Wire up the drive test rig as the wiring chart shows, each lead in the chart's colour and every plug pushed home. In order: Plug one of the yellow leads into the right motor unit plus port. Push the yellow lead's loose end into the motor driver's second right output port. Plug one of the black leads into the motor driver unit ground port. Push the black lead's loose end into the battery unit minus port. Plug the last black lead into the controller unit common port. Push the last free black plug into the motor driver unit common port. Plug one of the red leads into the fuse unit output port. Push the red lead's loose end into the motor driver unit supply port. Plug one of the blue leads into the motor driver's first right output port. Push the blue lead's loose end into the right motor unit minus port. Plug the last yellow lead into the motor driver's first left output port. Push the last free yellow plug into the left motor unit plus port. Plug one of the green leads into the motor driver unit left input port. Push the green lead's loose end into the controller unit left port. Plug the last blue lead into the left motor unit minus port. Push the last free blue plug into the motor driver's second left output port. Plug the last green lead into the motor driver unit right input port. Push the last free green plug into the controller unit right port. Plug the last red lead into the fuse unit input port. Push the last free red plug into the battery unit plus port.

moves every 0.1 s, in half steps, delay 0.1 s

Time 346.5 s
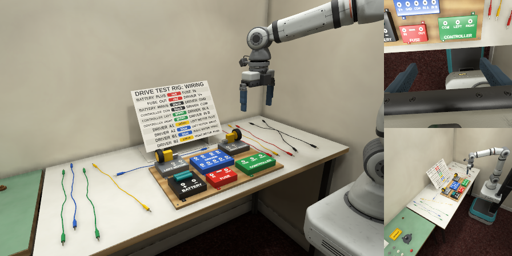C521 R553561451499600500588500548110e629490400

hold
R503488501
R506470501
R519478507500502500500
R538510516500508500500
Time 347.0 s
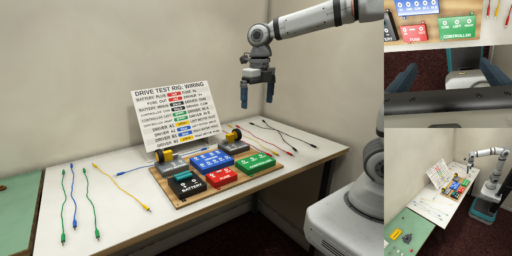C521 R554558451499600500588501548110e630490399

R549540521500512500500
R548546520499514498500
R539538513499512498500
R531526511502510499500
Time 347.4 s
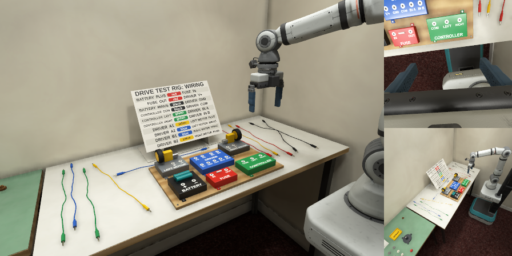C521 R563565455500600500591500541110e633490397

R521514508502506499500
hold
hold
hold
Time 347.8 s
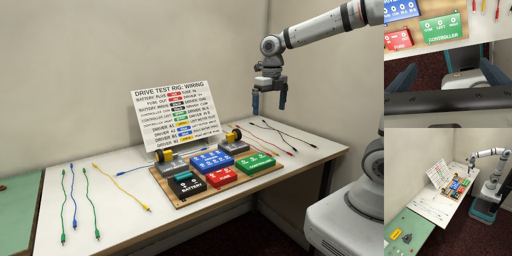C521 R566567456500600500593500538110e634489396

hold
R500494500
R500482500e500482500
R500466500e500464500
R500450500e500452500
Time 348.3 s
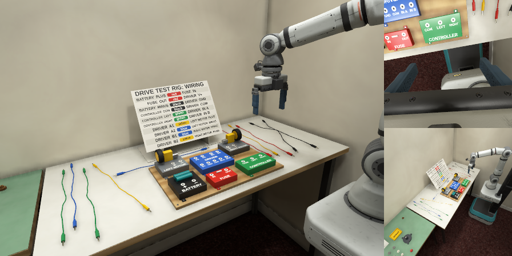C521 R566566456500600500593500538110e634489396

R500444500e502454499
R500446500e502456499
R500454500e500456500
R500458500e500456500
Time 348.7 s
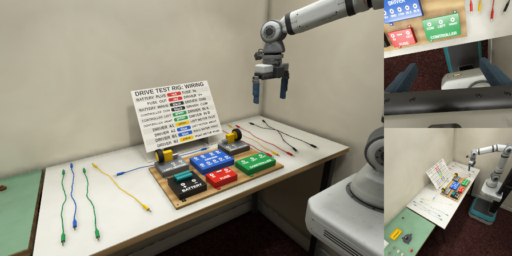C521 R566555456500600500593500538110e635479396

R500462500e498456501
R500472500e498458501
hold
hold
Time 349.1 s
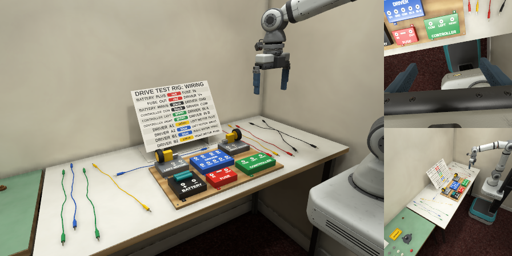C521 R566548456500600500593500538110e634470396

hold
hold
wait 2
B500500504
B500500513
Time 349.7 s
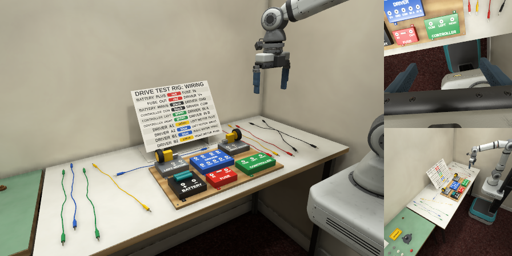C521 R566548456500600500593500538110e634470396

B500500527
R499500498 B500500543
B500500559
R499500498 B501500573
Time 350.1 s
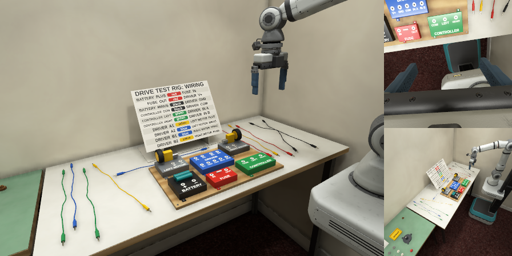C521 R563548452500600500591500542110e634470396

R499498498 B501500586
B501501597
R499500498 B501501606
B501502613
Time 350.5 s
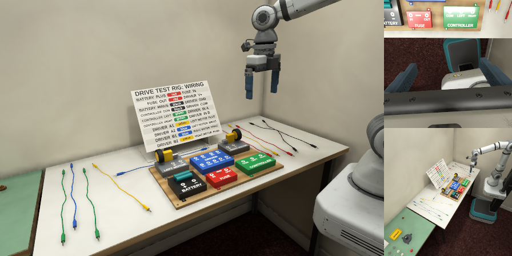C521 R554547440500600500584500555110e632470395

R497500499500498500500 B502502618
B500501617
B501503615
B501504608
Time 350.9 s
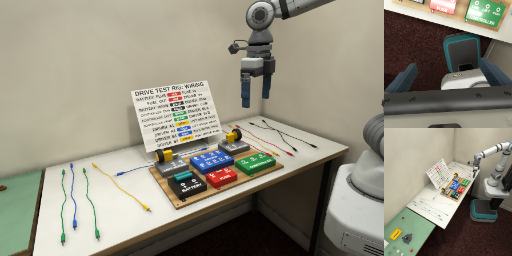C521 R543547416500600500566500575110e630470393

B500503601
B498503591
B500505579
B500505565
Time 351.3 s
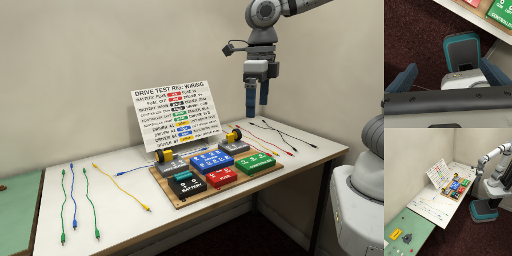C521 R538547395500600500550500587110e628470390

R499502503 B498503548
R507498507498502501500 B499505533
R498500501
hold
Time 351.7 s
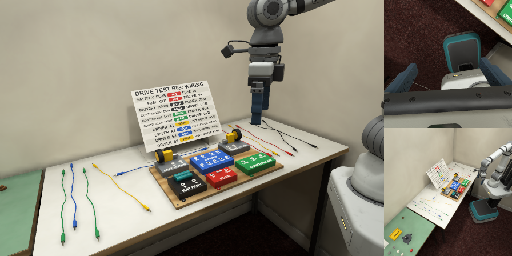C521 R537547386500600500542500591110e628470389

hold
hold
R500500500
hold
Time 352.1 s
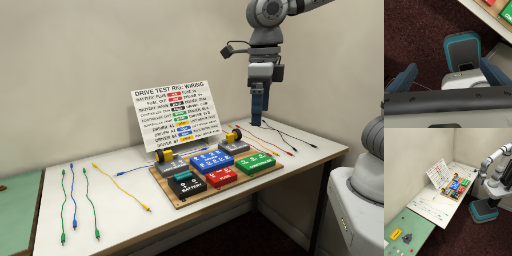C521 R537547385500600500541500591110e628470389

R501500502
hold
hold
hold
R504498526500500500482 B500500500
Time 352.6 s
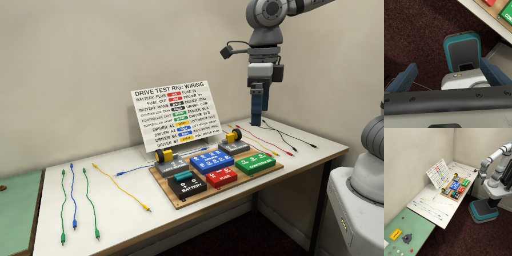C521 R537547385500600500541500591110e628470389

R508500554500502500460
R512510587496516498460
R514522602493532497460
R513530607489544497460
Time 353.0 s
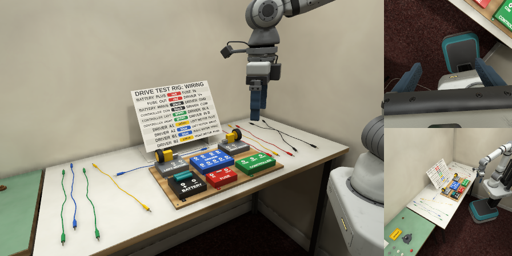C521 R539548395500600499545501589090e628470389

R512530601485552502460
R510528591483556506460
R509526582482558509500
R505522575481556512500
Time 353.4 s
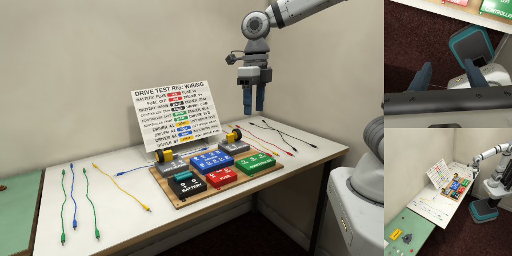C521 R541554415498599488572510569054e625470390

R505520572481556514500
R504520571481556514500
R504520573482556513500
R502522574482556513500
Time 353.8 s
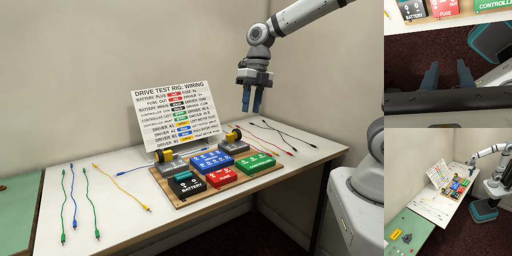C521 R542558430482596478591525533032e623470392

R503522576482556513500
R505522579483556515500
R504520582483556515500
R504522585483556515500
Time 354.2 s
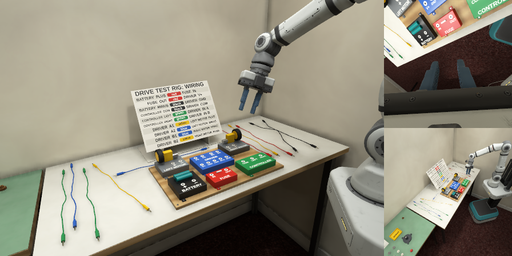C521 R542563446463590477593536492032e620470398

R505522587485556514500
R506524588485556514500
R507524590485556514500
R507524595486556516500
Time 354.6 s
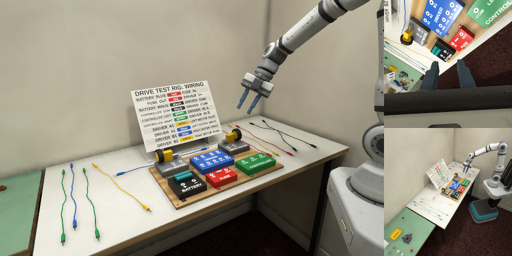C521 R543567463446583484578541453032e617472405

R507524597486558516500
R509526601486558516500
R508526603485556514500
R510528607486556516500
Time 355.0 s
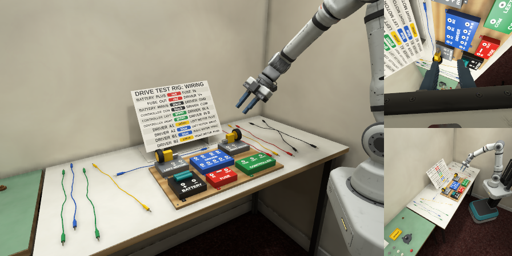C521 R544571480435576497553542426032e615474416

R511528609486558516500
R514530612488558515500
R513528615488558515500
R514530616488558515500
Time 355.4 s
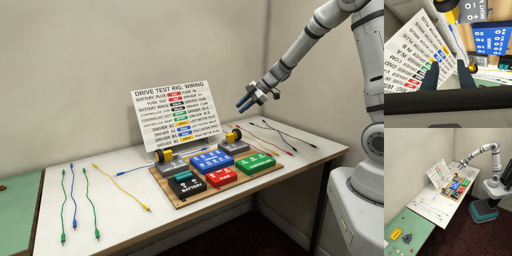C521 R546577502430570516515536408032e613479428

R515530618487556517500
R516532620489556516500
R518532623489558516500
R517532624490558518500
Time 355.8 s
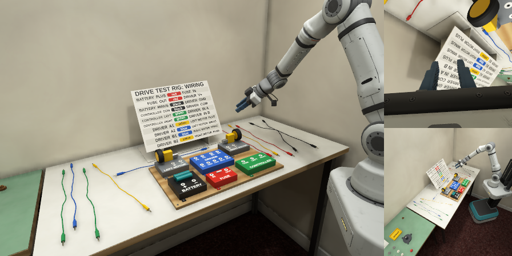C521 R550584529434564540469525408032e611486440

R517532624489556521500
R518534626489554521500
R518534626491552520500
R517540624495544518500
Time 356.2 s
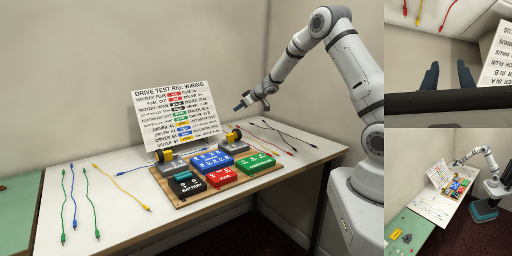C521 R553590551444560556437513423032e608496454

R516546615500534514500
R512556587501522509500
R505558553498512504500
R499546524
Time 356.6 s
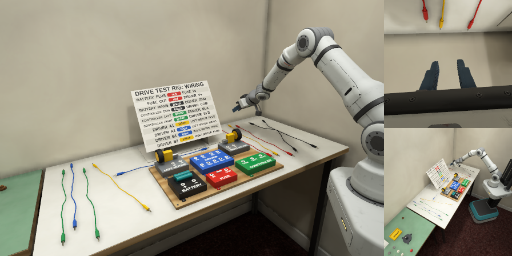C521 R557599575455557568417501444032e605511467

R498528508
R498512501
hold
hold
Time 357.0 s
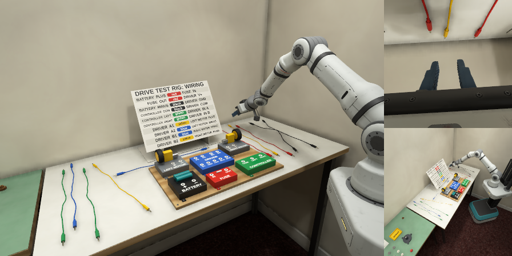C521 R558608580456558569415500447032e604517470

hold
R491520513
R484540527
R478554533
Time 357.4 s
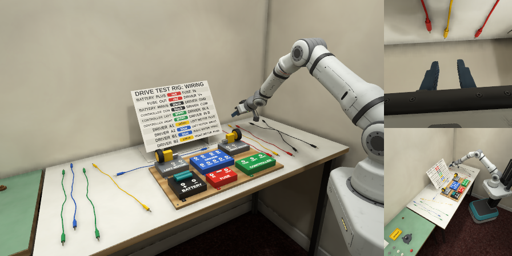C521 R556610582456558569416500447032e604518471

R481546531
R485538526
R487536525
R487534520
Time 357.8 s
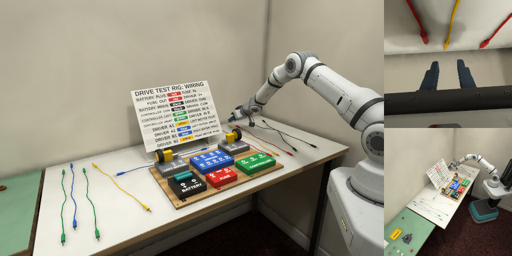C521 R553620588456558569416500446032e601529476

R489532516
R493530511
R496530509
R499526506
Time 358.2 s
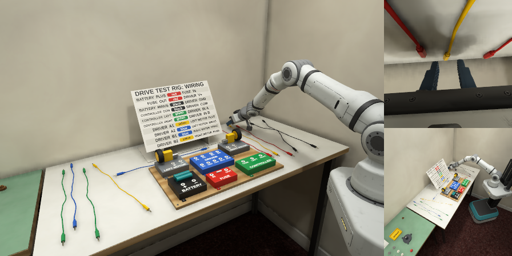C521 R551626591456558569416500446032e599537479

R498524501500500500468
R500512500
R500510500500500500500
hold
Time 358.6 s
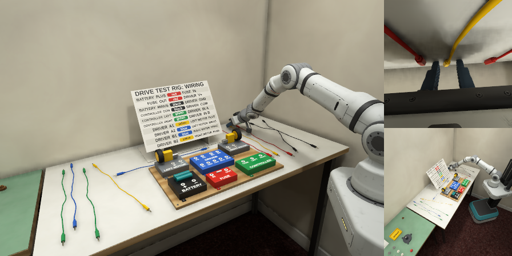C521 R550629591456557569416500446025e599540480

hold
hold
hold
hold
R498486501
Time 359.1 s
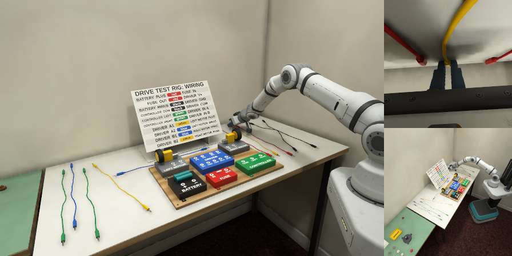C521 R551629591456557569416500446009e599540480

R498458501500500500500
R497416499507494500500
R498390497512486500500
R495380492512474497500
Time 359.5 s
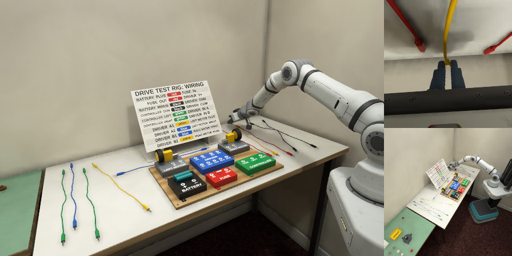C521 R550624592456557569416500446009e600535479

R490380480512462493500
R483390454507454489500
R475408426501450483500
R472438402492448476500
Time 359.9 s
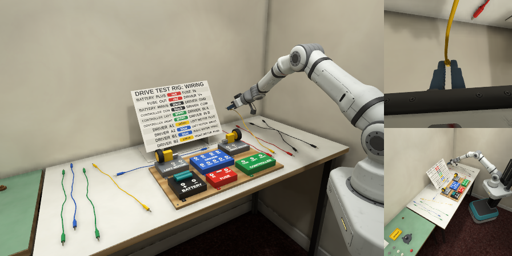C521 R548597587442553562432509428009e604521473

R469460387486448471500
R472480383482452464500
R473490382483456458500
R476498387484458456500
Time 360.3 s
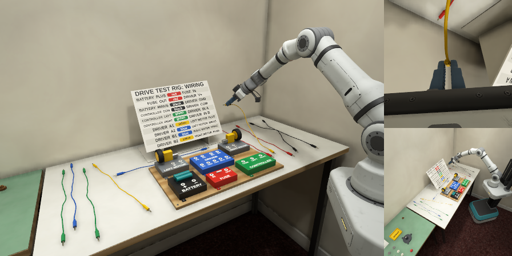C521 R543588566437569536463514408009e605508464

R478502389485460453500
R482506396487464449500
R484506399490468447500
R486506403495470447500
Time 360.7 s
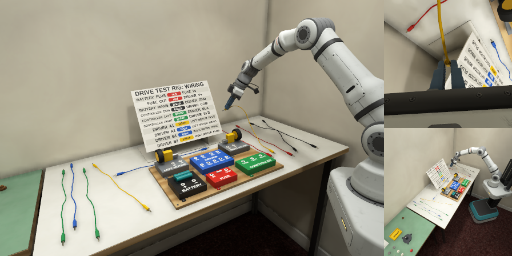C521 R539588546453587516490512401009e599502456

R486502407498472444500
R487502411503474444500
R488500418506476442500
R491500421512476443500
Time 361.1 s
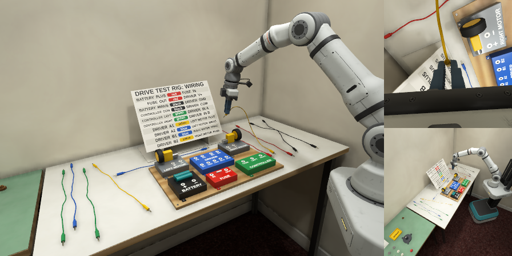C521 R537588527486599507513509401009e590498448

R490498424514476444500
R490500424517476444500
R488508425516476447500
R491536437512478455500
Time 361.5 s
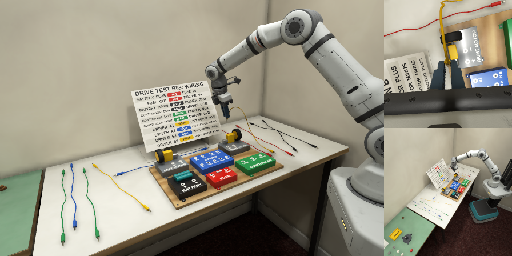C521 R535588511523596517533509406009e579497438

R495560454505484464500
R500568477501492476500
R501556490498496489500
R501540497498498497500
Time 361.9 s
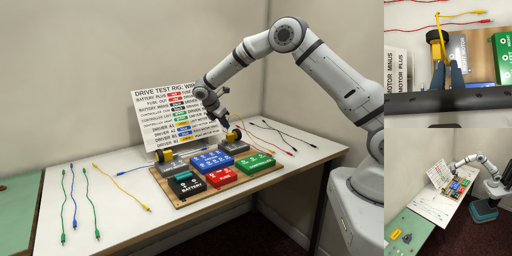C521 R533598499548583528547503412009e569503434

R502526499
R500516500
hold
hold
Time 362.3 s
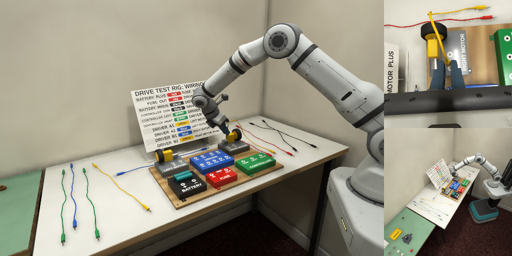C521 R533605499550582528548501412009e566506436

hold
hold
hold
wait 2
R500512500
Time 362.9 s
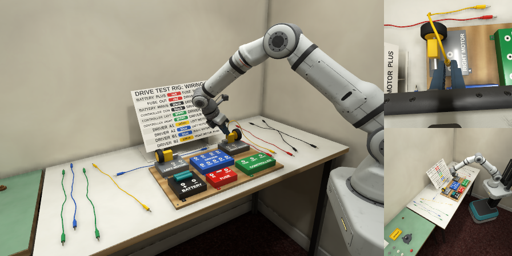C521 R533605499549582528548501412009e566506436

R501524497
R501532497
R501530497
R501526497
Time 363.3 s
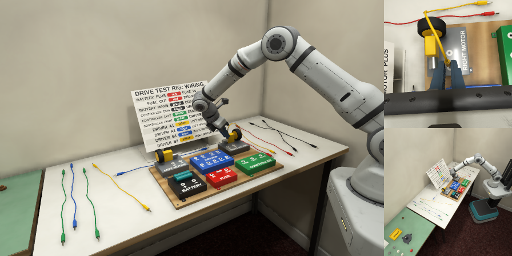C521 R533609499549582528548501412009e565508436

R501524497
R501522497
R502520499
R500518500
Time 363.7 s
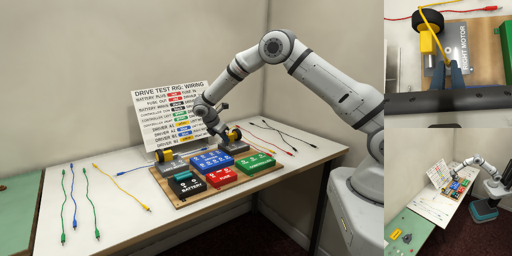C521 R533614498549582528548501412009e564510437

R500516500
hold
R501506502
hold
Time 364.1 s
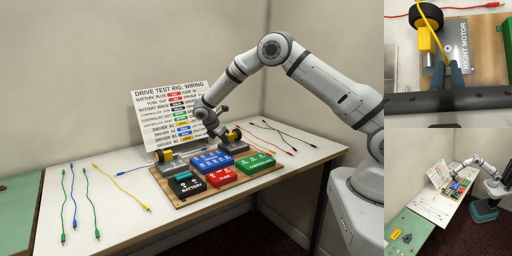C521 R533617498549582528548501412010e563511438

hold
hold
R503512501
R502520499
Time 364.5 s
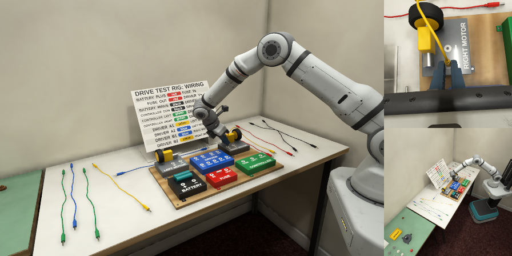C521 R533617498549582528548501412010e563512438

R500528500
R500532500
R501526502
hold
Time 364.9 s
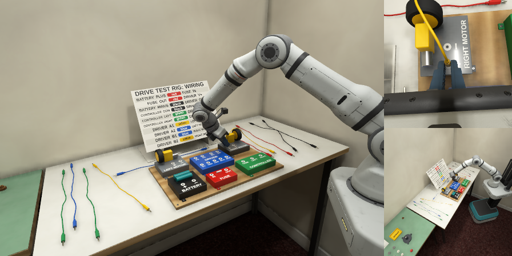C521 R533619498550581529548502412010e561514438

hold
hold
R501510502
R501500502
R501498502
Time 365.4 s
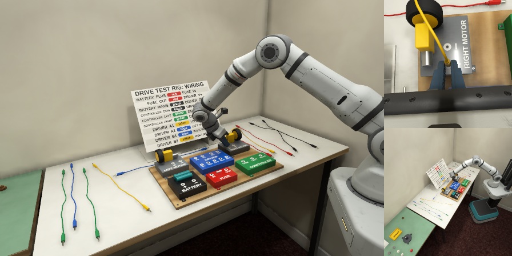C521 R533619498550581529548501412009e561514438

hold
hold
hold
hold
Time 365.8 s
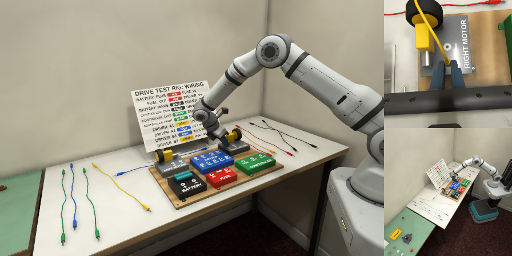C521 R533619498550582528548501412009e562513438

R501498502500500500510
R501498502500500500509
hold
hold
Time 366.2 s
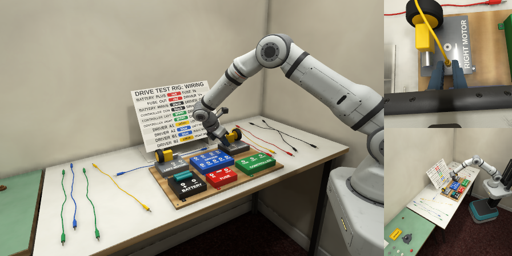C521 R533619498550582528548501412018e562513439

hold
hold
hold
hold
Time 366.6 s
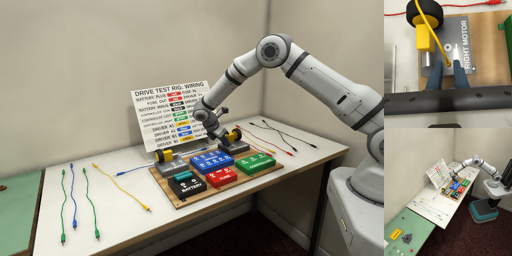C521 R533619498550582528548501412018e562513439

R496486498
R491468494
R484438489498498501500
R484418486492496503504
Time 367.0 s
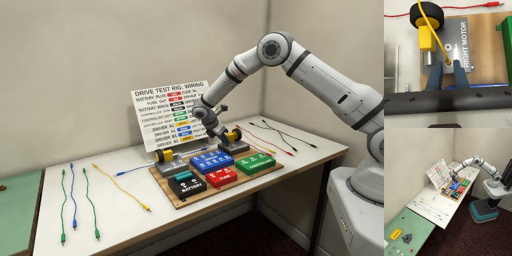C521 R532616498549582528548501412018e562512438

R506424491478486509500
R537450498464474513509
R557478504454468517500
R560494505451466516505
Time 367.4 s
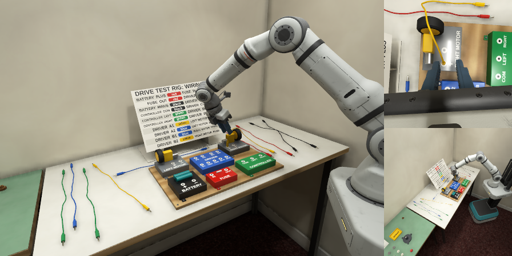C521 R535602496541589519559490420027e570502435

R558502506451466516500
R560502505453466515500
R561500504453466515500
R561500504451466516500
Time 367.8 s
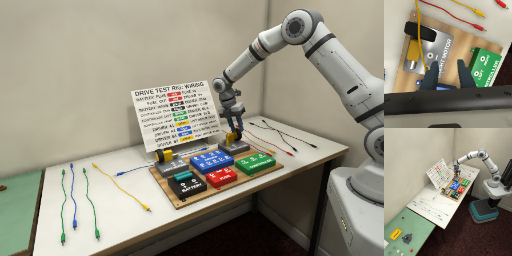C521 R547602497528596495578474443032e581497440

R560500505451466516500
R561500504451466516500
R561500504453466515500
R564500505453466515500
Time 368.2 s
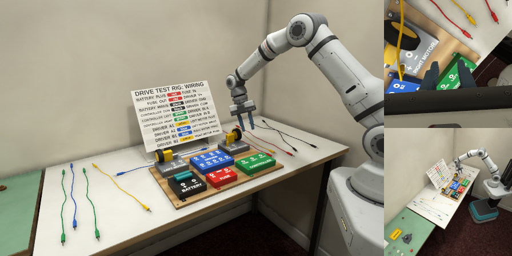C521 R560602498522593469591470473032e589499448

R564504505451466516500
R561508504452466518500
R561514504452466518500
R560518505453466515500
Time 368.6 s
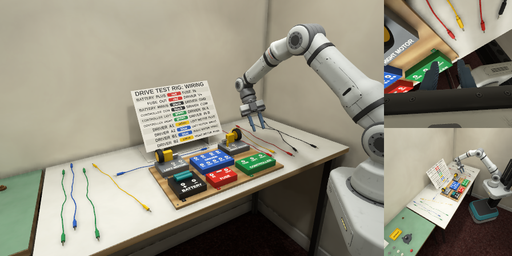C521 R572603499521581445597478505032e594506459

R560526505453466515500
R553534505455468514500
R542550502463474512500
R529560501475480509500
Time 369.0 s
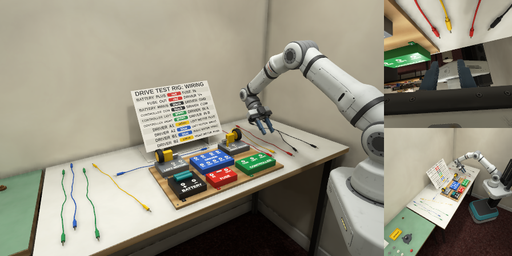C521 R583607500527565429595492529032e596520470

R514552500486490504500
R507534500
R500516500
R500504500
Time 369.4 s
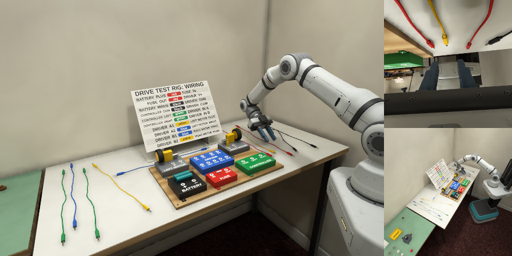C521 R587618501531557424592500538032e595530475

hold
hold
R502520492
R504540483
R504548483
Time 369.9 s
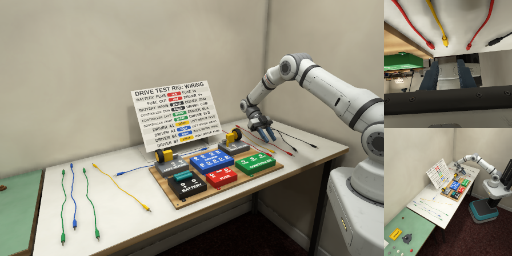C521 R587619500531557424592500538032e595531475

R502540492
R501532497
R501526497501498502468
R501516497
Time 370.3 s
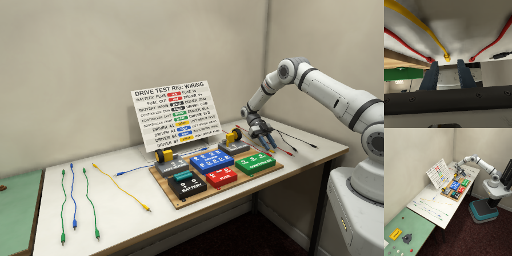C521 R587628498532557424592500538032e594535477

hold
hold
hold
hold
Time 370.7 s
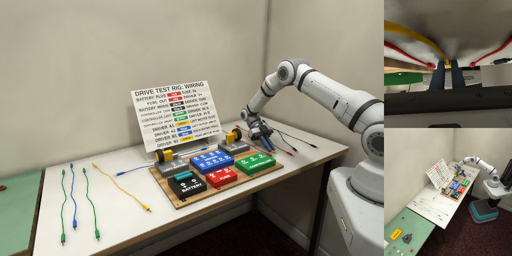C521 R587630498532557424592500539010e594536477

hold
hold
R500474500
R498448501502502499500
R491418501514508496500
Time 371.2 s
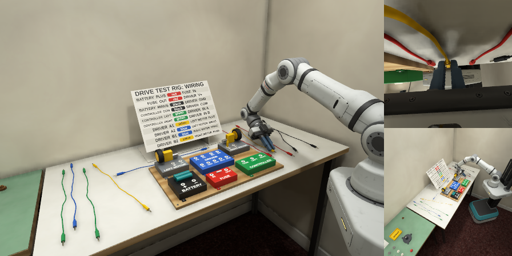C521 R587627498532557425592500539009e594535477

R480406498526516493500
R465408496540522492500
R454424494546528490500
R442438494550530490500
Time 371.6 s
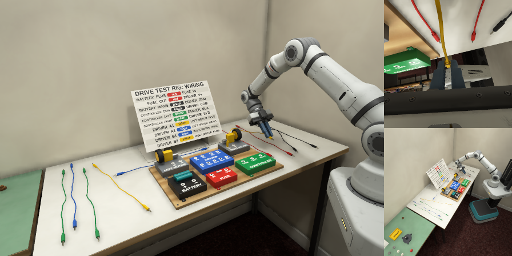C521 R582609497526571435596489527009e596517468

R436448493550530490500
R428458491550530490500
R423468490550530490500
R417478488552530489500
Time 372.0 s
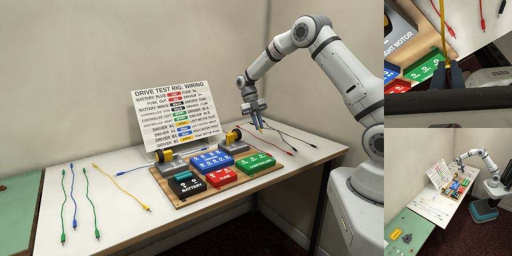C521 R571600496521587455597478503009e595500453

R416484487553530490500
R416492487553530490500
R417496488550530490500
R417498488550528490500
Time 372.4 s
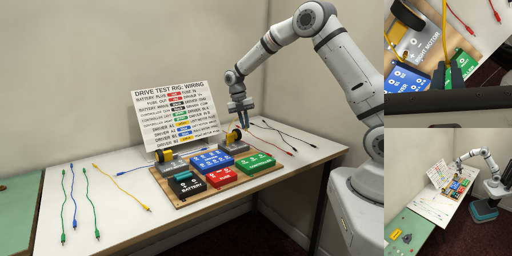C521 R552597493522597488592476470009e589492440

R420498489549528491500
R423494487549528491500
R424492489549528491500
R420490486550528490500
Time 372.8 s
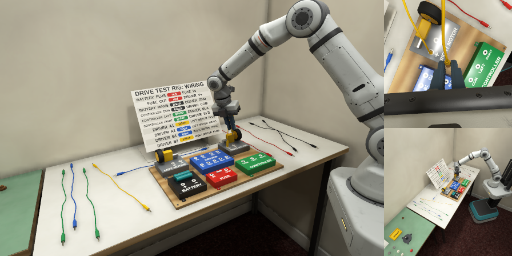C521 R536596490529594516582484446009e580492431

R422496485549528491500
R438526487540524492500
R460558492529518494500
R482566497515510498500
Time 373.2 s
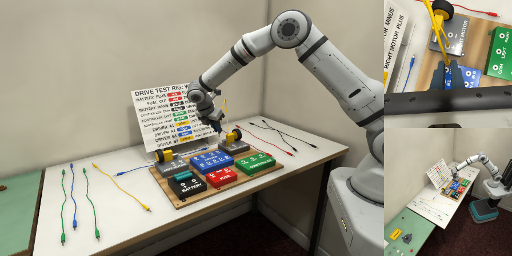C521 R522598487540584537570498429009e568499426

R494554499
R503538501
R503528501500500500500
R500514500
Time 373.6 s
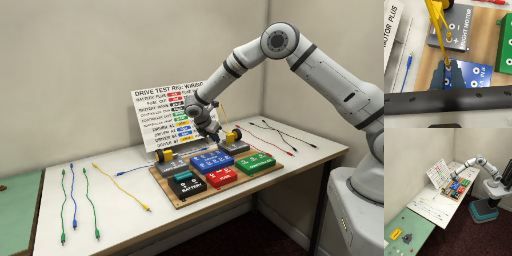C521 R520608487541582540568501427009e561506427

hold
hold
hold
hold
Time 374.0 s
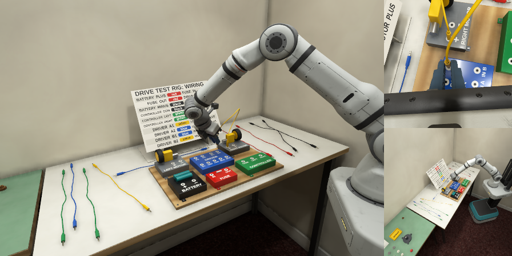C521 R520610487541582540568501427009e560507427

hold
hold
R499510498
R497518499
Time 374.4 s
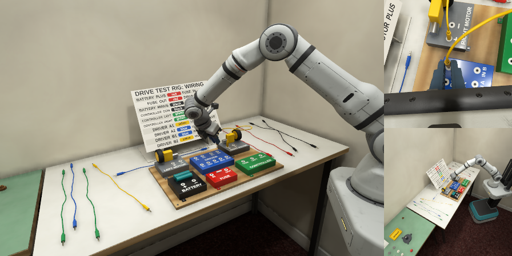C521 R520610487541582540568501427009e560506427

R497524499
R498520501
R500516500
R500514500
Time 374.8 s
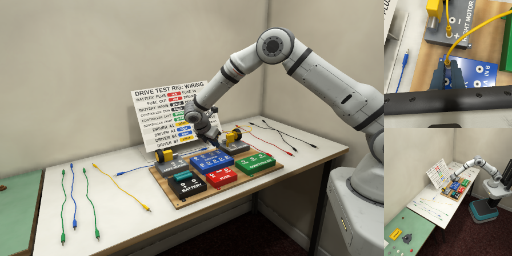C521 R520614487541582540568501427009e559509428

hold
hold
hold
R502500499
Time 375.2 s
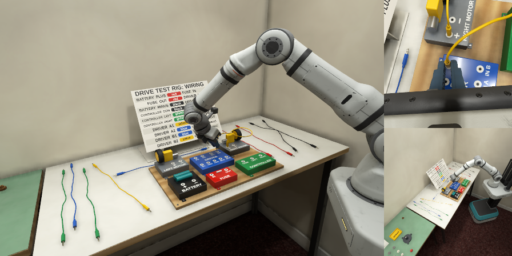C521 R520615487542581540568501427009e558509428

R502490499
R500488500
hold
R500498500
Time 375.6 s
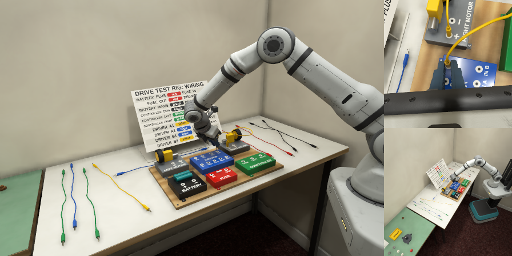C521 R520613487541582540568501427009e559508428

hold
hold
hold
R503506501
R504512502
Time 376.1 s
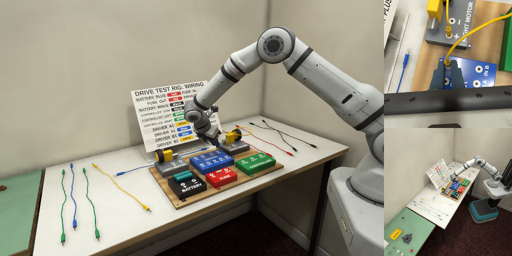C521 R520613487541582540568501427009e559508428

R504514502
R503512501
hold
hold
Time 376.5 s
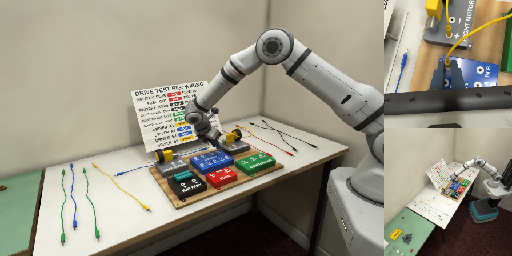C521 R520615487541582540568501427009e558509429

hold
hold
R500512500
R500522500
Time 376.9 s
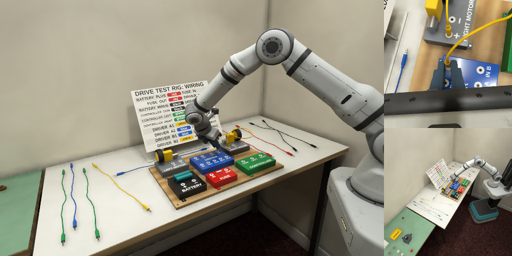C521 R520616487541582540568502427009e558509428

R500528500
R501530502
R503528501
hold
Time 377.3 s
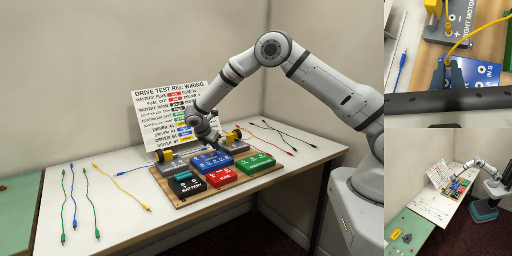C521 R520618487542581541568502427010e557511429

hold
hold
R504520502
hold
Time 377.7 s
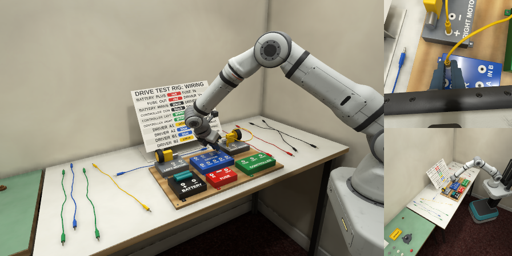C521 R520618487542581541568502427009e557511429

R504514502
R504502502
R504496502
hold
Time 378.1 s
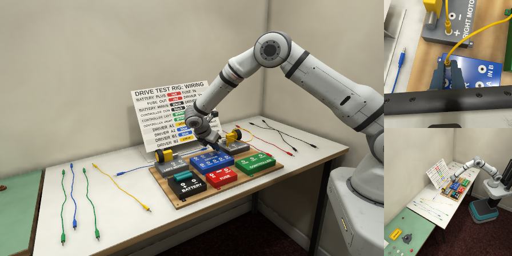C521 R520618487542581541568502427009e557511429

hold
R504494502500500500510
R504494502500500500509
hold
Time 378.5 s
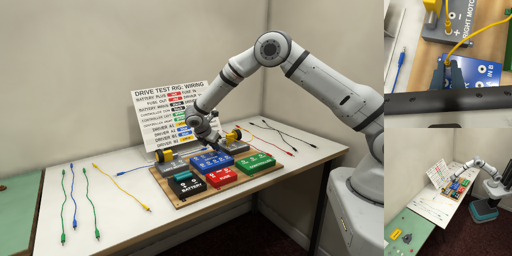C521 R520618487541582540568501427009e558511429

hold
R500500500
hold
hold
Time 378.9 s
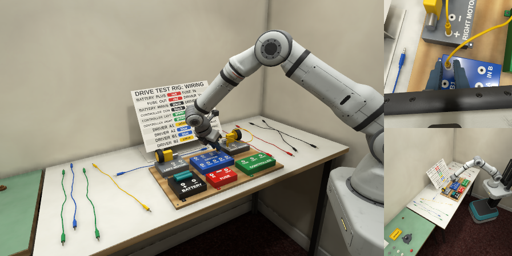C521 R520618487541582540568501427018e558510429

hold
R500500500500500500482
hold
hold
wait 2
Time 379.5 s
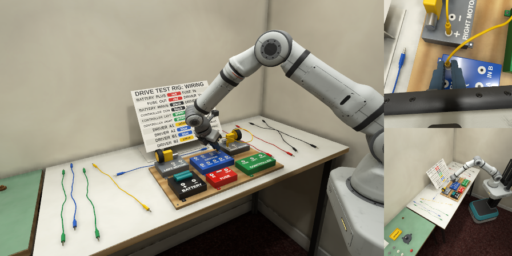C521 R520618487541582540568501427010e558511429

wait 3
R500506500
R500512500
R500518500
R500524500
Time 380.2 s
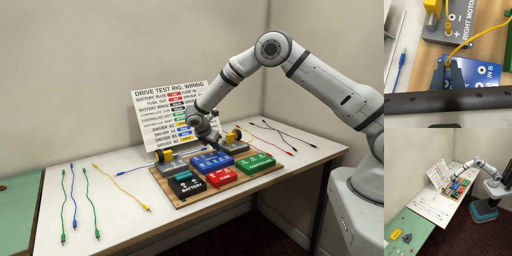C521 R520618487541582540568501427009e557511429

hold
hold
R500510500
R500500500
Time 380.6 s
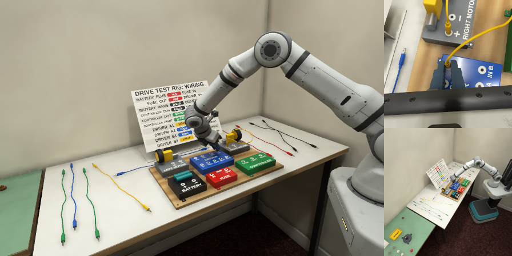C521 R520618487542581541568502427009e557511429

R500498500
hold
R500496500
hold
hold
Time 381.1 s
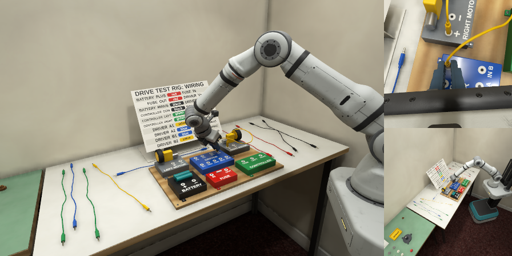C521 R520618487542582540568501427009e558511429

hold
hold
R500494500
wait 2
R500492500500500500510
R500492500500500500509
hold
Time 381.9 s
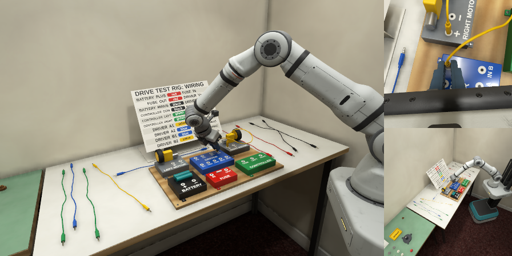C521 R520618488541582539568501427014e558511429

hold
hold
hold
hold
hold
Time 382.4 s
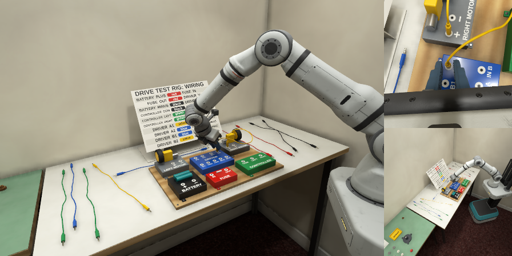C521 R520617488541582539568501427018e558510429

hold
hold
R500502500
R502504499
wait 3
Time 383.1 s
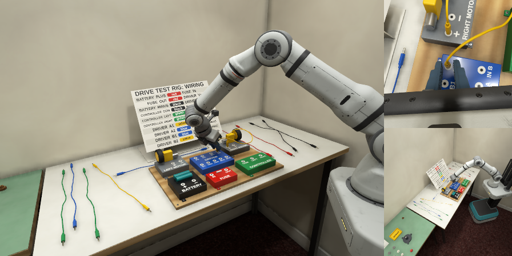C521 R520618487541582539568501427018e558510429

R496484498
R490464492501498502500
R480432484503498505500
R476406480503498512509
R478386488496504524500
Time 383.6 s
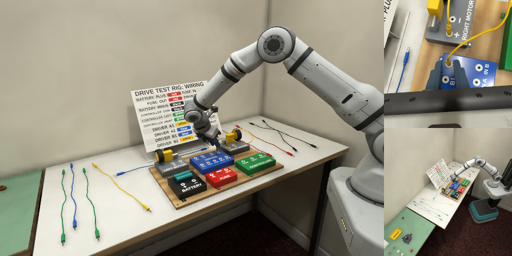C521 R518611486540582540569502427018e560507427

R490384504489512535511
R513410532480522543500
R535444556474528545500
R551474574474532545500
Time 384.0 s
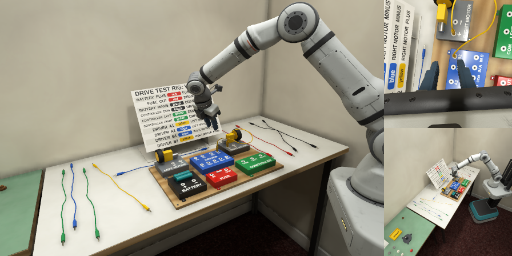C521 R517589486523592532562512422032e573494424

R554486579474534545500
R556492581477536545500
R556492585480536548500
R558494589485538547500
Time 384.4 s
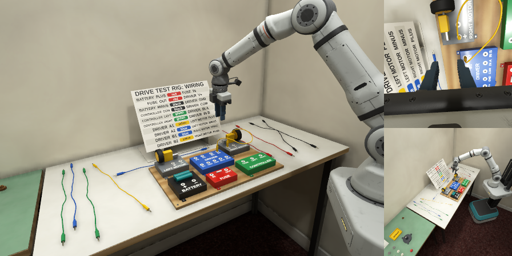C521 R526586500501599514541512410032e586490433

R559494590489538547500
R560496595494540546500
R562496598498542546500
R565494603503544546500
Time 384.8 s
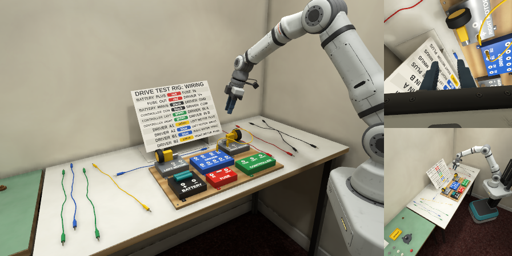C521 R539584520467594508508511401032e599490442

R569494606506544543500
R571500609508546540500
R573506612509548537500
R576512613511548533500
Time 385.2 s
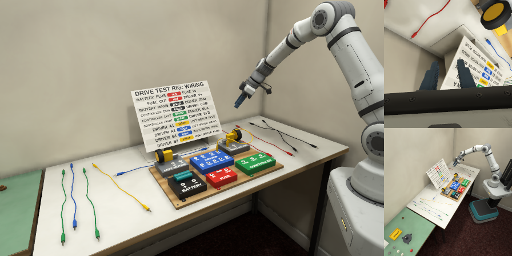C521 R552583542445580524474511404032e609493450

R577520612512548530500
R576532610512550526500
R574542607509550522500
R573556601506548517500
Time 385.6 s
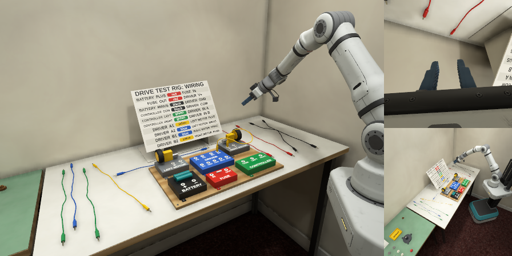C521 R568587565442565549441508419032e616500459

R568568594504546514500
R564582587503542512500
R556588578501534509500
R542586556499524506500
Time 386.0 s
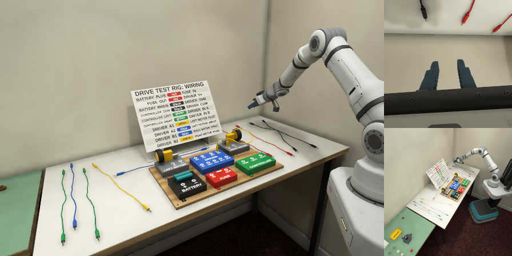C521 R583600585454557568418503442032e619512471

R524576535498512501500
R507556515
R499536506500502500500
R498514501
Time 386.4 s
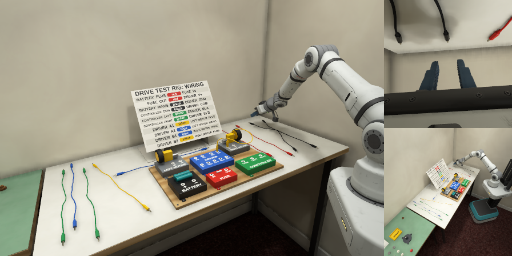C521 R589616593460557572413500451032e620525478

hold
hold
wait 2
R497500499
hold
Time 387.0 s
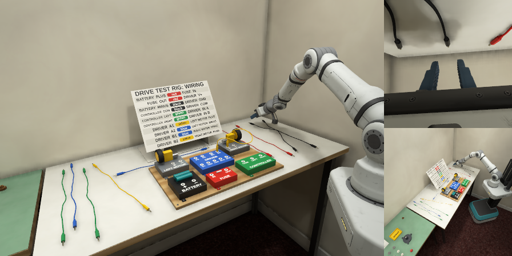C521 R589618593461557572412500452032e619527479

hold
hold
R494518509
R489538516500498500500
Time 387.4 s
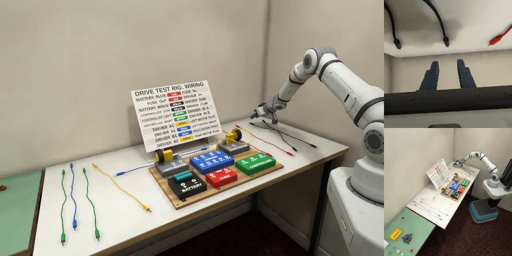C521 R589618593461557572412500452032e619527479

R489548516
R495540510
R498532504500500500500
R499526503500500500468
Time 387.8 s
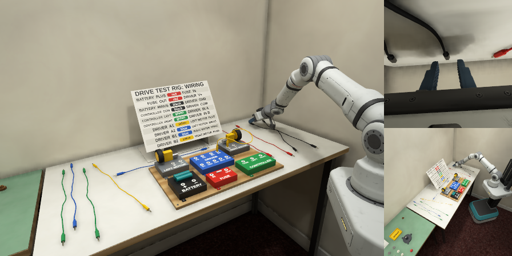C521 R587626596460557572413500451032e618534482

R501516502
hold
hold
hold
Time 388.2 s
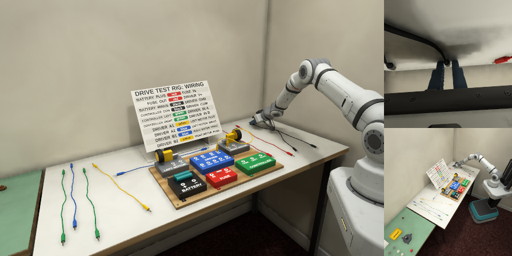C521 R587629596460557572413500451011e618537483

hold
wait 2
R500480500
R502456496
R509420485
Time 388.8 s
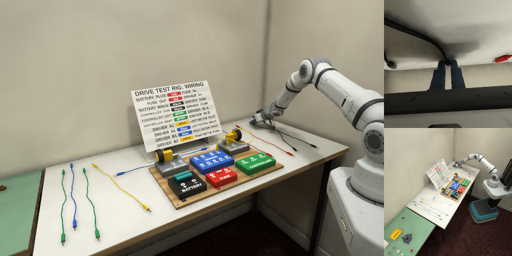C521 R587628596460557572413500451009e618536483

R520402468498500501500
R533402444495500503500
R544416420490498506500
R554430405486494511500
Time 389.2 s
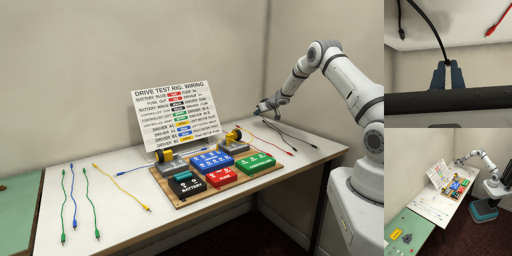C521 R592609588459558571413498451009e621520476

R557438398482490513500
R557446396481490514500
R558448393478490514500
R558450390475490513500
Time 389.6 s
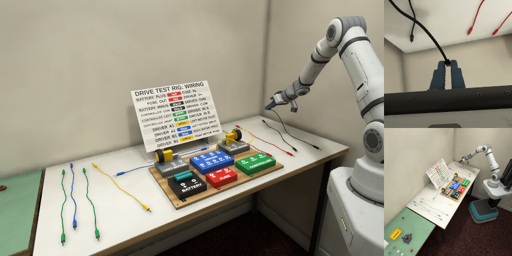C521 R603597568450561561416485448009e629502463

R558450390474490512500
R560450392473490510500
R560450392472492508500
R562448392472494504500
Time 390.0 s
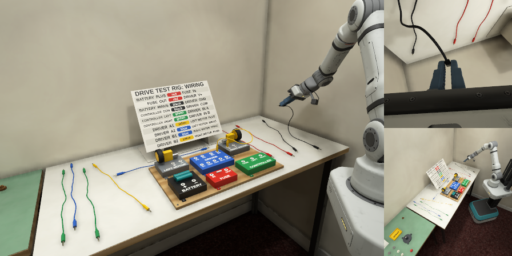C521 R615586546442567547421470446009e637490449

R561444393469494500500
R560438396470494498500
R559432402472496494500
R552420413475496487500
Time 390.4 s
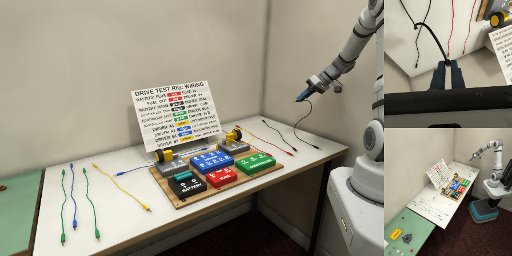C521 R628575525441575531423460451009e641481434

R544406427478494481500
R530392458484490475500
R517384482489490471500
R505384497491490468500
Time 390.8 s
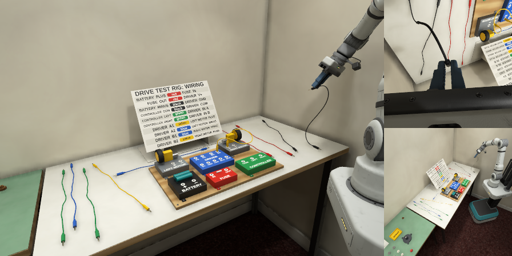C521 R635558512450584520420463453009e638475419

R502390499491494468500
R502394499494498468500
R504400500498500471500
R500404500503502475500
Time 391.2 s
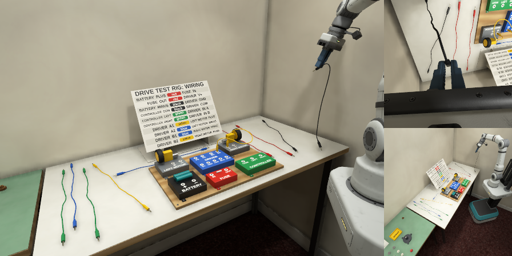C521 R636533511472595513415481451009e634473414

R497408499505502478500
R489418497508500483500
R483430496510498489500
R478446495510498494500
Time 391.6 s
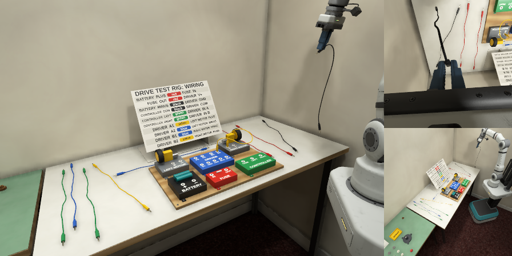C521 R635515511486597518413496451009e631472410

R480460494508498497500
R486478497504498500500
R494492499503498501500
hold
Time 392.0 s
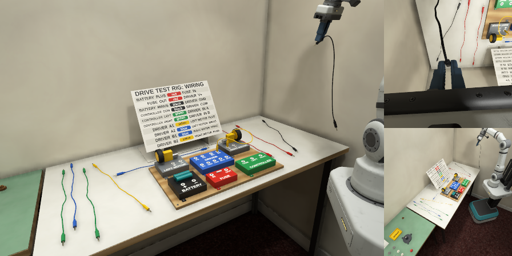C521 R632508510487597522413500450009e630471407

hold
hold
hold
hold
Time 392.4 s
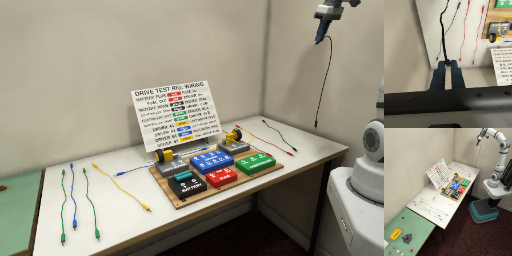C521 R632508510487597523414500450009e630471406

R500502500
hold
hold
hold
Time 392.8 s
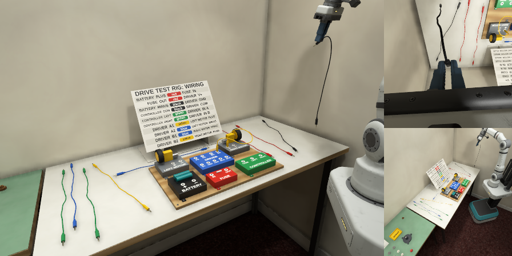C521 R632509510487597523414500450009e630471406

hold
hold
R484484493504496500500
R464470487508488497500
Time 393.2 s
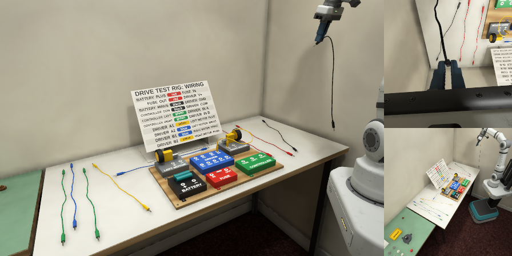C521 R632509510487597523414500450009e630471406

R438464477511480498500
R421470472512472500500
R409480468513462499500
R401488463513454499500
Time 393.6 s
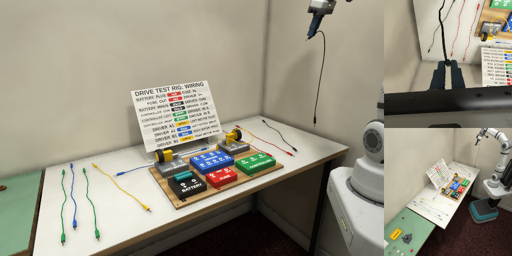C521 R619502505484595528423506437009e628470400

R398496462517446497500
R398498462518442496500
R401498463521440496500
R404498464521440496500
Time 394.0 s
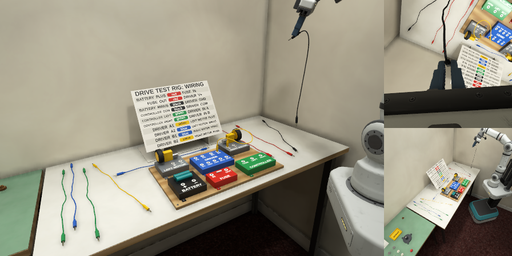C521 R598501497476592532452517414009e628470391

R405498465523440495500
R405498465524440497500
R404498464524440497500
R404496464524442497500
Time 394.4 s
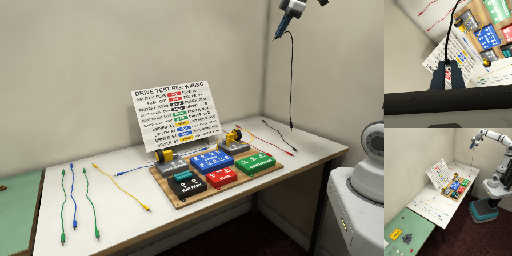C521 R579501490465587534491533406009e629470385

R404498464527442497500
R404498464527442497500
R403498462528442499500
R400498461529442498500
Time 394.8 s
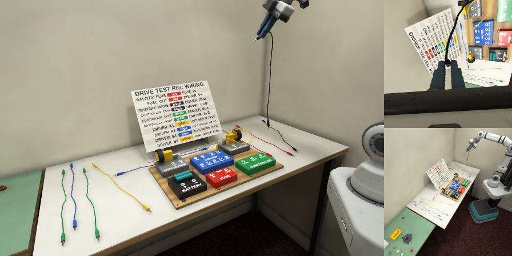C521 R562501483455583534524548416009e631470383

R397498461529442498500
R396496459531444500500
R396498459532444499500
R395498457533446500500
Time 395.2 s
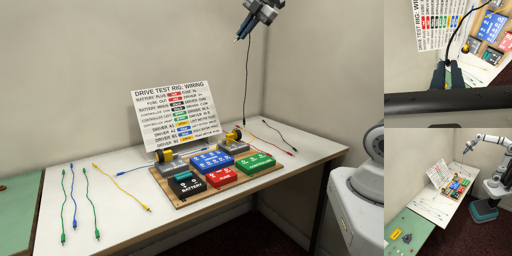C521 R542500475443577530554562443009e631470385

R392498457534446502500
R391498458536446501500
R388498457537448503500
R385496456540448503500
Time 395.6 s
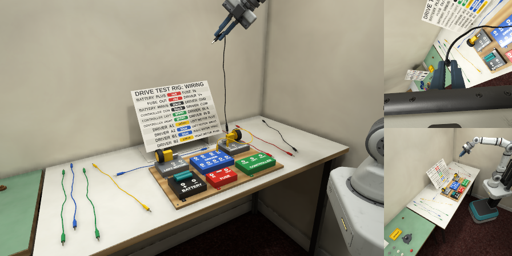C521 R517500465432569524569572489009e627470389

R384498455541450505500
R383498453542452507500
R380500452542454507500
R378498452545454507500
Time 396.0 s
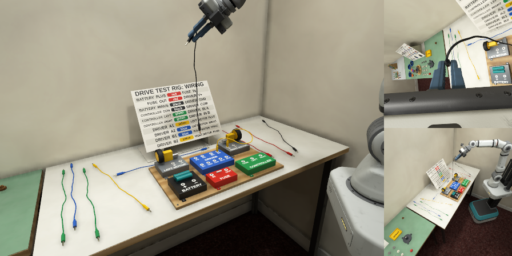C521 R497499456424562519565571528009e619470395

R375500451548456508500
R375500451550460511500
R372500450551462513500
R372502450551464513500
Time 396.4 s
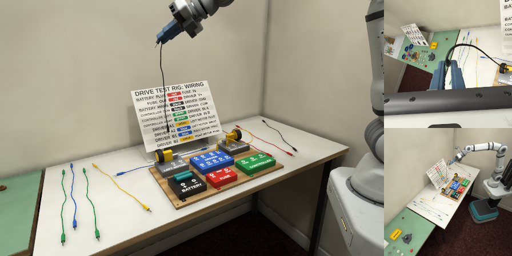C521 R472499446416553513547558567009e605473399

R373504452551466513500
R378504452552470515500
R384504455547476515500
R392506459543480516500
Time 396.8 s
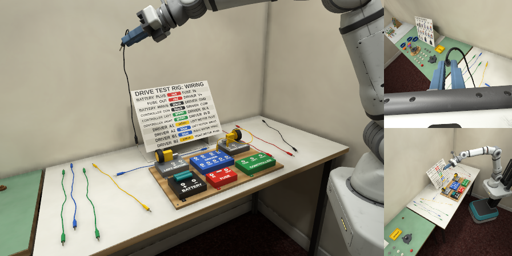C521 R444500434408539509521528594009e588479402

R398510462536484513500
R402514465529486512500
R407522464522488509500
R413534467517490508500
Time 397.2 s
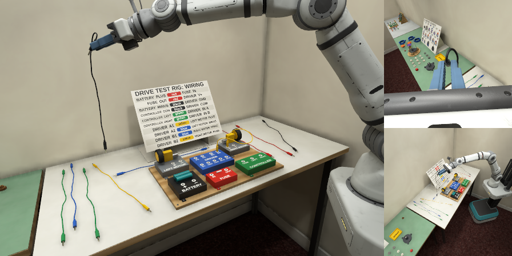C521 R426501427405530507510508599009e572488402

R424548470510492505500
R435560472506494501500
R454576479502496496500
R473590486501496490500
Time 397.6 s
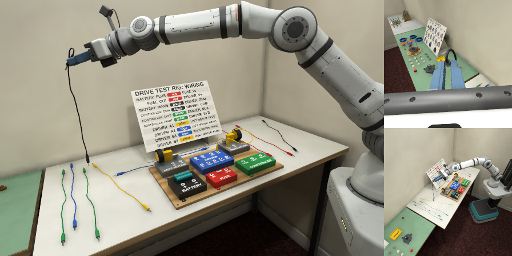C521 R409512420404527503503500600009e558499402

R499598498502496485500
R519602507502496480500
R541600517503496479500
R556596522504496476500
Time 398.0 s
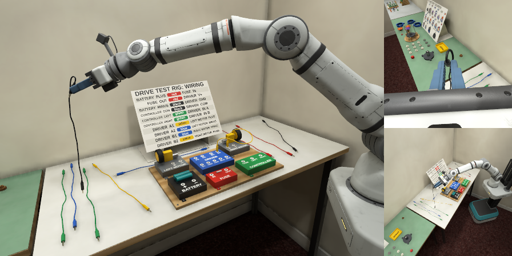C521 R409533420407537501501498600009e554504402

R571592531506496475500
R583588538504496476500
R595584542504496476500
R604580546504496476500
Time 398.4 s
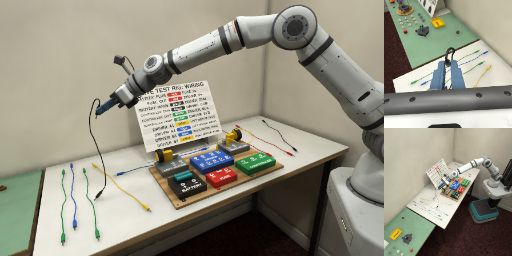C521 R423551427414551500497495600009e559498405

R611576546503498479500
R614572549502500480500
R616564550502500480500
R619560550501500483500
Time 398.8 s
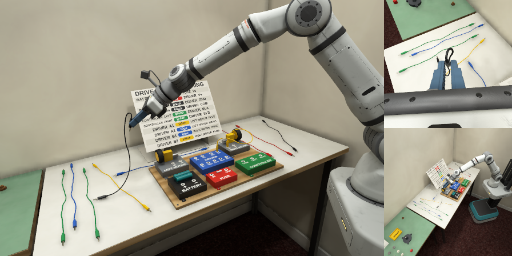C521 R442565435421562500495494600009e569491408

R622554551502500485500
R623548553500502486500
R623542553501504487500
R625538552501506490500
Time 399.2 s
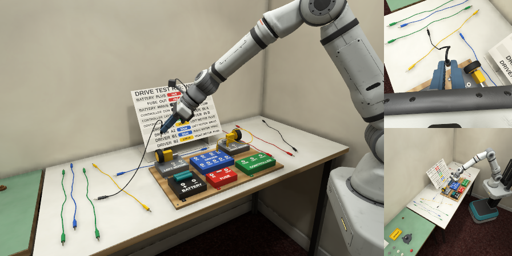C521 R469577447429571501495493600009e579485412

R626536551501506490500
R623538550499506491500
R618550549498508489500
R609566545494510487500
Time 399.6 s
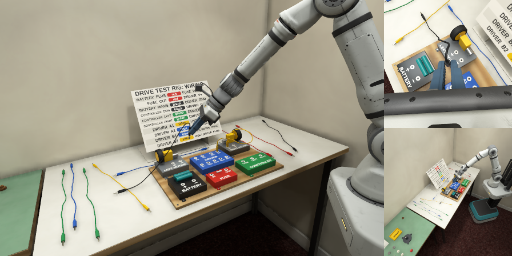C521 R491584456433574504498493600009e590481414

R581580532491508486500
R549590519490506485500
R523580507493504488500
R508562502495502492500
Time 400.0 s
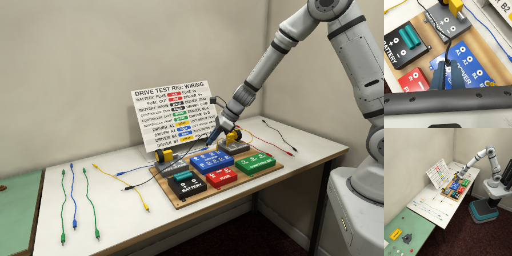C521 R509601463441581503504499600009e590483421

R503542498
R500532500
R500518500
hold
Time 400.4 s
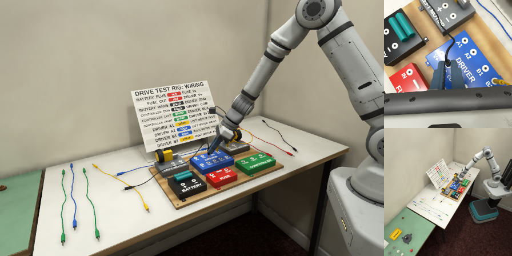C521 R509610463443582502504500600009e585487426

hold
hold
R500500500
hold
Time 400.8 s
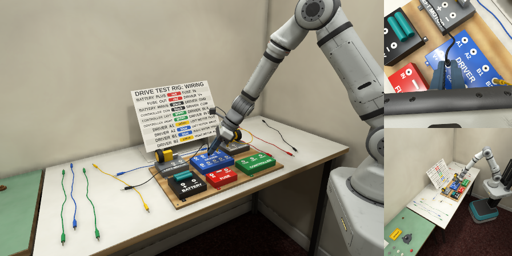C521 R509610463443582502504500600009e585487426

hold
R497510499
R494520499
R494524499
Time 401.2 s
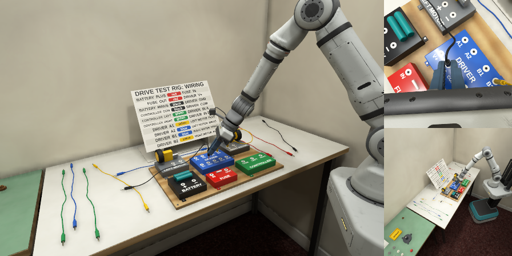C521 R509611463443582502504500600009e584488427

R497520499
R500516500
R500514500
R500508500
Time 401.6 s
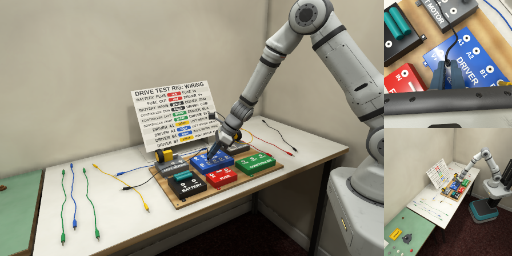C521 R508615463443582502504500600009e581490428

hold
hold
R500510500
R500516500
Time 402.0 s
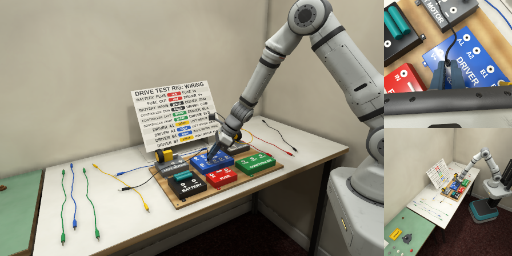C521 R508616463443582502504500600009e581491429

R500522500499500498500
R500522500
R499526498
R499528498
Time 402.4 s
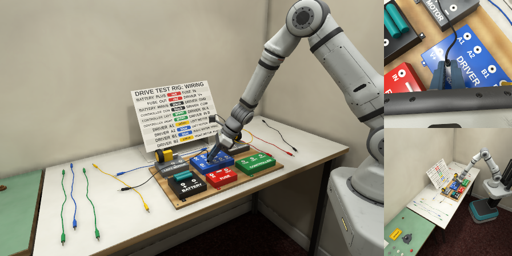C521 R508618463442581502504500600009e580492430

R499524498
hold
hold
R499510498
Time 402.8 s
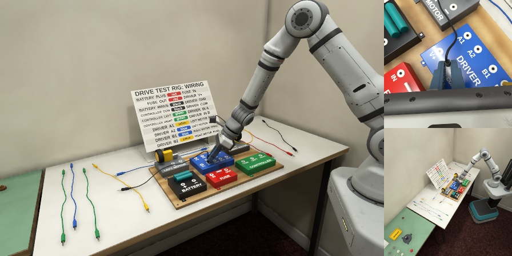C521 R508619463441581502504500600009e579493431

R499500498
R500498500
hold
hold
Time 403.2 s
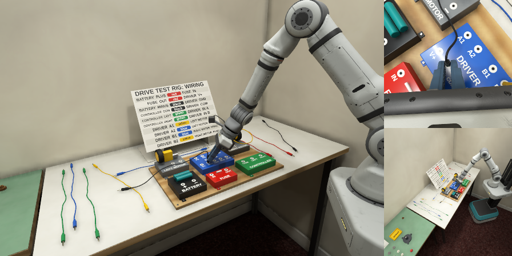C521 R508619463443582502504500600009e580492430

hold
hold
R500498500500500500510
R500498500500500500509
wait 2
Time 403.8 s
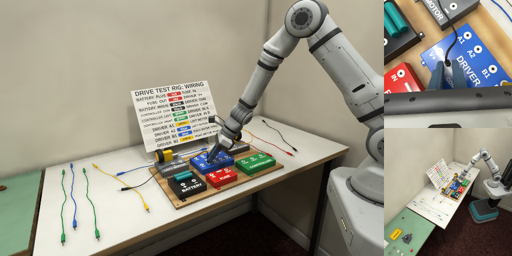C521 R508618463443582502504500600018e580492430

hold
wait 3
R504486500
R511468498
R521436499501502502500
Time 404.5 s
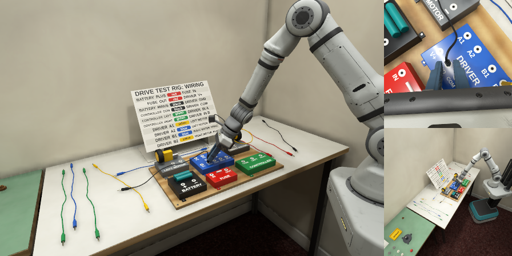C521 R509617463443582502504500600018e580492430

R528412499500508507507
R528394499493522511500
R519392497483536515512
R496406493474544519500
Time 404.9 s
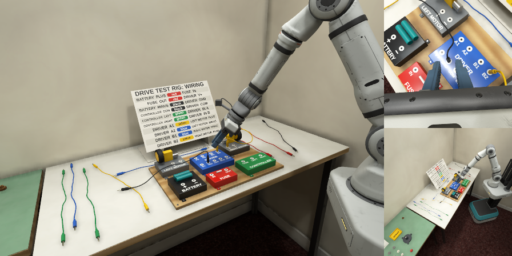C521 R514599463439579506514504599030e592482422

R471428488467544519500
R446452482461542517500
R431468480457540515500
R425482479455538514500
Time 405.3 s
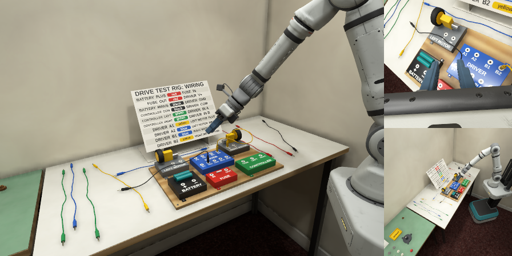C521 R509586461432573507538526589031e599477414

R422488478454538513500
R422492478453536511500
R424492477453536508500
R425494479453534508500
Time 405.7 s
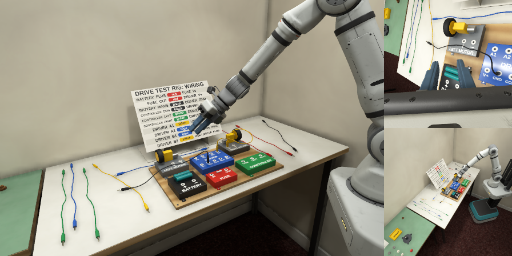C521 R492583455427569502556558559031e592480415

R425494479453534508500
R425498479450534508500
R425498479449536506500
R426500480449534506500
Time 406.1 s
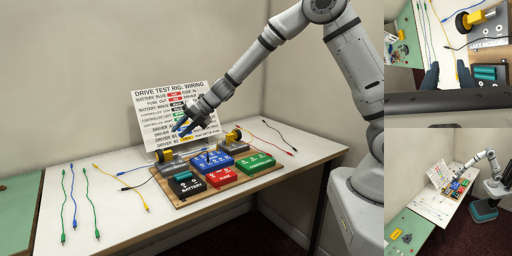C521 R477582451424565496563575521031e583484416

R427502477451532505500
R428508479450532503500
R430510478450532503500
R433516480449532501500
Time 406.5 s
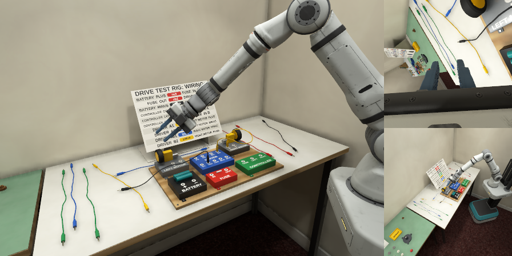C521 R462583446422561492562576480031e574490417

R434522482449532501500
R437530483450532499500
R442534482448532497500
R446538482447530495500
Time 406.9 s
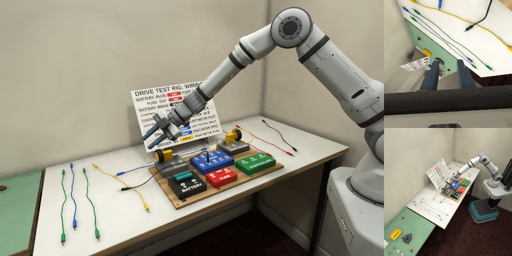C521 R448588442420558488553561442031e565498419

R450544484449530494500
R454550487451530493500
R457554487450532491500
R455562485450530491500
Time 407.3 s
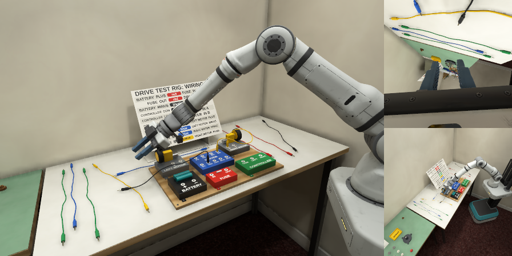C521 R438597439420557483540532414031e555508420

R455572485452528492500
R465580489464520492500
R477574493477512493500
R491554496491506496500
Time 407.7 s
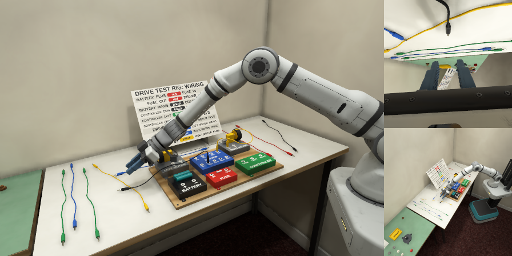C521 R430612437420557480526503404031e546521421

R499532498
R502514499
R500504500500500500500
R500500500
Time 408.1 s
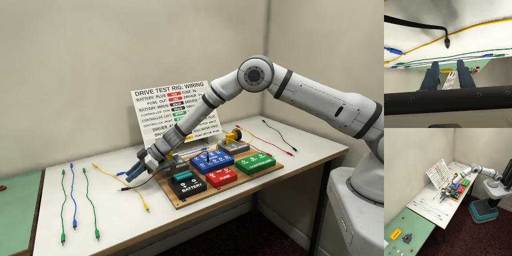C521 R429618436420557480524500403031e543527422

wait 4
R500498500
hold
hold
hold
R490518495
R479536492
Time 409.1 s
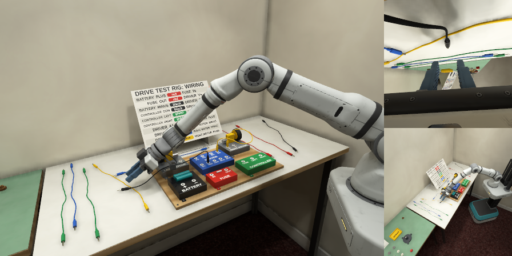C521 R429618436420557480524500403031e543527422

R479546492
R489538497
R497530499
R500524500500500500469
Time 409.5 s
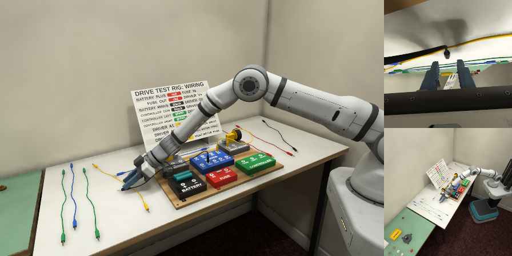C521 R426626435421557480525500403031e540534422

R500516500
hold
hold
hold
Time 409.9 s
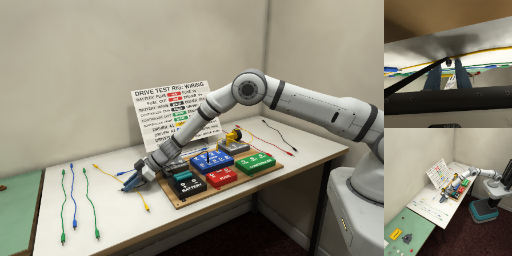C521 R426629435420557480524500403019e539537422

hold
hold
hold
R500478500
R500452500503500501500
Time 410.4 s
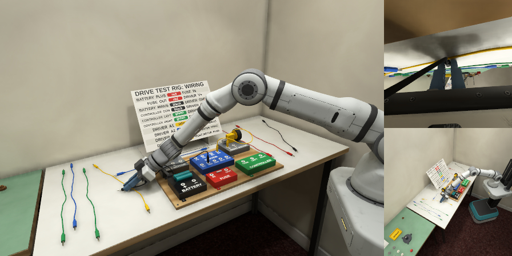C521 R426629435420557480524500403009e539537422

R504416502517502504500
R513404501533502503500
R520404502547502499500
R528416504552502493500
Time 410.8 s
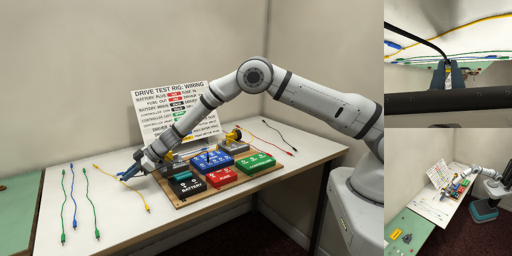C521 R427615436419557487523511403009e543525419

R535428504554502488500
R537432503553500486500
R546436502554498480500
R557440500553498476500
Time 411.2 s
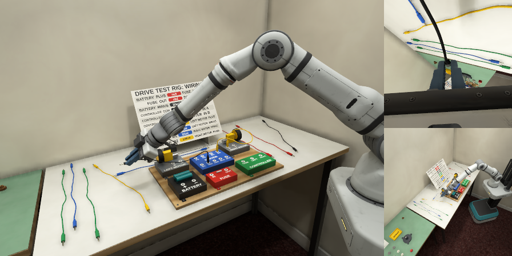C521 R433600436423563510524544413009e551509410

R567448498550498471500
R577460494546496464500
R583474493542494457500
R587486492537494453500
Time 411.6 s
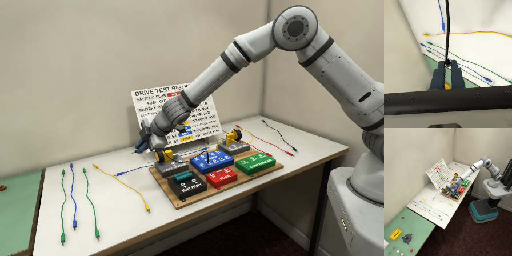C521 R446589436435569532537565434010e560498402

R586496491532492449500
R586502491528492447500
R585506492523490446500
R585506492520490445500
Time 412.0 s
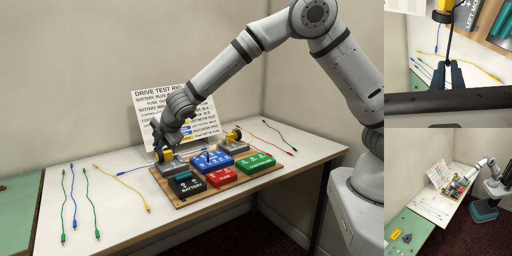C521 R461587434455576546559564451010e565492397

R584510490514490444500
R581514489510490441500
R576524490506490442500
R569534490502490442500
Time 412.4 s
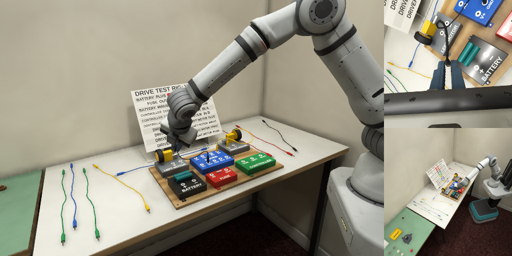C521 R480589432485582555585539464010e566491394

R554554492498492447500
R536572497497494454500
R519572500498498471500
R506558499499500487500
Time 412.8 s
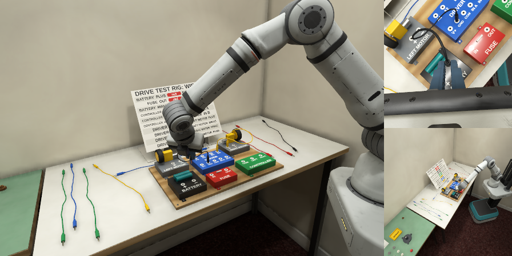C521 R492599431512583555595505470010e559497394

R503538498
R502528499
R500516500
hold
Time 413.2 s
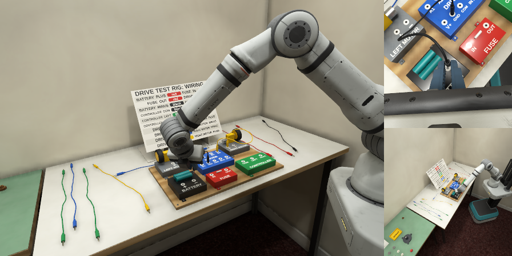C521 R493609431517582554595499470010e554502394

hold
hold
R497510499
R494520499
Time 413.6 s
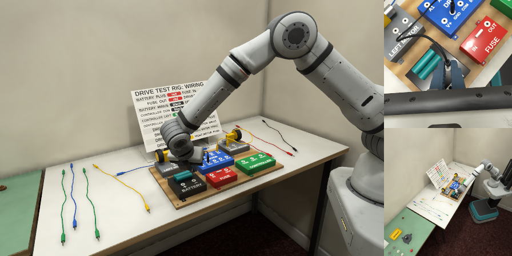C521 R492610431517582554595500470010e554503394

R494526499
R496522498
R501518497
R500514500
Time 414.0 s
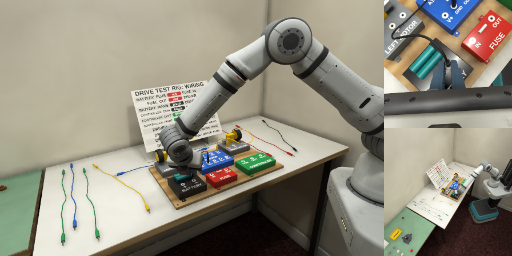C521 R492614431517582554595500470010e551505394

R500508500
R500504500
hold
hold
R500508500
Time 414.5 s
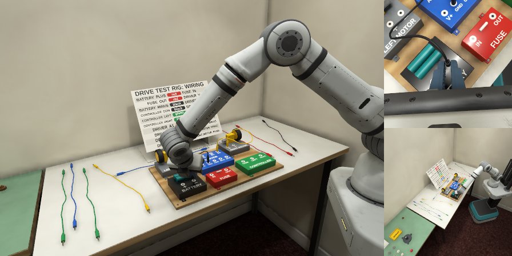C521 R492616430517582554595500470010e550506394

R500516500
R500520500
R500522500
R500524500
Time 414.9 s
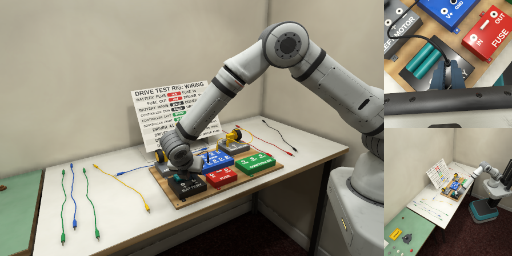C521 R492618430517582555595500470010e550507394

R500526500
R500520500
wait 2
R500508500
R500498500
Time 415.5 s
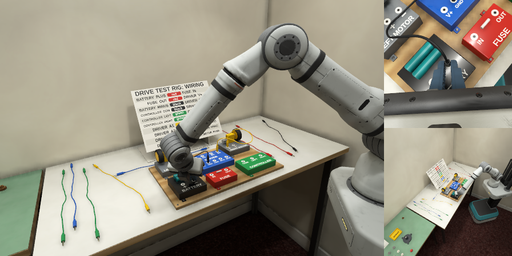C521 R492619430517581556595500470010e549508394

R500496500
hold
R500496500
hold
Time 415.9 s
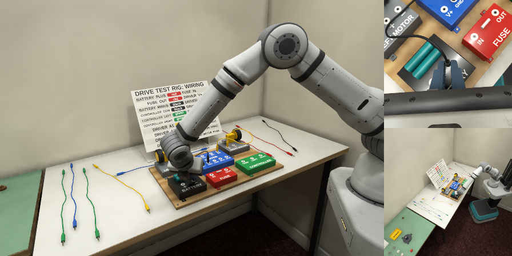C521 R492619430517582554595500470010e549508394

hold
R500496500500500500510
R500496500500500500509
hold
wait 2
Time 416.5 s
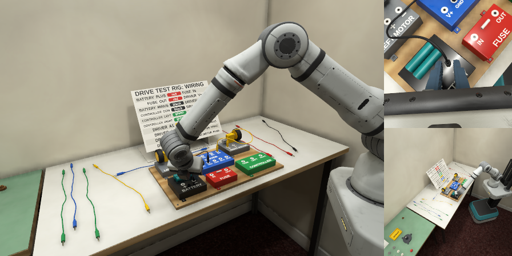C521 R492618430517582554595500470019e550507394

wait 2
R499482494
R497462488
R491428478501498506500
R490404473500498512510
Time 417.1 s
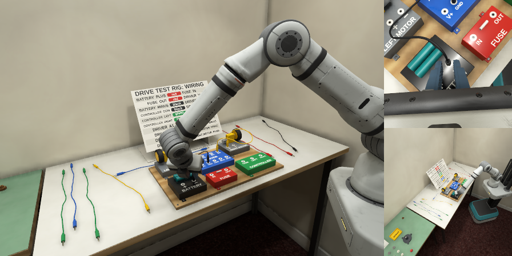C521 R491615429517582554595500470019e551506394

R501386487501502521500
R518388514502508525514
R542412552501516528500
R560442580501526528500
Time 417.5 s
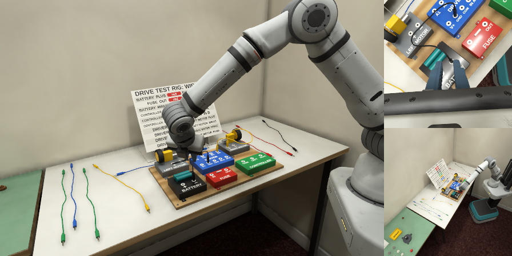C521 R492594427507583555594512469019e564493392

R572468599501534528500
R573480605500538531500
R574488607500540531500
R574490607500540531500
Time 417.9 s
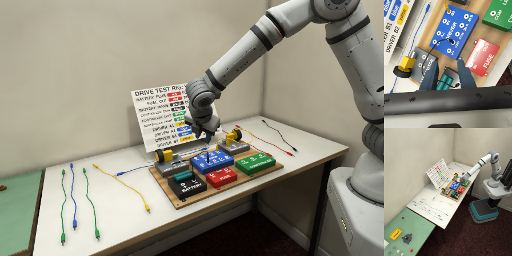C521 R503586443502584554584528453033e578483399

R574494607500542531500
R573494605501542532500
R573496605502542534500
R574496607502542534500
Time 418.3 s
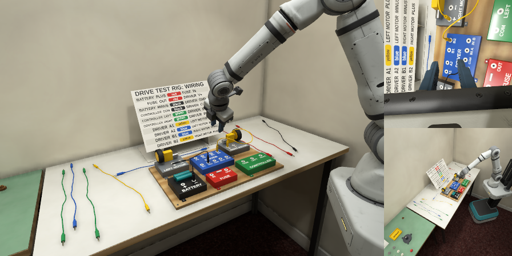C521 R520584468499585553555545430033e589479406

R574496607501542532500
R573496608501542532500
R573498608504544533500
R573498608505544535500
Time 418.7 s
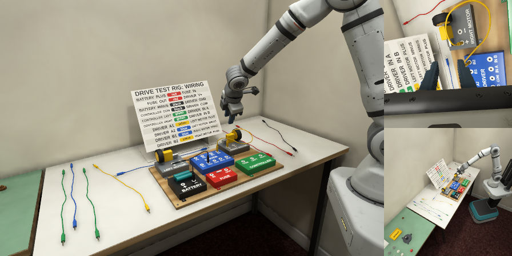C521 R535583490495584555520555419033e596478413

R573498608505542535500
R573498608505540535500
R574500610505538535500
R574502610505536535500
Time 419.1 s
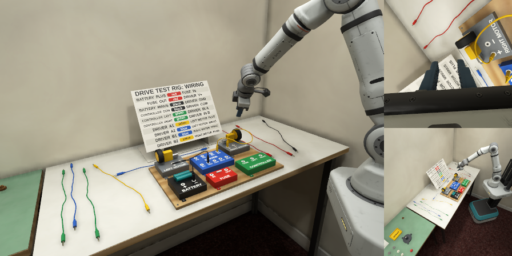C521 R549583512491580559482557420033e601479421

R574504610505536535500
R573506608505536535500
R571508609505534535500
R571512609505532535500
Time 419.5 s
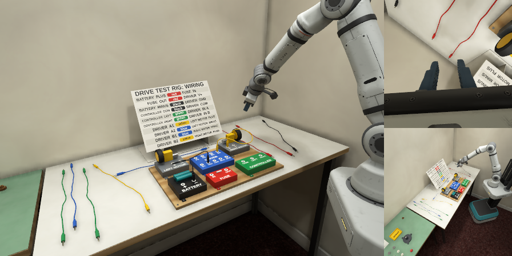C521 R563583531488577563453551428033e605482432

R571516609505530535500
R571518609505528535500
R571522609505526535500
R571528609505524535500
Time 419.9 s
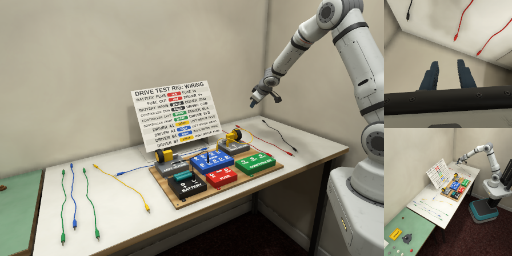C521 R579587556484571569425536445033e610489446

R568536608505522535500
R566542605505520535500
R565548603504518533500
R564554602505516530500
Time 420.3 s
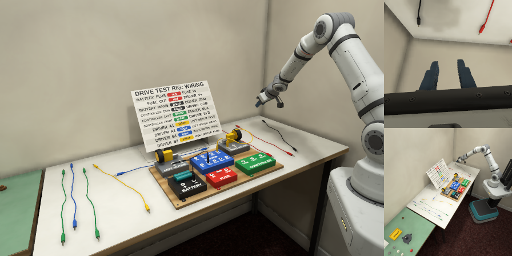C521 R593594577478564574410517459033e617501461

R562562598505514523500
R556566590506510517500
R543568568505508508500
R527566542502504503500
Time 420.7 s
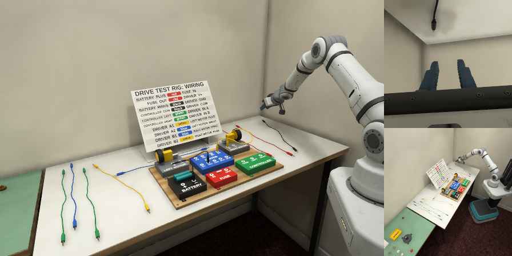C521 R606606596475558578405502468033e624519475

R510550520500502500500
R503532508
R498514501500500500500
R497506499
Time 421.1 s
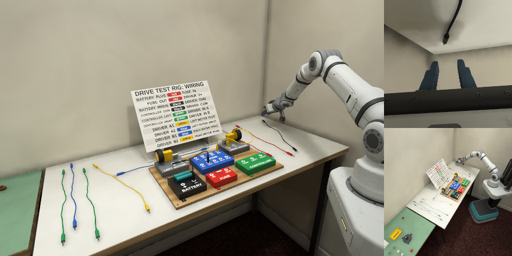C521 R610617602476557578405500470033e626530481

hold
hold
hold
R498520508
R496538519
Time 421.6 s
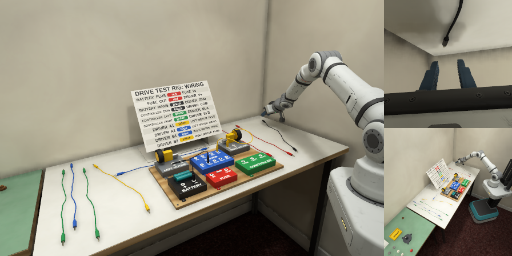C521 R609618602475557578405500470033e626530481

R496550519
R496540512
R499532503
R500526500500500500468
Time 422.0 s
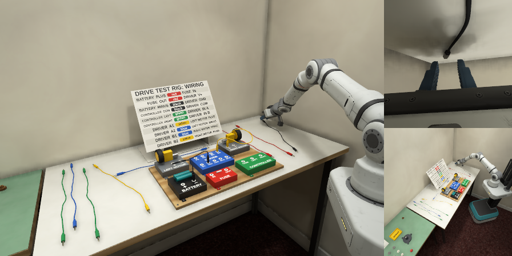C521 R609626605475557578405500470033e625538484

R500516500
hold
hold
hold
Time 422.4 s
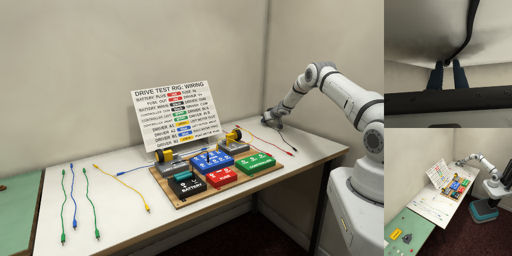C521 R608629605475557578405500470017e625541485

hold
hold
hold
R501478502
R501450502
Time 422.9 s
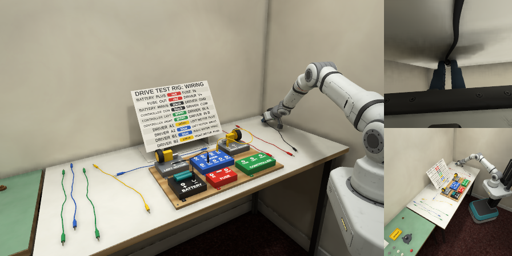C521 R608629605475557578405500470009e625541485

R500414500504498500500
R498396497509494499500
R492386491509490499500
R484386479506484499500
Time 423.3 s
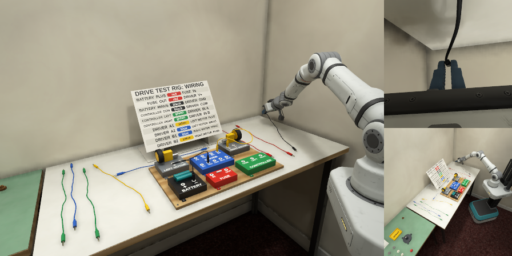C521 R608612605474554580405502468009e626531481

R473400453501478497500
R461418427495472496500
R451444408489470493500
R445462398483468492500
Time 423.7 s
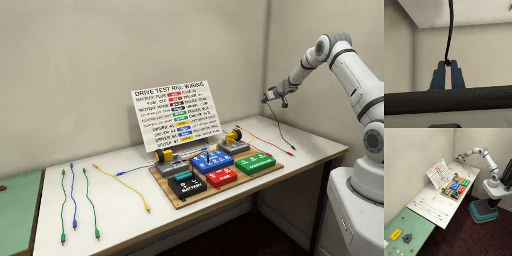C521 R602593594463555575412504453009e626515473

R441480391480468491500
R441486388479466489500
R442492385478466488500
R444496384477466486500
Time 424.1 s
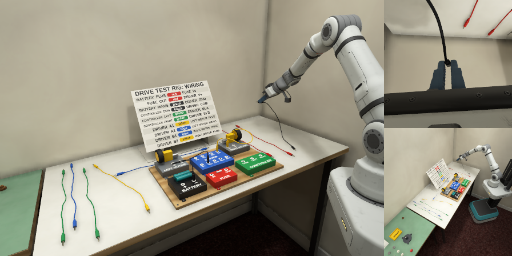C521 R592588575454565560423503437009e624501462

R444498384475466483500
R445500386476466480500
R445502386476466477500
R447504385477468474500
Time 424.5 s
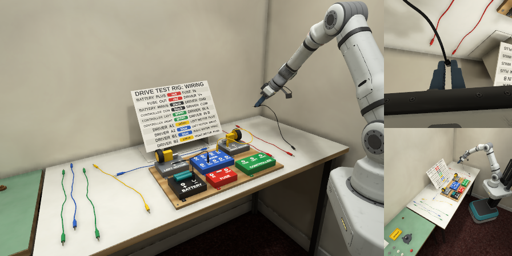C521 R580588549451580535442500419009e620493452

R448504384477466472500
R451504384480466468500
R452504386482466464500
R452504386486466462500
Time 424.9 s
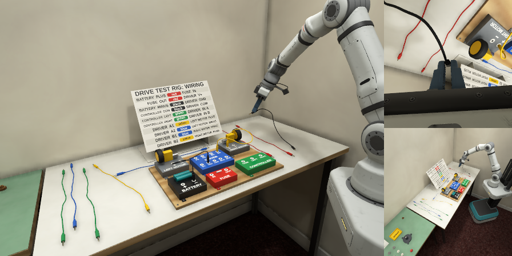C521 R571589526464593513461498408009e614487444

R453504388488464458500
R455504391491462456500
R457504395496462455500
R460504398500462455500
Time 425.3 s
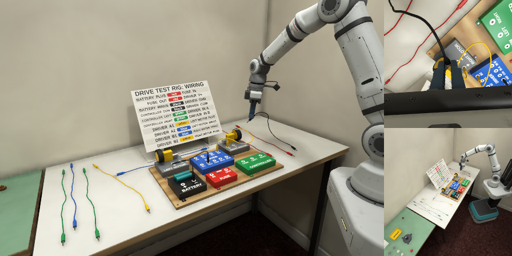C521 R563589506488599501482499402009e605484435

R462502401506462454500
R461504408509462454500
R462506413513462457500
R463508415514460458500
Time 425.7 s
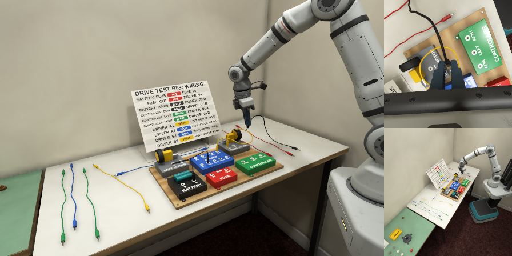C521 R554590484523597508512505401010e595482425

R461516411514460463500
R457528413512462466500
R468550430505470471500
R480564453498480475500
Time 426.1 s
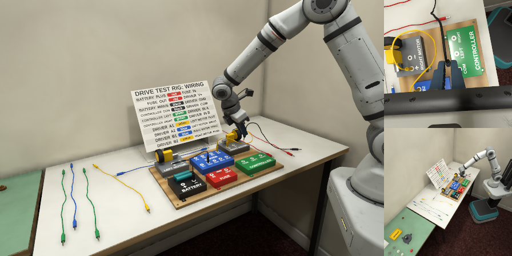C521 R545595466542587526540508409010e584484416

R493566478497490483500
R497554492497496492500
R502538499
R500524500
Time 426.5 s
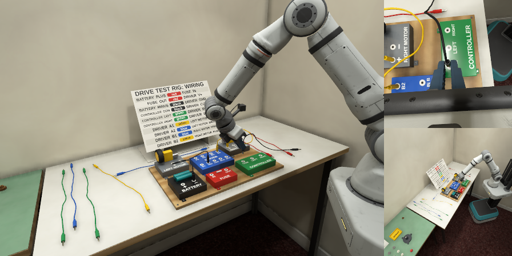C521 R544606462550582528547502412010e572491417

R500512500
R500504500
hold
hold
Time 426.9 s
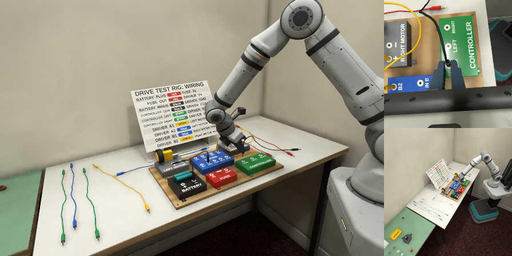C521 R544609462549582528547502412010e571493418

hold
hold
R500502500
R500510500
R502520499
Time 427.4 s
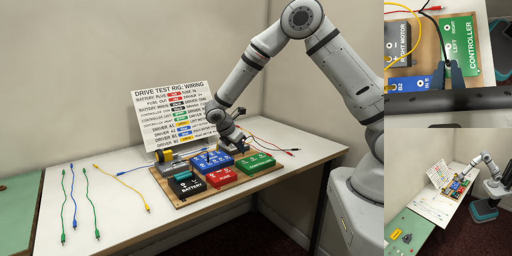C521 R544609462549582528547502412010e571493418

R502524499
R502522499
R500518500
R500516500
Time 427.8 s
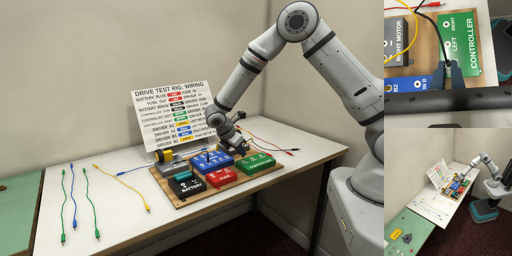C521 R544614462550582528547502412010e568495419

R500510500
hold
hold
hold
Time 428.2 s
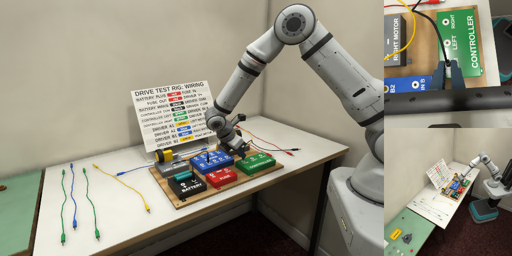C521 R544616462550582528547502412009e567496419

R500508500
R500516500
R500520500
R500520500
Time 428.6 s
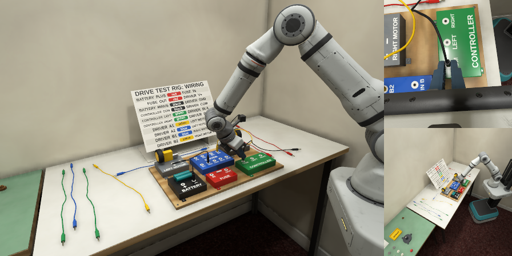C521 R544617462550582528547502412009e567497420

R500524500
R500526500
hold
hold
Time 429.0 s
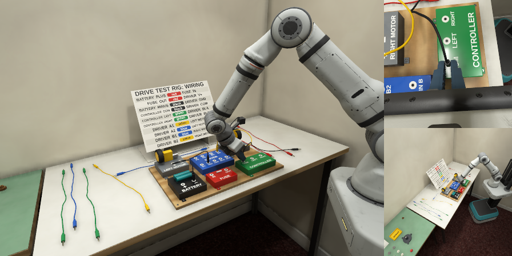C521 R544619462550581529547502412009e565498420

hold
R501508502
R501498502
R500496500
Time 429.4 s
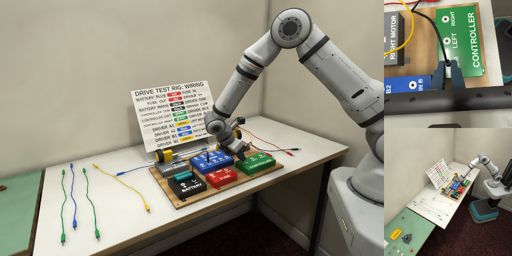C521 R544619462551581529547502412009e565498420

hold
R500496500500500500500
hold
hold
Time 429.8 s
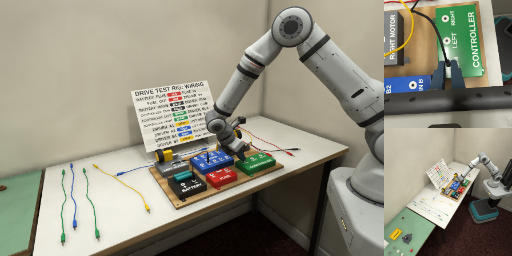C521 R544619462549582528547502412009e566497420

hold
hold
R500496500500500500510
R500496500500500500509
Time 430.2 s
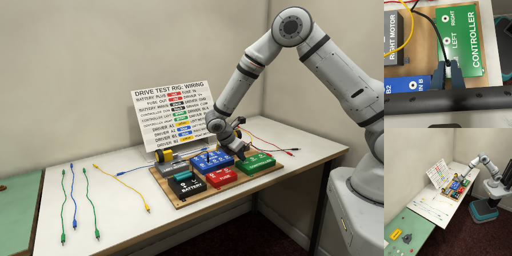C521 R544619462549582528547502412009e566497420

hold
hold
hold
hold
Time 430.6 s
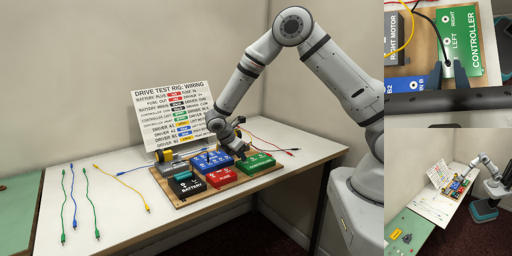C521 R544618462549582528547502412019e566497420

hold
hold
hold
hold
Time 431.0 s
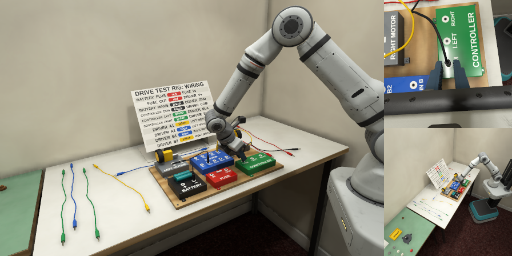C521 R544618462550582528547502412018e566497420

hold
hold
hold
hold
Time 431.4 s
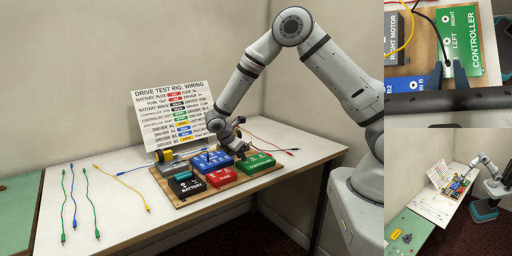C521 R544618462550582528547502412018e566497420

hold
hold
hold
hold
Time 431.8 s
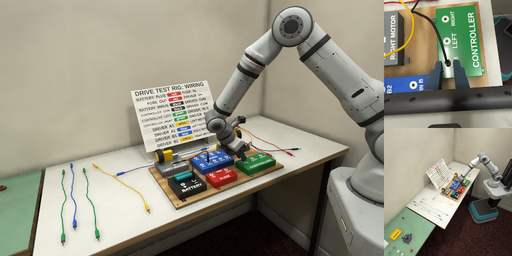C521 R544618462550582528547502412018e566497420

hold
hold
hold
hold
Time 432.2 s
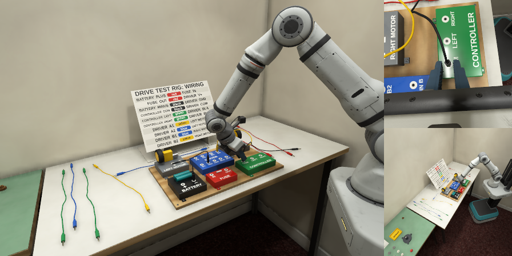C521 R544618462550582528547502412018e566497420

hold
hold
hold
hold
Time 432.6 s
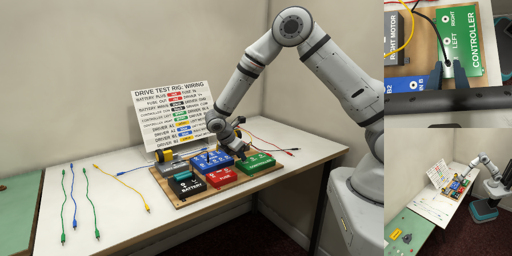C521 R544618462550582528547502412018e566497420

hold
R496484498
R490466495
R479434489499498498500
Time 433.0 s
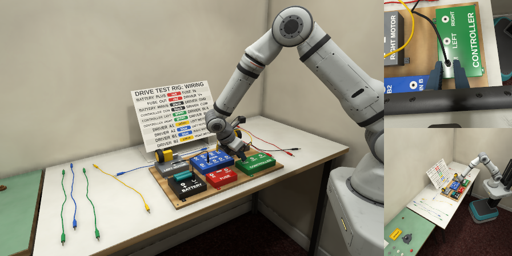C521 R544617462550582527547501412018e566497420

R474410485496494498507
R474394485482482495500
R484394489470470490514
R503410501462462488500
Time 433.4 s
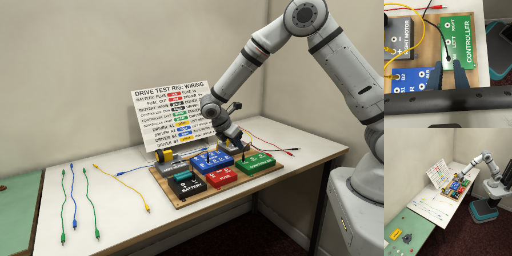C521 R539601459549583526552497414019e573490415

R525430513459460488500
R549456526457458487500
R562474532457456487500
R567486536458456486500
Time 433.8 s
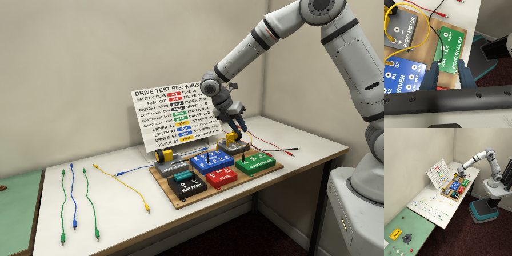C521 R543586461550585517571471436032e581485414

R567490536458458486500
R569492535458458486500
R569494535457456487500
R569494535458456489500
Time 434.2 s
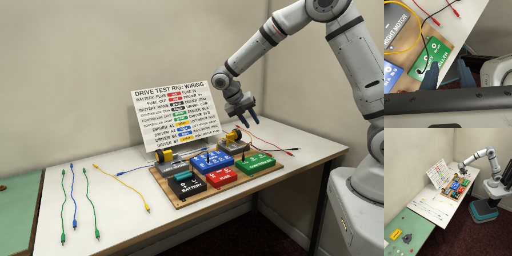C521 R555584467554584509581452467032e587483419

R570496536459456488500
R570496536458456486500
R570498536458456486500
R568502537457458487500
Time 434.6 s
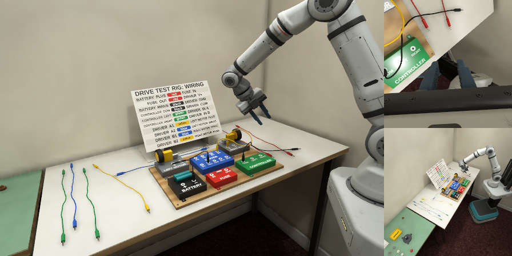C521 R569583475559581502580441508032e591483423

R569506539458458486500
R568510537459456488500
R567516536459456488500
R565522535458456489500
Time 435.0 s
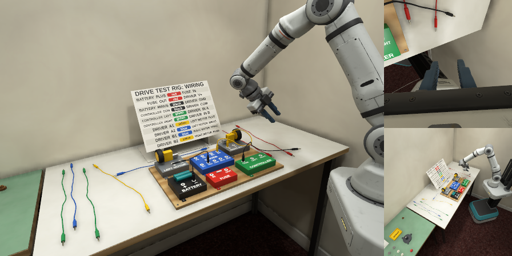C521 R585584483567574497564444553032e594485429

R561530537457456487500
R559538534458456486500
R554544530459456488500
R550550527459456488500
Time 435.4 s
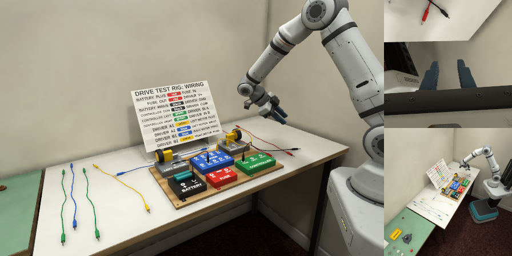C521 R597589490573568497542458581032e594488436

R546556528459456488500
R546566528459458488500
R545576526460460489500
R537580522471470492500
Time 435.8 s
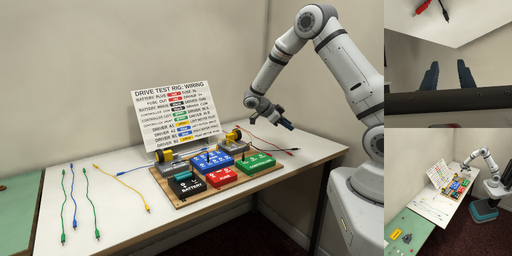C521 R608601497580560503508485599032e593495445

R523578514483482496500
R510558505493492497500
R504534502
R500514500
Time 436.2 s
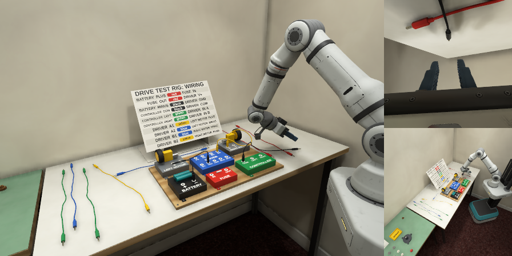C521 R613616500582557506492500600032e590504454

R500504500501500502500
R500500500
hold
hold
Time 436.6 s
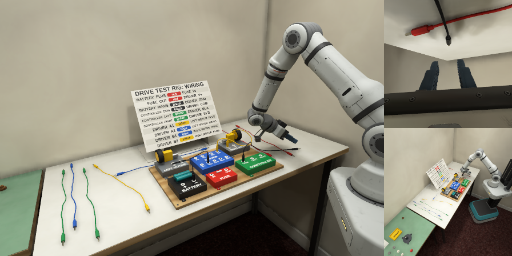C521 R613618500582557507492500600032e589505455

R509522504
R519542507
R520550509
R510544505
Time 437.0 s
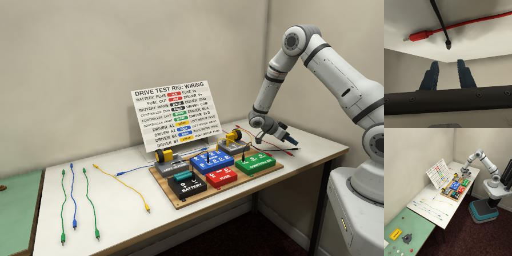C521 R615622501582557506492500600032e589508458

R504536500
R502528499500500500468
R500516500
hold
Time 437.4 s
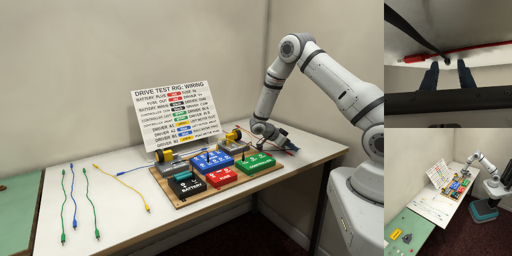C521 R617629501582557506492500600032e588514462

hold
hold
hold
hold
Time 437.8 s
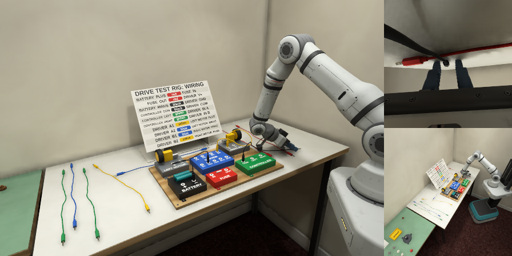C521 R616630502582556507492499600021e588514462

hold
hold
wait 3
R502480496
R500454496498500504500
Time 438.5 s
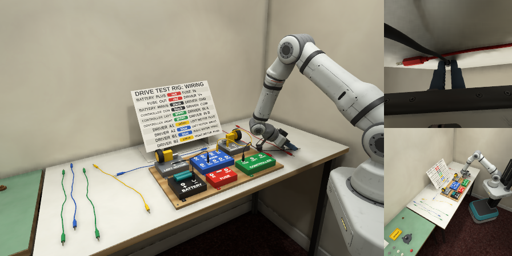C521 R616630502582557507492499600009e588514462

R491418496498498508500
R477402493495496515500
R455396488492494529500
R435402479488492541500
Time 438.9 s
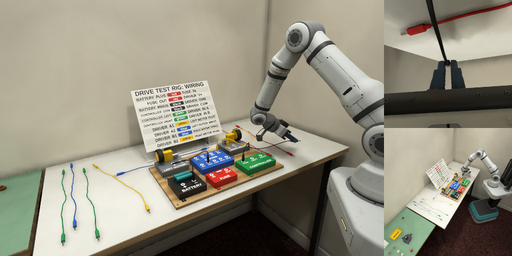C521 R614616501579561507491501600009e592502454

R417410474486490549500
R406420471484490550500
R394434467485490552500
R382448463485490552500
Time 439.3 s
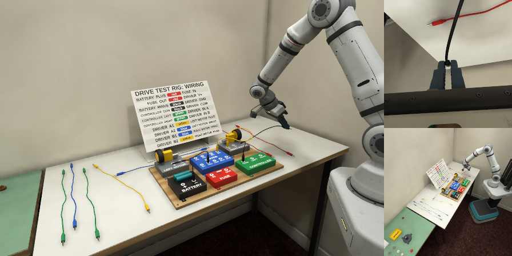C521 R599598496555583505483506598009e601485435

R373464459485490552500
R370478459485490552500
R367492458484490553500
R366498456484490553500
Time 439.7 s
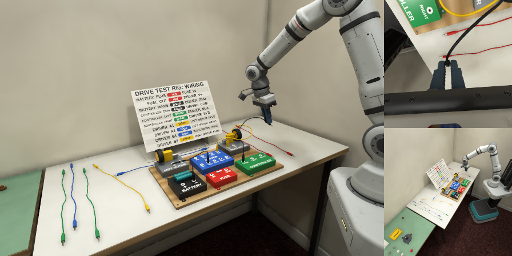C521 R575589488523597499473507596009e604480425

R365504455484490553500
R367506454484490553500
R367508454485490555500
R368510455485490552500
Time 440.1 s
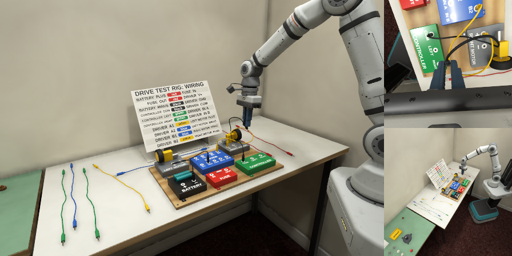C521 R548589478488599489463506593009e601480424

R372522455486492549500
R382536458487492543500
R415560471490494532500
R452576483494496520500
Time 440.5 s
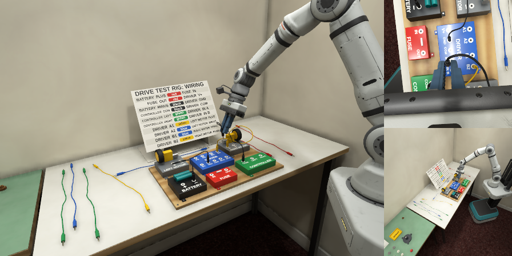C521 R522593469457588478455501589009e595484428

R481572493
R495556496
R501538497
R502528499
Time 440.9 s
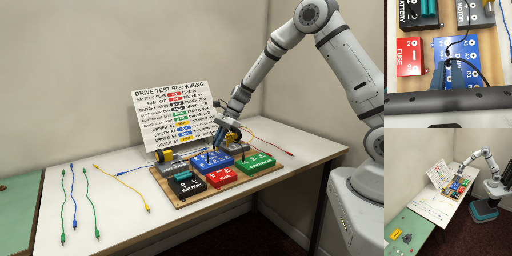C521 R516606467450583475453499588009e588490434

R500514500
R500506500
hold
hold
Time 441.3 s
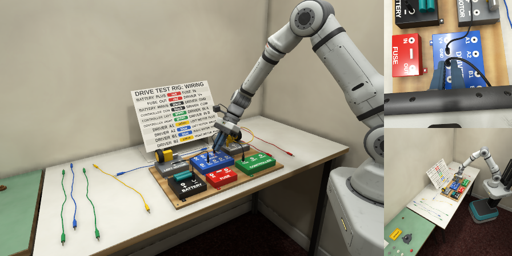C521 R516610467450583475453499589009e586492436

hold
hold
hold
R500510500
R500520500
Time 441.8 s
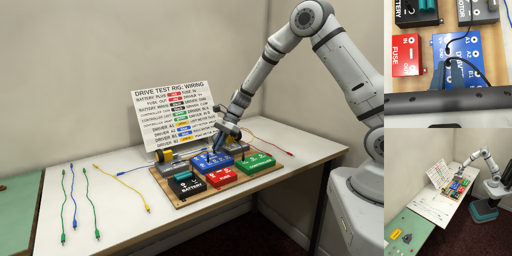C521 R516610467450583475454499589009e586492436

R500524500
R500520500
R500518500
R500514500
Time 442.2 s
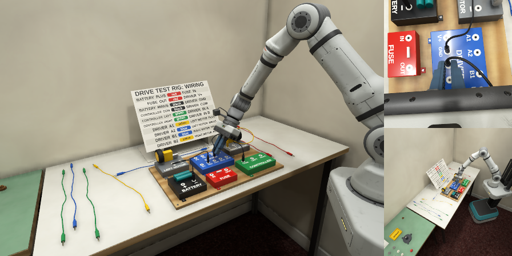C521 R516614467450583475454499589009e584494438

R500508500
hold
hold
hold
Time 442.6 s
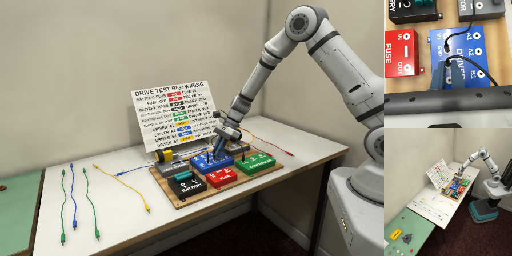C521 R515615467450583475454499589009e584495439

R500508500
R500516500
R500522500
R502522499
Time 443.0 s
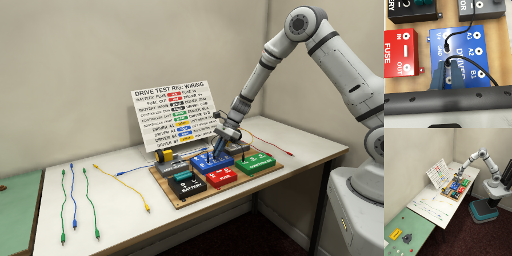C521 R515616467450583475454499589009e583496439

R502524499
R500528500
R500524500
hold
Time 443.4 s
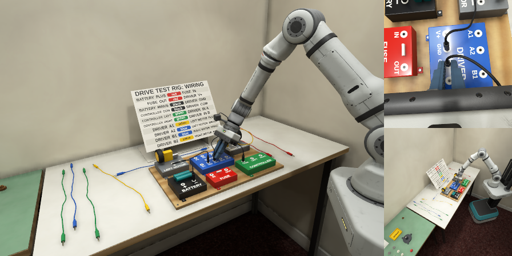C521 R515619467449582474453499588009e582497441

hold
R500508500
R500498500
R500496500
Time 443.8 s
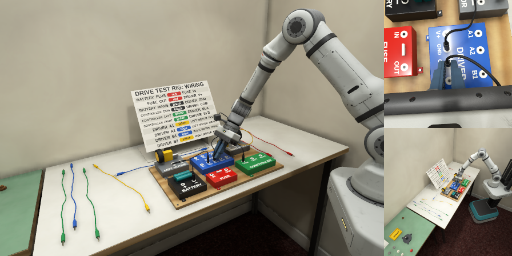C521 R515619467449582474453499588009e582497441

hold
hold
R503496501500500500510
R503496501500500500509
hold
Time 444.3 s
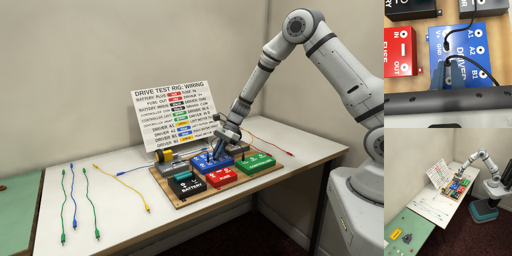C521 R515619467450583475453499589009e582497440

hold
hold
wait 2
R503488501
R507474503
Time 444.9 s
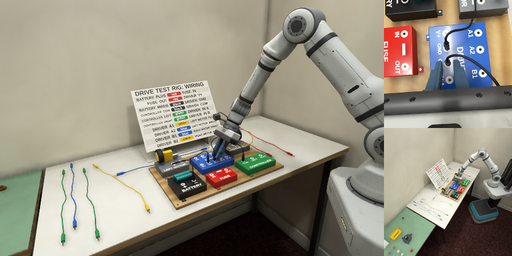C521 R516618467450583475454499589018e583496440

R515446509
R525422513500500500506
R533400515
R540392511501500497514
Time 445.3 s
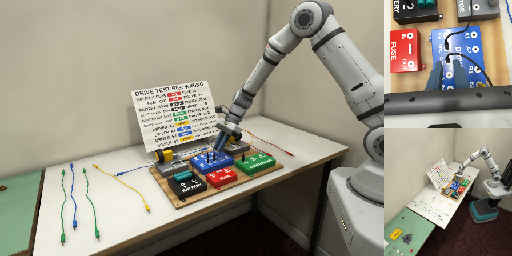C521 R518608469450583475454499589018e588491436

R547394496501500494500
R555402479501500494500
R565422452501500494500
R571438432501500494500
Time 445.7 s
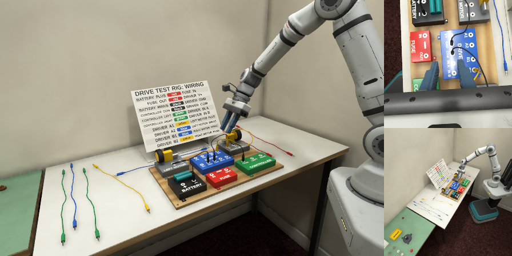C521 R528587468452584476454499589032e600480425

R575450420503498493500
R572452419503498493500
R566458428501498494500
R556462439500500496500
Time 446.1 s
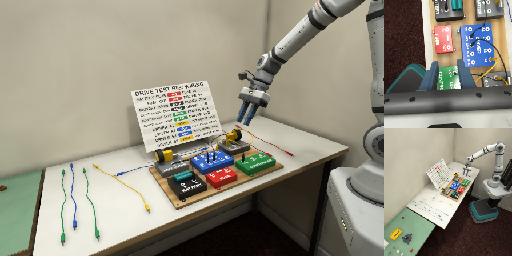C521 R543576454456587478454499589032e615472406

R542468455
R529472468
R515482483
hold
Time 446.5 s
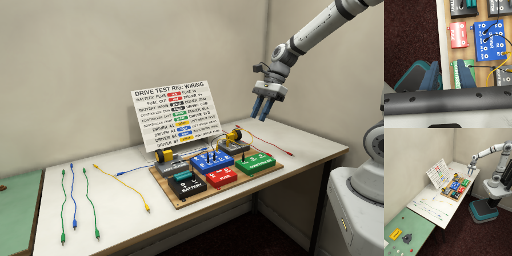C521 R552569443457588478454500589032e625470393

hold
hold
hold
hold
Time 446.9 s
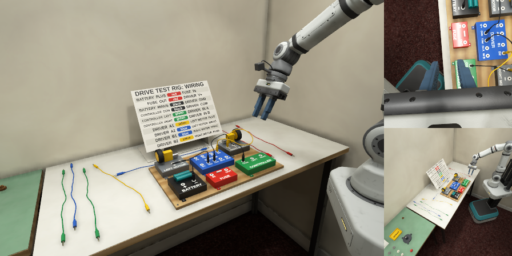C521 R553568443457588478454500589032e625470392

B500500505
B500500514
B500500526
R499500498 B500500540
B500500554
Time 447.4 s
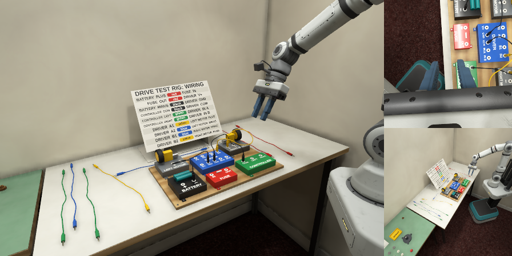C521 R551568441458588476451500587032e625470392

R499500498 B500500566
R499500498 B500500578
B500500588
B501501599
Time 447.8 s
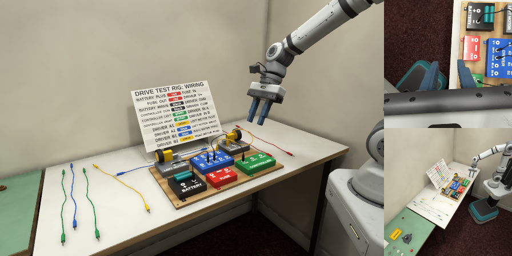C521 R545568428461588471440500580032e625470390

R499500498 B501500609
R499500498500498500500 B501500617
B500501619
B500501622
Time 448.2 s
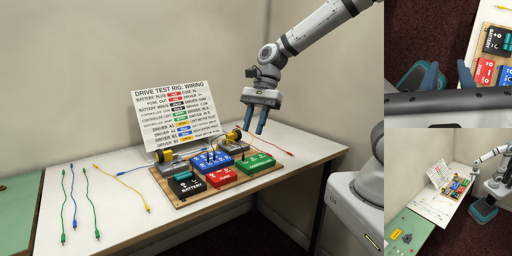C521 R538568410467588465427500568032e624470386

B500501626
B501503624
B502503621
B498500613
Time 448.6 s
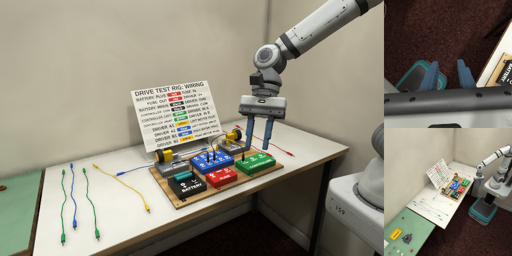C521 R535568384477588457412500548032e623470382

B500503605
B501506593
R499502491 B499502580
R502498515 B499504572
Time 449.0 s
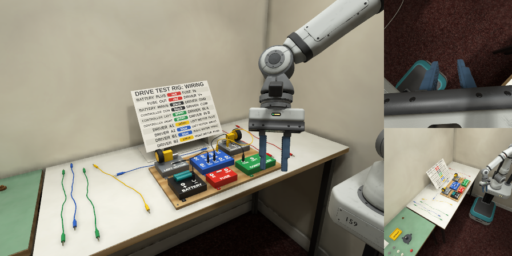C521 R538568355489588454403500523032e624470378

B500506559
B498504547
R502498511500502500500 B498504538
B500506525
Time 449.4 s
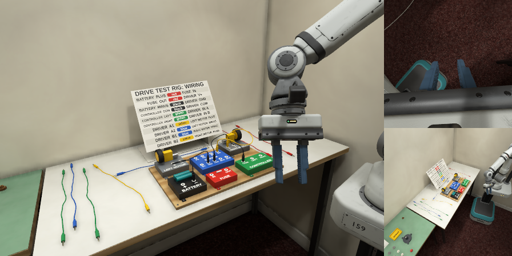C521 R542568345494588452401500512032e625470376

R499502494 B501505514
R498500504 B506505503
B513505492
B520505478
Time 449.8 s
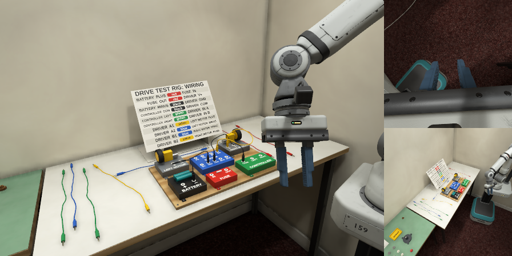C521 R543568342495588452400500509032e625470375

R496502498 B527504463
R499500503 B533502447
B539501433
R498502501 B543500422
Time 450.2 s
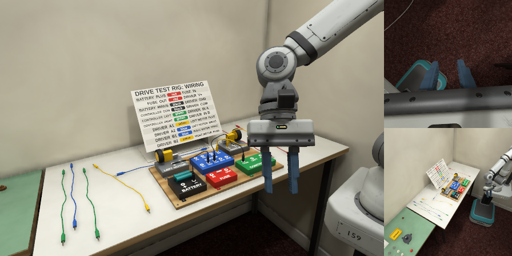C521 R534568338494588452401500512032e617470369

B548498413
R498500501 B552496406
B556494402
B558494402
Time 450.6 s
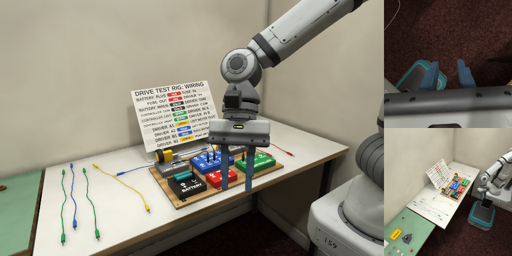C521 R511568342487588454404500527032e600470361

B559493401
B560491401
B559490405
B557489409
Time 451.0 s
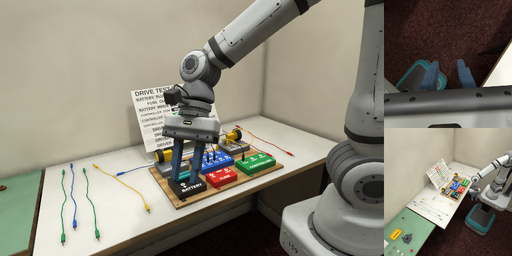C521 R486568353479588457411500545032e578470354

R504498500 B556487419
B553485432
B547488443
R507496493 B543486453
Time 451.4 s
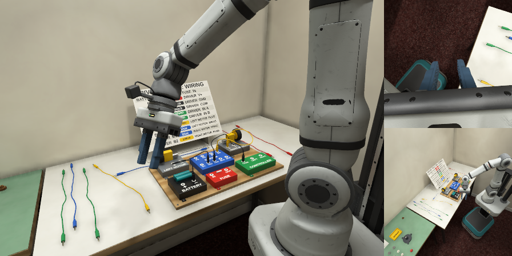C521 R466569371470588463423501563032e555470352

B540484468
B534485472
B529485477
R503498498 B523484486
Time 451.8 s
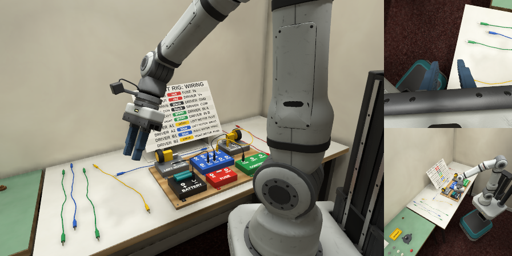C521 R454568381466588467431500572032e539470352

R498502501 B517484493
R501500497 B510484501
hold
hold
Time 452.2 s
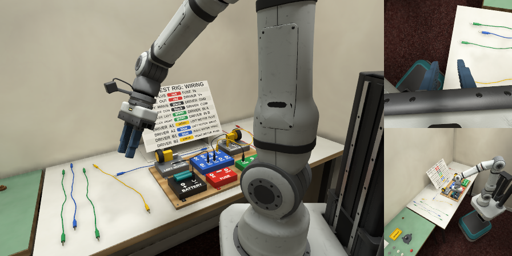C521 R450568384465588468433500574032e533470353

hold
hold
hold
hold
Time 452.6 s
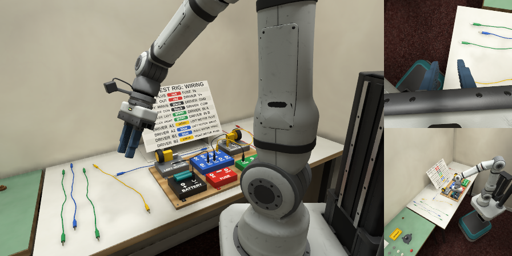C521 R450568384465588468433500574032e533470353

R515496524 B500500500
R531496549500504500500
R547504579496520498500
R553514592492538495500
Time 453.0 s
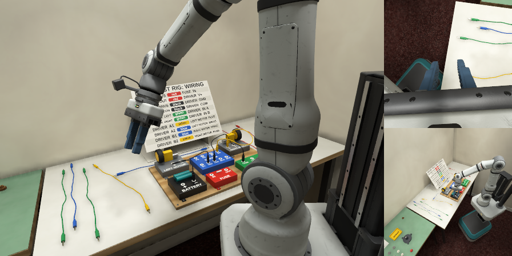C521 R455568390464588468434500575032e533470353

R551522596490552492500
R552520590489558493500
R547518582487560494500
R540516574487562494500
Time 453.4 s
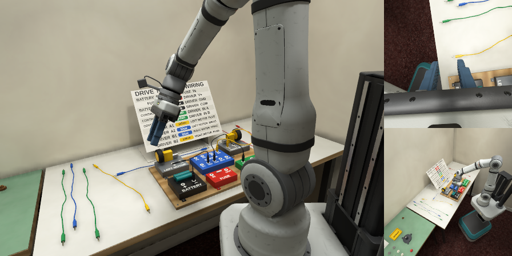C521 R465571409457587476465509593032e532470358

R536514569487562494500
R535510563485562495500
R534510561485560498500
R534508561485560498500
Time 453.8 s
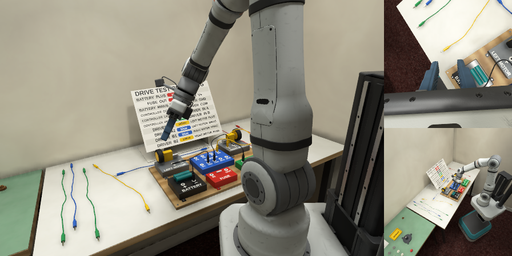C521 R471574421452587485502519598032e531470362

R535508563485560498500
R535508563486560500500
R535508563484560501500
R536508565485560502500
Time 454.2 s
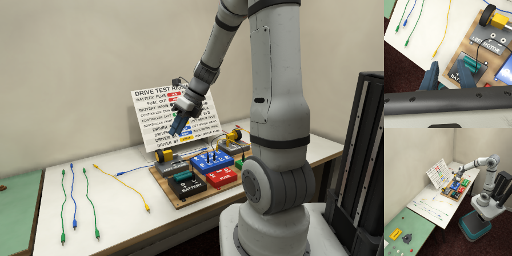C521 R479576436448586497546530583032e531471366

R537508566483560503500
R537508566483560503500
R538506568484560505500
R538506568485560507500
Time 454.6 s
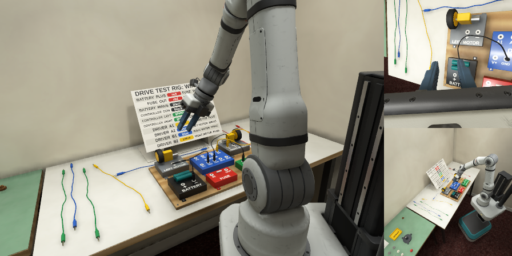C521 R486577449448585509575541553032e532472371

R540506567484558508500
R541506569485558510500
R542506571485560510500
R540506572486560511500
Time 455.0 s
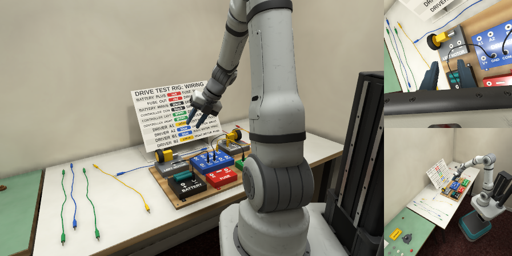C521 R494579463448583521586550514032e533473377

R540504572486558511500
R543504572487558513500
R545504571486558516500
R544506574487558517500
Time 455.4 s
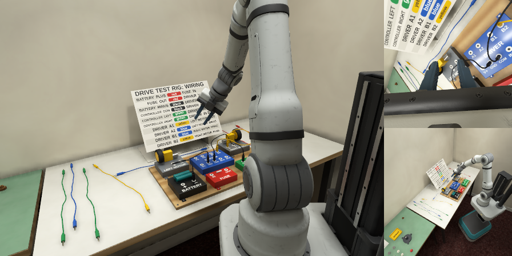C521 R502579476452582531580556478032e534475384

R545506576487558517500
R544506574488558519500
R546506573489558521500
R545508576489558521500
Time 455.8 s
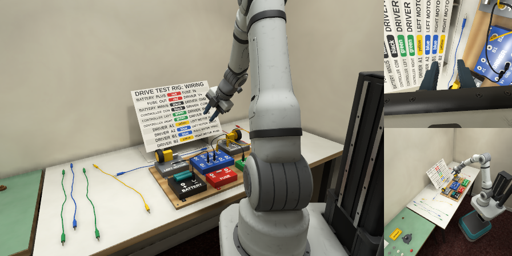C521 R511580491456579542556561444032e536479392

R546508577491558522500
R545510576492556524500
R547510575492556524500
R547512575493556526500
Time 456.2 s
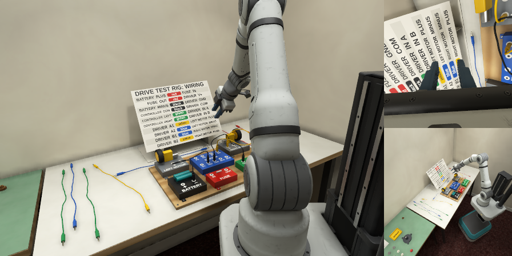C521 R520582507463576553519562424032e539483401

R547514575494556528500
R547516575495556529500
R548516576496554528500
R548518576496554528500
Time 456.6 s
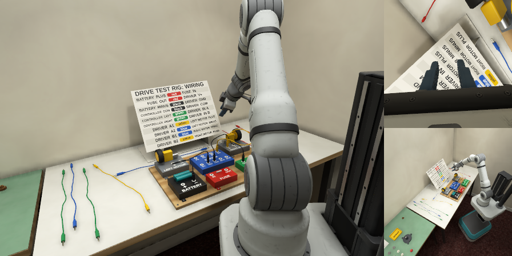C521 R531585524472573563471556422032e541489410

R547520575498554530500
R546522573500552533500
R546524573501552535500
R546528573501552535500
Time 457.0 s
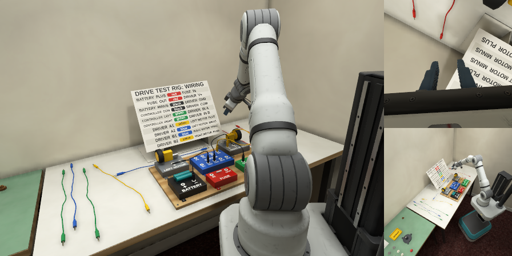C521 R540590539480569570434543439032e544498420

R546530573501552535500
R546534573503550536500
R548538576506550536500
R550546580508548535500
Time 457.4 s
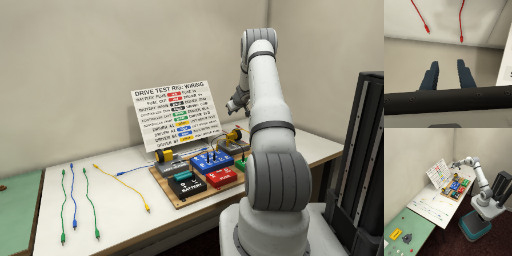C521 R548595552488565575410526464032e546509430

R554556586510544531500
R555564588513538528500
R545568571509524518500
R528566548505512508500
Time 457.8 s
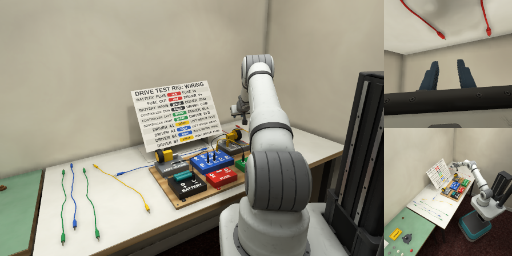C521 R560608571499558582400503497032e549528441

R512550523502504503500
R504532510
R499512503500500500500
hold
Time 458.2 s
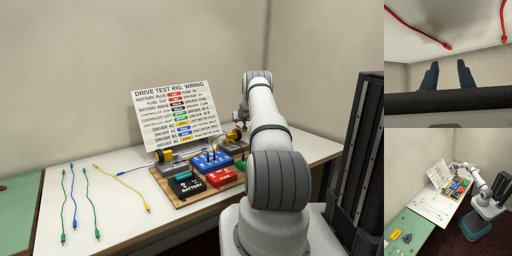C521 R563617575500557582400500500032e551541445

hold
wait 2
R496500500 B500500498
R493500500 B500500496
R491500501 B500500493
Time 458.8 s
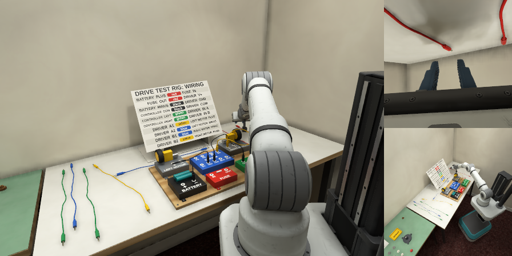C521 R562618575500557582400500500032e551541446

R491498501 B500500489
R488500500500498500500 B500500485
R484500501 B500501482
R481500500500496500500 B501501479
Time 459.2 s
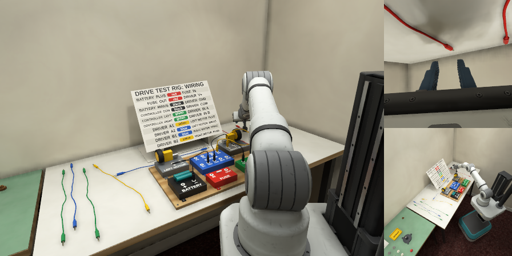C521 R564618575501557582400500501032e551541446

R474500500500496500500 B501501476
R465500501500496500500 B500501473
R459500502500496500500 B500501470
R456500502500494500500 B500501467
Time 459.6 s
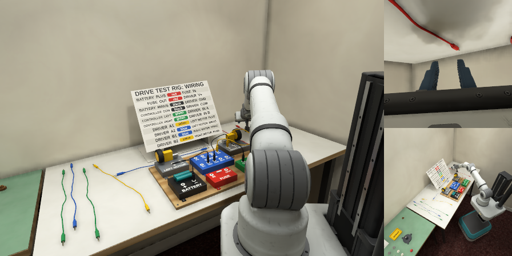C521 R568618575502557582400500503032e553541446

R449502501500492500500 B501502466
R443500503500492500500 B500502464
R438500503500492500500 B500502462
R436500503500492500500 B500502461
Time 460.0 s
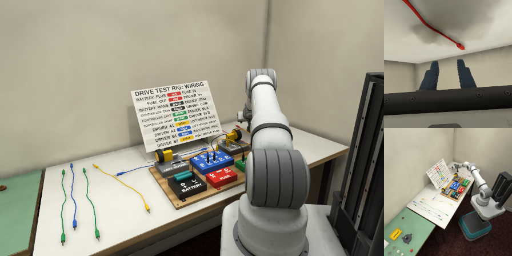C521 R571618575503557582400500503032e554540447

R433500502500492500500 B501503461
R429498504500492500500 B501503460
R428500505500490500500 B500503460
R429500504500490500500 B500503460
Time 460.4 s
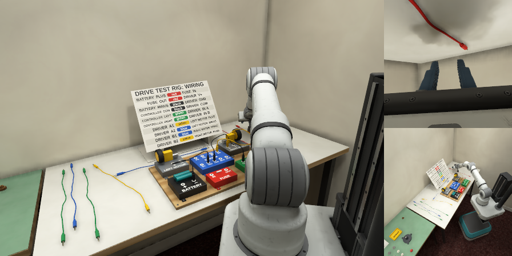C521 R572618574504557582400500505032e555538447

R429500504500490500500 B500503461
R426500506500490500500 B501503462
R429502504500492500500 B501504463
R434500504500492500500 B501504465
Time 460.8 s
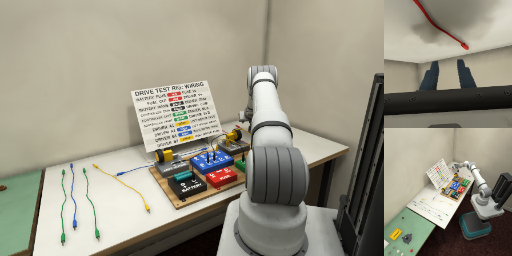C521 R573618574504557582400500504032e556537448

R435500505500492500500 B500504467
R438500506500492500500 B501504470
R439500505500492500500 B501504473
R443500503500492500500 B501504476
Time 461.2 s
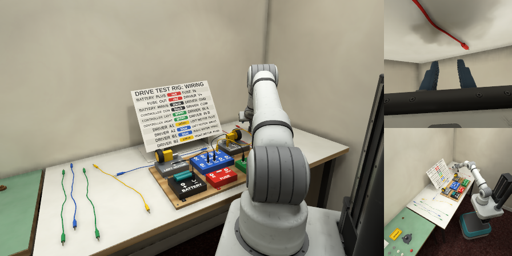C521 R572618574504557582400500504032e556536449

R452500502500494500500 B501504479
R457500503500494500500 B502504483
R463502505500494500500 B502504486
R468500501
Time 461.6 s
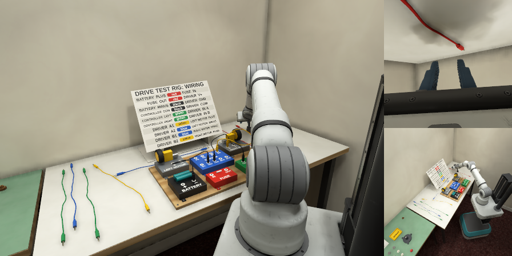C521 R570618575503557582400500503032e555535449

R474498500500496500500
R478500502
R482502502
R487500501498498501500
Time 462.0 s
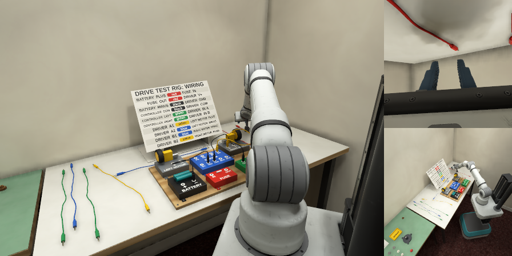C521 R567618575502557582400500502032e553535449

R491498501
R496500500
hold
R497500499
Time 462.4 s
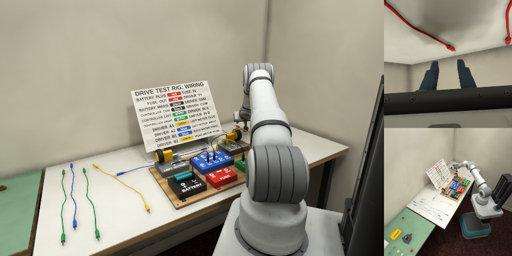C521 R565618575501558582400500501032e553535449

hold
hold
R502496503 B500500500
R503492508
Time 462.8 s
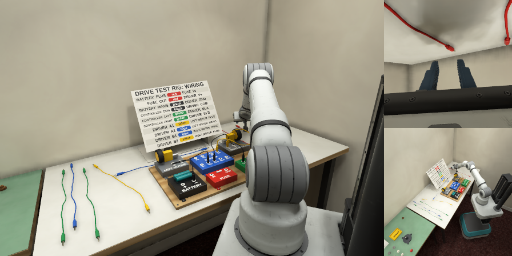C521 R565618575501558582400500501032e552535449

R503494512500498500500
R501498516500494500500
R499500522500488500500
R500500526501484502500
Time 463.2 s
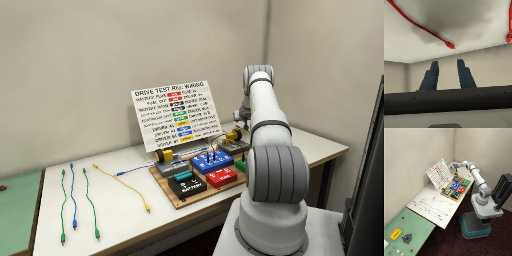C521 R565617578498558582400500498032e553537450

R498502527501478502500
R498502527500476500500
R502502525502482499500
R500504519502488499500
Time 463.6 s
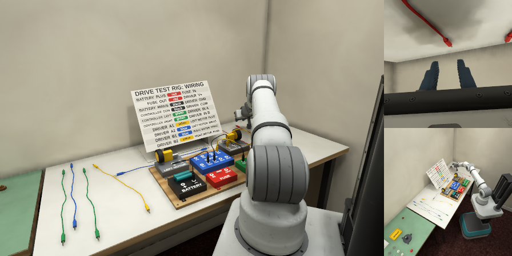C521 R565617583487558580401500484032e556545452

R499502510
hold
hold
hold
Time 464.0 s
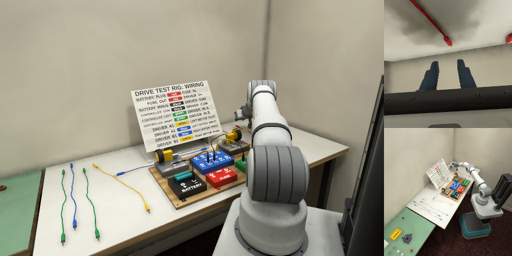C521 R565618585484557580402500480032e557550453

R496522509
R492542517
R491552515
R495540510
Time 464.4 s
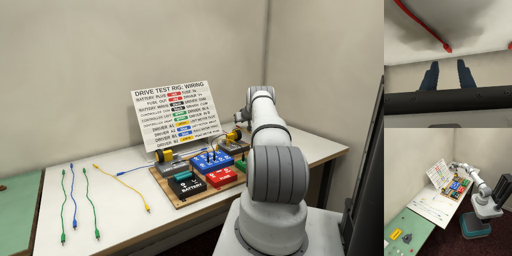C521 R564623587484558580402500480032e557556454

R498530504
R498526501500500500468
R500516500
hold
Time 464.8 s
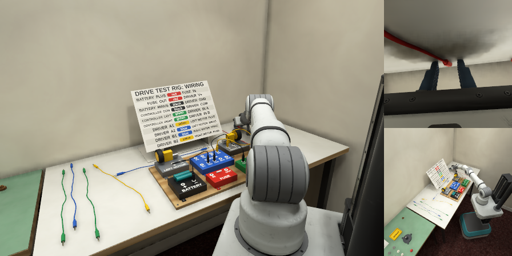C521 R563629588484557580402500480032e557563455

hold
hold
hold
hold
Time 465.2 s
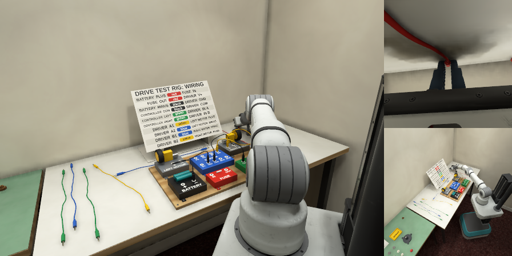C521 R563629588483557581402500480010e557564455

hold
R502482499
R502454499
R501416502505500497500
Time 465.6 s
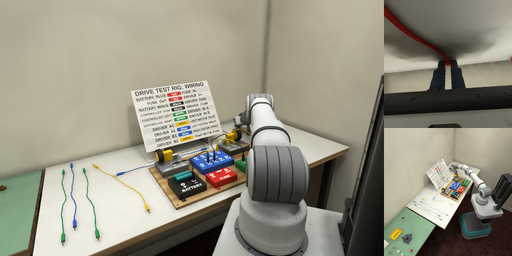C521 R563629587484557580402500480009e557563455

R499398498507500493500
R497388492509500485500
R496388482508498479500
R488396458506498472500
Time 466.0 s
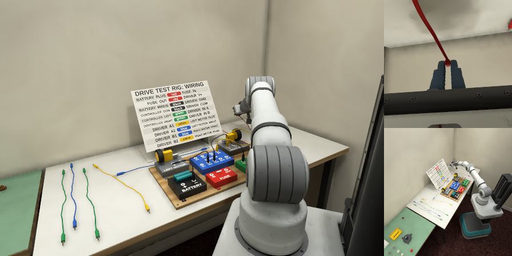C521 R563607587488554583402509480009e556547452

R483414435501498468500
R474438410495498465500
R470460396488498463500
R468476388486498462500
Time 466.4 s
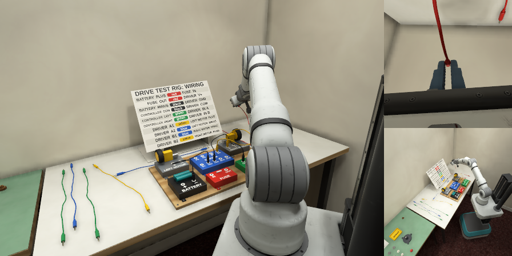C521 R559591573499555583407530479009e550521443

R466484386484496460500
R469492383482494460500
R468498381477492460500
R468500381474490459500
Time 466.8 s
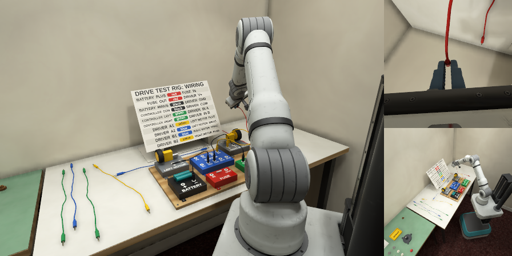C521 R553587553511561579417549474009e543501430

R466502382473490460500
R467502384471488461500
R465504385468486461500
R465504385467482462500
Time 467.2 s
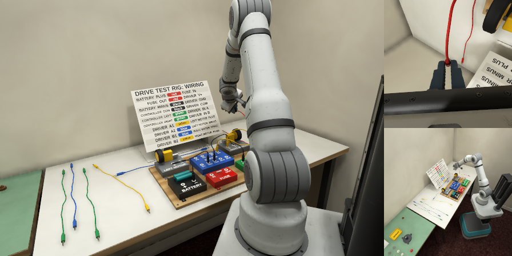C521 R547587530524569569436564458009e536490417

R465504385465482463500
R465502385463480464500
R465502385460478466500
R464502386459476469500
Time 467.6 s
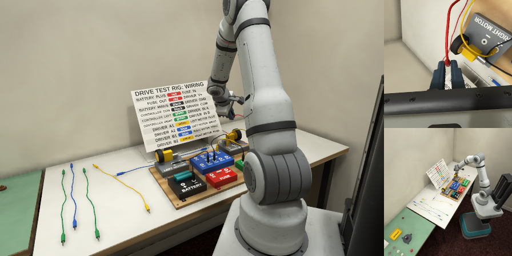C521 R539587503537576554463565433009e530482405

R466502386458476470500
R466502389457476473500
R465500392454474475500
R465500392453472478500
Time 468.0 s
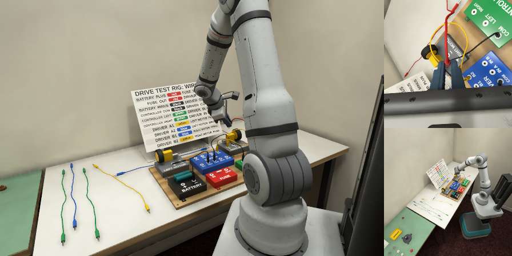C521 R533588483544580540485551415009e527478394

R465502392454472479500
R465508392456472483500
R466520396457474484500
R475544419460480485500
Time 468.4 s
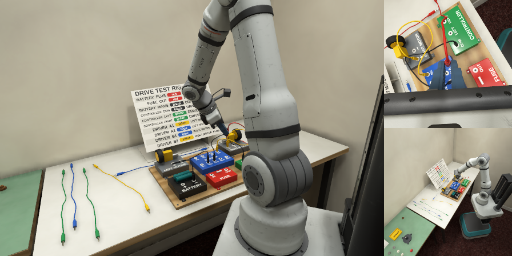C521 R527588461550583524510523403009e525475386

R483564447467486485500
R492566476478494491500
R497552492491498496500
R500536500
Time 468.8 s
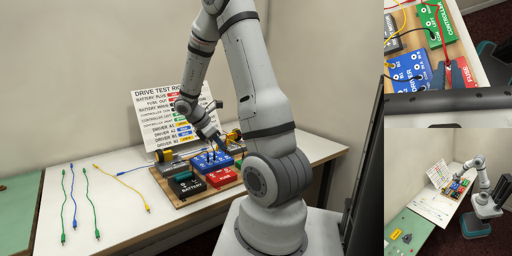C521 R523600448556582510521498402009e518478392

R500526500
hold
R500504500
hold
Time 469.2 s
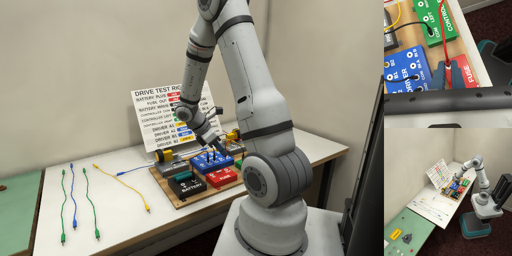C521 R523605448556582510521498402009e516481396

hold
R500512500
R500524500
R503530501
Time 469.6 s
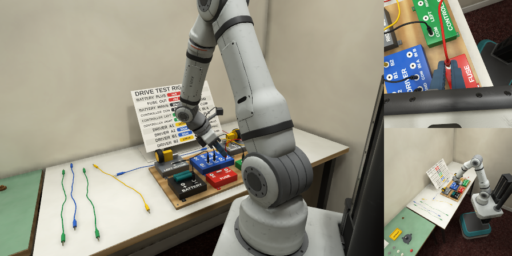C521 R523606448556582511521498402009e516481397

R503528501
R502524499
R500524500
R500522500
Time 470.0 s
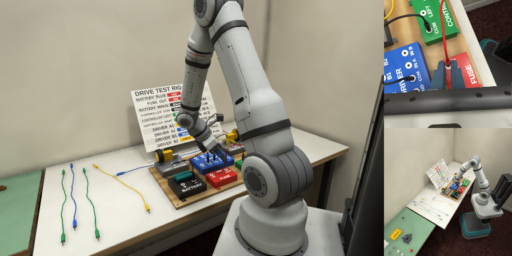C521 R523612448556582511521498402009e513484401

R500520500
R500518500
R500514500
R500510500
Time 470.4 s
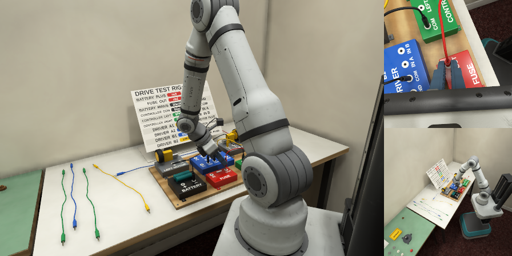C521 R523616448556582511521498402009e512486404

hold
hold
hold
hold
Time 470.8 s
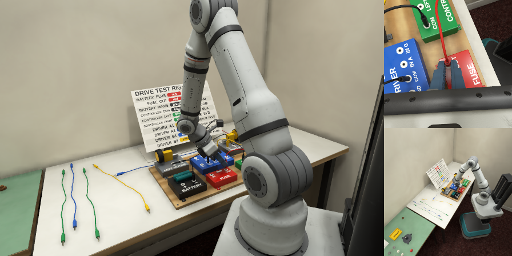C521 R524617448556582511521498402009e511487405

R498508501
R498514501
R500520500
R500520500
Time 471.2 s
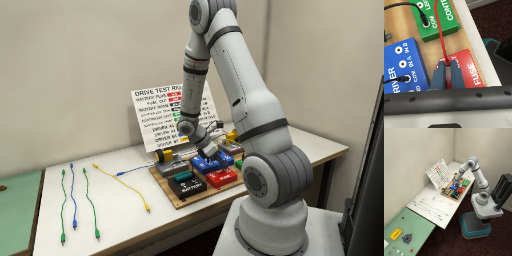C521 R524618448557582510521498402009e510487406

R500524500
R501528502
hold
hold
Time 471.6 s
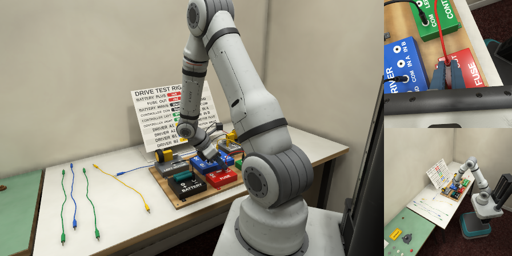C521 R524620448558581511521499402010e509489408

hold
R499508503
R499500503
R501498502
hold
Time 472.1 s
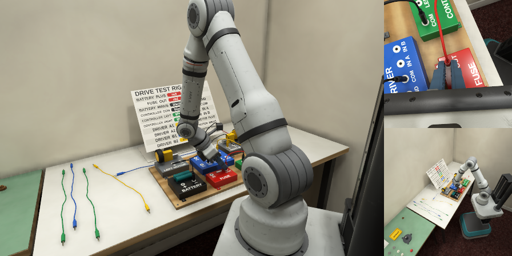C521 R524620448557581511521498402010e509489408

R498498501
hold
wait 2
R498498501500500500510
R498498501500500500509
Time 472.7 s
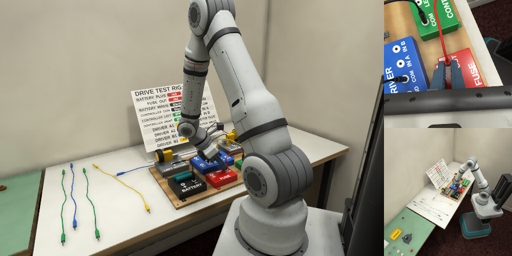C521 R524620448556582510521498402010e510488407

hold
R500498500
hold
hold
hold
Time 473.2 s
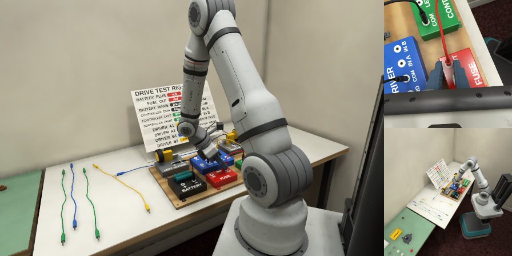C521 R523619448556582510521498402019e510488407

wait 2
R494486499
R489470497
R478438499507498503500
R471414499513498506507
R469396503531502511500
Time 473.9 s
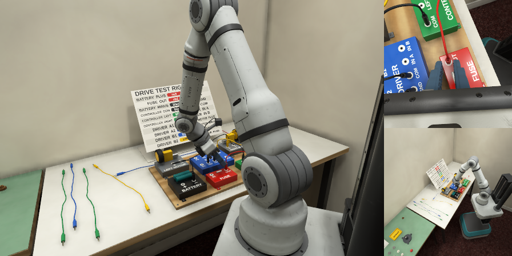C521 R521613448556582512521499402019e512485402

R476396508546508516512
R496408517554518518500
R518428524552528519500
R541452531547536518500
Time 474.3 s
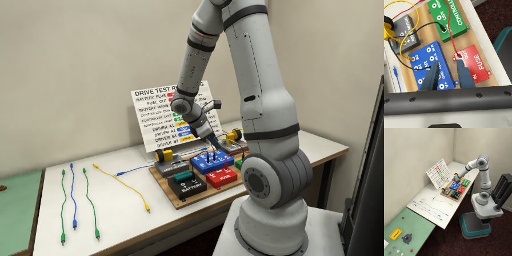C521 R517593450548582532515528405031e521474382

R556468533544540517500
R566478534542544518500
R569484535542544518500
R572488535541544517500
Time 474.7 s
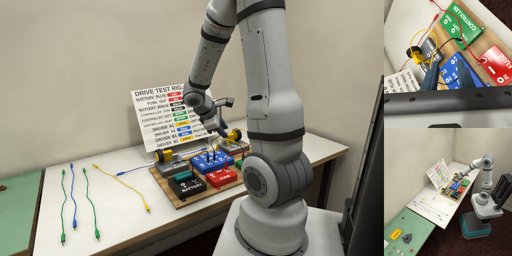C521 R527585456548576544484556419031e528472376

R572490535539544518500
R574492536541544519500
R574494536542544521500
R574496536542544521500
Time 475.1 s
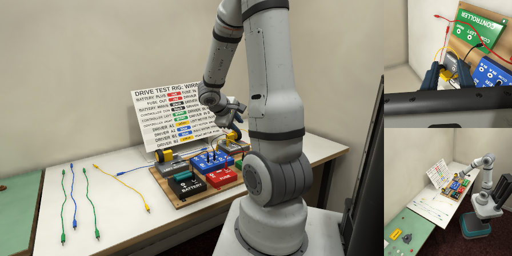C521 R542583463553570548454571447031e531472378

R574498536543544523500
R576500538541542524500
R577500537541540524500
R578506538542540526500
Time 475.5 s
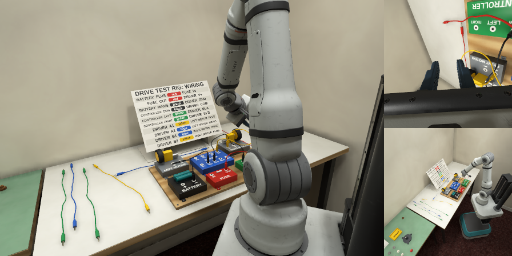C521 R555582470556565551434572481031e534473383

R578512538543540527500
R580520537541540528500
R578526538541540528500
R574538536540538529500
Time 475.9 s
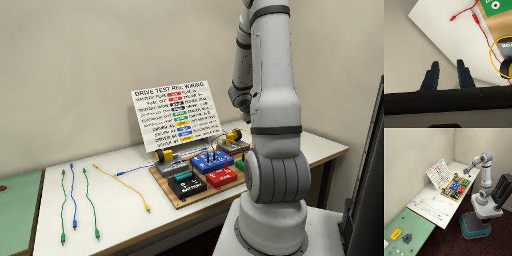C521 R573585479559561552421555525031e538476391

R569548535536536532500
R564558531535534533500
R560564528533534534500
R556578526528534534500
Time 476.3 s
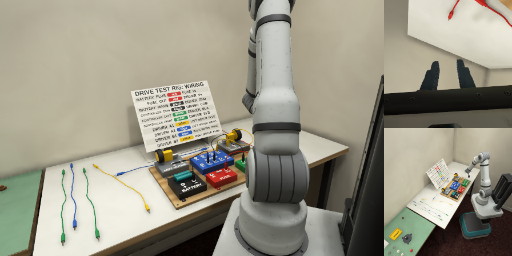C521 R588594486559561553422527556031e545482404

R555586524525530532500
R542586518514522522500
R525578510504512514500
R508556505499506506500
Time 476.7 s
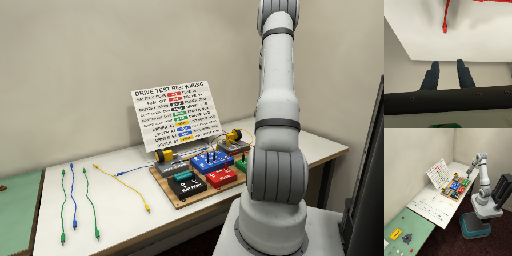C521 R599610491557565551432501574031e554492417

R502534499
R500514500498500501500
hold
R500498500
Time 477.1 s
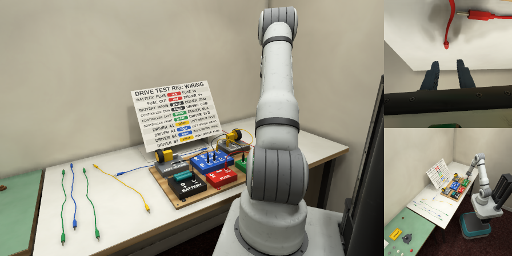C521 R600619491556567549434500575031e556497423

hold
hold
R509520506
R515540512
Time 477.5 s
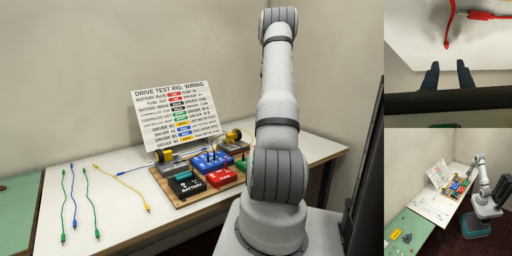C521 R600619491556567549434500575031e557497423

R515550512
R509542506
R504532502
R500526500500500500470
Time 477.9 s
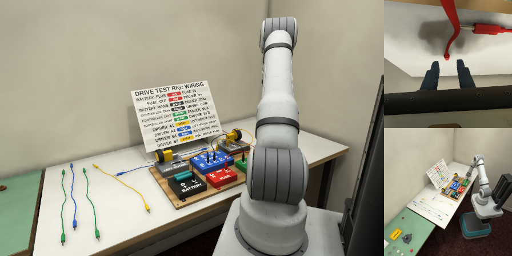C521 R603627493556567549434500575031e559503428

R500516500
hold
hold
hold
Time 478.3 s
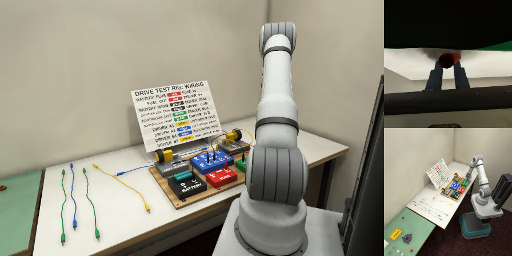C521 R603630494556567549434500575019e560506430

hold
hold
hold
R502478499500500500500
R499450498
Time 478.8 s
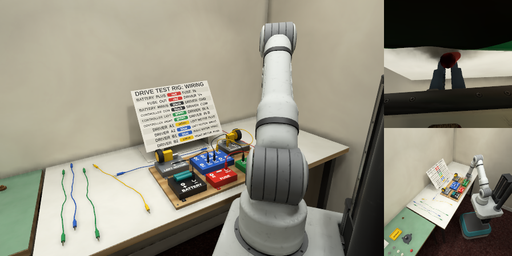C521 R603630494556567549434500575010e560506430

R488414500504492500500
R475398497503480498500
R455398493497466499500
R438408487490454499500
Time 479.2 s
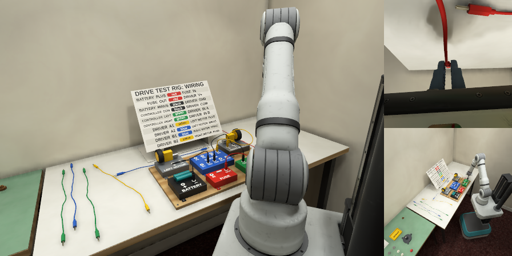C521 R600616493553566554430499571010e557495421

R427422485486448500500
R423432482483446496500
R422444481481446493500
R419454480480446491500
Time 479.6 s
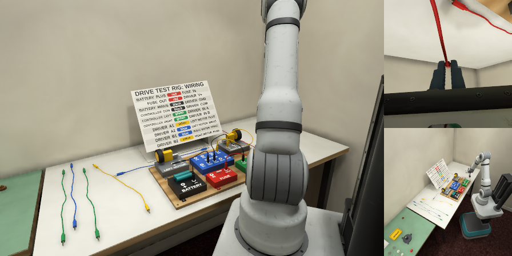C521 R587599490534570562410506543010e552482403

R418464478479446489500
R417472477478448488500
R419480476477448486500
R417484477476448484500
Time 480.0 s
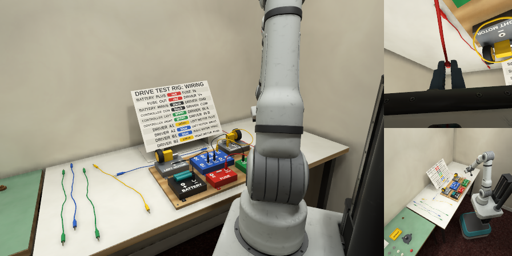C521 R571591485517577562402517506010e546476391

R420488477477450482500
R421492476478450481500
R426498476477450479500
R427502475477450479500
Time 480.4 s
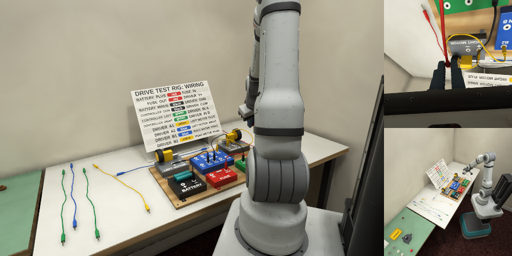C521 R555589480507585553409528469009e542474384

R430502475476452477500
R431502477478452476500
R434502478480452475500
R436504477481452474500
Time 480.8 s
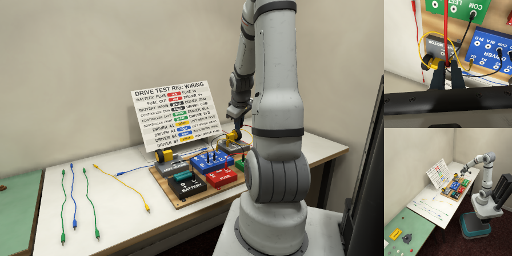C521 R541589475506591541431533436009e538473383

R438504477480454472500
R441504478482454471500
R441504478482454471500
R442502480483454468500
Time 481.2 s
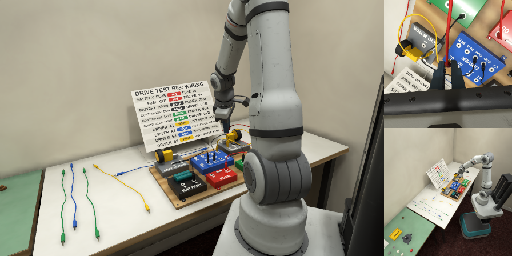C521 R529590471512594532459534416009e533473384

R442504480484454467500
R443506481486454466500
R446506482488456465500
R446508482488456465500
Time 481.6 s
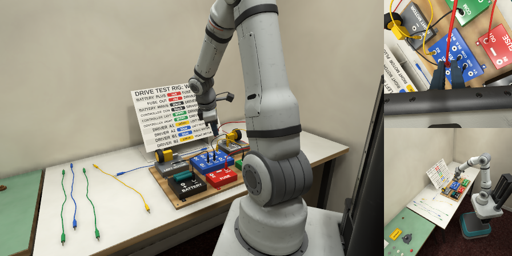C521 R516591466525593527501528404009e527475386

R443516481488456465500
R442528482486458466500
R453550485484466467500
R469568489483478473500
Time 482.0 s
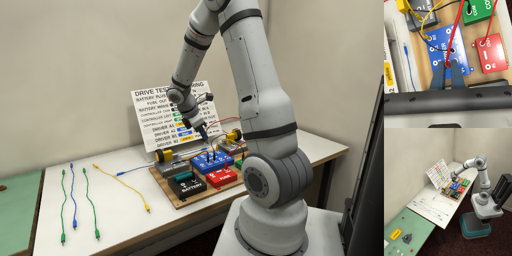C521 R505594462539587529535515408009e517478390

R486568492487488482500
R496554498493496493500
R501536497
R502524499
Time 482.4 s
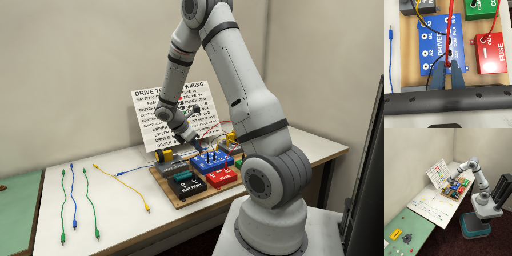C521 R500606461549583526546501411009e506485399

R500512500500500500500
R500506500
hold
hold
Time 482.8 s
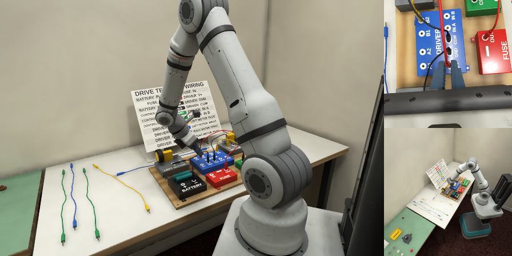C521 R501610461549583526546501411009e505487401

hold
hold
hold
R503508498
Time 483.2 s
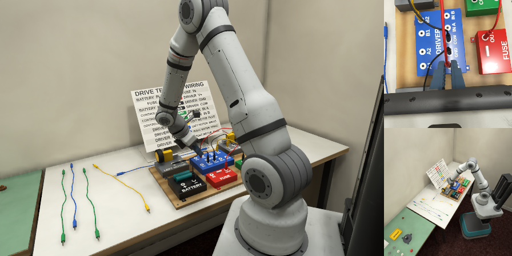C521 R501610460549583526546501411009e505487401

R505518497
R505522497
R502520499
R500518500
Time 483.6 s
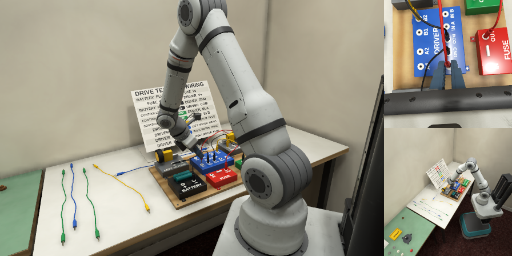C521 R501613460549583526546501411009e504488403

R500516500
R500510500
hold
hold
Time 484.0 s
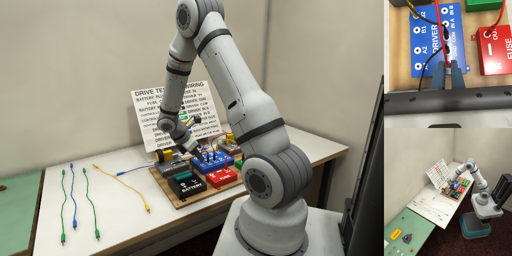C521 R501616460549583526546501411010e503489404

hold
R500510500
R500516500
R500522500
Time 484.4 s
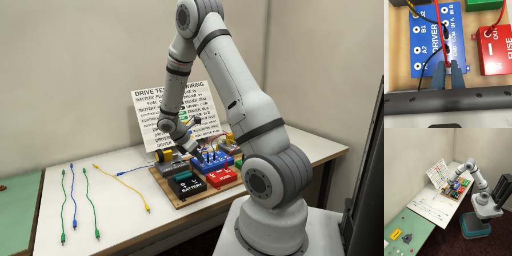C521 R501616460549583526546501411009e502489405

R500522500
R500526500
R500528500
hold
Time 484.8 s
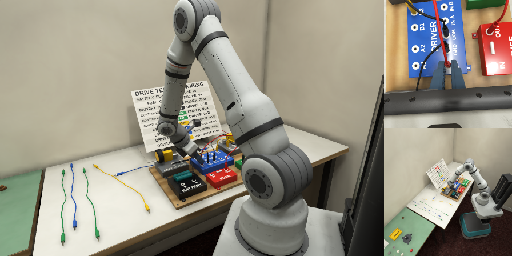C521 R501619460550582527546501411010e501491406

hold
hold
R501510502
R501500502
R500498500
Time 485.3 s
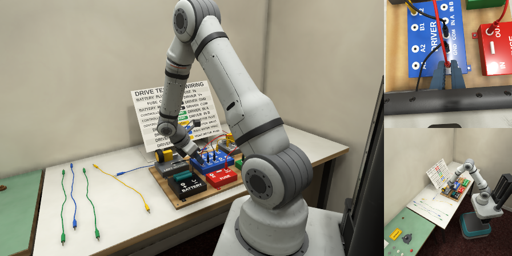C521 R501619460550582527546501411010e501491406

hold
R500498500
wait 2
R500498500498500501510
R500498500500500500509
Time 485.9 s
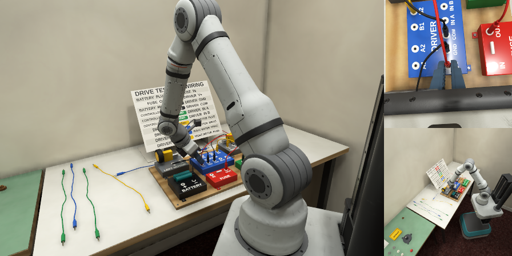C521 R501619460549583526546501411009e501491406

hold
hold
hold
hold
hold
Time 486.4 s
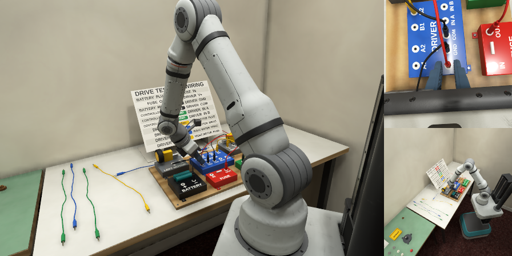C521 R501618460549583526546501411019e501491406

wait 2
R496486498
R491470496
R483440492
R474418488498500504507
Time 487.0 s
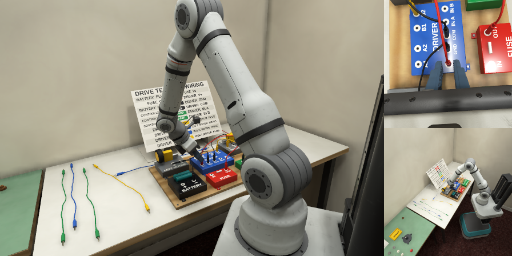C521 R500614459549583526546501411018e502489404

R462398484492500514500
R450394484485500526512
R433406490480500536500
R412424499477500543500
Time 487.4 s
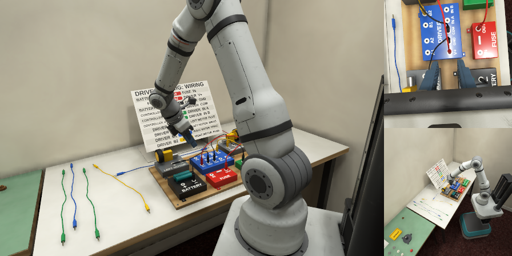C521 R492594456538590521546501411032e510480392

R392452509477500545500
R380474516475500546500
R375492522475500546500
R373498523475500546500
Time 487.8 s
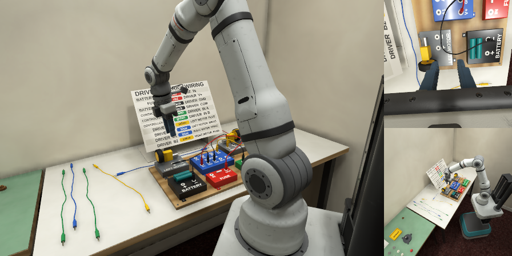C521 R470585458508600504547500412032e513479390

R373504520475500546500
R373510520475500546500
R379528522473500548500
R385544520473500548500
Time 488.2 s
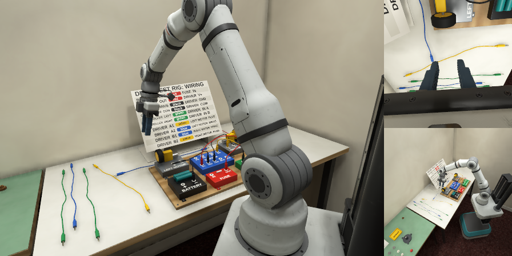C521 R444585461476596487548500412032e507485400

R399564516476500548500
R411580513476502548500
R424594510476502544500
R435600510478500540500
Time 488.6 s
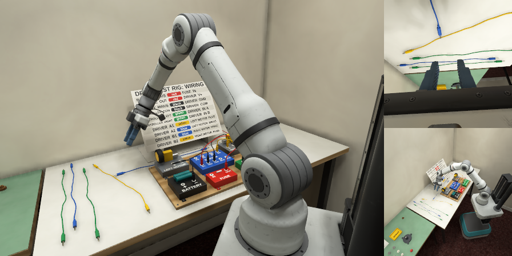C521 R424597464447580471548500412032e499498415

R457596506485500528500
R479584504492502514500
R493560500
R499538498498500501500
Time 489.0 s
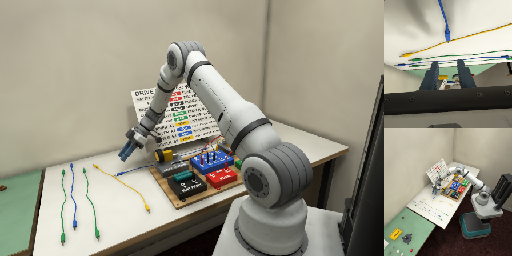C521 R416613466435568464548500412032e493515427

hold
R503506501
hold
hold
hold
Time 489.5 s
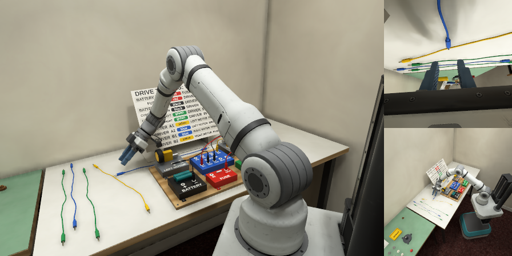C521 R416618466435567464548500412032e492518429

R493520493
R486538485
R484548486
R490540492
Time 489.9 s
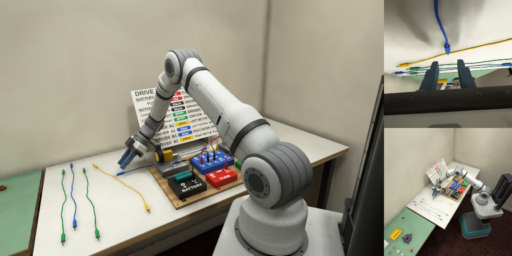C521 R414623464435567464548500413032e490520429

R498534497
R499528498500500500468
R500518500
hold
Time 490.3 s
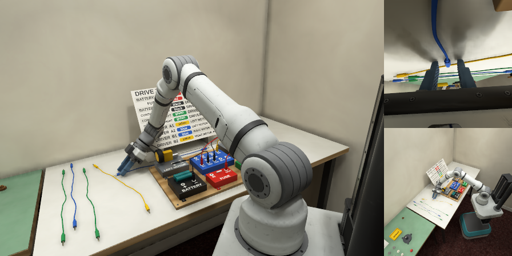C521 R413630464435567464548500412029e488525431

R501502497500500500500
hold
hold
R501502497
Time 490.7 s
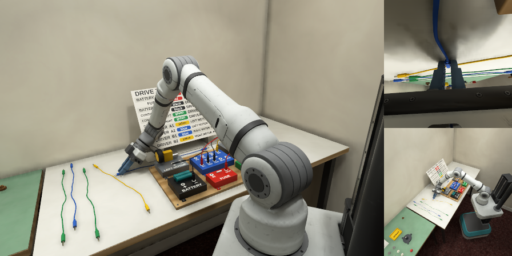C521 R413630464435567464548500412010e488525431

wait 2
R501484497
R502462499
R509426506503502501500
R521404515504504502500
R545396526507506503500
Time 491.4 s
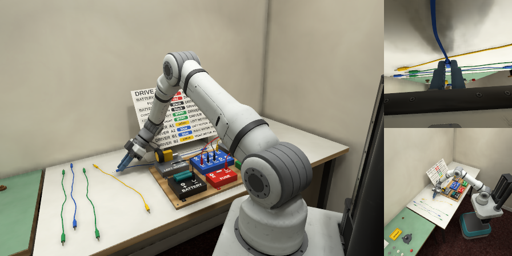C521 R414623464435567465548500412010e490520429

R567404538508508502500
R582416548510508501500
R590424552513506499500
R593432555515504498500
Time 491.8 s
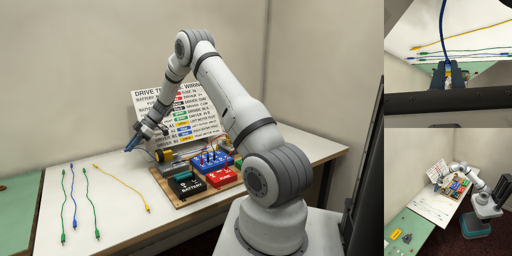C521 R426603471432568472543506410010e501506424

R596434555516502495500
R598436554519500493500
R596434555520498490500
R595432554521498489500
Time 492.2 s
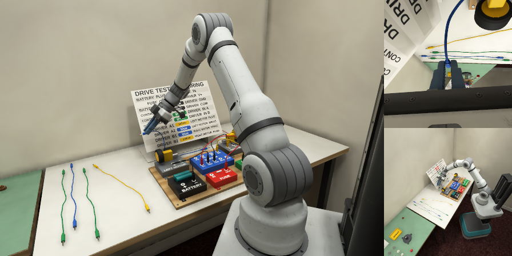C521 R445590482433572482542516410010e513497421

R592428553521496489500
R586420550524496490500
R576410546526494488500
R555402534528492487500
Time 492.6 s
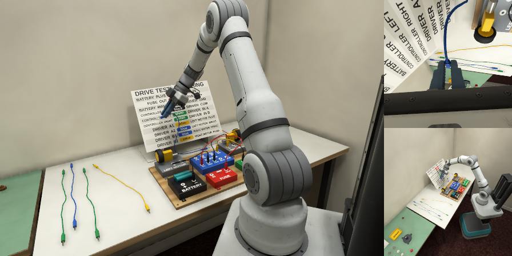C521 R464575493439579492545526415010e522491416

R533396522529488486500
R514402510528488487500
R506412506524490490500
R504424502519490493500
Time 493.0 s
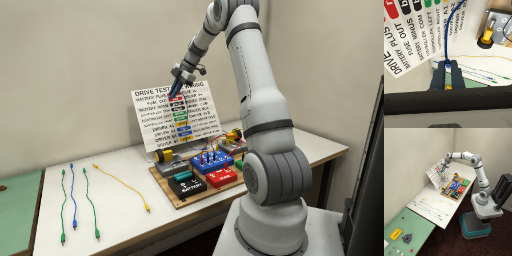C521 R472554498447584504554538425010e525485408

R502432503517490494500
R501444502516492495500
R501452502513496494500
R503460501511496495500
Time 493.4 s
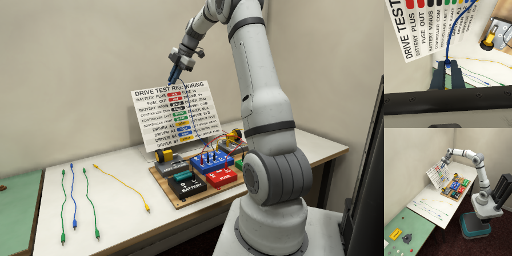C521 R473542498450586511559544433010e526482402

R503468501508498497500
hold
R500494500502500499500
hold
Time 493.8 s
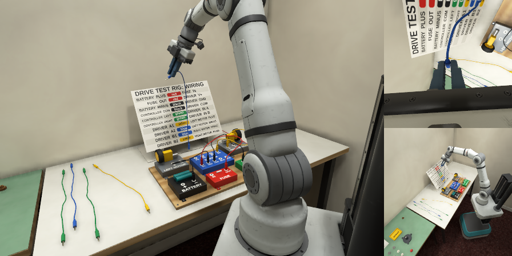C521 R473534498452586516562547437010e526480400

hold
hold
hold
hold
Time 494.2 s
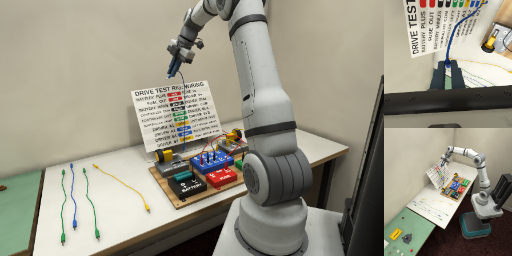C521 R473534498452586517562547437010e526480400

R501486502503498498500
R503470501508496497500
R503454501511496495500
R504448500513496494500
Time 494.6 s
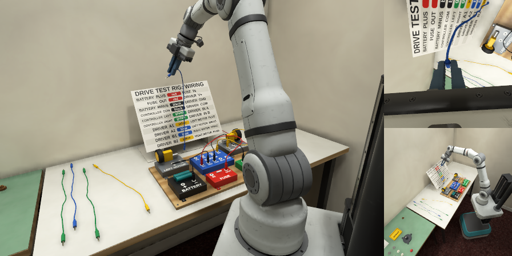C521 R473531499453586518564548439010e526480399

R504442502515496493500
R506438501516494492500
R509436499516496492500
R512436497516496492500
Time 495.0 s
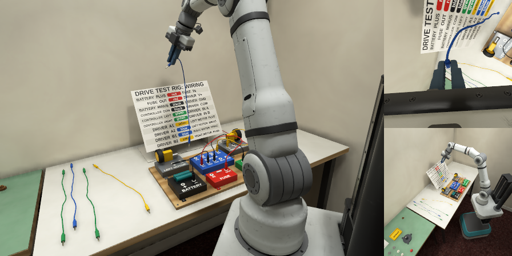C521 R474520499456586525568550446010e526478396

R519436493516498492500
R528436487515500490500
R544444480514502489500
R560456472510504486500
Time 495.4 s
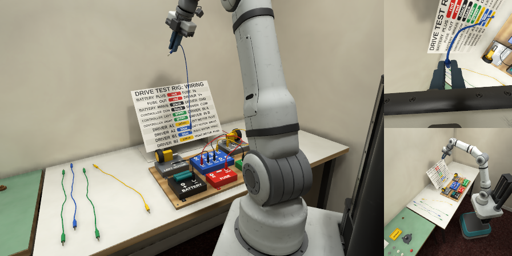C521 R477509498460585533571552452010e528476390

R577474468507506484500
R588488471503508482500
R600498482500512481500
R608502496499516479500
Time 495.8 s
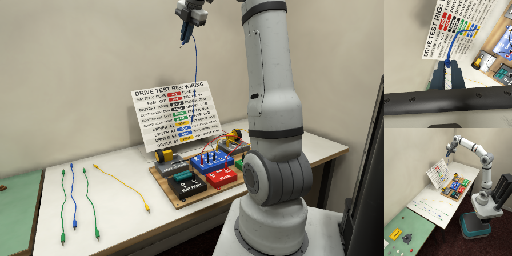C521 R492501491471587541575547453010e532473381

R615502510500518477500
R620502522500518477500
R625500530500520477500
R631502536498520475500
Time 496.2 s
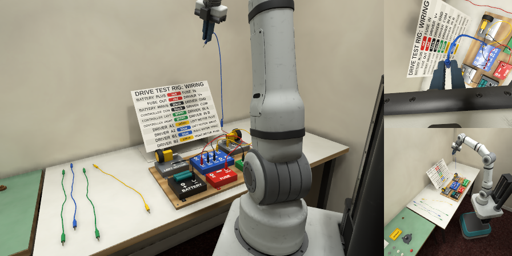C521 R515501492489590543575536444010e535472379

R633500542498520475500
R634502544498520475500
R635502545498522475500
R634504544497522473500
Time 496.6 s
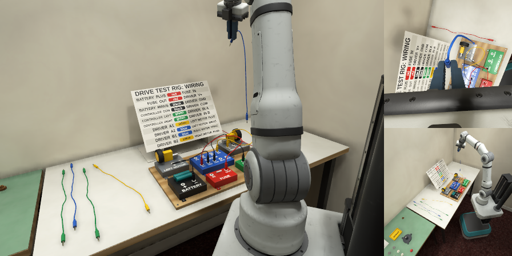C521 R542501500509590542571523434010e538474387

R632504545497520473500
R626506543498518475500
R623508541498518478500
R616510538497518481500
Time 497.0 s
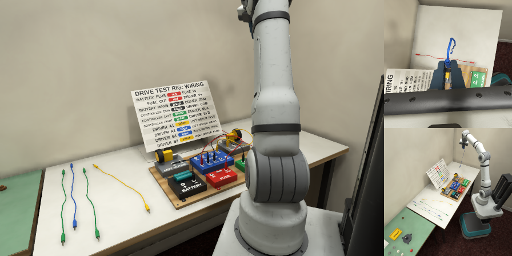C521 R568502509530588537564510424010e542479399

R608512536499518484500
R601514533501516487500
R595518530503514489500
R590524531502514492500
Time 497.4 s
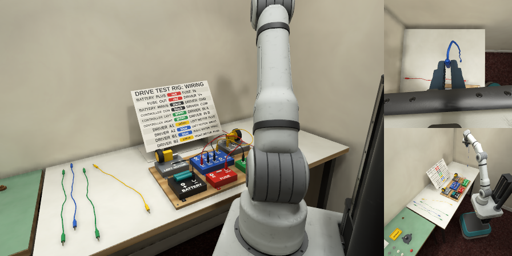C521 R588504515543584532556503417010e549487412

R583538531499512494500
R575550526498512497500
R561564518494510499500
R544576510492510503500
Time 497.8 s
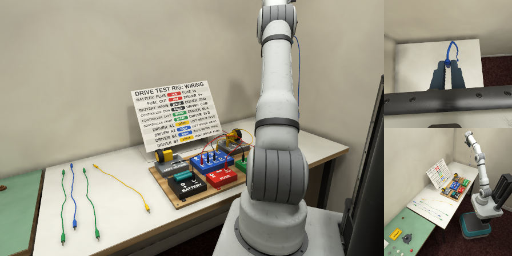C521 R606510522550582528548500412010e556497423

R522588505489510502500
R503594498489512502500
R483594487488514500500
R467592481488514500500
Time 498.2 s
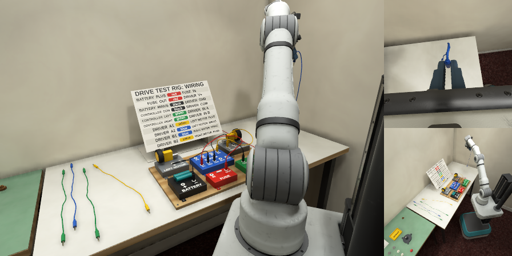C521 R614529524551584518540495409010e559501427

R449588475490512499500
R437584471492512498500
R422578466493510497500
R414574464494508494500
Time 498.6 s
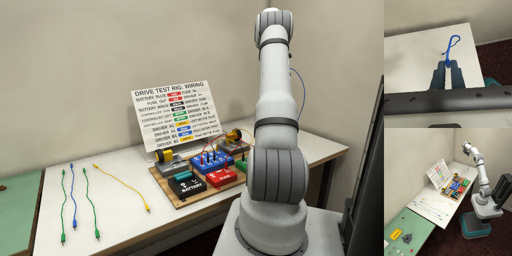C521 R605547519553585507532488406010e554498425

R405572461496506493500
R399568460499504494500
R393562458503502493500
R392558457505500492500
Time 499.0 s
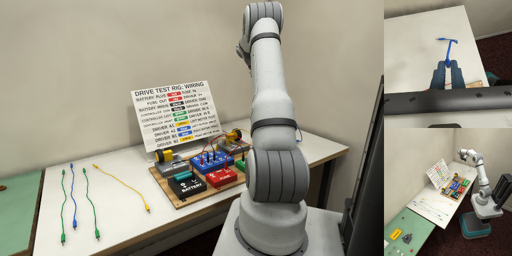C521 R586562512557582503527484405010e544493420

R391554458507496493500
R389550459508494495500
R386544458510494496500
R384540457511492495500
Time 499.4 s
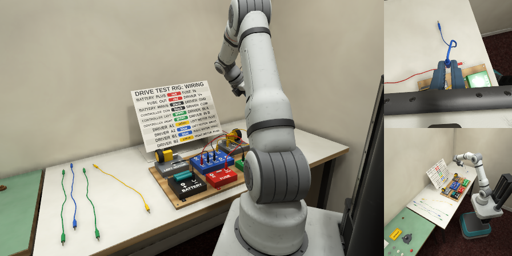C521 R564574503561579508528488405010e534489415

R382536458515490498500
R381532457516488499500
R381530457518486503500
R380536460517486504500
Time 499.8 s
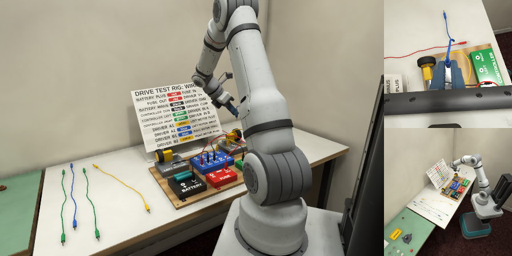C521 R540581494562576520534496406010e524485409

R388550461512486504500
R399564464506486501500
R429578474496488498500
R459584483491492496500
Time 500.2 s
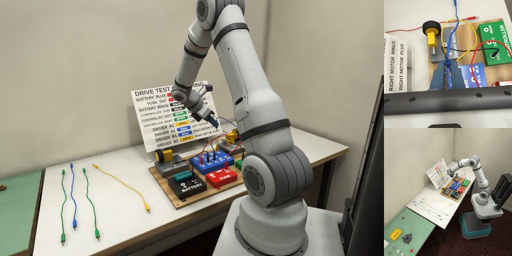C521 R517591486559574533543505410010e514486406

R486576492492498498500
R495558496494500499500
R501540497
R500530500
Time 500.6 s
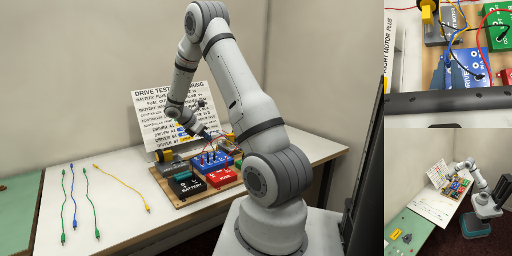C521 R512606484559574531546500411010e507493413

hold
R500504500
hold
hold
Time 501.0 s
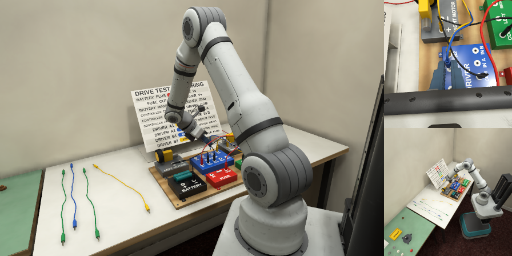C521 R512610484559574530546500411010e506495415

hold
R502510499
R503520498
R503524498
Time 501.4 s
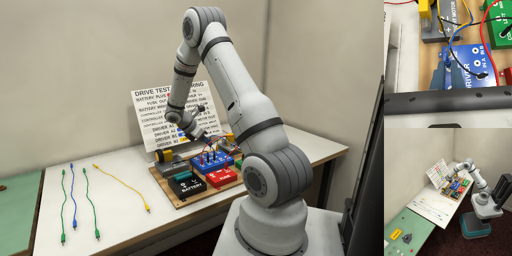C521 R512610484559575531546500411010e506495415

R502520499
R502516499
R500514500
R500510500
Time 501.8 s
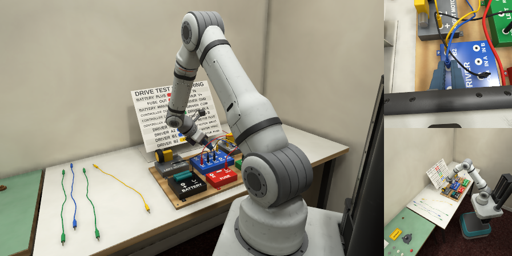C521 R512615484559574530546500411010e505497417

hold
hold
hold
R500510500
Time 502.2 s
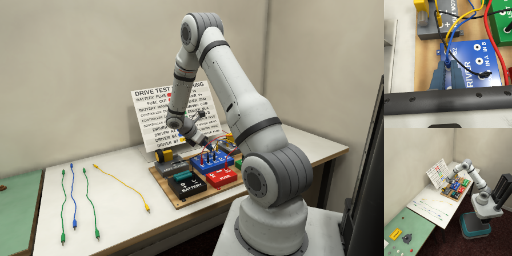C521 R512616484560574531546500411010e504498418

R500518500
R500522500
R502522499
R502526499
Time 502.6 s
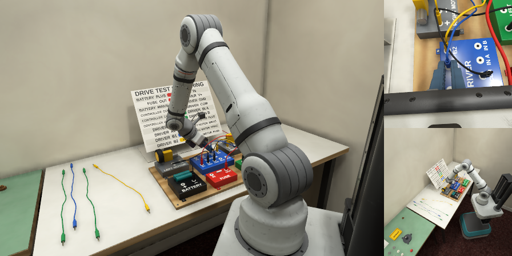C521 R512617484560574531546500411010e504499419

R502530499
hold
hold
R503510501
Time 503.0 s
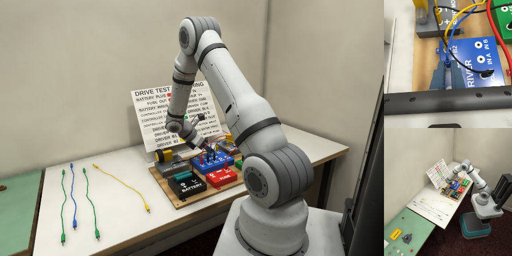C521 R512618484561573532546500411010e503500419

R503500501
R503498501
hold
hold
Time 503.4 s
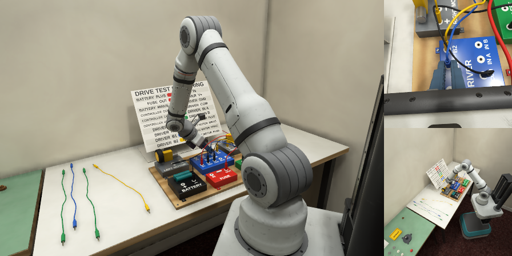C521 R512618484559574531546500411010e504499419

R500498500500500500510
R500498500500500500509
hold
hold
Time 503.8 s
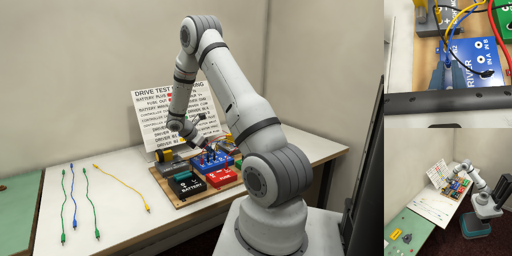C521 R512618484559575531546500411012e504499419

hold
hold
hold
hold
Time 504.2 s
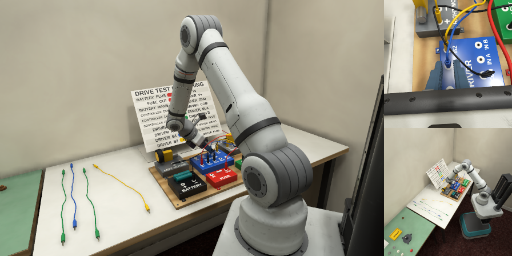C521 R512618484559575531546500411018e504499419

R496486498
R490470495
R476440489503496501500
R467416485503490501507
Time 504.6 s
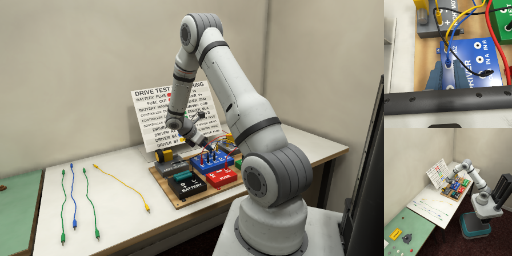C521 R512616484559575531546500411018e504498417

R468396487501472497500
R479394492495456489513
R502408503488448481500
R526428512484448475500
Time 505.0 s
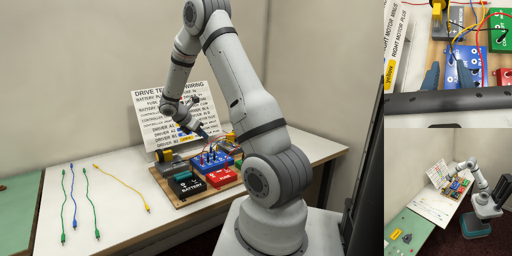C521 R506596481555573541561498421032e508486403

R550452520480452468500
R564468523476454465500
R571480526473458465500
R574486527472460463500
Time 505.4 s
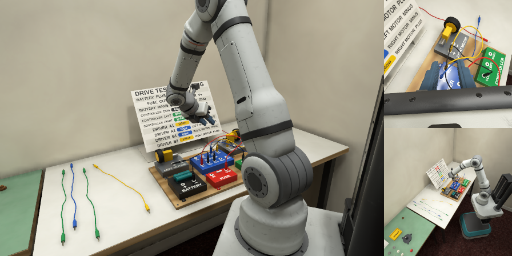C521 R514585484553568550582474448032e515481397

R574488527473460460500
R573492525471460461500
R573494525471462461500
R573494525468464461500
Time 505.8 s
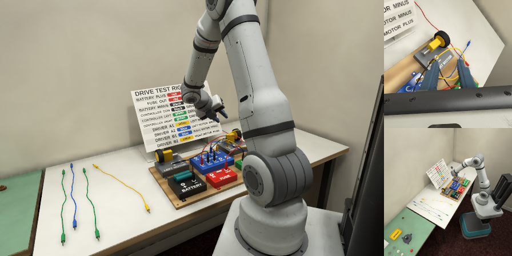C521 R529583490556564553581445480032e521480398

R571496526468464461500
R571496526468464461500
R571498524468464461500
R571500524467466462500
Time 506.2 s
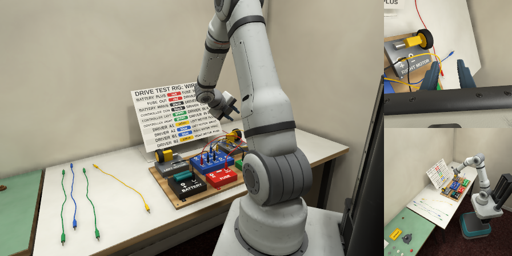C521 R544582495560559554564424513032e526481401

R569504523465466463500
R569506523464468461500
R567510524464468461500
R564516523465468463500
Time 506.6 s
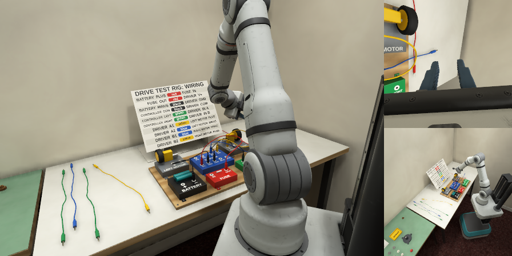C521 R558582500563556554535418545032e531482405

R563522522463468464500
R562524520462468465500
R557530519462468465500
R554534518460468466500
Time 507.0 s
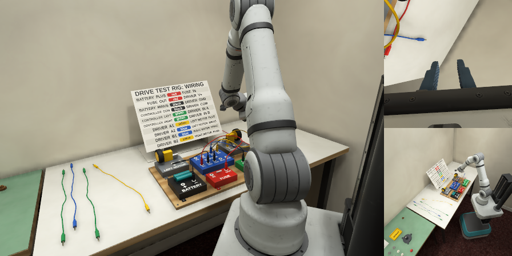C521 R570586504565554554505426567032e536486411

R548540517460468466500
R546542516460468466500
R542546514459466469500
R542550514459466469500
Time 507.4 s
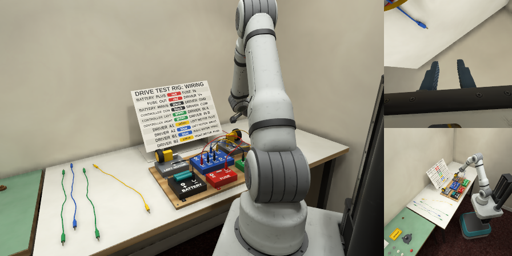C521 R580593508566553553473450583032e541491419

R545562515459468472500
R547572515460470473500
R538578512467478481500
R525574506476486489500
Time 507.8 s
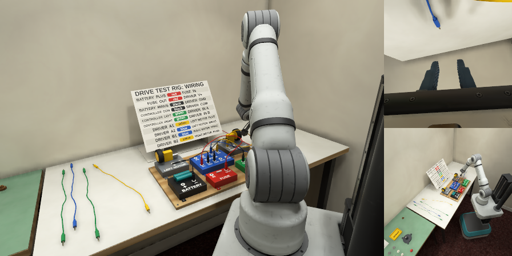C521 R591606512565555552444488582032e546499427

R508556502488494496500
R502534499
R499514498
hold
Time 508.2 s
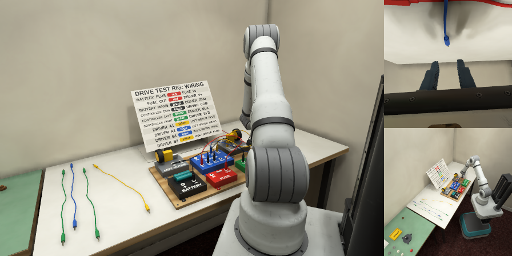C521 R594618512565557550439500579032e549507433

R500500500
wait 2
R509518506
R516536514
R516546514
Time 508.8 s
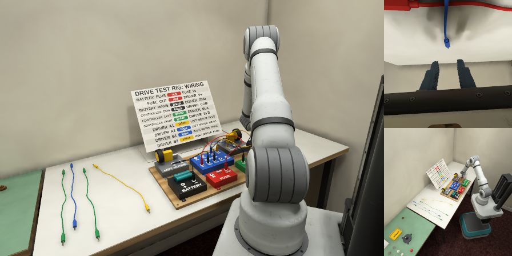C521 R594619512565557550439500579032e549508434

R508538509
R502530503
R500526500500500500469
hold
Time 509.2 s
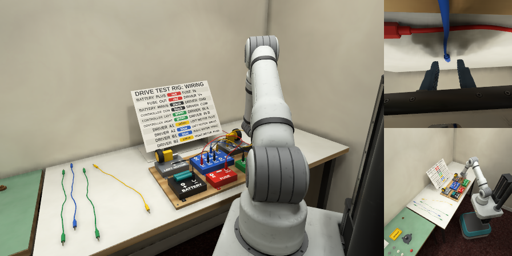C521 R596628515565557550439500579032e551515439

hold
R500502500
hold
hold
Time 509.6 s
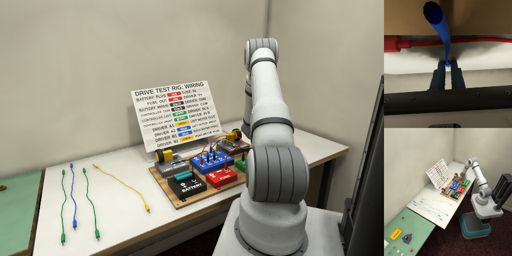C521 R596629515565557550439500579009e551516440

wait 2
R502478499500500500500
R500452500504502502500
R496422500516508514500
R490410499526514526500
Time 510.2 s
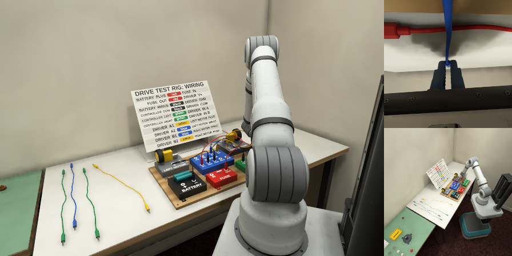C521 R596627515565557550439500579008e551513438

R486416500532520539500
R480430498533522545500
R475438497533524548500
R472440496531524549500
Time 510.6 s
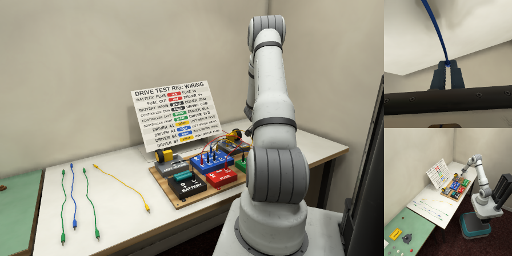C521 R593609515557561555453469583008e551500427

R469442496529524550500
R464444495527522551500
R455446493526522552500
R449450490524522553500
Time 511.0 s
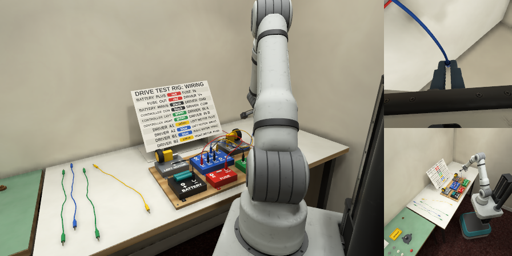C521 R588599514545566560479443579008e550490416

R440462488519522557500
R435470487516522559500
R428482484511522559500
R424492481507522560500
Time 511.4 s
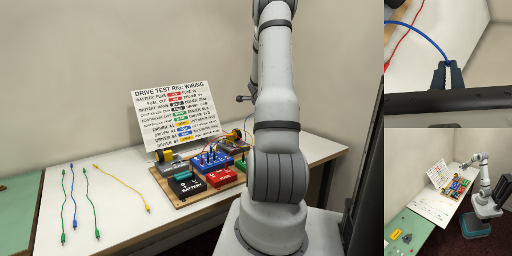C521 R577589512528571565516430570008e548484407

R423500482502520560500
R423504482499520559500
R424508481494522558500
R425514479490522559500
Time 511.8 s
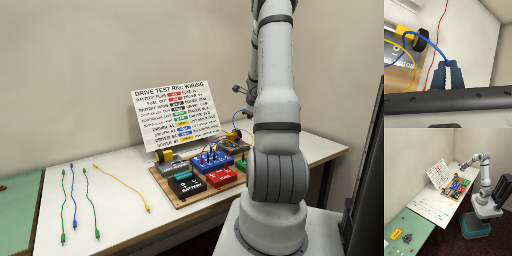C521 R560588507504576565558445560008e546481402

R428524479485524559500
R437536483481524557500
R454558487478522547500
R472574489477518535500
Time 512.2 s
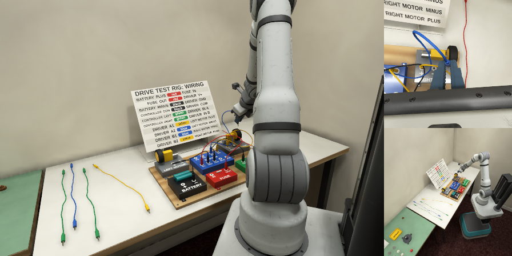C521 R546593503483579559583479552008e545482404

R487572494484510520500
R496556498491504508500
R499538498
R500524500
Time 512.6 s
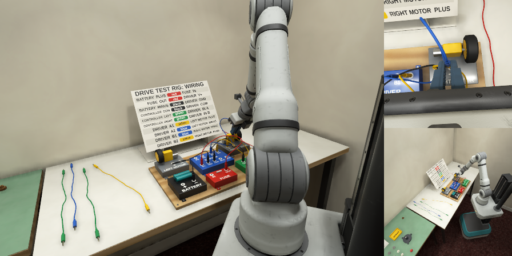C521 R542605502474582552589499546008e547488413

R500512500
hold
hold
R503510501
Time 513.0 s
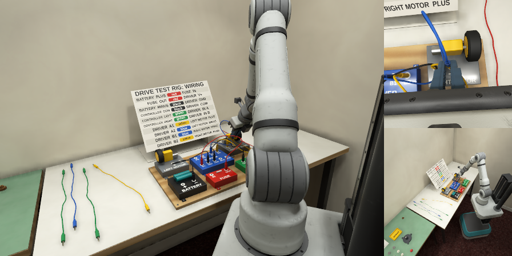C521 R542610502474582551589500546008e548489415

R507520503
R507524503
R503522501
R500518500
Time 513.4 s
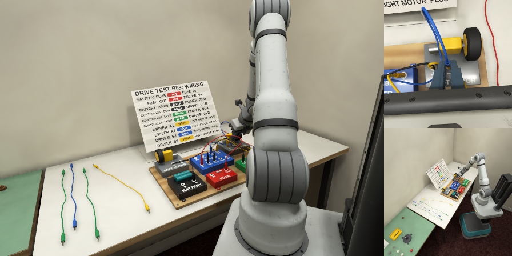C521 R543613503474582551589500546008e549491417

R500516500
R500510500
hold
hold
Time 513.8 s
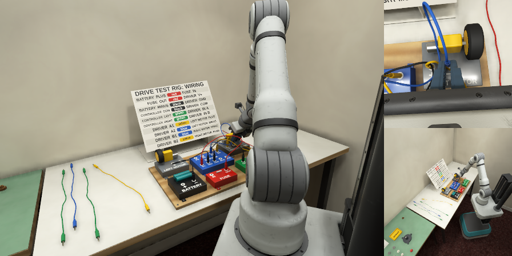C521 R543616503474582551589500546008e549493419

R500510500
R500516500
R500520500
R500522500
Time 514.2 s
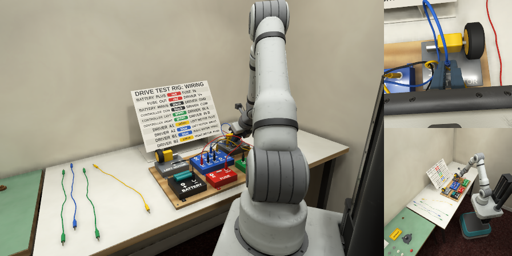C521 R543617503474582551589500546008e549493420

R500526500
R500528500
R500522500
hold
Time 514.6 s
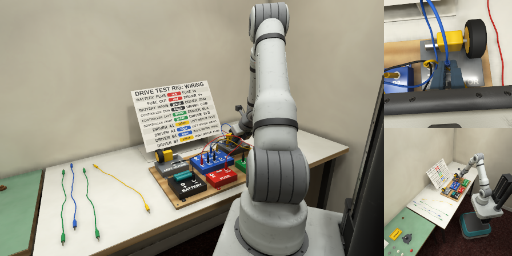C521 R543618503473581552589499546008e550494422

hold
R500510500
R500500500
R500498500
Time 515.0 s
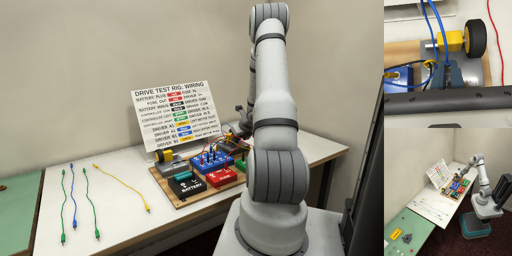C521 R543618503473581552589499546008e550494421

hold
hold
R500498500500500500510
hold
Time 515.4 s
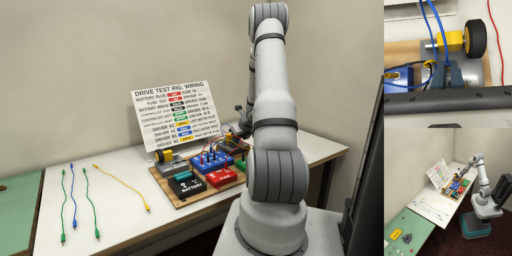C521 R543618503474582551589500546008e549494421

hold
hold
hold
hold
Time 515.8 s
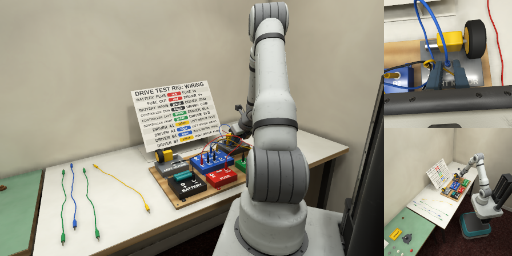C521 R543618503474582551589500546018e549494421

hold
R503486493
R507466489
R511434479504502500500
R509408473507506500508
R500390469509512506500
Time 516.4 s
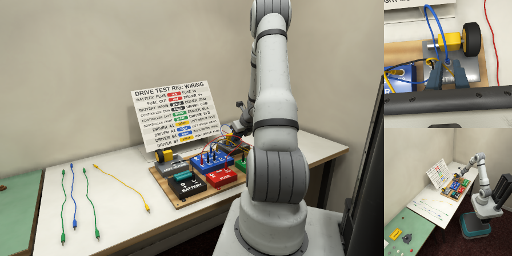C521 R544612501474581552589499546018e549490416

R483388468511520514514
R447406472509528525500
R411430478503532536500
R387458486494534544500
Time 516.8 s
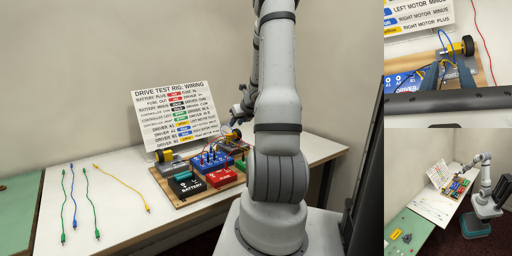C521 R540590494474575561594505533032e545478397

R379476491489534547500
R377484492488534548500
R377490492486534549500
R377492492484532550500
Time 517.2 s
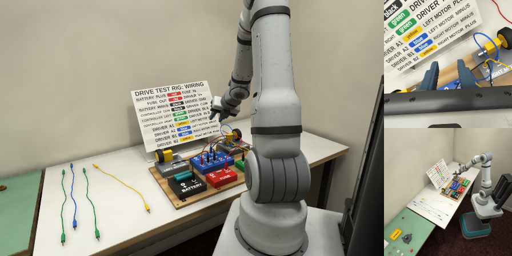C521 R516583492467569564593536509032e537476391

R375494493481532549500
R375494493479532549500
R377496492478530547500
R379498491478530547500
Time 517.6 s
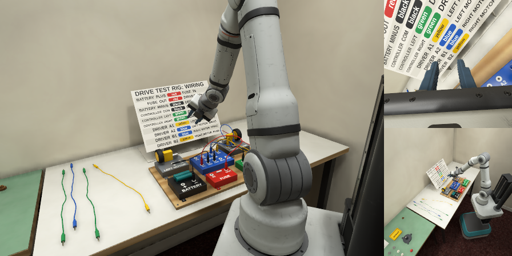C521 R491582490459564564574565482032e530476391

R380498493476530548500
R380498493475530546500
R381500492474530545500
R383502491472530546500
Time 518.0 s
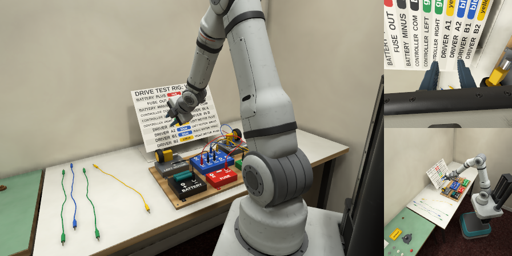C521 R466582488451560563543579457032e521478394

R384504492472530546500
R387508493471532544500
R387512493470532542500
R389516492469530541500
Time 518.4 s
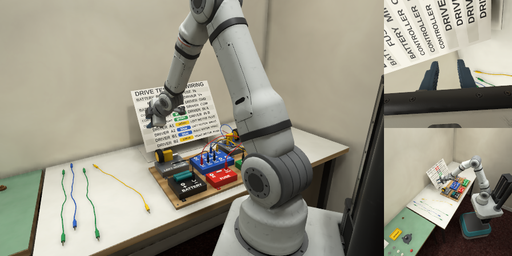C521 R445582487447557562511578438032e510482397

R391522493469530541500
R397526494469532541500
R399532493466532540500
R403538492465532538500
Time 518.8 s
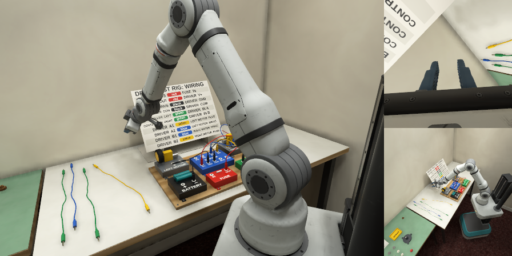C521 R423586485444555562475559424032e498489400

R406544493467532537500
R408552492467532537500
R408562492467530535500
R409572494471526530500
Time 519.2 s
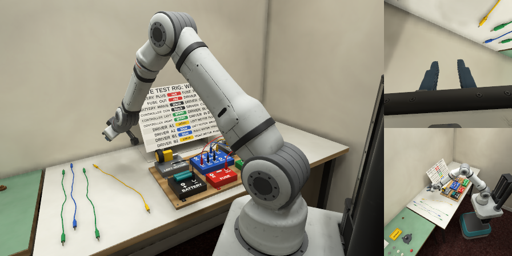C521 R400595483443555561441525423032e484499404

R411578494476518522500
R435576494484510512500
R462568496492504505500
R487548499
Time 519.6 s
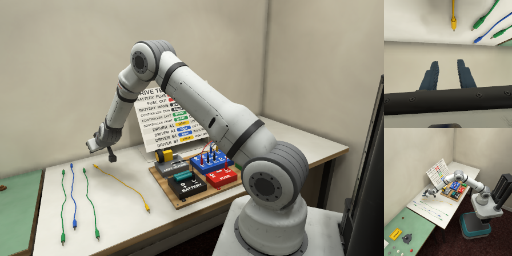C521 R383611482443557559429501430032e471515407

R497530499
hold
hold
hold
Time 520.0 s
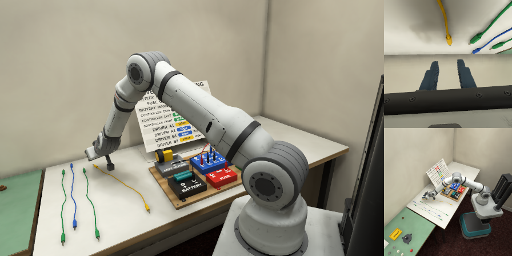C521 R381618482443557559428500430032e468520408

R494522501
R487542501500498500500
R486550500499496498500
R491538501
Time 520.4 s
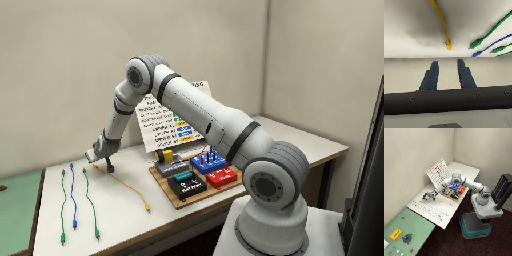C521 R381621482443557559428500430032e467523409

R497530499
R500526500500500500468
R500516500
hold
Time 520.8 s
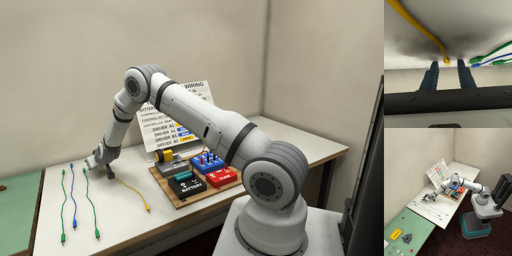C521 R379629482442558558430500429032e464528411

R502504499500500500500
hold
hold
hold
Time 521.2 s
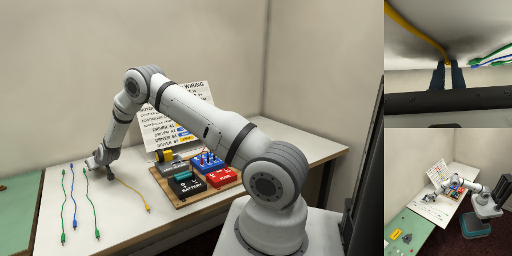C521 R379629482441557558430500429010e464529411

hold
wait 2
R501480502500500500500
R501452502
R501416502501498502500
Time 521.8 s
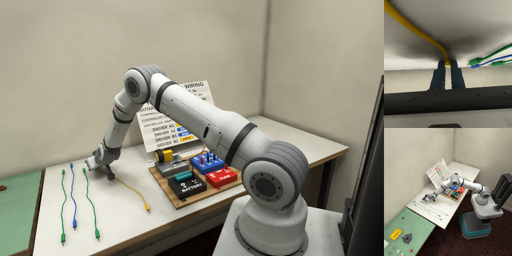C521 R379629482442557558430500429009e465528411

R502398499503494501500
R506388499502488496500
R517390497500482488500
R538398497497480481500
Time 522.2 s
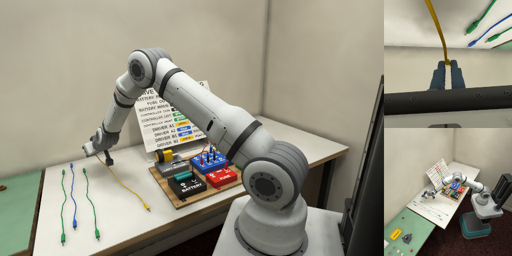C521 R379610482440557556433501426009e471516407

R563414498495482473500
R588440497491484468500
R608460496489486464500
R620478496487488461500
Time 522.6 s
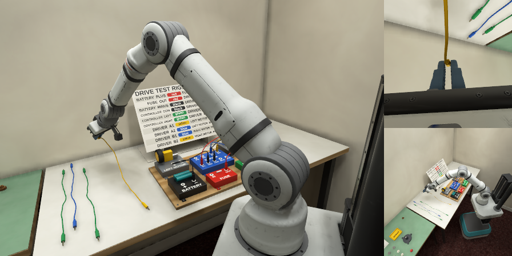C521 R391592481444568546444509418009e483501404

R624486495486490459500
R626494494485490457500
R629498495484492456500
R627500496484494456500
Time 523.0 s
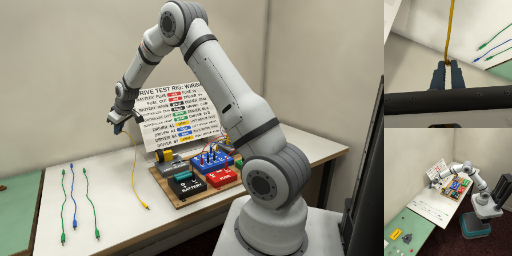C521 R416589480462585536454516413009e494492402

R629502495483494454500
R629504495480494453500
R631506494480496453500
R631506494479498452500
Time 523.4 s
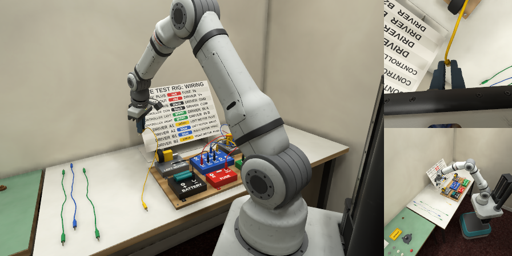C521 R438589479485595526463519409009e500489402

R631506494478498450500
R630508492475500449500
R630512492474502450500
R627520491470504453500
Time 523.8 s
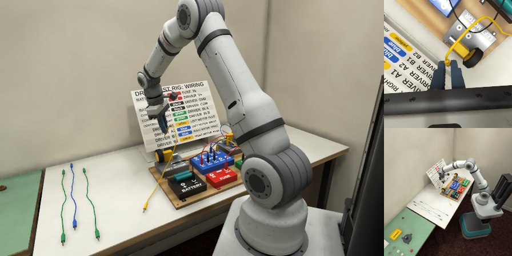C521 R465590478517598512470516406009e503490406

R618532492470506455500
R590554493472506463500
R555572494477504474500
R526572496486502485500
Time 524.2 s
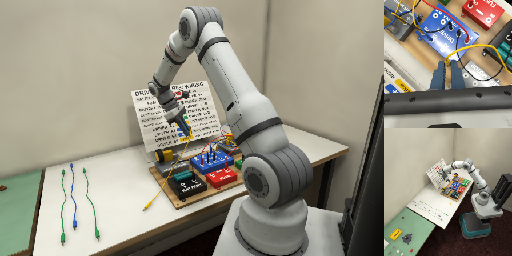C521 R491596476549587490470505405009e503496415

R510558496493500493500
R502540499
R499528498
R500516500
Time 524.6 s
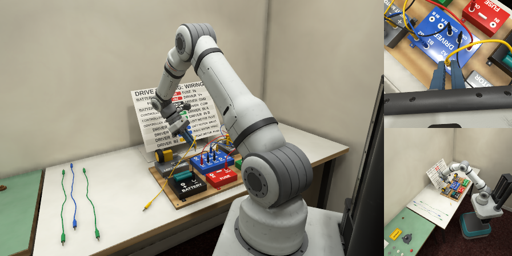C521 R495608475555582483470501405009e500504422

hold
hold
hold
R499510498
R500518496
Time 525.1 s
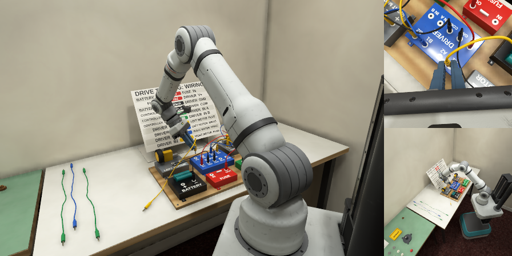C521 R495610475555582484470501405009e499505422

R500524496
R499520498
R499518498
R500516500
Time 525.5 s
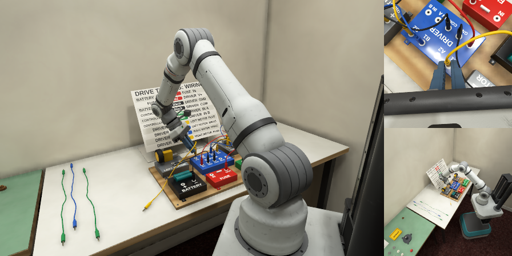C521 R494614475555582483470501405009e499507424

hold
R500504500
hold
hold
hold
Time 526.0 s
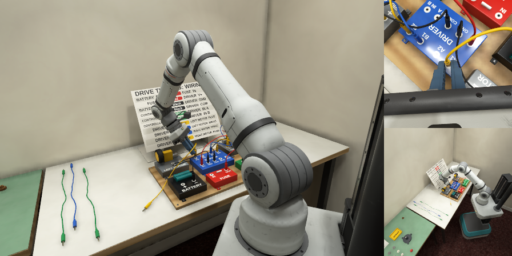C521 R494616475555582483470501405009e498508424

R500510500
R500516500
R500522500
R500522500
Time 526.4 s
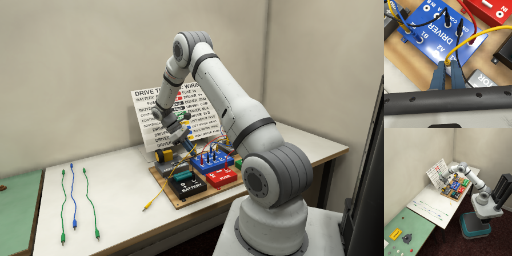C521 R494617475555582483470501405009e498509425

R500526500
R500530500499500503500
R500524500
hold
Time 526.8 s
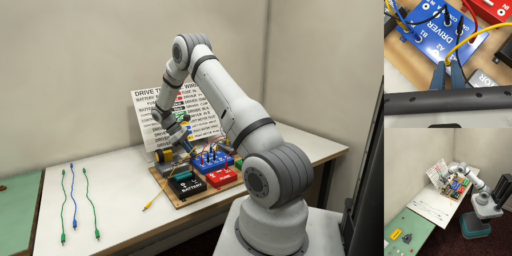C521 R494619475556581483470501405009e497510426

hold
hold
R500510500
R500500500
R500498500
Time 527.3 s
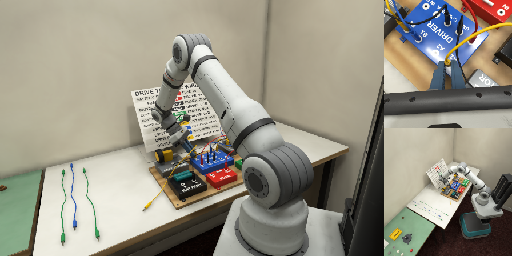C521 R494619475556581483470501405009e497510426

hold
R500496500
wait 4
R500496500500500500510
R500496500500500500509
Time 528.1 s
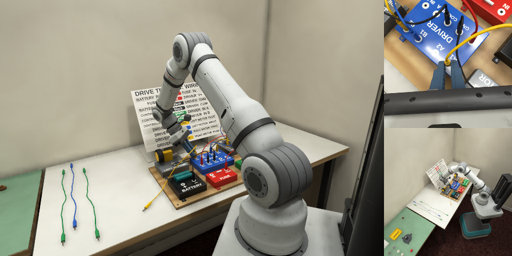C521 R494619475554582483470501405009e498509425

hold
hold
hold
hold
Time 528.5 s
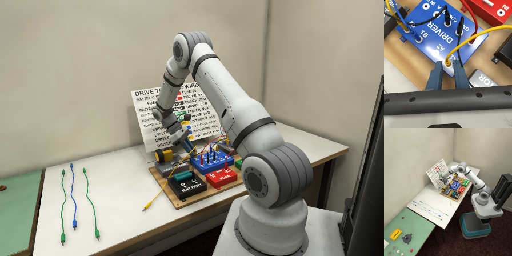C521 R494618475554582483470501405018e498509425

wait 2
R496488500
R489470502
R478436507498498501500
R468408509496496505508
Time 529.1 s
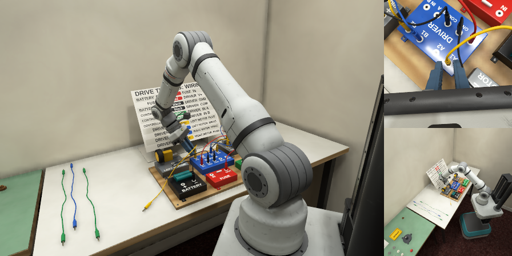C521 R494617475554582483470501405018e498508424

R458392508492484517500
R452392499486472530514
R451406474481462541500
R448426448478458544500
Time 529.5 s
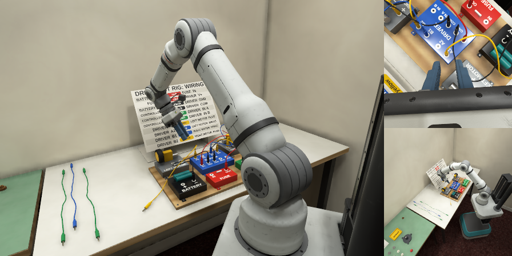C521 R487599476549586484478495403026e500499417

R448454421479456546500
R449474404478456547500
R451490396478456547500
R450496394478456547500
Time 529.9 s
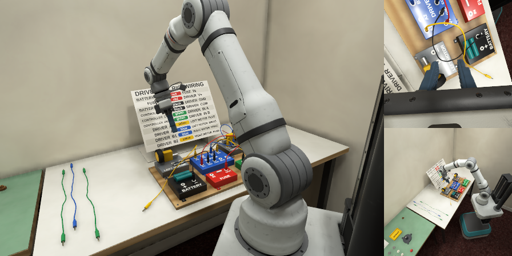C521 R475585462523596481516477404032e507487404

R450502394478456547500
R452510393477456545500
R455526398477456545500
R458544403475456546500
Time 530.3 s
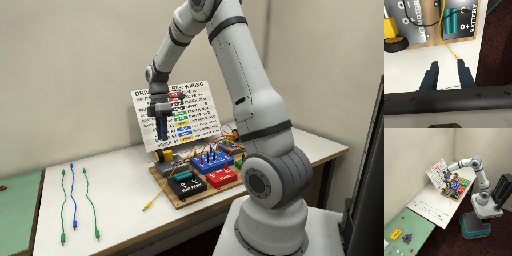C521 R465585440499595470553475419032e511481394

R463560415477458545500
R468572426477458545500
R474584436478460544500
R479590445481462541500
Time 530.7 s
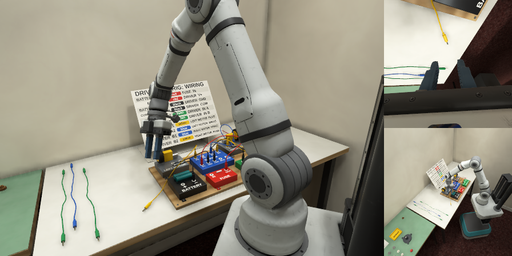C521 R458594424484588455578484440032e508483396

R486590459485472528500
R491582475492484517500
R497560488495494508500
R500536496499498503500
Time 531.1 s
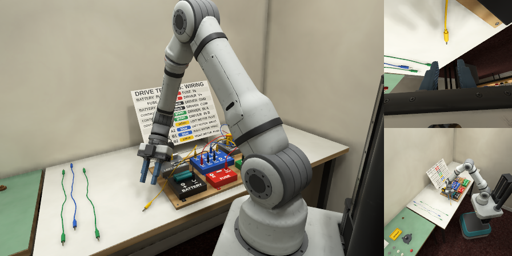C521 R454613414476576440592499462032e500493408

R500516500
hold
hold
hold
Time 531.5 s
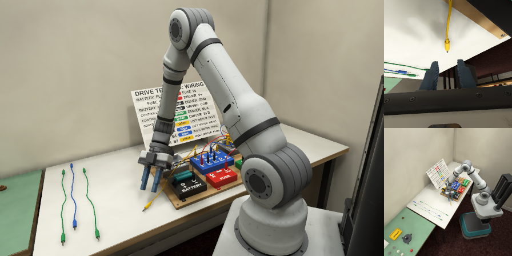C521 R453618414476576439593500463032e497496410

R499520491500504500500
R494542483500506500500
R494550483
R496542490500502500500
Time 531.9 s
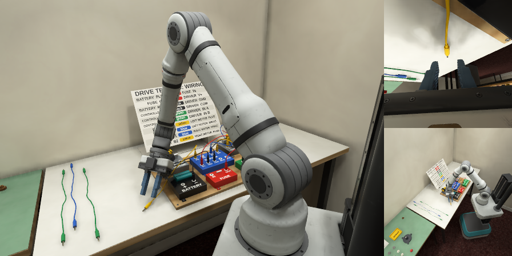C521 R453624412474575440592500460032e496498412

R500534496
R501526497500500500468
R500516500
hold
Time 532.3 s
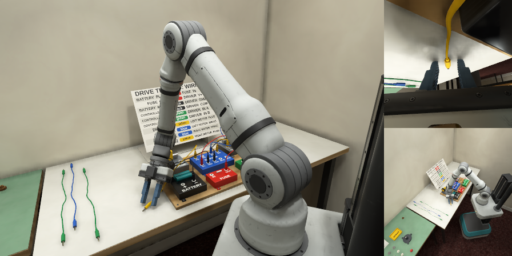C521 R452630411474575440592500460032e493502415

hold
hold
hold
hold
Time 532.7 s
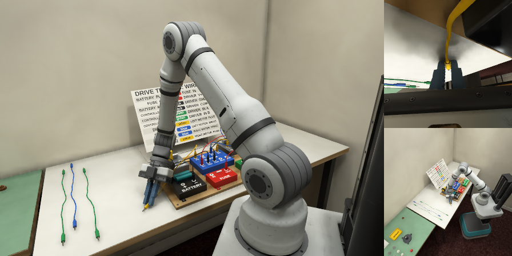C521 R452630411474575440592500460010e492503415

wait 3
R500478500501500502500
R500454500506500501500
R500426507522500509500
R500414514538500516500
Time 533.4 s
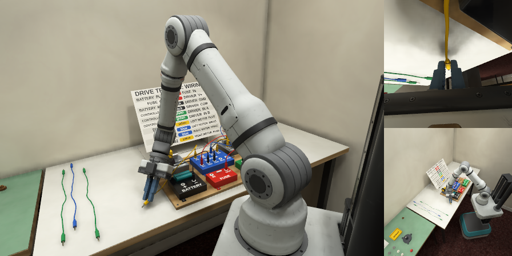C521 R452626411473576441592501460010e494499413

R500416523550500520500
R502428529557498519500
R503434536560498517500
R506434539561498514500
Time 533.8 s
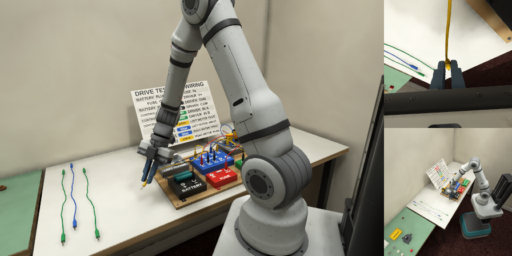C521 R453609416462588472590528466010e507482395

R509432544562500513500
R511434552563500510500
R517438565564502505500
R520446573561506499500
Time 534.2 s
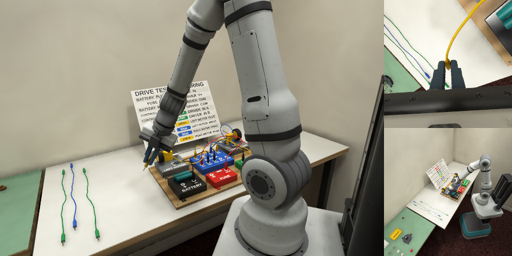C521 R454595425454588511586547483010e520473377

R519464564546506495500
R515484547529506494500
R512494535519504493500
R515498531518506491500
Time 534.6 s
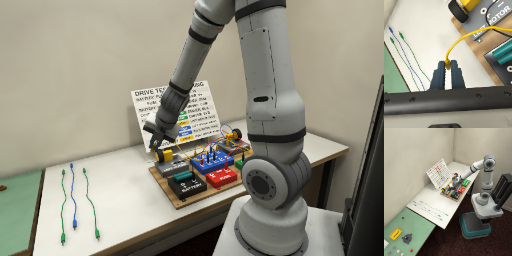C521 R458589437458582538587548494010e525471370

R513496532519504493500
R511494533519504493500
R515496547524506490500
R530502574536510475500
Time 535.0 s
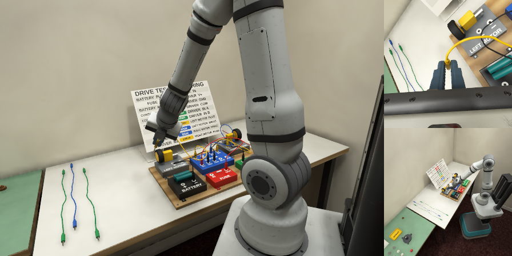C521 R461588444463579550590544497010e524472371

R540514593544514461500
R544530593542514450500
R537548574532512449500
R526568545519508455500
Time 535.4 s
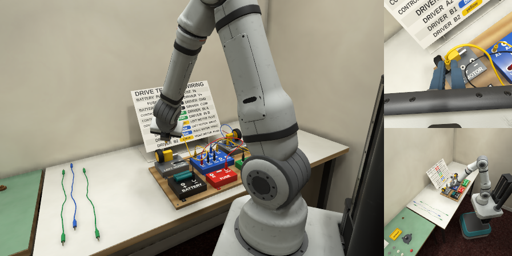C521 R468592461489568572598519498010e515475380

R514576519508504467500
R506566506501500483500
R503546501499500494500
R502530499
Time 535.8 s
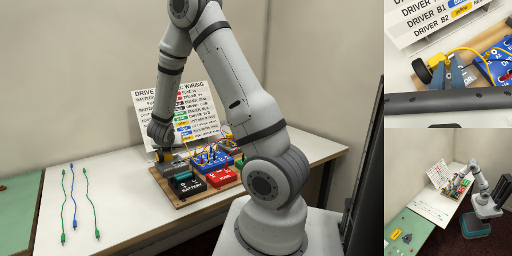C521 R471606466503565576600499496010e500484392

R500520500
hold
R500502500
hold
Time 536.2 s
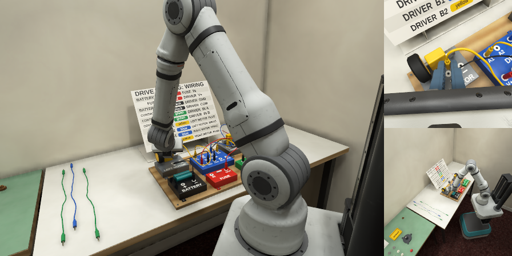C521 R471609466504565576600499496010e497487395

hold
R499510498
R497522499
R497526499
R497524499
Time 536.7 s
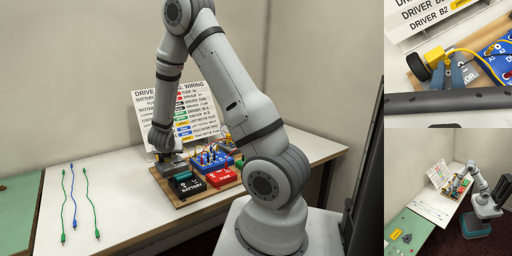C521 R471611465504565576600499496010e496488396

R499520498
R500518500
hold
R501506502
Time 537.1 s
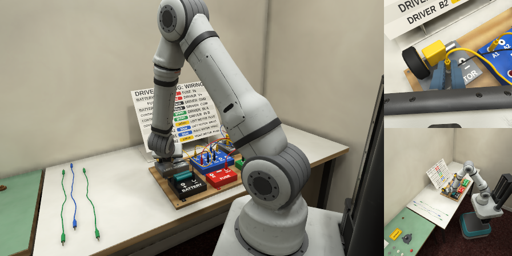C521 R470615465504565576600499496010e493491398

hold
hold
R501510502
R500516500
R500522500
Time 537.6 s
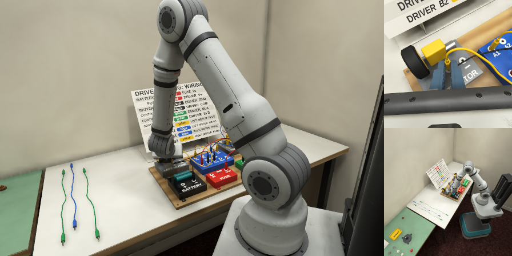C521 R470616465504565576600499496010e492491399

R500522500
R500528500
R500530500
R500524500
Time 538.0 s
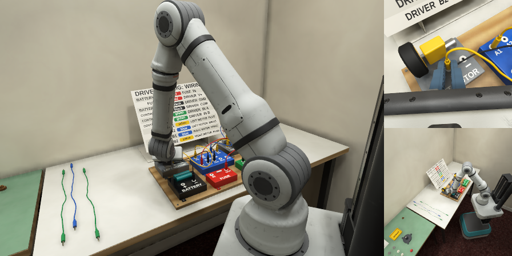C521 R470618465504564577600499495010e490493400

hold
hold
R500512500
R500502500
R500500500
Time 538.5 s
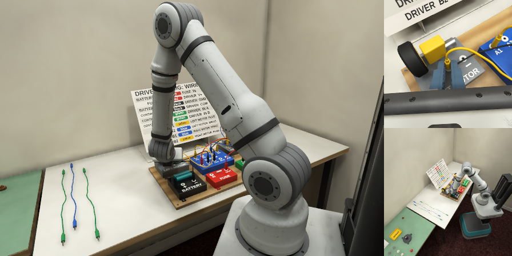C521 R470618465504563577600500495010e490494400

hold
hold
R500500500497500499510
R500500500497500499509
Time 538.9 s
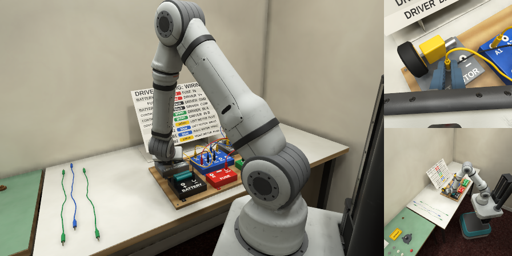C521 R470618465504565576600499496010e491493400

hold
R500498500500500500500
hold
hold
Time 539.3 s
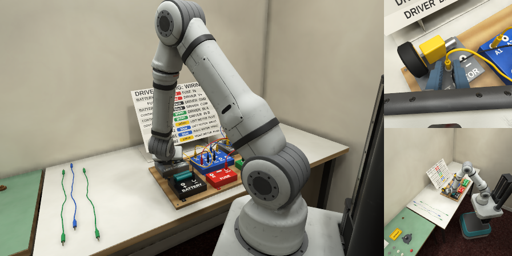C521 R470618465504566575600499495019e491493400

hold
R500488493
R499470484
R498440471502498503500
R495416458504500510507
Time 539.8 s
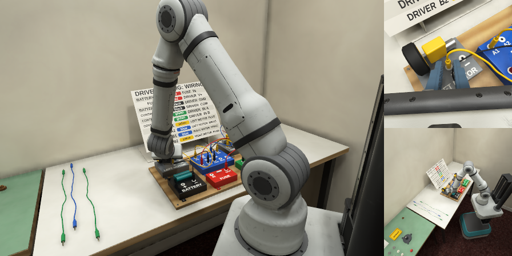C521 R470614463504566575600499496019e492491397

R485400453507506526500
R475398457508514542513
R459414472507520552500
R448432488505522556500
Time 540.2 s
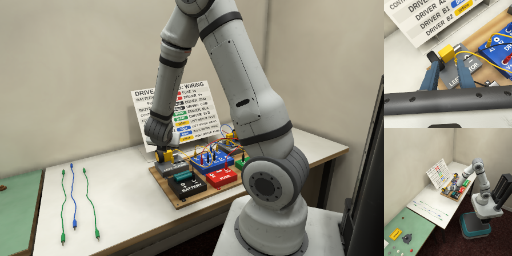C521 R466594454495562578597521490031e505479382

R434452504500524557500
R426464514497526556500
R421474517495528555500
R417482519493526556500
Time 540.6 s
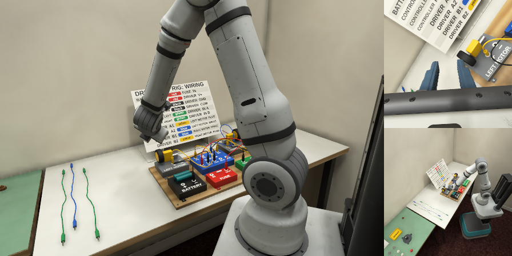C521 R453585455485558580579556474032e508476377

R417486519490526556500
R417490519490526556500
R415492518487528555500
R415494518487526555500
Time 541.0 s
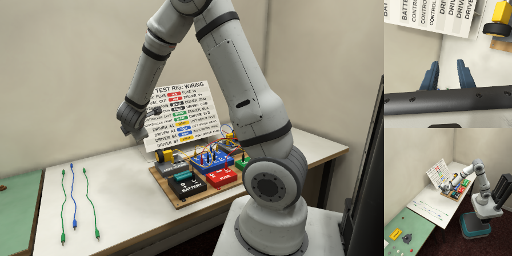C521 R436582458478556580545578457032e502479379

R416496520487526555500
R416498520486526553500
R416502520485528555500
R415504518482526554500
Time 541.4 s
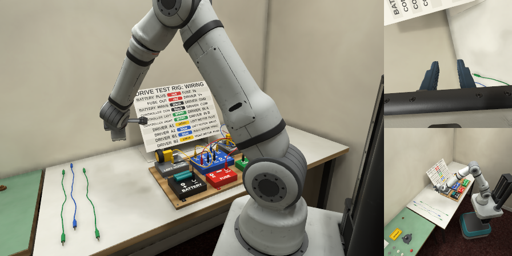C521 R419581462472555579504583444032e494484383

R417510519482526554500
R417514519482526554500
R419522518481528552500
R419528518478528552500
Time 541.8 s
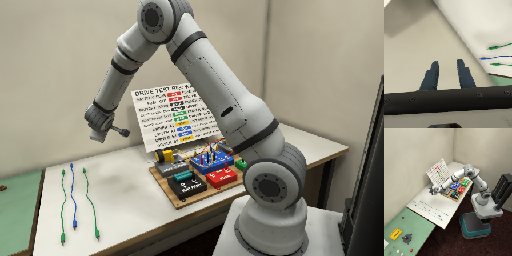C521 R402584466466554577464568437032e484491386

R424538517475528551500
R427546515475528551500
R433556514474528549500
R437564513473530548500
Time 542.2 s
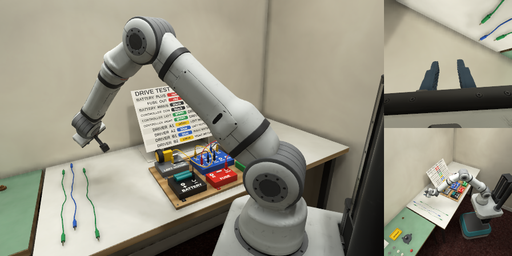C521 R386592469462554575432538438032e474501391

R437576513474528545500
R439586512476526541500
R454588510482518528500
R473578505490510514500
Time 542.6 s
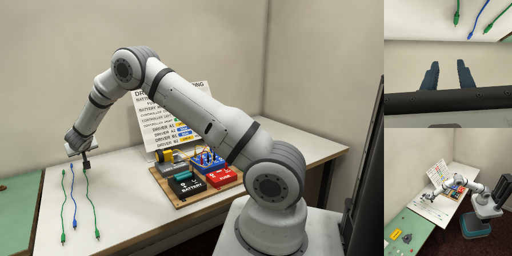C521 R373608472460556572414504449032e463516396

R489554502496504505500
R497532499
R500512500
hold
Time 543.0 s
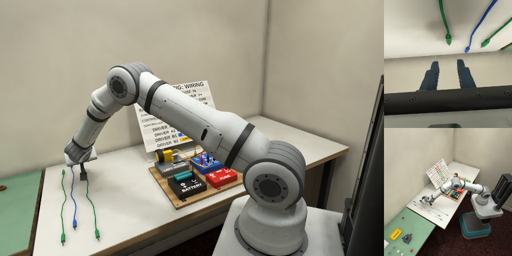C521 R371618473460557572412500452032e458526398

R500500500
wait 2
R495520503
R488542507
R488552507
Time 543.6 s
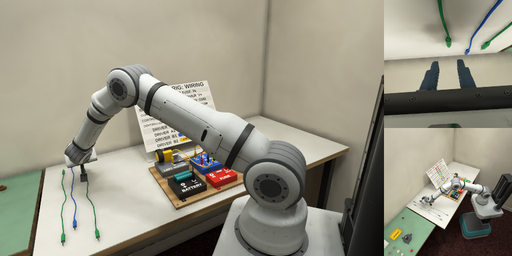C521 R371619473460557572413500451032e457527398

R493542504
R497530499500500500500
R500524500500500500469
R500516500
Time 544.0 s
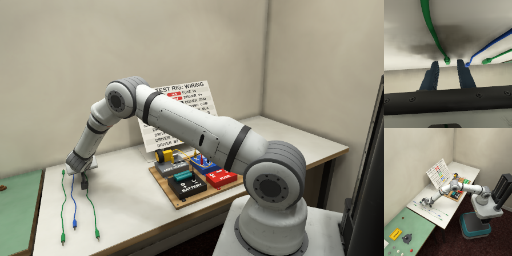C521 R369628474460557572413500452032e455535400

hold
hold
hold
hold
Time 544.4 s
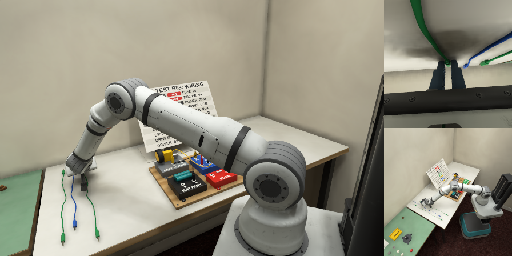C521 R368629473459557572413499451010e454536400

hold
hold
R504486502
R504460500
R509422485499498498500
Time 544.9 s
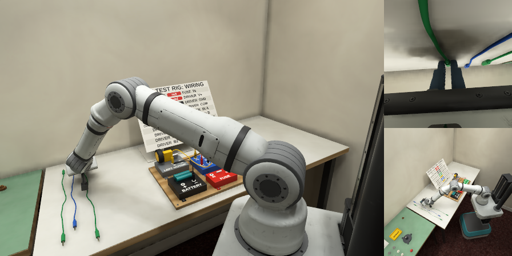C521 R369628474460557572413500451009e454535400

R518402465497494499500
R531402436492486498500
R541418415486478497500
R548430396480470498500
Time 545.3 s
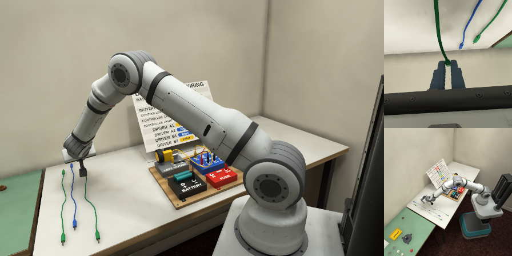C521 R373610465456560567416499446009e461519395

R551440390475462497500
R554446386472458496500
R555448385469458496500
R558452381468460494500
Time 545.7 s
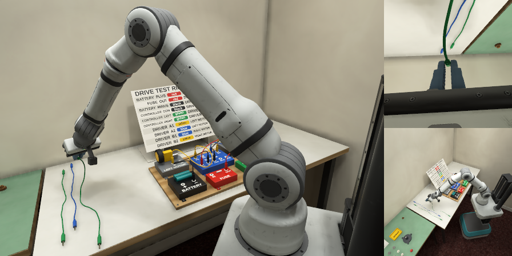C521 R383598443443570543433490427009e476497387

R559452380470460493500
R561454379472458489500
R562452381474458485500
R561448383477458482500
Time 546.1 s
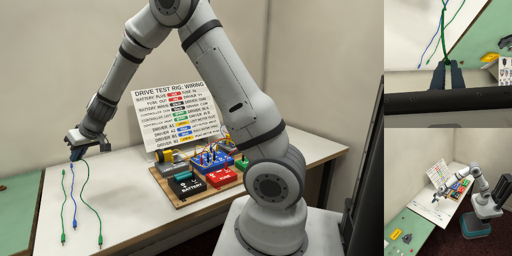C521 R395588419439578512454478414009e492484380

R561442386478460481500
R561436391484460479500
R558428397489460479500
R551414411493460478500
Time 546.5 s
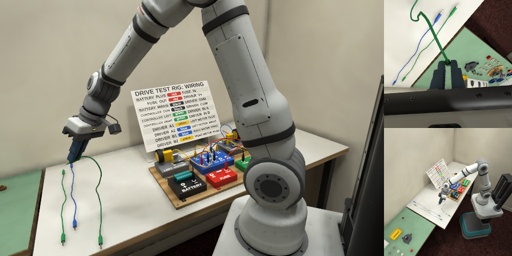C521 R408576396450586487476472407009e506476372

R540400432499464479500
R526388462507470481500
R513380487513476483500
R507382503517482485500
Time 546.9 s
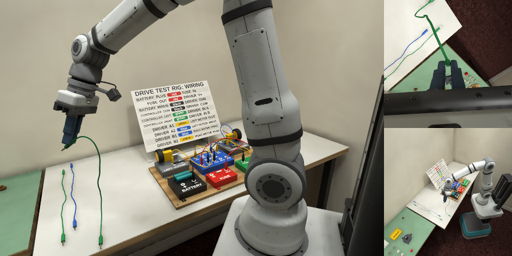C521 R416555384466592479494475403009e516472365

R504388507517486485500
R505394508518490487500
R504400507519492488500
R504410507516496492500
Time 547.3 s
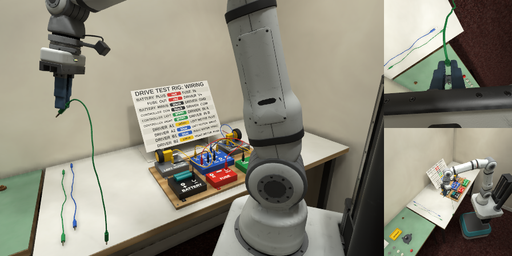C521 R417533386477597488501488401009e518472363

R505422508512498497500
R508438509510500501500
R507454507507502503500
R505474504504502502500
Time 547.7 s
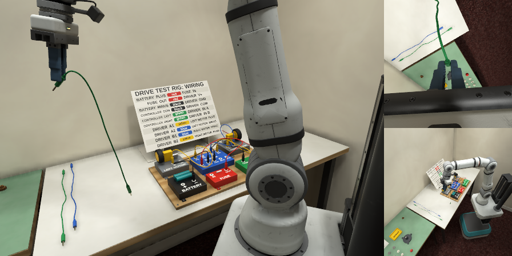C521 R419518387479598496502496400009e518472363

hold
hold
hold
hold
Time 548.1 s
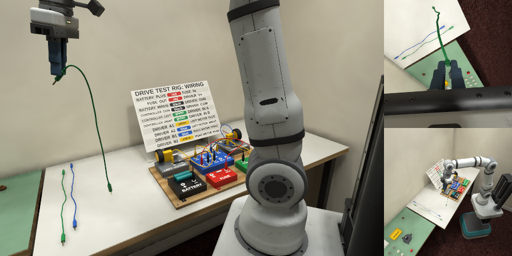C521 R419516388478598497502497400009e519472362

hold
hold
hold
hold
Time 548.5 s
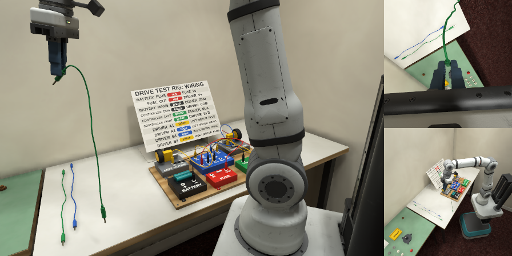C521 R419516388478598497502497400009e519472362

hold
hold
hold
R507480507502502503500
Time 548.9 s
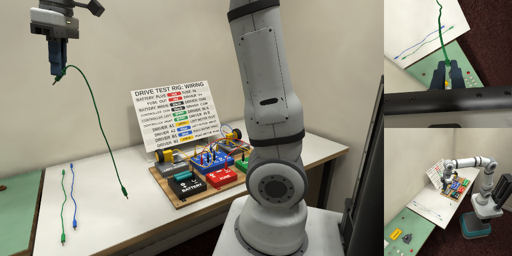C521 R419516387478598497502497400009e519472362

R517460515504504507500
R532446525505508508500
R545444533506510510500
R558454544507510507500
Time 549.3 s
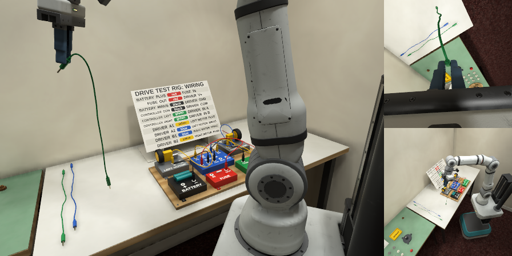C521 R423508391474596500498500400009e523471361

R569466553508510505500
R577480558508508502500
R583490561511504498500
R590496564514500496500
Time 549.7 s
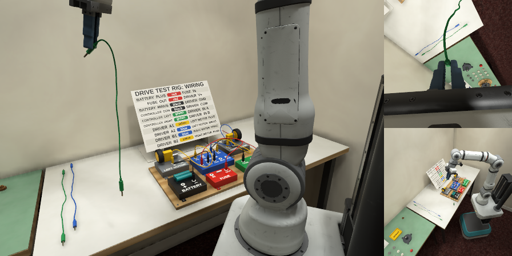C521 R435502400470595506492504400009e533470359

R594500566515498493500
R600500572517496489500
R604500576519496488500
R608500578518496487500
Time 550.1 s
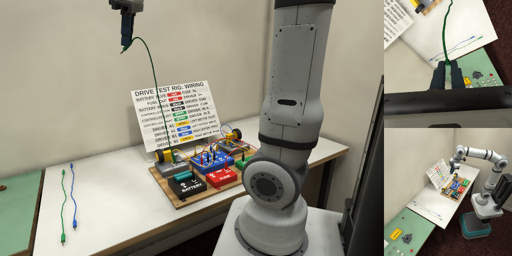C521 R454502414474595515493514401009e542470353

R611500579517496485500
R609500580515496483500
R611498579514498482500
R613498578513498480500
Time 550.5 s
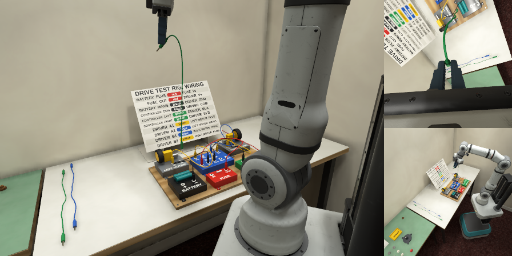C521 R478502432483595527499527404009e545470348

R613500578511498476500
R611500579508498476500
R611500579507498477500
R613500578504496476500
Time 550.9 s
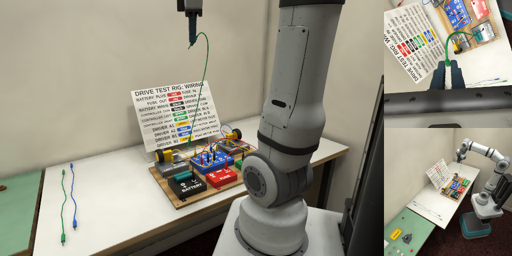C521 R498502445495594533504533406009e543470347

R614500577501496476500
R613500578501494476500
R613500578498492475500
R612500576497490476500
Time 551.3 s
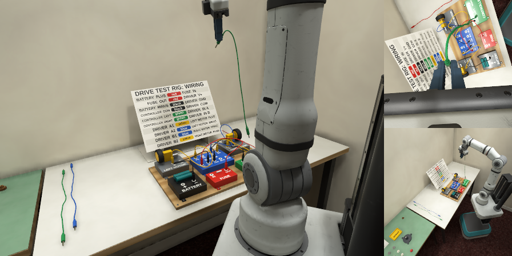C521 R523502463510593534513533407009e539470354

R612502576497490476500
R613502578497490476500
R612502576494488475500
R612502576492486476500
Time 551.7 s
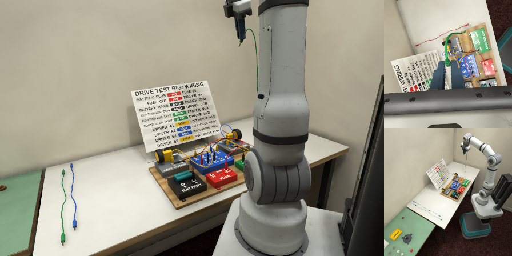C521 R546502477522592533525527407009e537470367

R611504579492484476500
R610504577492484476500
R610506577492484476500
R606508575491482478500
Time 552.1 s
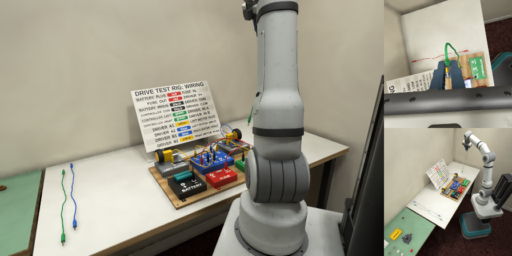C521 R568502493533589530538517409009e540473384

R601508571492482479500
R596508567494486480500
R590510564496488482500
R585514560498492485500
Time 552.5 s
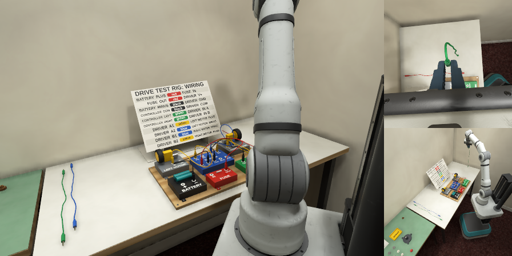C521 R589504507542586529549506413009e546480401

R581518558499496487500
R578524553
R573532549500500493500
R565544544500502496500
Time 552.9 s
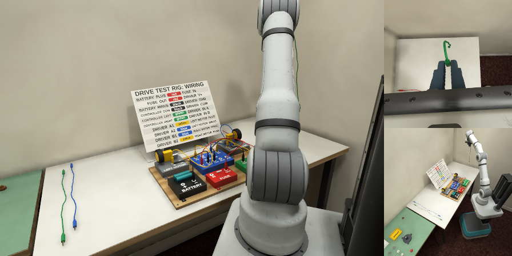C521 R605508518547583529552501414009e554490415

R557556538500504496500
R541572528494502494500
R527582516489498490500
R508588502483490485500
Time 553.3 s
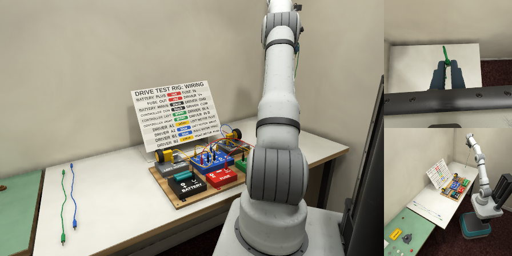C521 R615520525551582526550496414009e559500425

R493590493483484480500
R476588484481476477500
R462584477482468476500
R446580470484458475500
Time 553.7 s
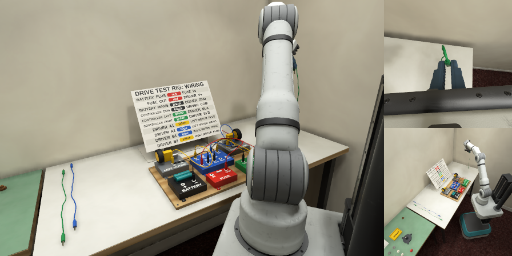C521 R614539524560577523559478422009e556496421

R433576464486452478500
R423574461487448480500
R415570459489444483500
R410566455493442488500
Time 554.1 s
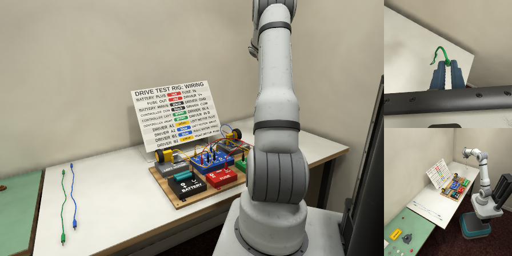C521 R602552518562570535574462444009e549486410

R406562452493440493500
R404560452493438497500
R401558451494438501500
R398554446494440506500
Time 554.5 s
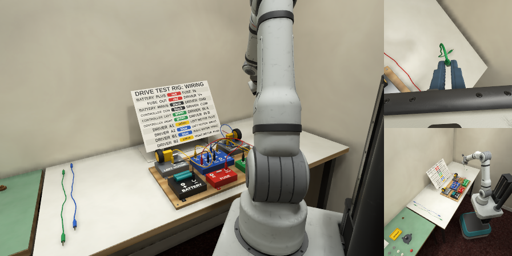C521 R584565509548568556587454481009e544478397

R396550443494440509500
R395546441494440513500
R393544439492440514500
R393540435493440516500
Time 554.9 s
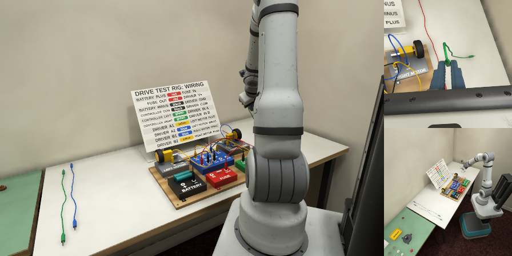C521 R560576496514572568588460525009e542475387

R394536432490440518500
R397534430487442520500
R401538432482444521500
R407552435478448521500
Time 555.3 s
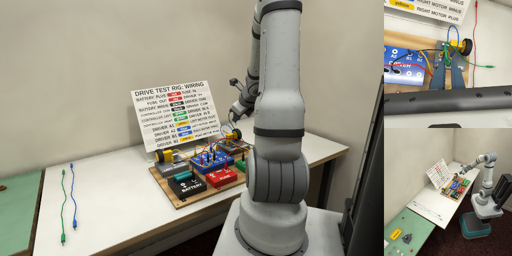C521 R541583484482576563576470558009e542473382

R417568439474454519500
R442580456475468516500
R468584475476482510500
R487572491482492504500
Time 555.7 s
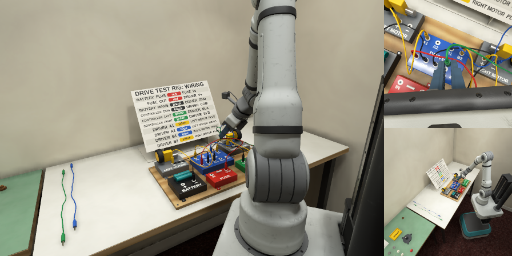C521 R523598471454581537555493583009e543476391

R496554498489498502500
R500538500496500500500
R503530501
R503518501
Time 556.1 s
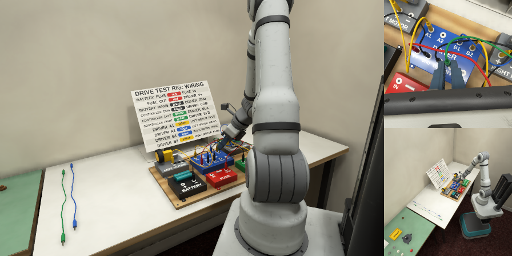C521 R522608470452583530553500585009e544481403

hold
hold
hold
hold
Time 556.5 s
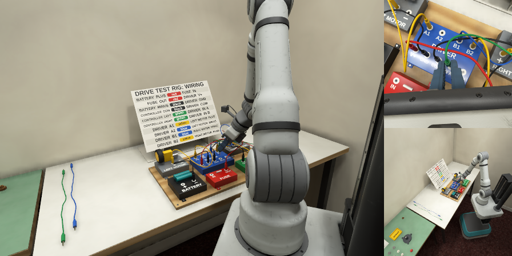C521 R523610470453583530553500585009e544482405

hold
R501510502
R503520505
R503524505
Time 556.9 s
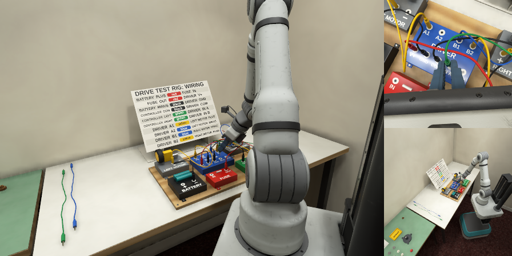C521 R523611470453583530553499585009e545483406

R504522502
R503518501
R500516500
hold
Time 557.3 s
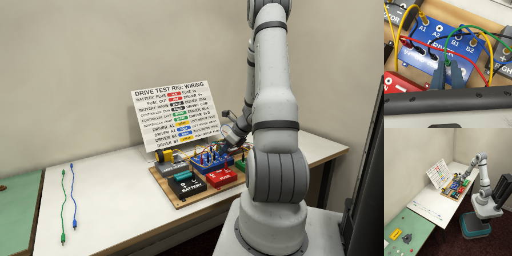C521 R523616471452583530553500585009e545485410

R500504500
hold
hold
hold
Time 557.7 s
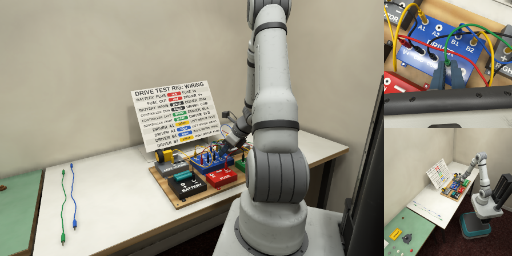C521 R523616471452582531553500585009e546486411

R500508500
R500516500
R500522500
R500520500
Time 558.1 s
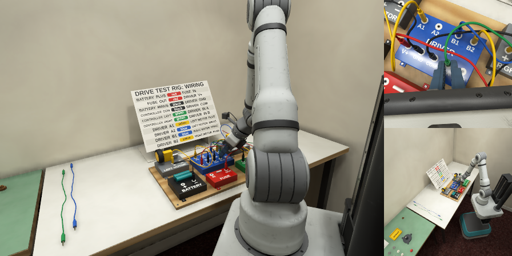C521 R523618471452582531553500585009e546487412

R498522501
R498524501
hold
hold
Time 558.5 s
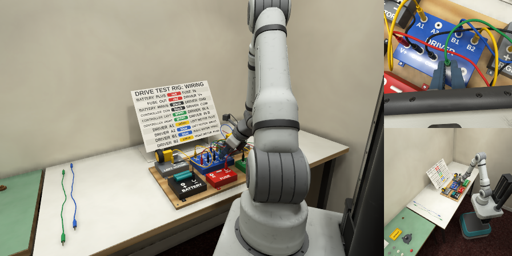C521 R523619471451581532553499585009e546488414

R498522501
hold
hold
hold
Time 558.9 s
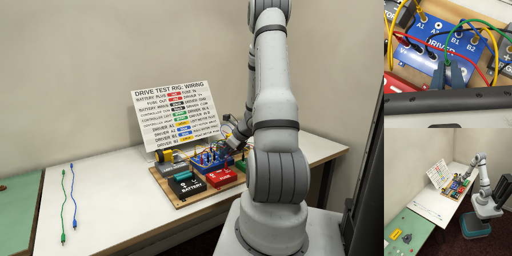C521 R523619471451581532553499585009e547488414

R498510501
R498500501
R498498501
hold
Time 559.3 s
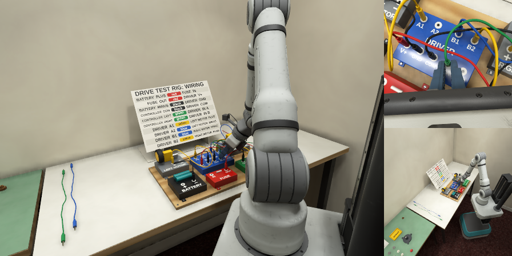C521 R523619471452582530553500585009e546488413

hold
hold
hold
R500498500500500500510
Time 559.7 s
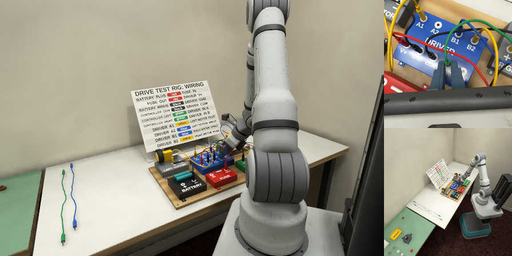C521 R523619471453583530553500584009e546487413

R500498500500500500509
hold
hold
hold
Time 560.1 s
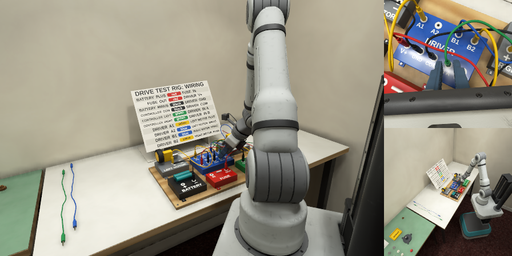C521 R523619471453583530553500584018e546487413

hold
hold
hold
hold
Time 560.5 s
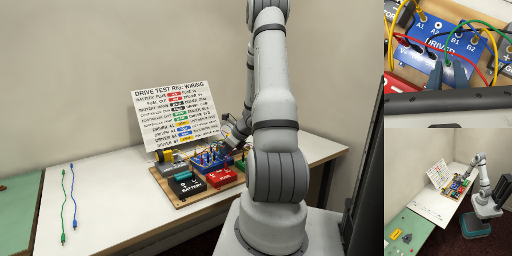C521 R523619471453583530553500584018e546487413

hold
hold
hold
hold
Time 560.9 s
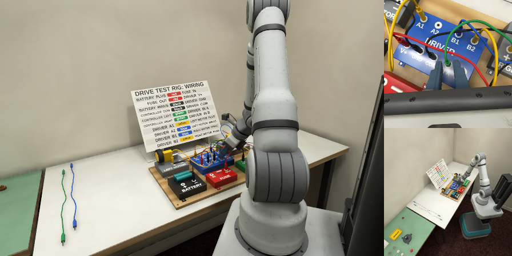C521 R523619471453583530553500584018e546487413

hold
hold
hold
hold
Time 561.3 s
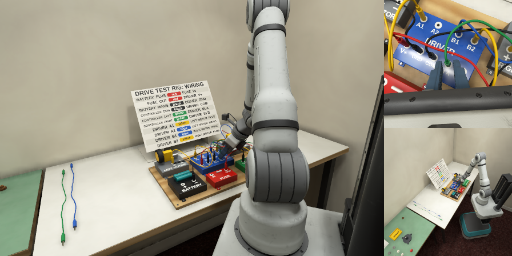C521 R523619471453583530553500584018e546487413

hold
hold
hold
hold
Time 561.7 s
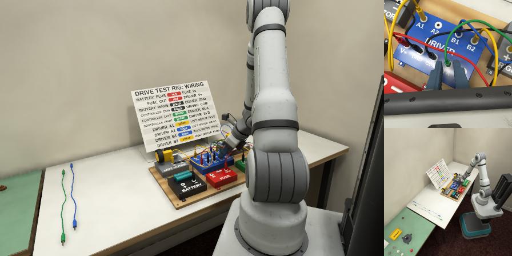C521 R523619471453583530553500584018e546487413

hold
hold
hold
hold
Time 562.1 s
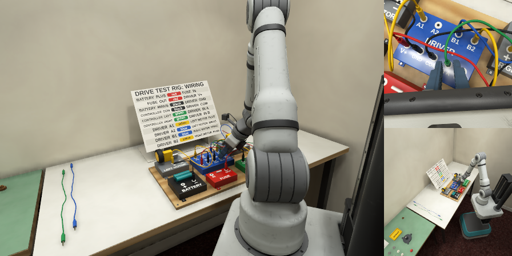C521 R523619471453583530553500584018e546487413

hold
R503486498
R510468496
R520434490506500499500
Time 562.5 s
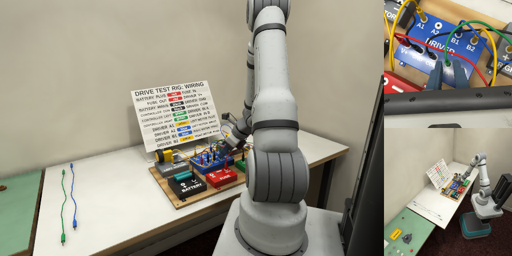C521 R524617471453583530553500585018e546487412

R529410486513500494507
R536396487525490480500
R539400494535480466513
R543416508537474458500
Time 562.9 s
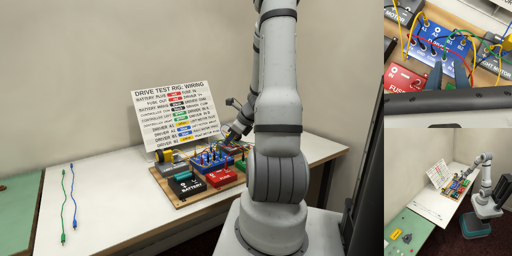C521 R529602469457582537551489585020e545477395

R547430522535474454500
R554450544532472449500
R558466563528470447500
R564480576523470446500
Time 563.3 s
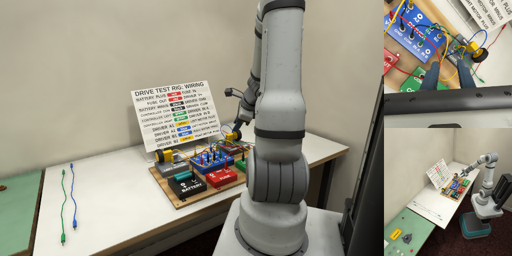C521 R540586474478582553521451585031e542472379

R569488580520472445500
R569492580519472443500
R569496580516472443500
R570504581512472440500
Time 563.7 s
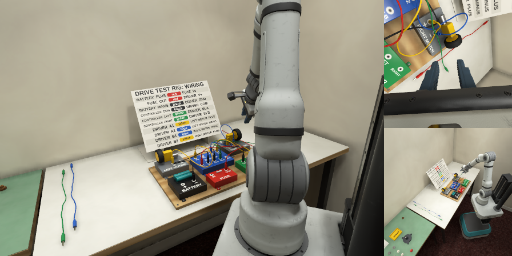C521 R553583490498579562482439577031e543474385

R570512581509472440500
R566528579504472439500
R563542574499470439500
R555560565496470441500
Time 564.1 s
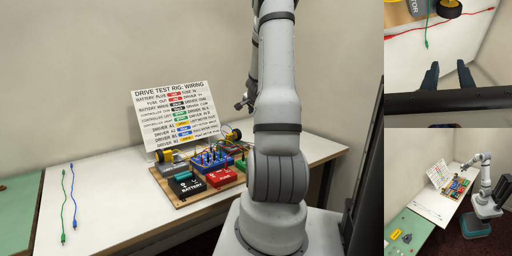C521 R567587506517573567444452567031e545479399

R550574556492470442500
R543588549488468444500
R538596542486470447500
R527598528488478463500
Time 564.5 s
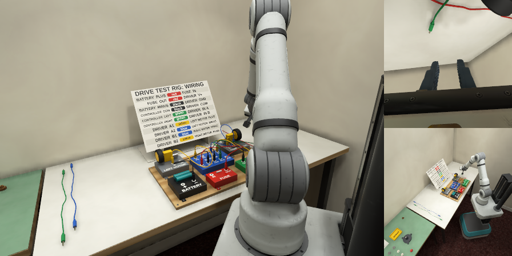C521 R577602518531567567417484554031e548490416

R517590515489488479500
R506564506492494491500
R503538501
R499516498
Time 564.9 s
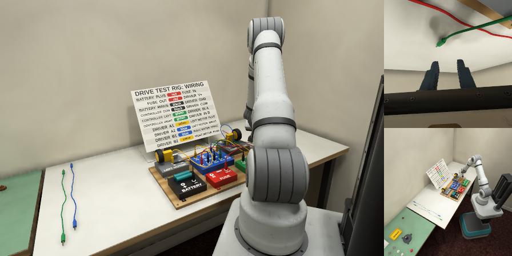C521 R580616521535567566412500547031e551502429

hold
hold
hold
R511520507500508500500
R522540512500514500500
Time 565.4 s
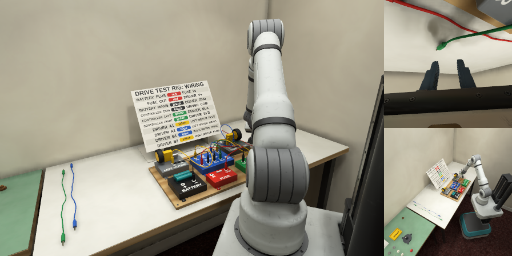C521 R580618521535567566412500547031e551503430

R522550512500512500500
R514540508500506500500
R506532501
R500528500500502500469
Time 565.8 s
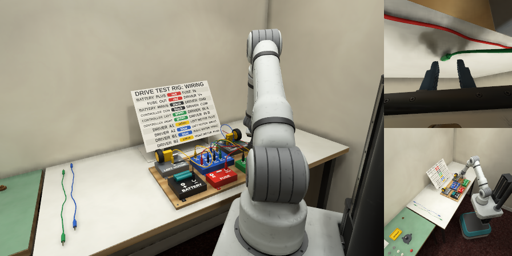C521 R584627523539567563415500553031e552510436

R498518501
hold
R502508499
hold
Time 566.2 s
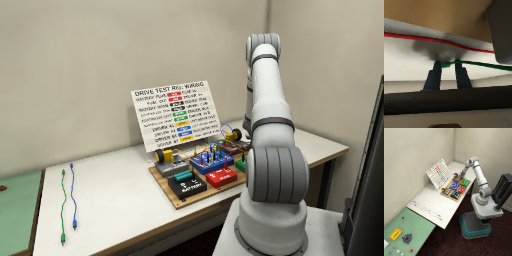C521 R583629524540566563416500554019e552513438

hold
hold
hold
R503482498
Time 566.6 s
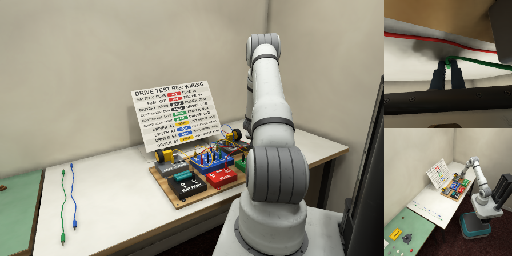C521 R583630523540566563416500554009e552513438

R502454499499500503500
R497416495505502516500
R489394486507506533500
R482386476504510552500
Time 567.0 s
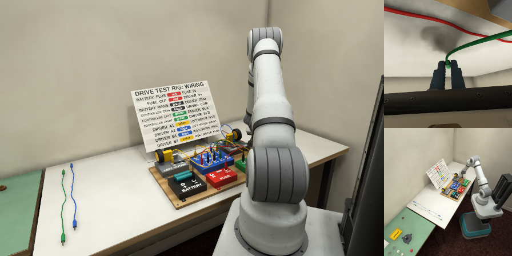C521 R583624523539567563416498554009e552506433

R474390462497512563500
R466398446490514567500
R459408431481516568500
R455432413472516565500
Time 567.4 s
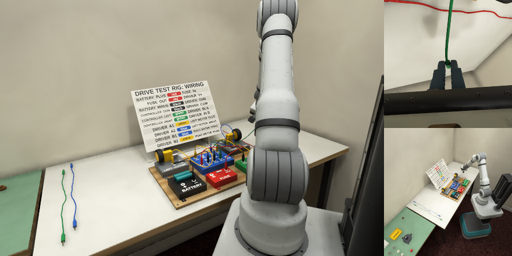C521 R579602517517576562426468559009e554490415

R452454400465514560500
R450478397459514554500
R451494399454514550500
R453506402449512546500
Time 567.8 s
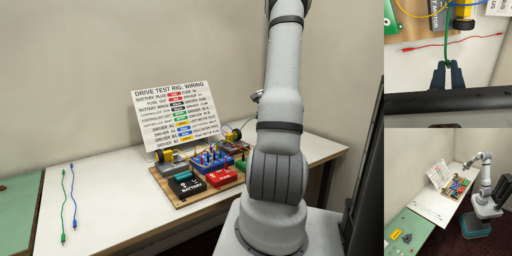C521 R570589499487588546451454574009e554482401

R455510406445512544500
R458518411443512541500
R462528420442510536500
R472550440445506530500
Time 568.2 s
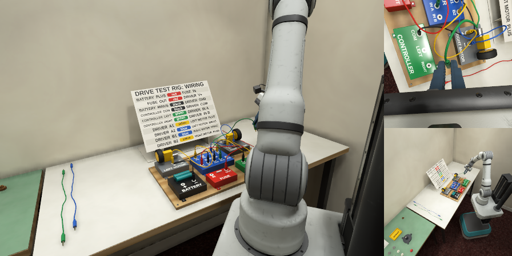C521 R560590478458590513473474593009e557482402

R482570460451504524500
R492574479469502515500
R497560492485500507500
R498540497497500502500
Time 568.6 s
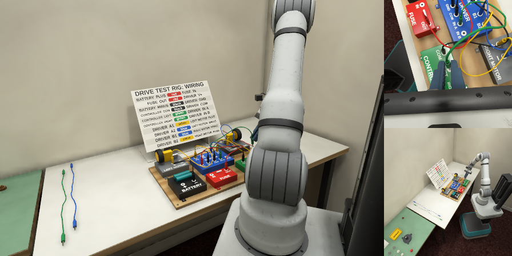C521 R556601469444582488478500598009e563492414

R498526501
R500514500
R500504500
hold
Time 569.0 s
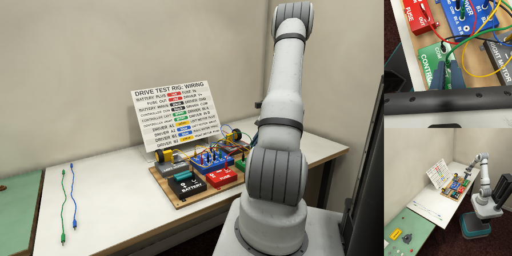C521 R556609468443581485478502598009e564495418

hold
R502510503
R503520505
R503526505
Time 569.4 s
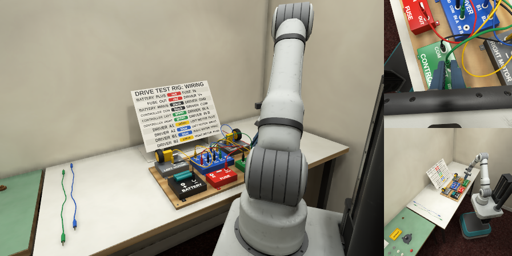C521 R556609468443581486478502598009e565495418

R501524502
R500520500
R500516500
hold
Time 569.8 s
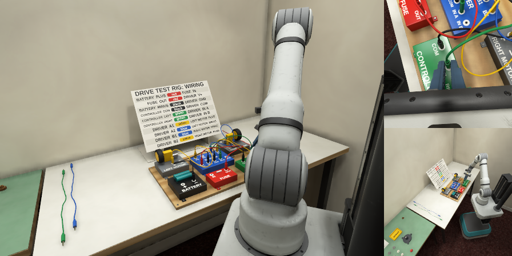C521 R556614469442580486478502598009e566498421

R500512500
hold
hold
R500502500
R500492500
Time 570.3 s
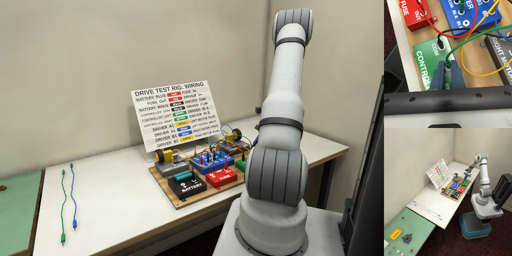C521 R556614469442580485478502598009e566499421

R500490500
hold
hold
hold
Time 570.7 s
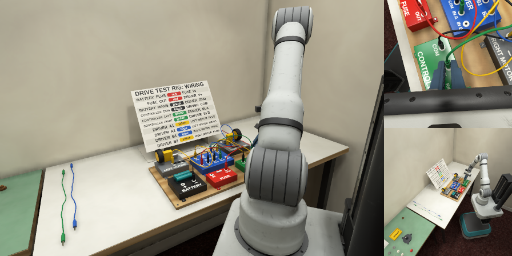C521 R556613469443581486478502598009e565497420

R503504498
R506510499
R504514500
R502512499
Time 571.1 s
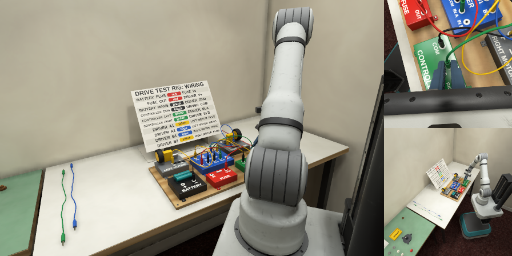C521 R557614469443581485478502598009e566498420

R500512500
hold
hold
R500502500
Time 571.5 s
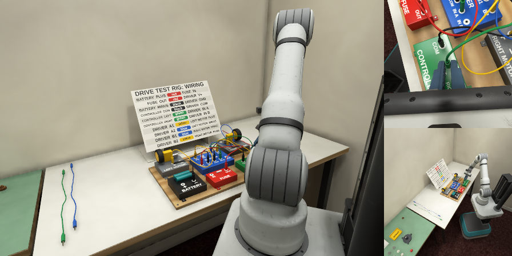C521 R557614469442580485478502598009e567499421

R500492500
R500490500
hold
hold
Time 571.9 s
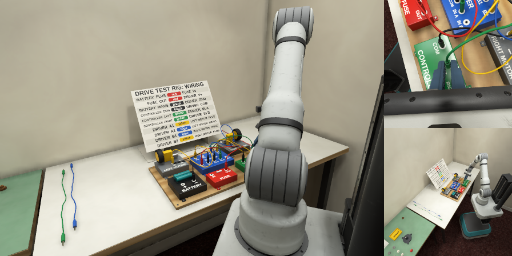C521 R557613469443581486478502598009e566498420

hold
R497506499
R494510499
R494514499
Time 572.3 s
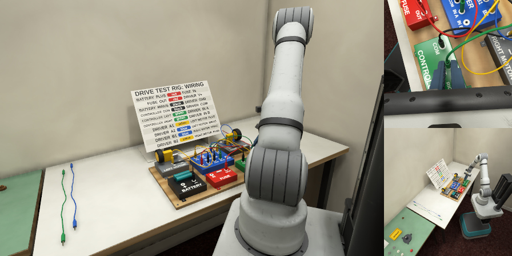C521 R557613469443581486478502598009e566498420

R497512499
hold
hold
R500500500
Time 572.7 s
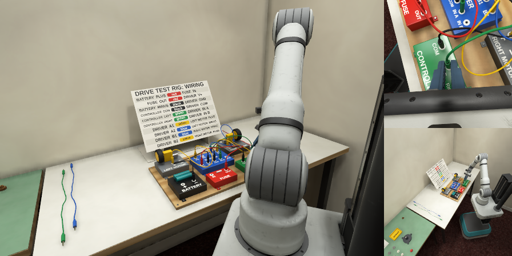C521 R557614469442580486478502598009e566498421

R500492500
R500490500
R499492498
hold
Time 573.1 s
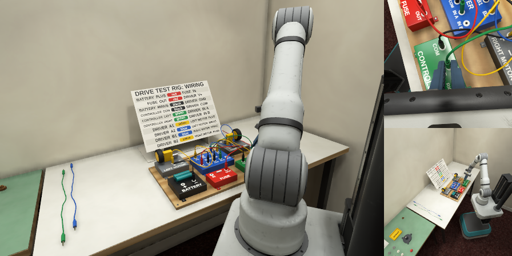C521 R557613469443581486478502598009e566497420

hold
R496506500
R494512501
R496514500
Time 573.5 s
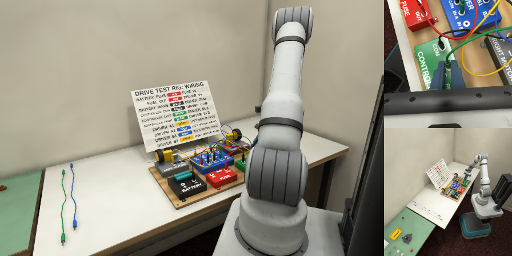C521 R556613469443581486478502598009e565497420

R497512499
hold
hold
R500510500
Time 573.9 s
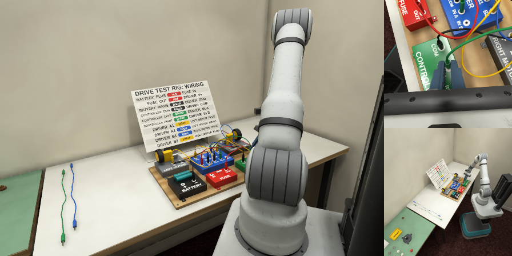C521 R556615469443581486478502598009e566498421

R500518500
R500524500
R500528500
R498532501
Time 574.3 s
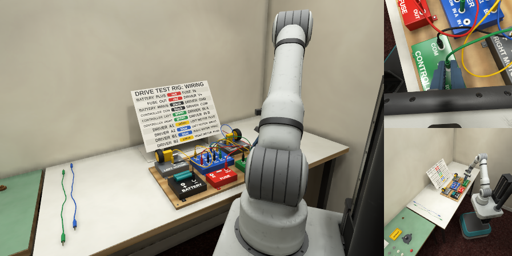C521 R556616469442580485478502598009e566499422

R496534500
R496530500
R493524500
hold
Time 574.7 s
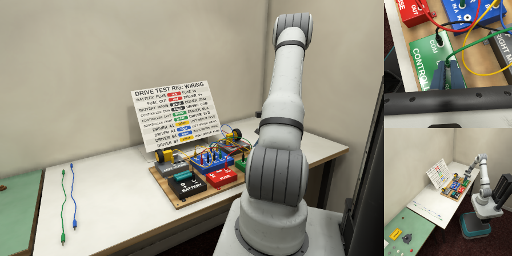C521 R556619469442580485478502598008e567501423

hold
R493508500
R493500500
R493498500
hold
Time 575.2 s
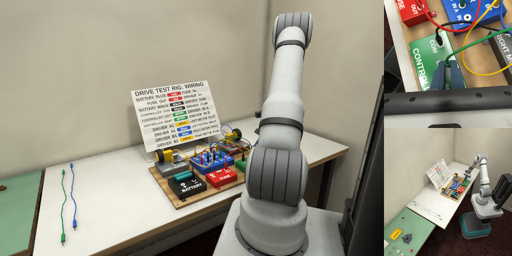C521 R556619469442580486478502598008e567501423

hold
R494498501500500500510
hold
hold
hold
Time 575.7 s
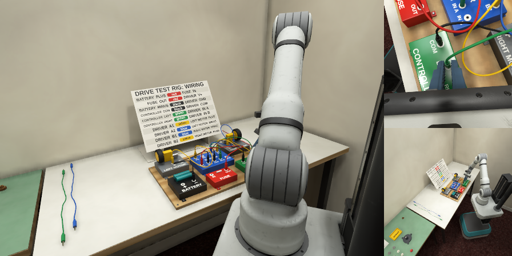C521 R556618469443581486478502598015e566500423

hold
hold
hold
R506482501
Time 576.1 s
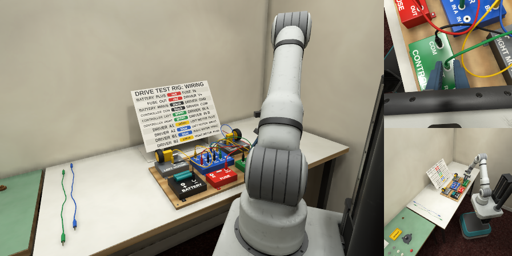C521 R556618469443581486478502598018e566500423

R514462503
R524430508507502496500
R529406512515504493510
R511390517526500493500
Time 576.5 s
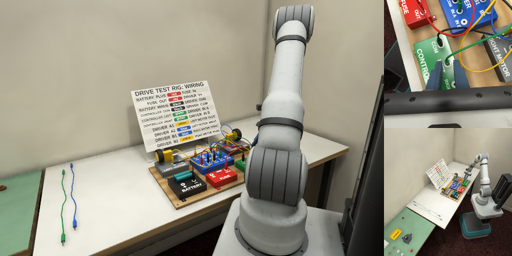C521 R559609471444582489479499598018e566497419

R483392518535494492511
R438414518538484493500
R400440513537476495500
R377468511537472495500
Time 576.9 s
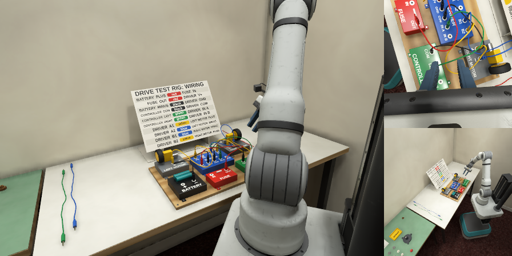C521 R555590473448586504475480595032e558484404

R372482510540470496500
R370488508540468496500
R372490510539466494500
R370494511539466494500
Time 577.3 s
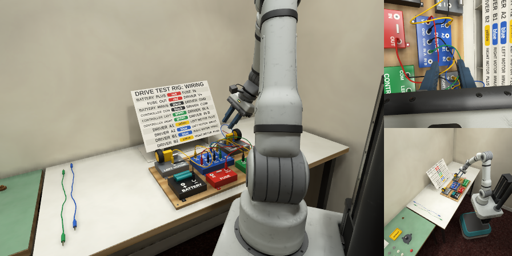C521 R526585475449584517452456576032e546478395

R369496509538468493500
R370496508538468493500
R370496508537468491500
R370498508536468489500
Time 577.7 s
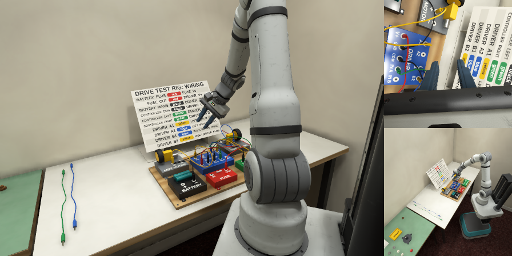C521 R500584477449581528435442549032e537476391

R369498509537468488500
R369498509537470488500
R369498509535472488500
R369500509534472486500
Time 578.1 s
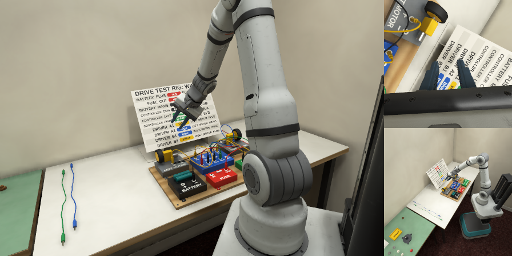C521 R474583479449578537422440519032e527476391

R369500509534474486500
R369502509534476486500
R370502511533478484500
R370504511532480483500
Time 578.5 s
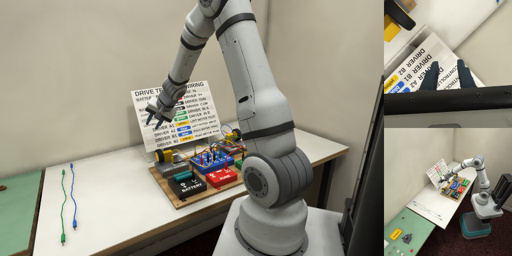C521 R447583480450574545415448491032e516479393

R368506512530482484500
R369510509529484482500
R370512511529486482500
R370516511526488481500
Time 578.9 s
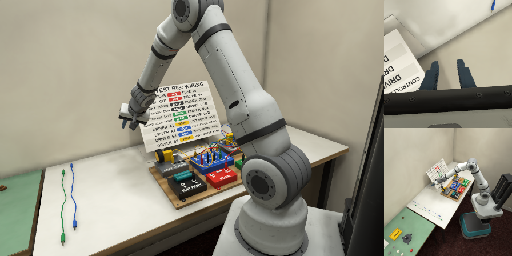C521 R421585481453569555412463471032e501486397

R370518511526490481500
R373526509523492481500
R374530510523494481500
R379538510521494480500
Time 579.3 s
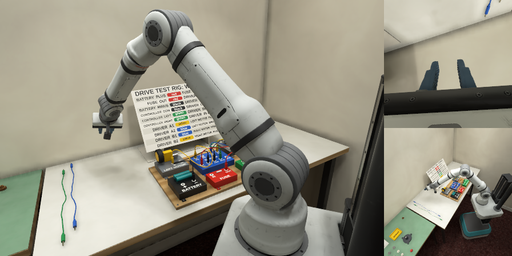C521 R396589483459566563410481461032e484497399

R380546509519496481500
R382554508517498485500
R383560510515498490500
R388566509512498497500
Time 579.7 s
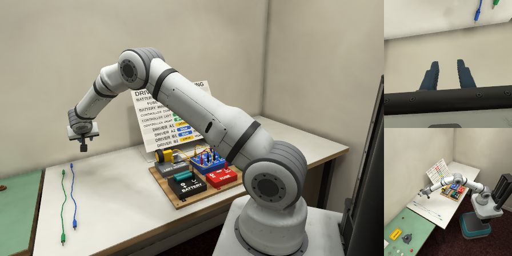C521 R372599484465562570410497457032e465517401

R397568508511496503500
R422570507
R451566505505498504500
R479550504
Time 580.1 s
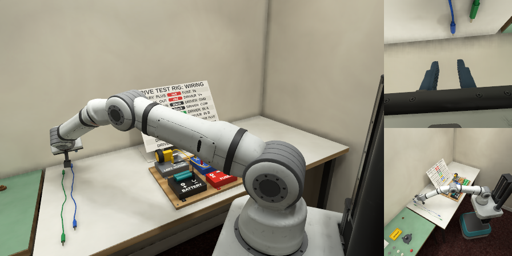C521 R353612485464559573410500456032e452544402

R492532503
R499514503
R501506502
hold
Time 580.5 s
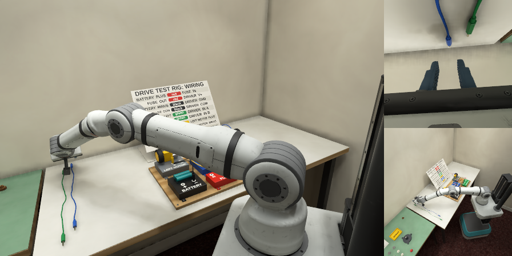C521 R351618485463557573410500455032e450553402

hold
hold
R495520503
R489540505
R487550506
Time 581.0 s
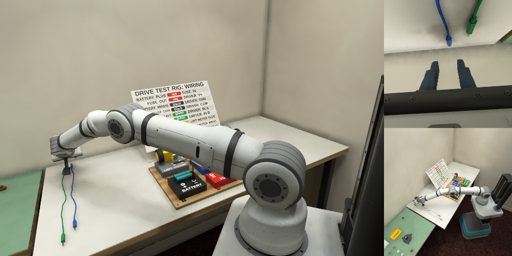C521 R351618485463557573411499455032e450555402

R492540503502500499500
R498530501
R500524500500500500468
R500516500
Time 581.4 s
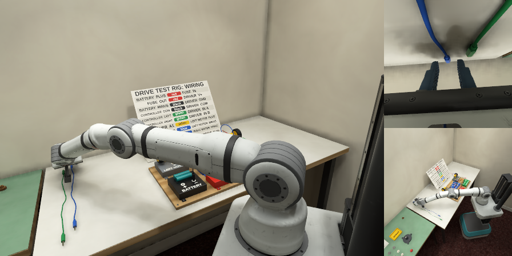C521 R349627486464557573410500455032e449566403

hold
hold
hold
hold
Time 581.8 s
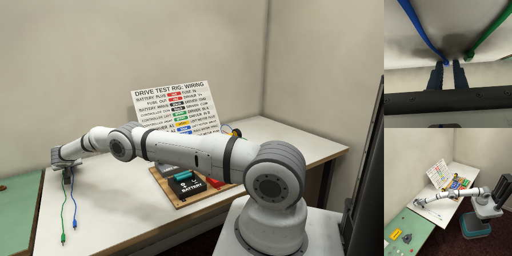C521 R348629486463557573411499455012e449568403

hold
hold
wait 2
R504480502
R506452501
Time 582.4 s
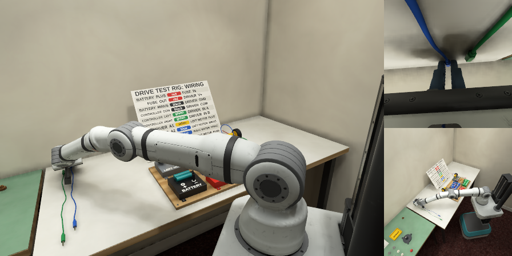C521 R349629486463557573411500455009e449567403

R513416499495504503500
R530402495485508507500
R552400493473514510500
R576410490462522514500
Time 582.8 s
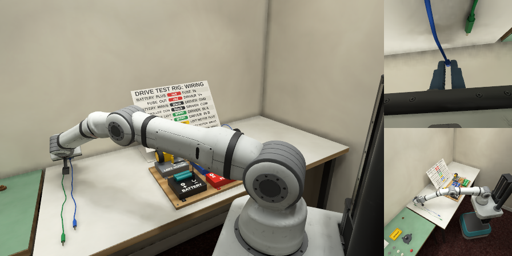C521 R350618486464558573410498457009e451552403

R589420484453528520500
R595428483449532525500
R601440484450534526500
R607452482450536526500
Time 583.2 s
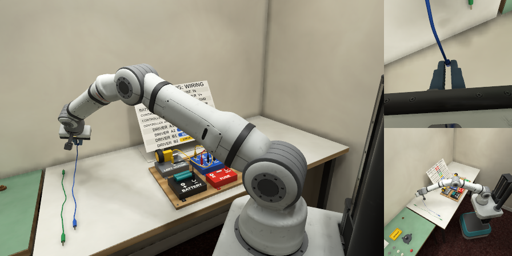C521 R366601484466572560406477474009e462524404

R609462481452538525500
R609470481452540525500
R610480483454542524500
R608486484457542525500
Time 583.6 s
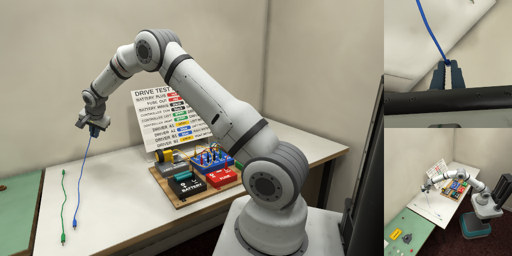C521 R390591480464584541412455514009e478505404

R608492484458544524500
R605494483461546524500
R604498485461548524500
R602498486463548523500
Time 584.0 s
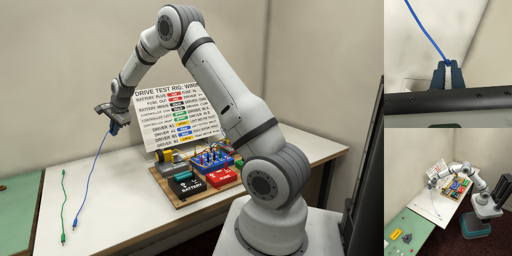C521 R411589477459587527431450552009e493493403

R601500488465548524500
R600500489467550523500
R597502489469552522500
R595502490472554523500
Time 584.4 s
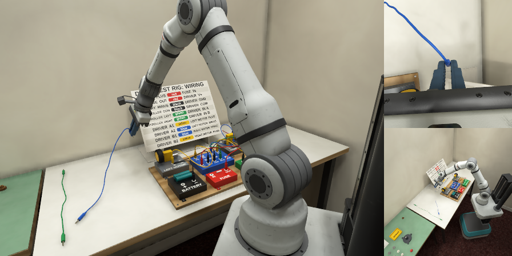C521 R432589474452585521462458583009e505486401

R595502490473554521500
R596504492475554520500
R596506492475554520500
R596510492477556519500
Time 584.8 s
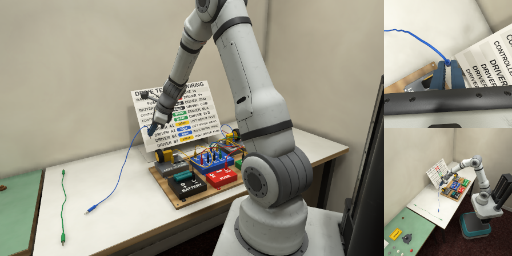C521 R451589472447581524502473596009e516481397

R601518491478556518500
R601530491478554514500
R585554492476542508500
R560572493478530502500
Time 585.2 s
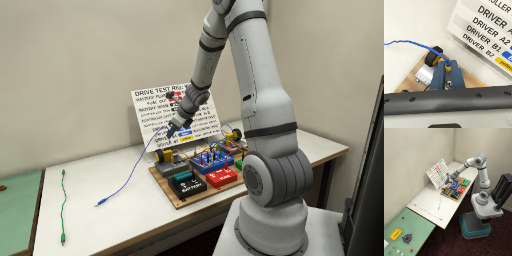C521 R469592471447579531537488592009e524478394

R530574495485516498500
R510558496492506498500
R502540499
R500528500
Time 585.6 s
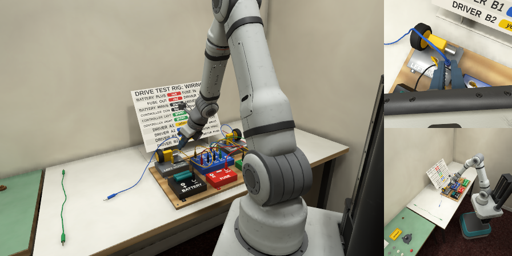C521 R479605470451582530554501584009e524482402

R500514500
hold
hold
R500500500
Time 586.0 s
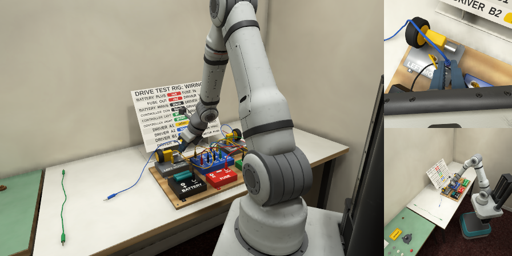C521 R479610470451582530554501584009e523484405

hold
hold
R502510499
R502520499
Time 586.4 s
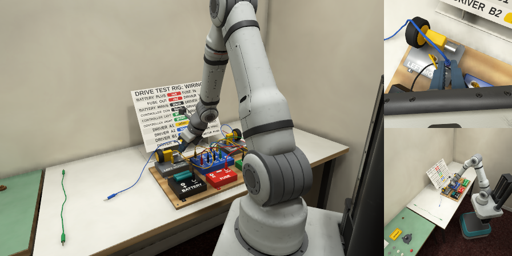C521 R479610470451582530554501584009e523484405

R502524499
R500522500
R500518500
R500516500
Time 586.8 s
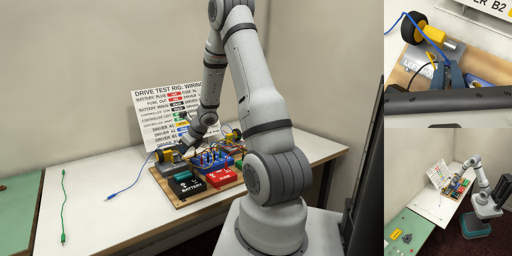C521 R480614470451582530554501584009e522486409

R500516500
hold
hold
R500504500
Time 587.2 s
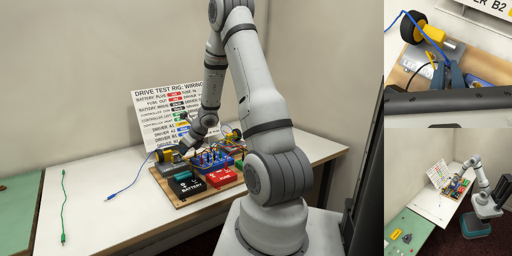C521 R480614470450581531554501584009e522486409

R500492500
R500490500
hold
hold
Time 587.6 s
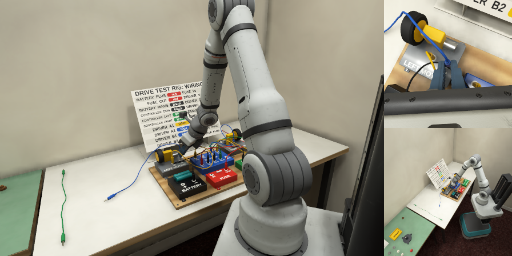C521 R480613470451582530554501584009e522485408

hold
R497504499
R495510496
R496514498
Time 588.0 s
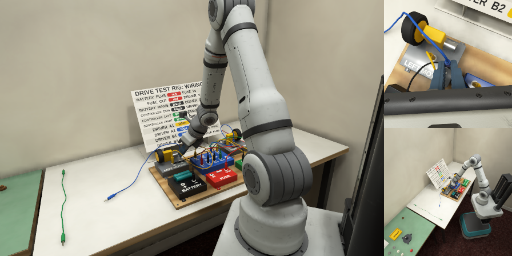C521 R480613470451582530554501584009e522485408

R499512498
R502508499
hold
R501502497
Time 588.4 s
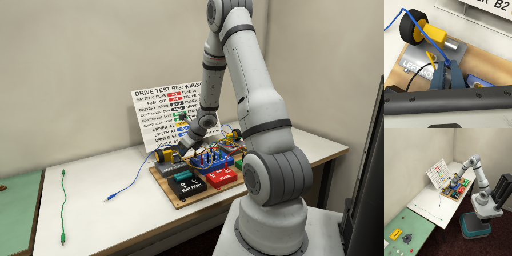C521 R479616470451582530554501584009e521487410

hold
hold
R501510497
R502516499
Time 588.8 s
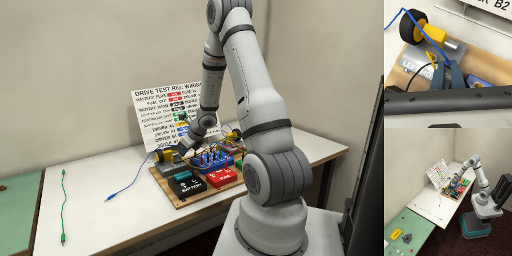C521 R479616470451582531554501584009e521487410

R502520499
R502520499
R500526500
R500528500
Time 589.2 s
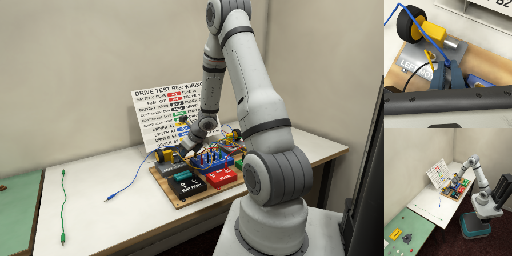C521 R479618470450581531554501584009e521488412

hold
hold
hold
R500510500
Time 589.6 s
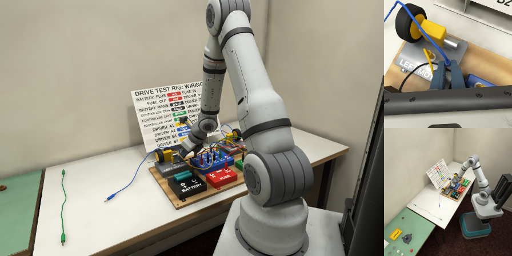C521 R479619470450581531554501584009e521489413

R500500500
R500498500
hold
hold
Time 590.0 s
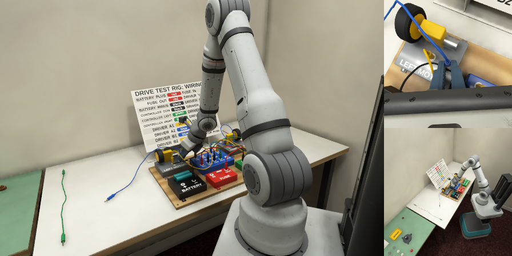C521 R479619470451582530554501584009e521488412

R500498500499500498510
R500498500499500498509
hold
R502500499
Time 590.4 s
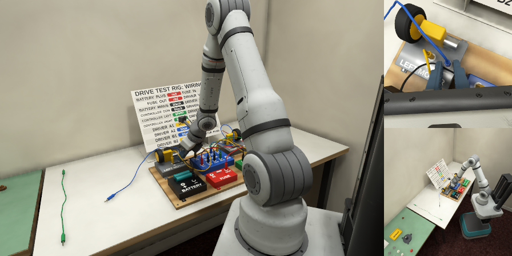C521 R479618470452582530554501584019e520488412

hold
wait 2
R503486498
R508470495501500502500
R518440491502502503500
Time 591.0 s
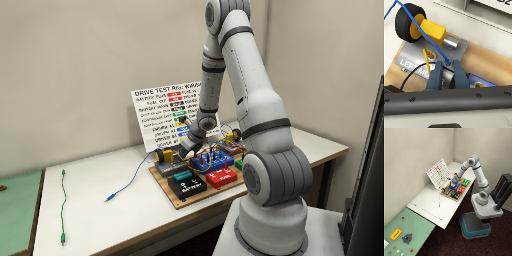C521 R479618470452582530554501584018e521487411

R525414487501506506507
R523394481498518515500
R514388477491528527514
R492400472477532535500
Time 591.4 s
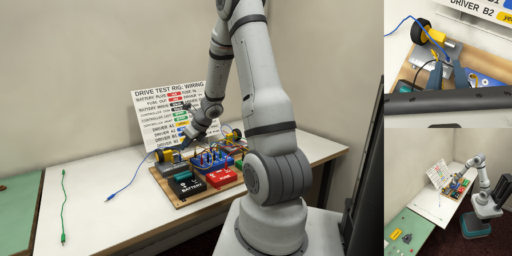C521 R483602467449580533558504581021e527479397

R465420467468530539500
R437448464459524535500
R419470461452518533500
R411484459444514528500
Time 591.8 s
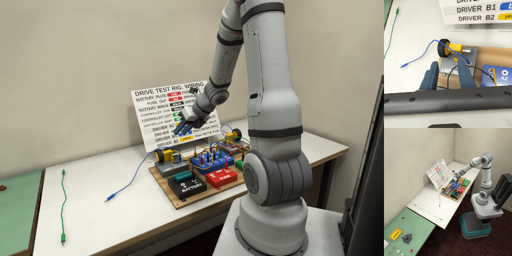C521 R480586461438572531569530566032e531474384

R411490459441512523500
R412494458440510517500
R412496458439508512500
R414500457438508506500
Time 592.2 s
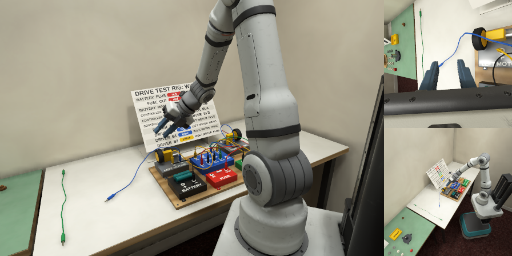C521 R460582451427568507565566537032e526475388

R417504458436508500500
R420510458437506494500
R424518462439506489500
R430528464440506483500
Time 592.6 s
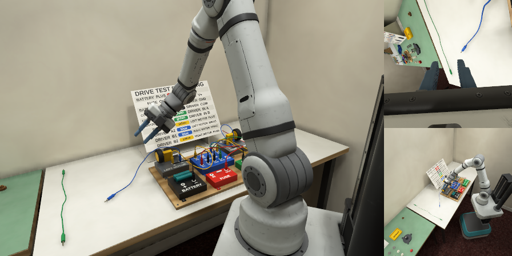C521 R445583444426566484566575506032e517480396

R438536466442506480500
R447544467445506473500
R453548470448508469500
R458554474450508465500
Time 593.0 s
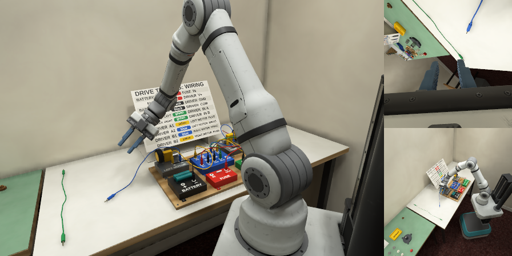C521 R430590436435563457576559472032e505489406

R463558478452508464500
R466568479454508460500
R467574478458506460500
R474578481467504466500
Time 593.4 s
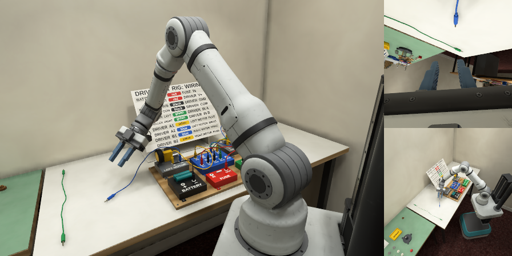C521 R422602431449560439585524453032e493502415

R484574489479502478500
R494554494491502489500
R498532497497502495500
R500514500
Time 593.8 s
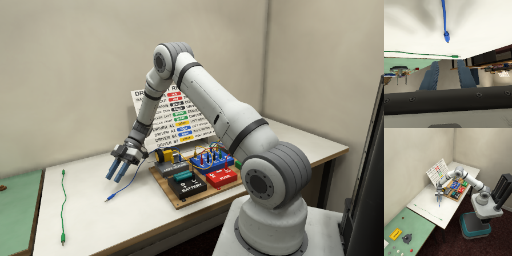C521 R418616428458557429586500449032e484516421

R501504502
R501500502501500502500
hold
hold
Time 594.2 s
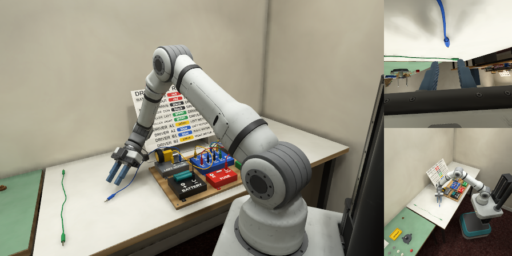C521 R418618428458557430586499449032e483517422

R494520487
R490540476
R490550476
R493544485
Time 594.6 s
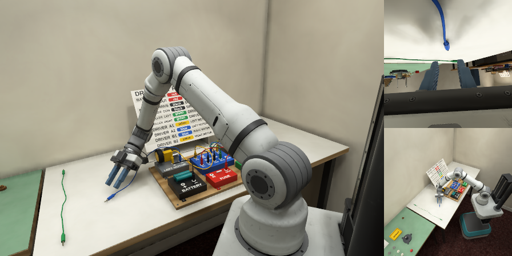C521 R417622426458557430586500449032e481519422

R499536494
R498528497500500500468
R500518500
hold
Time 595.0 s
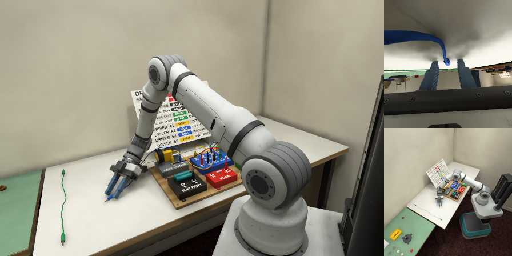C521 R416629424458557430586500449032e479524423

hold
hold
hold
hold
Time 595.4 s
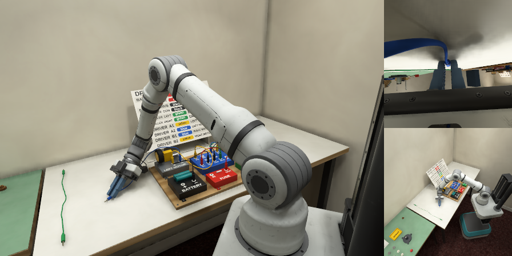C521 R416630424457557429586501449009e479524423

hold
R502482499
R502454499506498501500
R506418506514488515500
R516404511523480526500
R524412520528470534500
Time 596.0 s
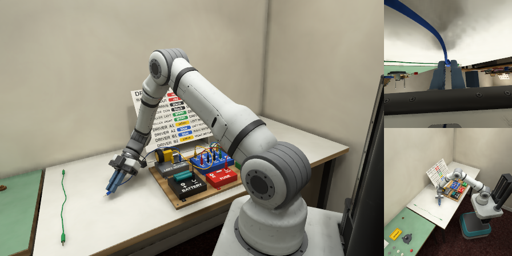C521 R416622424458558431587506452009e481517420

R532428520531464537500
R534444524531462537500
R535450523532462536500
R535454523532460536500
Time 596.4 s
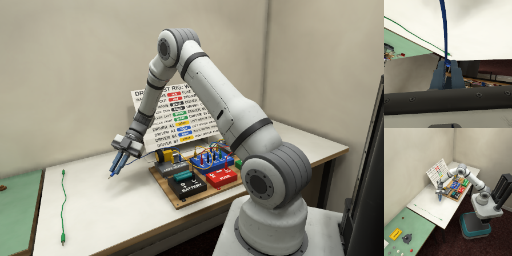C521 R422606428458562434590536476009e489506416

R537456524531460535500
R541460528531460535500
R544462529531458535500
R548464531533458534500
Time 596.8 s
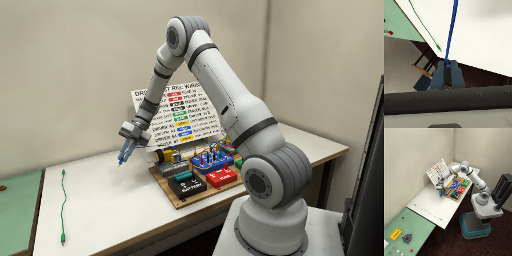C521 R430597433460566437580559511009e496499414

R552470534532458532500
R556474536532456532500
R558480537530456533500
R559482538529454531500
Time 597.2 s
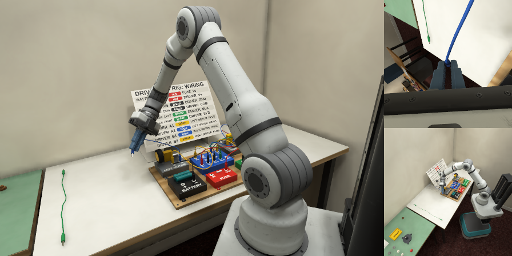C521 R439592439461570441559568542009e503494412

R562488539531454530500
R563492541530452529500
R564496542528452530500
R565498544527450528500
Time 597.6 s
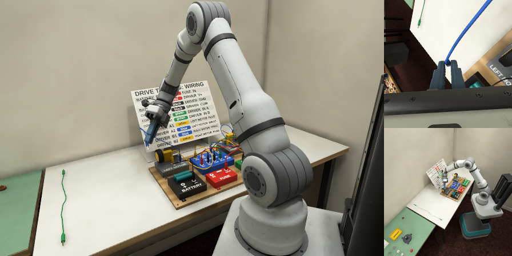C521 R453588448464575445521564574009e509492413

R566500541527450528500
R566502541526448526500
R566502541526448526500
R567504543525448525500
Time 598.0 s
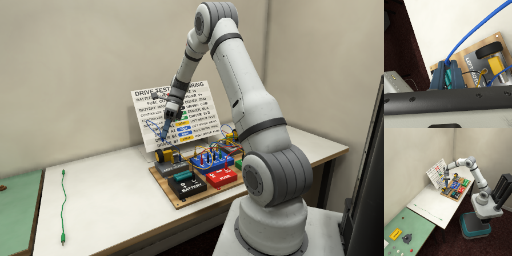C521 R466588457468579447481549585009e514493416

R566504541523448526500
R566504541523446526500
R567506543522444524500
R569508542519444523500
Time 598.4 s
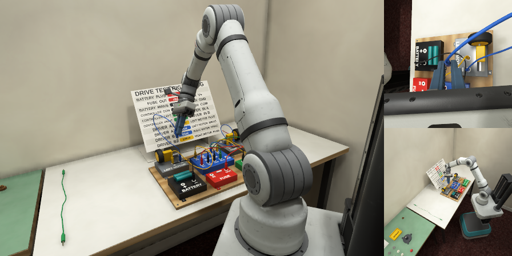C521 R480589466473582450443529577009e519494419

R569512542519444523500
R573520544517444523500
R573532544514446522500
R560554535506456517500
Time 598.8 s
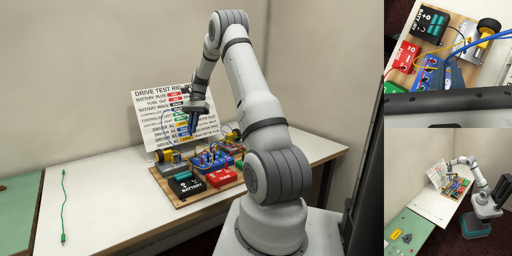C521 R494591474479585451414508551009e524497424

R543572523497470511500
R521572511493486504500
R507556503
R500538500
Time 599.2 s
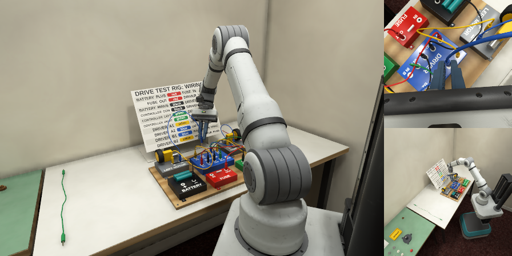C521 R503604480483583447405500530009e526507434

R499526498500500500500
hold
R500506500
hold
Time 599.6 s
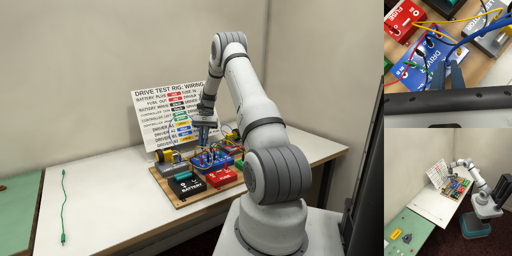C521 R503610480483582446405500530009e526510436

hold
hold
hold
R498508497
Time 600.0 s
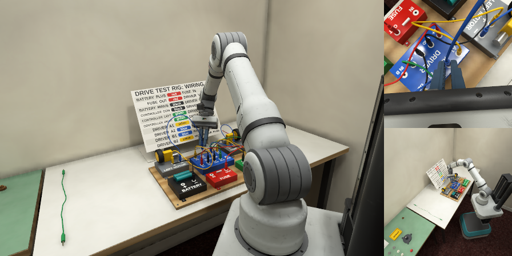C521 R503610480483582446405500530009e526510436

R498518497
R498524497
R499520498
R499518498
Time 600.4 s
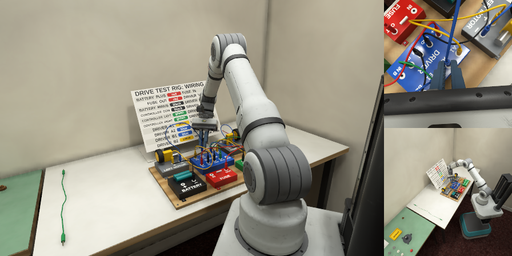C521 R503613480483582446405500530009e525511437

R500514500
R500510500
hold
hold
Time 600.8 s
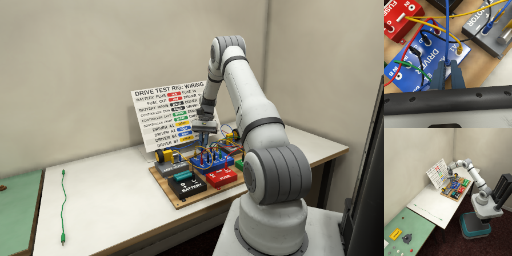C521 R503616479483582446405500530009e525513438

hold
hold
R500510500
R500518500
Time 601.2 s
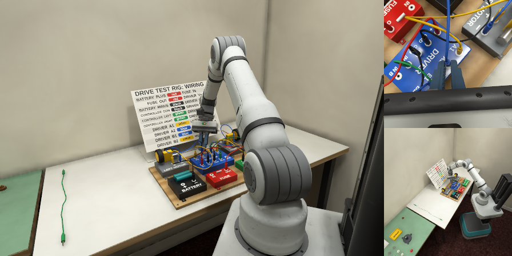C521 R503616479483582446405500530009e525513438

R500522500
R500522500
R500526500
R499530498
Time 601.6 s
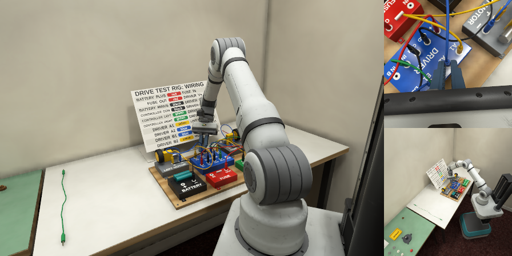C521 R503617480482582445405500530009e525514439

R499526498
hold
hold
R500510500
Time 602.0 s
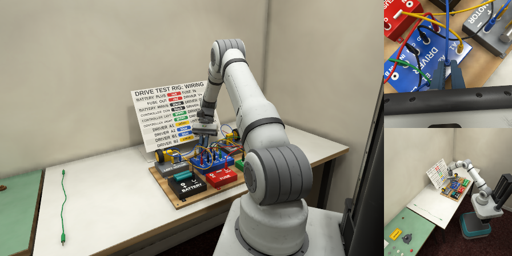C521 R503619480482582445405500530009e525515440

R500500500
R500498500
hold
hold
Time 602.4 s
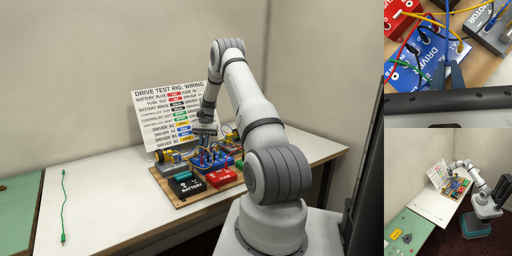C521 R503619479483582446405500530009e525514439

R500498500
hold
R500498500500500500510
R500498500500500500509
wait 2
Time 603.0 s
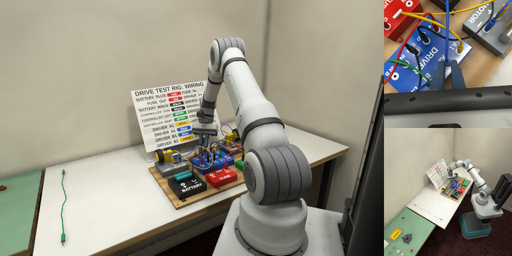C521 R503618479483582446405500530015e525514439

hold
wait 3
R503484505
R505464511
R506432525507500500500
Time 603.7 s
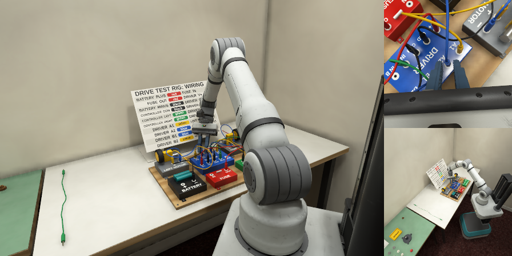C521 R503618479483582446405500530018e525514438

R505408535513500499509
R494392539525498494500
R477392538533494489513
R442412525538486481500
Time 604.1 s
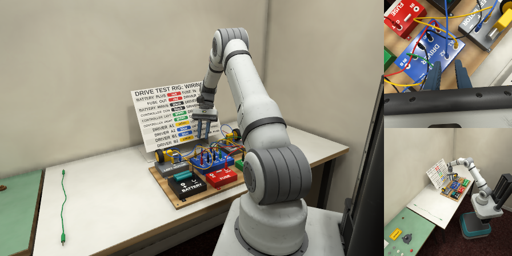C521 R504603485483586451405499530024e526506433

R411438509536482475500
R387466497534478472500
R380480490535476473500
R379490488537476477500
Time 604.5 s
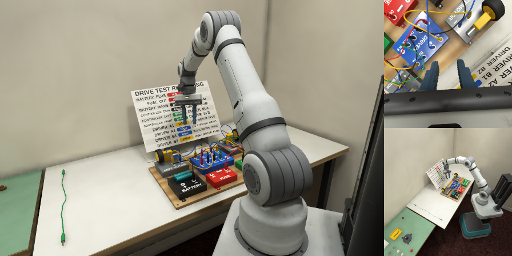C521 R491587489500597474402506521032e515497421

R378492487539476480500
R375494489538476486500
R373496490539476490500
R373496490539476494500
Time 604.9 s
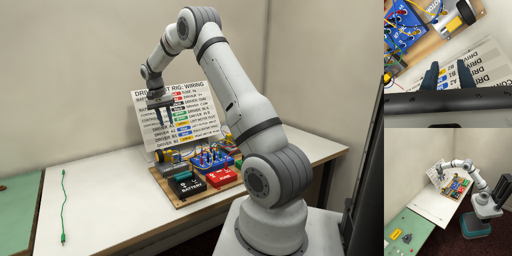C521 R466585486518598501402518508032e501495412

R372496488538476497500
R369496488539476502500
R369498488536478505500
R368500486536478508500
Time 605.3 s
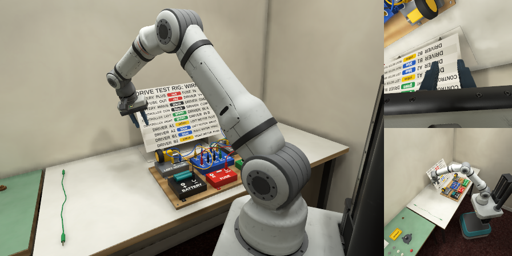C521 R437584484519592534402521496032e488497404

R368502486532476510500
R367508484532476513500
R367512484528476515500
R367520484527476516500
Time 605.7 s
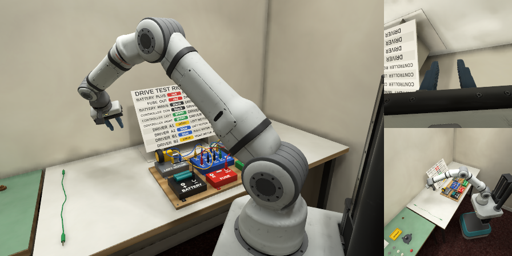C521 R410584480505582557403517485032e477502398

R369526483525476517500
R373538483523476518500
R376544483519476519500
R381556483516478518500
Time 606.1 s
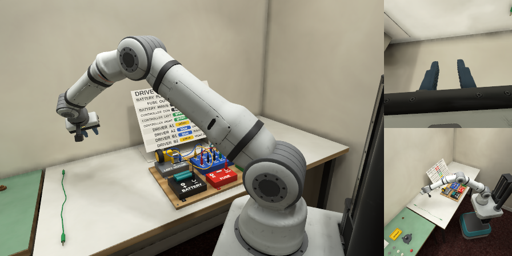C521 R383589477486570570405510471032e466512395

R386566484513478518500
R393578484512480516500
R404580487509482514500
R430580490505488508500
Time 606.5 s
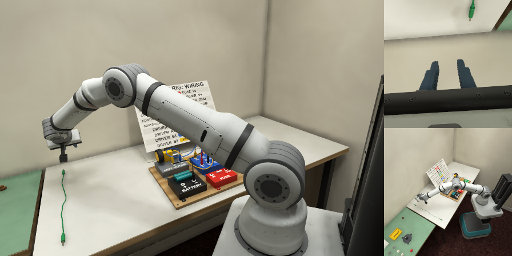C521 R359602473468560573409503458032e455529395

R460574497
R486554500501498502500
R497534502
R501512502
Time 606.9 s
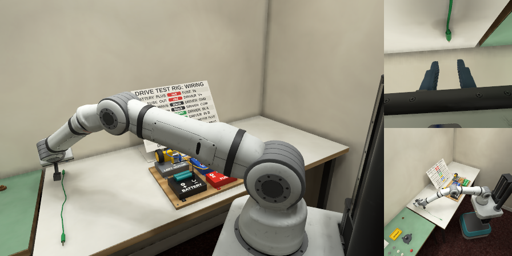C521 R349615471462557572412501453032e449545395

hold
hold
hold
R495520503
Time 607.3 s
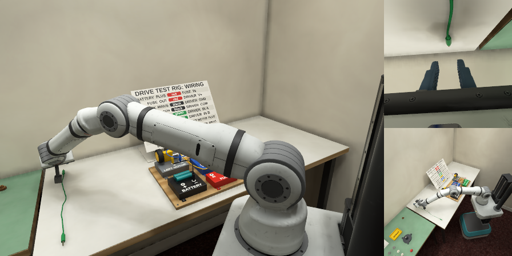C521 R349618471461557572412500453032e449546395

R490540506
R490550506
R493540504
R498530501
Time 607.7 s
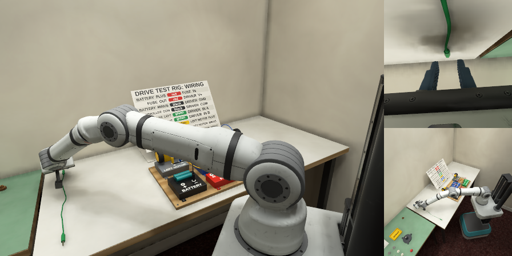C521 R347625472462557572412500453032e447553396

R500526500500500500468
hold
hold
hold
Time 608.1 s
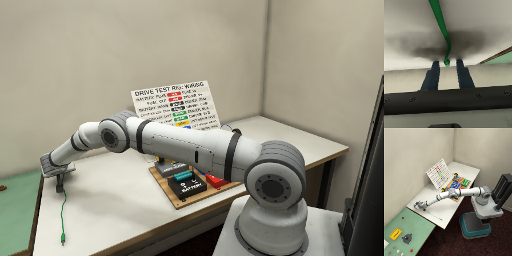C521 R346629472461557572412500453024e447557396

R504506502
hold
hold
hold
R504484502
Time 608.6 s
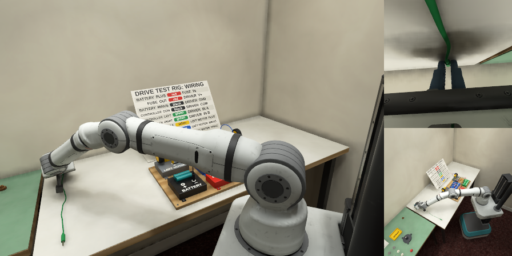C521 R346629472461557572412500453009e447557396

R504460500
R509422487497500499500
R518404468496498498500
R531402440493500493500
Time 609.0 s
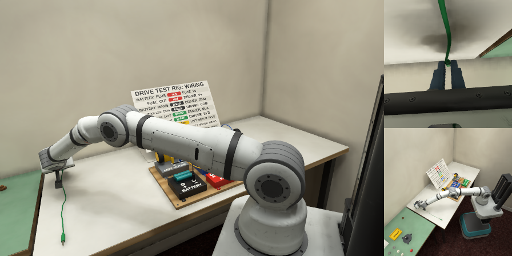C521 R347622472461558572412500453009e448550396

R545420417487504487500
R553434403480508484500
R557442398478510483500
R560446396478510483500
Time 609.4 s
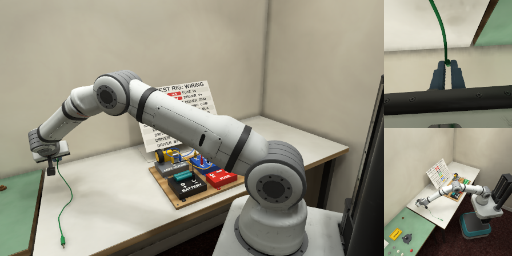C521 R355605457467566568411503454009e453527388

R560450392478508483500
R561452391476506484500
R560454389473504484500
R558454390472504485500
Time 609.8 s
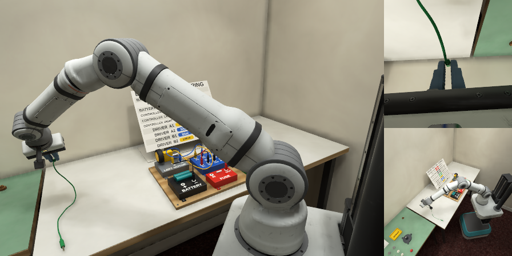C521 R367595435478578558409505458009e461509378

R558454390470502486500
R557450388469500489500
R556446389469500489500
R555440392470498490500
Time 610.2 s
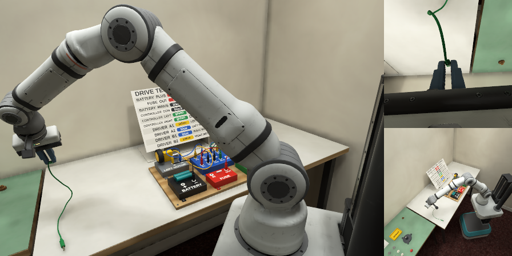C521 R379585413486590542410505458009e471497371

R551436397472496494500
R545422406481492500500
R537410420489490505500
R521394447494494513500
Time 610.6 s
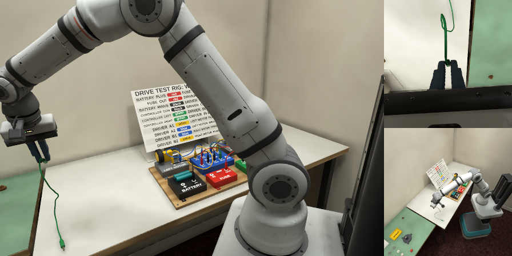C521 R390572393488596526411501454009e483486365

R507384477497500521500
R499380494495506527500
R496384500494508525500
R497390502492510524500
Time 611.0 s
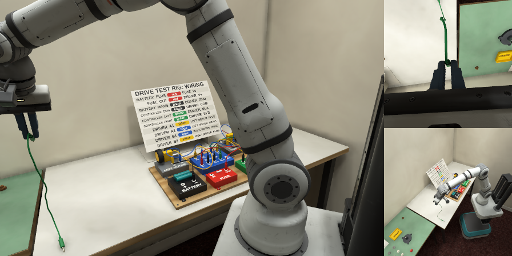C521 R393553386477595523412490453009e497478361

R497396502491510522500
R499402503489512521500
R502406503489512521500
R503416505488512519500
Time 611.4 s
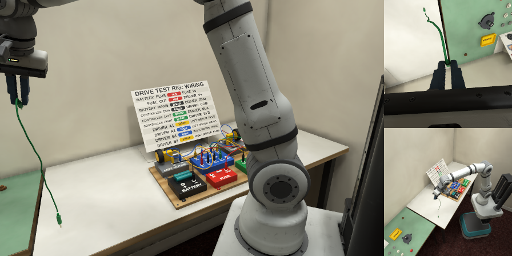C521 R392528386462591519413471461009e506475361

R509426506489510516500
R513444509490510514500
R513458509492508510500
R509478506
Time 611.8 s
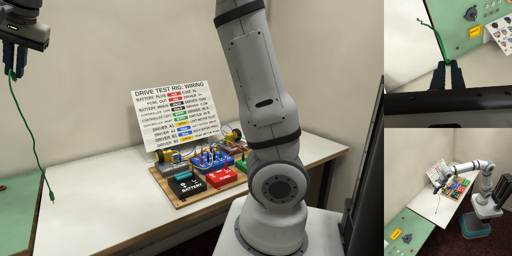C521 R394513387453587515414458471009e512473361

hold
R500500500
hold
hold
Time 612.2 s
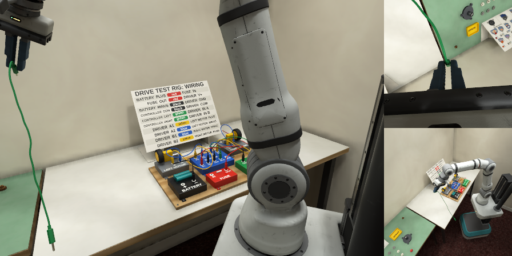C521 R395510388451586514414456473009e513473361

hold
hold
hold
hold
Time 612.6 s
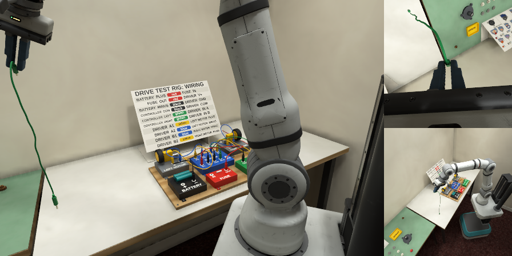C521 R395510388451586514414456473009e513473361

hold
hold
hold
hold
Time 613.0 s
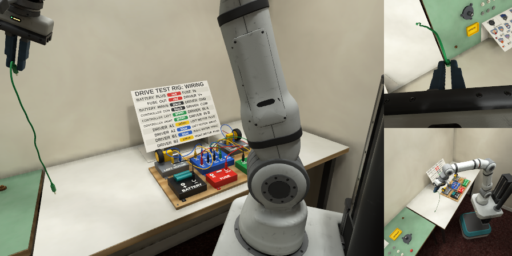C521 R395510388451586514414456473009e513473361

R513482509496506505500
R529466520491510508500
R551454532486516509500
R565460540484520508500
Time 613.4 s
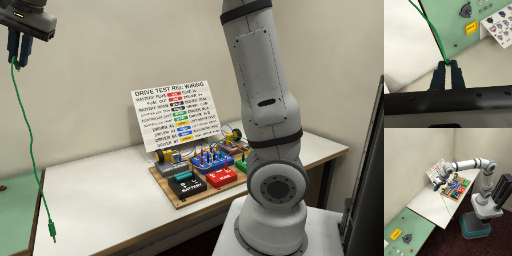C521 R397507389449585514415453477009e516472361

R575472548483524506500
R586484555481528503500
R594492559478530502500
R598498561478534502500
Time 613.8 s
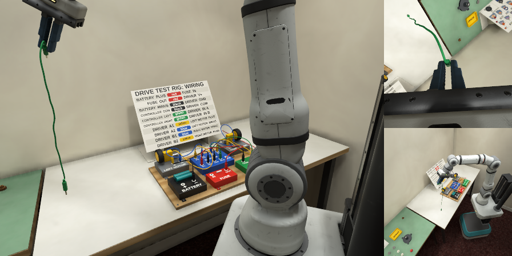C521 R412501399447584511415447497009e528470360

R604500564476538503500
R609500568474542504500
R614498572474544507500
R615498574475546509500
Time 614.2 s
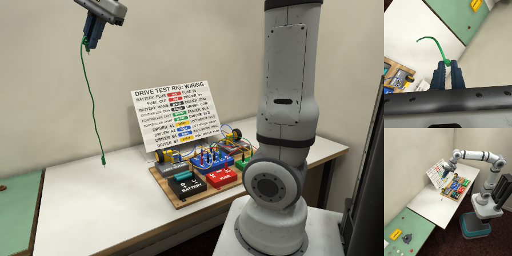C521 R433501412447585510420447527009e539470356

R616498576476548510500
R616500576476550510500
R614500577477552512500
R615498579477554512500
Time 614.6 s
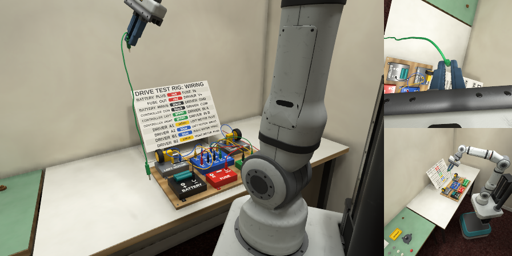C521 R456501427445582512439449561009e544470348

R617498578476554515500
R617498578477552517500
R615500579479552520500
R617500580479552520500
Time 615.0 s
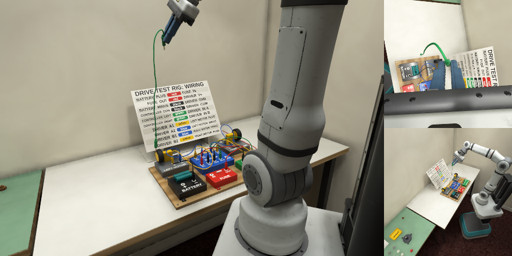C521 R479500442441579520471457585009e542470344

R617500580481550522500
R617498580483546522500
R617498580484544524500
R617498580485542526500
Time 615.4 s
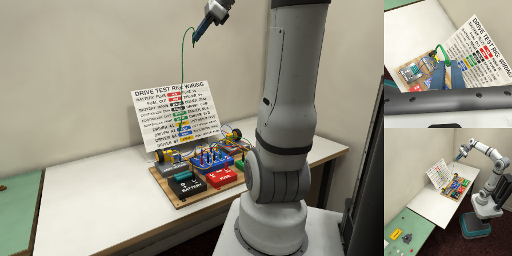C521 R500500456438573529504466594009e538470349

R617500580485538526500
R617500580488536526500
R617500580489534528500
R615500579492530529500
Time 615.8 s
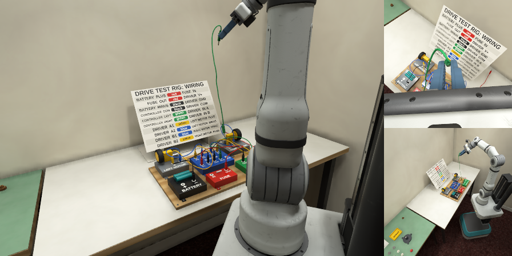C521 R523499472435566539535480592009e540470362

R615498579494528528500
R615500579496526528500
R615500579498522527500
R615502579501520528500
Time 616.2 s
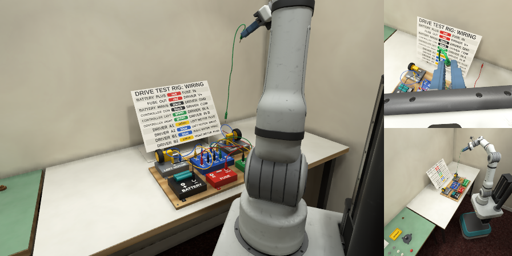C521 R549499490432554550557496582009e549472377

R614502577504518526500
R612502574506516525500
R608502571507514519500
R602506568508512516500
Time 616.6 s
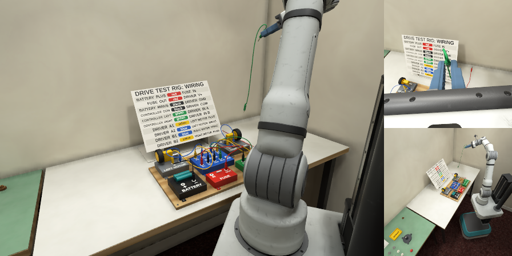C521 R572499505430540559567506574010e563480393

R594508564511510510500
R590510561513508506500
R588516558513508501500
R584524556512506500500
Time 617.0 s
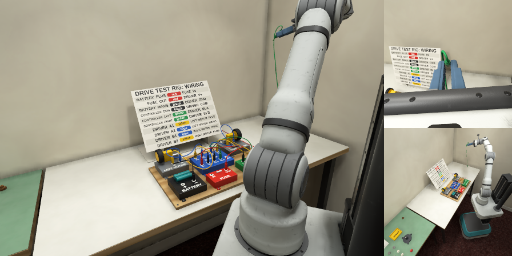C521 R592500518431531566571507570010e577492407

R576534549511506498500
R571546545508506497500
R558564537499508498500
R544580529488512500500
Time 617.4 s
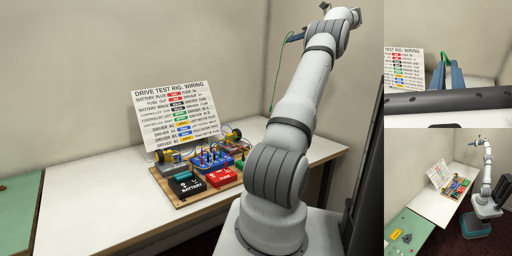C521 R607506528434527570573502568010e589509417

R526590515471520502500
R509596504455526500500
R495594492447530495500
R483590485446534489500
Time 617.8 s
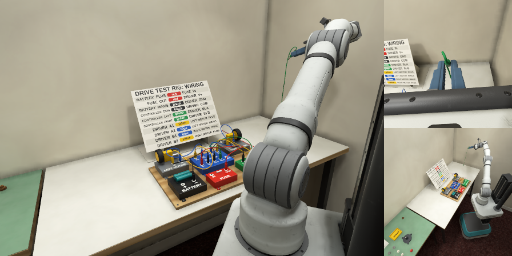C521 R615525533443539572581513557010e590511419

R475584475449536483500
R465580467450536477500
R457582461454534468500
R446580456457532461500
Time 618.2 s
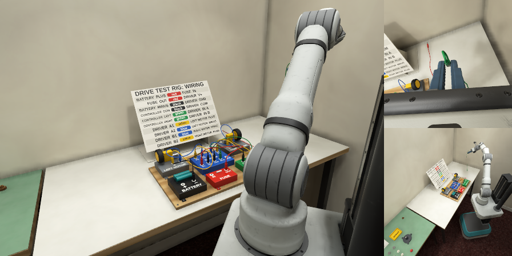C521 R612541530462565566592521532009e579499415

R435576449467528455500
R426572442475522449500
R418568441486510447500
R413564441494500449500
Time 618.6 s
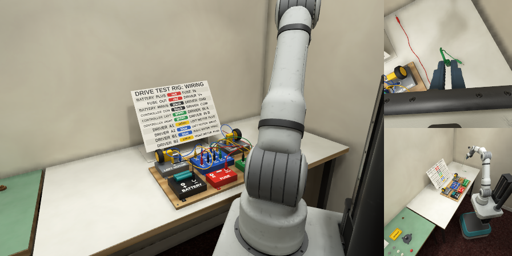C521 R598559519502587550600495506009e561487408

R411558440504490457500
R410550443512480466500
R416540449513476480500
R425534455512474490500
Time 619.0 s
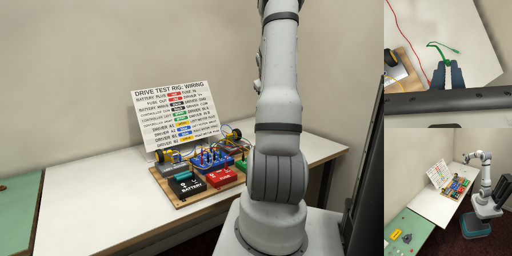C521 R581571507526581552593464510009e548479397

R431530458511474495500
R417532451513468501500
R399532441512462511500
R408528444510464515500
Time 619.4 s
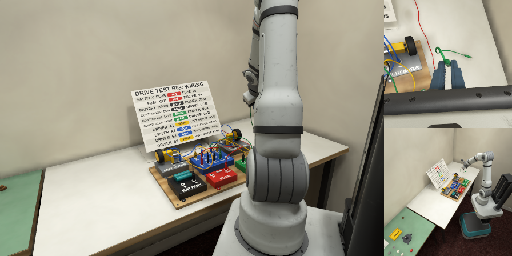C521 R565577498518575564588458524009e543475389

R433522457502472515500
R450520470497478514500
R457518473497482514500
R459516472499482513500
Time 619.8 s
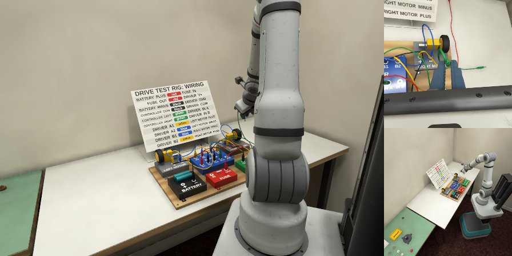C521 R550582489497573568585466541009e542474384

R447522465493478516500
R422544447482468523500
R415568440474468526500
R438588449469476522500
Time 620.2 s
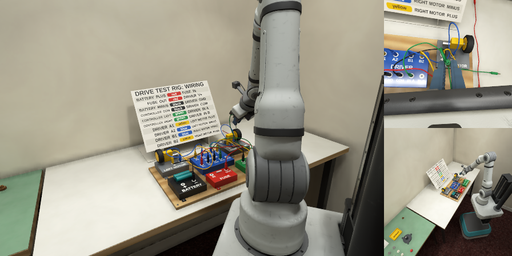C521 R541585483482575564581475552009e542474384

R465588470472486515500
R487574487479492508500
R497554495
R501540497496500500500
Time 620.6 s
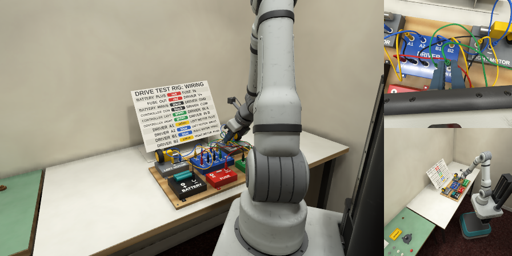C521 R529604474462582543574499567009e544479398

R500528500
R500512500500500500500
R500502500
hold
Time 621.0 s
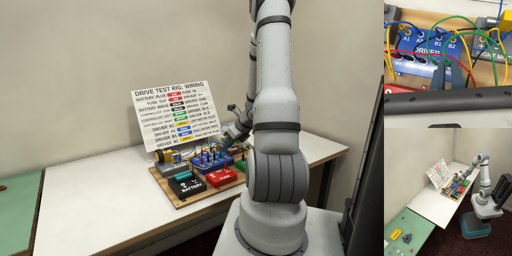C521 R529610474462582541574500568009e545482404

hold
R501510502
R504520502
R504526502
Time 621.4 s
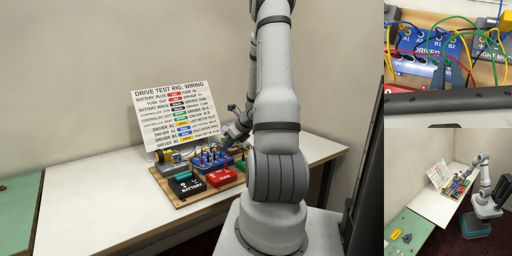C521 R530610474461582542574500568009e545482404

R503522501
R500518500
R500514500
R500510500
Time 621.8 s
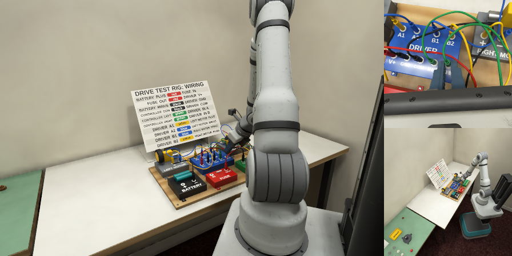C521 R530615474461582542574500568009e546484408

hold
hold
hold
R500510500
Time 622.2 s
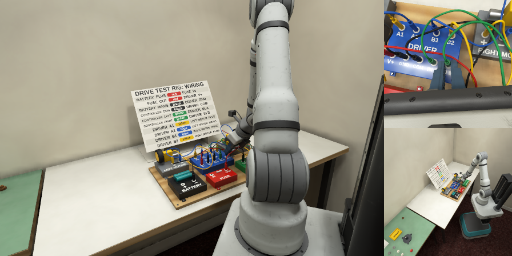C521 R530616474461582542574500568009e547485409

R500516500
R500522500
R500522500
R500526500
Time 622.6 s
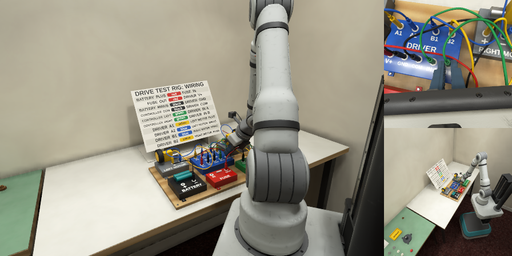C521 R530617474461582542574500568009e547486411

R498528501
hold
R498522501
hold
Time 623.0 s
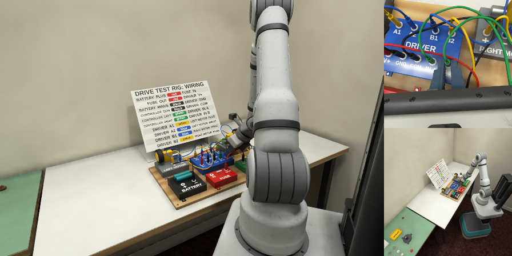C521 R530619474460581543573500568009e547487412

hold
R498510501
R500500500
R500498500
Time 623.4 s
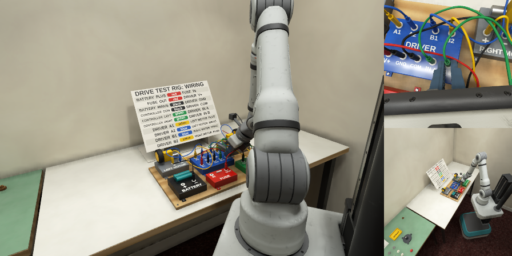C521 R530619474460581543573500568009e547487412

hold
hold
hold
R500498500
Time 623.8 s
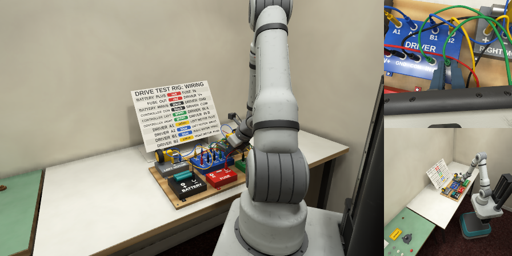C521 R530619474461582542574500568009e547487411

R500498500500500500510
R500498500500500500509
hold
hold
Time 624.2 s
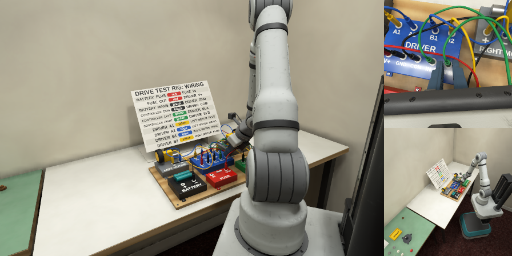C521 R530619474462582542574500568019e547486411

hold
hold
hold
hold
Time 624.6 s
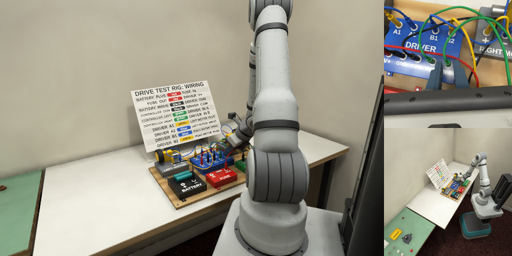C521 R530619474461582542574500568018e547486411

hold
hold
hold
hold
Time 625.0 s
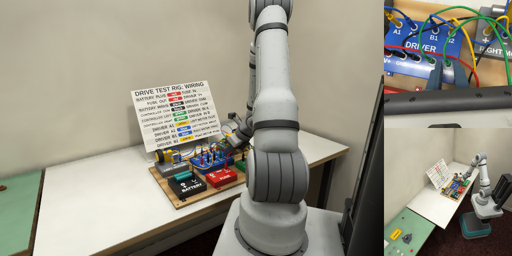C521 R530619474461582542574500568018e547486411

hold
hold
hold
hold
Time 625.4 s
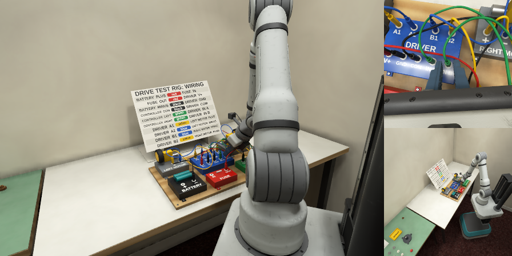C521 R530619474461582542574500568018e547486411

hold
hold
hold
hold
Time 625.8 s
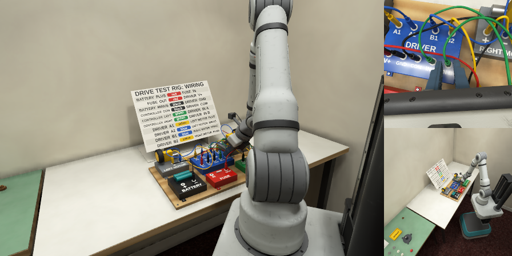C521 R530619474461582542574500568018e547486411

hold
R503486498
R507468493
R517436485505500497500
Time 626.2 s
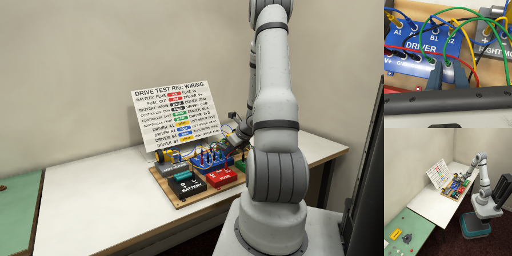C521 R530617474462582542574500568018e547486411

R525410480512500493507
R532396480521492477500
R536398487528484461513
R542412502530480450500
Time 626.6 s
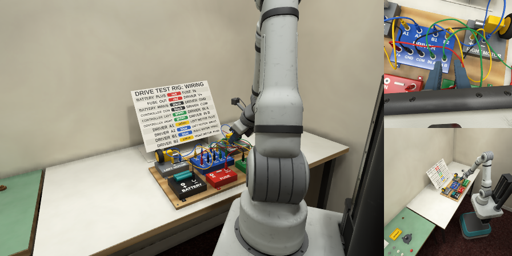C521 R536599470469581549571485569025e545477393

R551426517527480445500
R563448541522480441500
R572466559517480440500
R579482569508480438500
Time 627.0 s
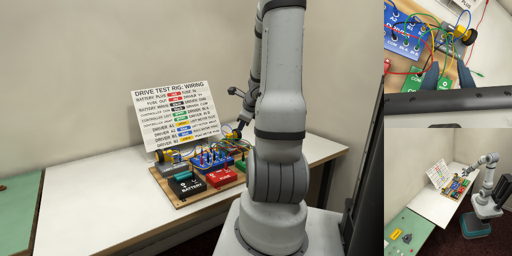C521 R547585475492579561547449572031e541472376

R582488574503482437500
R582492574500484436500
R579496573496484437500
R580506570489486438500
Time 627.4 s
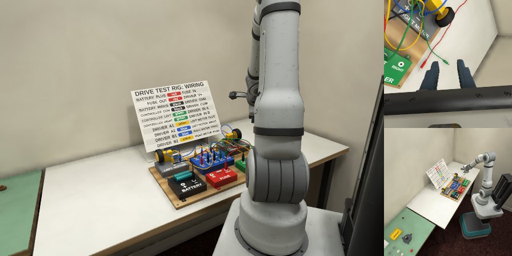C521 R563583489519575563512434575031e542474385

R579516569485486439500
R575534564480486437500
R569548558476486439500
R559564548471486443500
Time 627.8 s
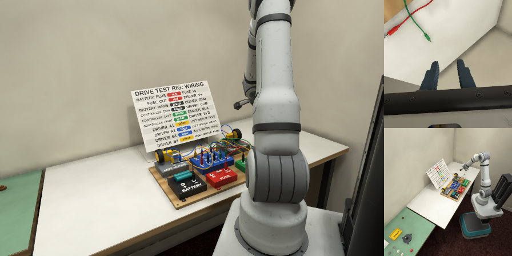C521 R577586501541570559481443580031e544480401

R551574539466486446500
R545584533463486445500
R541590531464486450500
R531590523469490463500
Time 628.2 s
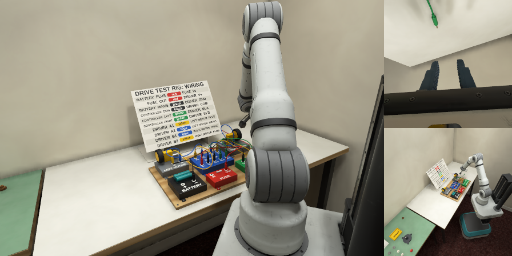C521 R589602511564560547454480587031e545494421

R520586513477494479500
R508564505486498490500
R503540501
R499518498
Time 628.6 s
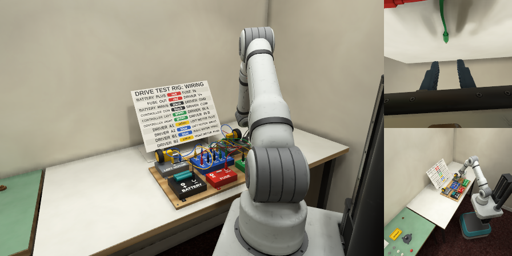C521 R593617514571557541450500586031e546508435

hold
hold
hold
R508520505
R515540509500502500500
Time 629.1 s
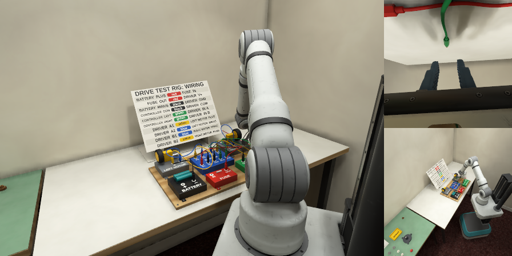C521 R593618513571557541450500586031e546509436

R515550509
R510540505
R504532500
R502526499500500500469
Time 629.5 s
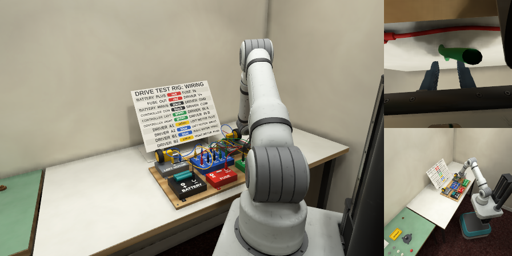C521 R595627515571557541451500587031e548516440

R500516500
hold
R502506496
hold
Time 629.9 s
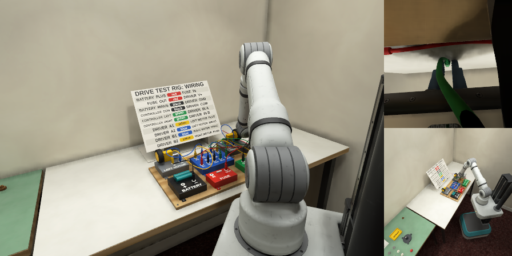C521 R595629516571556542450499587011e548518442

R502506496497502502500
hold
hold
R502482496500500500500
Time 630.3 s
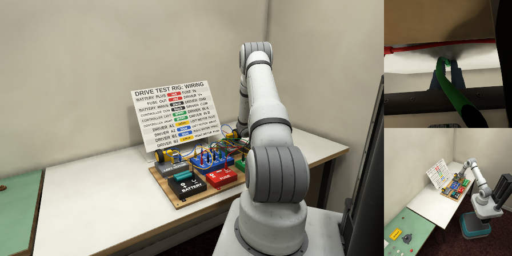C521 R595629515571557541451500587010e548518442

R501456497502500503500
R497424499513498518500
R492410498521496534500
R487410494527494547500
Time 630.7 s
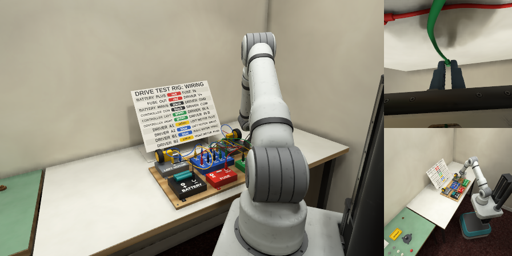C521 R595619515567560545450491586010e548512437

R481418488525494555500
R477424482522496562500
R475424478519496564500
R470426467513496565500
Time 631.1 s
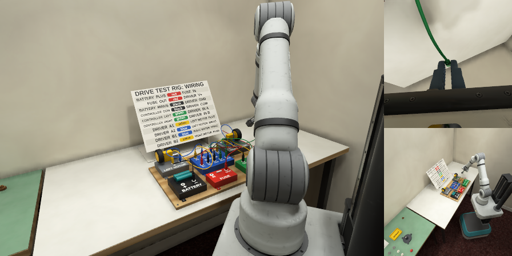C521 R591603512539571558457458580010e553494420

R463430457505496568500
R456442441495498567500
R453460425484498564500
R452482419474500561500
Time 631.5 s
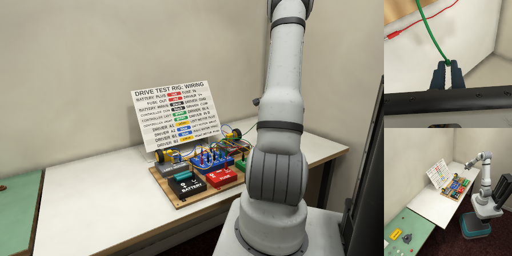C521 R584591504507579561476442578010e556483404

R452498419465500557500
R453510421458500553500
R457516423454498548500
R464526431451498543500
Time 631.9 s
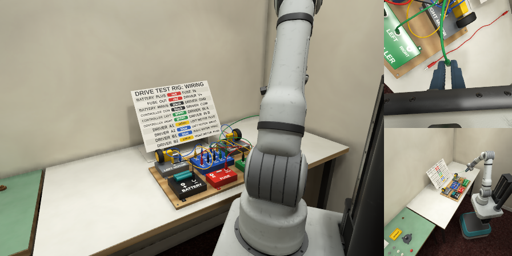C521 R574589486470587539499459591010e558481398

R468538442449498539500
R476558458450498534500
R485574472456498528500
R493572485472498515500
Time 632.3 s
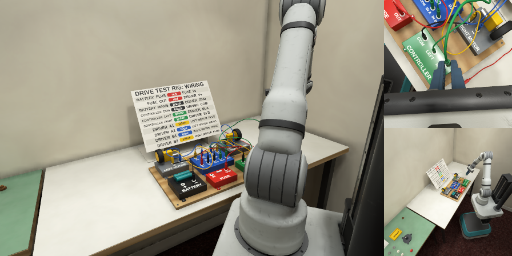C521 R568598475447585509505492600010e565487406

R498556497488500507500
R497538499498500501500
R500526500
R500514500
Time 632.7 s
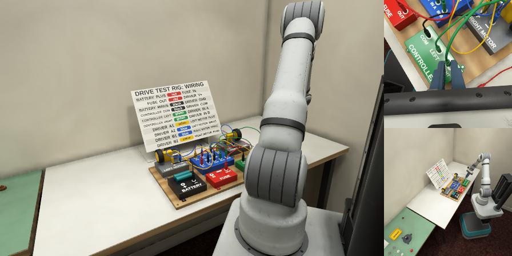C521 R567608474443582502505501600010e570495415

hold
hold
hold
R499510503
R500522504
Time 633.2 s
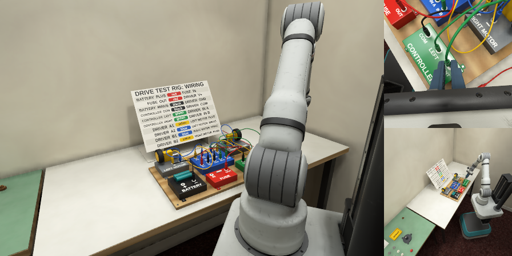C521 R567610474443582502504501600010e570496416

R500528504
R499524503
R498518501
R500516500
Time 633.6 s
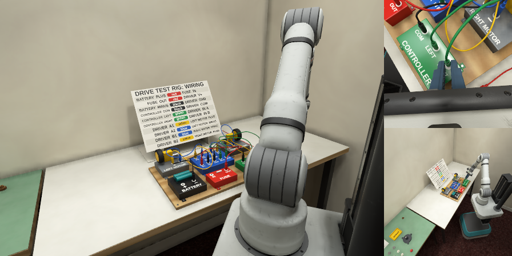C521 R567615475443582501504501600010e571499418

R500512500
hold
hold
R500508500
R500516500
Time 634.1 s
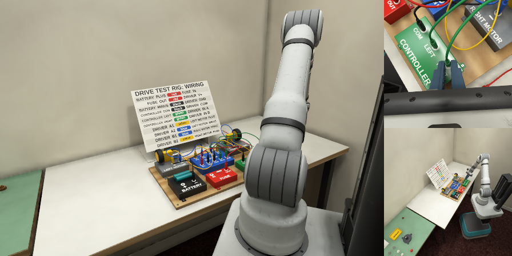C521 R567617475443582502504501600010e572500419

R500520500
R498522501
R498526501
R498526501
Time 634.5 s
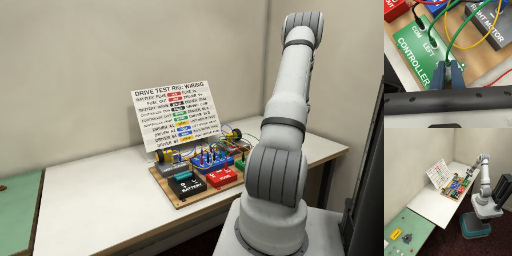C521 R568619475442582502504501600010e573501421

R498526501
hold
hold
hold
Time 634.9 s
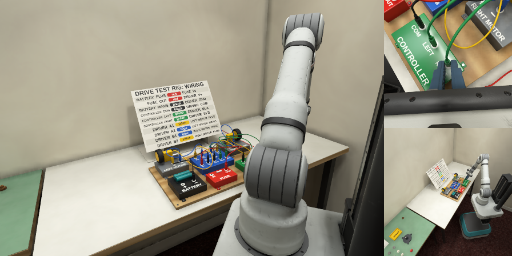C521 R568620474441581502504501600010e574502421

R498510501
R498500501
R498498501
hold
hold
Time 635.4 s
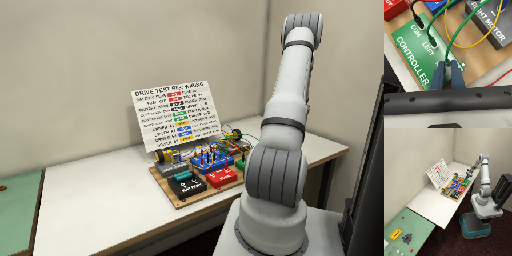C521 R568620474443582502504501600010e573501421

R498498501500500500510
R498498501500500500509
hold
hold
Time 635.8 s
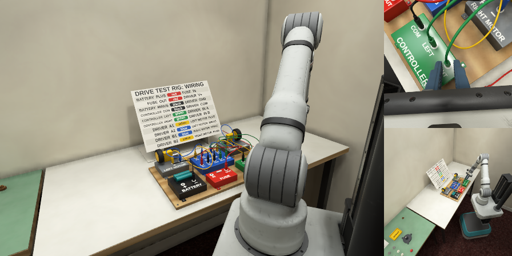C521 R567619475443582502504501600019e573501421

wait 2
R504486500
R512466500502500499500
R524434501507502496500
R534408505513502494508
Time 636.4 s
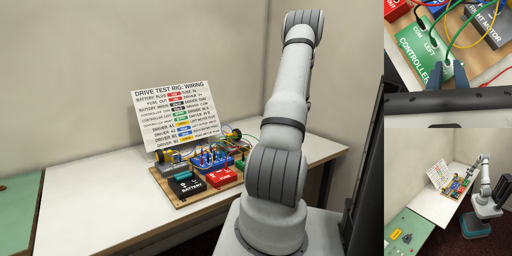C521 R569615475443582502504500600019e572499419

R536390515529494489500
R531390530540486484514
R513408551548476482500
R494432570549468481500
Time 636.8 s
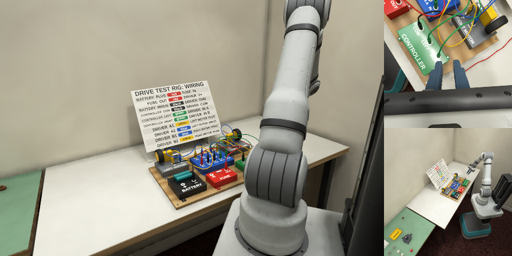C521 R575593479450585518498479598019e568489407

R476460586547460480500
R467476594545458481500
R460486598543456482500
R460490601544458480500
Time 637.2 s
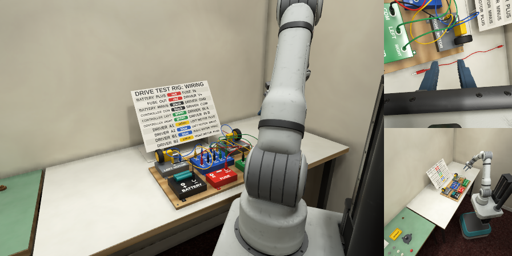C521 R570585496455583532468451581033e563487406

R458492602544458477500
R458494602544458477500
R457496605544458477500
R455498606544460477500
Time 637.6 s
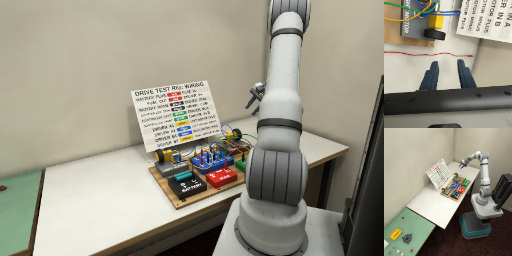C521 R563583514456580541442440554033e560491414

R454502607545460474500
R455504609544462472500
R456510610545462470500
R454518611545464470500
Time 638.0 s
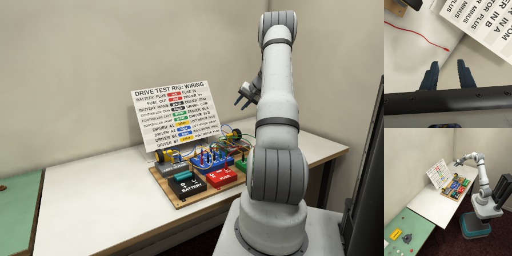C521 R552583538457573554418443511033e557499425

R454532611545464467500
R454544611544466465500
R457560608543468463500
R460574601540470463500
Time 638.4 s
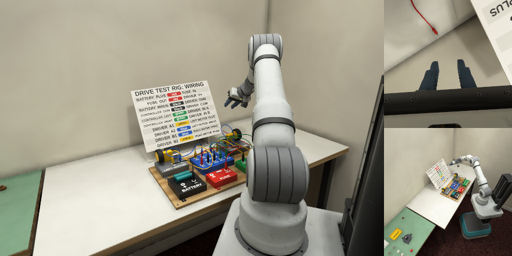C521 R544588558458566563410463479033e553513437

R465590591537474465500
R468596581531478471500
R477594557521486480500
R486582535510494489500
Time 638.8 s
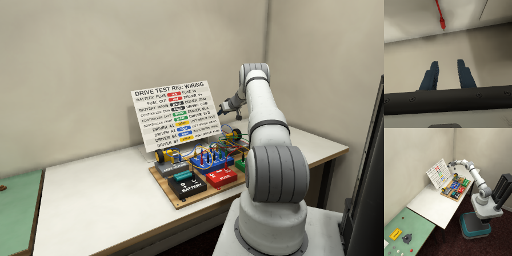C521 R536607578461558571411496454033e550535450

R495558515
R500538504502500499500
R500518500
hold
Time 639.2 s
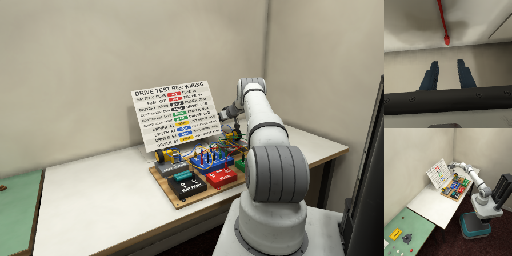C521 R534618581461558572412500453033e548548454

hold
hold
R495520508
R491540515
R489552516
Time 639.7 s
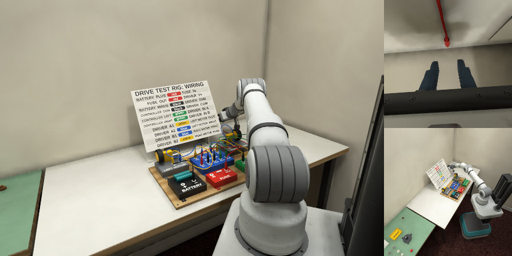C521 R534619582462557572412500453033e548550454

R492540510
R497530502
R498526501500500500468
R500518500
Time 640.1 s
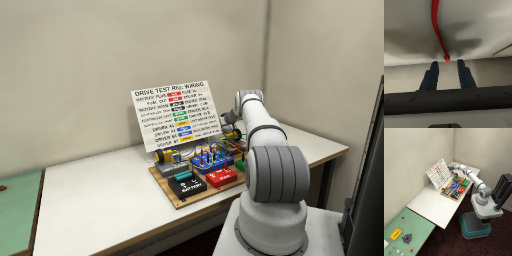C521 R532627584461557572412500453033e547559456

R500506500
hold
hold
hold
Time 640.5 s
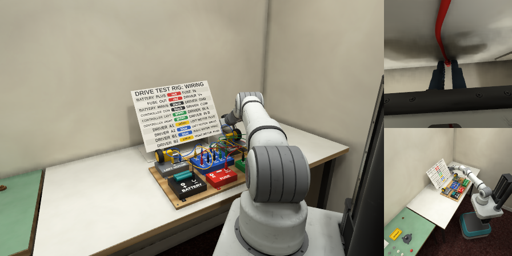C521 R533629584462557573412501453010e548561456

hold
hold
R497488499
R498464497
R504428488498502501500
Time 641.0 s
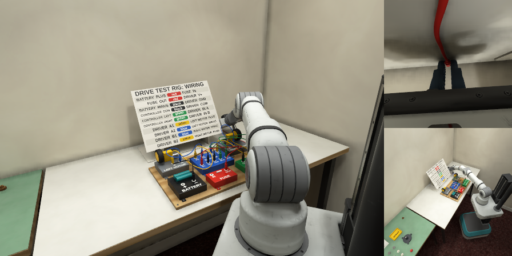C521 R533629584462557572412500453010e548560456

R515406472496504500500
R531404448493510500500
R545418425492518498500
R554430409492528495500
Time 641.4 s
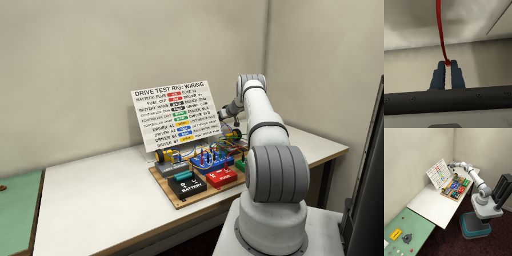C521 R535613579464559572410499456010e548541452

R560438403494536490500
R562446400495542484500
R564450399494544480500
R566452395491544478500
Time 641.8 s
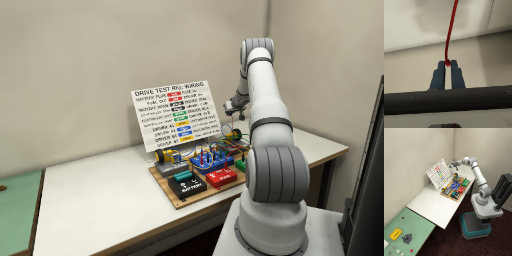C521 R547599560484563576403503478010e548512438

R568454394488544477500
R567456392486544478500
R565458389482544478500
R564456387478544481500
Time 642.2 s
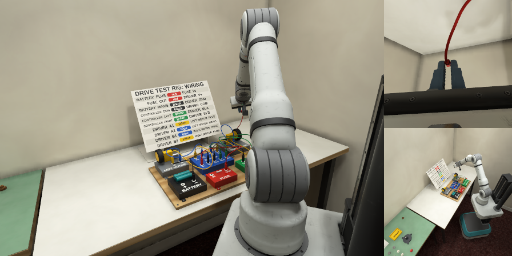C521 R561589539517568572402517507009e544495423

R563450390476542484500
R562446392474542488500
R561442393474542493500
R554434398473542498500
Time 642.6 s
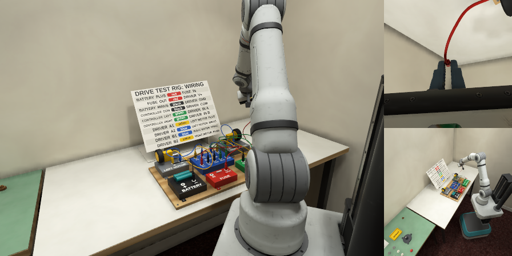C521 R572581519540573555408529528009e542485409

R548422406474540504500
R535406431479536511500
R519394455483532518500
R505388478489526524500
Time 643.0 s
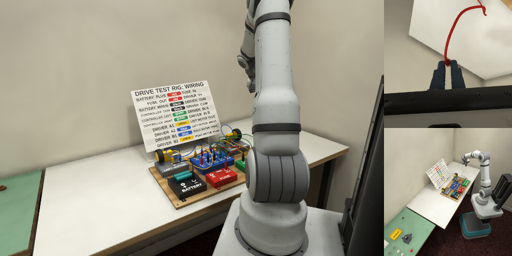C521 R583564498551582526420534549009e543479399

R496388493491518527500
R493392500495512529500
R490398499496508531500
R490404499498504530500
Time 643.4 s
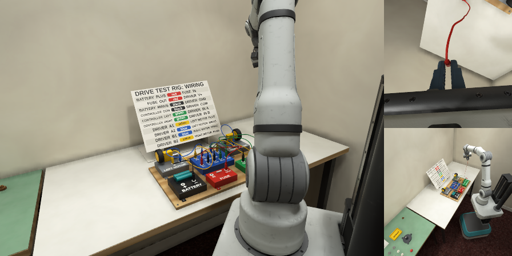C521 R582542495538591514422524558009e545478396

R488408500501500528500
R488420500504496521500
R487430499505496516500
R489444497505496508500
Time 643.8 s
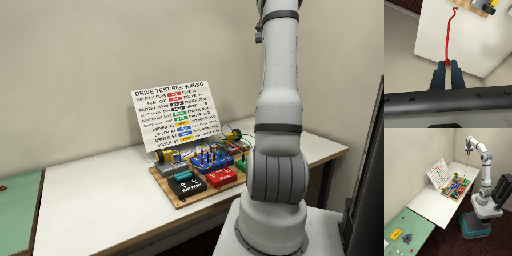C521 R580523494520597514419508558009e547478396

R490458499506496506500
R493478500
hold
hold
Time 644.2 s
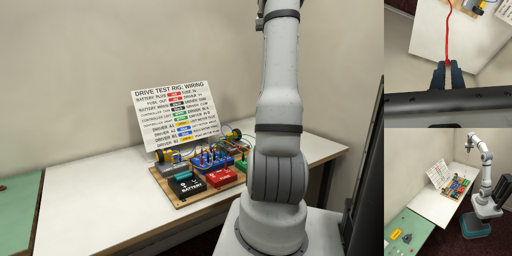C521 R578514494515597518417502556010e548478395

hold
hold
hold
hold
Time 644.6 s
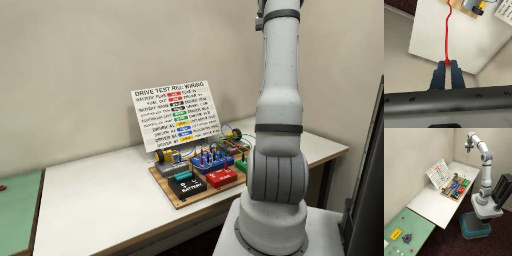C521 R578514494515597518417502556010e548478396

R490480495503498501500
R478462491506494501500
R459448483508492502500
R444450478508492502500
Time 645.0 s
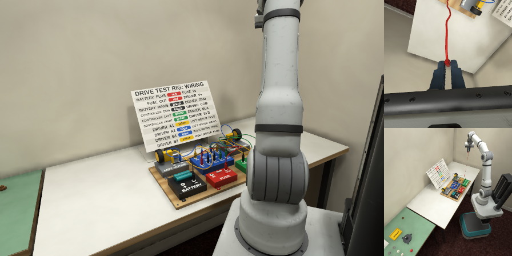C521 R576511493514597520416501554010e547477394

R427458475508496502500
R416470468506498506500
R408484463505502511500
R405494461505506516500
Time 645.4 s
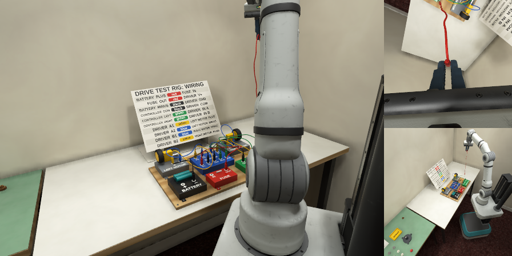C521 R564503489512596526414497551010e542474385

R398498458506512520500
R391498455505516523500
R386498454503518527500
R382500451501518528500
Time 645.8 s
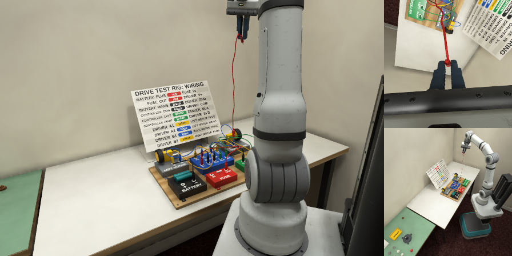C521 R542502479502596529419484557010e538471373

R377498450499518529500
R373498448499516529500
R374498447498516530500
R375500448495514529500
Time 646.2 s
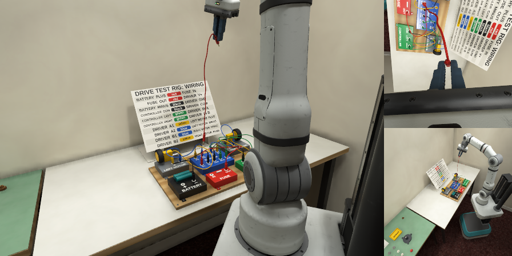C521 R517502469487594530432469566010e537470363

R375498448490514530500
R373498448488514529500
R374500447485514528500
R374500447485512528500
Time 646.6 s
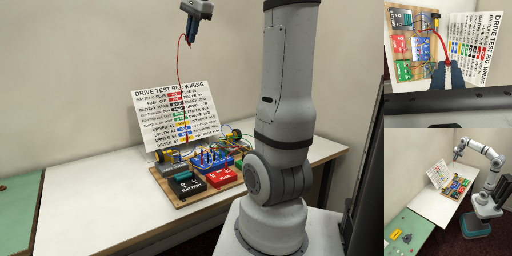C521 R495502459474592528444462574010e538470357

R374500447482512528500
R375500444478514525500
R375502444474514523500
R376504446472514523500
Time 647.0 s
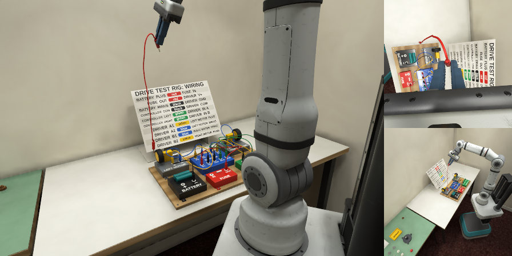C521 R470502448459589521459462583010e537470357

R380506448472514520500
R384508447471514518500
R391508450471514514500
R396510454472512513500
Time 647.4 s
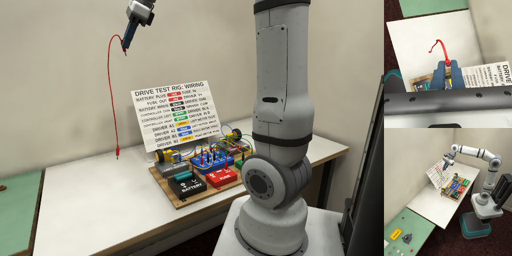C521 R443503435447585508474475593010e533470362

R402512457475510509500
R408516459478506507500
R413522460481500503500
R418532464484496501500
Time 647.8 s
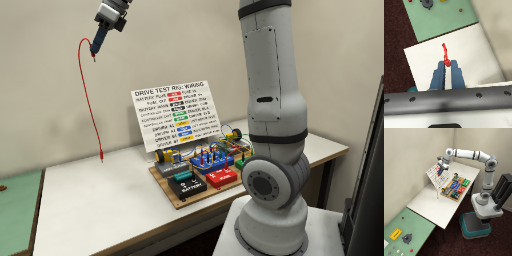C521 R423505426443582497482491598010e525471368

R427544466489494497500
R438554468491490494500
R455568474492488491500
R470582483494486490500
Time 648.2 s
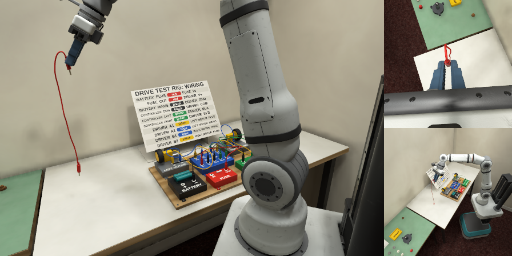C521 R410512420444582488479500598010e515474373

R492590491495486492500
R508592495497486492500
R529590501497486492500
R545590507499484494500
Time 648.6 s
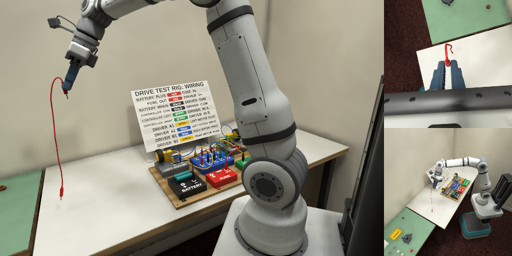C521 R405531416452585479468506595010e509476376

R562586513498486497500
R574580513499488498500
R586576517499490498500
R594572519500492500500
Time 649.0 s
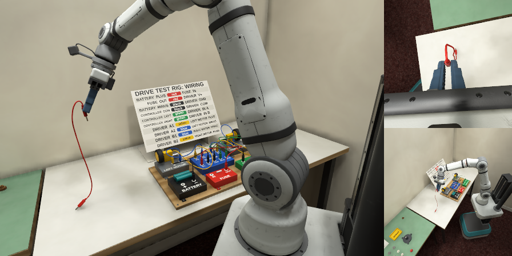C521 R416549418457586473460508591010e511476378

R602570523501494502500
R608564522501496502500
R611560522504498502500
R612556524505500504500
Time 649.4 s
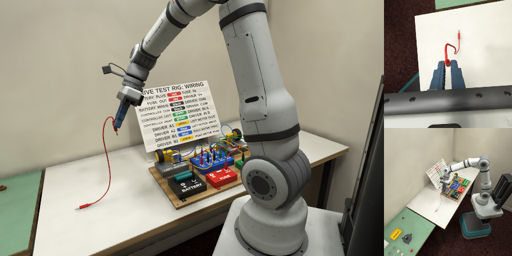C521 R433562422457585471455507589010e518474378

R615552525506502506500
R616548526506504506500
R617544528508508505500
R618538530510510505500
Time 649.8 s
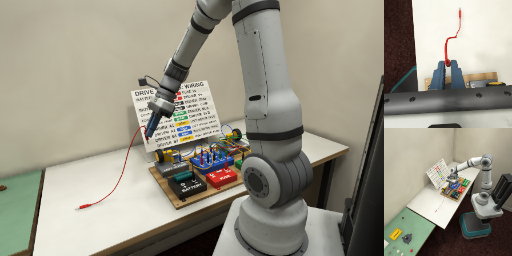C521 R459574428452584475456502590010e526473377

R621534530513512506500
R621530530515514505500
R620532533514516503500
R619536532513516501500
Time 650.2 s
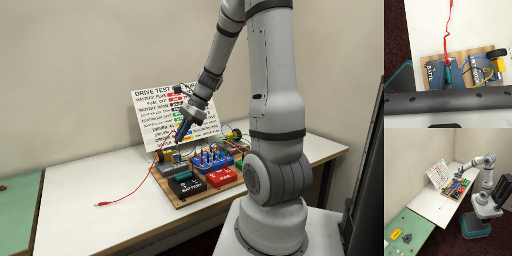C521 R483582434447583486464493593010e533472376

R611550530507518500500
R598566524499516498500
R569580516488512500500
R539582509481508500500
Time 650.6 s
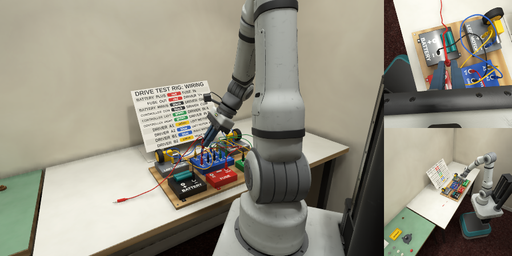C521 R506592440445583496475487596010e538473382

R515570502481504500500
R503554498487500499500
R501538497493500500500
R500528500
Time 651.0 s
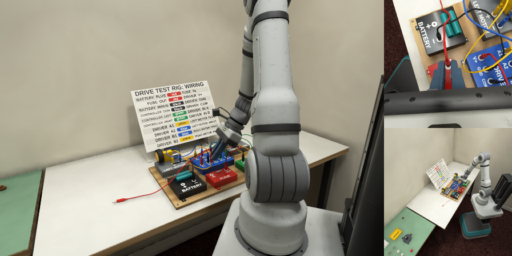C521 R511606441444582489478499598010e541479399

R500516500
hold
hold
hold
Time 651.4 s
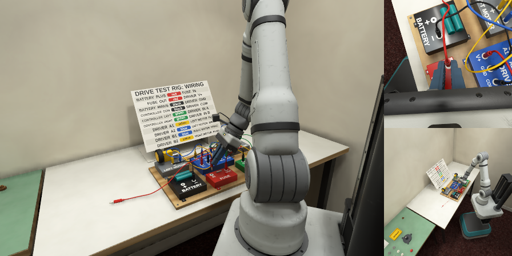C521 R511610441444582488478500598010e541481403

hold
hold
R500510500
R497522499
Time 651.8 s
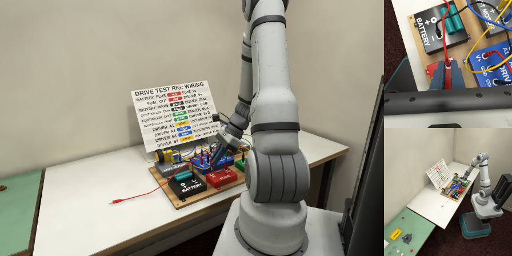C521 R511610441444582488478500598010e541481403

R497526499
R498522501
R500518500
R500516500
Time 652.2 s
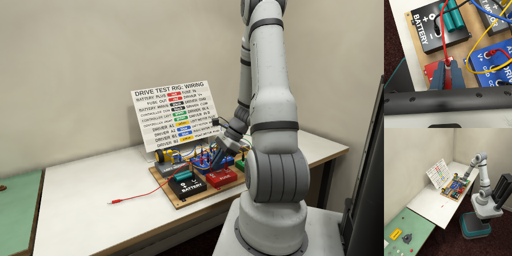C521 R511614441444582488479500598010e541483407

hold
hold
R500502500502500499500
hold
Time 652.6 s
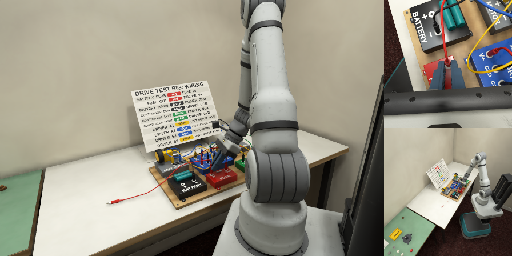C521 R511616441444582487478500598010e541484409

hold
R500510500
R500516500
R500522500
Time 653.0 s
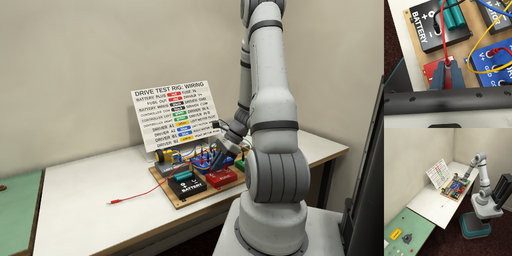C521 R511616441444582488478499598010e541485409

R500522500
R500526500
R500526500
hold
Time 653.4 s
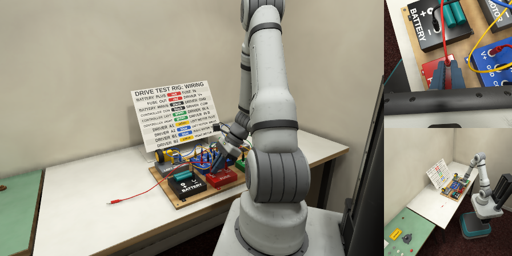C521 R511619441443581488478499598010e542486412

R498522501
hold
hold
R498508501
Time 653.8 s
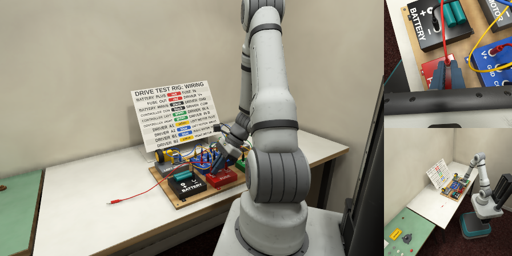C521 R511620441442581488478499598010e542487413

R498500501
R498498501
hold
hold
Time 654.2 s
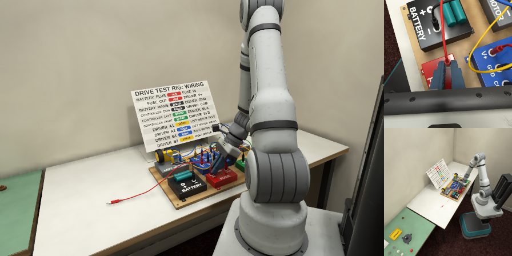C521 R511620441444582488478500598010e542486412

R500498500500500500510
R500498500500500500509
hold
hold
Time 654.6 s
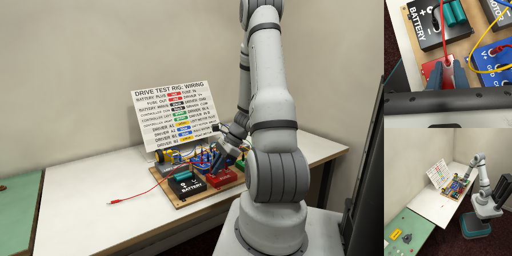C521 R511619441444582488478500598018e541486411

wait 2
R504486502
R511468503
R522436505500502500500
R528412506496506500507
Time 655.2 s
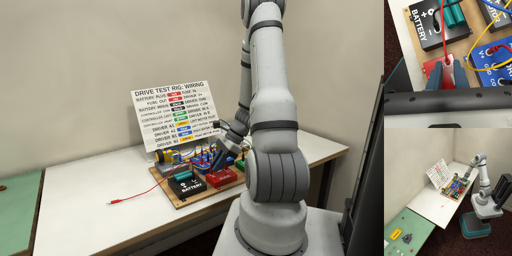C521 R512615441444582488478500598019e542484409

R528398506486516497500
R521398503474526493512
R499412498466534491500
R477430493460538489500
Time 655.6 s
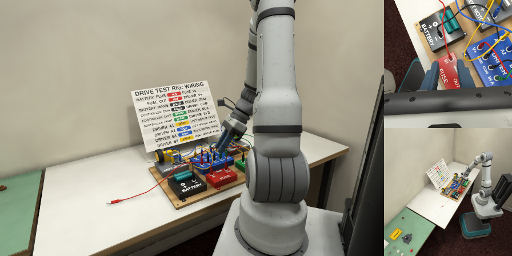C521 R517595442445582486492512599031e542477393

R452452488458542489500
R437468483458544489500
R426480480458544489500
R423486480456544490500
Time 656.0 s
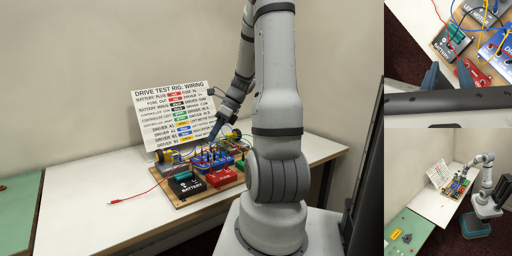C521 R509586439446582479518536592031e539474385

R424490481456546490500
R424492481458546489500
R423492480458546489500
R423494480458546489500
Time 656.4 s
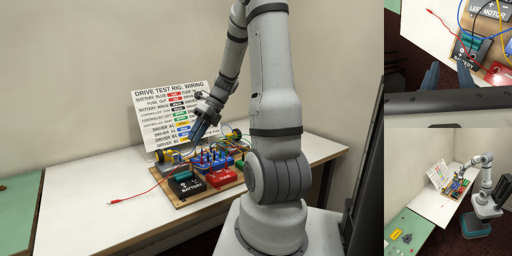C521 R491584435445578471550559563031e534474386

R424496481457546492500
R424496481457544492500
R423498482458544489500
R422500481458544489500
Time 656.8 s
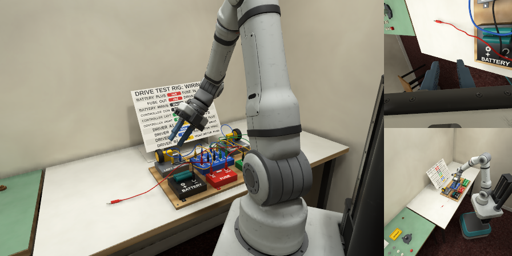C521 R476583431440573466569568524031e530475387

R423504482458546489500
R424506484458546489500
R424512484458546489500
R426518483459546491500
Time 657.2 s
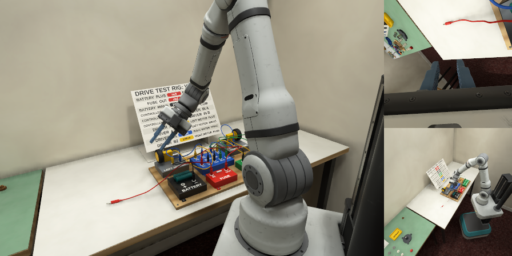C521 R460584427435567464576563481031e524476390

R428524484459546491500
R432530486458546489500
R435538487458544489500
R439544489458544489500
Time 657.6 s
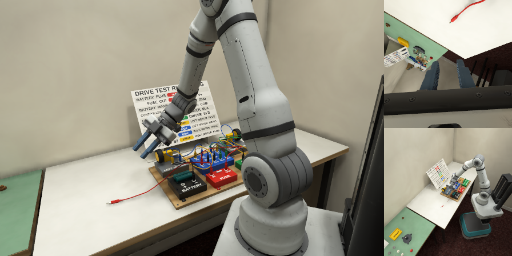C521 R445589423429562467567545441031e517479393

R443550488458546489500
R446556489458546489500
R446568489460544489500
R446578489463542490500
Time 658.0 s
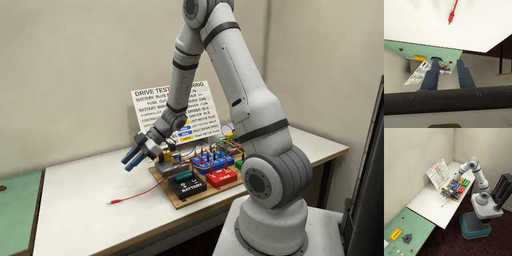C521 R433599421424559471547518413031e507485399

R457582492471530492500
R472576494483518496500
R489556497
R497534499
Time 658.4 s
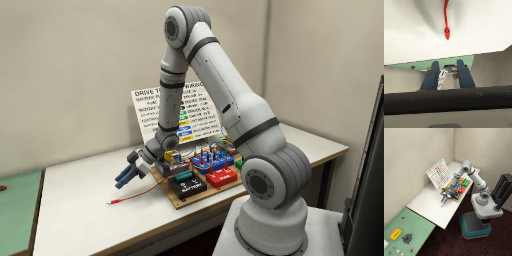C521 R425615420422558475530500405031e495495407

R502514499500500500500
hold
R500500500
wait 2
R490520495
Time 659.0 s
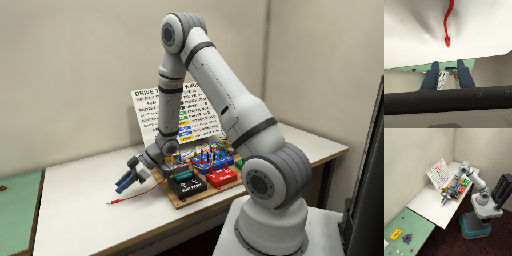C521 R425618420422557475530500405031e492498410

R479540489
R479550489
R487542494
R496534498
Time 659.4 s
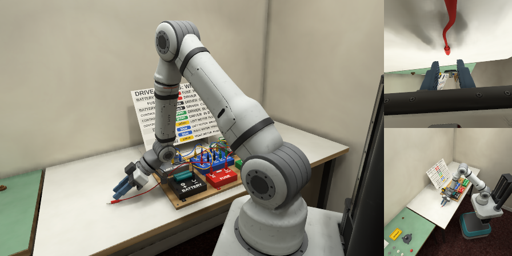C521 R422625418422558475530500405031e487503412

R499528498500500500470
hold
R502506499
hold
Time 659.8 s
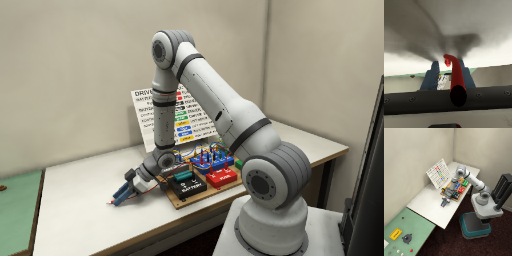C521 R421630418422557476530500405029e485507414

hold
hold
hold
hold
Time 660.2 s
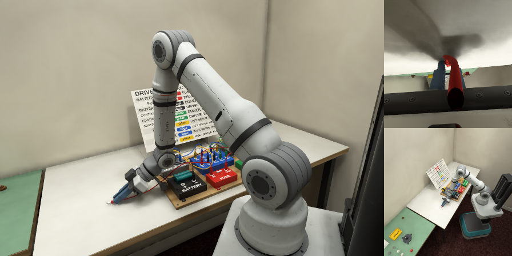C521 R421630418421557476530501404010e485508414

R501484497
R501456497503498498500
R504422502521498499500
R512404504537496495500
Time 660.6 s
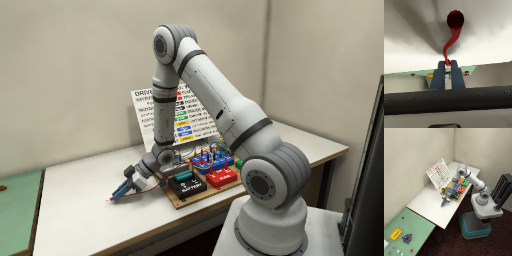C521 R421624418422558476530502405010e486504412

R521406508551494487500
R530416510557492481500
R536422513561492476500
R545422515560494474500
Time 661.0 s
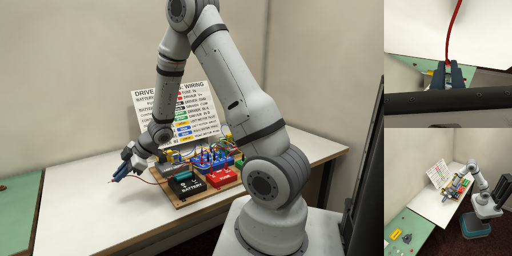C521 R426606420428570496536532412010e499486394

R559424515559496470500
R573432515556498465500
R589448515552498458500
R602464516546500452500
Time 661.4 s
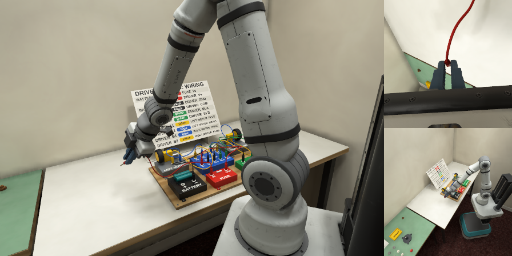C521 R439592423445579526548555432009e515474374

R612484517537502446500
R616498515531504440500
R612510510522504437500
R605516510516502436500
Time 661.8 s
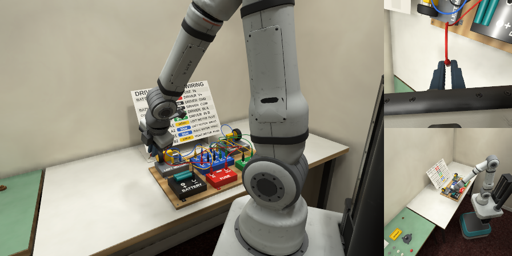C521 R461589425476585547567549445009e527470364

R594528507508502434500
R579540505502500435500
R554560504493500440500
R534572502490500450500
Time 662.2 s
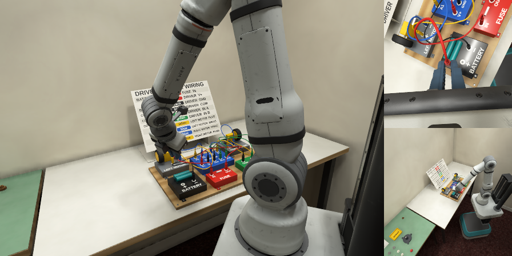C521 R478593427510585552581523447010e521471366

R516570499491500468500
R506556499496498486500
R503538498
R502524499
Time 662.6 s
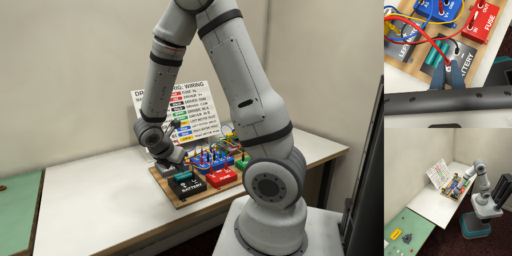C521 R483608427531582548584499446010e504478376

R499512498
R500504500
hold
hold
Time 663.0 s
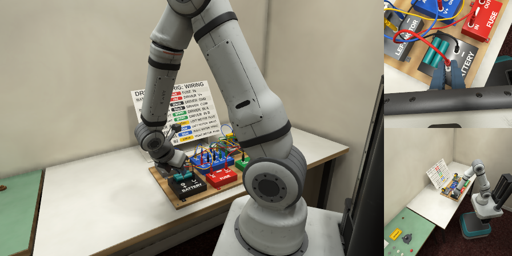C521 R483610427531582548585499447010e501479378

hold
R496512498
R495522496
R494528499
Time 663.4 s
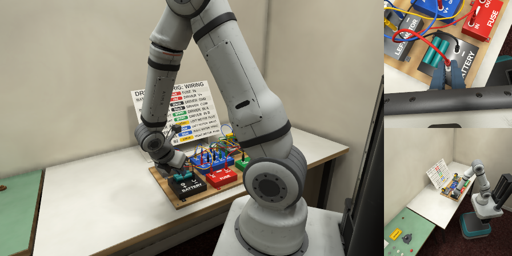C521 R482612426531582548585500447010e500480378

R497524499
R500522500
R501518497
R500512500
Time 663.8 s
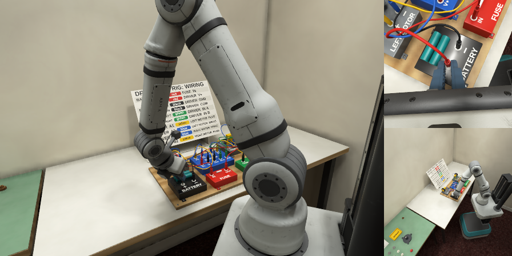C521 R482616426531582548584499446010e495482381

hold
hold
R500510500
R500516500
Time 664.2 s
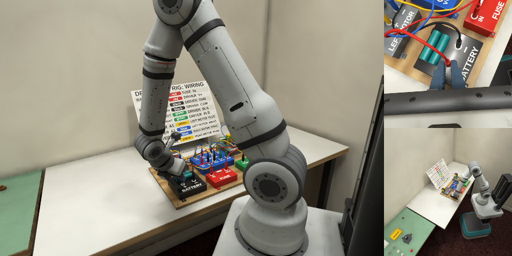C521 R482617426531582548584499447010e494483381

R500522500
R500524500
R501526502
R501526502
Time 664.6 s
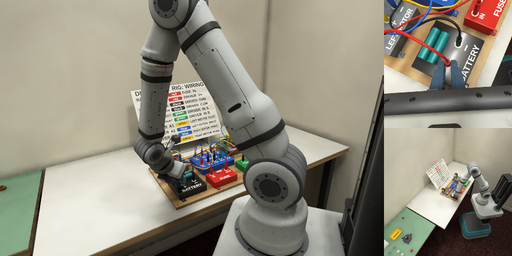C521 R482620426531582549584500446010e492485382

R501524502
hold
hold
R499510503
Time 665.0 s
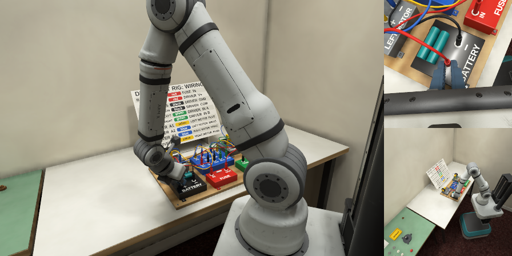C521 R482620426531581549584500446009e490486383

R499500503
R501498502
hold
hold
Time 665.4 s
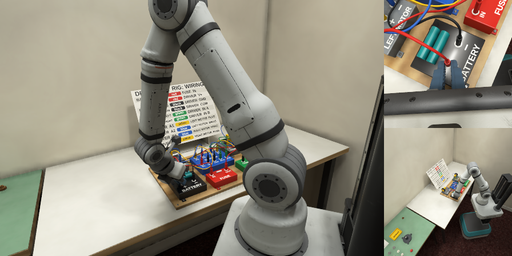C521 R482620426531582548584499446009e491485382

R499498503500500500510
R498498501500500500509
hold
hold
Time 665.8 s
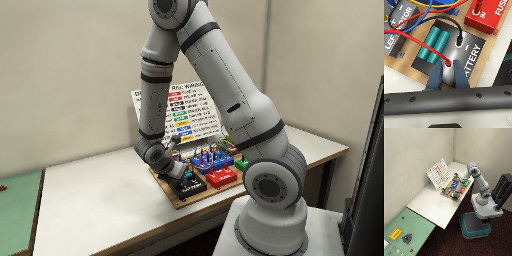C521 R481620426531582548584500446018e492485383

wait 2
R499488498
R496472493
R489444483
R484418475500500500507
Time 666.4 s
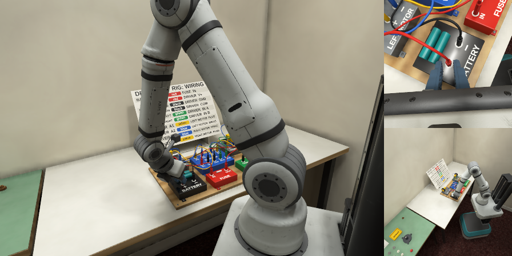C521 R481618426531582548584500446018e494483381

R482394471497500502500
R484384475493500504514
R490378488492500505500
R499382503492500505500
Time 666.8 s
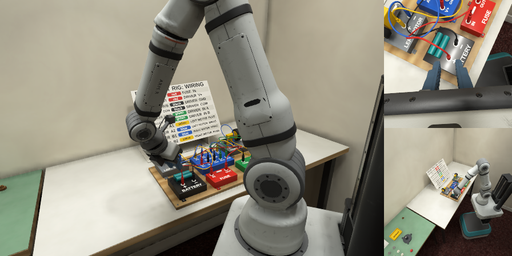C521 R478598420529584546585500447030e510474370

R512394519492502505500
R520412528493502504500
R518432529
R513448520
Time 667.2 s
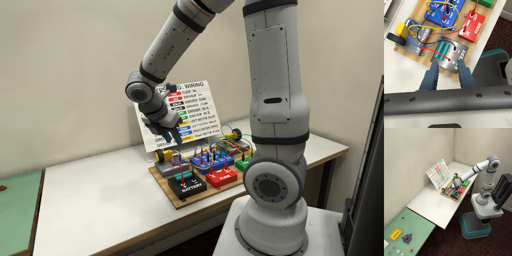C521 R479578422526587542585500447032e529470361

R506470513499500498500
hold
R501500502500500500500
hold
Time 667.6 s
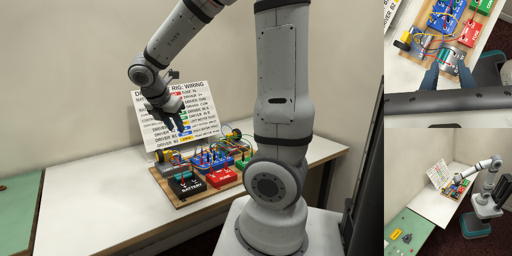C521 R481569426526588540585500447032e533470360

hold
hold
hold
hold
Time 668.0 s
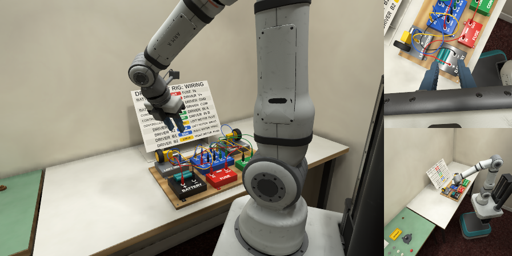C521 R481569426525588541585500447032e533470359

hold
hold
hold
hold
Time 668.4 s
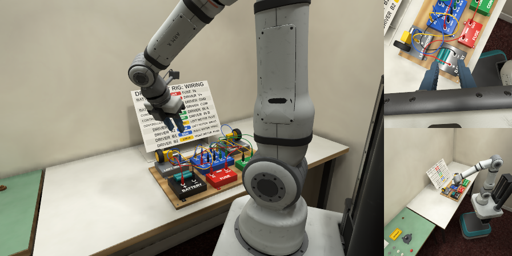C521 R481569426525588541585500447032e533470359

hold
hold
hold
hold
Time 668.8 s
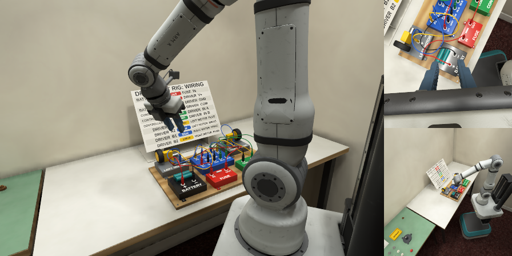C521 R481569426525588541585500447032e533470359

done
